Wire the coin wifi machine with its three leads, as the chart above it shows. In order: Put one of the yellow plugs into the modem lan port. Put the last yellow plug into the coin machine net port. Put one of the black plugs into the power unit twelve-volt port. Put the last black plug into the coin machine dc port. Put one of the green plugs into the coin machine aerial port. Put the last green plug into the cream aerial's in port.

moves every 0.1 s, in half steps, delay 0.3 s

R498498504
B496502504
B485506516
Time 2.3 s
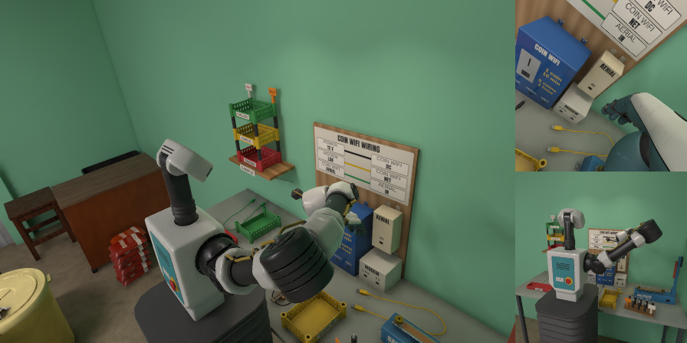C528 R540667438500600500578500562096t515488623i521606624m504606625r487607622l472604602e501598349

B471512531
B458518544
B448521553
B445522557
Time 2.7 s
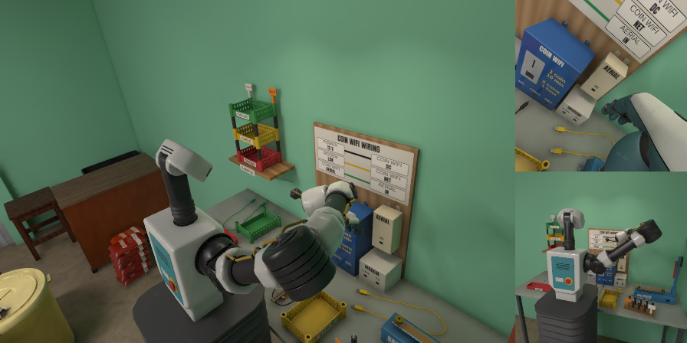C528 R537668441499600500576501564096t515488623i521606624m504606625r487607622l472604602e500598350

B446521556
B453519549
B464514538
B477509525
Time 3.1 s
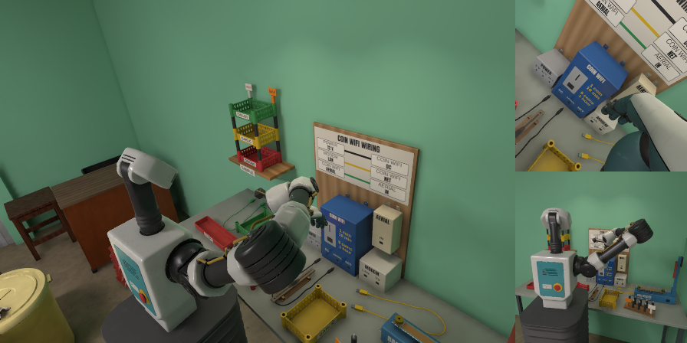C528 R510667450500600500566500575096t515488623i521606624m504606625r487607622l472604602e490598354

hold
hold
hold
hold
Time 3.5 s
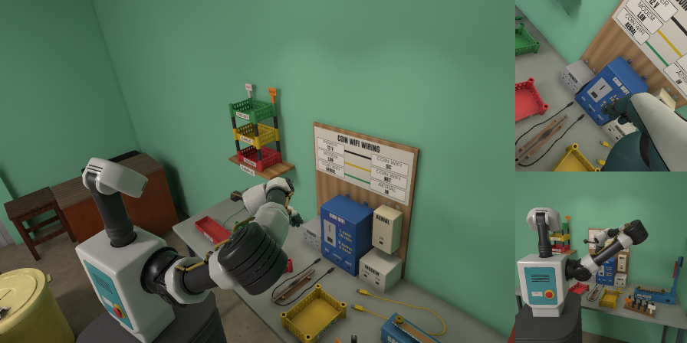C528 R495667452500600500558500582096t515488623i521606624m504606625r487607622l472604602e484599357

hold
hold
hold
hold
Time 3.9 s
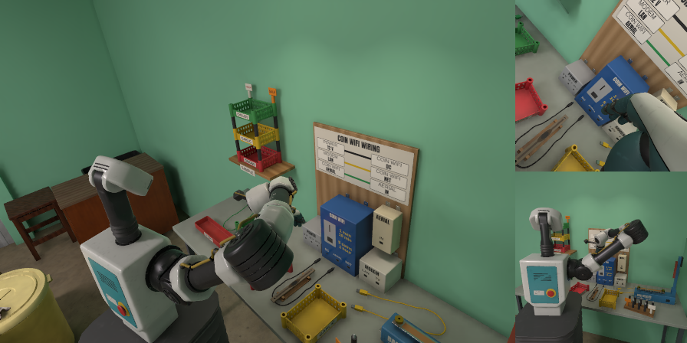C528 R497668454499600500558500581096t515488623i521606624m504606625r487607622l472604602e484599357

hold
hold
Rm500497500
Ri498500500m500480498r500487501l500497502
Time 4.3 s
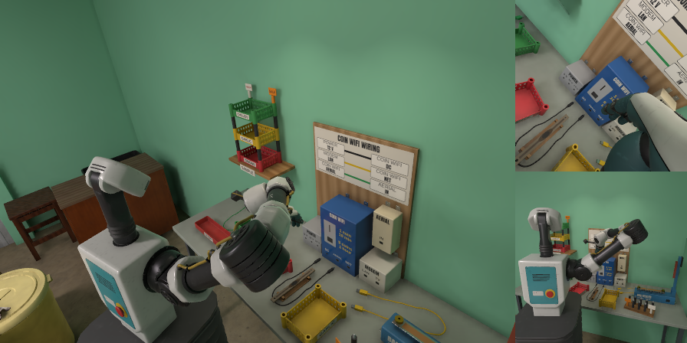C528 R496667453500600500558500581096t515488623i521606624m504606625r487607622l472604602e483598357

Ri496500500m500453483r500460494l502476507
Ri495500500m502445459r502440468l506444494
Rm503462455r503450451l507440465
Ri498500500m502486468r503477455l504464454
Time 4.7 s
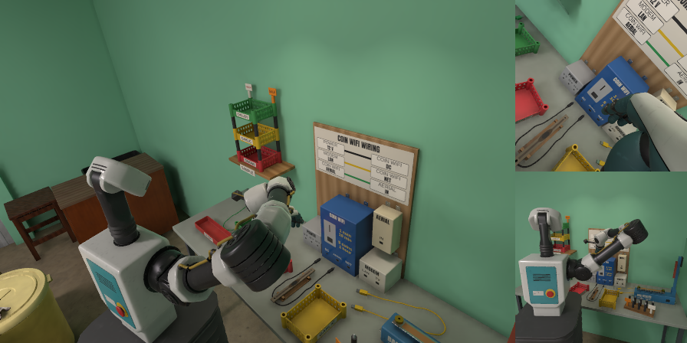C528 R496667453500600500558500581096t515488623i520606624m504592624r487598622l472602604e483598357

Rl501492468
Rl500501486
R497498503t500502501i500498501r500500497l501501494
R494500508503508508500t500512501i500489501
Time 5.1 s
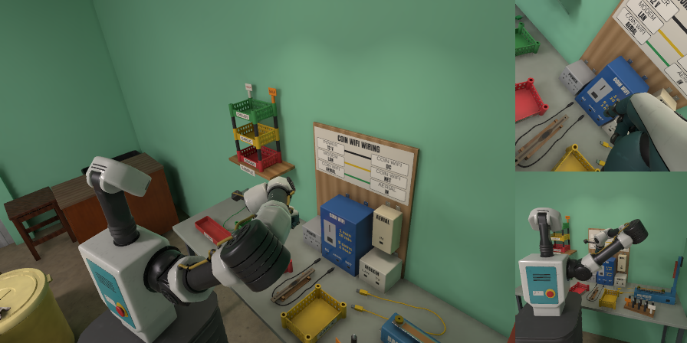C528 R496667453500600500558500581072t515488623i516605624m506544576r490540572l478538568e483599357

R490506513506518520500i500488501
R486510522512532536500t500513501i500488498
R482514529515544549500i500488488
R484516535515554558500t500503498i500486483
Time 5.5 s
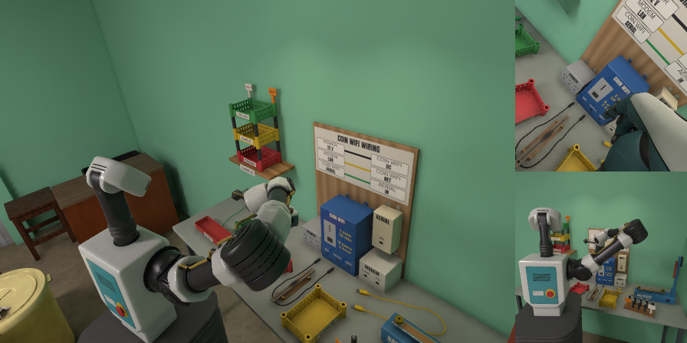C528 R495668454496600501560501580062t515493624i515597626m506544574r490540567l479539560e483598357

R487514534515558559500t500506493i501489486
R491512533515558559500t500510485i501490494
R494512532511558558500t500510484i501491499
R498514532508560559500t501510488i501494499
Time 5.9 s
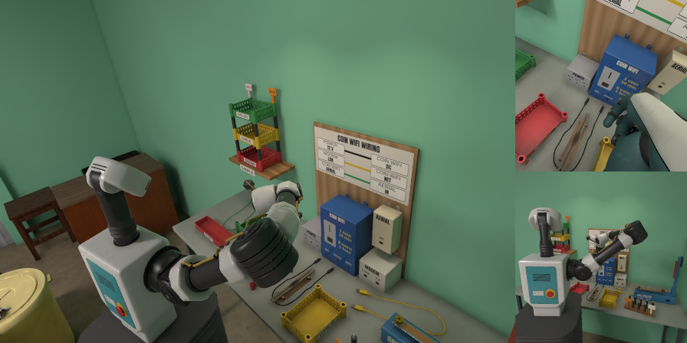C528 R492671459467593516579518559042t515504624i516579611m506544574r490540566l479539559e487600360

R504514530507562558500t501510495i500497500
R508514530507562558500i500499500
R512514527503562556500t500508498i502489496m500500498r500501498l500500499
R515516525500564557500t500501500i500499500m500499500r500501500l500500501
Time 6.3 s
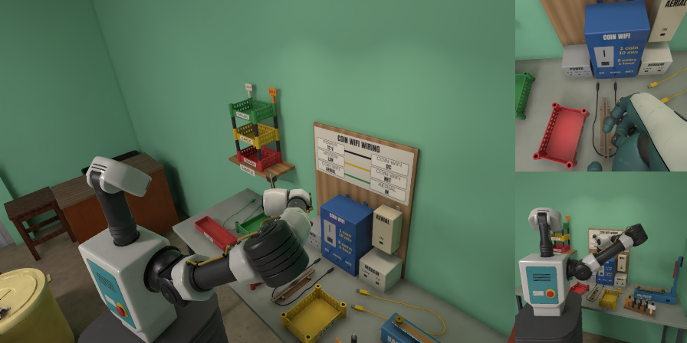C528 R490673466445573541584547528024t516518607i517569608m506544574r490540566l479539559e492604363

R519518522498564556500t500501500i500499500l500500501
R522520519498564556500i499505502m500500501r500500501
R526522516497564554500
R529526513495564555500
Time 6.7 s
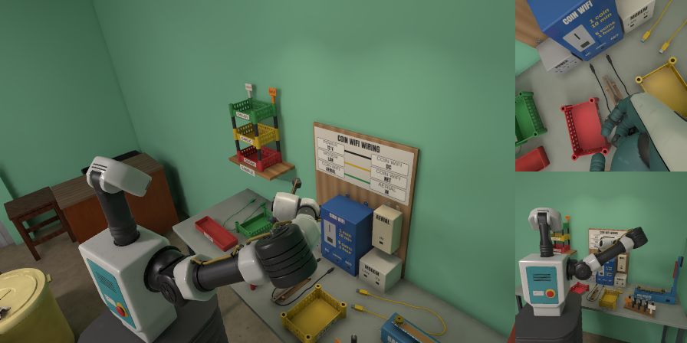C528 R493675472444550566565576497014t517525606i518565607m506543574r490541566l479539560e496609365

R530530511493564554500i500501500
R531532510493564554500
R531534505491564553500
R532536502490564555500
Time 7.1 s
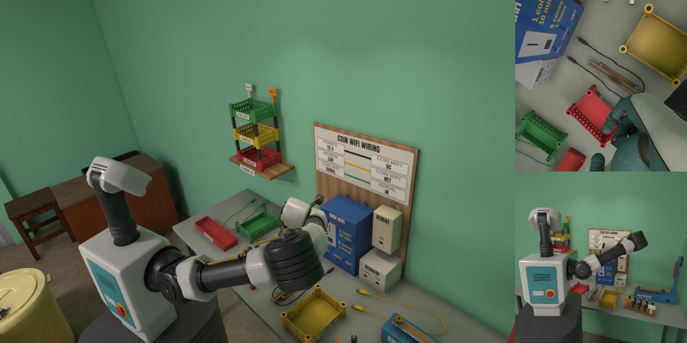C528 R499680476462534586526593475015t517525606i517568608m506543574r490541566l479539560e500614367

R532538497488564554500
R532542493488564554500
R533544491487566553500
R530548487487564553500
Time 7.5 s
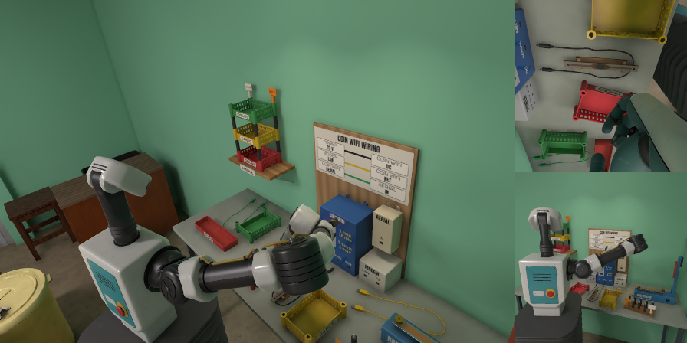C528 R507687477489530595479592468016t517525606i517568608m506543574r490541566l479539560e503619368

R529548485485564552500
R528550482485564552500
R527550479486564551500
R523548478487560547500
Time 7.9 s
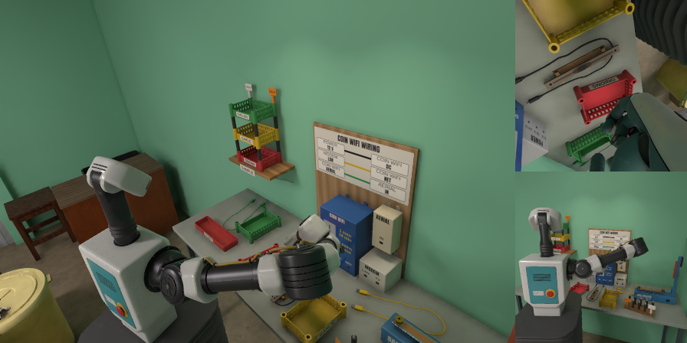C528 R515697475518540590436574480016t517525606i517568608m506543574r490541566l479539560e505624369

R519542478487554543500
R513532482489542534500
R508526486490532526500
R504516491495520515500
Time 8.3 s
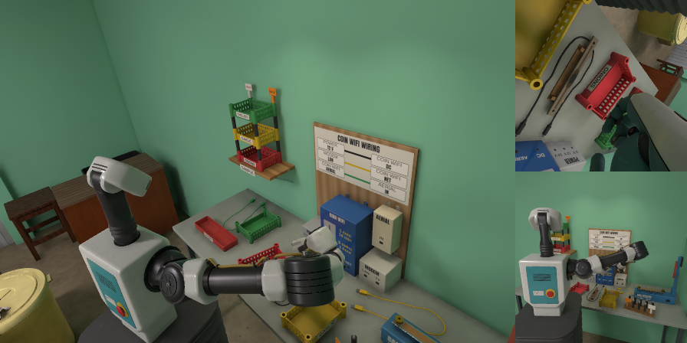C528 R521707470536557574412547506016t517525606i517568608m506543574r490541566l479539560e507629368

hold
hold
hold
hold
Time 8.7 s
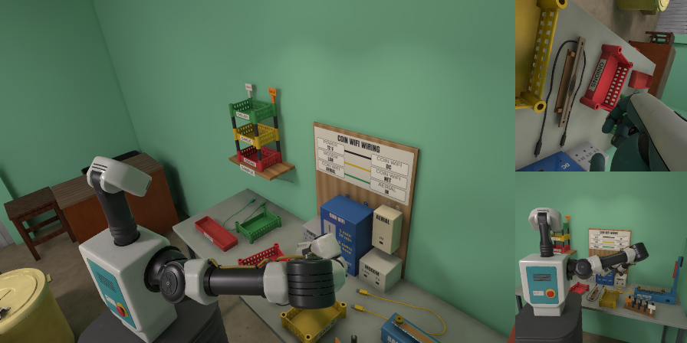C528 R523713467540567563408533522016t517525606i517568608m506543574r490541566l479539560e507631369

hold
hold
R495494502
hold
R496494500
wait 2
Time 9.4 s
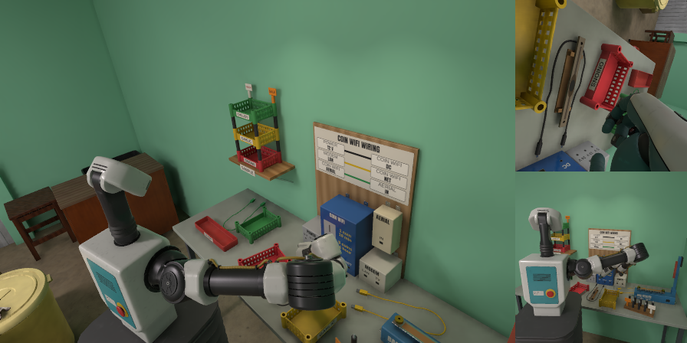C528 R523713467540566563408534522016t517525606i517568608m506543574r490541566l479539560e507632368

hold
R497496501500502500500
R500494504504504502500
R503488508509510504500
R510482511515516505500
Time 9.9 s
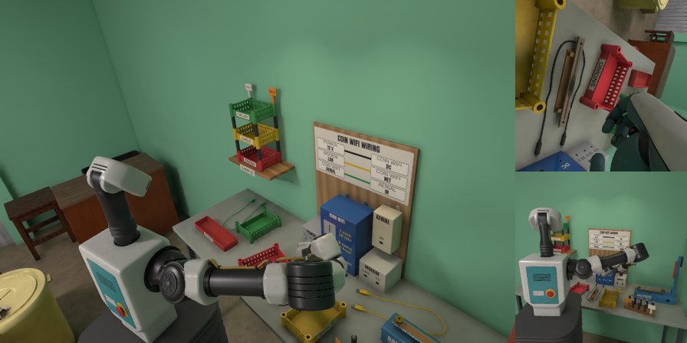C528 R523712467540566563408534522016t517525606i517568608m506543574r490541566l479539560e507632368

R516476514521524507500
R522472514527530512500
R529470513531536514500
R535468509534542518500
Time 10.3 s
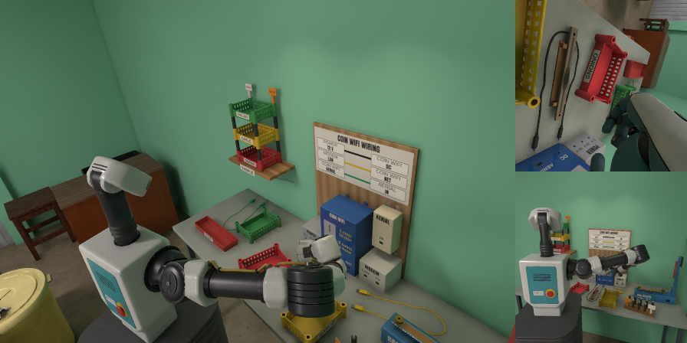C528 R525710468543563565410529532016t517525606i517568608m506543574r490541566l479539560e507634366

R540470505535548520500
R542476499533550524500
R540486494531552528500
R536496488529552533500
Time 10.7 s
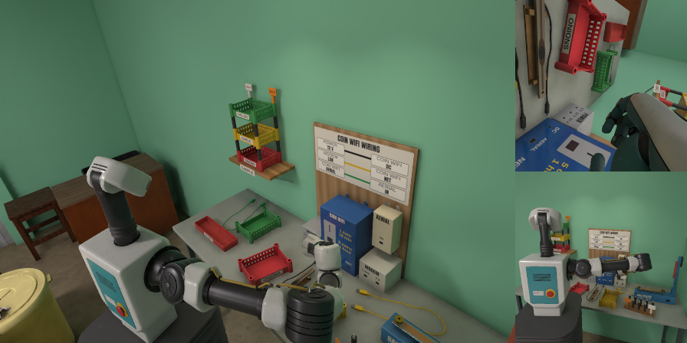C528 R531705471553555564419511558016t517525606i517568608m506543574r490541566l479539560e505644358

R528508486525550538500
R519518487522546539500
R509528491517540541500
R496534494514534542500
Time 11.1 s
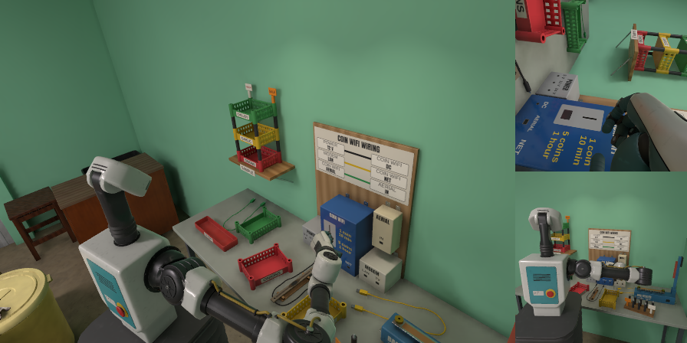C528 R540703468563555555444483581016t517525606i517568608m506543574r490541566l479539560e500661350

R485536500510528540500
R479536503509522539500
R472534509508516536500
R471528511506512531500
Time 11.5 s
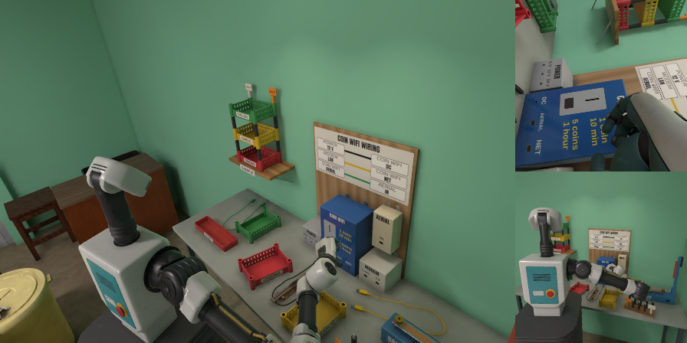C528 R541709466559566546474462589016t517525606i517568608m506543574r490541566l479539560e493680348

R473520512504508524500
R478514510503504517500
R485508509501502512500
R491502505
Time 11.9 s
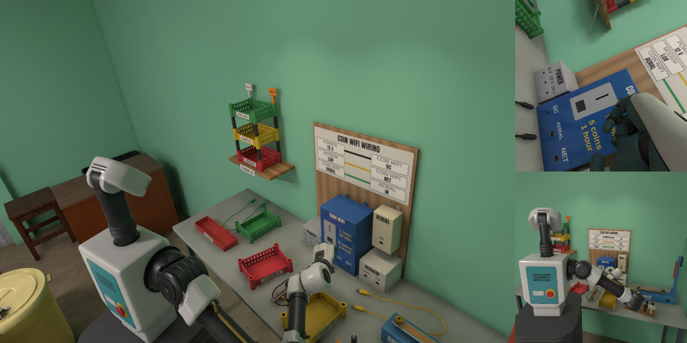C528 R536716467547577544494453588016t517525606i517568608m506543574r490541566l479539560e486694351

hold
hold
hold
R512508499499506511500
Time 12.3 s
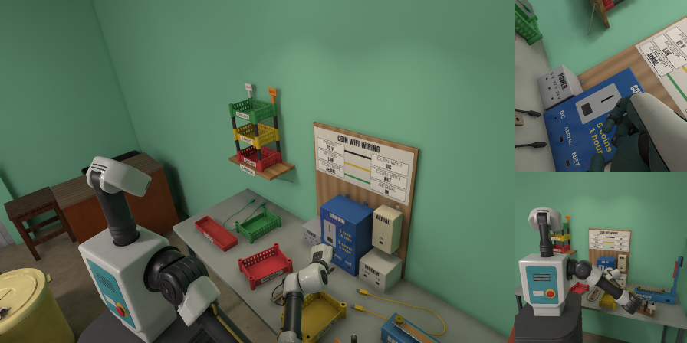C528 R533718468542579544498452588016t517525606i517568608m506543574r490541566l479539560e483699353

R530520496498514523500
R556528493500524539500
R575532490500530548500
R578540483501532555500
R569552474500532557500
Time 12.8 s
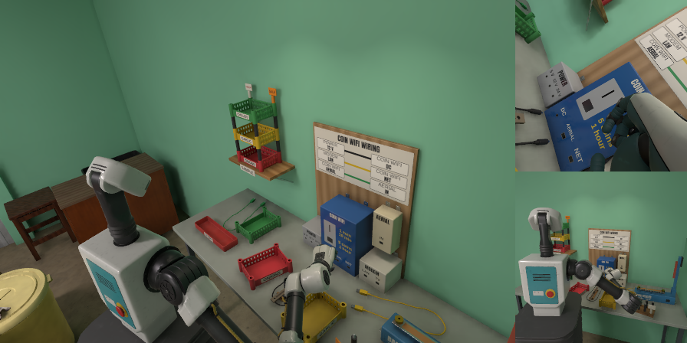C528 R535720467539582542505453588016t517525606i517568608m506543574r490541566l479539560e484699354

R561566462498536556500
R557574458497538556500
R561568467500538553500
R567552484505538553500
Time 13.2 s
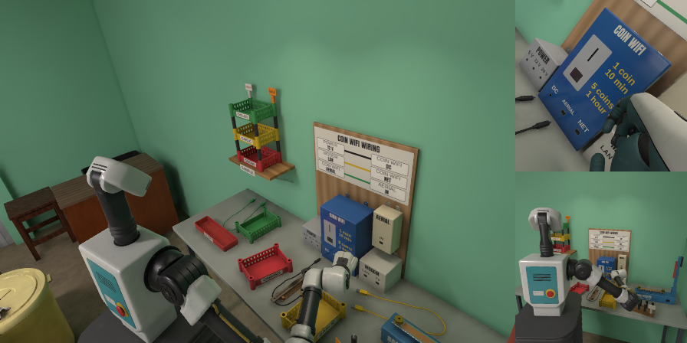C528 R549729464515592537538460583016t517525606i517568608m506543574r490541566l479539560e487700360

R562538504509532548500
R548530520510526542500
R529532524509516528500
R513534519506510516500
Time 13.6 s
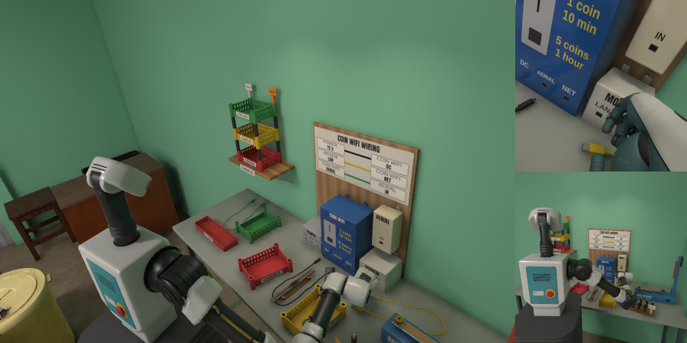C528 R560742457490592537569480570016t517525606i517568608m506543574r490541566l479539560e489703368

R502526510503504508500
hold
Ri499503500
Ri499504500
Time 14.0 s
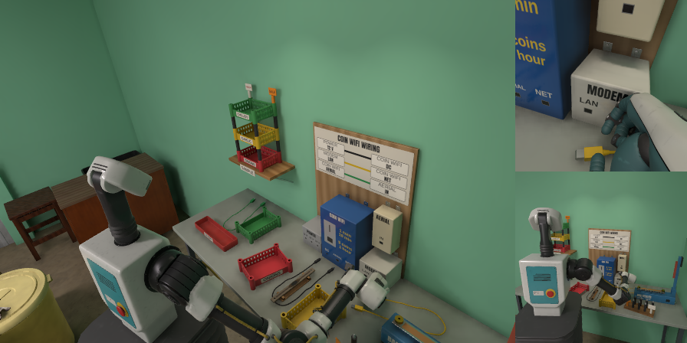C528 R566749461475586545580492559014t517525606i518566608m506543574r490541566l479539560e491706381

hold
R498498499t500492500i498514500
R492496494i498516500
R488496497497506501500i498515499
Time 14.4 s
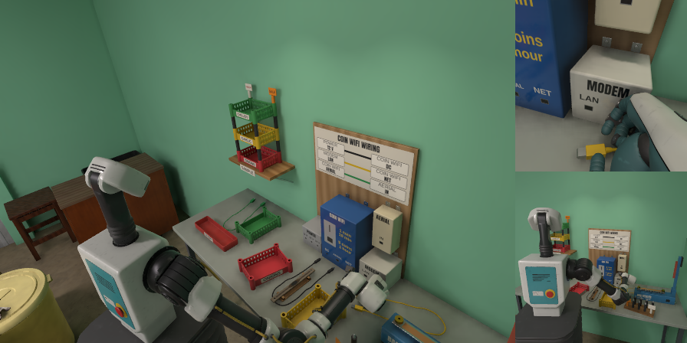C528 R566750461475585546581492558014t517525606i517566607m506543574r490541566l479539560e491706382

R489498506497518503500i499511499
R487502514497528503500i499507499
R485504518496532505500
R489504515498526504500i499502500
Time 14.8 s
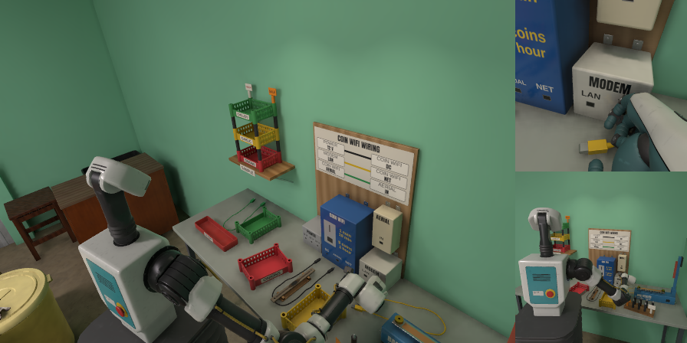C528 R565751460475585546581493558027t517518606i516577607m506543574r490541566l479539560e490707380

R493502510i500499500
Ri500497500
R497494501498500499500i500495501
Ri500495501
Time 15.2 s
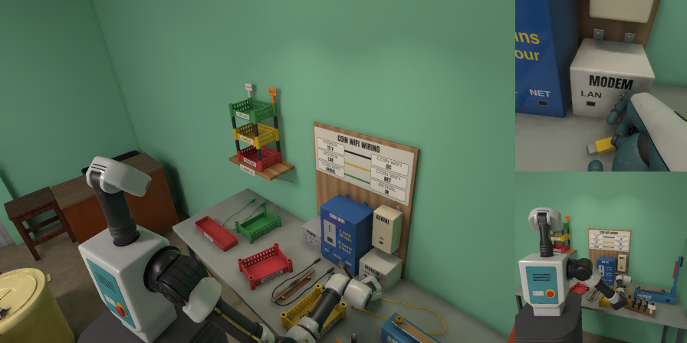C528 R563752463481585548591496542031t517518606i515583607m506543574r490541566l479539560e485712381

Ri500496500
R498498499i500497500
R498502499
R496506498
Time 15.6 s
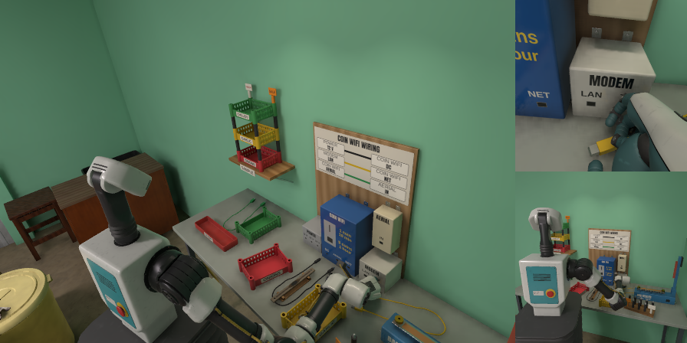C528 R563753464482586548592496540029t517518606i516579608m506543574r490541566l479539560e484713381

R494508499
R494508499
R495508502
R496510500
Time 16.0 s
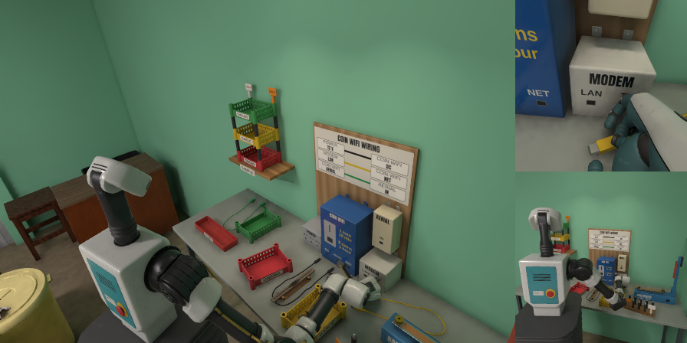C528 R563754464482586548592496540027t517518606i516576608m506543574r490541566l479539560e484713381

R497510501
R498510499
R498506499
R498504499
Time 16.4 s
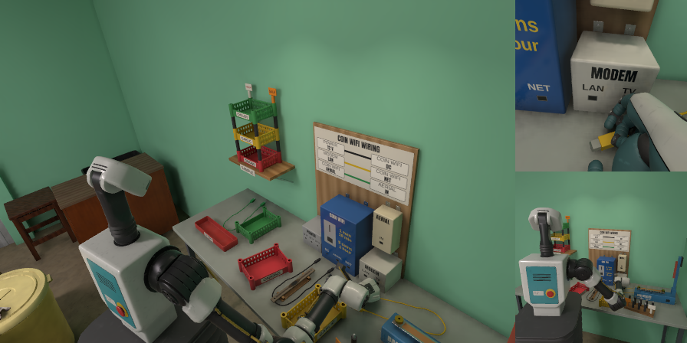C528 R562756464482586548592496540027t517518606i516576608m506543574r490541566l479539560e483714382

R497502501
R497504501
R498496499
hold
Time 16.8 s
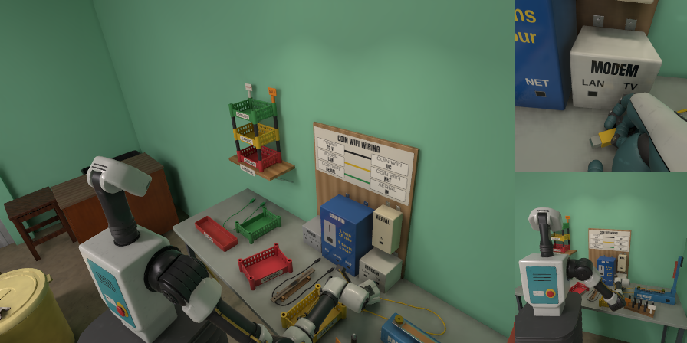C528 R562758463482586548592496540027t517518606i516576608m506543574r490541566l479539560e483714382

hold
hold
hold
hold
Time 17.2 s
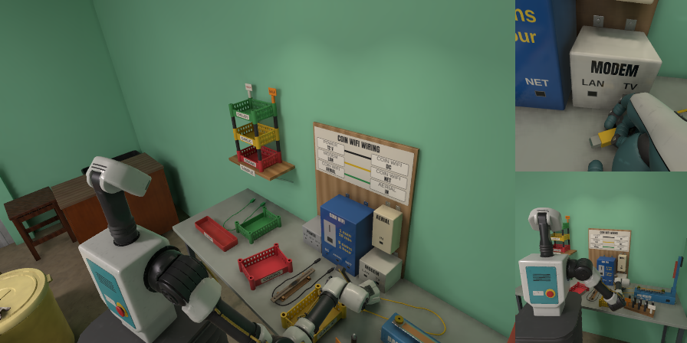C528 R562758463483586548592496540027t517518606i516576608m506543574r490541566l479539560e483714383

R498496499t501510500i501495500
R499496497
R500496496i501495500
R502496495t499499500i500495500
R503498493t499497500i500495500
R502498495t500499500
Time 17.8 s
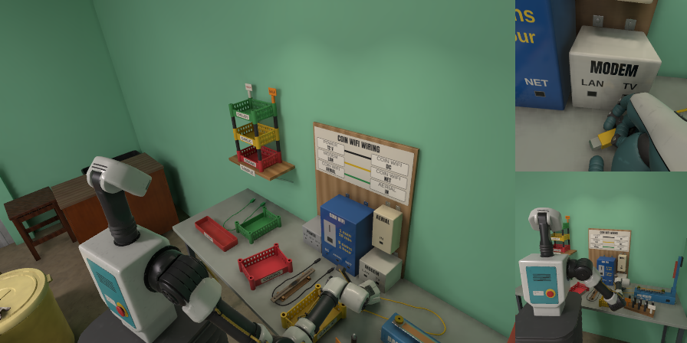C528 R562758463482586548592496540018t517525607i517572608m506543574r490541566l479539560e483714382

R500500496t501503500
R497500497t501505498i501495497m500500499r500500499l500500499
R497500497t501511496i502489495m500500497r500500497l500500497
Rt501515494i503484492m500500497l501500497
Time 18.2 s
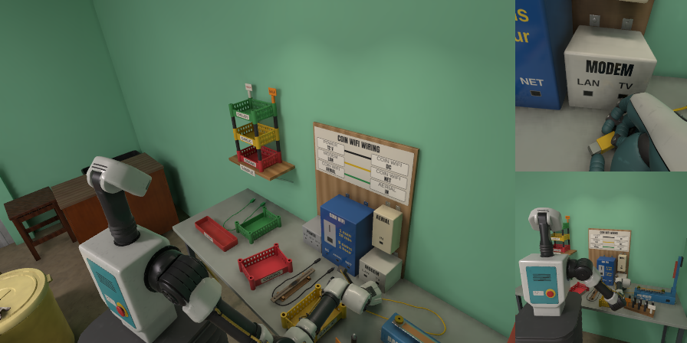C528 R563758462482586548592496540016t517525606i517567608m506543574r490541566l479539560e483713382

Ri502486494m500500497r500500497
Rt501509497i501490496m500500497r500500497l501501497
Rt501504499i501494499m500500497
Rm500500497r499500497l500500498
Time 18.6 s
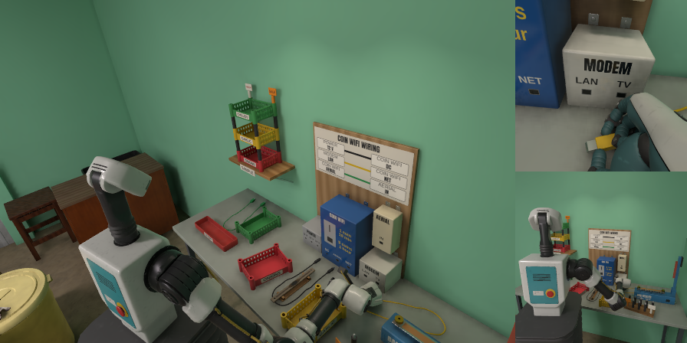C528 R563758462482586548592496540008t517530605i518563606m506543571r490540564l479539558e483713381

Rm500500497r499500497l500500498
Rt500502499m500500497l500500498
Ri500496499m500500499
R496496500t500499500i500500499m500500503r500500502l501500502
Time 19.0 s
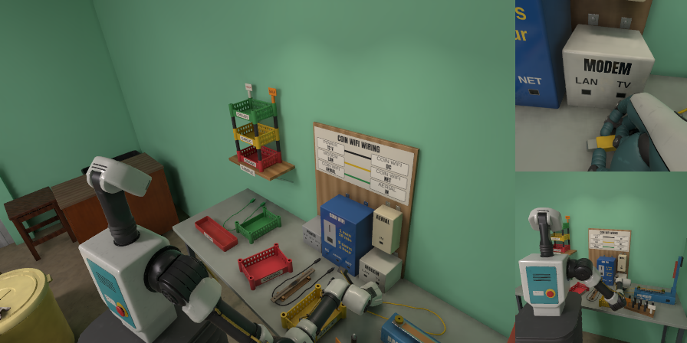C528 R563758461482586548592496540006t517531606i518562607m506543567r491540561l479540555e483713381

R498496499500494500500t499495501i499505500m500500506r500500504l500499506
R503496497500484500500t499494502i499506500m500501507r500499504l500499505
R509494495502474501500t499495501i499506501m500500506r500500503l500499504
R510494493503470499500t500498499i500502500m500500502r500500503
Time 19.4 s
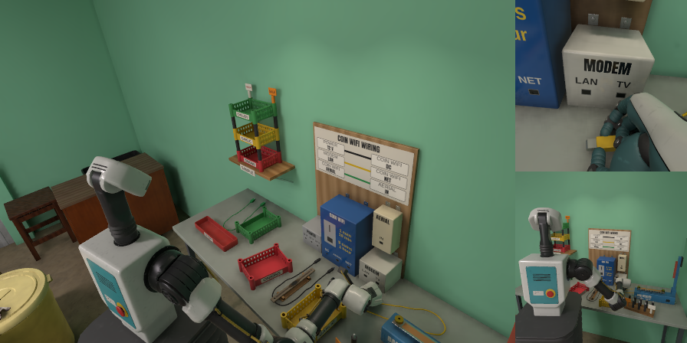C528 R563758461482586548592496540006t518531606i518562607m506543566r490540559l479540553e483713381

R509494495501470498500t500500499m500500502r500500504
R507496494501470498500r500501504
R504496495501476498500
R501498498501486498500r500501500
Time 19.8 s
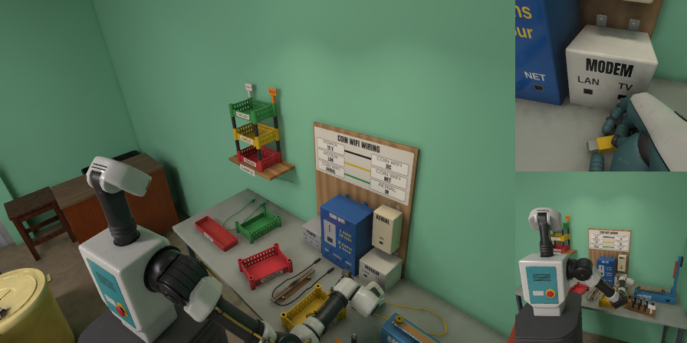C528 R564758461475585546585496553016t517525607i517568608m506543573r490540564l479539559e488710382

hold
Rr500500499
R496498498r500500499
hold
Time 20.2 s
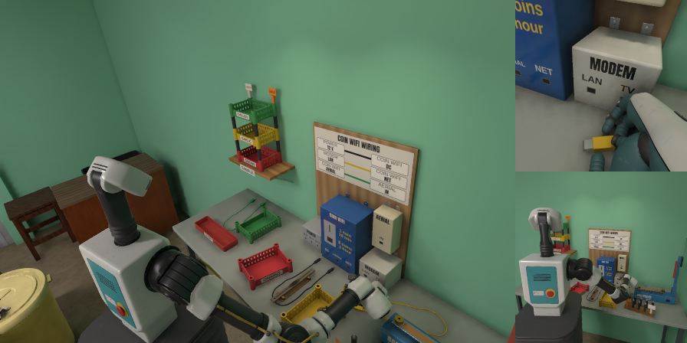C528 R566758460470586542576495565015t517526606i517568607m506544574r490540567l479539559e492706386

hold
R499496497t500505500i500495500
R500496496
Ri500495500
Ri501495500
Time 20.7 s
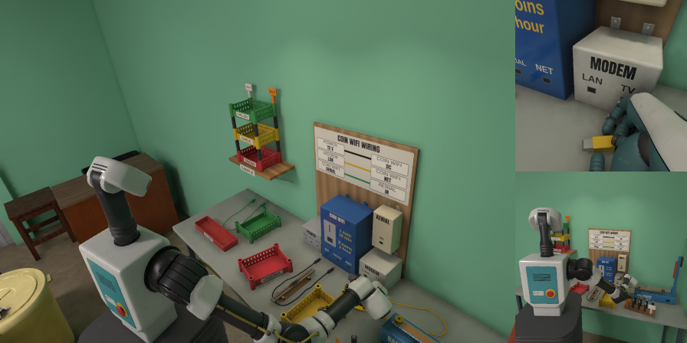C528 R566758459470586542575495566015t517526606i517568607m506544574r490540566l479539559e492706386

Rt500501500i500499500
Rt501503498i501494498
Rt503518490i504482489m500500497r500500497l500501498
Rt504529481i506473479l501500497
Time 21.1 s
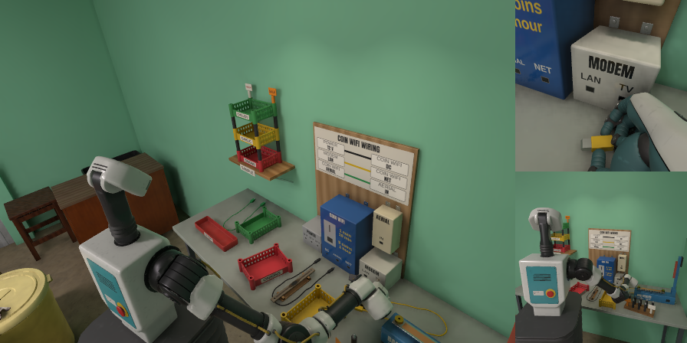C528 R566758459470586542575495566008t517530607i518563608m506544574r490540566l479539559e492706386

Rt504531478i507472477m500500497r500500497l501500497
R497494501t504532476i507471476m500500497r500500497l501501497
R496486498m500500497r500500497l501500498
R496478498m500500497r500500497l500500498
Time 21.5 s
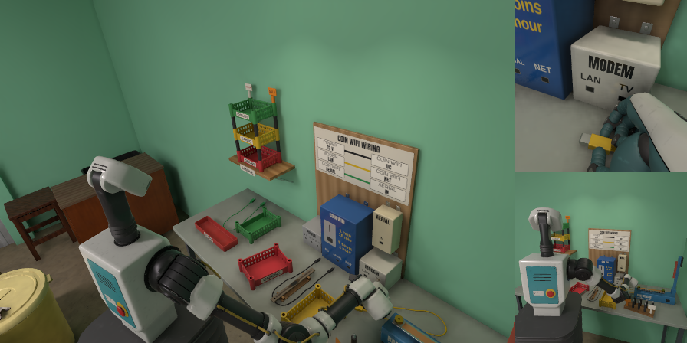C528 R566758459470586542575495565004t518532606i518559607m507544572r490540564l479539558e492706386

R495468496497504501500i507469474m500500497r500500497l500500498
R494466493495508502500
R490474489491518500500m500500497r500501497l500501498
R483486488488526501500
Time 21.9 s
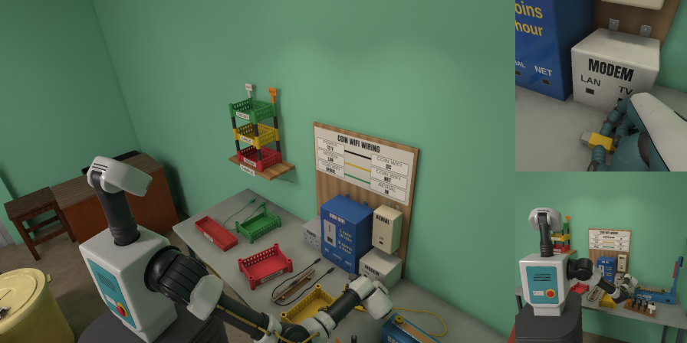C528 R566757459470586542575495565003t519535607i518561608m507544568r490540561l479539555e492705385

R480494491489534499500
R480494495492536498500m500501498r499501499l500501499
R479490502497540497500
R481484507501542498500
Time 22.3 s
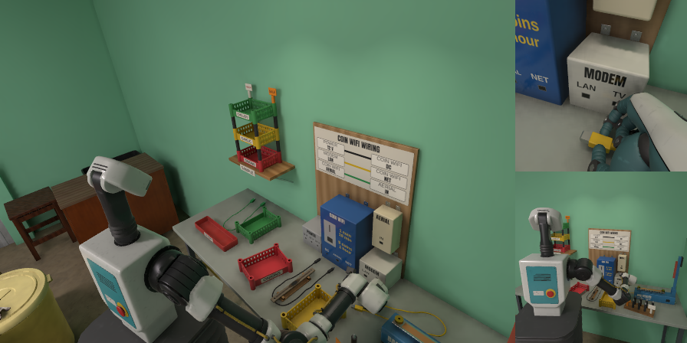C528 R565753457473588540582499557003t519535607i518562608m507544565r491541557l479540552e490706379

R490480513503550499500i508468473r500502499
R500478520501554503500
R506480525500560504500
R510484527500562504500
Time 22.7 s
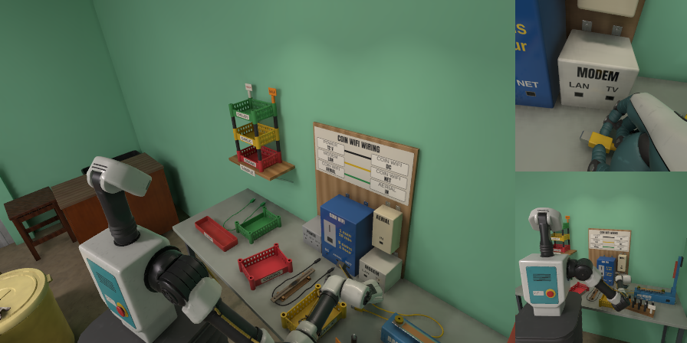C528 R562751457485589543594499534003t519535607i518562608m507545563r490542556l478541551e484711375

R504488526499562502500
R496490527499562497500
R485488524500562496500
R476488520502562495500
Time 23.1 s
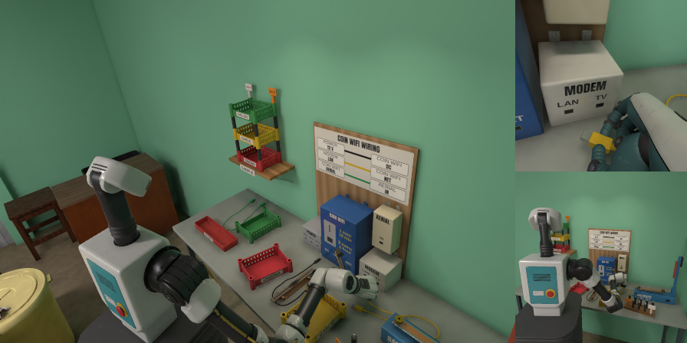C528 R564748461500589546600502497003t519535607i518562608m507545563r490543556l478541551e478718386

R471488511505562494500
R472492505508562493500
R477500503510556493500
R487508505510546493500
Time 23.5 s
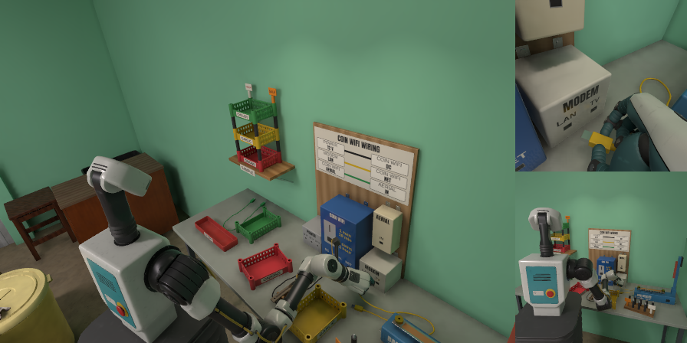C528 R563746465520588543590500457003t519535607i518562608m507545563r490543556l478541551e471723403

R498522510506530496500
R506528511503518497500
R507522510501508498500
hold
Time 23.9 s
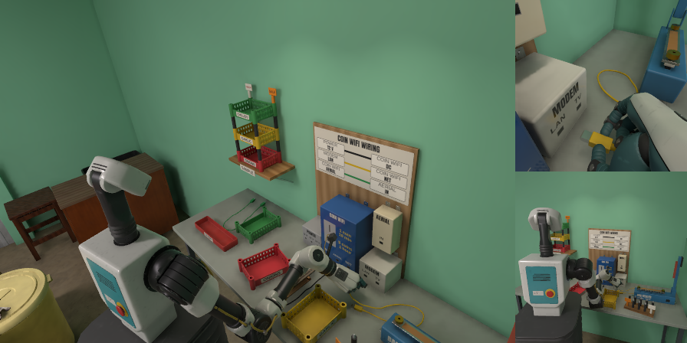C528 R559747466539584537569500427003t519535607i518562608m507545563r490543556l478541551e464724414

hold
hold
hold
hold
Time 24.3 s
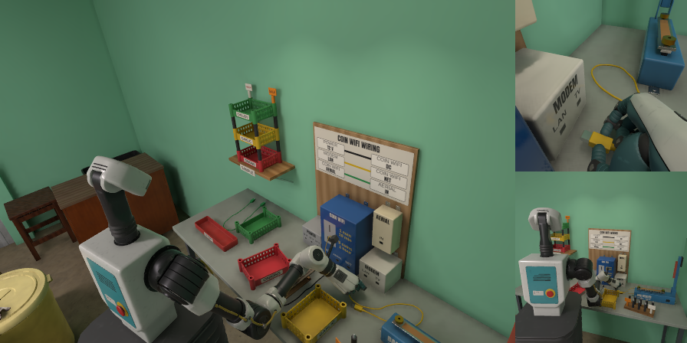C528 R561751468543583535563500422003t519535607i518562608m507545563r490543556l478541551e464723418

R500496500
R503496503498500499500
R506496505496498498500
R507498508496498498500
R507496508496498498500
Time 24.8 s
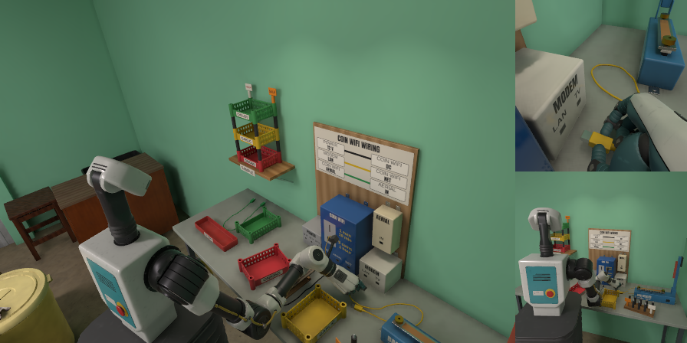C528 R561751468543583535563500422003t519535607i518562608m507545563r490543556l478541551e464723418

R507496508496498498500t503528476i508468472
R507496508495498498500
R508498506495498498500
R507496508496498498500
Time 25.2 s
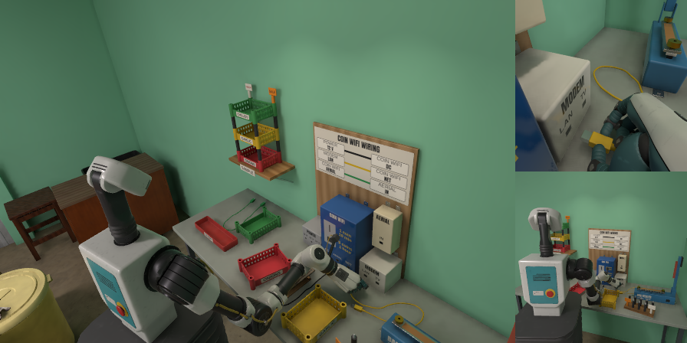C528 R563751469543584533563498423003t519535607i518562608m507545563r490543556l478541551e465722420

R507496508
R507496508
R506496505
R505496504
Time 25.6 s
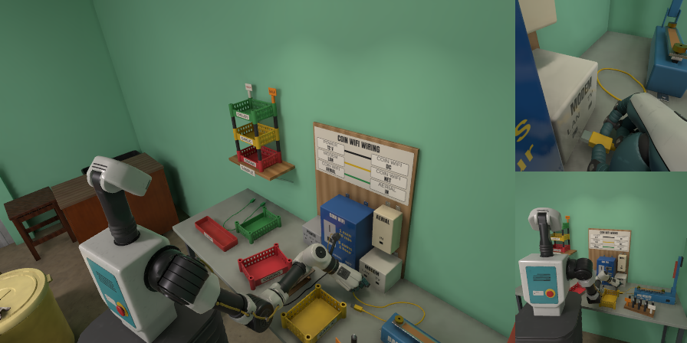C528 R565751471544584531565495424003t519535607i518562608m507545563r490543556l478541551e467720422

R505494504
R506492507
R506490507
R506492507
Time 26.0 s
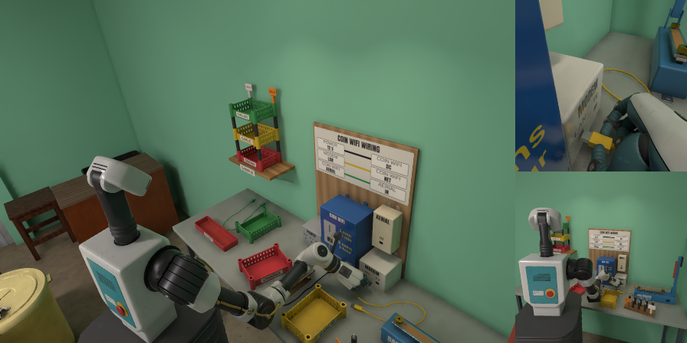C528 R566752472544584531565495424003t519535607i518562608m507545563r490543556l478541551e468719424

R507492508t503528478
R507492510
R508492510
R506494511
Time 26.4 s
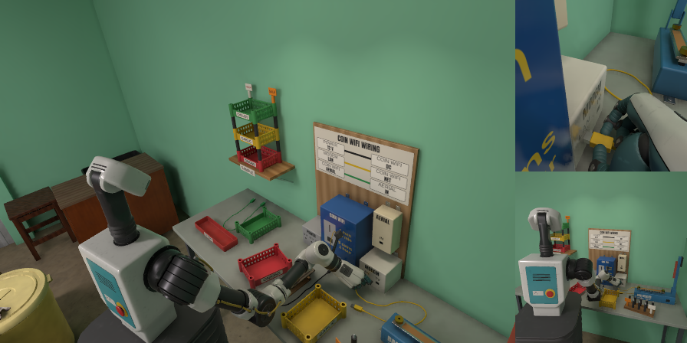C528 R567751473543585531564495424003t518536606i518562608m507545563r490543556l478541551e469718425

hold
Rt506526480i508467471
hold
hold
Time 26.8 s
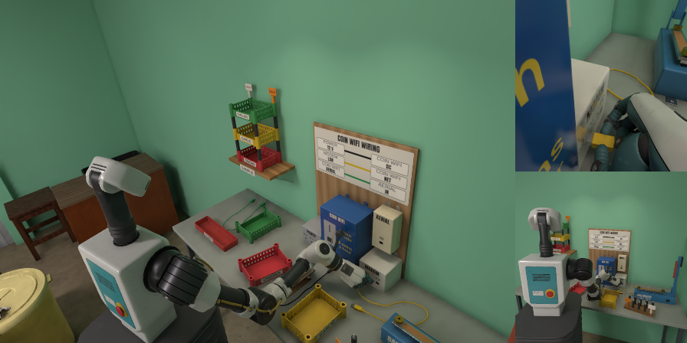C528 R569751474544585531564495424002t515537605i518563608m507545563r490543556l478541551e470717426

hold
R497496501
R496496500
hold
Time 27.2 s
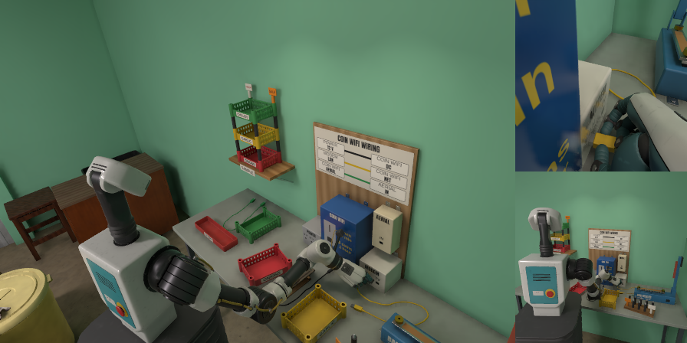C528 R569751474544584531564495424003t516536605i518563608m507545563r490543556l478541551e470716427

R496496500
hold
hold
Rt502516490i504478486
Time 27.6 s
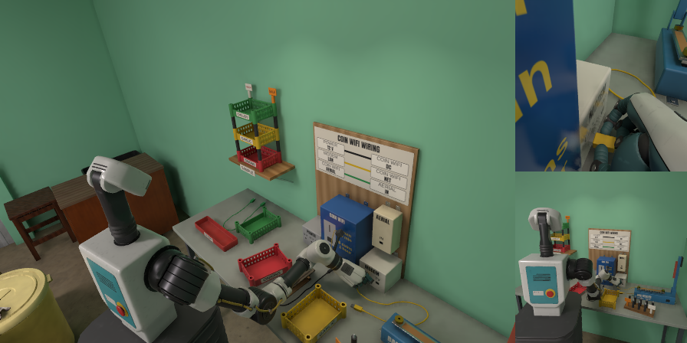C528 R569751474544584531565495424003t517536605i518563608m507545563r490543556l478541551e470717426

Rt500502499i500497499
Rt500498500i500502500
Rt500496500i500505500
Ri500504500
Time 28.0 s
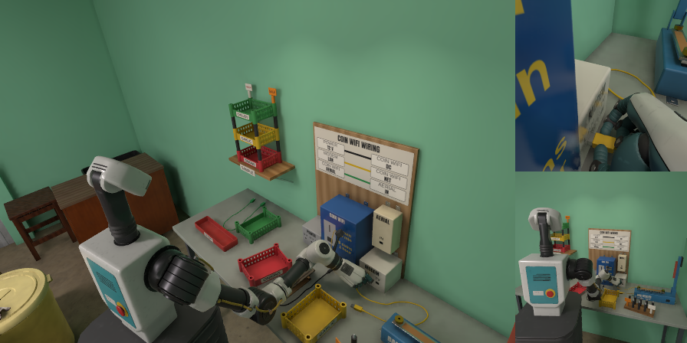C528 R568751474544584531565495424003t517536606i518562608m507545563r490543556l478541551e470717426

Rt500498500
R491500491t500498500m500500501
R480506477500504500500t500497500i500499500m500499505r500499502l501498503
R473508472500506500500t500497501m500500506r500498506l500498505
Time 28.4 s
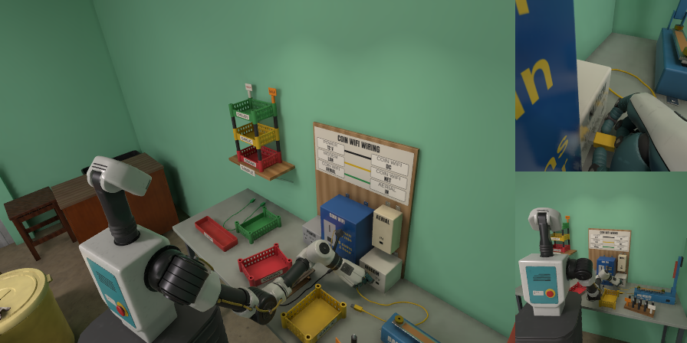C528 R568751474544584531565495424009t517532606i518567608m507545563r490543556l478541551e470717426

R480504482i499499500m500500506r500499504
Rm500500506r500498506
Rm500499505r500499505l501500502
hold
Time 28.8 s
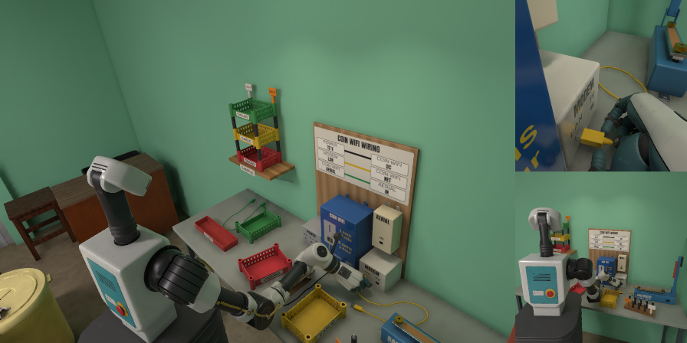C528 R566752471544584530563495423011t517530606i518566608m507544567r490542559l479540554e468719423

R498496499t500501500i500499500r500500502l501500503
R499492497t501505500i501495500
R500490496l500500502
R500488496i500495500
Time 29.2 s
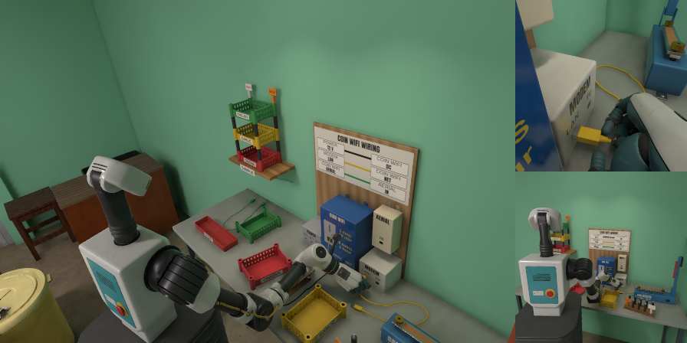C528 R565752470544584530563495422011t517529606i517566608m507543573r490540565l479539557e467720423

Ri501495500
R497492497t500501500i501495500
Rt500502500i500500499
Rt500507495i501491494r500500499l500500499
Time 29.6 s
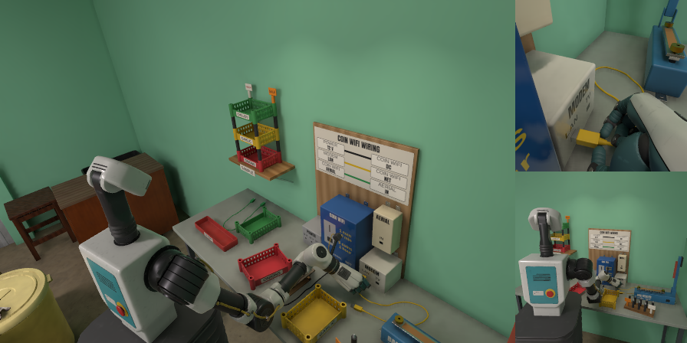C528 R565751470544584530563495422003t518534606i518560608m507543574r490540566l479539560e467720422

Rt502520486i504480485m500500497r500500497l500500497
Rt504528478i507473477l501500497
R497496501t504525482i506476481m500500497r500500497
Rt503522485i505477484m500500497r500500497l501501498
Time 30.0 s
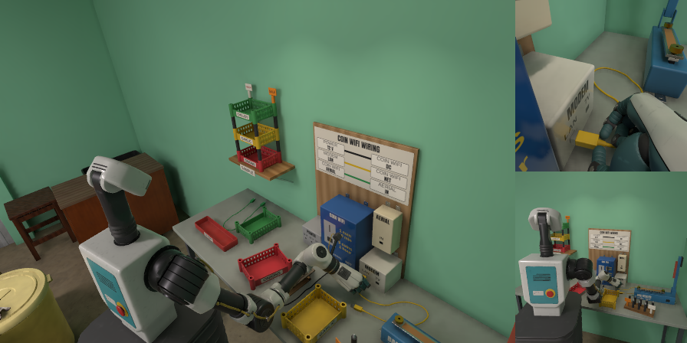C528 R565751469544584530563495422002t518534607i518559608m507543574r490540566l479539559e467720422

R499496506t502518489i504480488m500500497l501501498
R502496510t502515490i504483490m500500497r500500497l500500498
R504496515500500500500t502519487i504480486m500500497l500500498
R507494519t504523483i506476482m500500497r500501497l500500498
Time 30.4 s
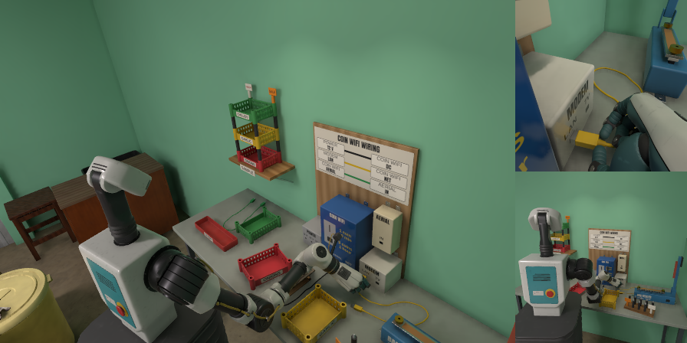C528 R565751469544584530563495422002t518534607i518559608m507543569r490540561l479540556e467720422

R509494519t505526481i507473478m500500497l500501498
R509494519t506529478i508470474r500501498l500501498
R511492520t506531475i509469471m500501498r499501498
R512492521l500501499
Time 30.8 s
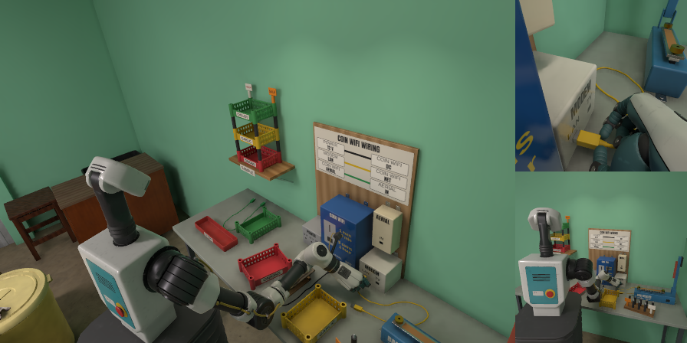C528 R566751470544585529562495422002t517535606i518560609m507543565r490541558l479540553e468719424

R513494519i509467471m500501499r499501499
Rt506528477r500502499
hold
hold
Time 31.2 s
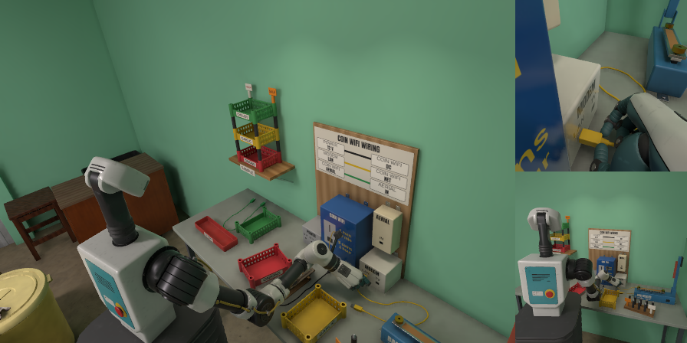C528 R566751472544585529562495422001t517538605i518563609m507544563r490542556l478541551e468718426

R509494509
R505494504
R500496500
R495496498
R493496497
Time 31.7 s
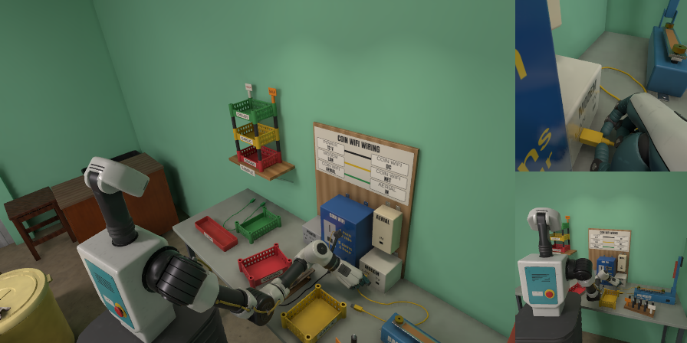C528 R566751472544585529562495422001t517538605i518564608m507545563r490543556l478542551e469717426

R495496498
Rt504526478i508466473
Rt503523482i507468477m500501499
Rt503520485i507470480l500500499
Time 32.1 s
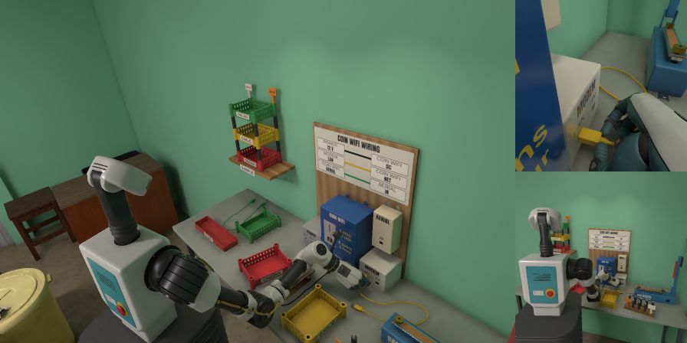C528 R565751472544585530562495422001t518538605i518563609m507545563r490543556l478542551e468719425

Rt501511493i503483492
Rt500501500i500500499m500499501l500500501
Rt500499499i500504499l500500501
Rt500497499i499506499
Rt500495500i499506500
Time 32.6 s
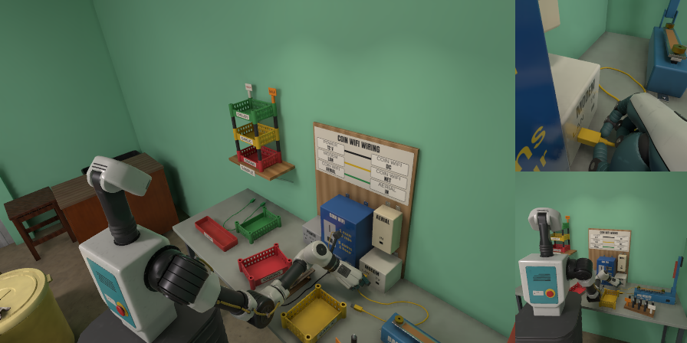C528 R566751472544585530562495422002t518537606i518562609m507546562r490543555l478542550e468719425

Rt500493501i500501500m500499504r500498504l501498502
Rm500500506r500499504l500499503
Rt499497501m500500506r500498507l500499504
R496490498t499498501m500500506r500499504l501499503
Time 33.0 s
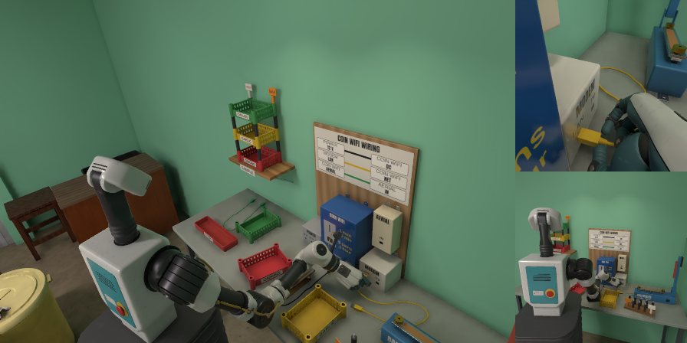C528 R566751472544585530562495422007t518534605i517567608m507545563r490543556l478542551e468719425

R496480498m500499505r500500503l502498503
R493468497i500499499r500500502l501499503
R488460492r500500502l500500502
R483458488r500500502l500500502
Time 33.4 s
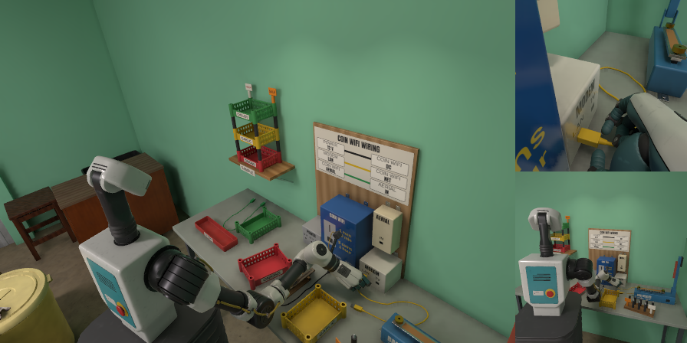C528 R565751472544585530562495422011t517529606i517566608m507544570r490541562l478540555e468719424

R483460488m499500501r500500502
R487470490r500499501
R494482495r500499501
hold
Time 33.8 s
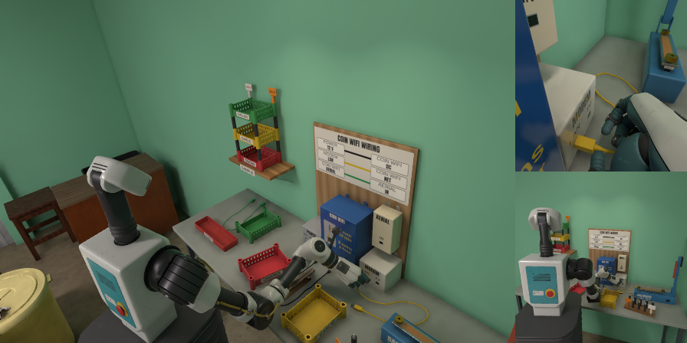C528 R564745471544585530562495422011t517528607i517566607m507543573r490541564l479539558e467720423

R497496501
hold
R498494499500498500500t500499499i500501500
R499486493497488501500
R502480486496476505500t500499500i500501500
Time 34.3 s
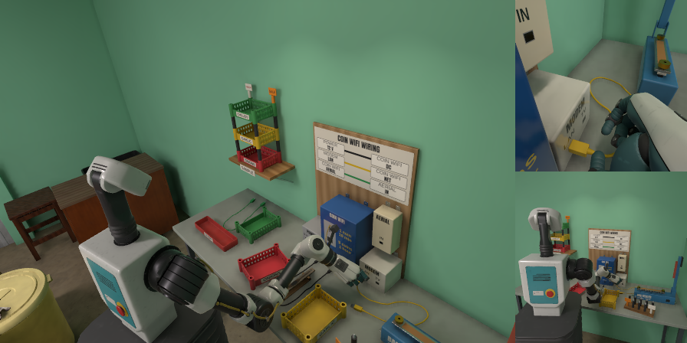C528 R563741469544585530562495422011t517528607i517566607m506543574r490540566l479539559e467720422

R506478468495462506500
R510480454494448508500
R509486447493440510500
R505490450491438509500
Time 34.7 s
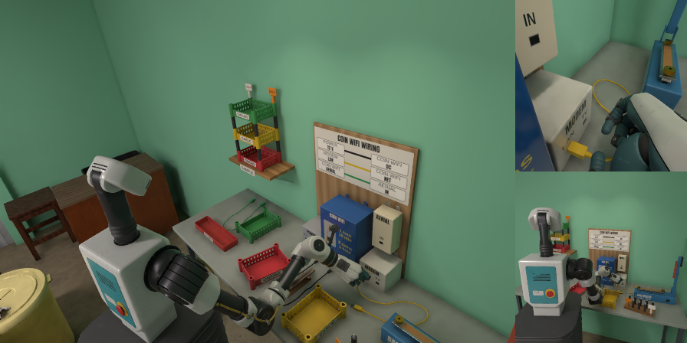C528 R563739468539586533570495429013t517527606i518567608m506543574r490540566l479539559e468721420

R501494459489440510500
R501494470485442509500
R505492480481442507500
R510492483479442503500
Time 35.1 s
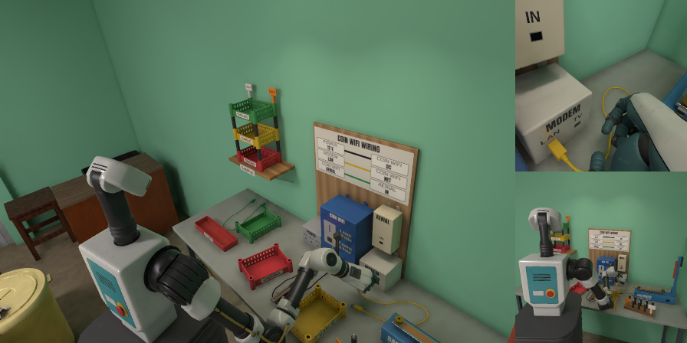C528 R564738458520590540592497461013t517527606i518567608m506543574r490540566l479539559e474721399

R516496485477442503500
R517504481479442503500
R514512480485440504500
R504518477492442507500
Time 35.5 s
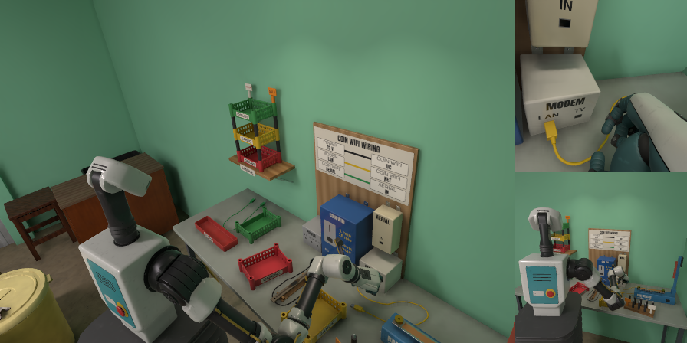C528 R565737454502595532600498499013t517527606i518567608m506543574r490540566l479539559e482715385

R492524474503446512500
R483524475510454518500
R476522476518462519500
R472518479522470519500
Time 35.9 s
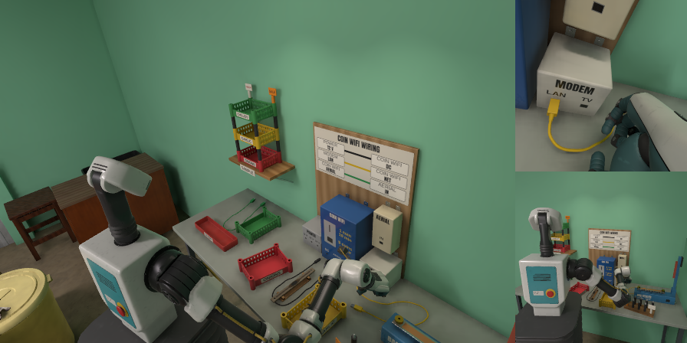C528 R567740450490597521594503533013t517527606i518567608m506543574r490540566l479539559e489707378

R472516480523478517500
R477516483522486514500
R481522489518492513500
R486528492514496508500
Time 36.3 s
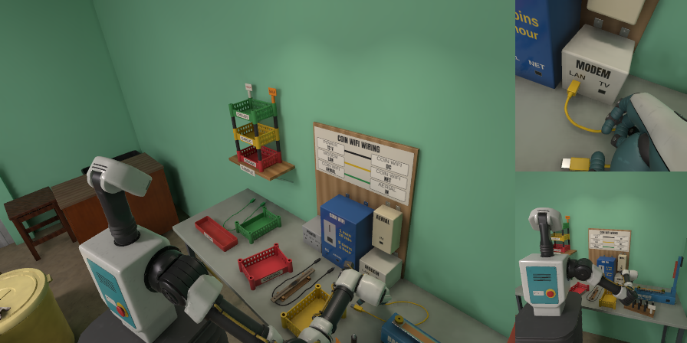C528 R562745445471592527580508559013t517527606i518567608m506543574r490540566l479539559e493699369

R490522498
hold
hold
R498496499500500500500
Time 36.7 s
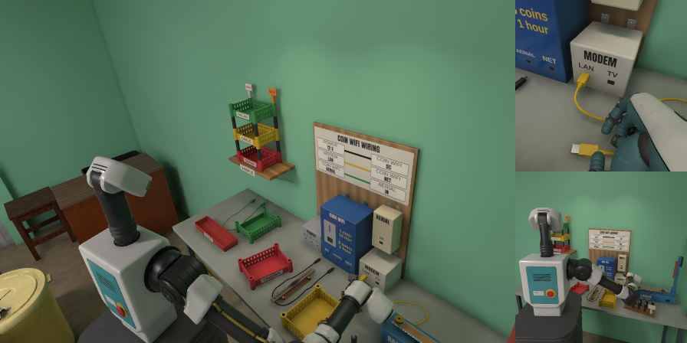C528 R559750443463586535576507565013t517527606i518567608m506543574r490540566l479539559e493696365

hold
hold
hold
R497498503
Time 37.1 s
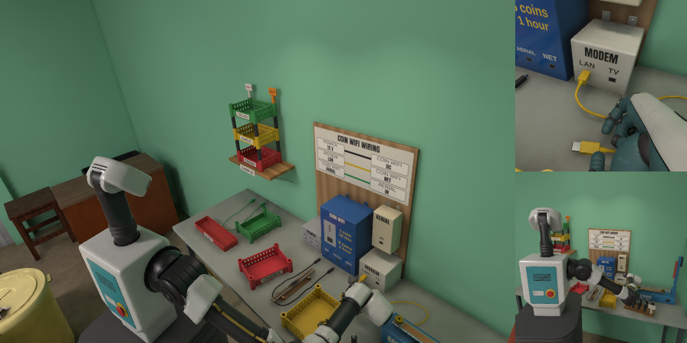C528 R559751443462586535576507565013t517527606i518567608m506543574r490540566l479539559e493697365

R494502504
R493506506
R493508506500498500500
R495508506
R495508506
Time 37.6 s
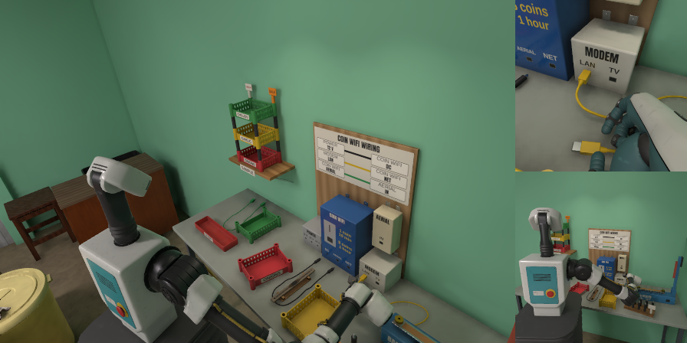C528 R558751444462586535576507565013t517527606i518567608m506543574r490540566l479539559e492697365

R495508506
R493508506500498500500
R494508504
R497508503
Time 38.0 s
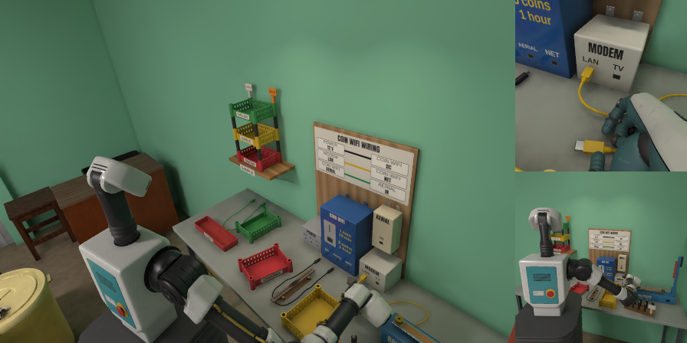C528 R558753445462586535575507565013t517527606i518567608m506543574r490540566l479539559e492699367

R498508499
R498508499
R498506499
R497502501
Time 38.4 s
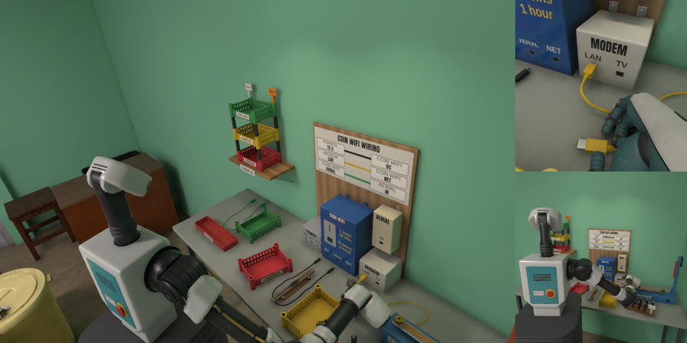C528 R557756445461586534575507566013t517527606i518567608m506543574r490540566l479539559e491701368

R497500501
R497500501
R497502501
R497502501
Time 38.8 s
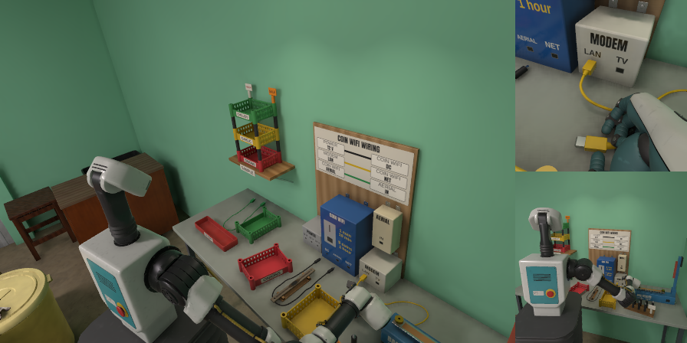C528 R557757445461586534575507566013t517527606i518567608m506543574r490540566l479539559e491702369

R497502501
R497502501
Rl500501501
R497496501
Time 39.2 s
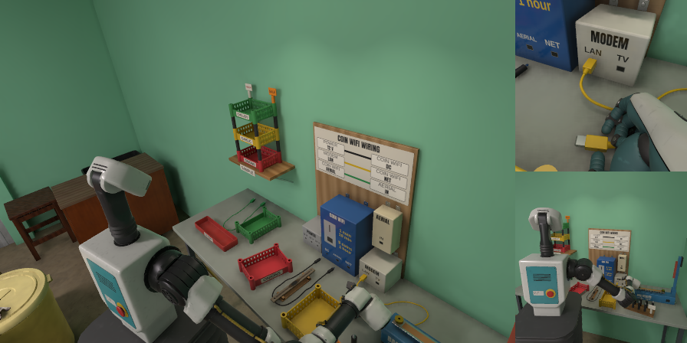C528 R557758445461586534575507566013t517527606i518567608m506543574r490540566l479539559e491702370

hold
hold
hold
hold
hold
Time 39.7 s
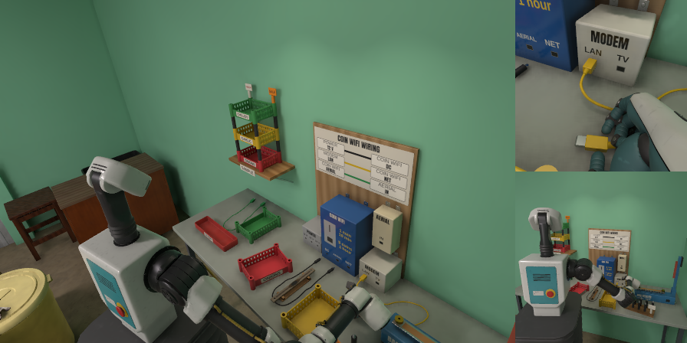C528 R557758445462586534575507566013t517527606i518567607m506543574r490540566l479539560e491702370

Rt500504500i500497500
Rt500505500i500495500
hold
R496498498i500495500
Ri500495500
Rt500502500
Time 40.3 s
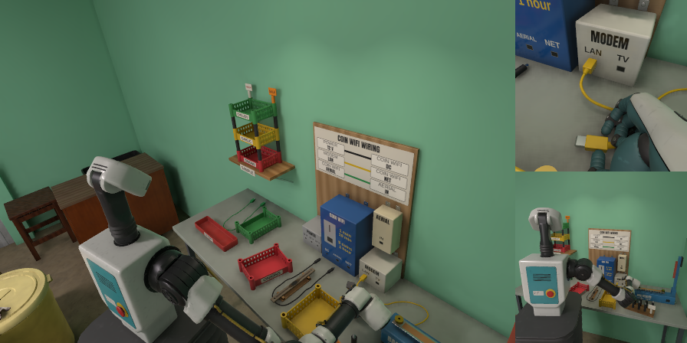C528 R557759445462586534575507566009t517530606i518565608m506543574r490540566l479539560e491702370

Rt501502498i501496498
Rt502517491i503483490m500501498r500500498l500500498
Rt504528481i506474480m501500497r500500497
R497496501i505474480m501500497r500500497l501500497
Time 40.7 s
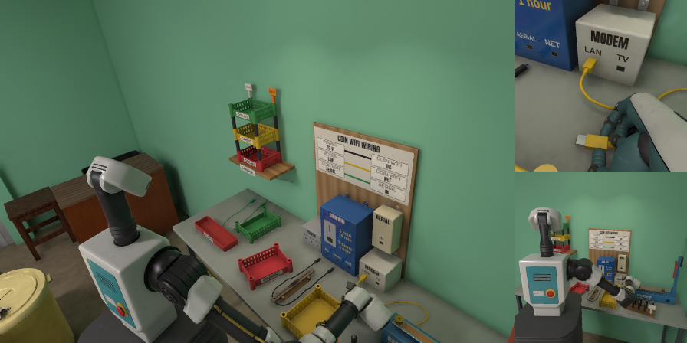C528 R557759445462586534575507566005t517532607i518561608m506543574r490540566l479539560e491702370

Rt503524485i504476483m500500497r500500497
R497490501t503522486i504478485m500500497r500500497l501501498
R497482501t502518489i504482488m500500497r500500497l500500498
R503466503496502498500t501516490i503483489m500500497r500500497l500500498
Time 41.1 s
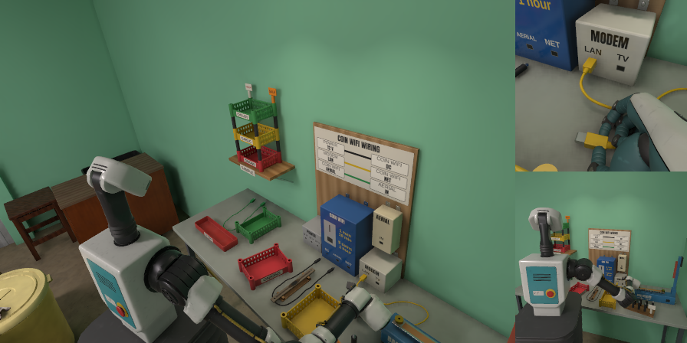C528 R557759445462586534575507566003t518533606i519560608m507543571r490540564l479539558e491702370

R509456509492504494500m500500497r500500497l500500498
R516456518483510490500
R521466527477518487500i502483489m500500497r500501498l500501498
R520472533475526487500t501517490i501482488l500501498
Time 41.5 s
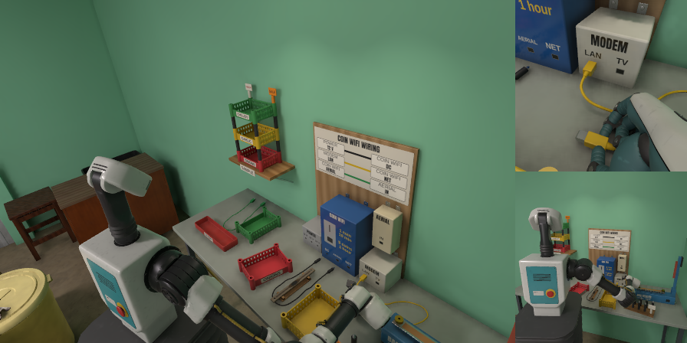C528 R557756445462586534575507566003t519533607i518560608m506543568r490540560l479540555e491701369

R516472536475534487500i502482488m500501498r500501498
R501468536480542491500t503521487i504479485r499501499l500501499
R485462533487550494500t503524484i504476482m500501499l500501499
R466462526499556497500t504527481i506474479r499502499
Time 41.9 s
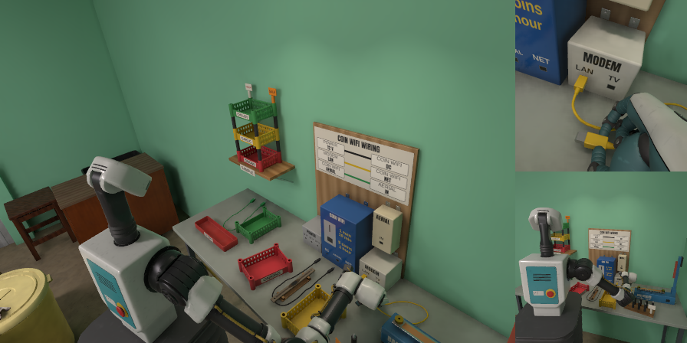C528 R562750449471592526582510556003t518533607i519560609m506543564r490541558l479541552e491704374

R456462524507560499500t504530477i507472476
R457470522512562497500t504532474i508470473
R467472529516562494500
R478478538513560491500
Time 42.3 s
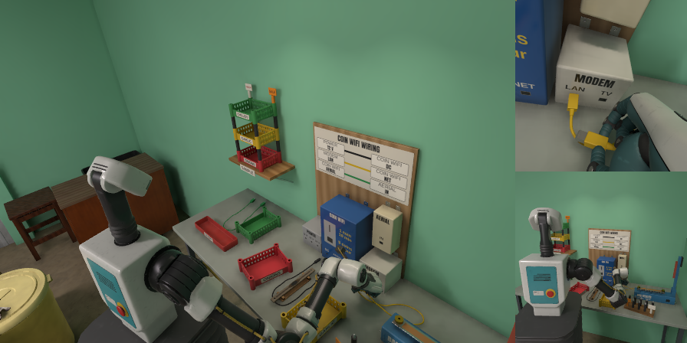C528 R561744456483595525596510527004t519533607i518560608m506545563r490542556l478542551e486711383

R487484547509560489500i508469472
R485494552505560489500
R478504554504562491500
R466514550503562493500
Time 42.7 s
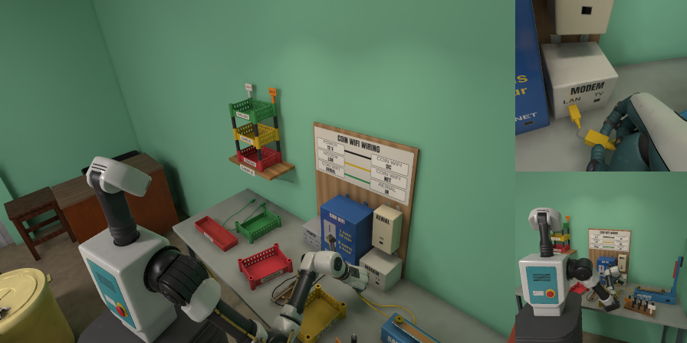C528 R555739461499593537599506487003t520535607i518561609m506545563r490543556l478542551e477719392

R458522544503562493500t503529476i508468473
R460532539503556493500t502525480i507470477m500501499r500501499l500500499
R469538534506548492500t501522484i506473481m500501498r500501498l500501498
R483542527505534494500t501518487i505477485m500501498
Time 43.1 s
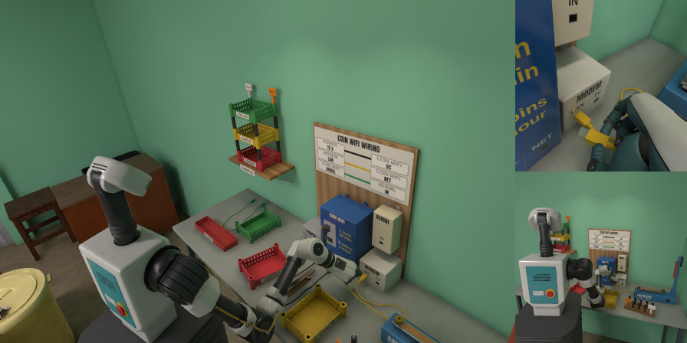C528 R553739470517591538588502453003t520536606i518562608m506545563r490543556l478542551e465723415

R496542523502520495500t500514491i504480489r500501499
R502528514i504482489
Rm500500501r500500501l500499501
hold
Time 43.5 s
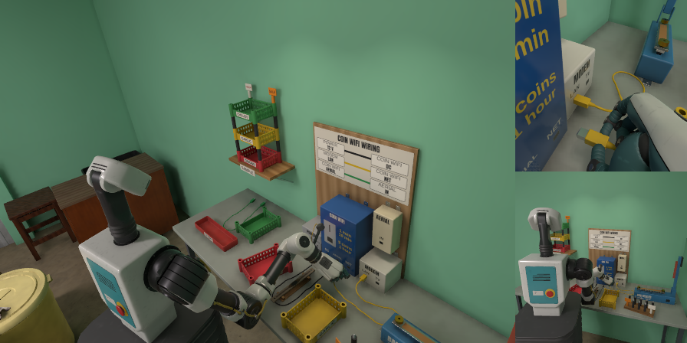C528 R547747478535589531565501424004t520535607i518561608m506546561r490544554l478543549e457722428

R498496499
hold
hold
hold
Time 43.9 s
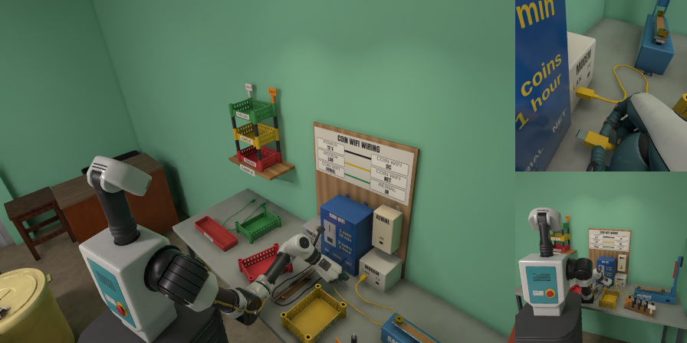C528 R548751480537588530562500422005t519533607i518560608m506546561r490544555l477542550e457721430

hold
R498494499
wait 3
R500496500
R503498503501500498500
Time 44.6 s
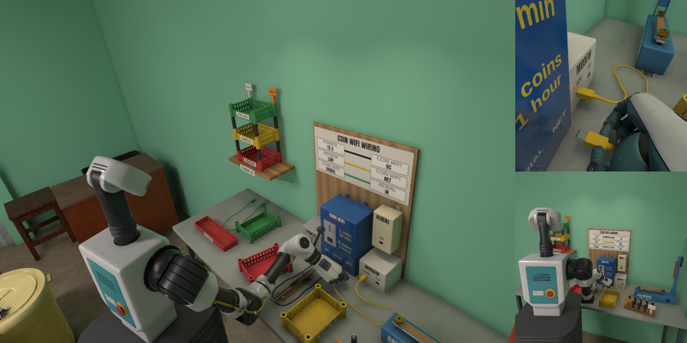C528 R548751480537588530563500422005t519533607i518560608m506546562r490544555l477542550e457721430

R506498505500498496500
R506498507501498494500
R507498508501496494500
R507498508500496496500
R508498506498498495500
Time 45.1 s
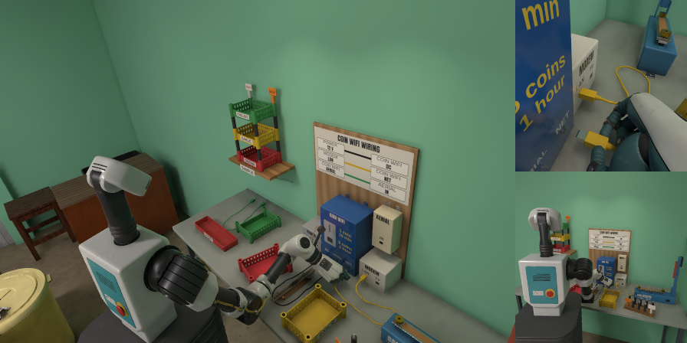C528 R549751481538587530563499422005t519533607i518560608m506546562r490544555l477542550e458721430

R506498505500498496500
R506498507
R506498507
R506496507
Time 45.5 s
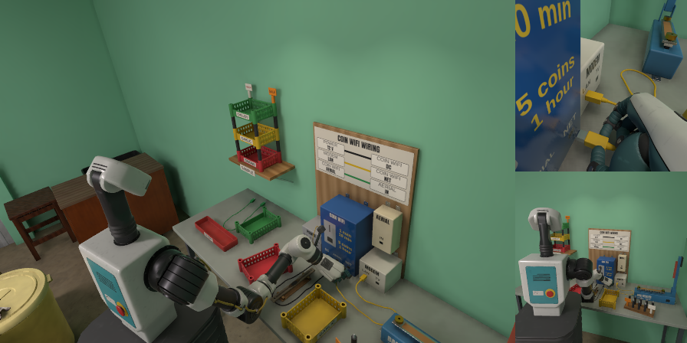C528 R551751482541586530564496424005t519533607i518560608m506546562r490544555l477542550e458720431

R506496505
R505496504
R505496504
R506496507t501519489i504481488m500499501l501500501
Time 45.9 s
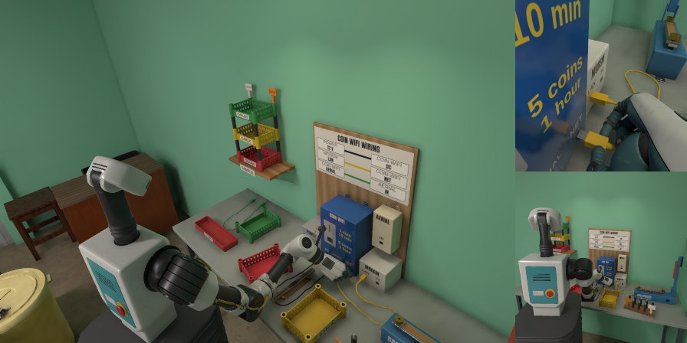C528 R553751484541586531565496424005t519533607i518560608m506546562r490544555l477542550e459719432

R507494510t502522486i505478484
R507494510t503525483i506475481
R507494510t504528480i507473478
R508494512t505530477i508471475
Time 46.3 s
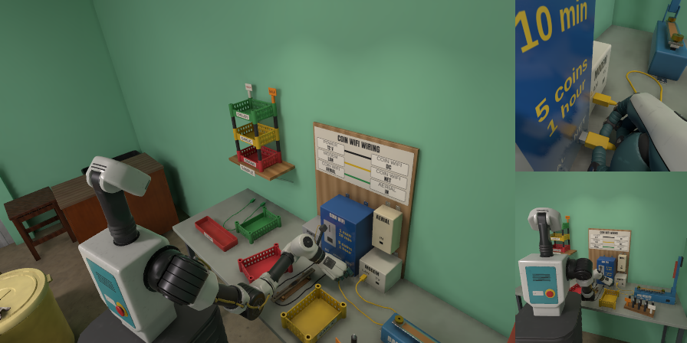C528 R554751484541586531565496424004t518533606i518560609m506545562r490544555l478542550e460718433

R508494512t505532475i508470472
hold
Rt506530477
Rt507529477i508468471
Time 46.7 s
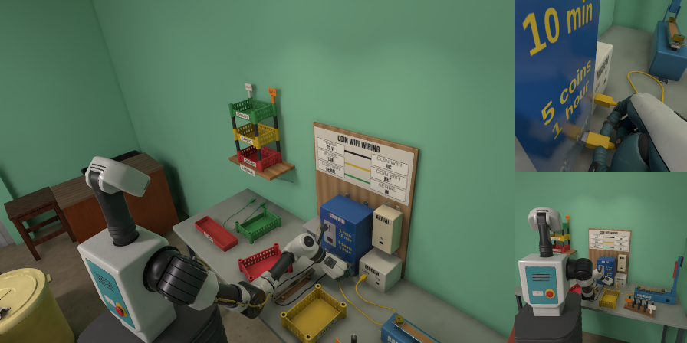C528 R555751485541586531565496424004t517534606i518561609m506545562r490544555l478542551e461717433

R501494503
R501494503
hold
hold
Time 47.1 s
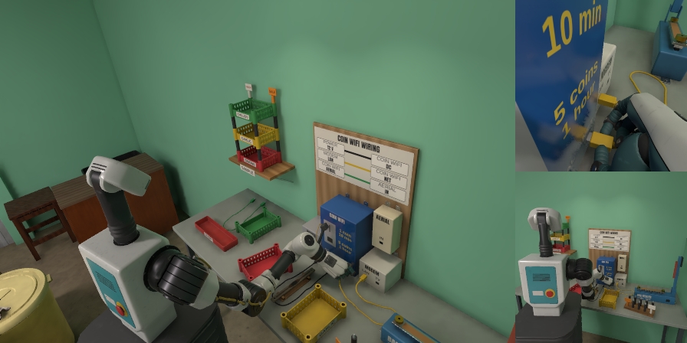C528 R555751486541586531565497424003t516536606i518562608m506545562r490544555l478542551e462717434

R503494508
R504492511
R505492513
R509492515
R510490516
R512490517
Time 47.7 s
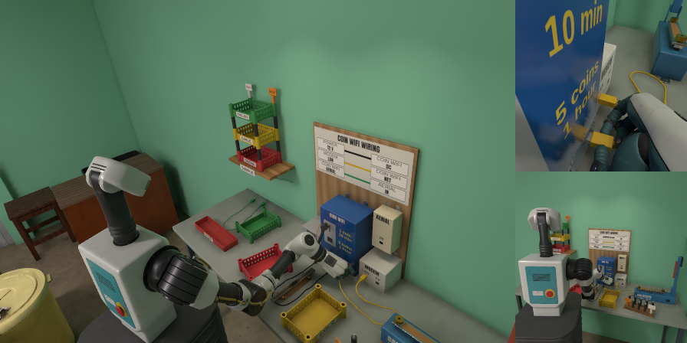C528 R555751486541586530565496424003t516536605i518562608m506545562r490544555l478542551e462716435

hold
Rt507528478
hold
hold
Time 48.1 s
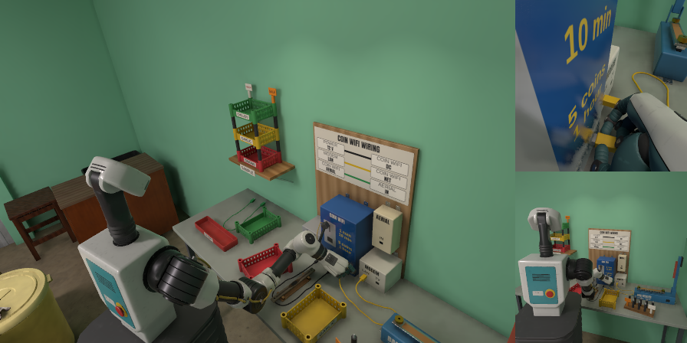C528 R556751488541586531565496424003t516537605i518563608m506545562r490544555l478542551e463715436

R498496499
hold
hold
hold
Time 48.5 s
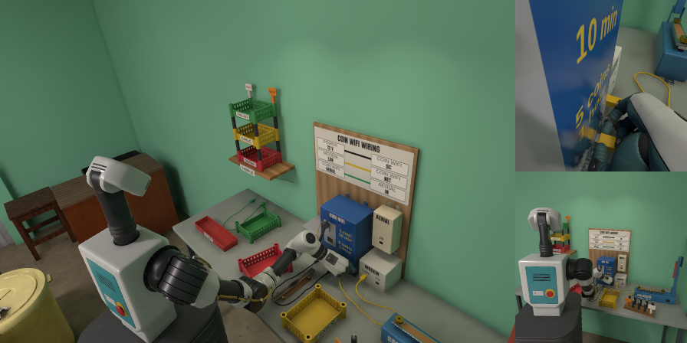C528 R557751488541586531565496424002t519537605i518564608m506545562r490544555l478542551e463715437

Rt504527479
R498496499
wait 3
Rt502518489i504476486
Rt500503498i500495498
Rt500498500i500502500
Rt500497500i499505499
hold
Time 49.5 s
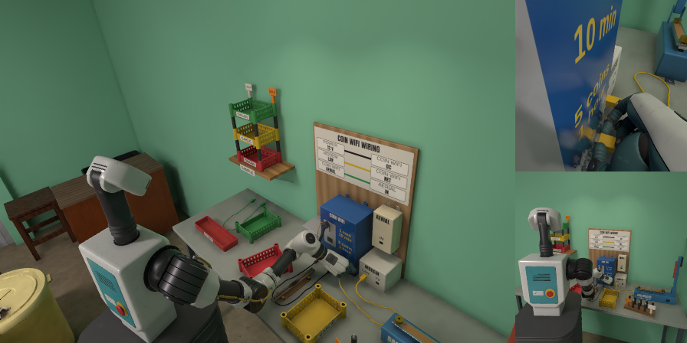C528 R556751488541586531565496424002t519537605i518563608m506545562r490544555l478542551e463715436

Rt500498500i500502500
R491498491500502500500t499496500i500499500m500499504r500498504l500498503
R474502470500506500500m500499506r500499504l500499503
R465506460500508500500t499497501m500500506r500499504l501498505
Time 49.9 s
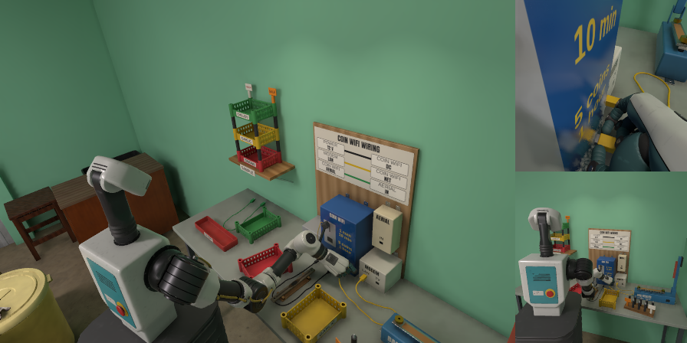C528 R557751488541586531565496424007t519534606i518567608m506545562r490544555l478542551e463715436

R474504470i500499500m500500506r500497504
Rm500500505r500498504l500500503
Rt499499500m500499504r500499505l500500503
Rl500500502
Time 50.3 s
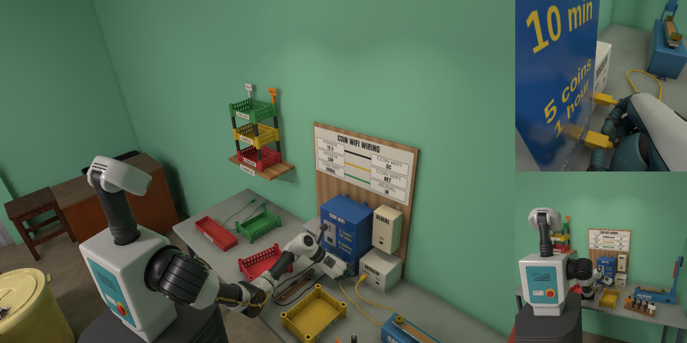C528 R553752484542586530563497422010t518530606i518566608m506544568r490542560l478540554e460718433

hold
Rm500500501l501500501
R496494498t500505500i500495500l501499501
R496490500
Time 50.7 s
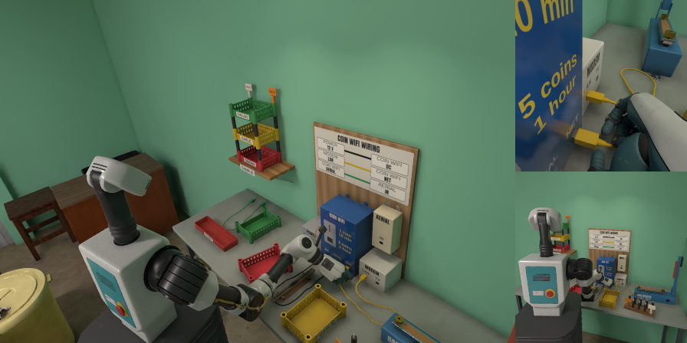C528 R552752483542586529562497422010t518529606i518565608m506543573r490540565l478540558e459719432

R495488502i500495500
Rt500498500i500495500
Rt500496500i501495500
Ri500497500
Rt501506497i501495496m500500499r500500499l500500499
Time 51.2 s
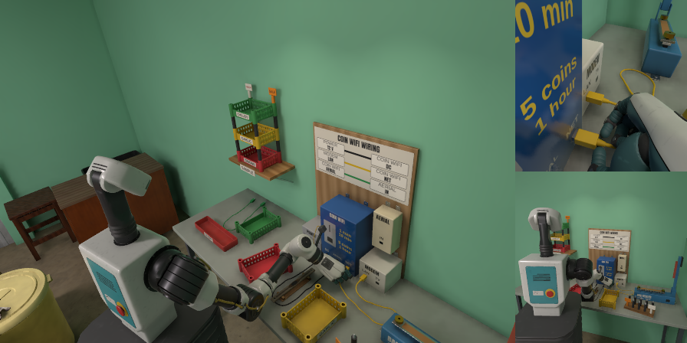C528 R552752483542586529562497422005t517532606i518561608m506543574r490540566l479539559e459719432

Rt502519491i503485489m500500497r500500497l500501498
Rt504528482i506477480m500500497l501500497
Rt505531477i507472474m500500497r500500497l501501497
R499496502m500500497r500500497
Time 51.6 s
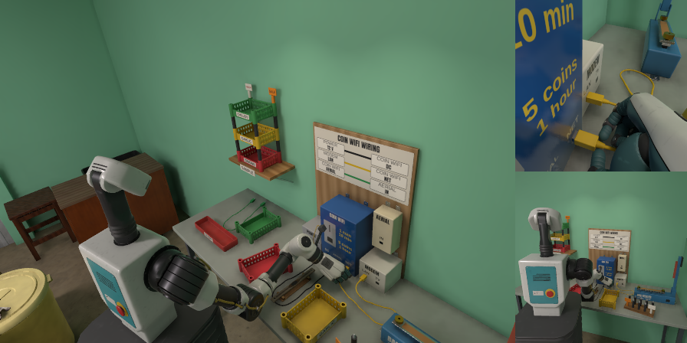C528 R552751483542586529562497422006t517530606i518557608m506543574r490540566l479539559e459719432

R502498505t505532475i508469472m500500497r500500497l500500498
R505496509i508469471m500500497r500500497l500500498
R507496510t506530476i509468470m500500497l500500498
R509496513t506528477i509466469m500500497r500501497l500501498
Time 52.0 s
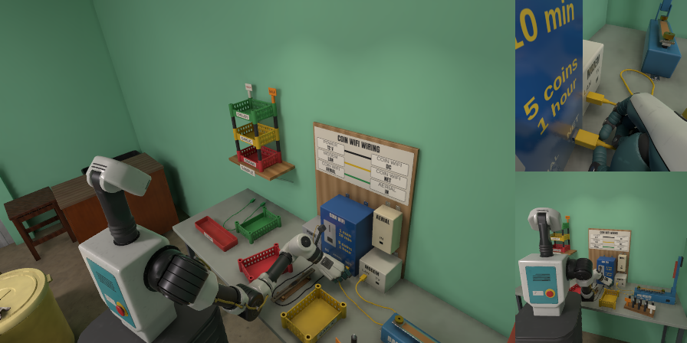C528 R552751483542586529562496422002t517534606i518559608m507543570r490540562l479540556e459719432

R510496516
R514494517t507527478m500501498l500501498
R517492521t507528477i509466472m500501498r500501499
R518492519
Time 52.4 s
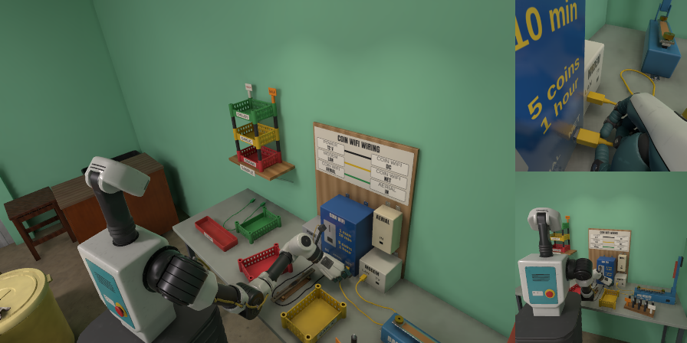C528 R552751483542586529562496421000t516537605i518562609m507543566r490540559l479540553e460718433

R513494515
Ri509465471m500501499r499501499l500501500
hold
hold
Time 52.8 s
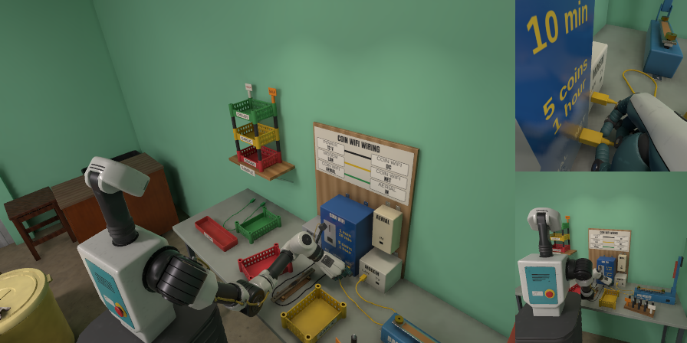C528 R553751485542586529561496421001t516538605i518563609m507544563r490541557l478541551e461717435

R507494508
R503494503
R498494499
R494496495
R492496494
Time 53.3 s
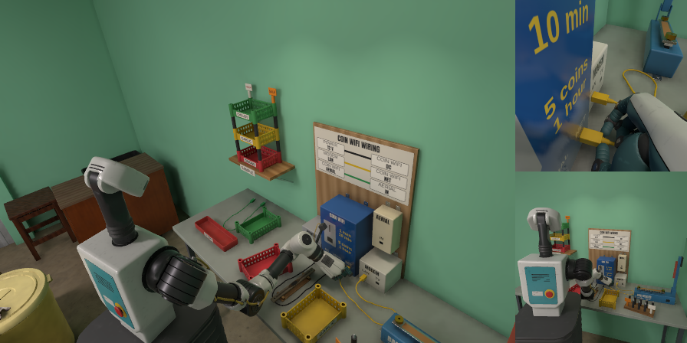C528 R553751485542586529561496421001t516538605i518564608m507545563r490542556l478542551e461717435

hold
R496494498
hold
hold
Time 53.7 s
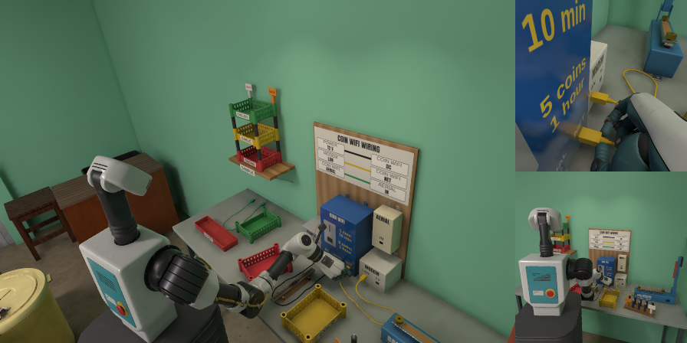C528 R552751485542586529562496422001t517539605i518563609m507545563r490542556l478542551e459718434

Rt502515490i504479489
Rt500500499i500499500
Rt500498500i500502500
Rt500496499i499506499
Rt500491501i499507499m500499503r500499502l500499501
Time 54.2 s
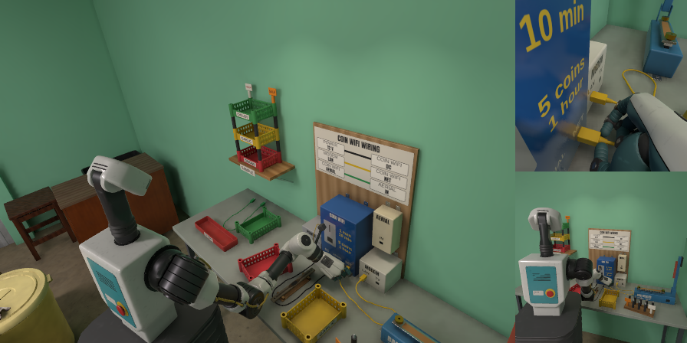C528 R552751484542586529562496422001t517538606i518562609m507545563r490542556l478542551e459718434

Rt500492502i500501500m500499506r500499504l501498505
Rt500495501i500498500l500499503
Rm500500506r500499506l501498503
R498490499i500499499m500500506l501498503
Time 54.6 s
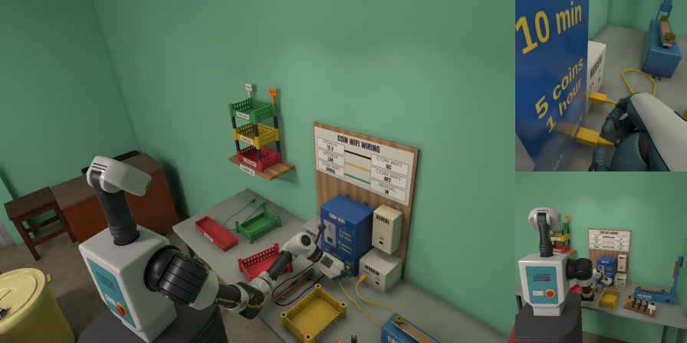C528 R552751484542586529562496422010t517531606i517568608m507544564r490542557l478541552e459718433

R498478499r500499505
R493466497r500500502
R486458492r500500502l500500502
R482460487m500500501
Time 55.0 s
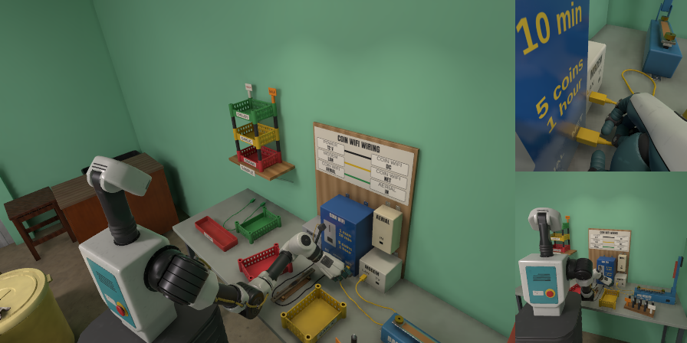C528 R552750484542586529562497422011t517529606i517566608m507544572r490540564l479539557e459718433

R483462488
R488472492l500501501
R493482497
hold
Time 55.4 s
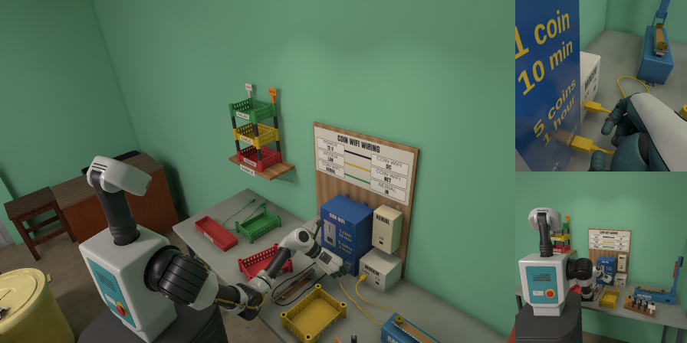C528 R550744483542586529562497422011t517528606i517566608m507544574r490540566l478538559e458719433

hold
hold
R499482493504502502500t500499500i500501500
R502466486507506503500
R504458482510508502500
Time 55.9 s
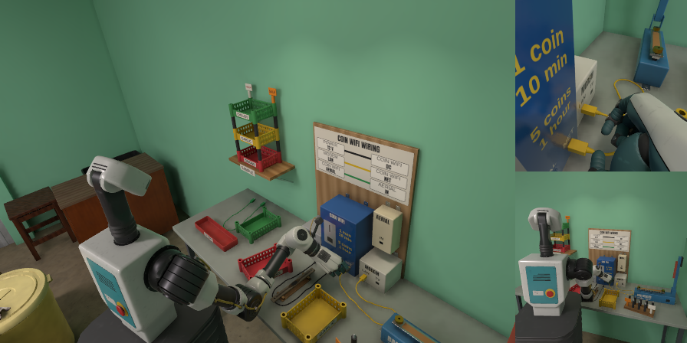C528 R549741482542586529562497422011t517528606i517566608m507544574r490540566l478539560e458720432

R503464484510508502500
R501478489
R498488495
hold
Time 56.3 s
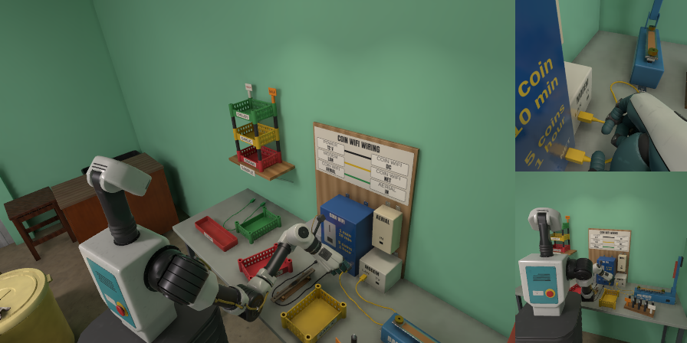C528 R550736480542585532559501419013t517528606i517567608m507544574r490540566l478539560e459719432

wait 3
B501502499
B503509496
B506518490
R493494506500500500500 B509529485
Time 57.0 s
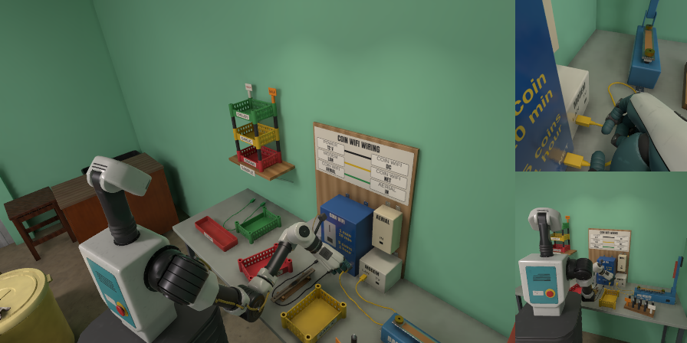C528 R550734479542585533558503419013t517528606i517567608m507544574r490540566l478539560e460719431

B512538480
B514547476
B517553471
B519559468
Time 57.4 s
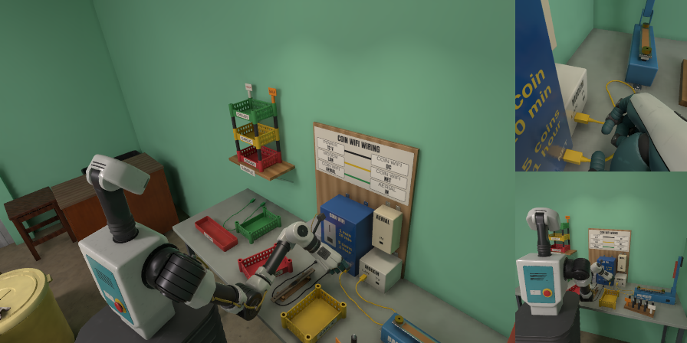C528 R547734480542585532556503417013t517528606i517567608m507544574r490540566l478539560e456719436

R501498498 B521563466
B522566465
B522567464
B523568463
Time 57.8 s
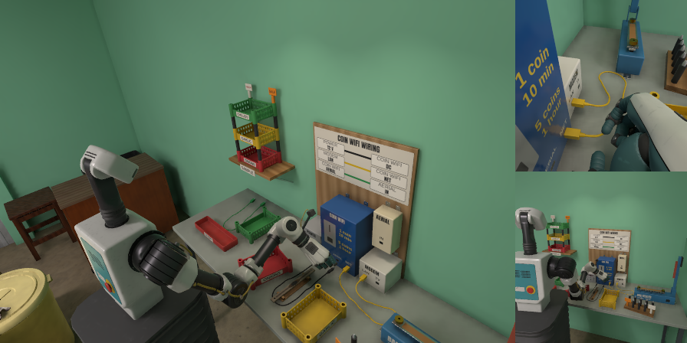C528 R538734486545585529549503413013t517528606i517567608m507544574r490540566l478539560e444719449

B522565465
B521563466
B519559469
B517552472
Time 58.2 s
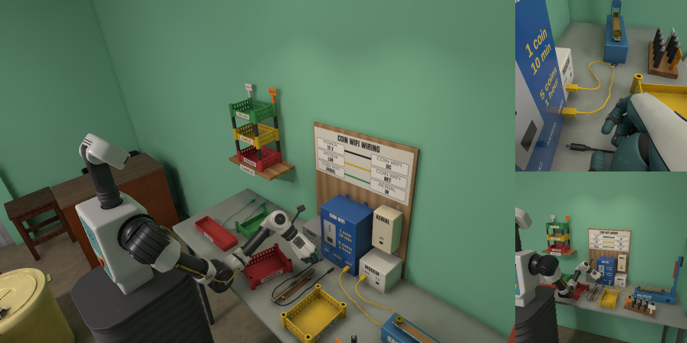C528 R527734495547585524540503408013t517528606i517567608m507544574r490540566l478539560e430719467

B515545476
B512538479
B509529484
B505518490
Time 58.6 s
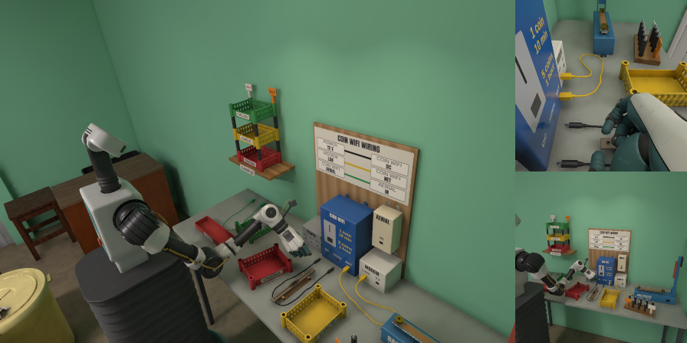C528 R519734503549585519531503405013t517528606i517567608m507544574r490540566l478539560e420719484

B503509495
hold
hold
hold
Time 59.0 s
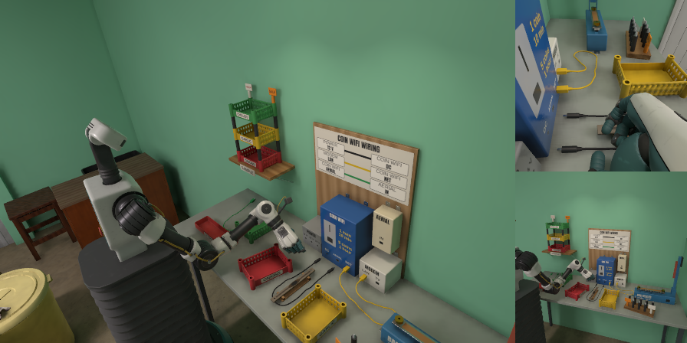C528 R515734508550585516527503404013t517528606i517567608m507544574r490540566l478539560e415719493

hold
hold
hold
hold
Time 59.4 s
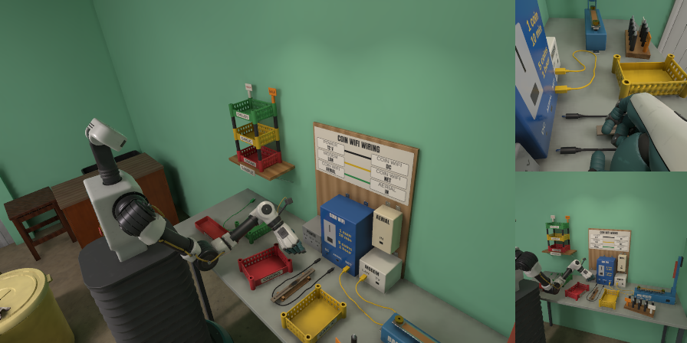C528 R515734507550585517526504404013t517528606i517567608m507544574r490540566l478539560e415719494

hold
R510504502499502502500
R522514506496502505500
R537528506493504510500
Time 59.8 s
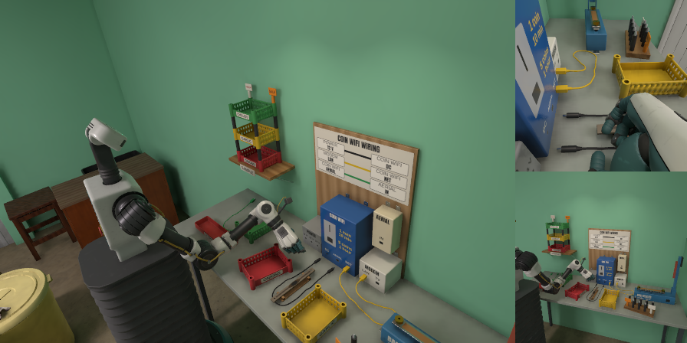C528 R515734508550585517526503404013t517528606i517567608m507544574r490540566l478539560e414719494

R544540505492506512500
R546548501494508513500
R538552498495508511500
R521548497
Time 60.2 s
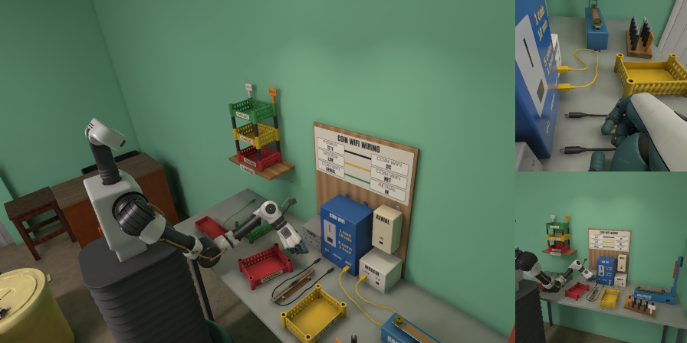C528 R519737508548587514525502403013t517528606i517567608m507544574r490540566l478539560e418716496

R507540499
R498524499
hold
hold
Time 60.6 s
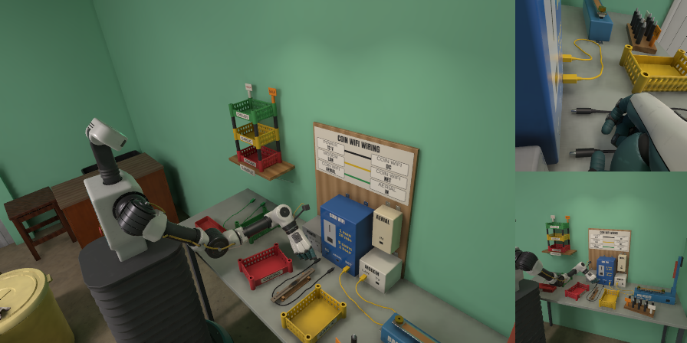C528 R527748508541591509520500402013t517528606i517567608m507544574r490540566l478539560e427708499

hold
R512512503498498499500
R522528506
R519532506500498500500
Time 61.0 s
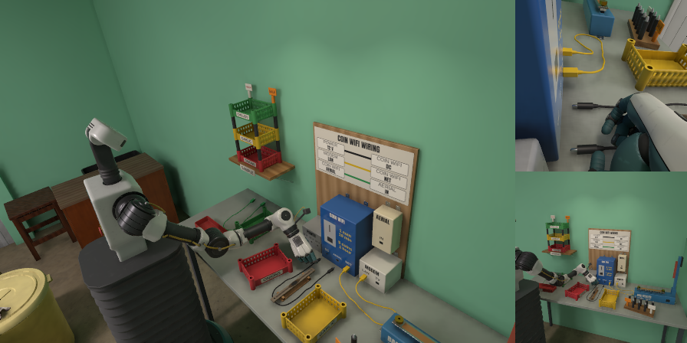C528 R527751508542590509520500402013t517528606i517567608m507544574r490540566l478539560e427708499

R507524503
R497514501
R496506498
hold
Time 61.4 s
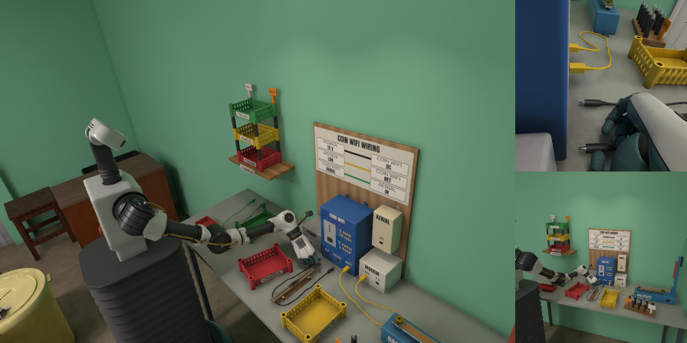C528 R530756508542591509521500402013t517528606i517567608m507544574r490540566l478539560e430704500

R497498501
hold
hold
hold
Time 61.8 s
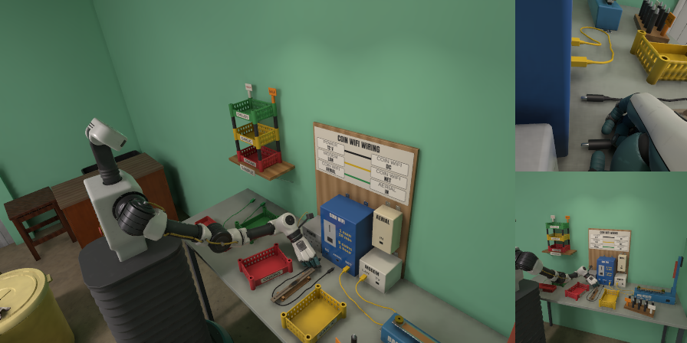C528 R530759508541591509521500402013t517528606i517567608m507544574r490540566l478539560e430704500

Rt500505500i500495500
hold
Ri500495500
Ri500495500
Rt500501500i500495500
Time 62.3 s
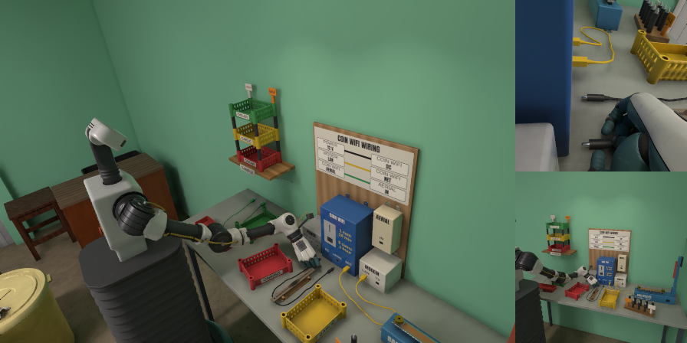C528 R530759509541591509521500402009t517530606i518564608m507544574r490540566l478539560e430704501

Rt500502500i500495500
Ri500500499
Rt502511494i503489493m500500498r500500498l501500499
Rt503523484i505478483m500500497r500500497l501500497
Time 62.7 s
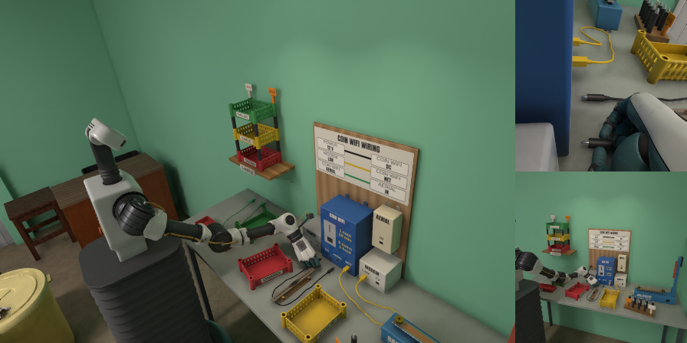C528 R530759509541591509521500402004t517533606i518559608m507544574r490540566l478539560e430704501

Rt505530476i506472476m500500497
R498490499m500500497r500500497l501500497
R498482499t505530477i506472476m500500497r500500497
R495470498t504528478i507471476m500500497l501500498
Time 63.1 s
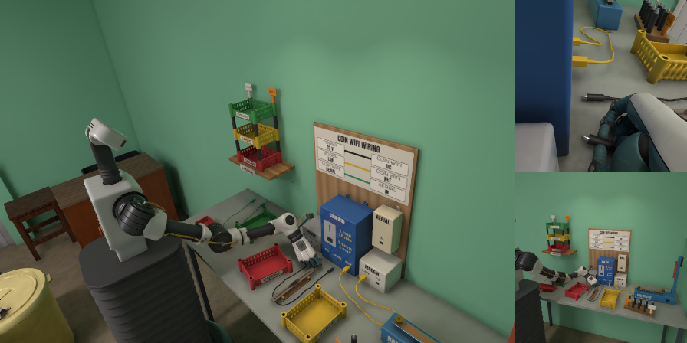C528 R530759509541591509521500402000t518536605i520556607m507544572r490540564l479539558e430704501

R491454496m500500497r500500497l500500498
R479434488498502499500
R462414478498506495500i508470474m500500497r500501497l500500498
R440406464498514490500
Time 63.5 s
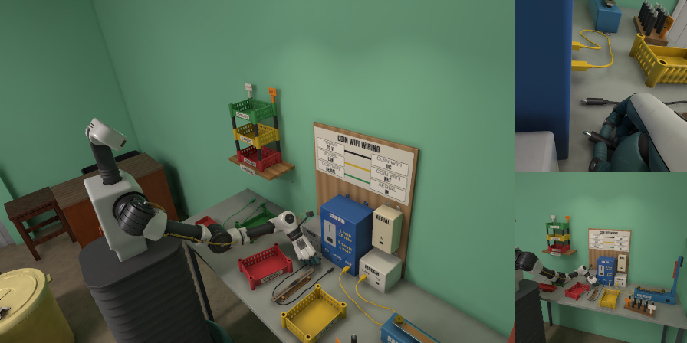C528 R530755508541591509521500402000t518538605i519558607m507544568r490540561l479539555e430705500

R423412452496522485500m500500497r500501498l500501498
R413428440495530482500
R406442431495532478500
R405454424496534476500m500501499r500501499l500501499
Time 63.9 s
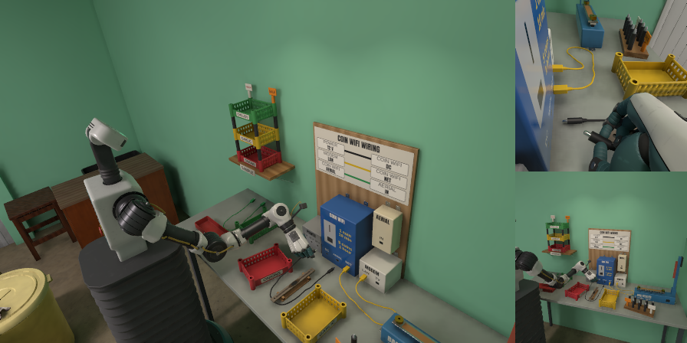C528 R522740503546589506516498401000t519538605i518558607m507544565r490541558l479539553e424712496

R403462418495534473500
R408466416495532473500
R409470415493528473500r499501499
R408470412490526469500
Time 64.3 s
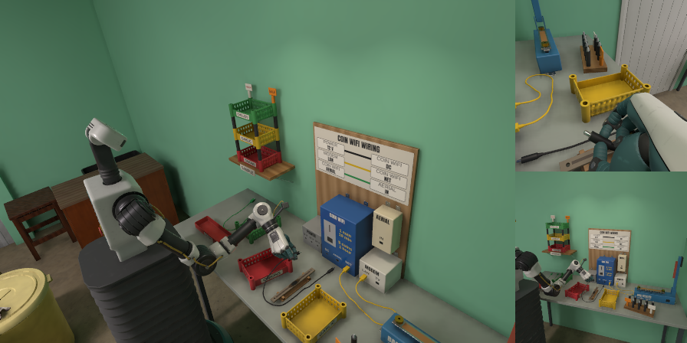C528 R505729489558581493494495400000t519538605i518558607m507545563r490541557l478541551e413721489

R410468413488524468500
R412460414487520466500
R415450417486516463500
R420438426485510460500
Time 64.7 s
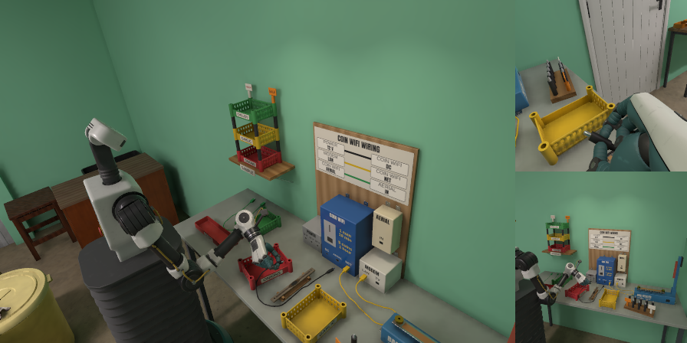C528 R488723472570568478476493403000t519538605i518558607m507545563r490542556l478541551e400729478

R425424437483506459500
R439414457485502460500
R456410476485502465500
R476414495489502471500
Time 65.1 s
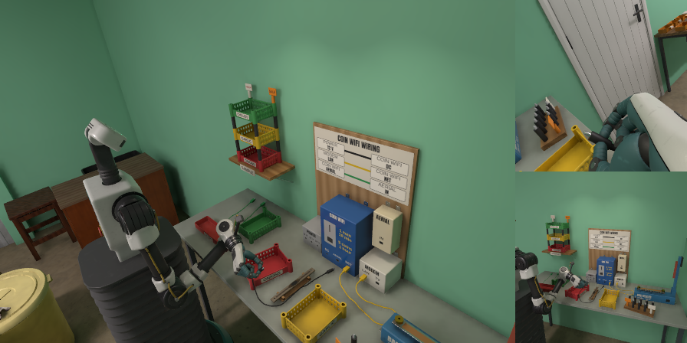C528 R473712456582546466465493407000t519538605i518558607m507545563r489542556l478541551e387732462

R494426508492502479500
R502446514495502487500
R502472510496502494500
R500490504
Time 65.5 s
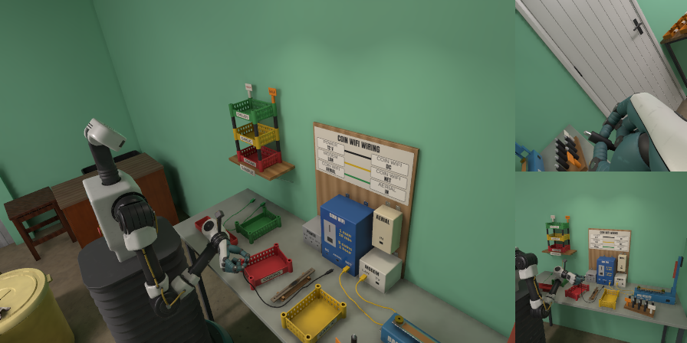C528 R465695451589525462463493407000t519538605i518558607m507545563r489542556l478541551e382731453

hold
hold
hold
hold
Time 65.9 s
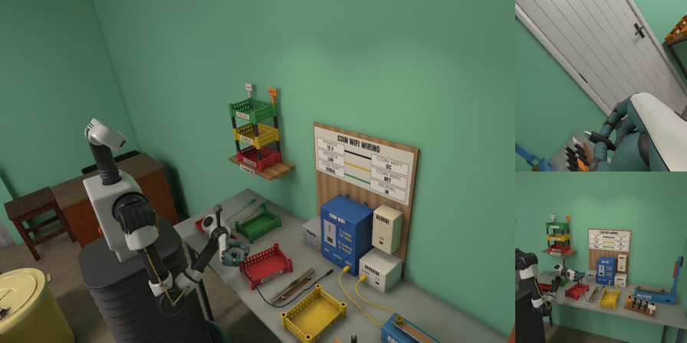C528 R466690452590520461462493408000t519538605i518558607m507545563r489542556l478541551e385731456

R499500506
hold
R500498504
hold
hold
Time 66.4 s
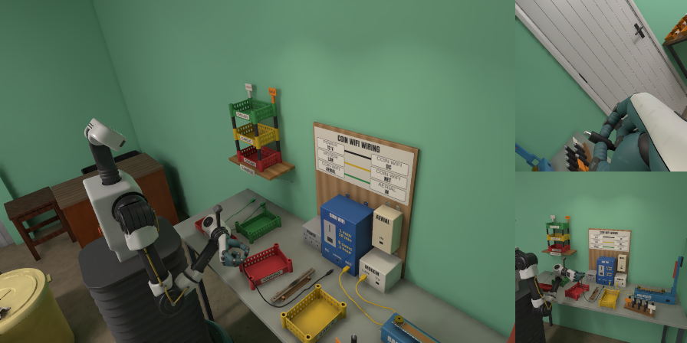C528 R466690452590520461462493408000t519538605i518558607m507545563r489542556l478541551e385731456

hold
hold
hold
R505476513499502497500
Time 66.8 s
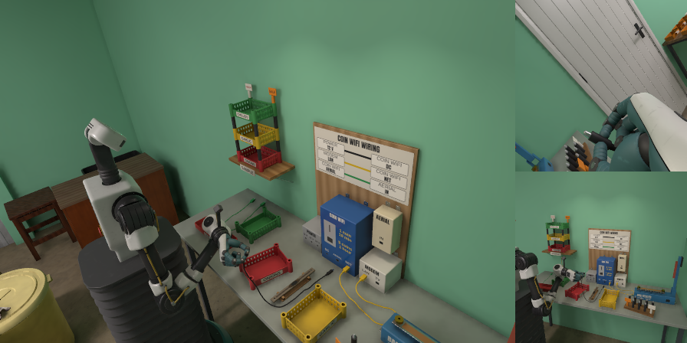C528 R466690453590520461462493408000t519538605i518558607m507545563r489542556l478541551e385731456

R515454525502504496500
R537436550506506501500
R556436570511506509500
R572460588516500523500
R578494595520490533500
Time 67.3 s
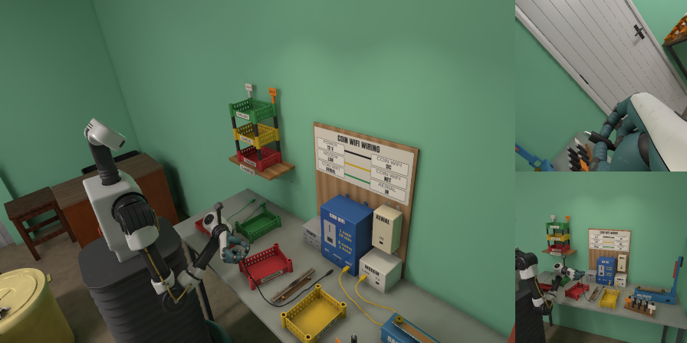C528 R467687454590519460460493408000t519538605i518558607m507545563r489542556l478541551e389731460

R574526593517480539500
R570542591515474540500
R561554587512468541500
R558562586510464542500
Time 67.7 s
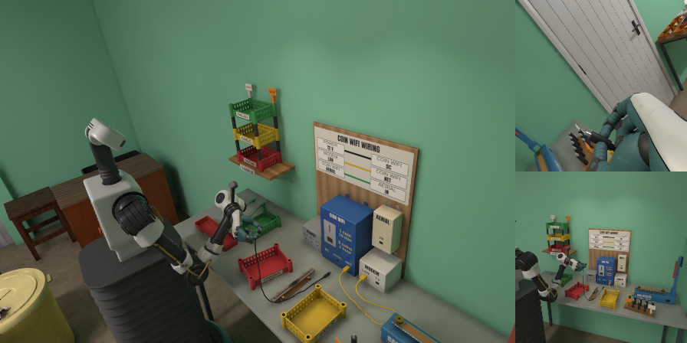C528 R480680469586534462460497408000t519538605i518558607m507545563r489542556l478541551e406726485

R553570581506458540500
R550574578501456536500
R546578572500452533500
R542580567498450532500
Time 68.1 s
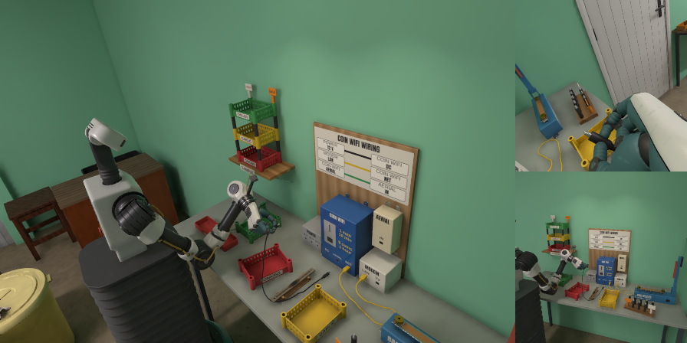C528 R493691487578560482480497402000t519538605i518558607m507545563r489542556l478541551e410720498

R536586560496448529500
R535592558495446526500
R533598553496446523500
R534604551497448521500t503527479i508470473r500501500l500501500
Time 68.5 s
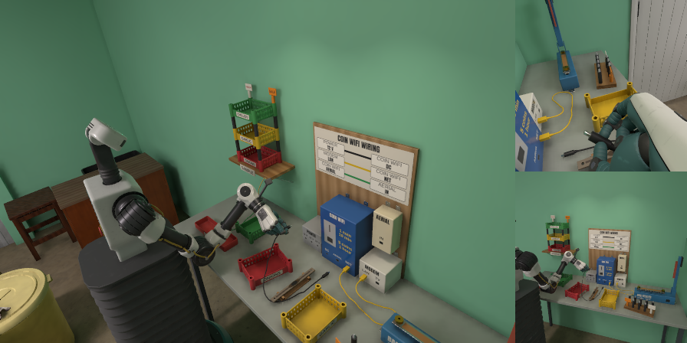C528 R501705501566575501506496400000t519538605i518558607m507545563r489542556l478541551e410719500

R534612546497452516500
R533612544497460512500
R532602536498474508500
R531586529498486504500
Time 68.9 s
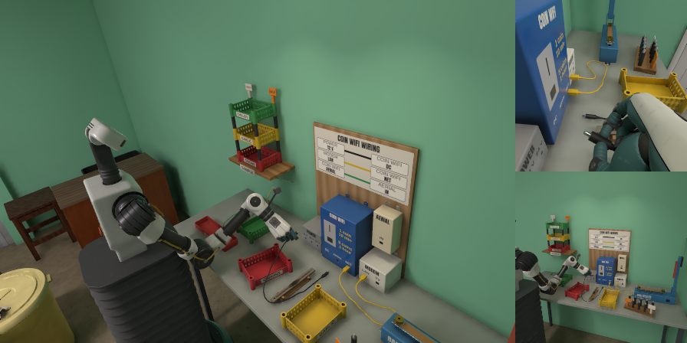C528 R509726514546586521545498411000t518538605i518558607m507545563r490542556l478542551e409721497

R527566523
R519550517501500498500
R508526510
hold
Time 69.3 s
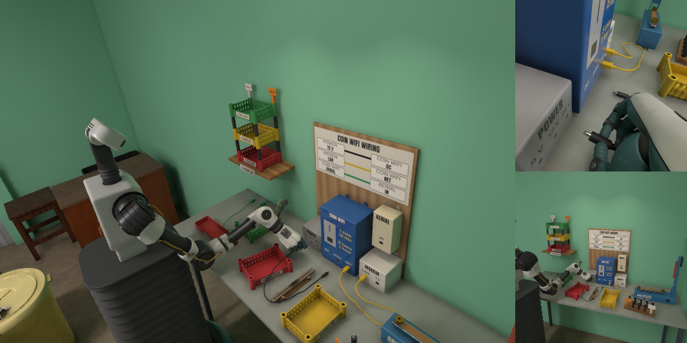C528 R516746522535589527561500421000t518538605i518558607m507545563r490543556l478542551e411720496

R498498499
hold
hold
hold
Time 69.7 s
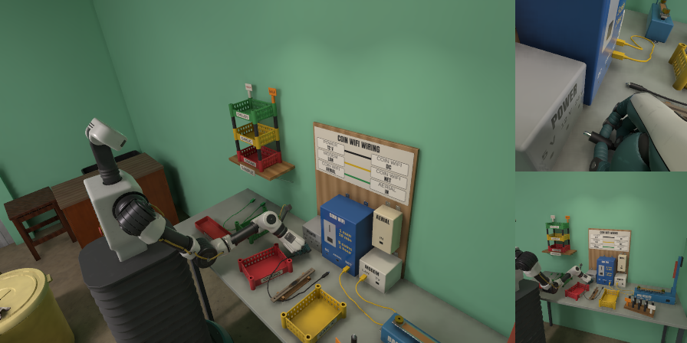C528 R518753525536589528561500421000t518538605i518558607m507545563r490543556l478542551e413719497

hold
R496494498
hold
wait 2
R489472495
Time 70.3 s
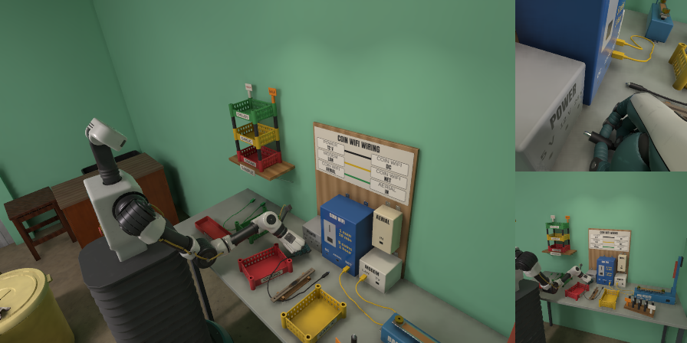C528 R518753524536589528561500421000t518538605i518558607m507545563r490543556l478542551e413719497

R482446487
R470412473501506498500
R461394460501512498500
R451388443501524494500
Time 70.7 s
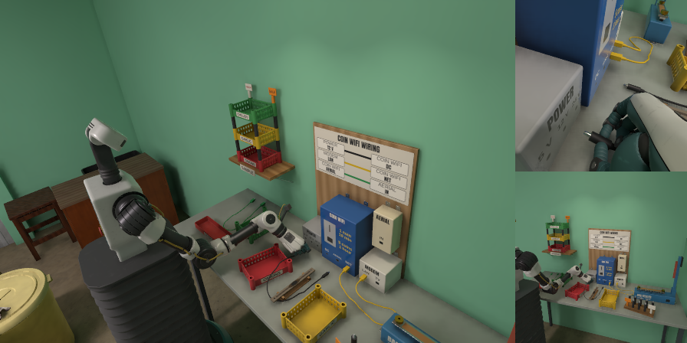C528 R517751523536589528561500421000t518538605i518558607m507545563r490543556l478542551e412719497

R448394430502532492500
R443410417503542488500
R441424407502548486500
R438442395501552483500
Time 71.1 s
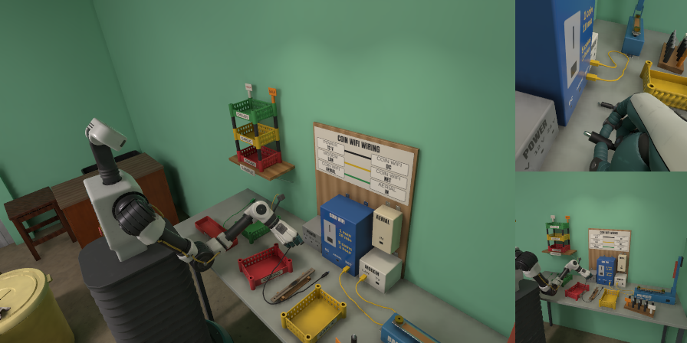C528 R510732515541588524553499415000t518538605i518558607m507545563r490543556l478542551e410721495

R437454388500554480500
R438468386498554475500
R438474386496552470500
R439478384492548465500
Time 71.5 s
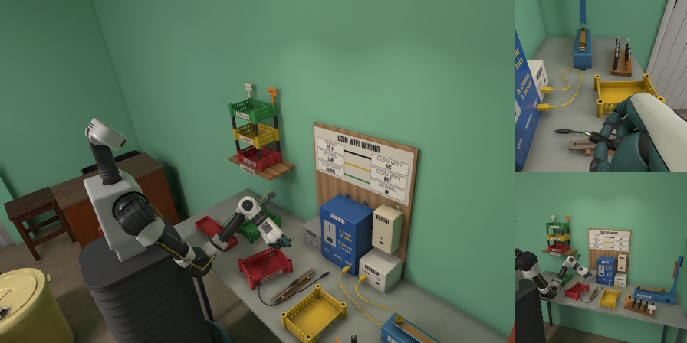C528 R500718496555583511524497403000t518538605i518558607m507545563r490543556l478542551e407724490

R440476385488544459500
R441472388483538455500
R444464395482532452500
R450454407479524449500
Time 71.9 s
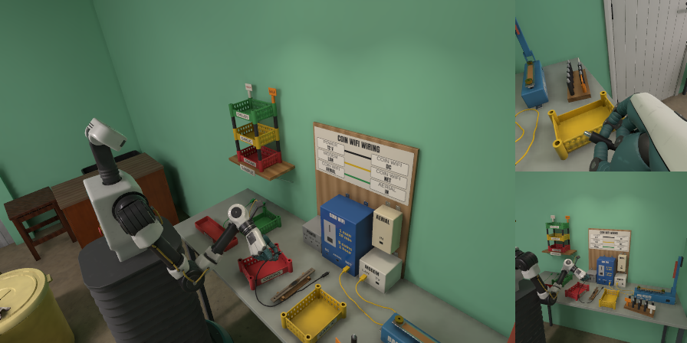C528 R489713473571570488491493401000t518538605i518558607m507545563r490543556l478542551e401729477

R458448419478518446500i508470472
R468438435475510445500
R477430450474504446500
R493426468476498452500
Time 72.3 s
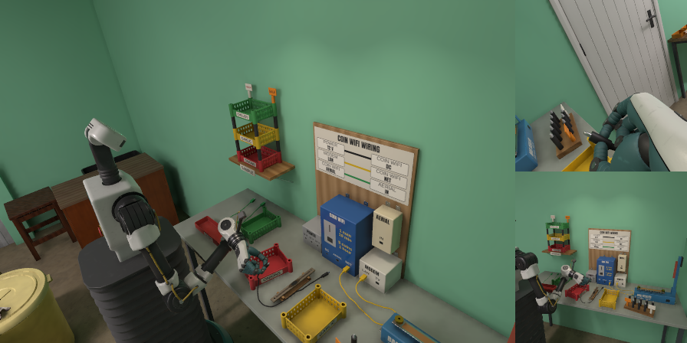C528 R479705452585541467469488406000t518538605i518558607m507545563r490543556l478542551e393730455

R506426483478496457500
R516428494483496466500
R520438500486500474500
R514458502
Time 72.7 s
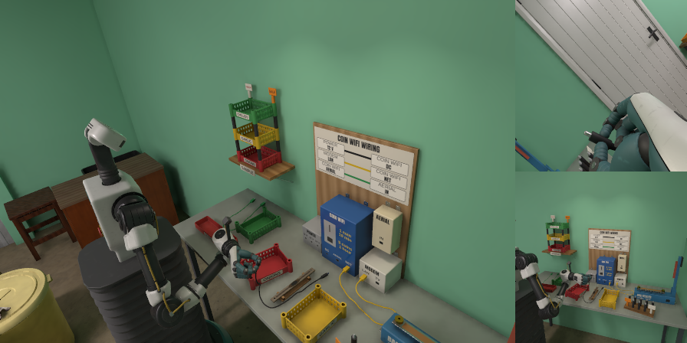C528 R476691443592505461462485409000t518538605i518558607m507545563r490543556l478542551e391724435

R507482503496502494500
hold
hold
hold
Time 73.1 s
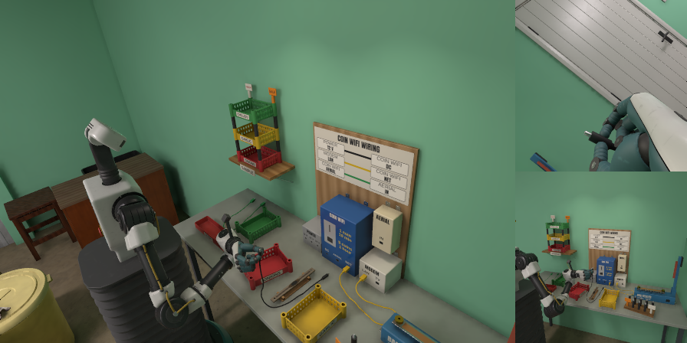C528 R479680442592488462461484410000t518538605i518558607m507545563r490543556l478542551e397719429

hold
hold
R500498504
Rt503526480
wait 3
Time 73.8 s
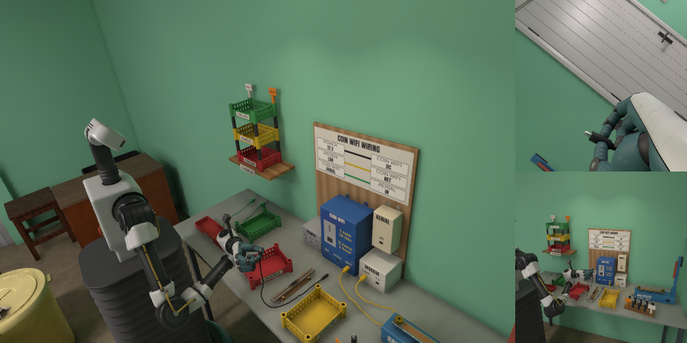C528 R479681442592487462460484410000t518538605i518558607m507545563r490543556l478542551e398719430

hold
R511476496499500493500
R526450492498502486500
R545418492501504478500
R560400499506502478500
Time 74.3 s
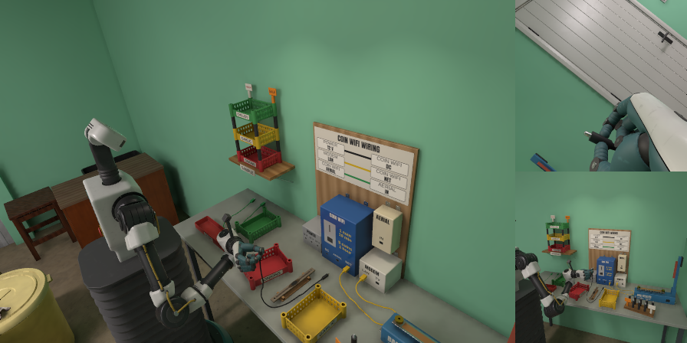C528 R479681442592487462460484410000t518538605i518558607m507545563r490543556l478542551e398719430

R573394522514494489500
R577404548519484502500
R568424582519472515500
R556448605516464523500
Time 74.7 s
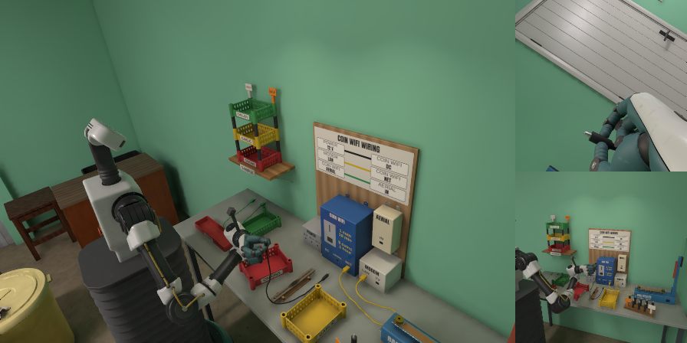C528 R487667440589477460457489410000t518538605i518558607m507545563r490543556l478542551e409714430

R535480621513462526500
R519508627509462528500
R505536623505466533500
R499556614506472536500
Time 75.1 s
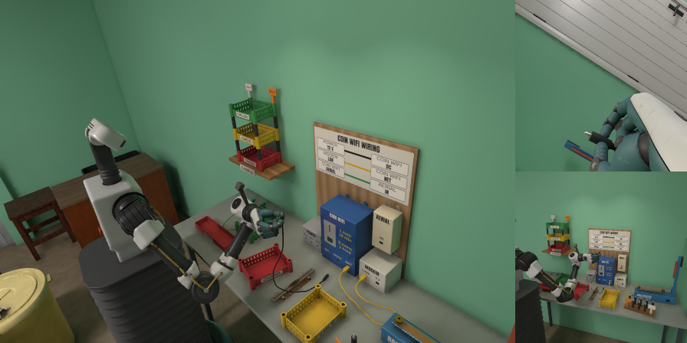C528 R501653453595488472471499404000t517538605i518558607m507545563r490543556l478542551e424715453

R498578600506478540500
R502590591507484543500
R506602578504488548500
R510608570501490551500
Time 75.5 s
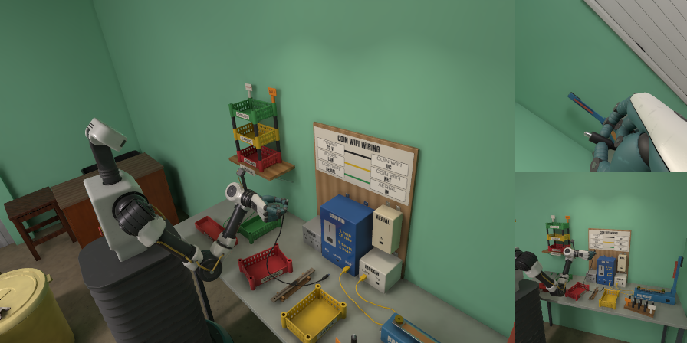C528 R504658475599506491491500400000t517538605i518558607m507545563r490543556l478542551e419719482

R511610562496488551500
R512610560492482551500
R514608557489476552500
R515606553486470551500
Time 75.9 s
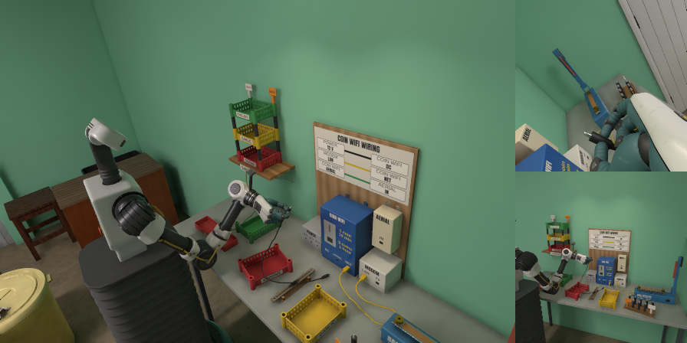C528 R506680494592539502501503400000t517538605i518558607m507545563r490543556l478542551e413719496

R517602550485464548500
R518600548484460545500
R518596548485458542500
R519600546484456539500
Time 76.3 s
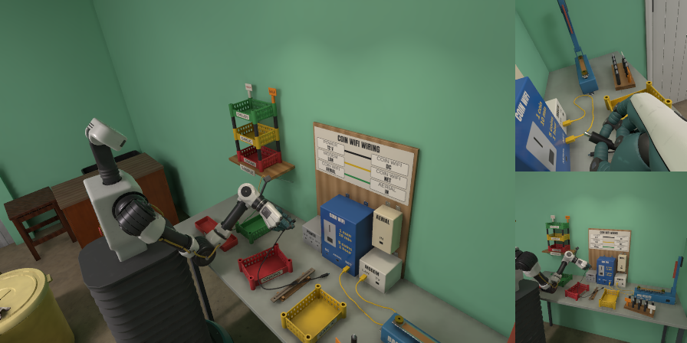C528 R508703505572568510515499401000t517538605i518558607m507545563r490543556l478542551e411719500

R520606547486454535500
R526610545489456530500
R528602539493468521500
R528588530497482512500
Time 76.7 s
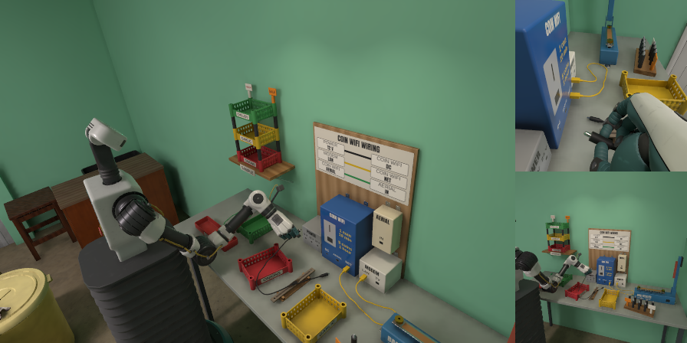C528 R511724515545587518542497410000t517538605i518558607m507545563r490543556l478542551e413718499

R524568524
R519550517
R508528510501502498500
R502508505
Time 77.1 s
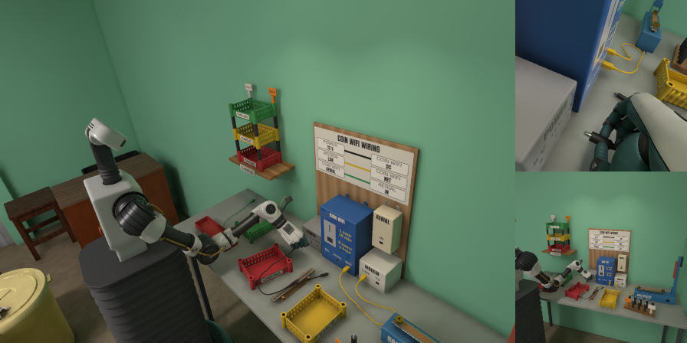C528 R516745523526594521562500421000t517538605i518558607m507545563r490543556l478542551e416716499

hold
Ri508469471
hold
hold
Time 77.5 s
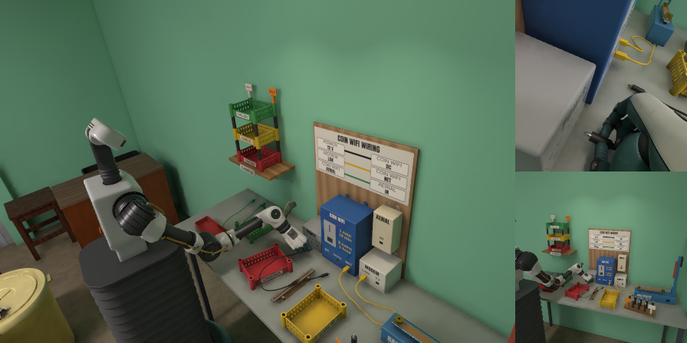C528 R519753525526594521562501421000t517538605i518558607m507545563r490543556l478542551e418714501

hold
R496494498
hold
hold
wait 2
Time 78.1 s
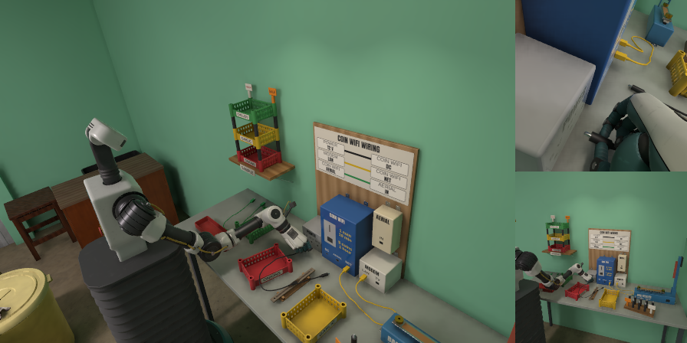C528 R519752525526594521562501421000t517538605i518558607m507545563r490543556l478542551e418714501

hold
R501496503
R504496506497502501500
R507496510497502503500
R508496510495502502500
R508496510497500503500
R507498508
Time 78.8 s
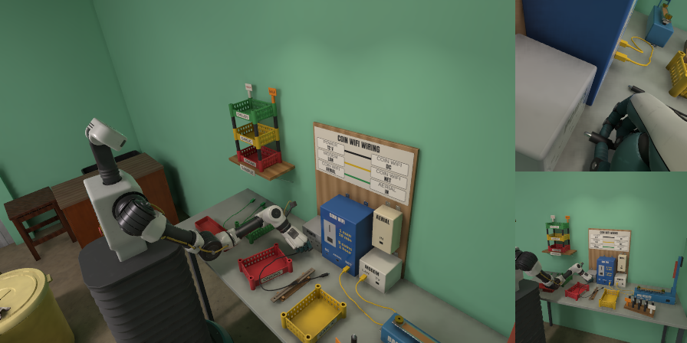C528 R520752525526595520561500421000t517538605i518558607m507545563r490543556l478542551e418714501

R506496507500500500500
R505496504
R502494505
R502494505
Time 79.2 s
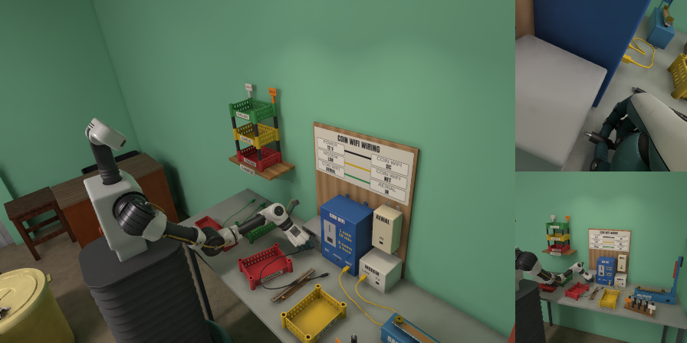C528 R522752527524595518561500421000t517538605i518558607m507545563r490543556l478542551e421710504

R502496505
R504494506
R506492507
R506492507
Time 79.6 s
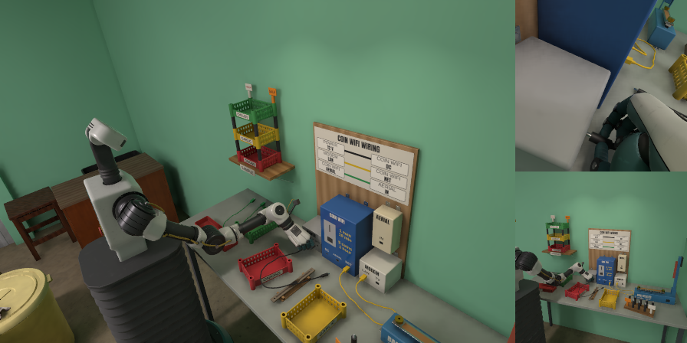C528 R522752528524595518561500421000t517538605i518558607m507545563r490543556l478542551e422709504

R505492509
R507492510
hold
Rt505525481i508469470
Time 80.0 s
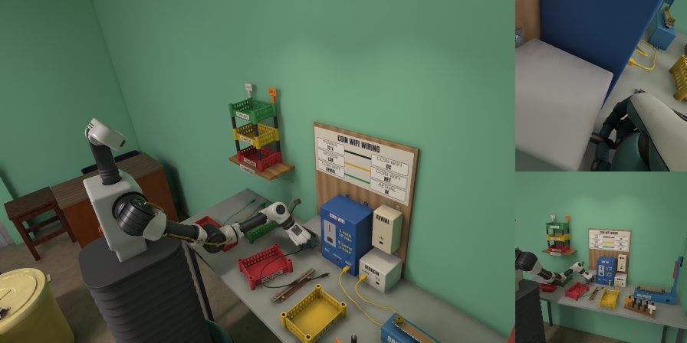C528 R523752528524595518561500421000t516539605i518558607m507545563r490543556l478542551e423708505

hold
hold
R504494511
R505492513
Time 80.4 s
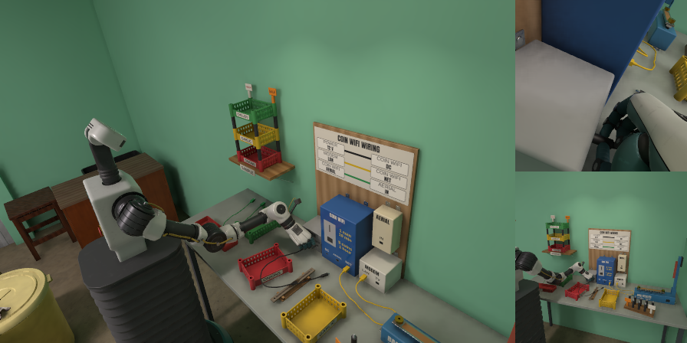C528 R524752529524595518561500420000t515539605i518559607m507545563r490543556l478542551e424707506

R506492516
R506492516
R508492517t507524483
R506492516
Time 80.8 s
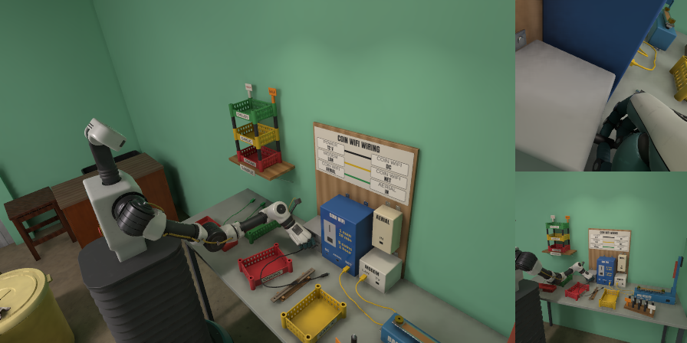C528 R524752529524595518561499420000t515539604i518559607m507545563r490543556l478542551e424707506

R505490513
hold
hold
R503492508
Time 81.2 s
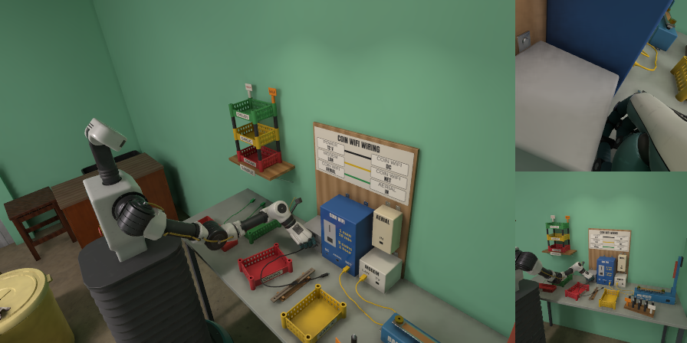C528 R525752530524595518560499420000t514540604i518559607m507545563r490543556l478542551e425705507

R500494504
R497496501
R495496498
R495496498
R495496498
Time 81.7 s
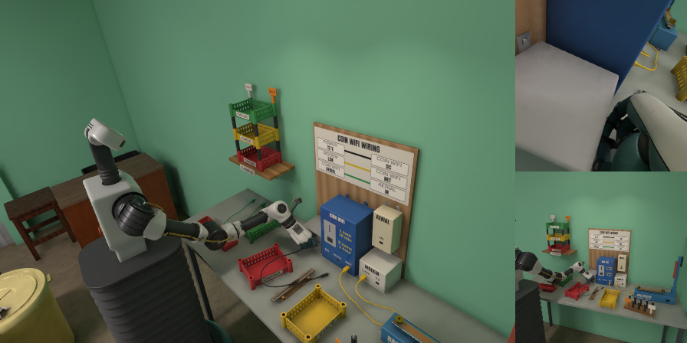C528 R525752530524595518560500420000t515540604i518559607m507545563r490543556l478542551e425706506

hold
hold
Rt505520487i506473479
Rt502508496i502488494
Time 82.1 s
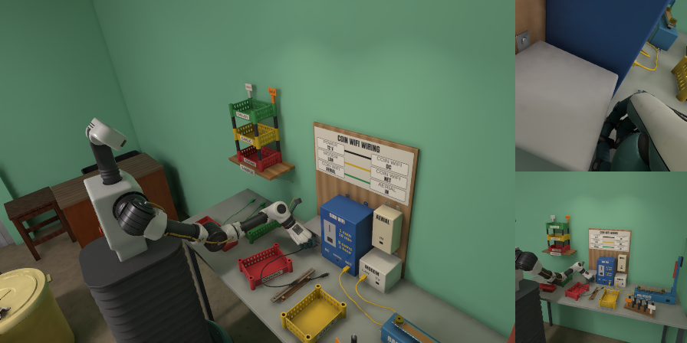C528 R524752530524595518561500421000t516539604i519559607m507545563r490543556l478542551e424707506

Rt500499500i500501500
Rt499498500i500503500
Rt499496500i500505500
hold
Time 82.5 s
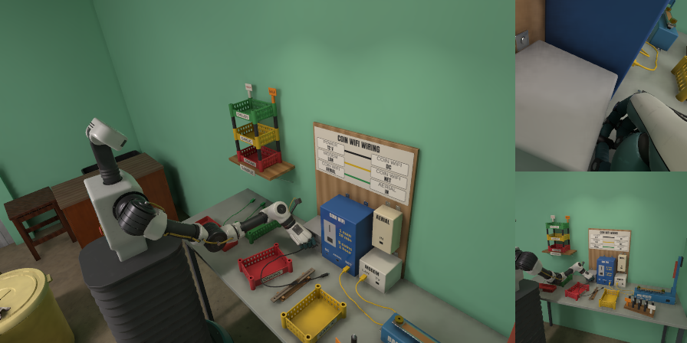C528 R524752529524595518561500421000t517538605i519558607m507545563r490543556l478542551e424707506

hold
Rt501497500m500499505r500500503l500500502
R497494501t501497501m500498507r500500504l501498504
R497484501t501497501i499500500m500498508r500499503l501497506
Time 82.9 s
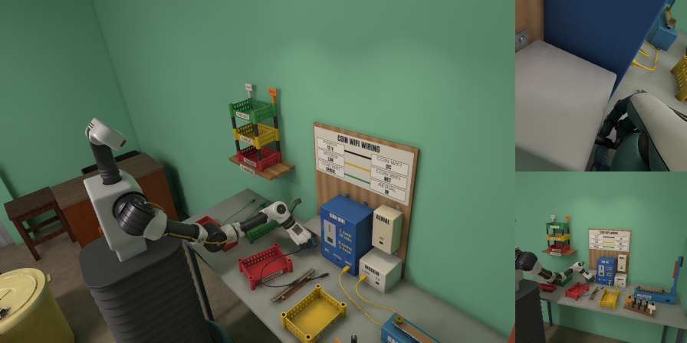C528 R524752529524595518561500421005t516534605i518563607m507545563r490543556l478542551e424707505

R496474500t501498501m500500506r500498506l501498503
R491464496l500500502
R484458491m499501502r500500502l500500502
R483458488r500500502
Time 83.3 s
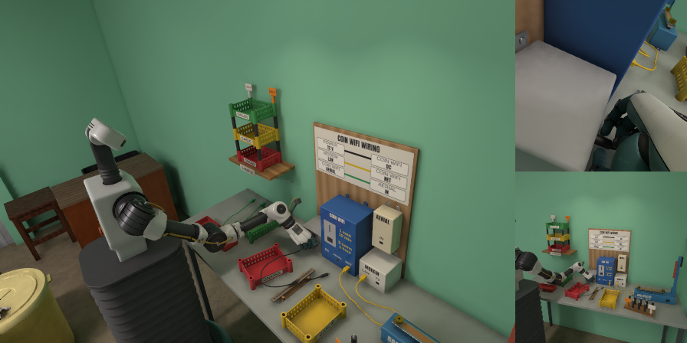C528 R524751529524595518561500421007t517531606i518564607m507543570r490543560l478540555e424707506

R485462489m500500501
R490476493l501500501
Rm500500501r500499501l501500501
hold
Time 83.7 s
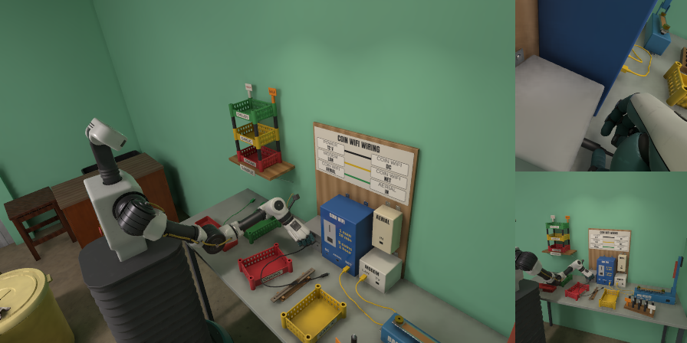C528 R523745528524595518561500421009t517530606i518564607m506544573r490541564l478540558e422709505

R497496501
hold
R497488492501502498500t500499500i500501500
R500474476503506497500
R510468445507512494500t500499500
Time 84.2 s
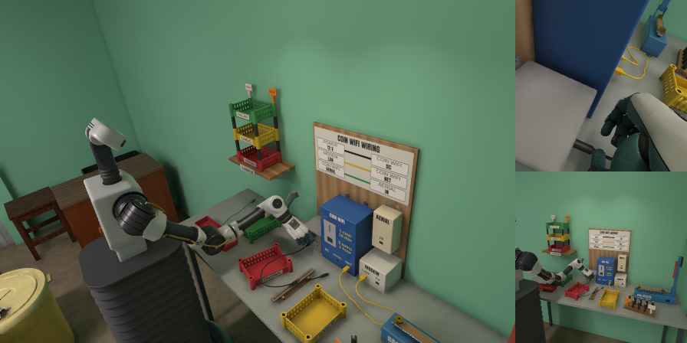C528 R521742527524595518561500421009t517530606i518564607m506543574r490540566l479539559e422710504

R525474412510518492500
R536488387511522490500
R537500376511524490500
R530520377511522490500
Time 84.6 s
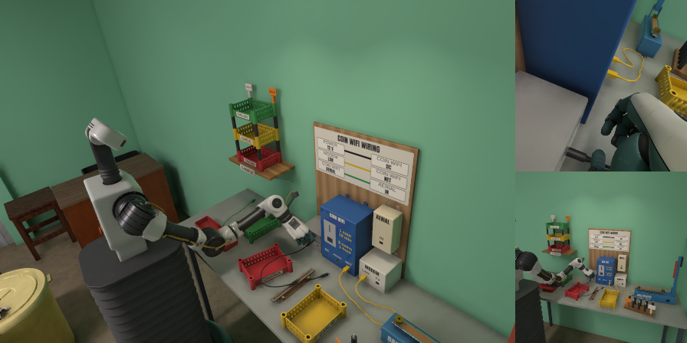C528 R522739523527594519558500419010t517529606i518565607m506544574r490540566l479539559e422711501

R524544386512520492500
R517558409510516493500
R511558443506510496500
R502544477
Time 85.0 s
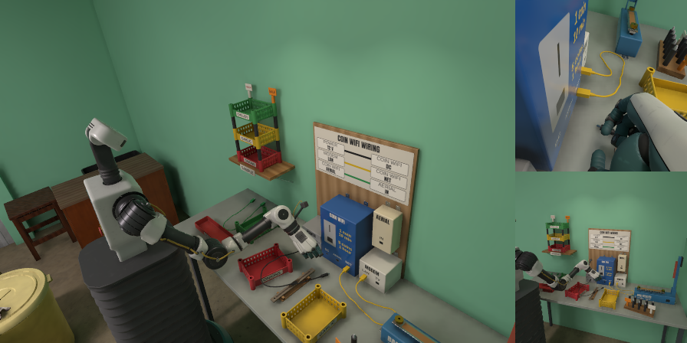C528 R529739500536591522545504411010t517529606i518565607m506544574r490540566l479539559e426714486

R498520495501502498500
hold
hold
R503512503497498507500
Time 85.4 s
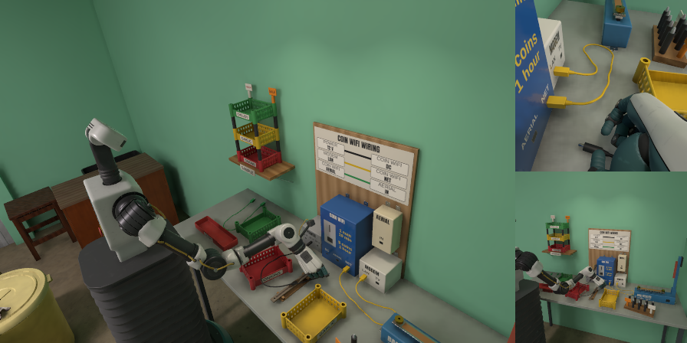C528 R532750487540589524539507408010t517529606i518565607m506544574r490540566l479539559e426715477

R507526503494498513500
R507530503
R503524503498498504500
R499516502
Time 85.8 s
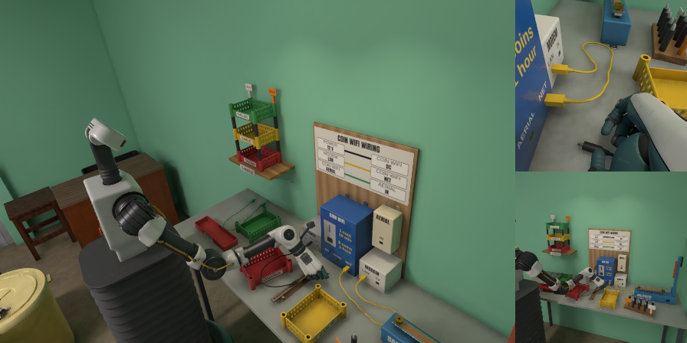C528 R532752487539589523538507408010t517529606i518565607m506544574r490540566l479539559e426715477

R497508501
hold
hold
hold
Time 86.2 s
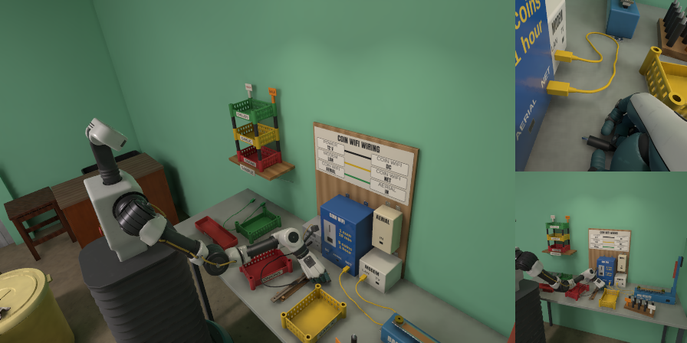C528 R534758488535591522539507408010t517529606i518565607m506544574r490540566l479539559e428713480

Rt500505500i500496500
hold
Ri500495500
Ri500495500
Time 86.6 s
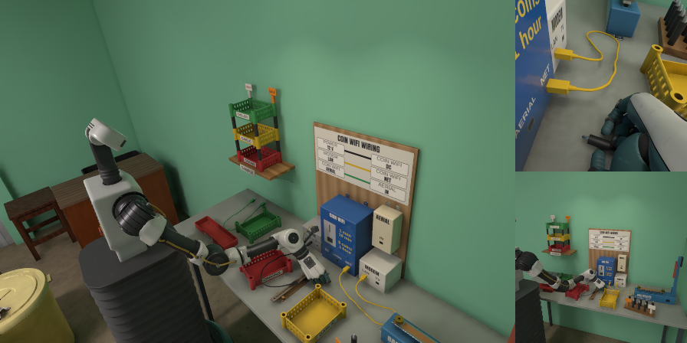C528 R534758487535591522539507408010t517529606i518565607m506544574r490540566l479539559e428713480

Rt500501500i500495500
Rt500502500i500495500
Rt501504497i501495497m500500499
Rt503517489i504484488m500500497r500501498l500500498
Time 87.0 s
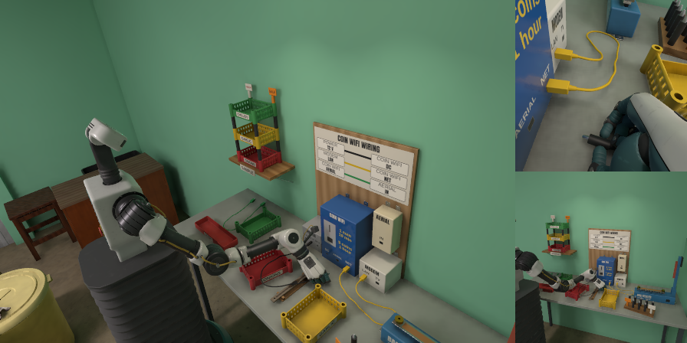C528 R534758488535591522539507408003t517534606i518560608m506544574r490540566l479539559e428713480

Rt504527479i506475478r500500497
Rt505529477i507473476m500500497r500500497l501500497
Rt505531476i508471475m500500497r500500497
R496488498t504527480i507473478m500500497r500500497l501501498
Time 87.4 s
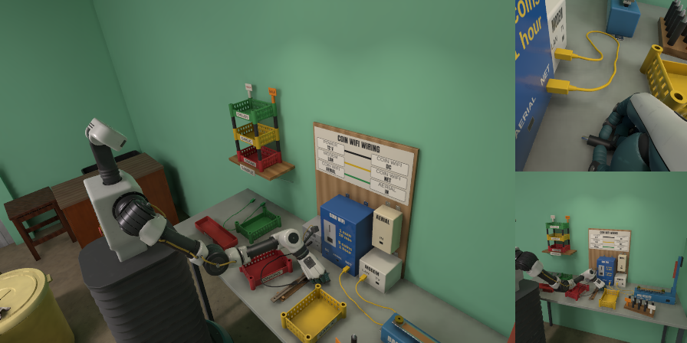C528 R534758487535591522539507408000t518535606i519557607m506543574r490540566l479539559e428713480

R496478500t503523483i506475481m500500497r500500497l500500498
R497462501t502519487i505478484m500500497r500500497l500500498
R494450508500496500500t502515490i504481488m500500497l500500498
R485446528497482497500t502513491i504483489m500500497r500501497l500501498
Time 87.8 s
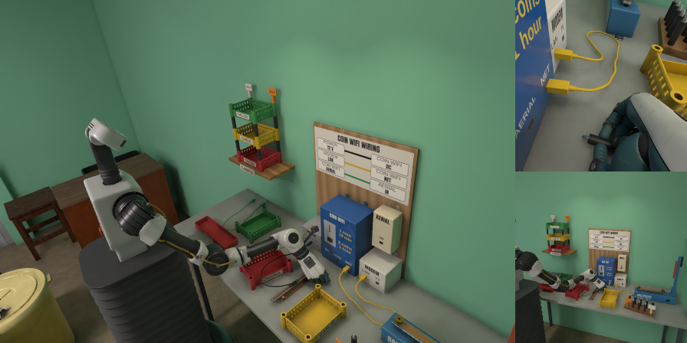C528 R534758487535591522539507408000t518537606i518558608m506544569r490540562l479540556e428713480

R473454549495468491500
R475474565494464489500m500501497r500501498l500501498
R485492566497466488500
R499512550499478493500
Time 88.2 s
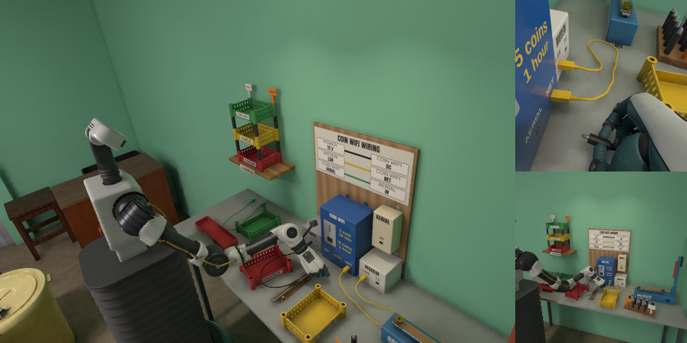C528 R533750489535591523543506410000t518536606i518557608m506544565r490540558l479540553e427714479

R508520530500490496500i503485490r500502499l500501499
R508516512
R502504505
hold
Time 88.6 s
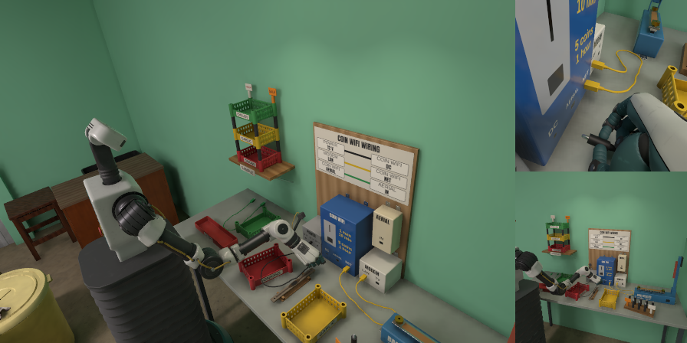C528 R530748501535589528562500421000t518536606i519556608m506545562r490541557l478541551e422718481

hold
hold
hold
hold
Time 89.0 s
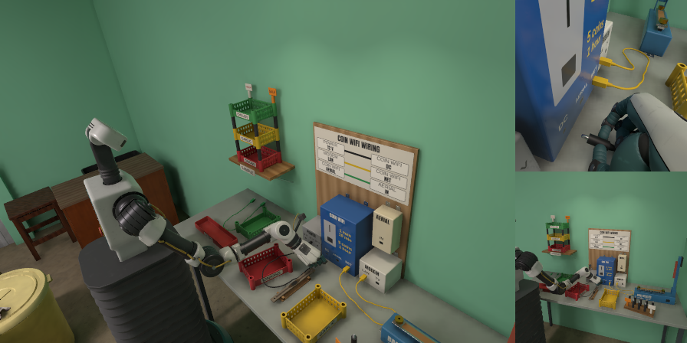C528 R531751503536589528562500422000t518536606i519556608m506545562r490543556l478542550e422717483

hold
R503498503497500503500
R506498507493500506500
R508498510491502509500
R508498510491502511500
R508498510491502511500
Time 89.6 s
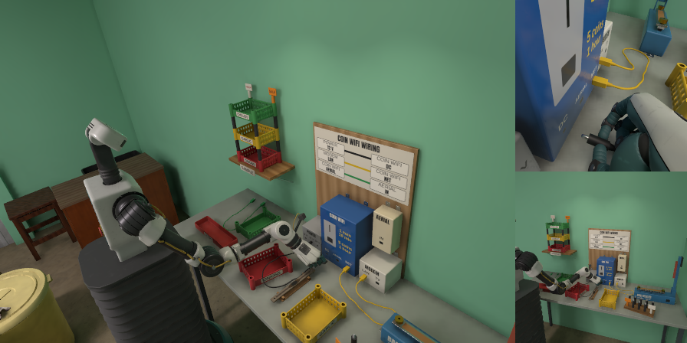C528 R531751503535589528562500422000t518536606i519556608m506545562r490543556l478542550e422717483

R509498509491502509500
R507496508495502506500
R507496508
R506496507
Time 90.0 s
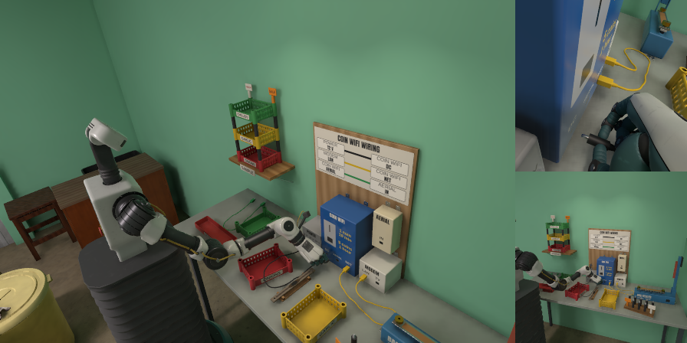C528 R533752504529593522561500421000t518536606i519556608m506545562r490543556l478542550e427712488

R504496506
R502494505
R502494505
R502496505
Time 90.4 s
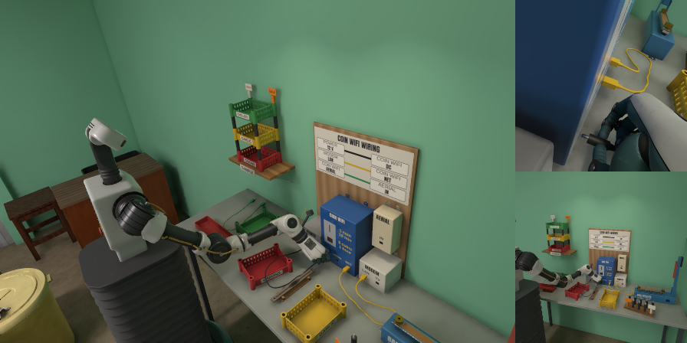C528 R535752506526594520561500420000t518536606i519556608m506545562r490543556l478542550e430709491

R504496506
R506494507t502516491i503483488
R505494509t502519489i504480485
R505494509t503523486i505478482
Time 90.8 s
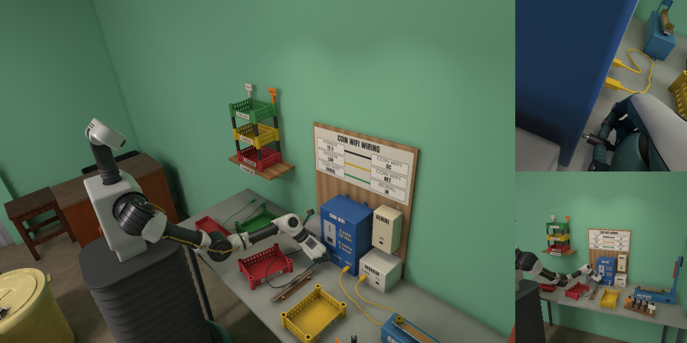C528 R536752506526594520561500420000t518536606i519556608m506545562r490543556l478542550e431707492

R505494509t504525483i506476479
R505494509t505528480i507474476
Rt506530476i508472472
Rr499500500
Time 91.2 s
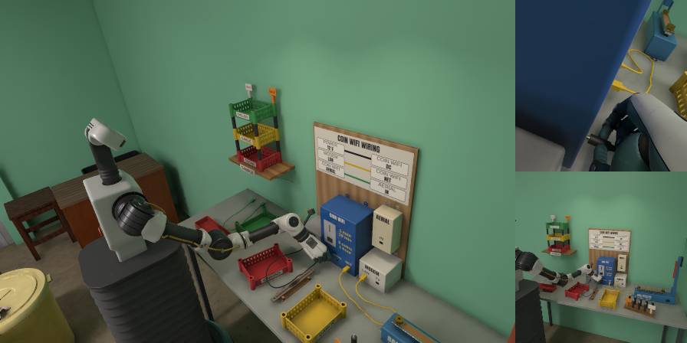C528 R537752507526594520561500420000t517536606i519556608m506545562r490543556l478542550e432706493

Rt506529477
hold
hold
R507492510
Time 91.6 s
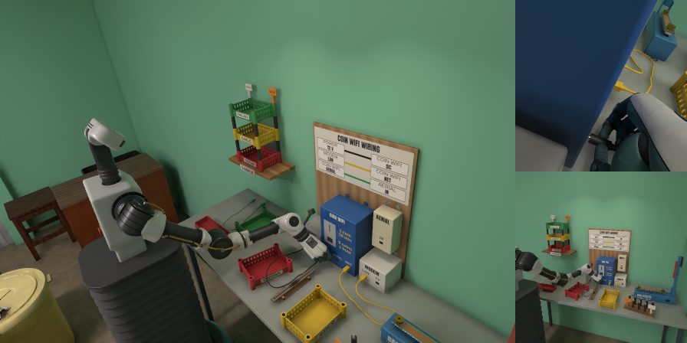C528 R537752507526595519561500420000t517537605i518558608m506545562r490543556l478542550e432706493

R508492510
R509492513
R509492513
R508492512
R506490511
hold
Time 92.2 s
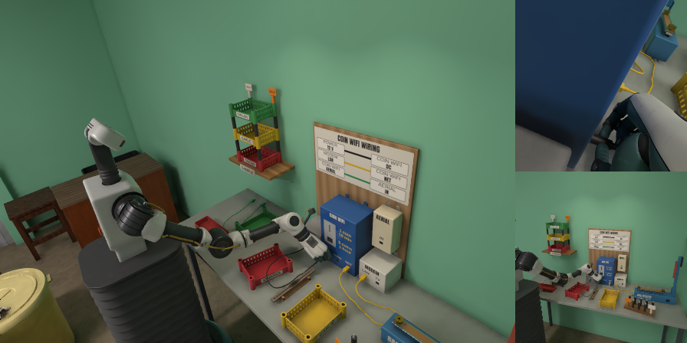C528 R538752508526595519560500420000t516538605i518558608m506545562r490543556l478542550e433705494

hold
R504492506
R501494503
R498496499
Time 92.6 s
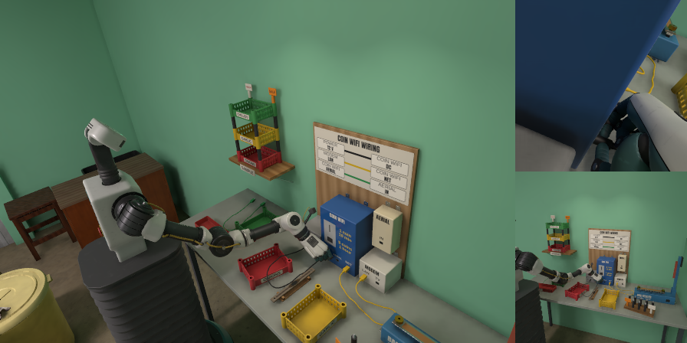C528 R538752508526595519560500420000t516538605i518558607m506545562r490543556l478542550e433704495

R495496496
R493496497
Rt506526480i508471474
Rt505523484i507473478m500501499r500501499
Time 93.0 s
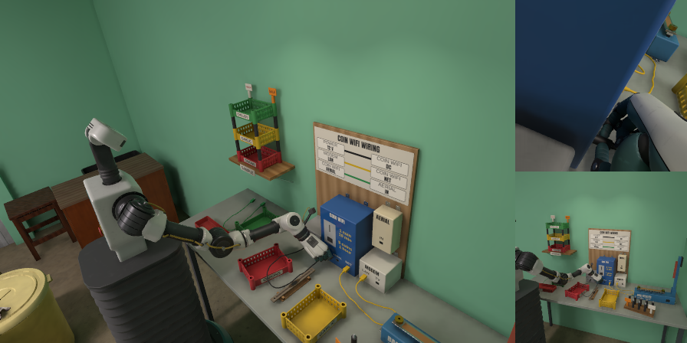C528 R538752508527594520561500420000t516538605i518558607m506545562r490543556l478542550e433705494

Rt504519487i506476481
Rt504521485i506475480
Rt502512493i503486491
Rt500501500i500500501m500499501r500499500
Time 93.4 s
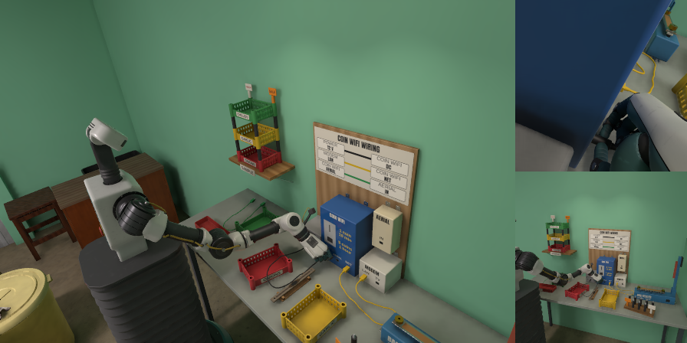C528 R538752508526594520561500421000t517538605i518558607m506545562r490543556l478542550e432706494

Rt500499500i500502500
Rt499497500i499505500
Rt499493500i499506499m500499503r500499502l500499502
R498498499t500492501i499506499m500499506r500499504l500499503
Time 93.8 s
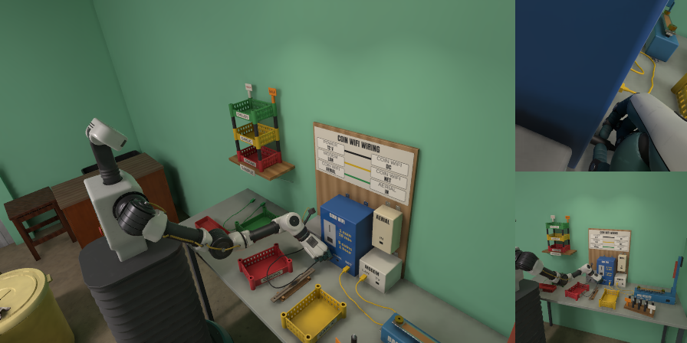C528 R537751508527594520561500420000t518536606i518558608m506545562r490543555l478542550e432706493

Rt500496500i500502500r500498507l501498506
Rm500500506r500499506l501499503
R497488501t500501500m500500506r500500503l501498504
R497478501m500500505r500500502l501499503
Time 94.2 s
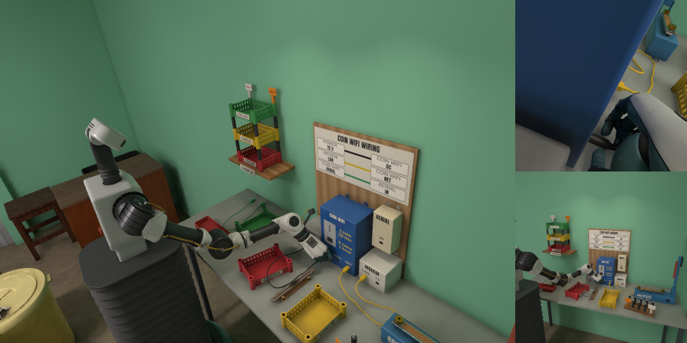C528 R537752508526594520561500420010t517529607i518565607m506544567r490541558l478541553e432706493

R493466497r500500502l501499503
R486458492r500500502
R483458488m500500501r500500502l500500501
R483460488l500500501
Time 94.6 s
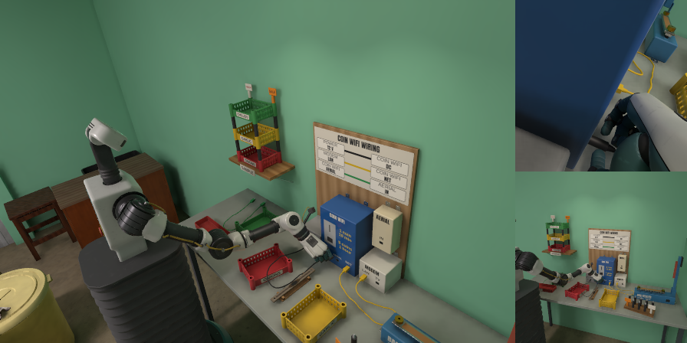C528 R537750508526594520561500420010t517529607i518564608m506543573r490541564l479539558e432706493

R486470492
hold
hold
hold
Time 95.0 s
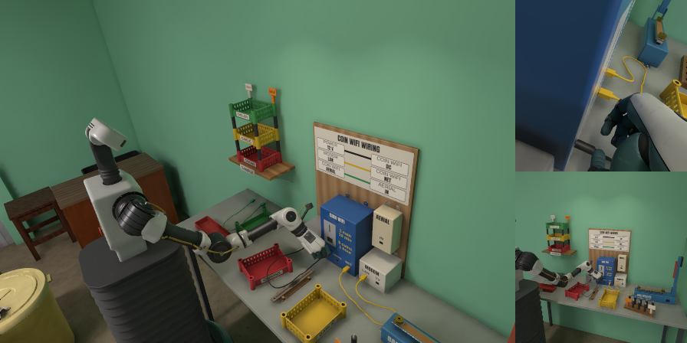C528 R535743506527594520561500420009t517530607i518565608m506543574r490540566l479539559e430708491

hold
R493488497500502491500t500497500i500502500
R483480490501504483500
R465472480502506472500
R451470469503510464500
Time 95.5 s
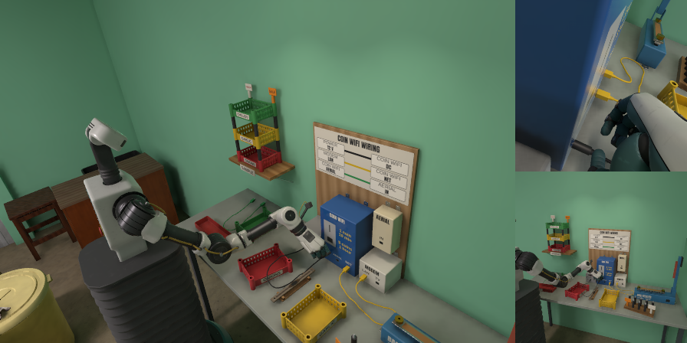C528 R534742505527594520561500420009t517530607i518565608m506543574r490541566l479539559e430709490

R433472459501512459500
R425478453502512457500
R435482459503508464500
R453486472503506475500
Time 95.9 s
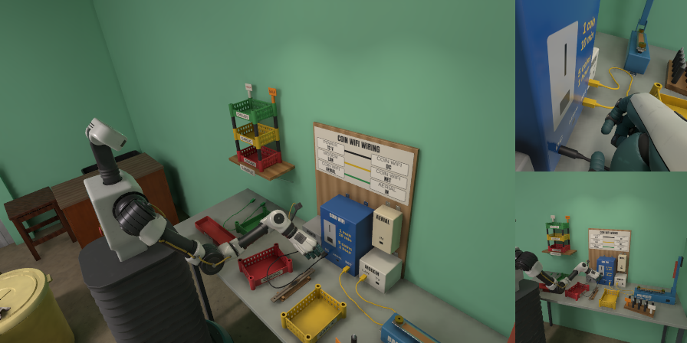C528 R528737501545587519555489417013t517527607i518566608m506543574r490541566l479539559e422717485

R477490487501504487500
R489496495500502496500
hold
hold
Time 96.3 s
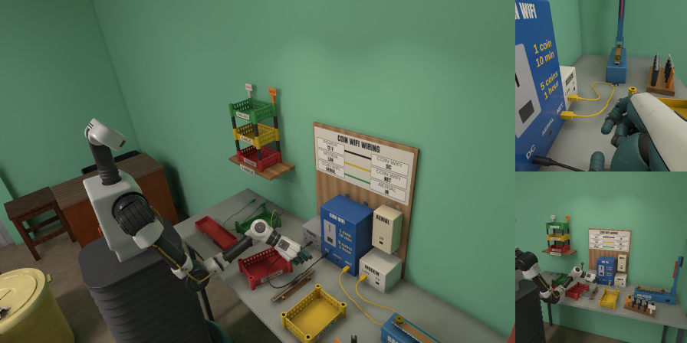C528 R518733494564575517547479414013t517527607i518566608m506543574r490541566l479539559e407727475

hold
R497496501 B500501503
B499505511
B498510523
B497516535
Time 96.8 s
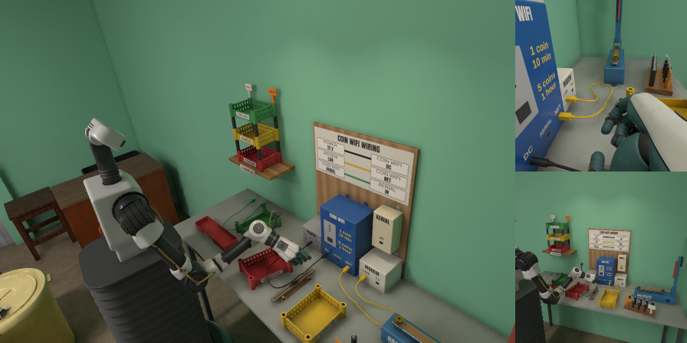C528 R518734493564575517547479414013t517527607i518566608m506543574r490541566l479539559e405727474

B497521546
B495526557
B494529566
B493532572
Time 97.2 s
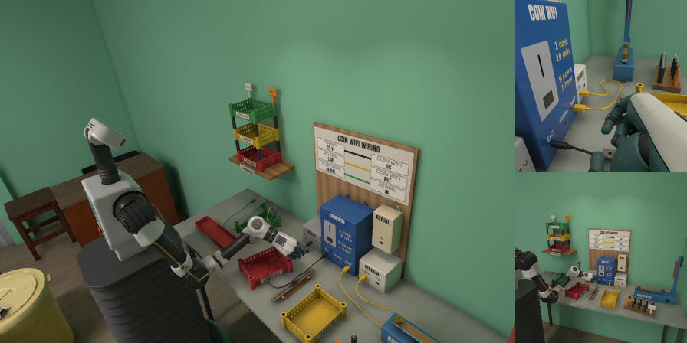C528 R516734506563575521552479417013t517527607i518566608m506543574r490541566l479539559e404727481

B493534577
B492536581
B492536582
B493535580
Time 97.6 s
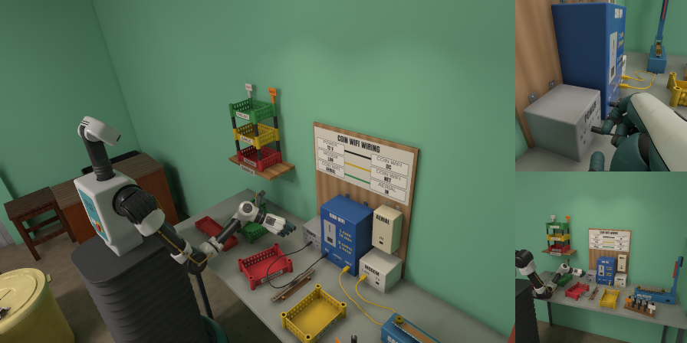C528 R506733540559575530564479426013t517527607i518566608m506543574r490541566l479539559e399727500

B493534576
B493532571
B494530566
B495525558
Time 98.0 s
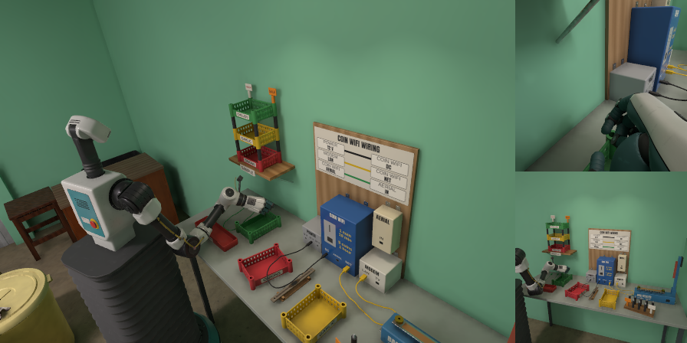C528 R478733591549575544581479445013t517527607i518566608m506543574r490541566l479539559e388727522

B496521548
B497516537
B498511525
B499505512
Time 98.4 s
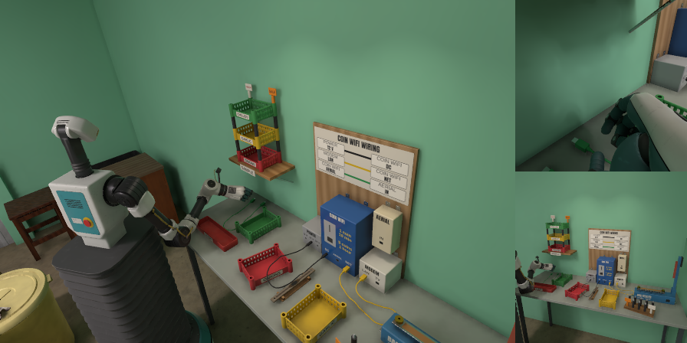C528 R453733620541575552589479460013t517527607i518566608m506543574r490541566l479539559e374727539

hold
hold
R514508502499508506500 B500500500
R529518504499518513500
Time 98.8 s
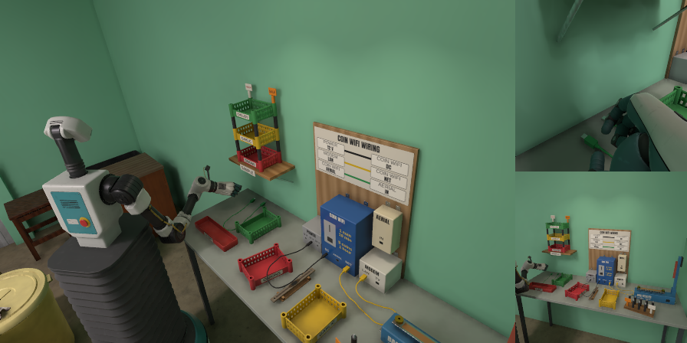C528 R437733635536575556593479469013t517527607i518566608m506543574r490541566l479539559e368727544

R549536509497530521500
R563550511495538524500
R573550509496542529500
R570540506496542527500
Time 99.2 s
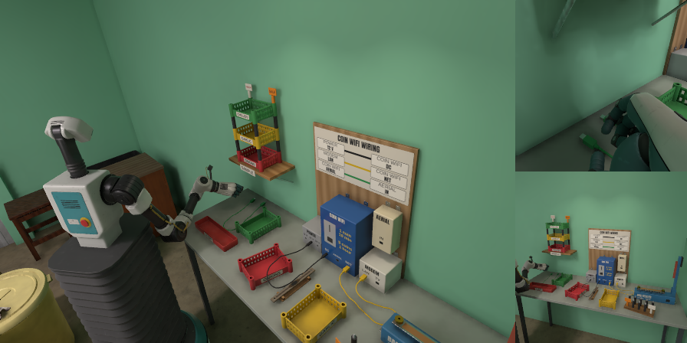C528 R440736635535576554592482464013t517527607i518566608m506543574r490541566l479539559e370726547

R546536501497530521500
R521536498
R502524496498504504500
hold
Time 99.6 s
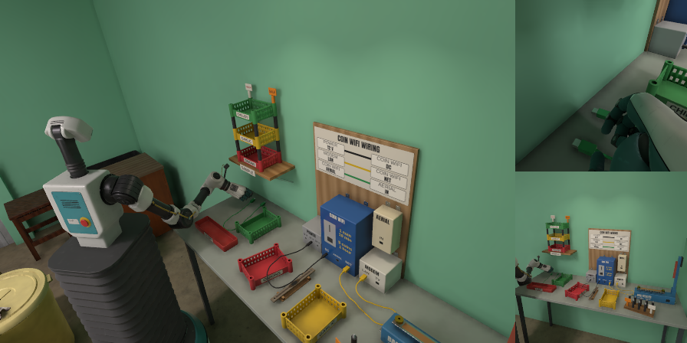C528 R453746637534584543581497442013t517527607i518566608m506543574r490541566l479539559e377717561

R496496498
hold
hold
R503512508500498500500
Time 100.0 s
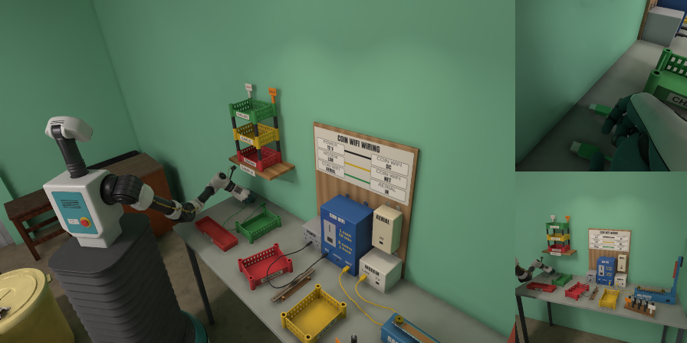C528 R456751637533586540577500436013t517527607i518566608m506543574r490541566l479539559e379713565

R507528514500496500500
R505532513
R500524504503498499500
R498514499
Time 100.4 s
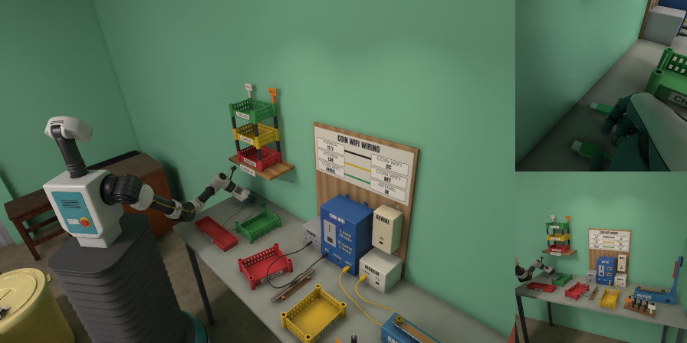C528 R456753637532586540578500437013t517527607i518566608m506543574r490541566l479539559e379713565

R497508497
R498502499
hold
R498496499
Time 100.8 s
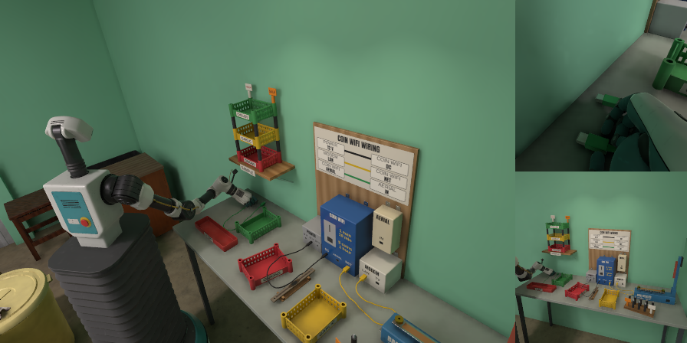C528 R457758639532586541578500438013t517527607i518566608m506543574r490541566l479539559e379712567

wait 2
Rt500505500i500495500
hold
Ri500495500
Rt500502500i500495500
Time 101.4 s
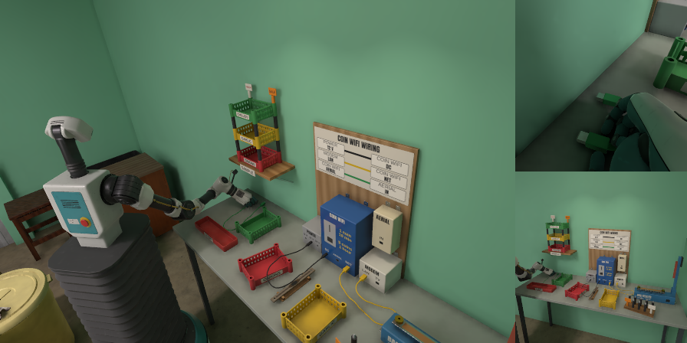C528 R457759639532586541578500438013t517527607i518566608m506543574r490541566l479539559e379712567

Rt500502500i501495500
Rt500503497i501495497
Rt502517490i504484489m500500497r500500498l500501498
Rt504529480i506473478r500500497l501500497
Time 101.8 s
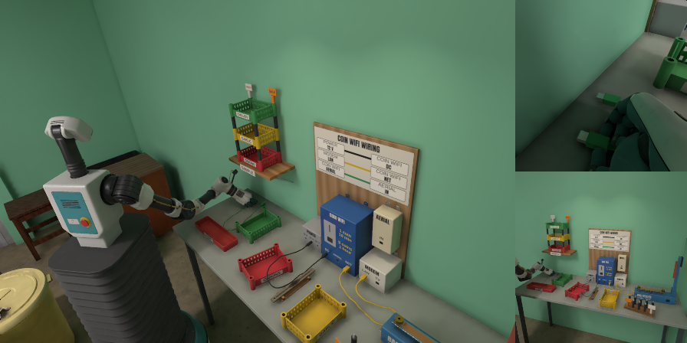C528 R457759639532586541578500438005t517532607i518560608m506543574r490541566l479539559e379712567

R498490499t505532476i508470474m500500497r500500497l501500497
R496482498t505532475m500500497r500500497l501501497
R494466495t505532475m500500497r500500497l501500497
R484450486m500500497r500500497l500500498
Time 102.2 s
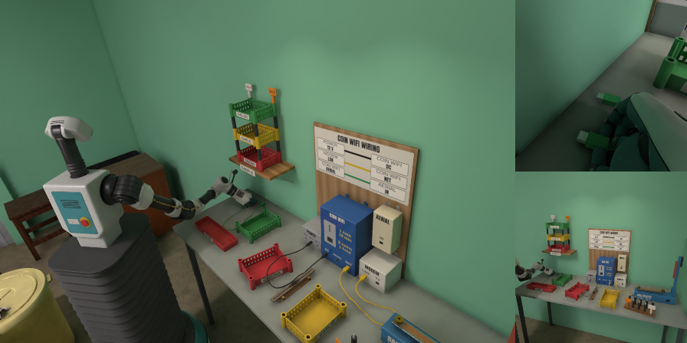C528 R457759639532586541578500438004t518533606i518559608m506544572r490541564l479539558e379712567

R470430475i508468472m500500497r500500497l500500498
R448416461501498498500
R430406451504498495500t504529475m500500497r500501497l500501498
R418402443507498494500
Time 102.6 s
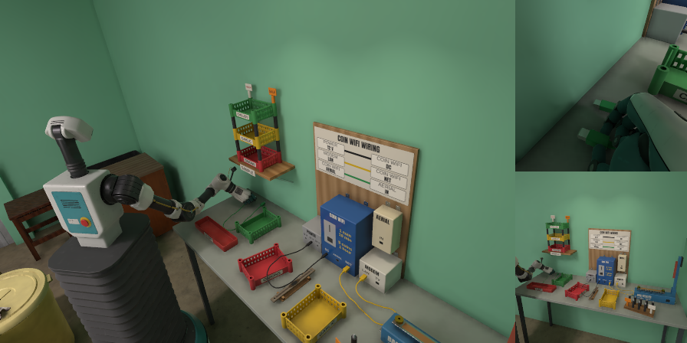C528 R456752638532585541578500438002t519535606i518562608m506544568r490540560l479539554e379713565

R417396442510498492500
R419390446516496490500m500501498r500501499l500501499
R428382450520496485500
R439372457524496482500
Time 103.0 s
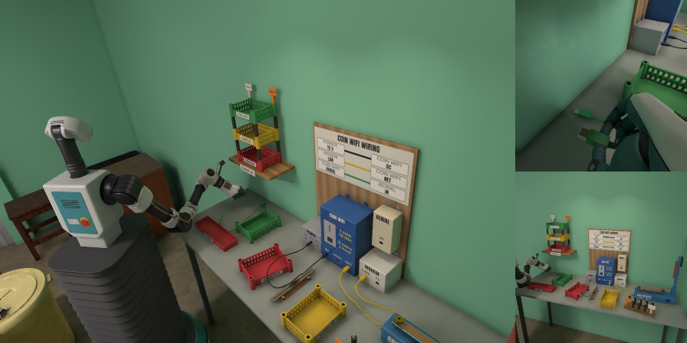C528 R443735628534583544579500439002t519536606i518562608m507544565r490541557l479540552e375721555

R449368462524496480500r499501499l500501500
R460364468526496481500
R469362471526496481500
R476358476528494482500
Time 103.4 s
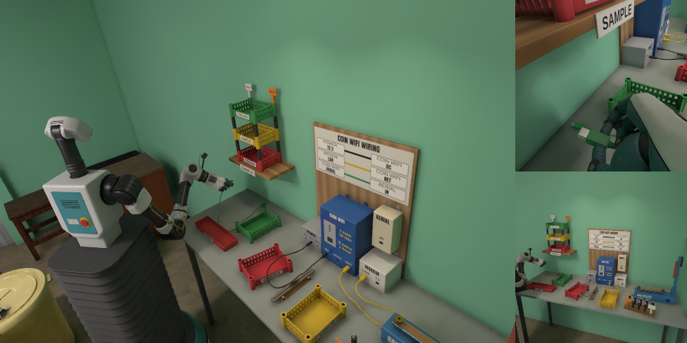C528 R431715620539574554581500441003t519536606i518562608m506545563r490542556l478541551e367726549

R481360478525494483500
R486358483525494483500
R491358487523494484500
R494358489523494484500
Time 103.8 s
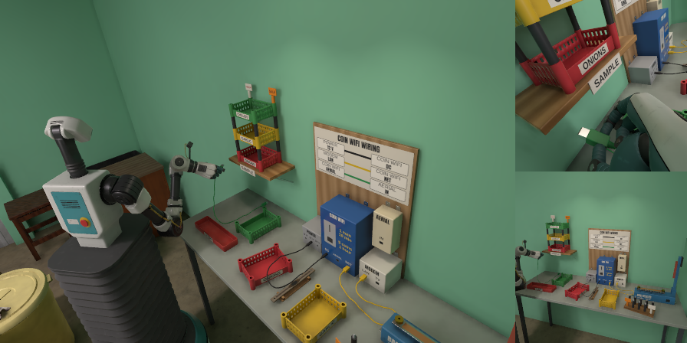C528 R425685615546556569583500444003t519536606i518562608m506545563r490543556l478542551e364725554

R499358493524494487500
R502364496523494488500
R506374501521494488500
R509392504518496489500
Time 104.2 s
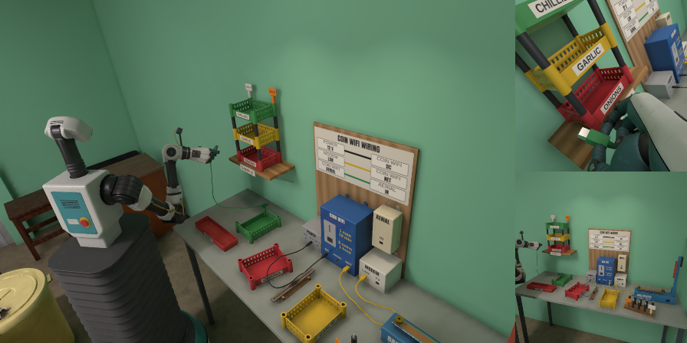C528 R424657613548540578585500448003t519536606i518562608m506545563r490543556l478542551e367716567

R513410506516496490500
R512426508513496491500
R512436508513494491500
R513440510512494492500
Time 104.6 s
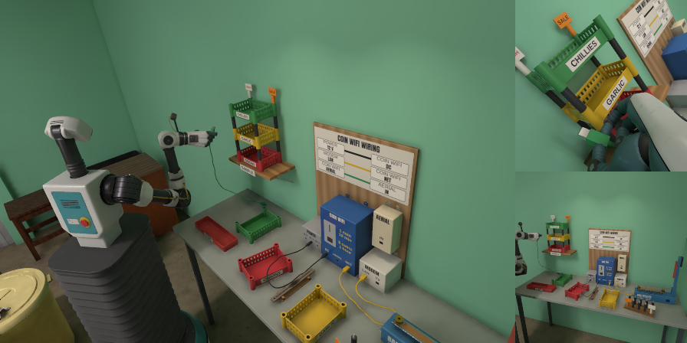C528 R426634613548526584587500451003t519536606i518562608m506545563r490543556l478542551e373702580

R513442510512496492500
R512442512511496494500
R510442511511494494500
R509440509511494494500
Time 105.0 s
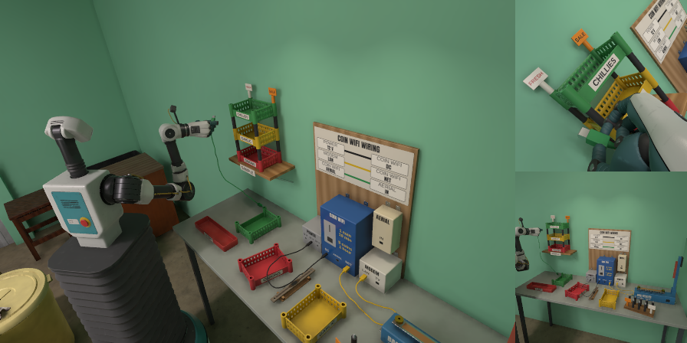C528 R429622616546517587589500454003t519536606i518562608m506545563r490543556l478542551e379695583

R507440508511496496500
R506438507511496496500
R504436506508496497500
R503430503509494495500
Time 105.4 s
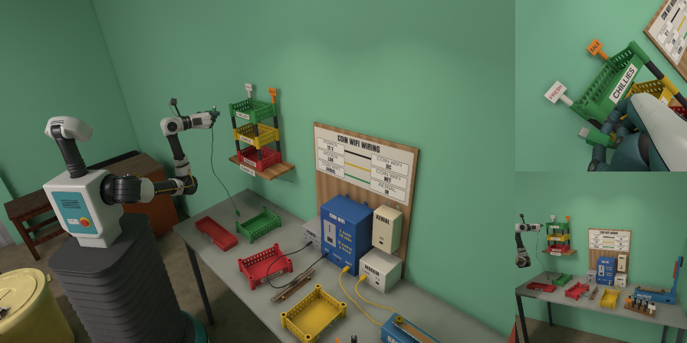C528 R431611618543508590590500457003t519536606i518562608m506545563r490543556l478542551e383688586

R500422500509494495500
R495410496509494495500
R492412494508494497500
R492428494505494498500
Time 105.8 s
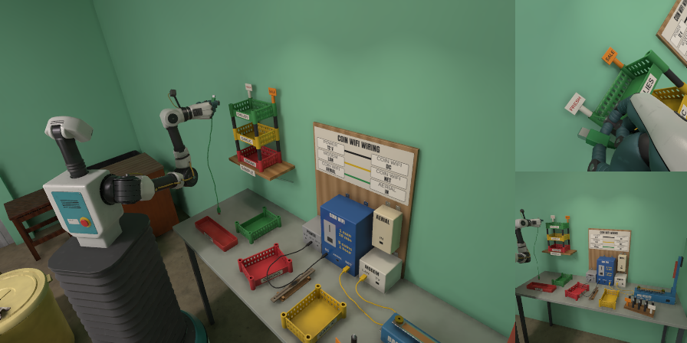C528 R433599620540502592592500460003t519536606i518562608m506545563r490543556l478542551e385679589

R494456495
R495478496503498499500
hold
hold
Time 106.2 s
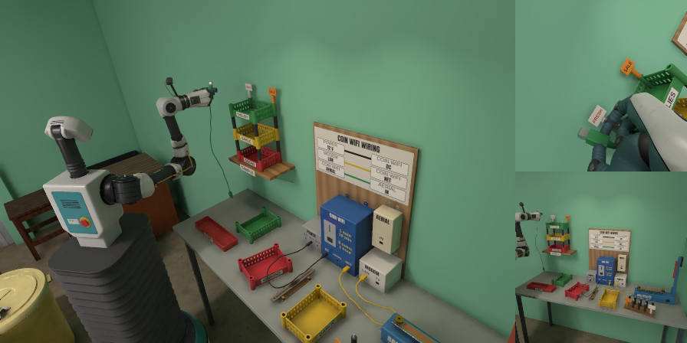C528 R432584619537498593593500463003t519536606i518562608m506545563r490543556l478542551e385665593

hold
hold
R495496498
R493496497
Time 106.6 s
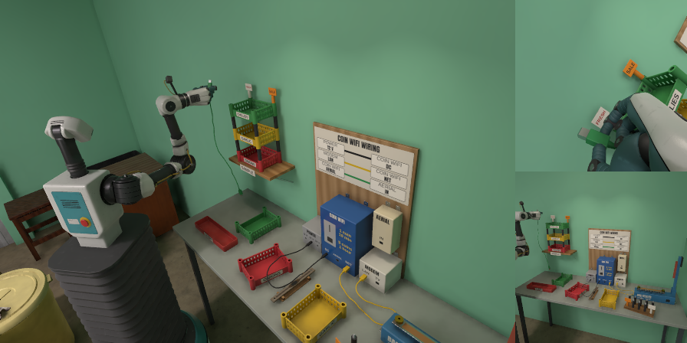C528 R432583619536497593593500464003t519536606i518562608m506545563r490543556l478542551e385663594

hold
hold
hold
hold
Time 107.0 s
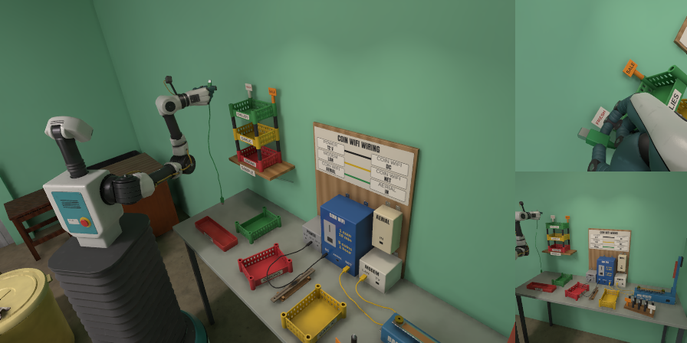C528 R432583619536497593593500464003t519536606i518562608m506545563r490543556l478542551e385663594

hold
hold
hold
hold
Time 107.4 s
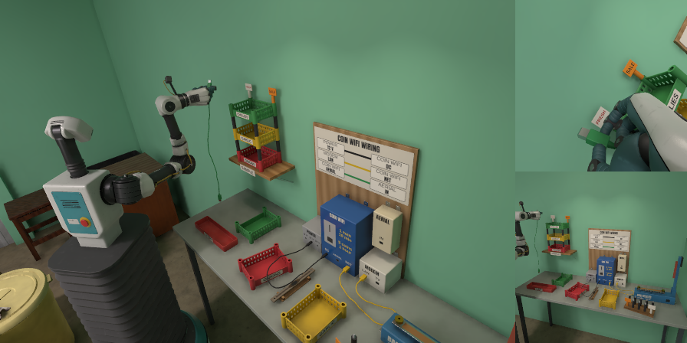C528 R432583619536497593593500464003t519536606i518562608m506545563r490543556l478542551e385663594

hold
hold
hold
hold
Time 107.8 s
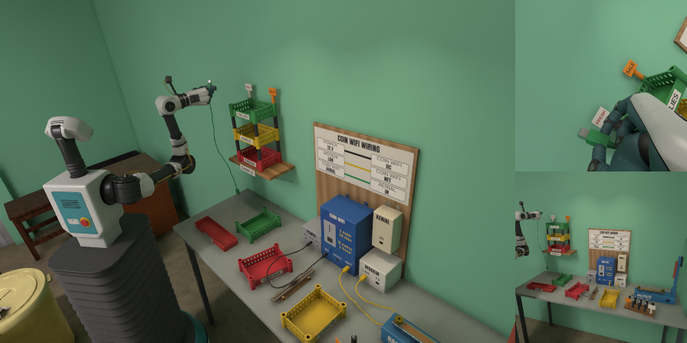C528 R432583619536497593593500464003t519536606i518562608m506545563r490543556l478542551e385663594

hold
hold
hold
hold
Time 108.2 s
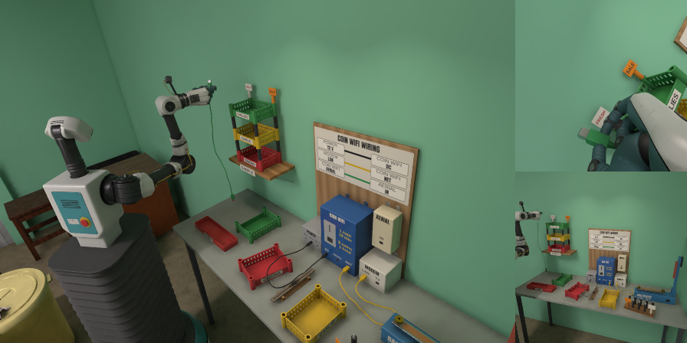C528 R432583619536497593593500464003t519536606i518562608m506545563r490543556l478542551e385663594

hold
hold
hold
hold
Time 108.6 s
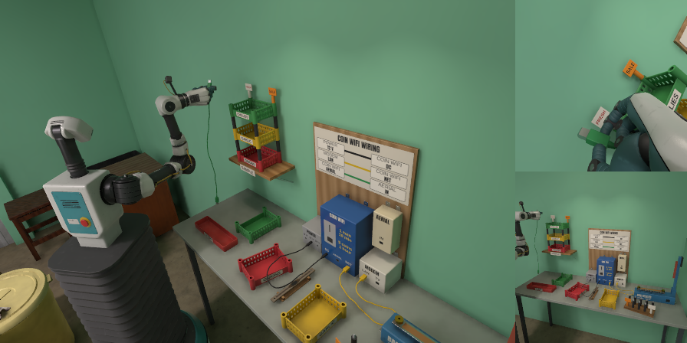C528 R432583619536497593593500464003t519536606i518562608m506545563r490543556l478542551e385663594

Rt503529475i508467471
hold
hold
hold
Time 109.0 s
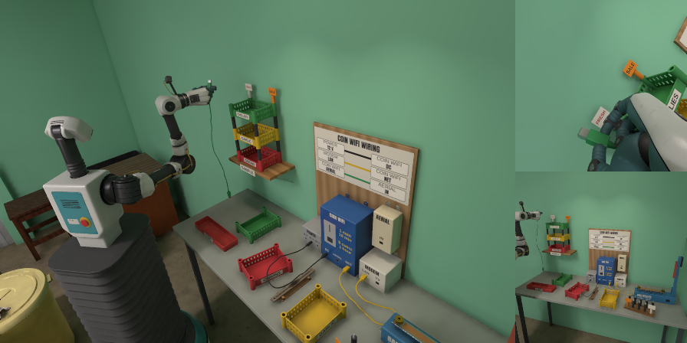C528 R432583619536497593593500464003t519536606i518562608m506545563r490543556l478542551e385663594

hold
hold
hold
Rt504528477
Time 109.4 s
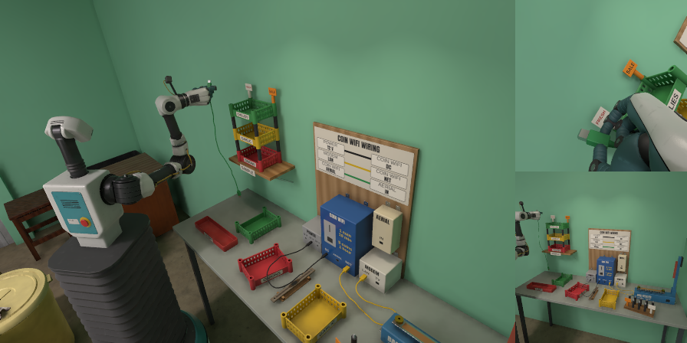C528 R432583619536497593593500464002t518536606i518562608m506545563r490543556l478542551e385663594

hold
hold
hold
hold
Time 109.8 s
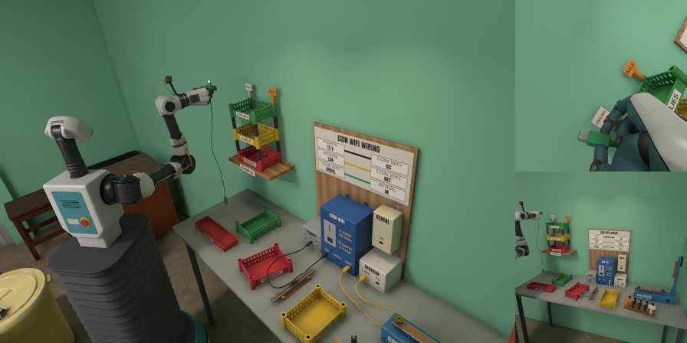C528 R432583619536497593593500464002t517536606i518563608m506545563r490543556l478542551e385663594

hold
hold
hold
hold
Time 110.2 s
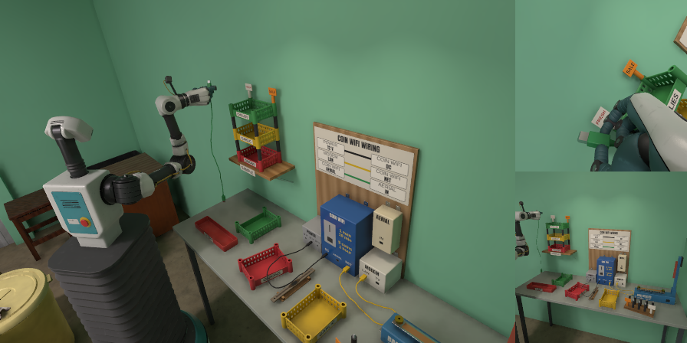C528 R432583619536497593593500464002t516537606i518563609m506545563r490543556l478542551e385663594

hold
hold
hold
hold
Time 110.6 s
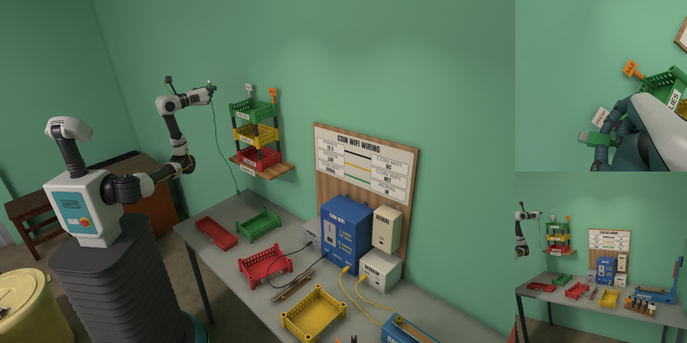C528 R432583619536497593593500464002t516537606i518563609m506545563r490543556l478542551e385663594

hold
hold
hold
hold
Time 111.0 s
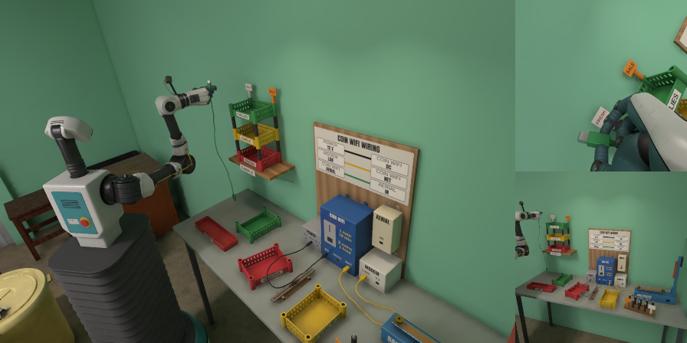C528 R432583619536497593593500464002t516537606i518563609m506545563r490543556l478542551e385663594

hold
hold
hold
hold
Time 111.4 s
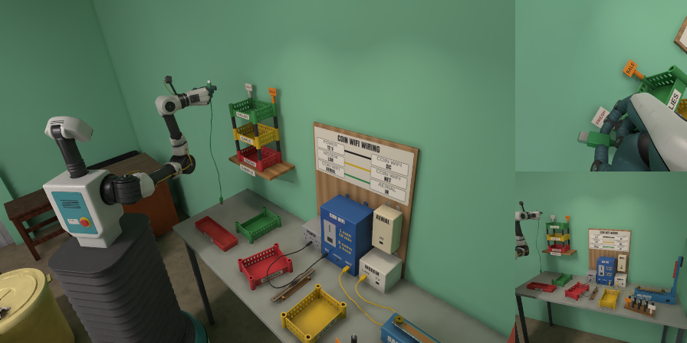C528 R432583619536497593593500464002t516537606i518563609m506545563r490543556l478542551e385663594

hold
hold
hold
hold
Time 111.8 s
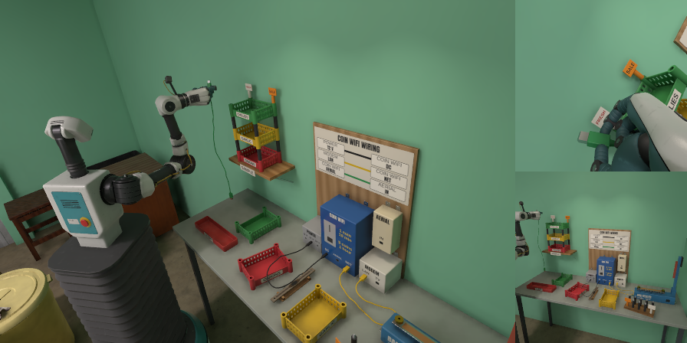C528 R432583619536497593593500464002t516537606i518563609m506545563r490543556l478542551e385663594

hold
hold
B499499500
Rt506528477 B497496499
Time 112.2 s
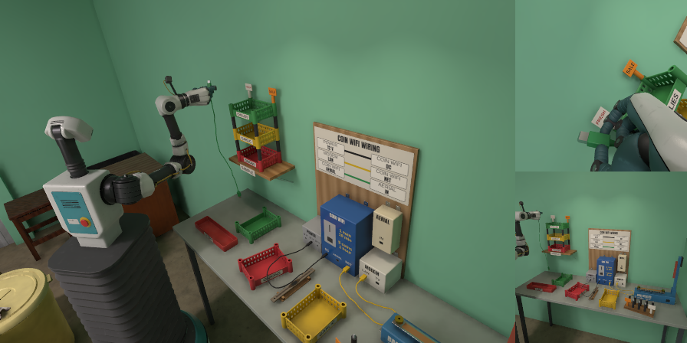C528 R432583619536497593593500464002t516537606i518563609m506545563r490543556l478542551e385663594

B494492498
B491488497
B488484497
B485481496
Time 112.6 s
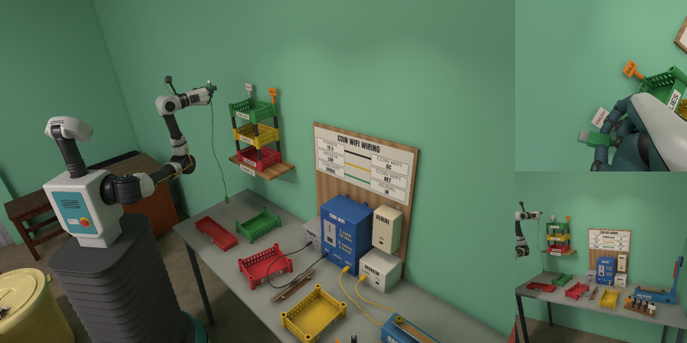C528 R432583618536497593593500464002t516537606i518563609m506545563r490543556l478542551e385663593

B483477495
B480474494
B478472493
R496498498 B476469492
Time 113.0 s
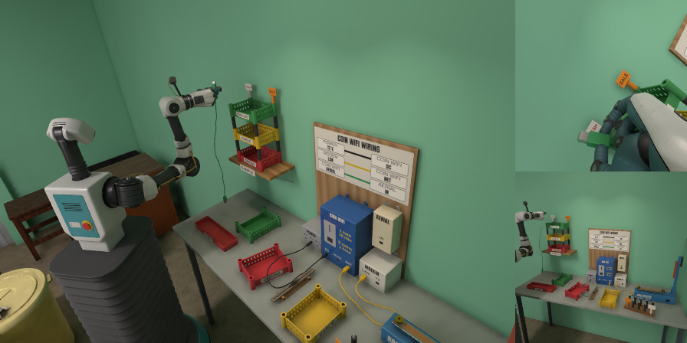C528 R439583610537497593593500463002t516537606i518563609m506545563r490543556l478542551e391663586

B474466492
B472464492
B471462491
B471461491
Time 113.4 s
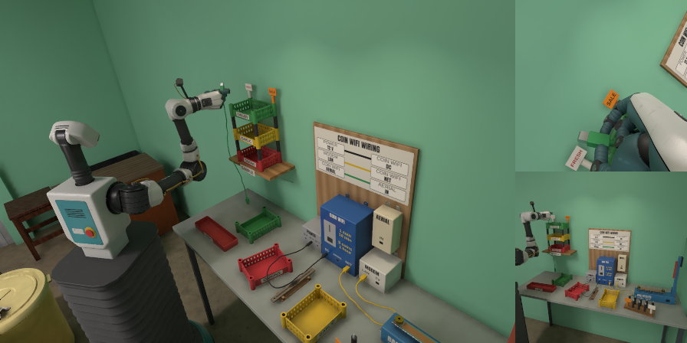C528 R450583595539497592592500461002t516537606i518563609m506545563r490543556l478542551e402663573

B469460490
B468459490
B468459490
Rt507528477 B469459491
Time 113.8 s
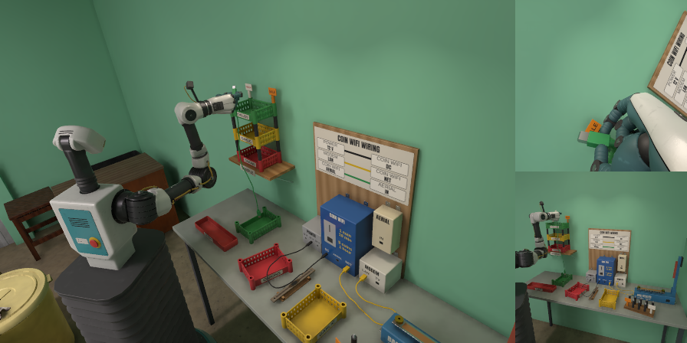C528 R465583576542497591591500458002t516537606i518563609m506545563r490543556l478542551e415664556

B469459491
B470461491
B470462491
B471463491
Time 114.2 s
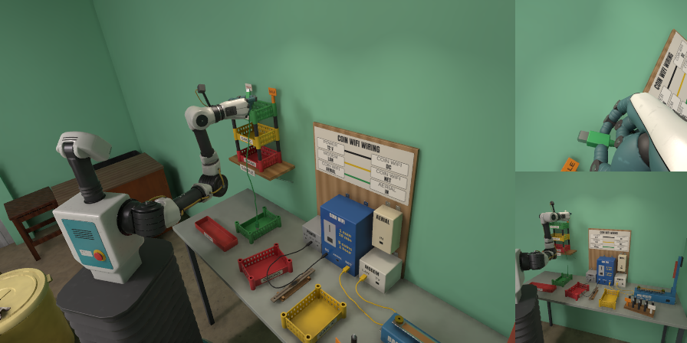C528 R480583554544497590590500456002t517536606i518563608m506545563r490543556l478542551e429663536

B473465491
B475466492
B476469493
B478472494
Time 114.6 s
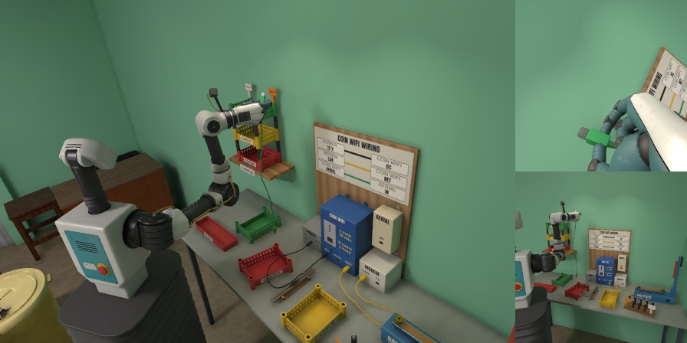C528 R493583535546497589589500454002t519536606i518562608m506545563r490543556l478542551e442664517

B481475494
B484478494
B486482495
B489485497
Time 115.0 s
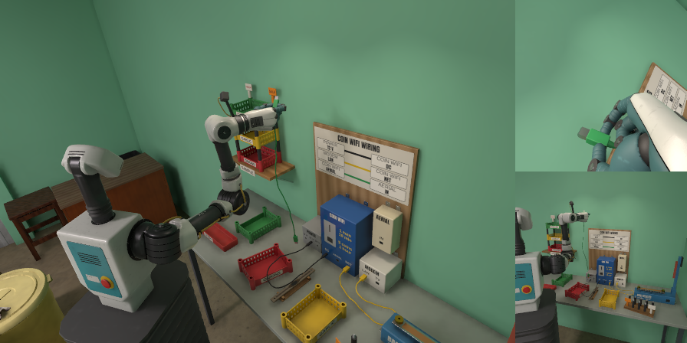C528 R504583518548497588588500452002t519536606i518562608m506545563r490543556l478542551e452664502

B492489498
B495493498
B497497499
hold
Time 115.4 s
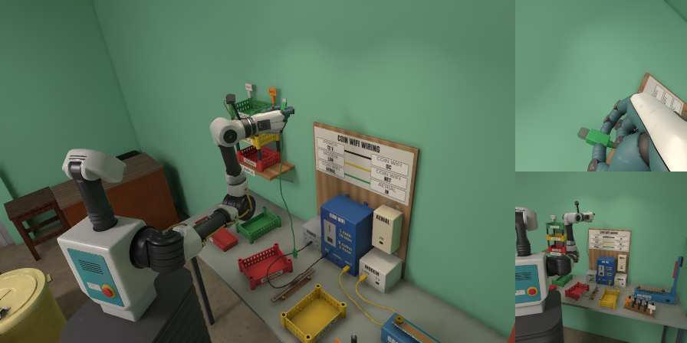C528 R509583509549497587587500451002t519536606i518562608m506545563r490543556l478542551e459663492

hold
hold
hold
hold
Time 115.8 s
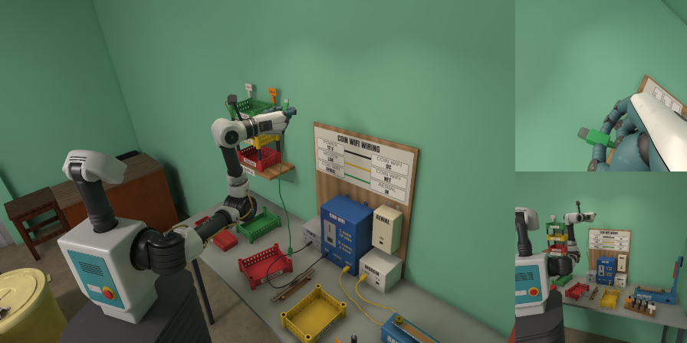C528 R510583507549497587587500451002t519536606i518562608m506545563r490543556l478542551e460663490

hold
hold
hold
hold
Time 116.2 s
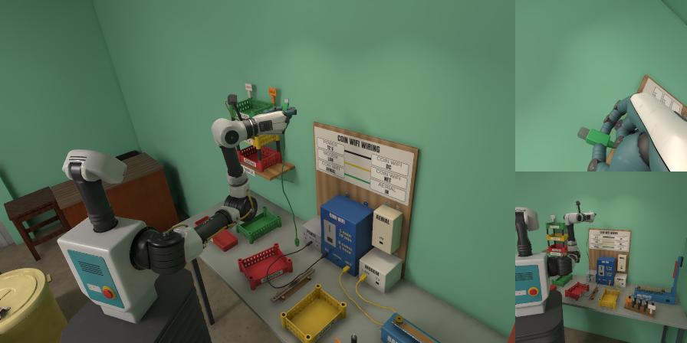C528 R511583507550497587587500450002t519536606i518562608m506545563r490543556l478542551e460664489

R496496498
hold
hold
hold
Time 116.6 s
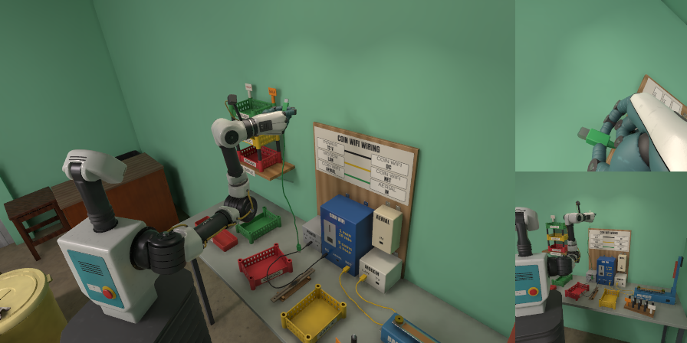C528 R510583507549497587587500450002t519536606i518562608m506545563r490543556l478542551e460664489

hold
hold
hold
hold
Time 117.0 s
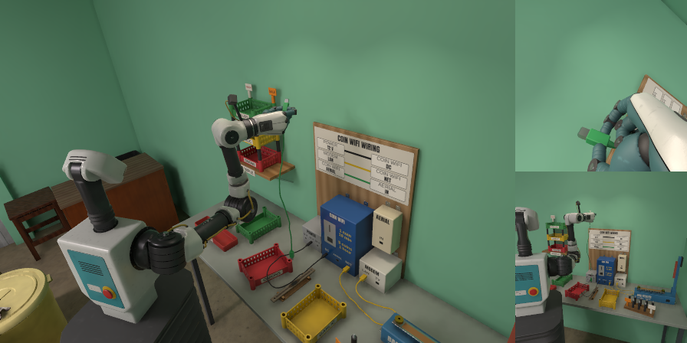C528 R511583507550497587587500450002t519536606i518562608m506545563r490543556l478542551e460664489

hold
hold
hold
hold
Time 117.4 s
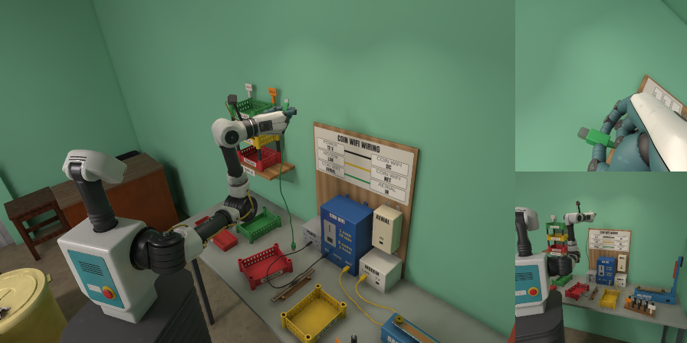C528 R511583507550497587587500450002t519536606i518562608m506545563r490543556l478542551e460664489

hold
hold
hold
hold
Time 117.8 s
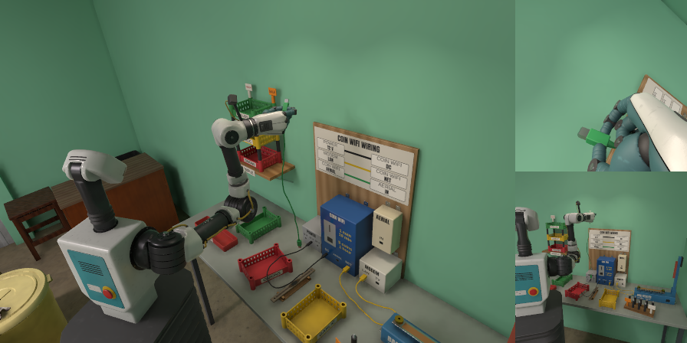C528 R511583507550497587587500450002t519536606i518562608m506545563r490543556l478542551e460664489

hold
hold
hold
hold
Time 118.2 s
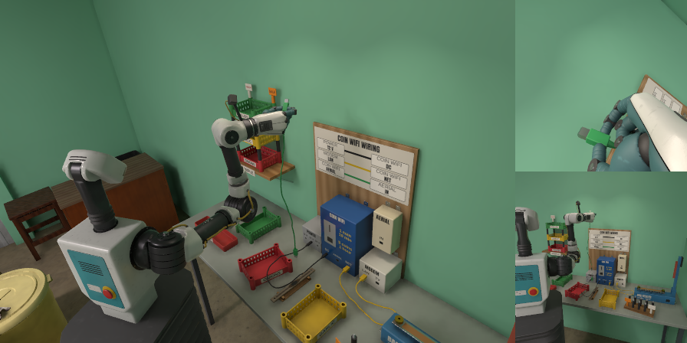C528 R511583507549497587587500450002t519536606i518562608m506545563r490543556l478542551e460664489

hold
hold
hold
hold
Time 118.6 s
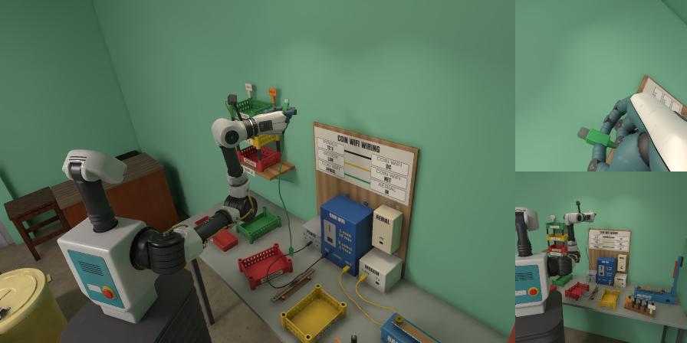C528 R511583507550497587587500450002t519536606i518562608m506545563r490543556l478542551e460664489

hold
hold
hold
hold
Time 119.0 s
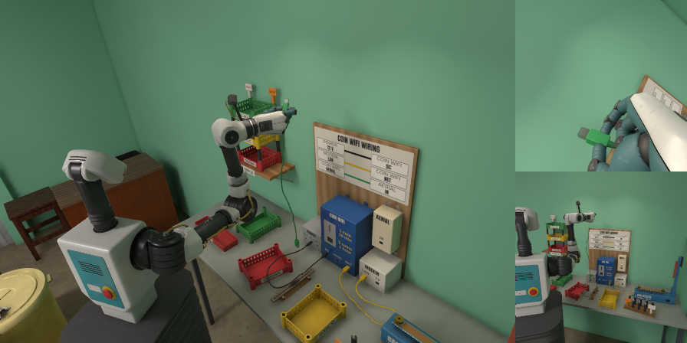C528 R511583507550497587587500450002t519536606i518562608m506545563r490543556l478542551e460664489

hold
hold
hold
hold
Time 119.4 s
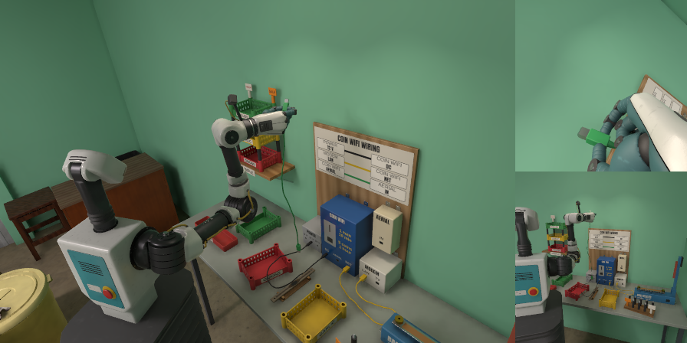C528 R511583507550497587587500450002t519536606i518562608m506545563r490543556l478542551e460664489

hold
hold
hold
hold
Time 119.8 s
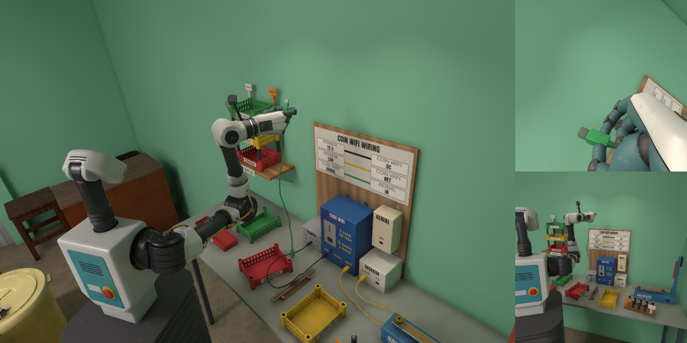C528 R511583507550497587587500450002t519536606i518562608m506545563r490543556l478542551e460664489

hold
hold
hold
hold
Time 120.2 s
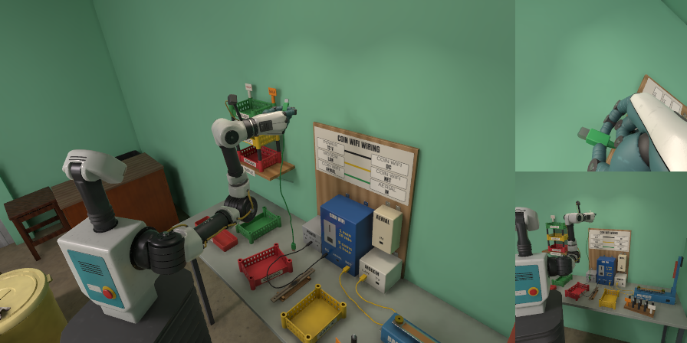C528 R511583507550497587587500450002t519536606i518562608m506545563r490543556l478542551e460664489

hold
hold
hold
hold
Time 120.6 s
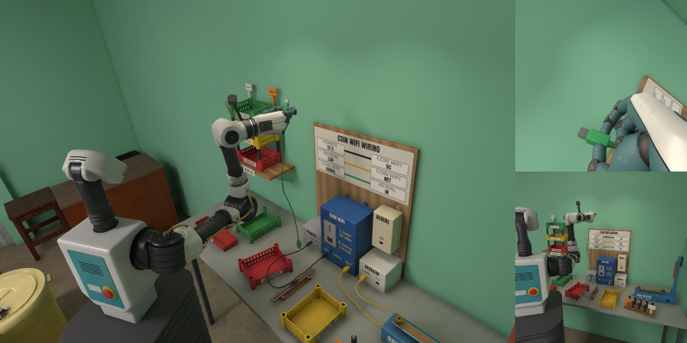C528 R511583507550497587587500450002t519536606i518562608m506545563r490543556l478542551e460664489

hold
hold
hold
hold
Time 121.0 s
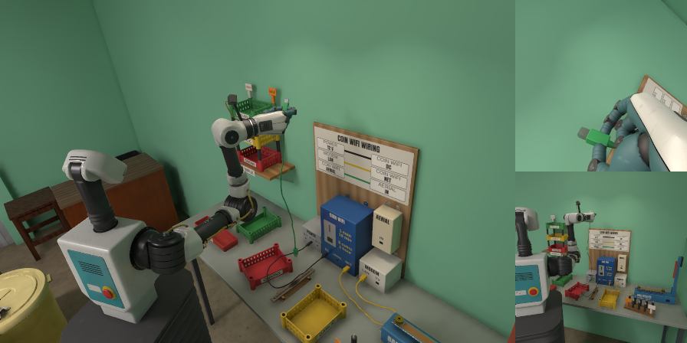C528 R511583507550497587587500450002t519536606i518562608m506545563r490543556l478542551e460664489

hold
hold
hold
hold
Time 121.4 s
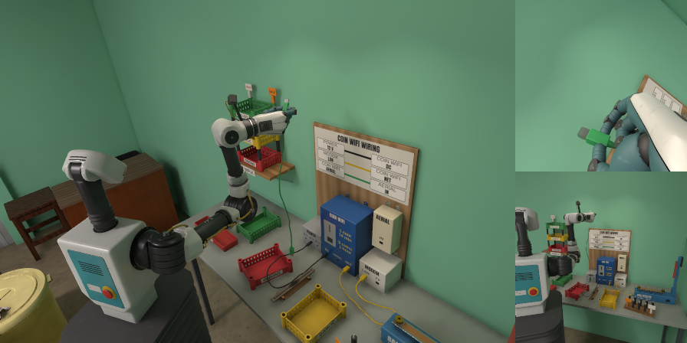C528 R511583507550497587587500450002t519536606i518562608m506545563r490543556l478542551e460664489

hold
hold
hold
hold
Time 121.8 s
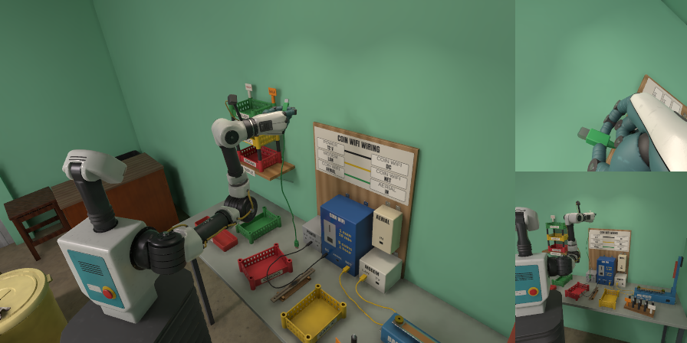C528 R511583507550497587587500450002t519536606i518562608m506545563r490543556l478542551e460664489

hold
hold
R492492514500498500500
R485488533500496500500
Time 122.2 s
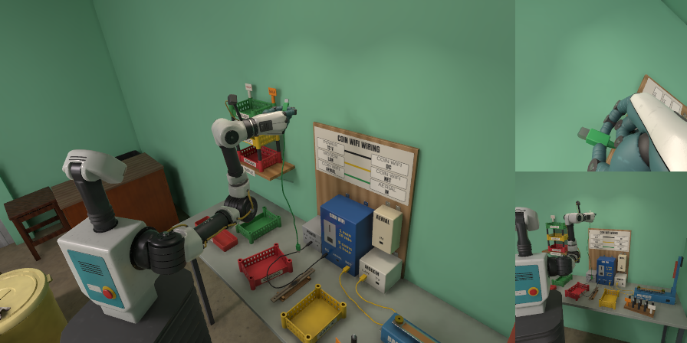C528 R511583507550497587587500450002t519536606i518562608m506545563r490543556l478542551e460664489

R480486559499492497500
R478486578499490497500
R478488591499488497500t503528477
R479488598499486497500
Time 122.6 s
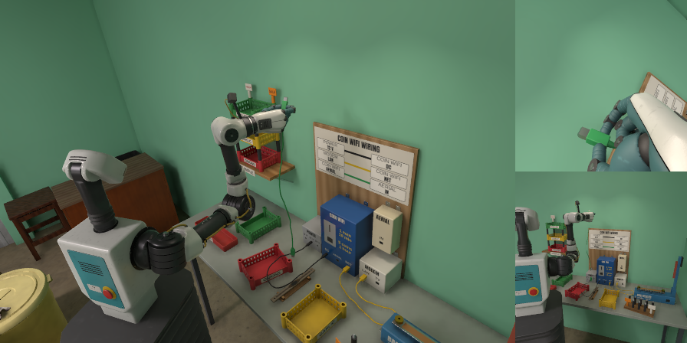C528 R509582511548497588588500452002t519536606i518562608m506545563r490543556l478542551e458663491

R482492602498486495500
R487494602500484496500
R490498603500484496500
R492500604500482496500
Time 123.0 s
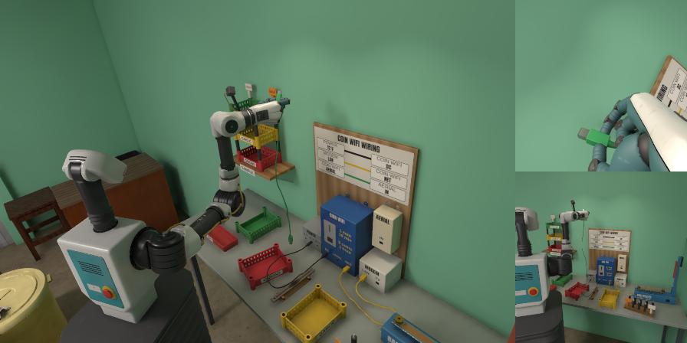C528 R506580530540497591591498459002t518536606i518562608m506545563r490543556l478542551e450661496

R491506601498482495500
R489512596499482497500
R486528584497484497500
R487548567496488498500
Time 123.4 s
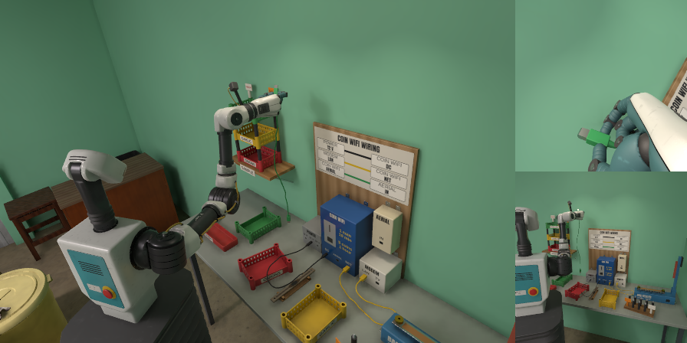C528 R504580548532497595595496468002t518536606i518562608m506545563r490543556l478542551e445660498

R488584545494492499500
R492610527491496500500
R492624507488502501500
R491620491486506502500
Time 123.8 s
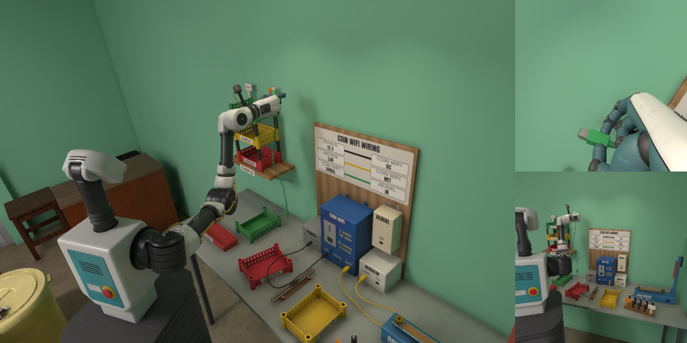C528 R502588566521499598598493479002t518536606i518562608m506545563r490543556l478542551e443661499

R486610463485508504500
R483602437483510503500
R480594414480512504500
R479588407480512506500
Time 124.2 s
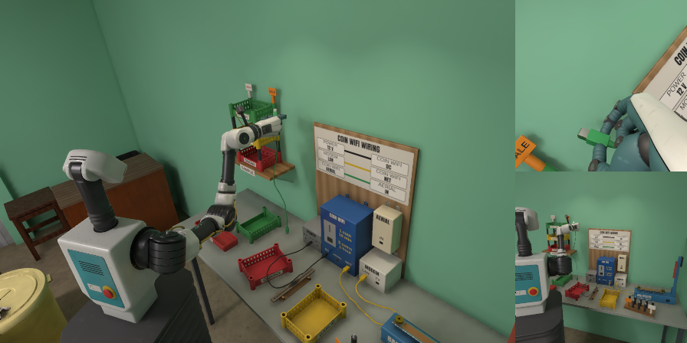C528 R501612567522507597597493478002t518536606i518562608m506545563r490543556l478542551e440678496

R477584401477514507500
R474582402476514509500
R474580402473514510500
R475580405473514512500
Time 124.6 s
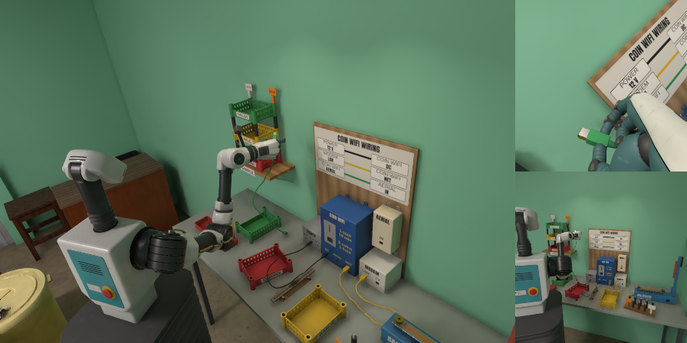C528 R498631551529519594596493472002t518536606i518562608m506545563r490543556l478542551e435694489

R477584406472514514500
R481590408472516514500
R488592411474520514500
R495596414476524513500
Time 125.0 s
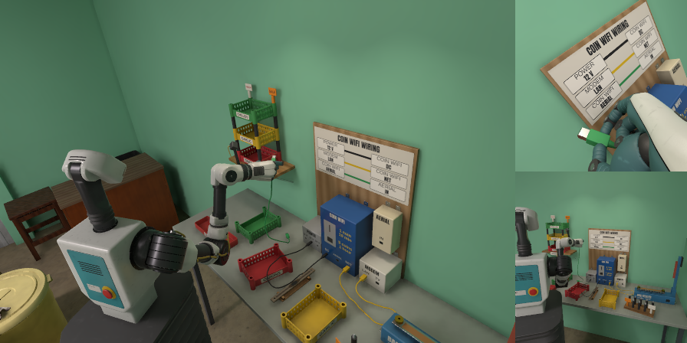C528 R494649532536537586593494464002t518536606i518562608m506545563r490543556l478542551e430705482

R505598417482528511500
R512598420486530507500
R522600422489530504500
R530600426489528504500
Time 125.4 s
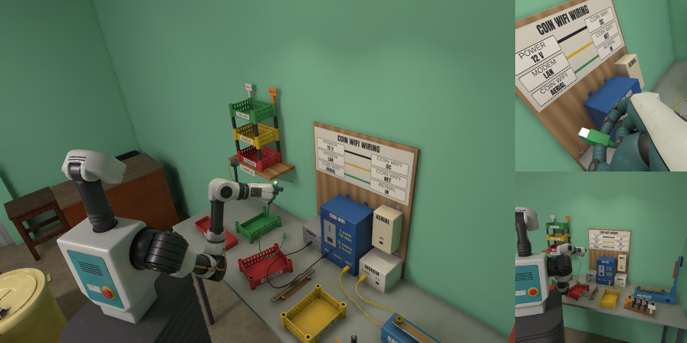C528 R493668515542553574588496453002t518536606i518562608m506545563r490543556l478542551e426715472

R538600432489526504500
R544602437490522507500
R551602442489518510500
R557600447487516514500
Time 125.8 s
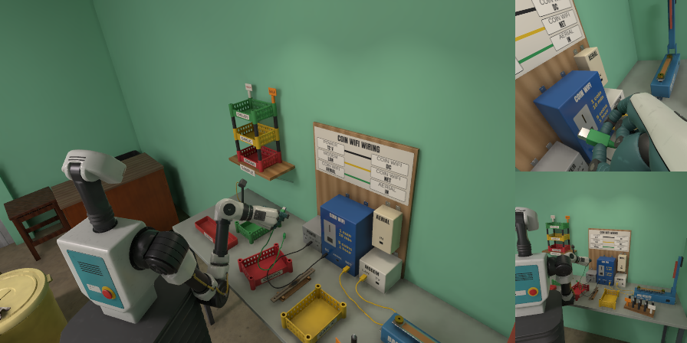C528 R498688500553559560578495437002t518536606i518562608m506545563r490543556l478542551e428726452

R565598453484516517500
R570596462482514520500
R577598476478512523500
R581598491478508525500
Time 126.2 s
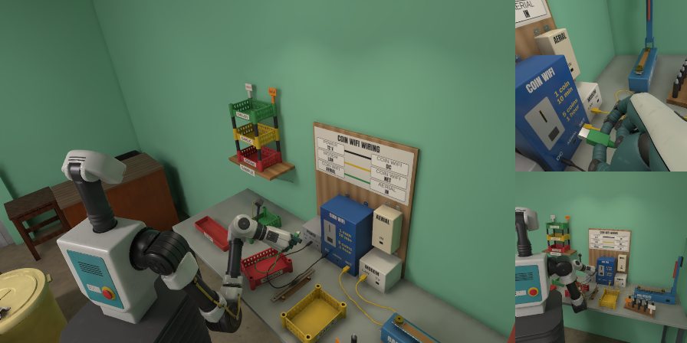C528 R509709488556567549570495429002t518536606i518562608m506545563r490543556l478542551e440729428

R582596513478504523500
R578594527482500520500
R565588536489498515500
R551576537495498511500
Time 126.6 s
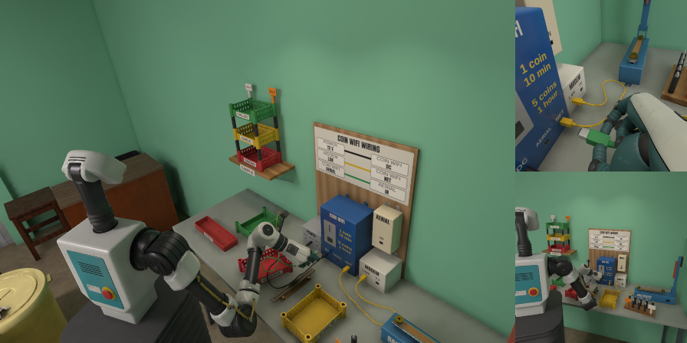C528 R524729483547581535565495424002t518536606i518562608m506545563r490543556l478542551e453723418

R535560534498498504500
R523544526
R509524515
R501506507
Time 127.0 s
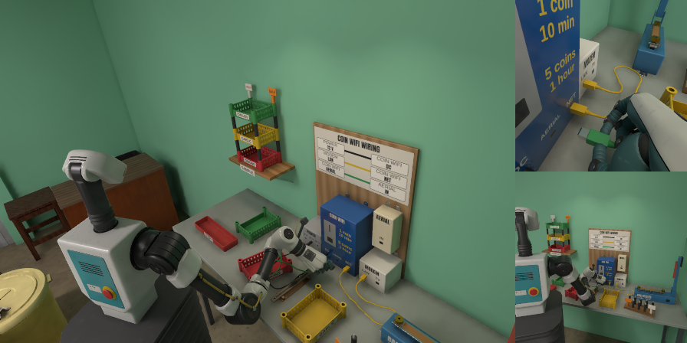C528 R537746489539587529566496425002t518536606i518562608m506545563r490543556l478542551e456721428

hold
hold
R497496501
R499496502
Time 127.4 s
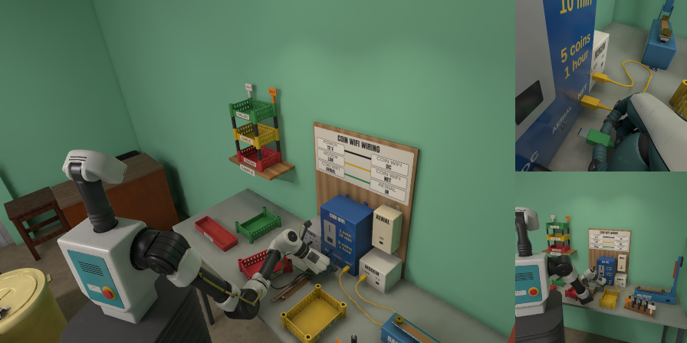C528 R539751492539587529566496425002t518536606i518562608m506545563r490543556l478542551e455721433

R504498506501500498500
R506498507503502499500
R507498508
R507498508503504499500
R507500508
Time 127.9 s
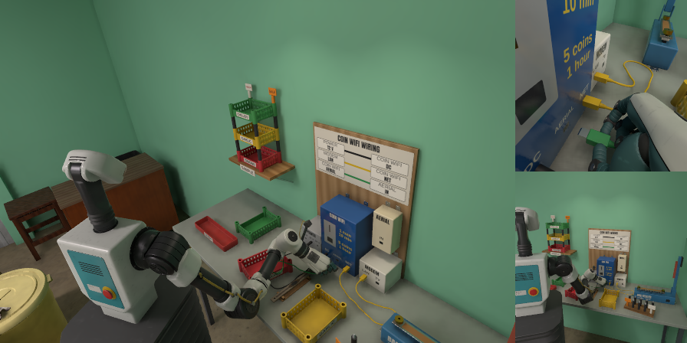C528 R540751493540587530566496425002t518536606i518562608m506545563r490543556l478542551e455721433

R506500507501502498500
R506498505
R506496505
R506496505
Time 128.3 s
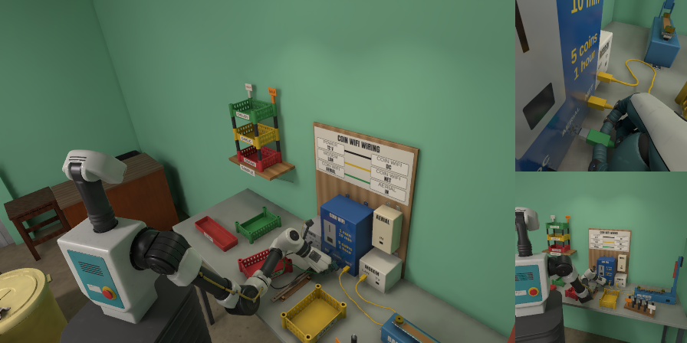C528 R541752494540586530565496424002t518536606i518562608m506545563r490543556l478542551e455720436

R506494507
R506496507
R506496505
R505496504
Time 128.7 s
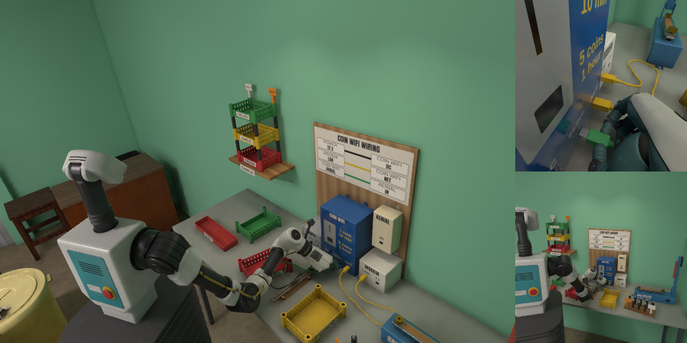C528 R543752495541586530564496424002t518536606i518562608m506545563r490543556l478542551e456720438

R506496507
R507496508
R508494510
R507494510
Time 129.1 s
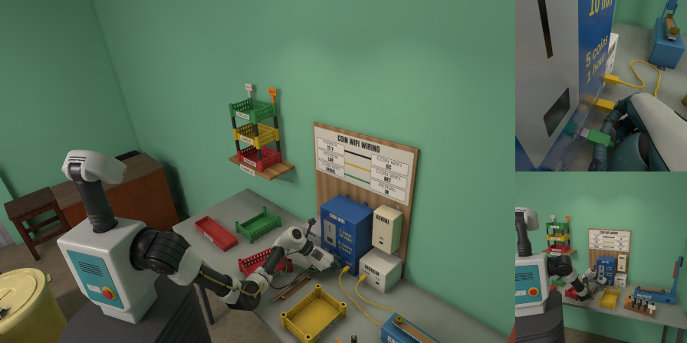C528 R544752496541586530564496424002t518536606i518563608m506545563r490543556l478542551e456719440

R508494512
R508494512t504527479i508466470
hold
hold
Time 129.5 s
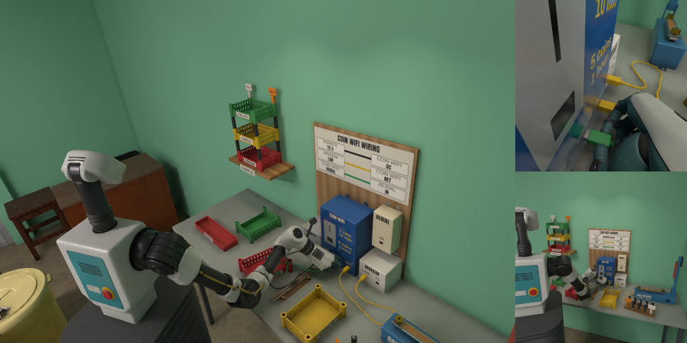C528 R545752497541586530564496423002t517537606i518563608m506545563r490543556l478542551e457718441

hold
hold
hold
R499494502
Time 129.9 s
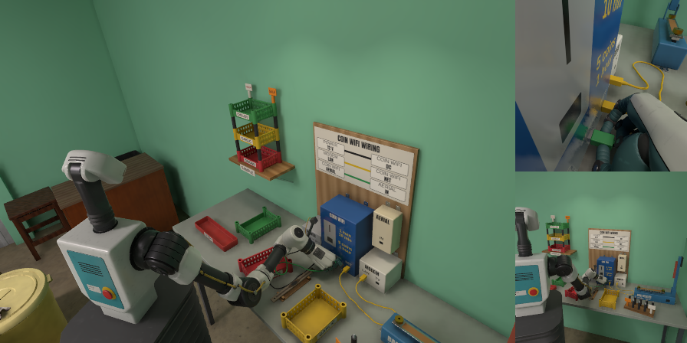C528 R546752498541586530564496423002t515537605i518563607m506545563r490543556l478542551e457718442

R499494497
hold
hold
R498494499t506521486i506472481
Rt502508496i502489495
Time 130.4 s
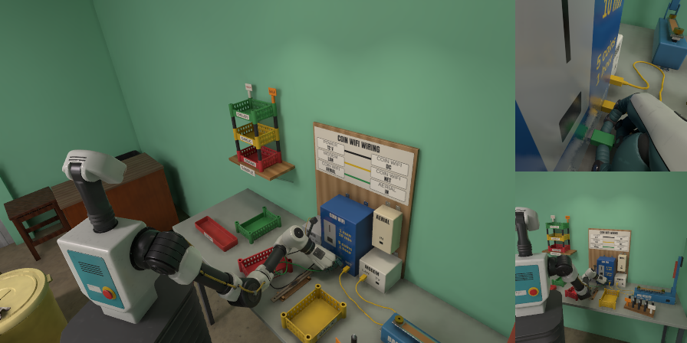C528 R546752498541586530564496424002t515537605i518563607m506545563r490543556l478542551e457718442

Rt500499500i500501500
Rt500498500i500504500
Rt499497500i499505500
hold
Rt500496500i500500499m500500501r500500501l500500501
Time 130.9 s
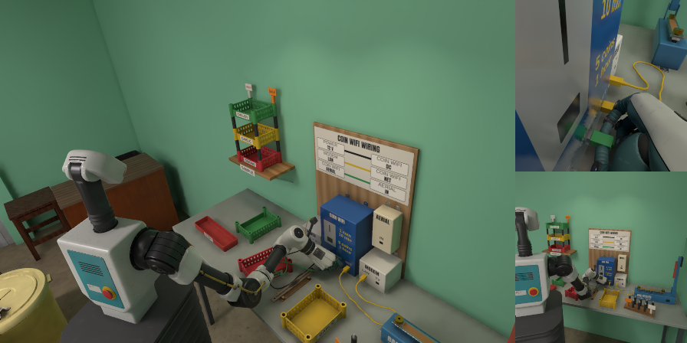C528 R546752497541586530564496424003t515536606i519562608m506545563r490543556l478542551e457718441

Rt502496500i500498500m500499505r500500503l501498503
R495496496500502500500m500500506r500499503l501497504
R485498484500504500500m500500506r500498506l500499504
R479502475500506500500t501499500m500500506r500499504l500500503
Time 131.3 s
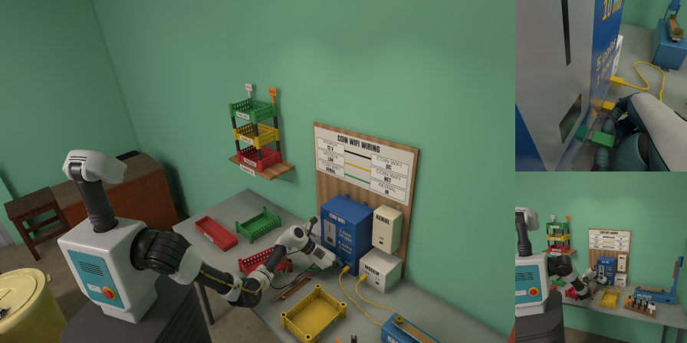C528 R546752498541586530565496424008t514532606i518567608m506545563r490543556l478542551e457718442

R480502476m500499505r500500504l500500503
Rr500500502
Rr500500502l501500502
Rr500500502
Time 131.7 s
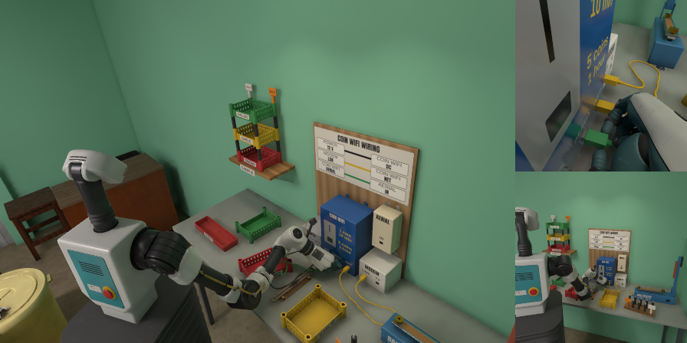C528 R544752495541586529563496422010t517529606i518565608m506544571r490541562l478540556e456719439

Rm500501501l501500501
Rr500499501
Rm499501501l500499501
R500496500
R502496501
hold
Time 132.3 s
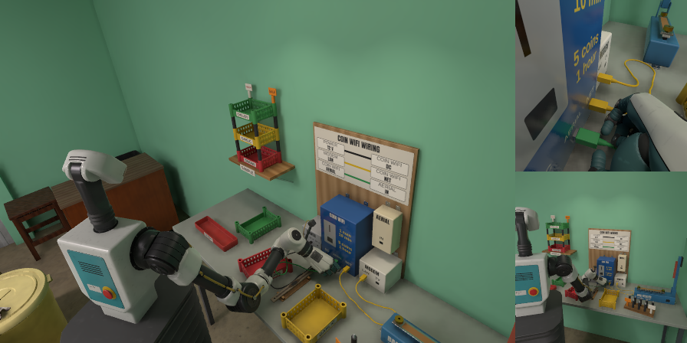C528 R543752494542586529562496422010t517529606i518565608m506544574r490540566l479540559e456720438

hold
Rm501499500
hold
R496494498t500504501i500495500
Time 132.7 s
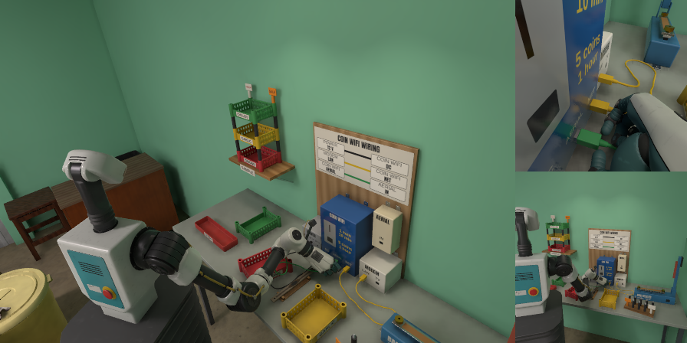C528 R544752494542586529562496422010t517529606i518565608m506544575r490540566l478539560e456719438

R493492497
R493492497i500495500
Rt501503500i501495500
Ri501495500
Rt500497499i500495500
Rt501511493i502488493m500500498r500500499l501501499
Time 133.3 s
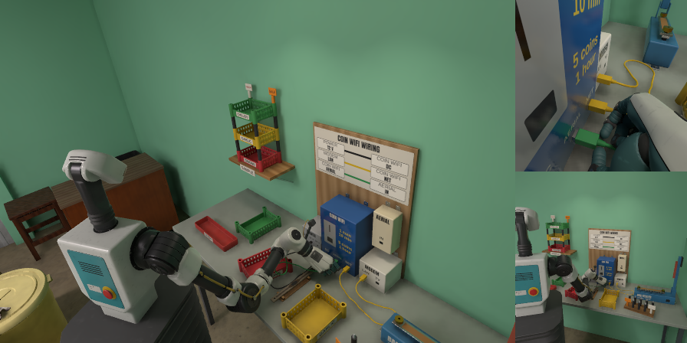C528 R543752494542586529562496422004t517533607i518560608m507543575r490540566l478539560e456720438

Rt503524484i505479483m500500497r500500497l501500497
R497496501t505534474i507473473m500500497l501500497
Rm500500497r500500497l501500497
R499496502t506534473i508470471m500500497r500500497l501501497
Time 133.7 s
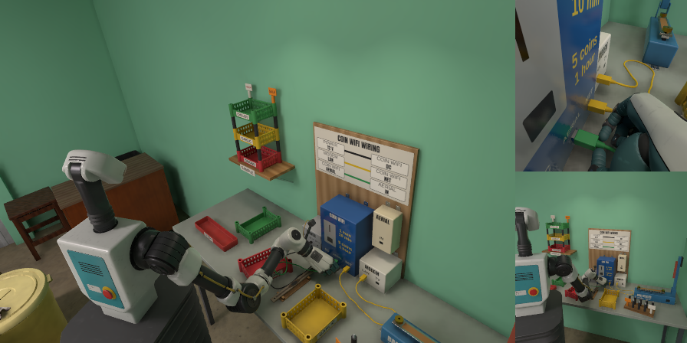C528 R543752493542586529562496422003t517532607i518557609m507543573r490540565l479539559e456720437

R502496505i508468470m500500497
R505494509i509468469m500500497r500500497l500500498
R508494512t507530474m500500497l500500498
R509492515m500500497r500501497l500500498
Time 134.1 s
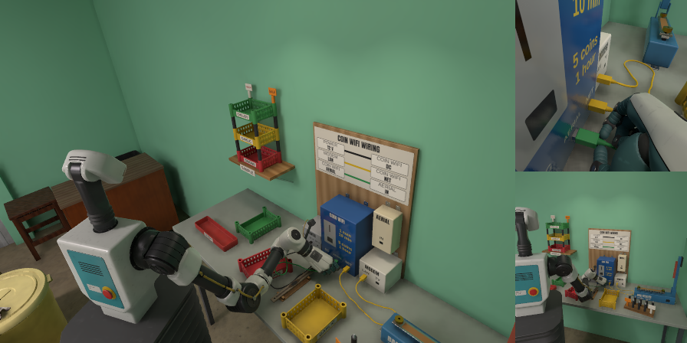C528 R543752494542586529562496422001t516536607i518560609m507543569r490540561l479540555e456720438

R512492517
R513492519t507527477i509464468m500501497r500501498l500501499
R517490521t507528475i509464470r500501499l500501499
R516490523
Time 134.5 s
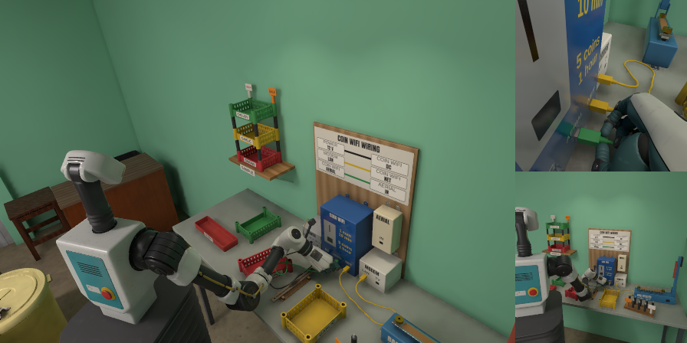C528 R543751494542587528562496421000t515538605i518563609m507543566r490540558l479540553e456719439

R512494517t508527477m500501499r500501499l500501499
hold
hold
R507494508t508528476r499501499
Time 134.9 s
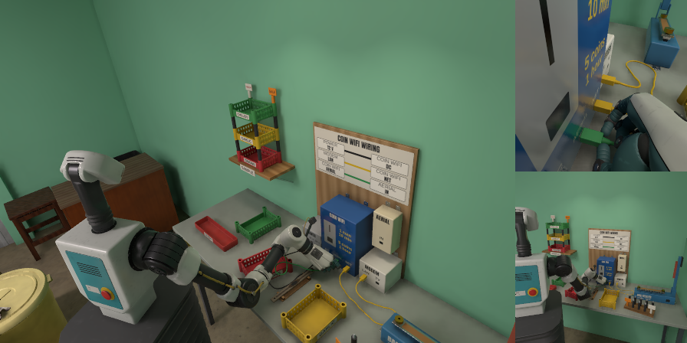C528 R544751496542587528561496421001t514539605i517564608m507544563r490541557l478541552e457718442

R503494503
R498496499
R493496497
R493496497
hold
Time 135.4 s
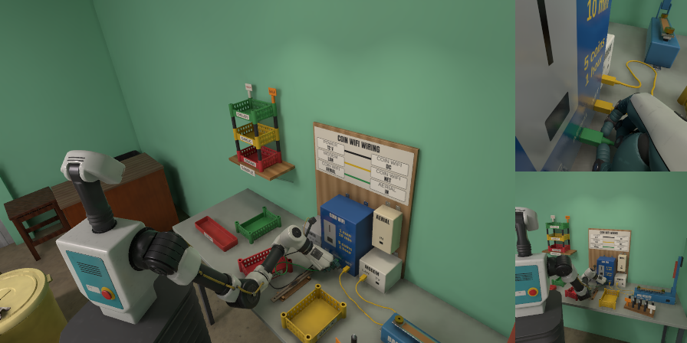C528 R544751496542586529562496422001t515538605i518564608m507545563r490542556l478542551e456719441

hold
Rt506524481i508467476
Rt502511493i503484492
Rt499499500i500501500
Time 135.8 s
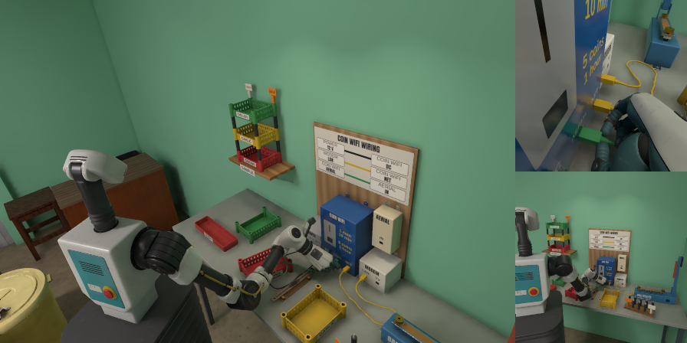C528 R543751496542586529562496422000t516539605i518564609m507545563r490542556l478542551e456719440

Rt499497500i500504499
Rt500495500i500506499
Rt500489502i499506500m500499504r500500503l500499503
R496496498t501492502i500500499m500499506r500499504
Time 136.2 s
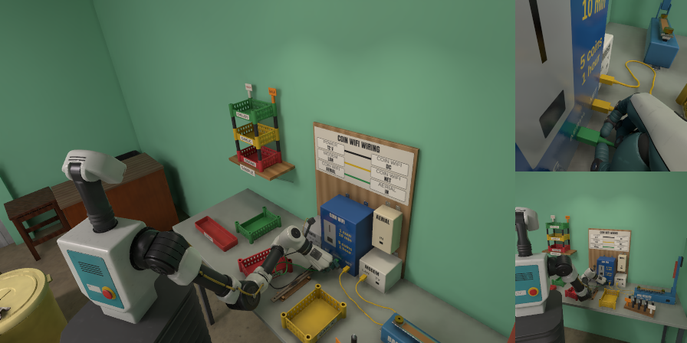C528 R543751495542586529562496422001t516538605i518563609m507545563r490542556l478542551e456719440

Rt501495500m500500506r500498507l501498506
Rm499500506
R498486499i500499500m499499505r500500504l500500503
R496474498i500499500m500499504r500500502l500500502
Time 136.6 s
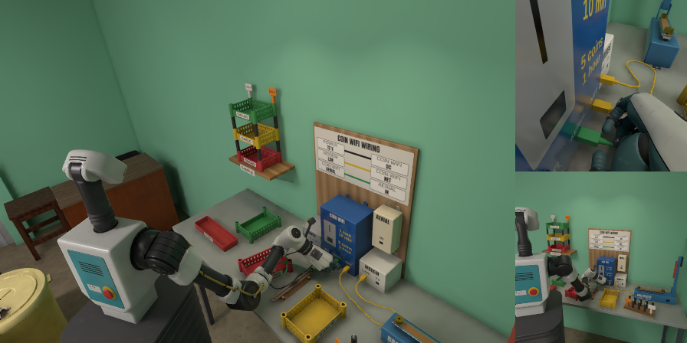C528 R543751495542586529562496422012t516529607i517568608m507544567r490542559l478541554e456719440

R492462494m500500502r500500502
R485460489
R483460488m500500501r500500501l501500501
R483462488
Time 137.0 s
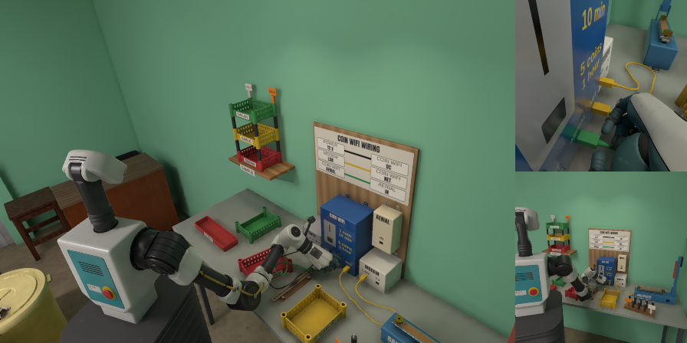C528 R543748495542586529562496422012t517528606i517566608m506543573r490541564l478540558e456719439

R488474492
R494486495
hold
hold
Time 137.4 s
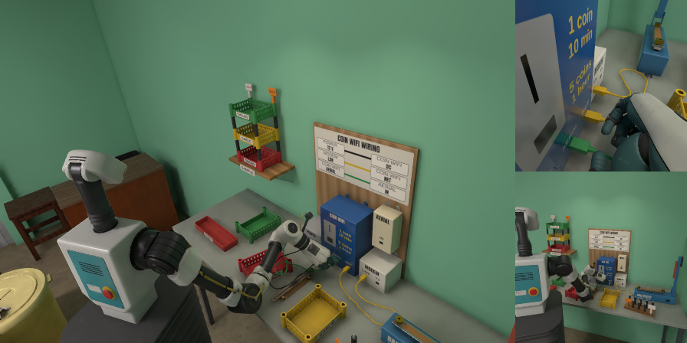C528 R541742494542586529562496422012t517528606i517566608m506543574r490541565l479539559e457719436

hold
R484482515500490500500t500498500i499502500
R469470534500478500500
R447466559501462503500i500501500
R430476576499450506500
R415492589499442506500
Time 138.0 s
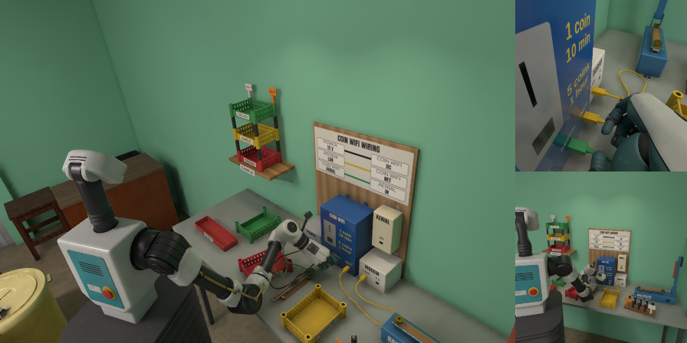C528 R540740494541586530564496423012t517528606i517566608m506543574r490541566l479539559e457719436

R410502591501442507500
R406506591502446505500
R403500592502448505500
R405500593502448505500
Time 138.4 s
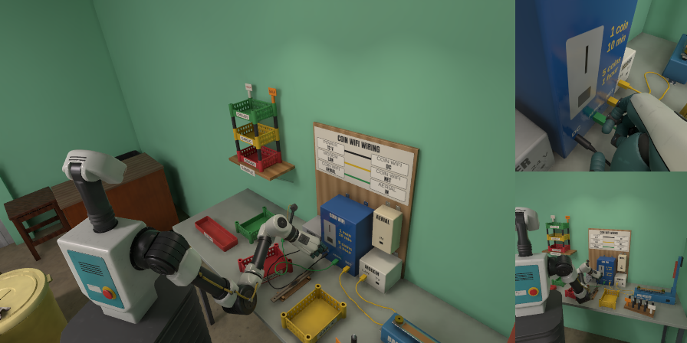C528 R527736508528587540584498445014t517526606i517568608m506543574r490541566l479539559e451722438

R412502592502444505500
R429512584502440505500
R450520572502440505500
R471534555500446504500
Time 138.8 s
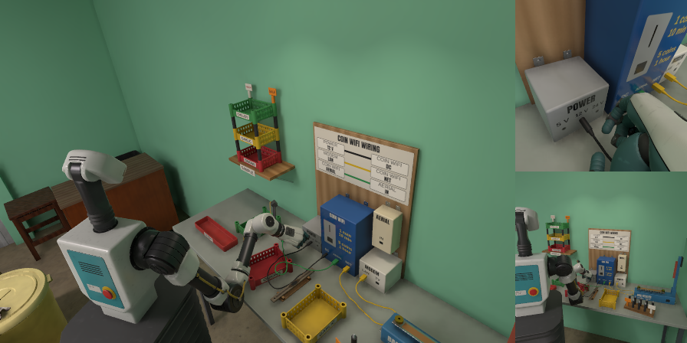C528 R509737526509588547597502478014t517526606i517568608m506543574r490541566l479539559e440725445

R484540539500454504500
R494548523501468503500
R497546512502482501500
R499532502502492501500
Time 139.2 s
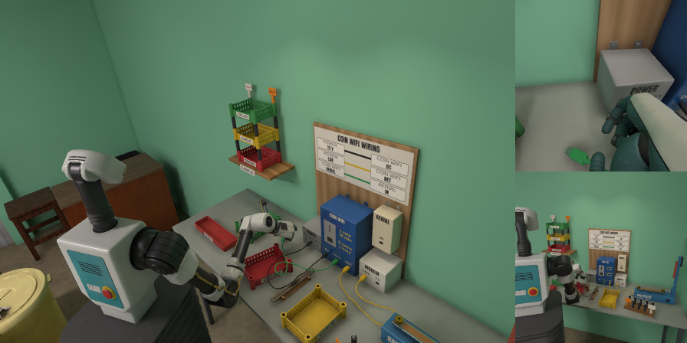C528 R497742541488588546599505516014t517526606i517568608m506543574r490541566l479539559e437725450

R498510499
hold
hold
R496500500489510495500t500501501
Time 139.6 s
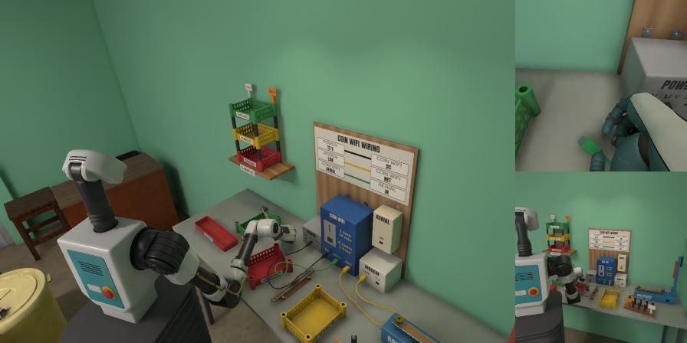C528 R496751544479587544595507532014t517526606i517568608m506543574r490541566l479539559e439725449

R495502502478518490500
R491502505471522487500
R492502503471522487500
R492502503471522487500
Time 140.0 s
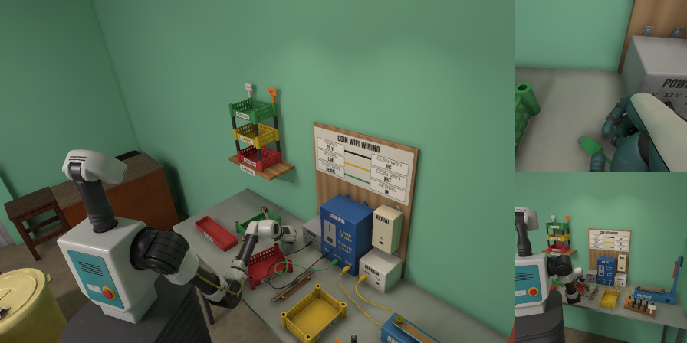C528 R496751544479587544595507532014t517526606i517568608m506543574r490541566l479539559e439724449

R492504503473522488500
R493510501480516491500
R496516500
R499514497
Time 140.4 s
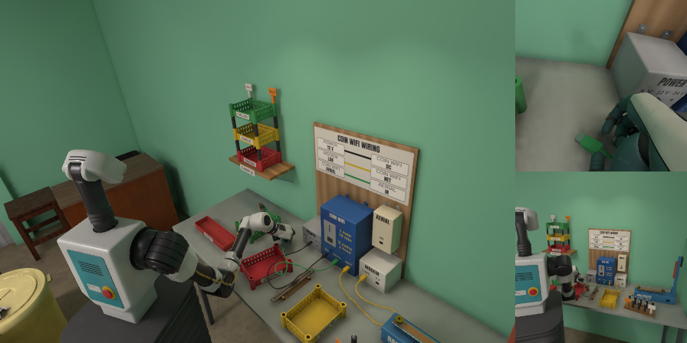C528 R496753544493596527599503515013t517527607i517568608m506543574r490541566l479539559e432722460

R498508499
R498502499
hold
hold
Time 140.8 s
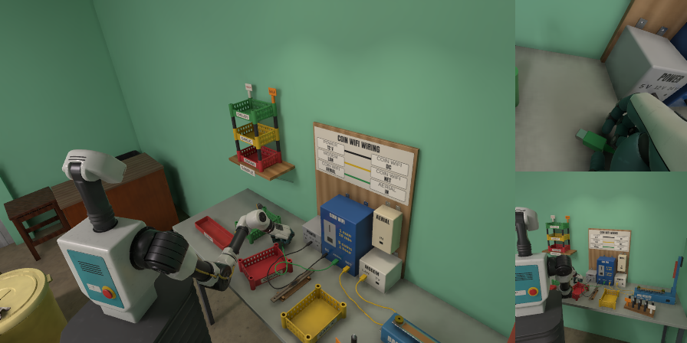C528 R495756544498598519600500508013t517527607i517568608m506543574r490541566l479539559e430720464

hold
R498498499t501504500i501495500
R498500499
Ri500495500
R499498497t500502499i500495500
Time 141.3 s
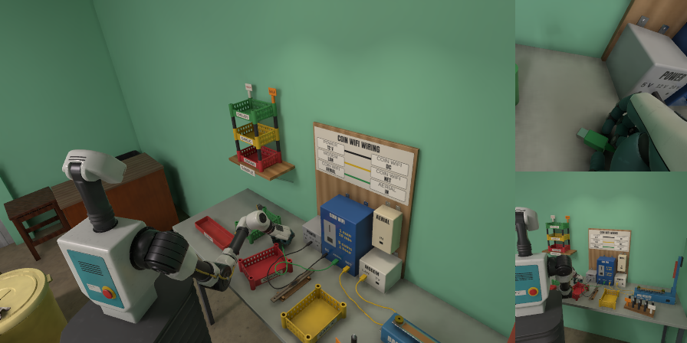C528 R495756544498598519600500508013t517527607i517567608m506543574r490541566l479539559e430720464

Ri500495500
Rt500502500i501495500
Rt500504498i501494497m500500499
Rt502518490i504483488m500500497r500500498l500500498
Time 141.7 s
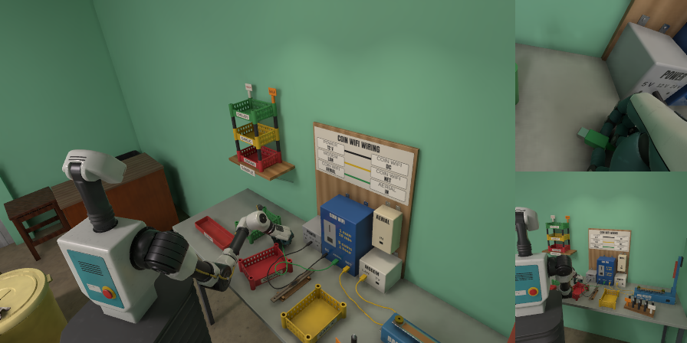C528 R495757544498598519600500508006t518531607i518561608m506543574r490541566l479539559e430720464

Rt504529480i506475478r500500497
Rt505533475i508471474m500500497l501500497
R498488499m500500497r500500497
R498476499i508470474m500500497r500500497l501501498
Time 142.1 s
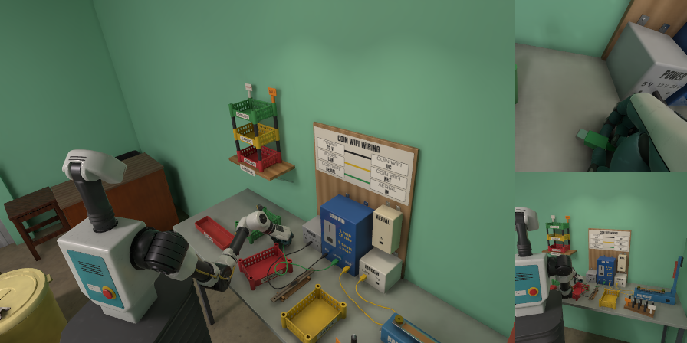C528 R495757544498598519600500508004t518532606i518559608m506543572r490541564l479539558e430720464

R499456497503502499500m500500497l500500498
R499438493503504499500m500500497r500500497l500500498
R498408479505510498500
R500386467510514498500i508468473m500500497r500501497l500501498
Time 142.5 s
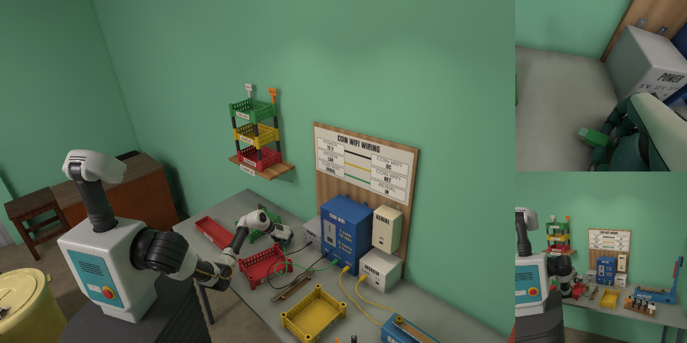C528 R496755544498598519600500508002t518535606i518561608m506543569r490541561l479540555e430720464

R503374451512518497500
R506378439514520498500
R512380431514522498500m500501498r500501499l500501498
R516386426515522496500
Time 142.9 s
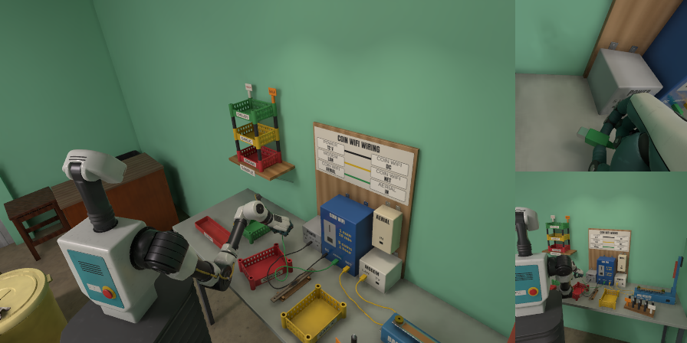C528 R496740541501597523600499502002t518535606i518561608m506543566r490541558l479540553e431720464

R522388422514522493500
R527394418514520489500m500501500r500501499
R532400416515522487500
R538412412516524485500
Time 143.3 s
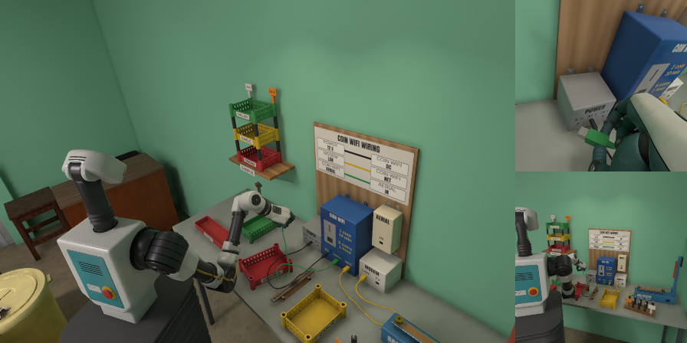C528 R499715527508594533599497487003t518535606i518561608m506544563r490542557l478541551e435720462

R553430408516530485500
R568452404516536483500
R581474405514540484500
R586490407513542486500
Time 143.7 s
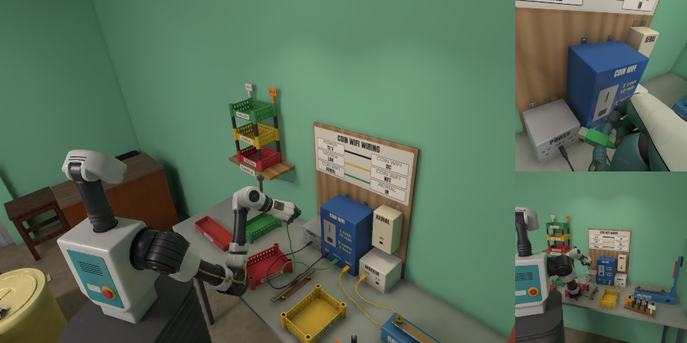C528 R506697511521589541595490471003t518535606i518561608m506545563r490543556l478542551e446719456

R589496411509542489500
R593498413509542491500
R595506418508542493500
R598516424507540494500
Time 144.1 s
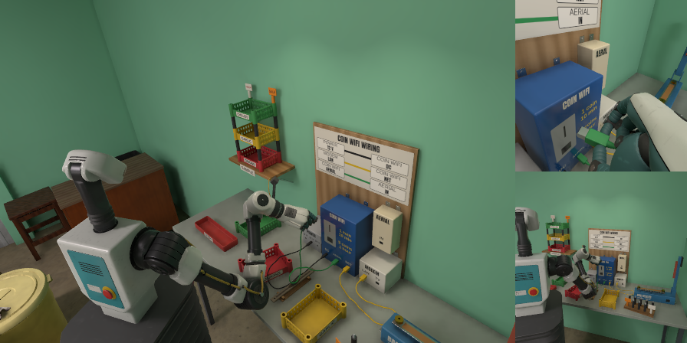C528 R523693493540582541583486446003t518535606i518561608m506545563r490543556l478542551e464715436

R601528432505536498500
R605534443504530506500
R612540452501520518500
R613542464499508526500
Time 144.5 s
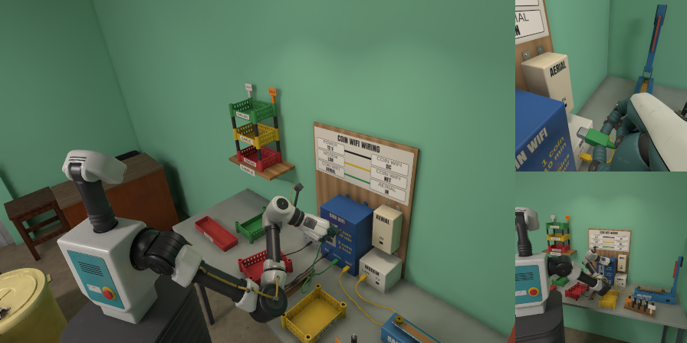C528 R543695477554578532565486425003t518535606i518561608m506545563r490543556l478542551e478701415

R601544480498496528500
R580546497499490526500
R551544513501490518500
R528540520500492509500
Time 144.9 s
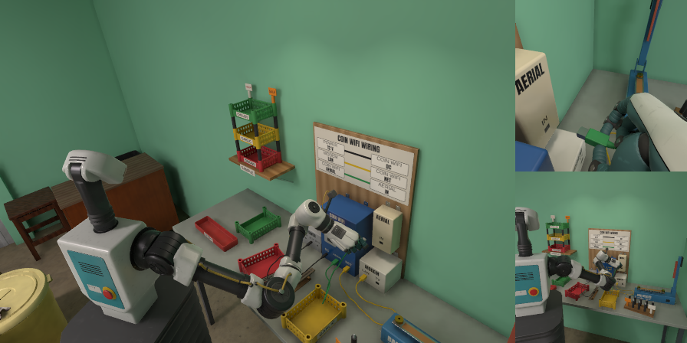C528 R565704468547584526557493418003t518535606i518561608m506545563r490543556l478542551e485691411

R510524516
R500508509
R497496501500500500500
hold
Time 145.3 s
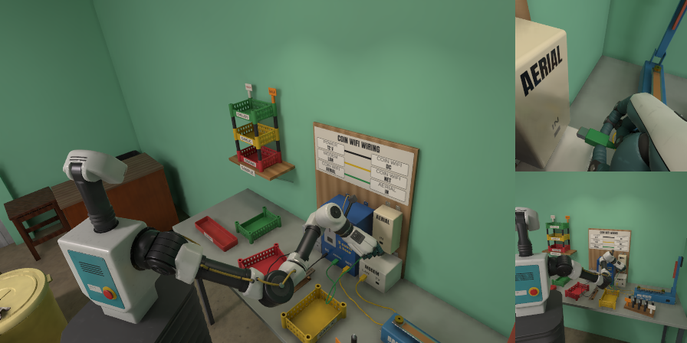C528 R574713469536589529562500422003t518535606i518561608m506545563r490543556l478542551e485693420

hold
R499496502499498497500
R502498505497496497500
R503500508495496496500
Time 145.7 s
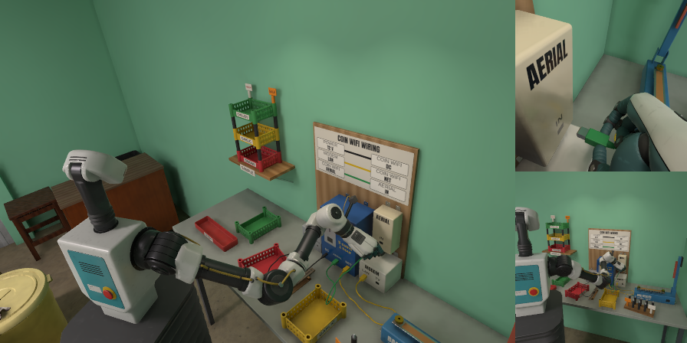C528 R575713470536589529562500422003t518535606i518561608m506545563r490543556l478542551e484694422

R505500509494496495500
R505498509494496493500
R507498508496494494500
R506498507496494494500
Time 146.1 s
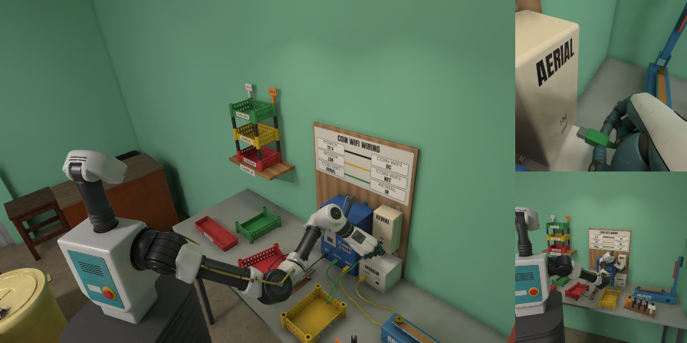C528 R576714471537589528564497423003t518535606i518561608m506545563r490543556l478542551e484695424

R506498507
R506496507
R506496507
R506496507
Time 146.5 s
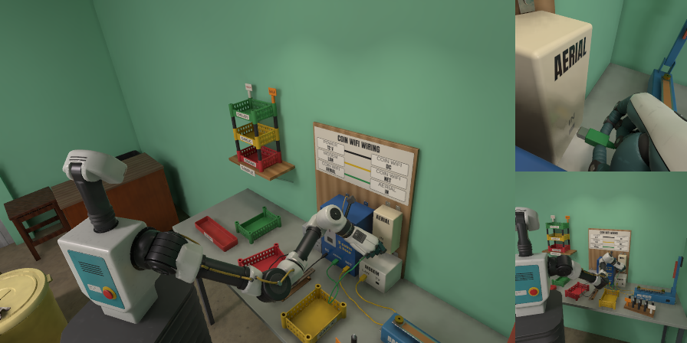C528 R577714473539588526566493426003t518535606i518561608m506545563r490543556l478542551e483696426

R504496506
R505496504
R505494504
R506494505
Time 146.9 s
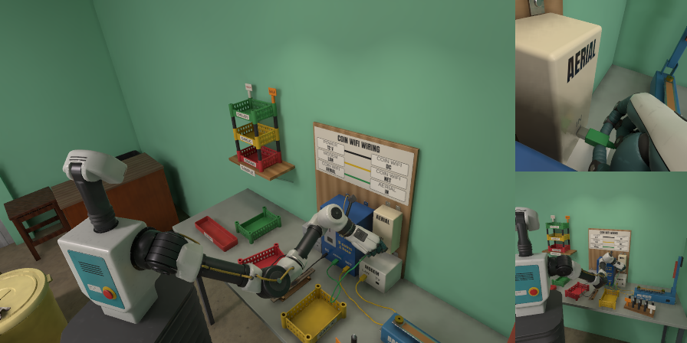C528 R579714474539588526567492426003t518535606i518561608m506545563r490543556l478542551e482696430

R507492508
R508492510
R509492513
R509492513
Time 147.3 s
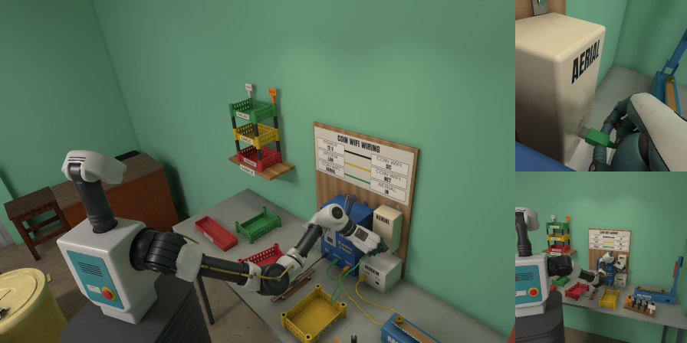C528 R580715474539588526566492426003t517536606i518561608m506545563r490543556l478542551e482696432

hold
Rt506528477i508467472
hold
hold
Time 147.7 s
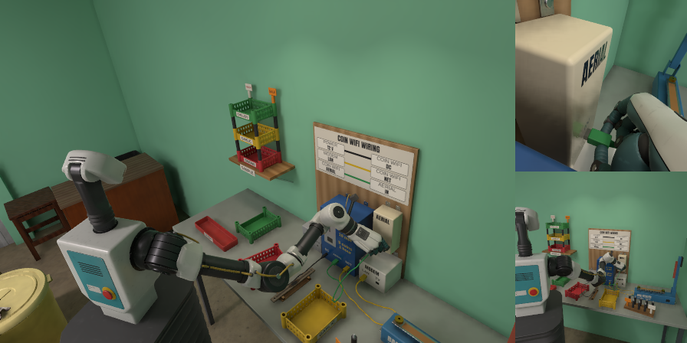C528 R581715475539588526566492426002t516536606i518561608m506545563r490543556l478542551e482695435

hold
hold
R499492502
R496494498
R495494498
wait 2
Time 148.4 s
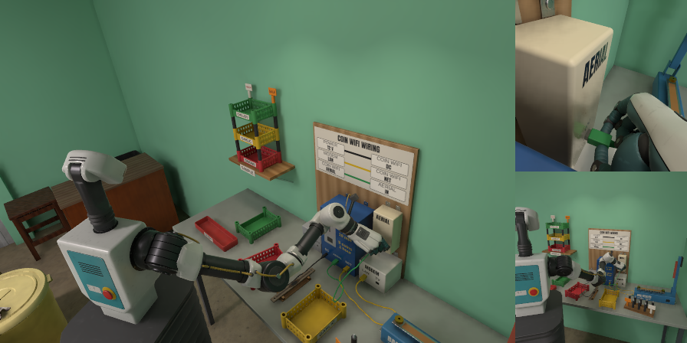C528 R581715476539588526566492425002t516536606i518562608m506545563r490543556l478542551e482695435

Rt505524484i507472479
Rt502510495i502487494
R497494501t500499500i500501500
Rt500497500i500504500
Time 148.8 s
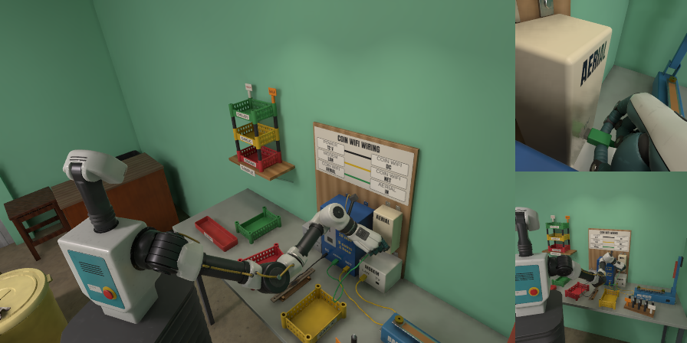C528 R581715475539588526566492426002t517536606i518562608m506545563r490543556l478542551e482695434

Rt500496501i500506500
Rt500494500m500499504r500498503l500499501
Rm500498507r500498506l501498505
Rt501498500i500499500m500498508r500498506l500499504
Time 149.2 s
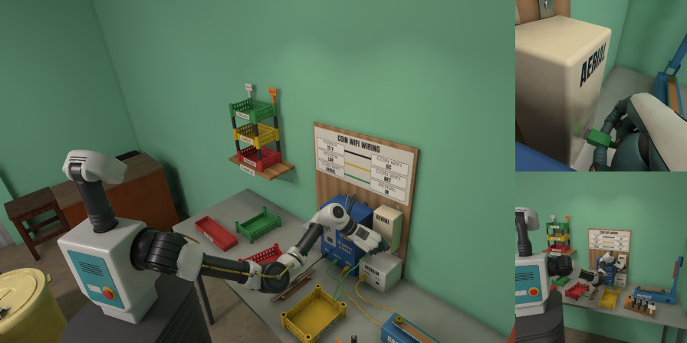C528 R581714476540588526566492426006t517534606i518564608m506545563r490543556l478542551e482695434

Ri500498499m500500506r500500503l501499506
R488496488500506500500m500500504r500500502
R481498480500512500500r500500502l501499504
R482498481l500500502
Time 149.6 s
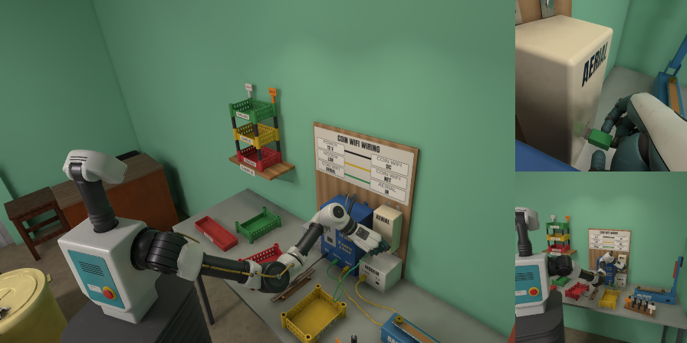C528 R581714476539588526567492426011t517529606i518566608m506543571r490540562l478540555e482695434

Rr500500502
R495496498r500500502
hold
Rm500501501
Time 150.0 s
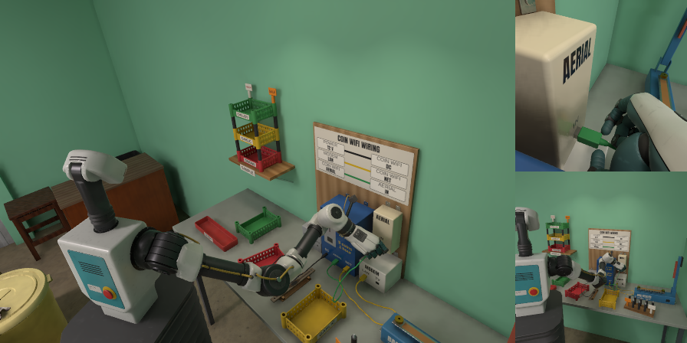C528 R579715473541588524562492422010t518529607i518565608m506543573r490540564l479539559e482696432

hold
Rt500504500i500496500
R497494497t500505500i500495500
R497492497i500495500
Ri501495500
Rt500497499i501495500
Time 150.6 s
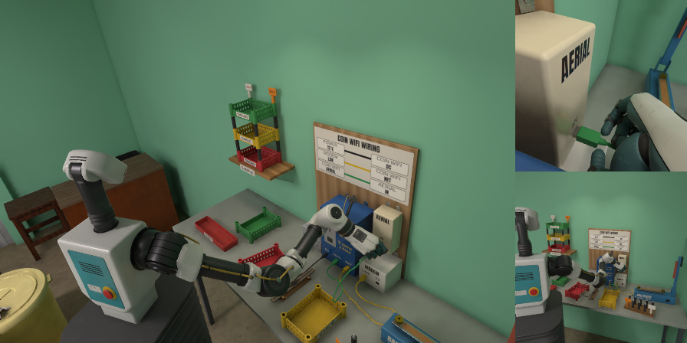C528 R579715473541588524563492422008t518531607i518563608m506544574r490540566l479539559e482696431

R496494498t500497499i500499500
Rt501511494i502490494m500500498r500500499l500500499
Rt503524486i505480484m500500497r500500497l500500497
Rt504529481i506475479m500500497l501500497
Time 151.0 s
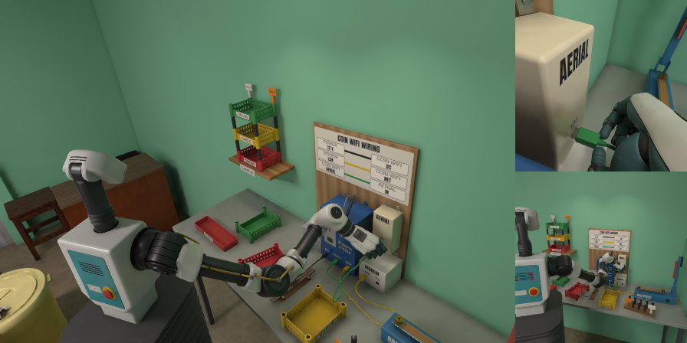C528 R579714473541588524563492422004t518532606i519558608m506544574r490540566l479539559e482696431

Rt503525484i505477482m500500497r500500497
Rt503521486i505480484m500500497r500500497l501501498
R502496501t503518488i504482486m500500497l501501498
R504494506t502514491i503485489m500500497r500500497l500500498
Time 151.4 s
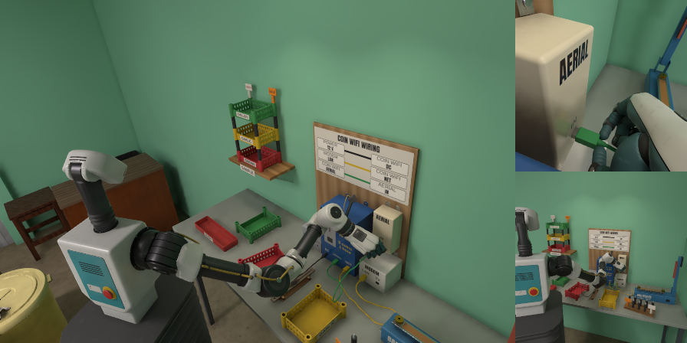C528 R578714473541588524563492422003t517534607i518558608m507544571r490540563l479539557e482696431

R507494510t503516490i504484488m500500497l500500498
R509492515t503519487i504481485m500500497r500501497l500500498
R509494515t505522484i505478482m500500497l500501498
R511494518t506525482i506475479m500500497l500501498
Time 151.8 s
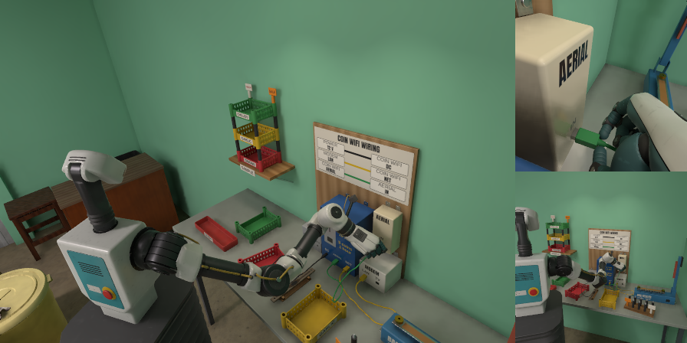C528 R579714472541588524562492422003t517534607i519559608m507544568r490540560l479540555e482696432

R512494521t507528479i507473477m500501498r499501498
R513494524t508530476i508471473l500501499
R512496523r499501499
Rr500502499
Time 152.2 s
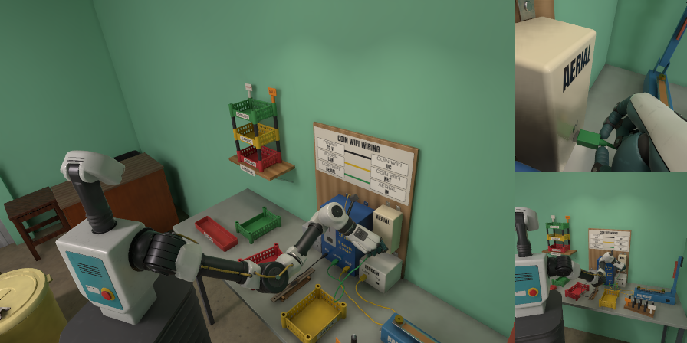C528 R580714473540588523562492422002t514535606i518560609m507544564r491541557l479541552e482695434

Rt507527479i509468472
hold
Rt506526481i509467471
R500494504
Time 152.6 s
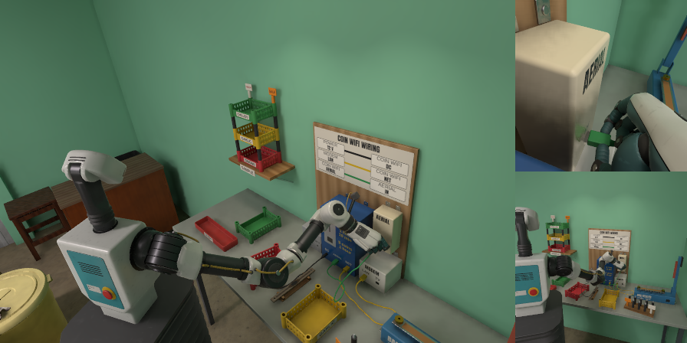C528 R581713476541588524562492422002t516537604i517564609m507545563r490543556l478542551e482694438

R503496508
R504496511
hold
hold
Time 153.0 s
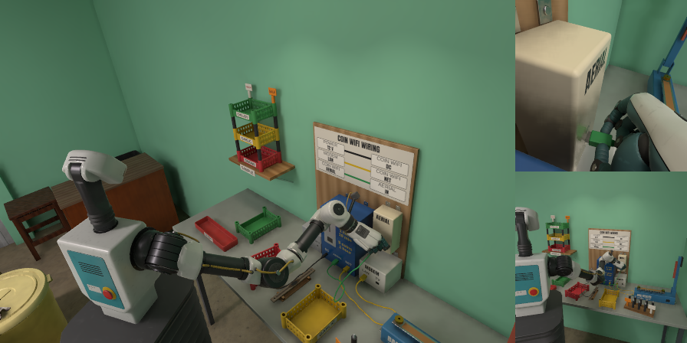C528 R582713476541588524562492422002t516537604i517564609m507545563r490543556l478542551e482694439

R505498513
R508498517
hold
Rt507527479i509466472
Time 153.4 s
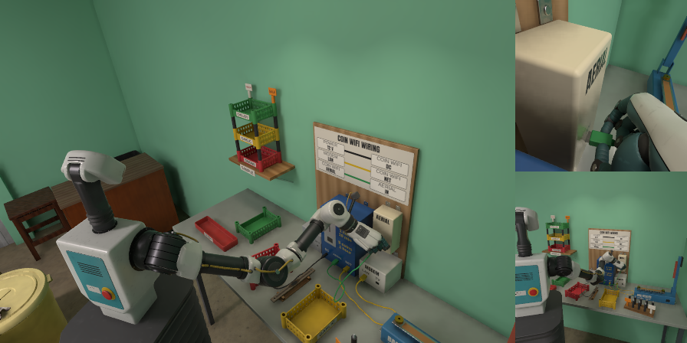C528 R582713476541588524562492422002t516537604i517564609m507545563r490543556l478542551e482694440

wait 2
R506500511
R510504511
R512504512
hold
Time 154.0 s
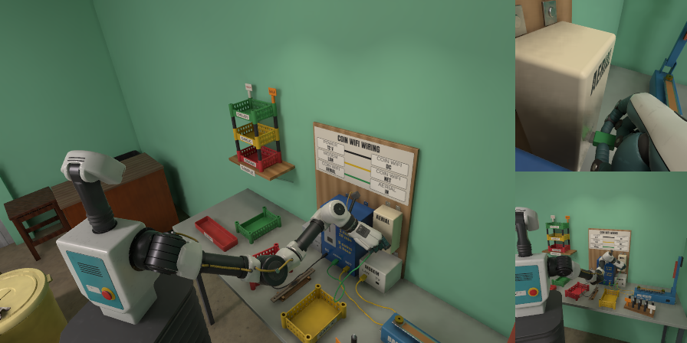C528 R582713477541588525563493422002t516538604i517564609m507545563r490543556l478542551e482694441

hold
R517506512
R519510511
R517510512
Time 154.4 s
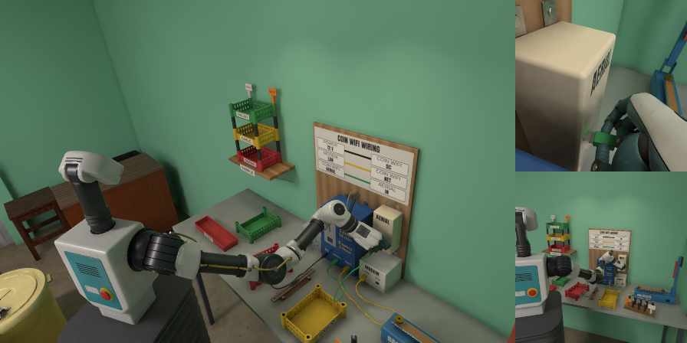C528 R582713477541588525563493422002t516538604i517564609m507545563r490543556l478542551e482693442

R511510509
hold
hold
R515510507491508500500
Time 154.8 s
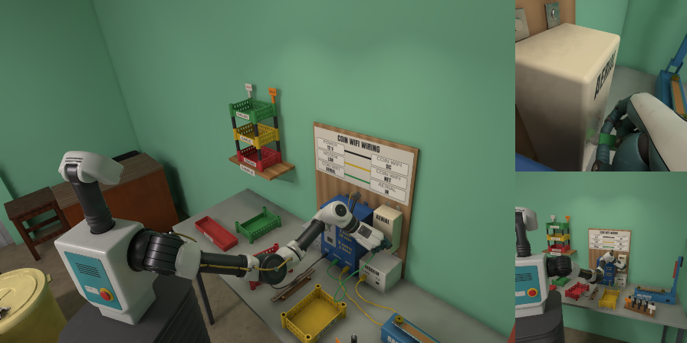C528 R584714478541587528565494424002t515537604i518564608m507545563r490543556l478542551e482692442

R517512506
hold
R517512506t507528479i508467474
hold
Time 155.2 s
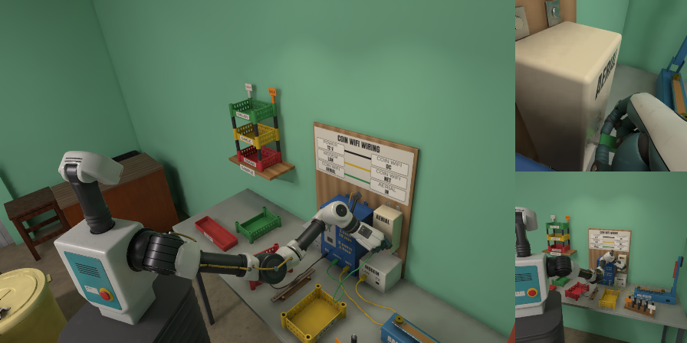C528 R584714478540587529565495424003t516536604i518563608m507545563r490543556l478542551e482692442

hold
R520514505
R523516504
R523518502
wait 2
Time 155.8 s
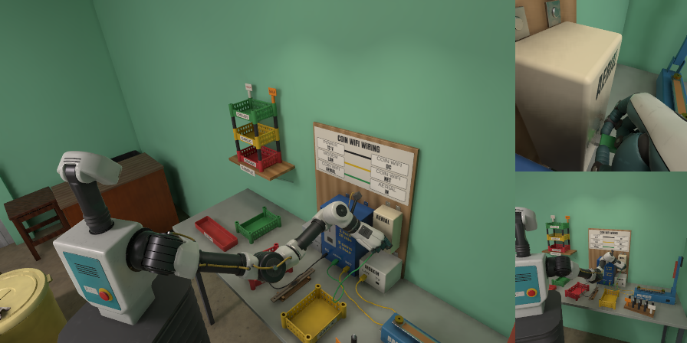C528 R584714478540587529565495424003t515536604i518563607m507545563r490543556l478542551e482692443

hold
R509506500496506500500
R499498497498502499500
R496496498
R496496498497500501500
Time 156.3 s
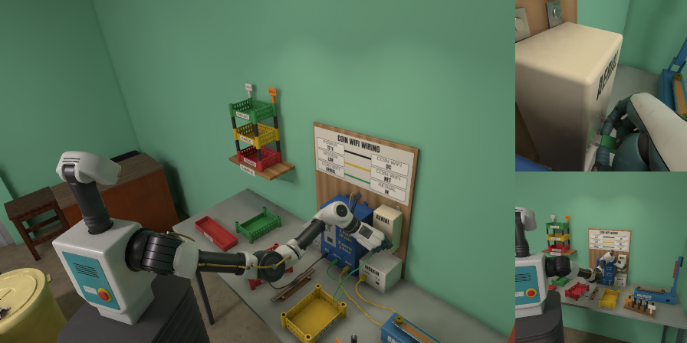C528 R584714478541587529565495424003t515535604i518562607m507545563r490543556l478542551e482691443

R498496499
hold
hold
R496496500500500500500 B500500500
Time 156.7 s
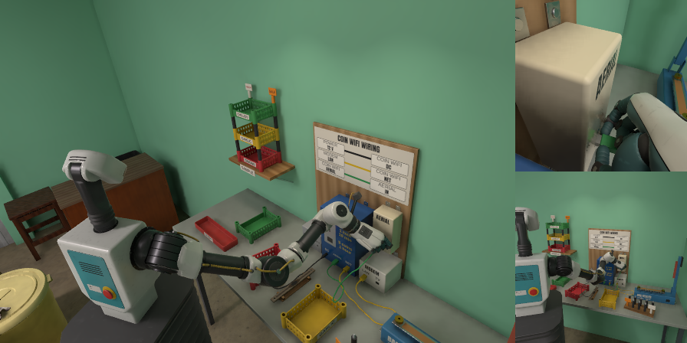C528 R584714478541587529565495424003t515536604i518562607m507545563r490543556l478542551e483693439

hold
R496496498
hold
hold
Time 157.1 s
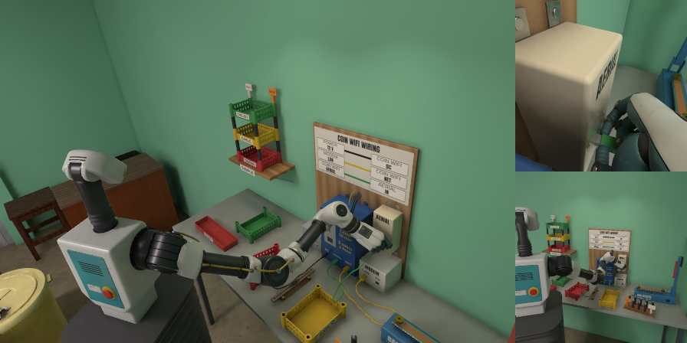C528 R584714478540587529565495424003t515536605i518563608m507545563r490543556l478542551e483693439

R496496500
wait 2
Rt505521486i505474483
Rt501507497i501491497
Rt500499500i500501500
R496496500t500496501i500504500
Rt500496500i500505500
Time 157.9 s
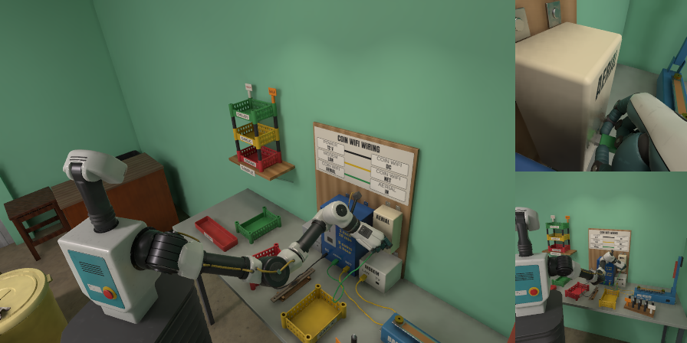C528 R584714478540587529565495424003t515536605i518562608m507545563r490543556l478542551e483693439

hold
Rt500497500i499500500m500499503r500499502l500499501
Rt501497500i499499499m500499507r500496504l501497503
R495496498t502497501m500498507r500499505l501498505
R488494488496504498500m500500506r500499503l500499503
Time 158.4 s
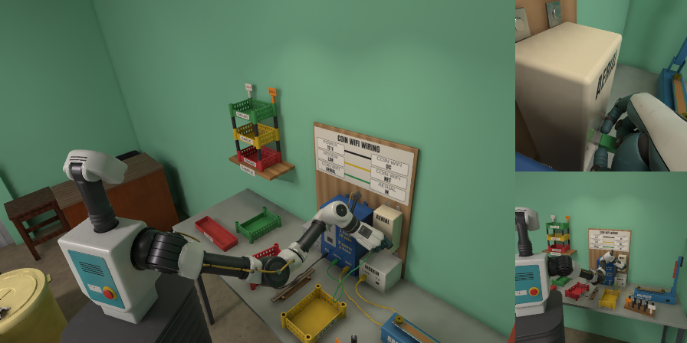C528 R584714478540587529565495424009t515532605i518567608m507545563r490543556l478542551e483693439

R479494479494506499500m500500504r500501504l500500502
R471496471493506501500l500500502
R469498472495504502500m500500502r500501503
R478498481r500500502l500500502
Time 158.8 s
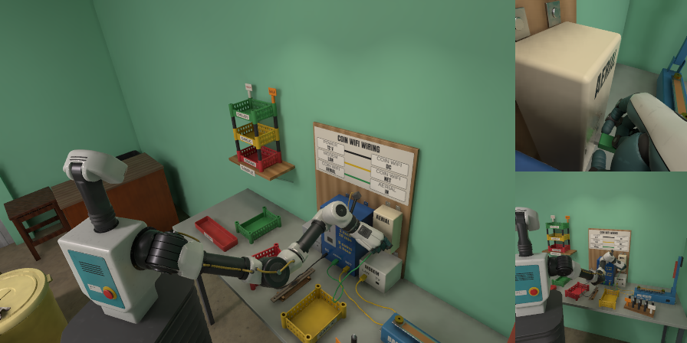C528 R583714478540587529565495424011t517529606i517566608m507543571r490541561l479539555e482694438

R489498491
Rr500499501l500500502
Rr500499501
Rt500501500i500499500r500499502l501500501
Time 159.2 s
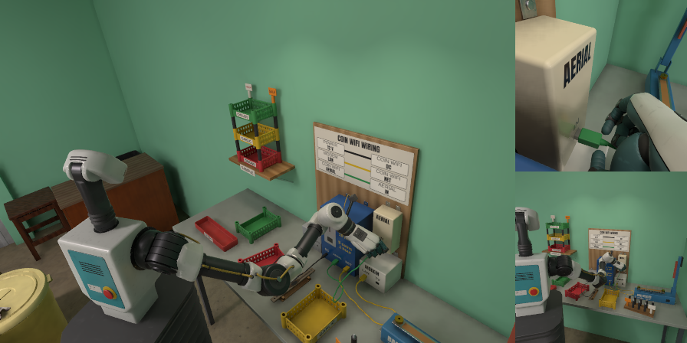C528 R579714473541588524562492422011t517529606i517566608m507543574r490542564l478539557e482696431

Rt500505500i500495500
hold
Ri500495500
Ri500495500
Rt500501500i500495500
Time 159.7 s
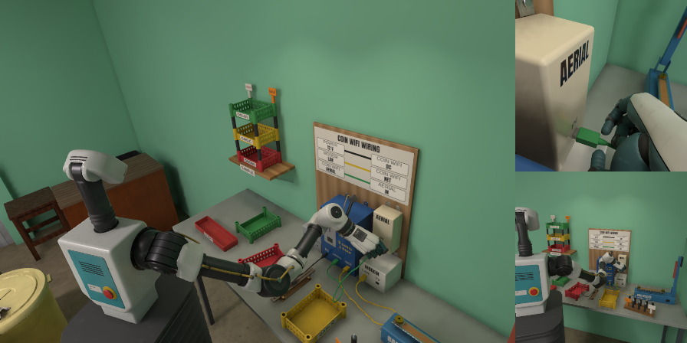C528 R579714473540588524563493422009t517530606i518565608m507543574r490540566l479539559e482696431

Rt500502500i500499500
Rt501504497i501494497r500500499
Rt502515490i503484489m500500497r500500497l500500498
Rt504525482i506475480
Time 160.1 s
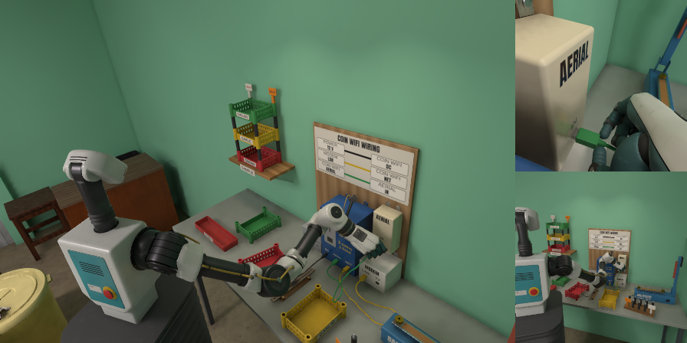C528 R579714473540588524562493422003t517533607i518559608m507543574r490540566l479539559e482696431

Rt504528479i506473477m500500497r500500497l501500497
Rt505530476i507471474m500500497r500500497
Rt504527480i506474478m500500497r500500497l501501498
Rt504523484i506476482m500500497r500500497l500500498
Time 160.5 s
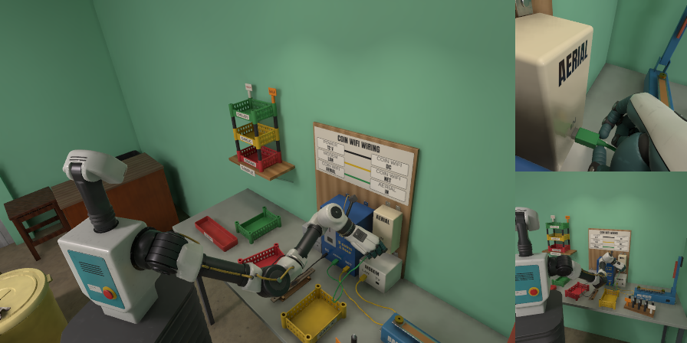C528 R578714472540588524562493422003t518534606i519559608m507544572r490540564l479539558e482696431

Rt503519487i505479485m500500497r500500497l500500498
Rt503515490i504483488m500500497l500500498
Rt502512493i503487492
Rt501504498i501496498m500500501r500500501l500500501
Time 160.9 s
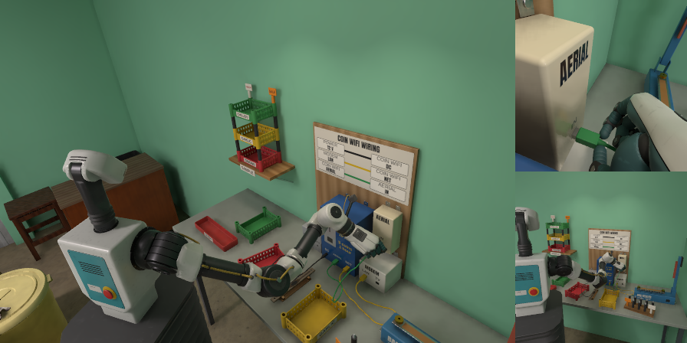C528 R578714473540588524563493422002t517535606i518559608m507544568r491540561l479540555e482696431

Rt499499500i499501500m500500502
Rt499497500i497503500
Rt500494501i499506500
Rt500496500i499505500
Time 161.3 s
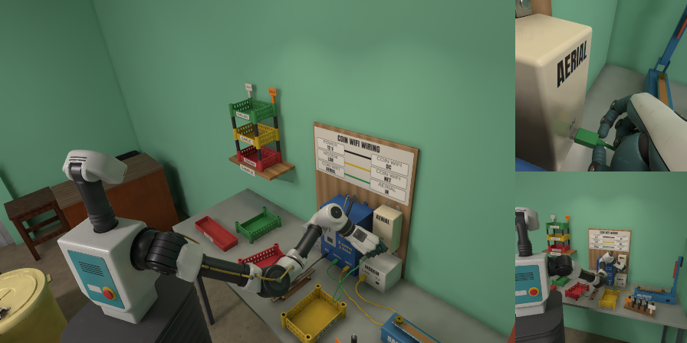C528 R579714472541588524562493422003t517534606i520559609m507544566r491540560l479540554e482696431

Rm500500503r500500502l500500502
Ri500500499m500500505l500500503
Rm500500505
R495496498m500500504r500500502l500500502
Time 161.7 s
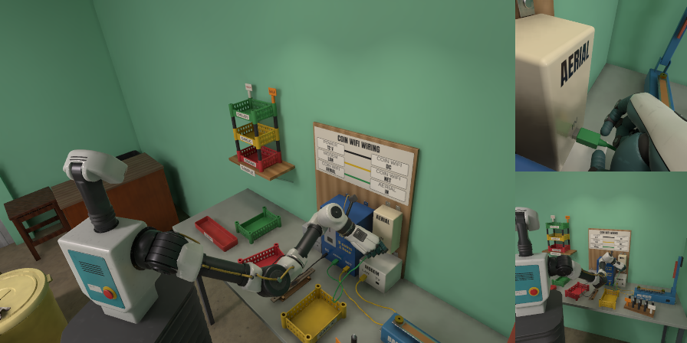C528 R579714473540588524563493422010t517529607i518564609m507544567r491540560l479540555e482696431

R494496495l500500502
R494496495r499500502
Rr499500502
Rt501501500
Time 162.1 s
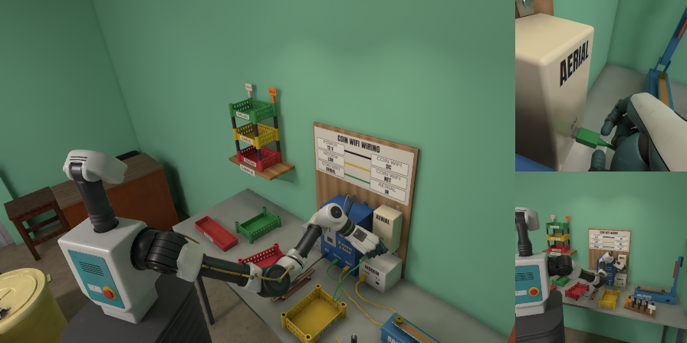C528 R578714473540588524563493422010t517529606i518564608m507543573r491540563l478540558e482696431

Rr500500502
Ri500499500
Rt500505500i500495500
hold
Ri501495500
Ri501495500
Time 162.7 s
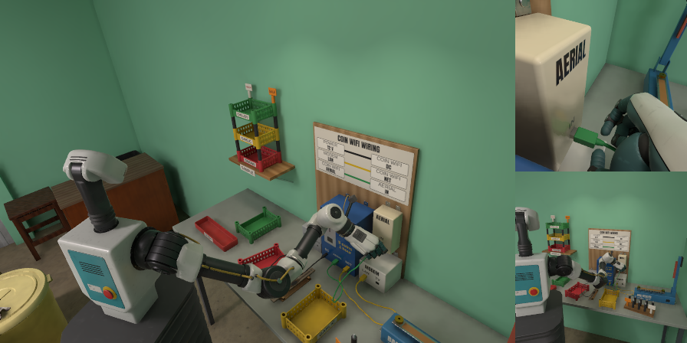C528 R578714472540588524563493422009t518530606i518564608m507543574r490540566l478540559e482696430

Rt500501500i501495500
Rt500497500i500495500
Rt501505496i501494496r500501499
Rt503519488i504483488m500500497r500500497l501500498
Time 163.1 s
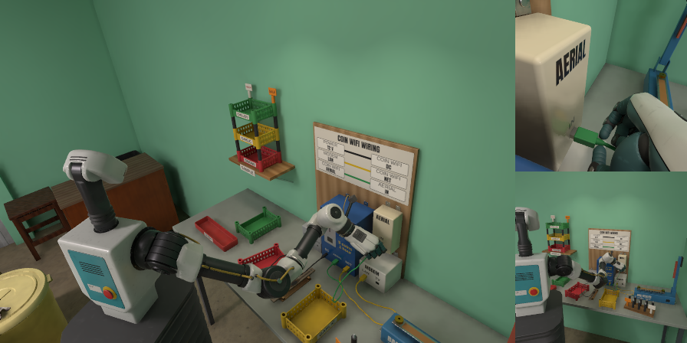C528 R578714472540588524563493422001t518534607i519558608m507543574r490540566l478540559e482696430

Rt504529479i506477478r500500497
Rt505531476i507473475m500500497r500500497l501500497
Rt505531475i507472474m500500497r500500497
Rt506531474i508471473m500500497r500500497l500500498
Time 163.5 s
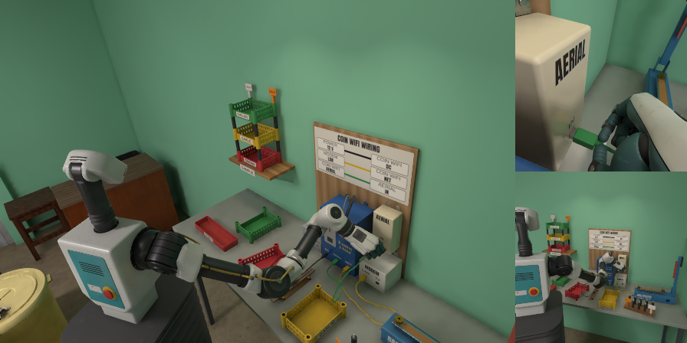C528 R578714472540588524563493422000t518536605i519554607m507543573r490540565l479540559e482696430

Rt506531473i508470471m500500497r500500497l500500498
Rt506531472m500500497r500500497l500501498
Ri508468470m500500497r500501497l500501498
hold
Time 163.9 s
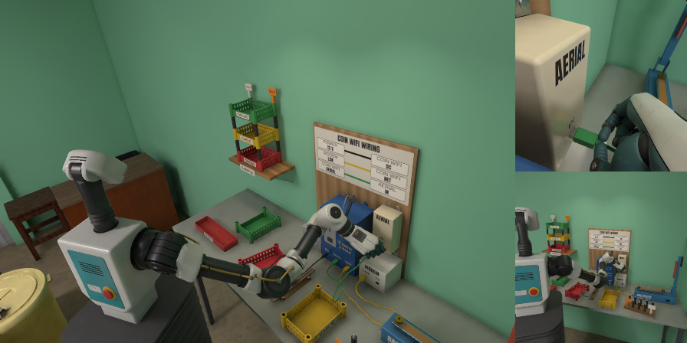C528 R578714472541588524563493422000t517538606i519555608m507544569r490540561l479540555e482696430

Ri509467469m500500497r500501498l500501498
R501498503
R504496506
R507496510m500501499r500501499
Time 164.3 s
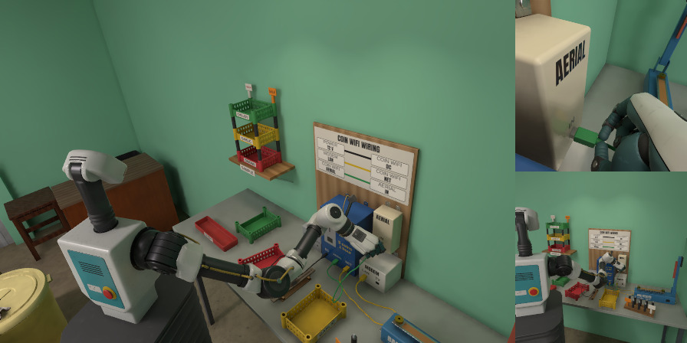C528 R578714472541588524563492422000t517540606i518557609m507544565r490540558l478541553e482696430

R509496513
R512496517
R514494517t507527475i509466468r499502499
R517494521
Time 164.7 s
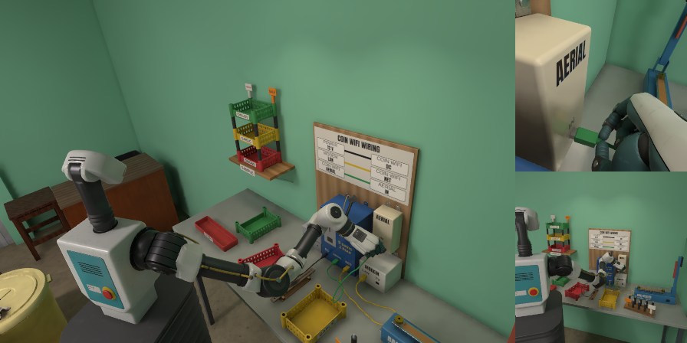C528 R578714472540588524562492422000t516541606i518557609m507544563r490541557l478542551e482696431

R520494524501498498500
R523494526
R504502506500500500500
hold
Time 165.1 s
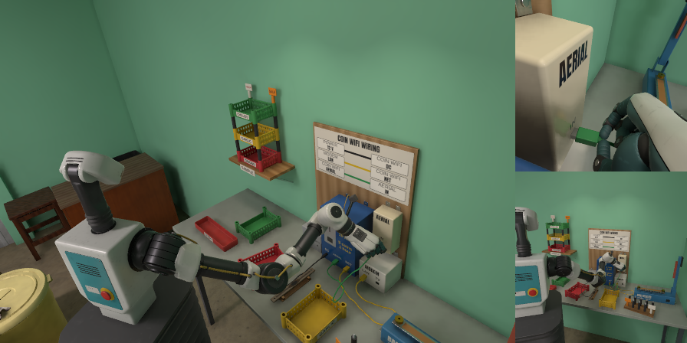C528 R578714472540589523562492422000t516542605i518559609m507545563r490543556l478542551e482696434

R506504507499500502500 B500500500
hold
R506496511500498500500t505514493i508470473
Rt503506506i506475477
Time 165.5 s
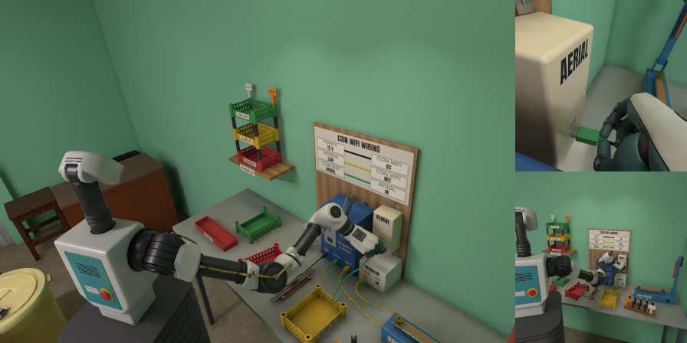C528 R578715473540589522561492421000t515543604i518560609m507545563r490543556l478542551e482696435

R501490518501496498500
R505490518503492497500
R512492517504492495500t502507505i507475473
Ri507475471
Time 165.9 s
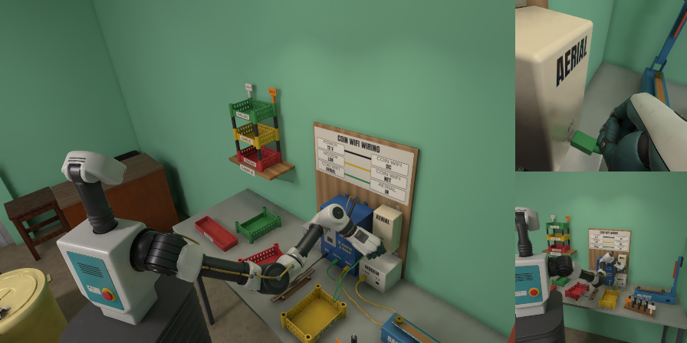C528 R579715471540589521560492421000t520561588i520546604m507545562r490543556l478542551e482696434

Rt502507504l499500500
R510494518501498498500
Ri507475472
hold
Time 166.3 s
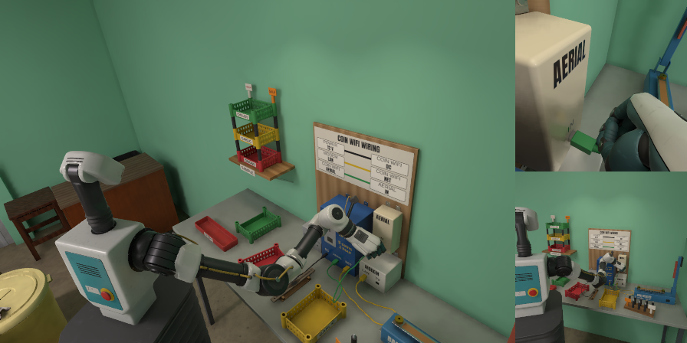C528 R579715471540588524563492423000t521561589i520547606m507545563r490543556l478542551e482696432

R508494517
R511492518
R513492519
hold
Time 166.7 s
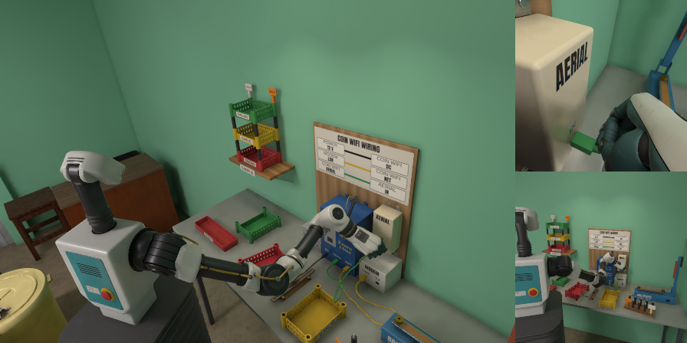C528 R580714471541588524563492423000t521561589i520547606m507545563r489543555l477542551e482695432

hold
R505494518
R501494516
R496494514
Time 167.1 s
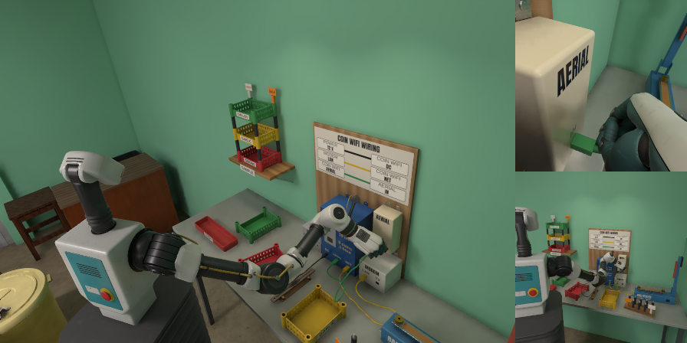C528 R581714471540588524563492423000t521561589i520547606m507545563r489543555l477542551e482695434

R492492512
R492492512
hold
hold
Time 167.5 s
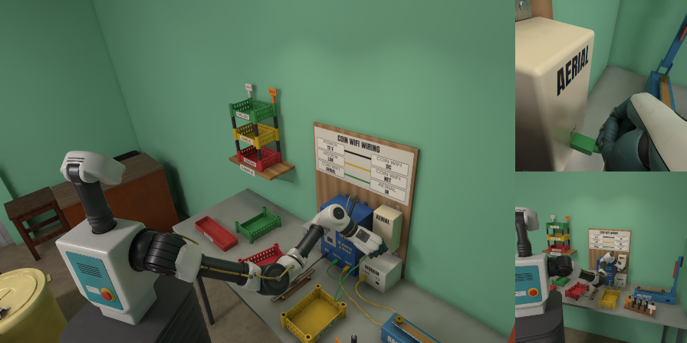C528 R581714471541588524563492423000t521561589i520547606m507545563r489543555l477542551e482695432

R495490506
R496486505t500499508i505482482m500500502r500499502l501499501
R495482502t497483515i500501496m499499507r500498505l501499503
R495482502t496472516i498517501m499500507r501496507l502497506
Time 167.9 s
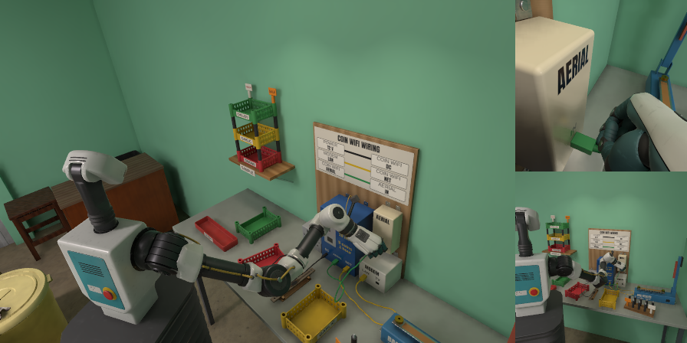C528 R580714472541588524563492423000t521561589i520547606m507545563r489543555l477542551e483695431

R495484498t495471516i497519502m499499509r500498507l501498506
R494480495t496476512i498514501
R489474491t498488504r500501503l500500503
R484468491t500495502r500500502
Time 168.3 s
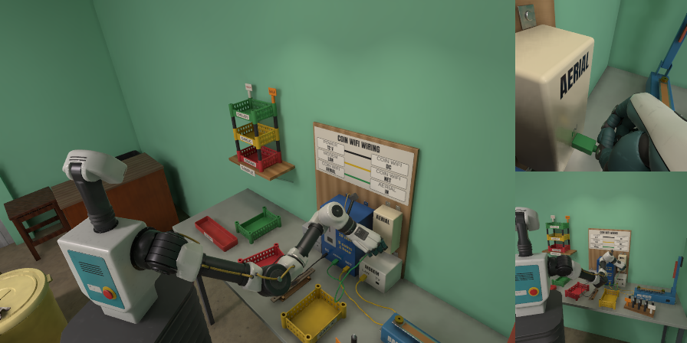C528 R580712472541588525564492423000t519548598i518557608m506544569r490540562l479539556e483695431

R482466487t502498501
R483470490
R488478492
hold
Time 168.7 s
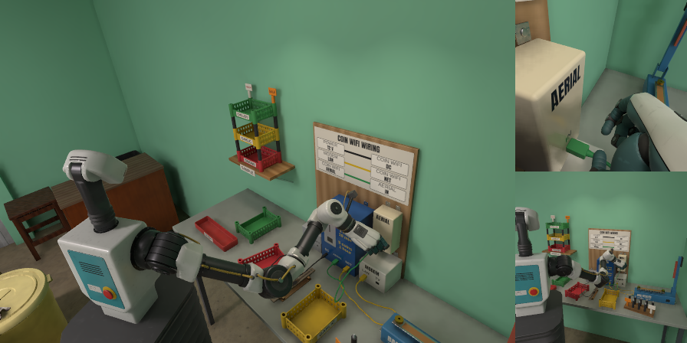C528 R578707471541588525563492423011t516529606i517566608m506543574r490540566l478539560e484694428

R496496498
hold
hold
R503482484496504500500t499489501i499511500
R509466467490510498500t498488502
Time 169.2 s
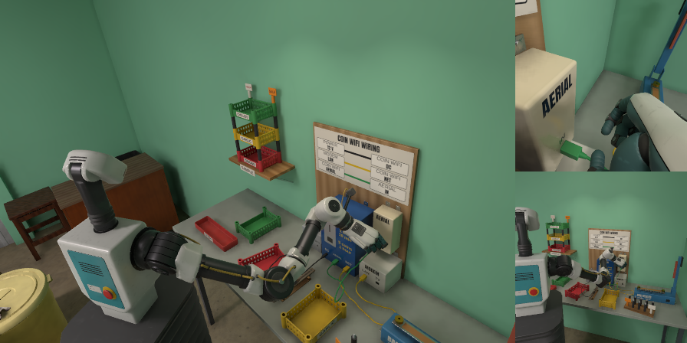C528 R576705469541588525563492423011t518529607i517566608m506543574r490540566l478539560e485692424

R516444441484516497500t498490501
R518434427479522497500t499497499
R517426415478526499500
R510428415480526500500t500500499
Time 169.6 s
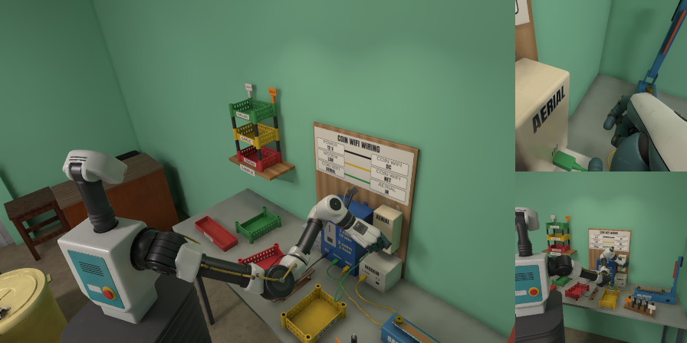C528 R578701465542589519560489421026t516519608i516575608m506543574r490540566l478539560e486691425

R503440431485522500500
R500458452489516499500
R498478475
hold
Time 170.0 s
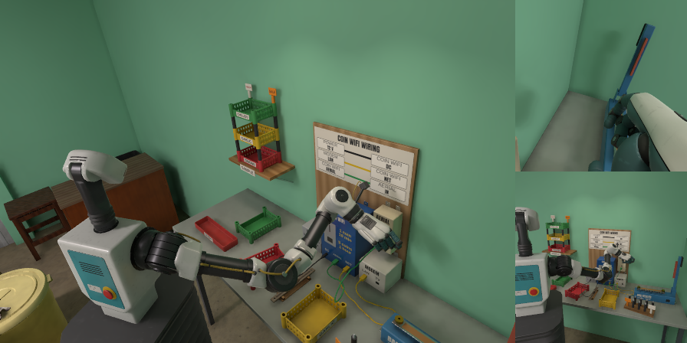C528 R581688449544590501547478415028t516517607i516577608m506543574r490540566l478539560e489685425

hold
R496496500
hold
hold
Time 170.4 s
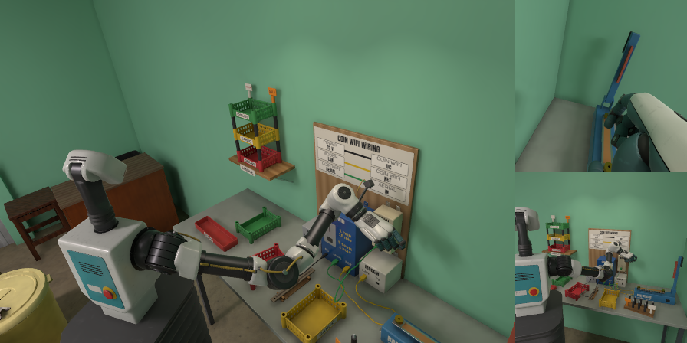C528 R582685444544590495543475413028t516517607i516577608m506543574r490540566l478539560e490682425

hold
hold
hold
hold
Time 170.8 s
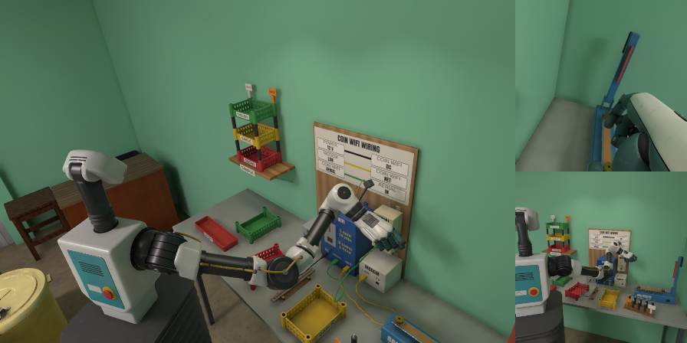C528 R582684444544590495543475413028t516517607i516577608m506543574r490540566l478539560e490682425

hold
hold
hold
hold
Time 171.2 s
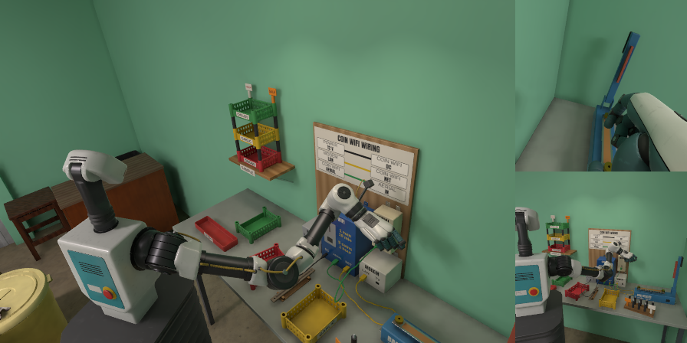C528 R582684444544590495543475413028t516517607i516577608m506543574r490540566l478539560e490682425

done
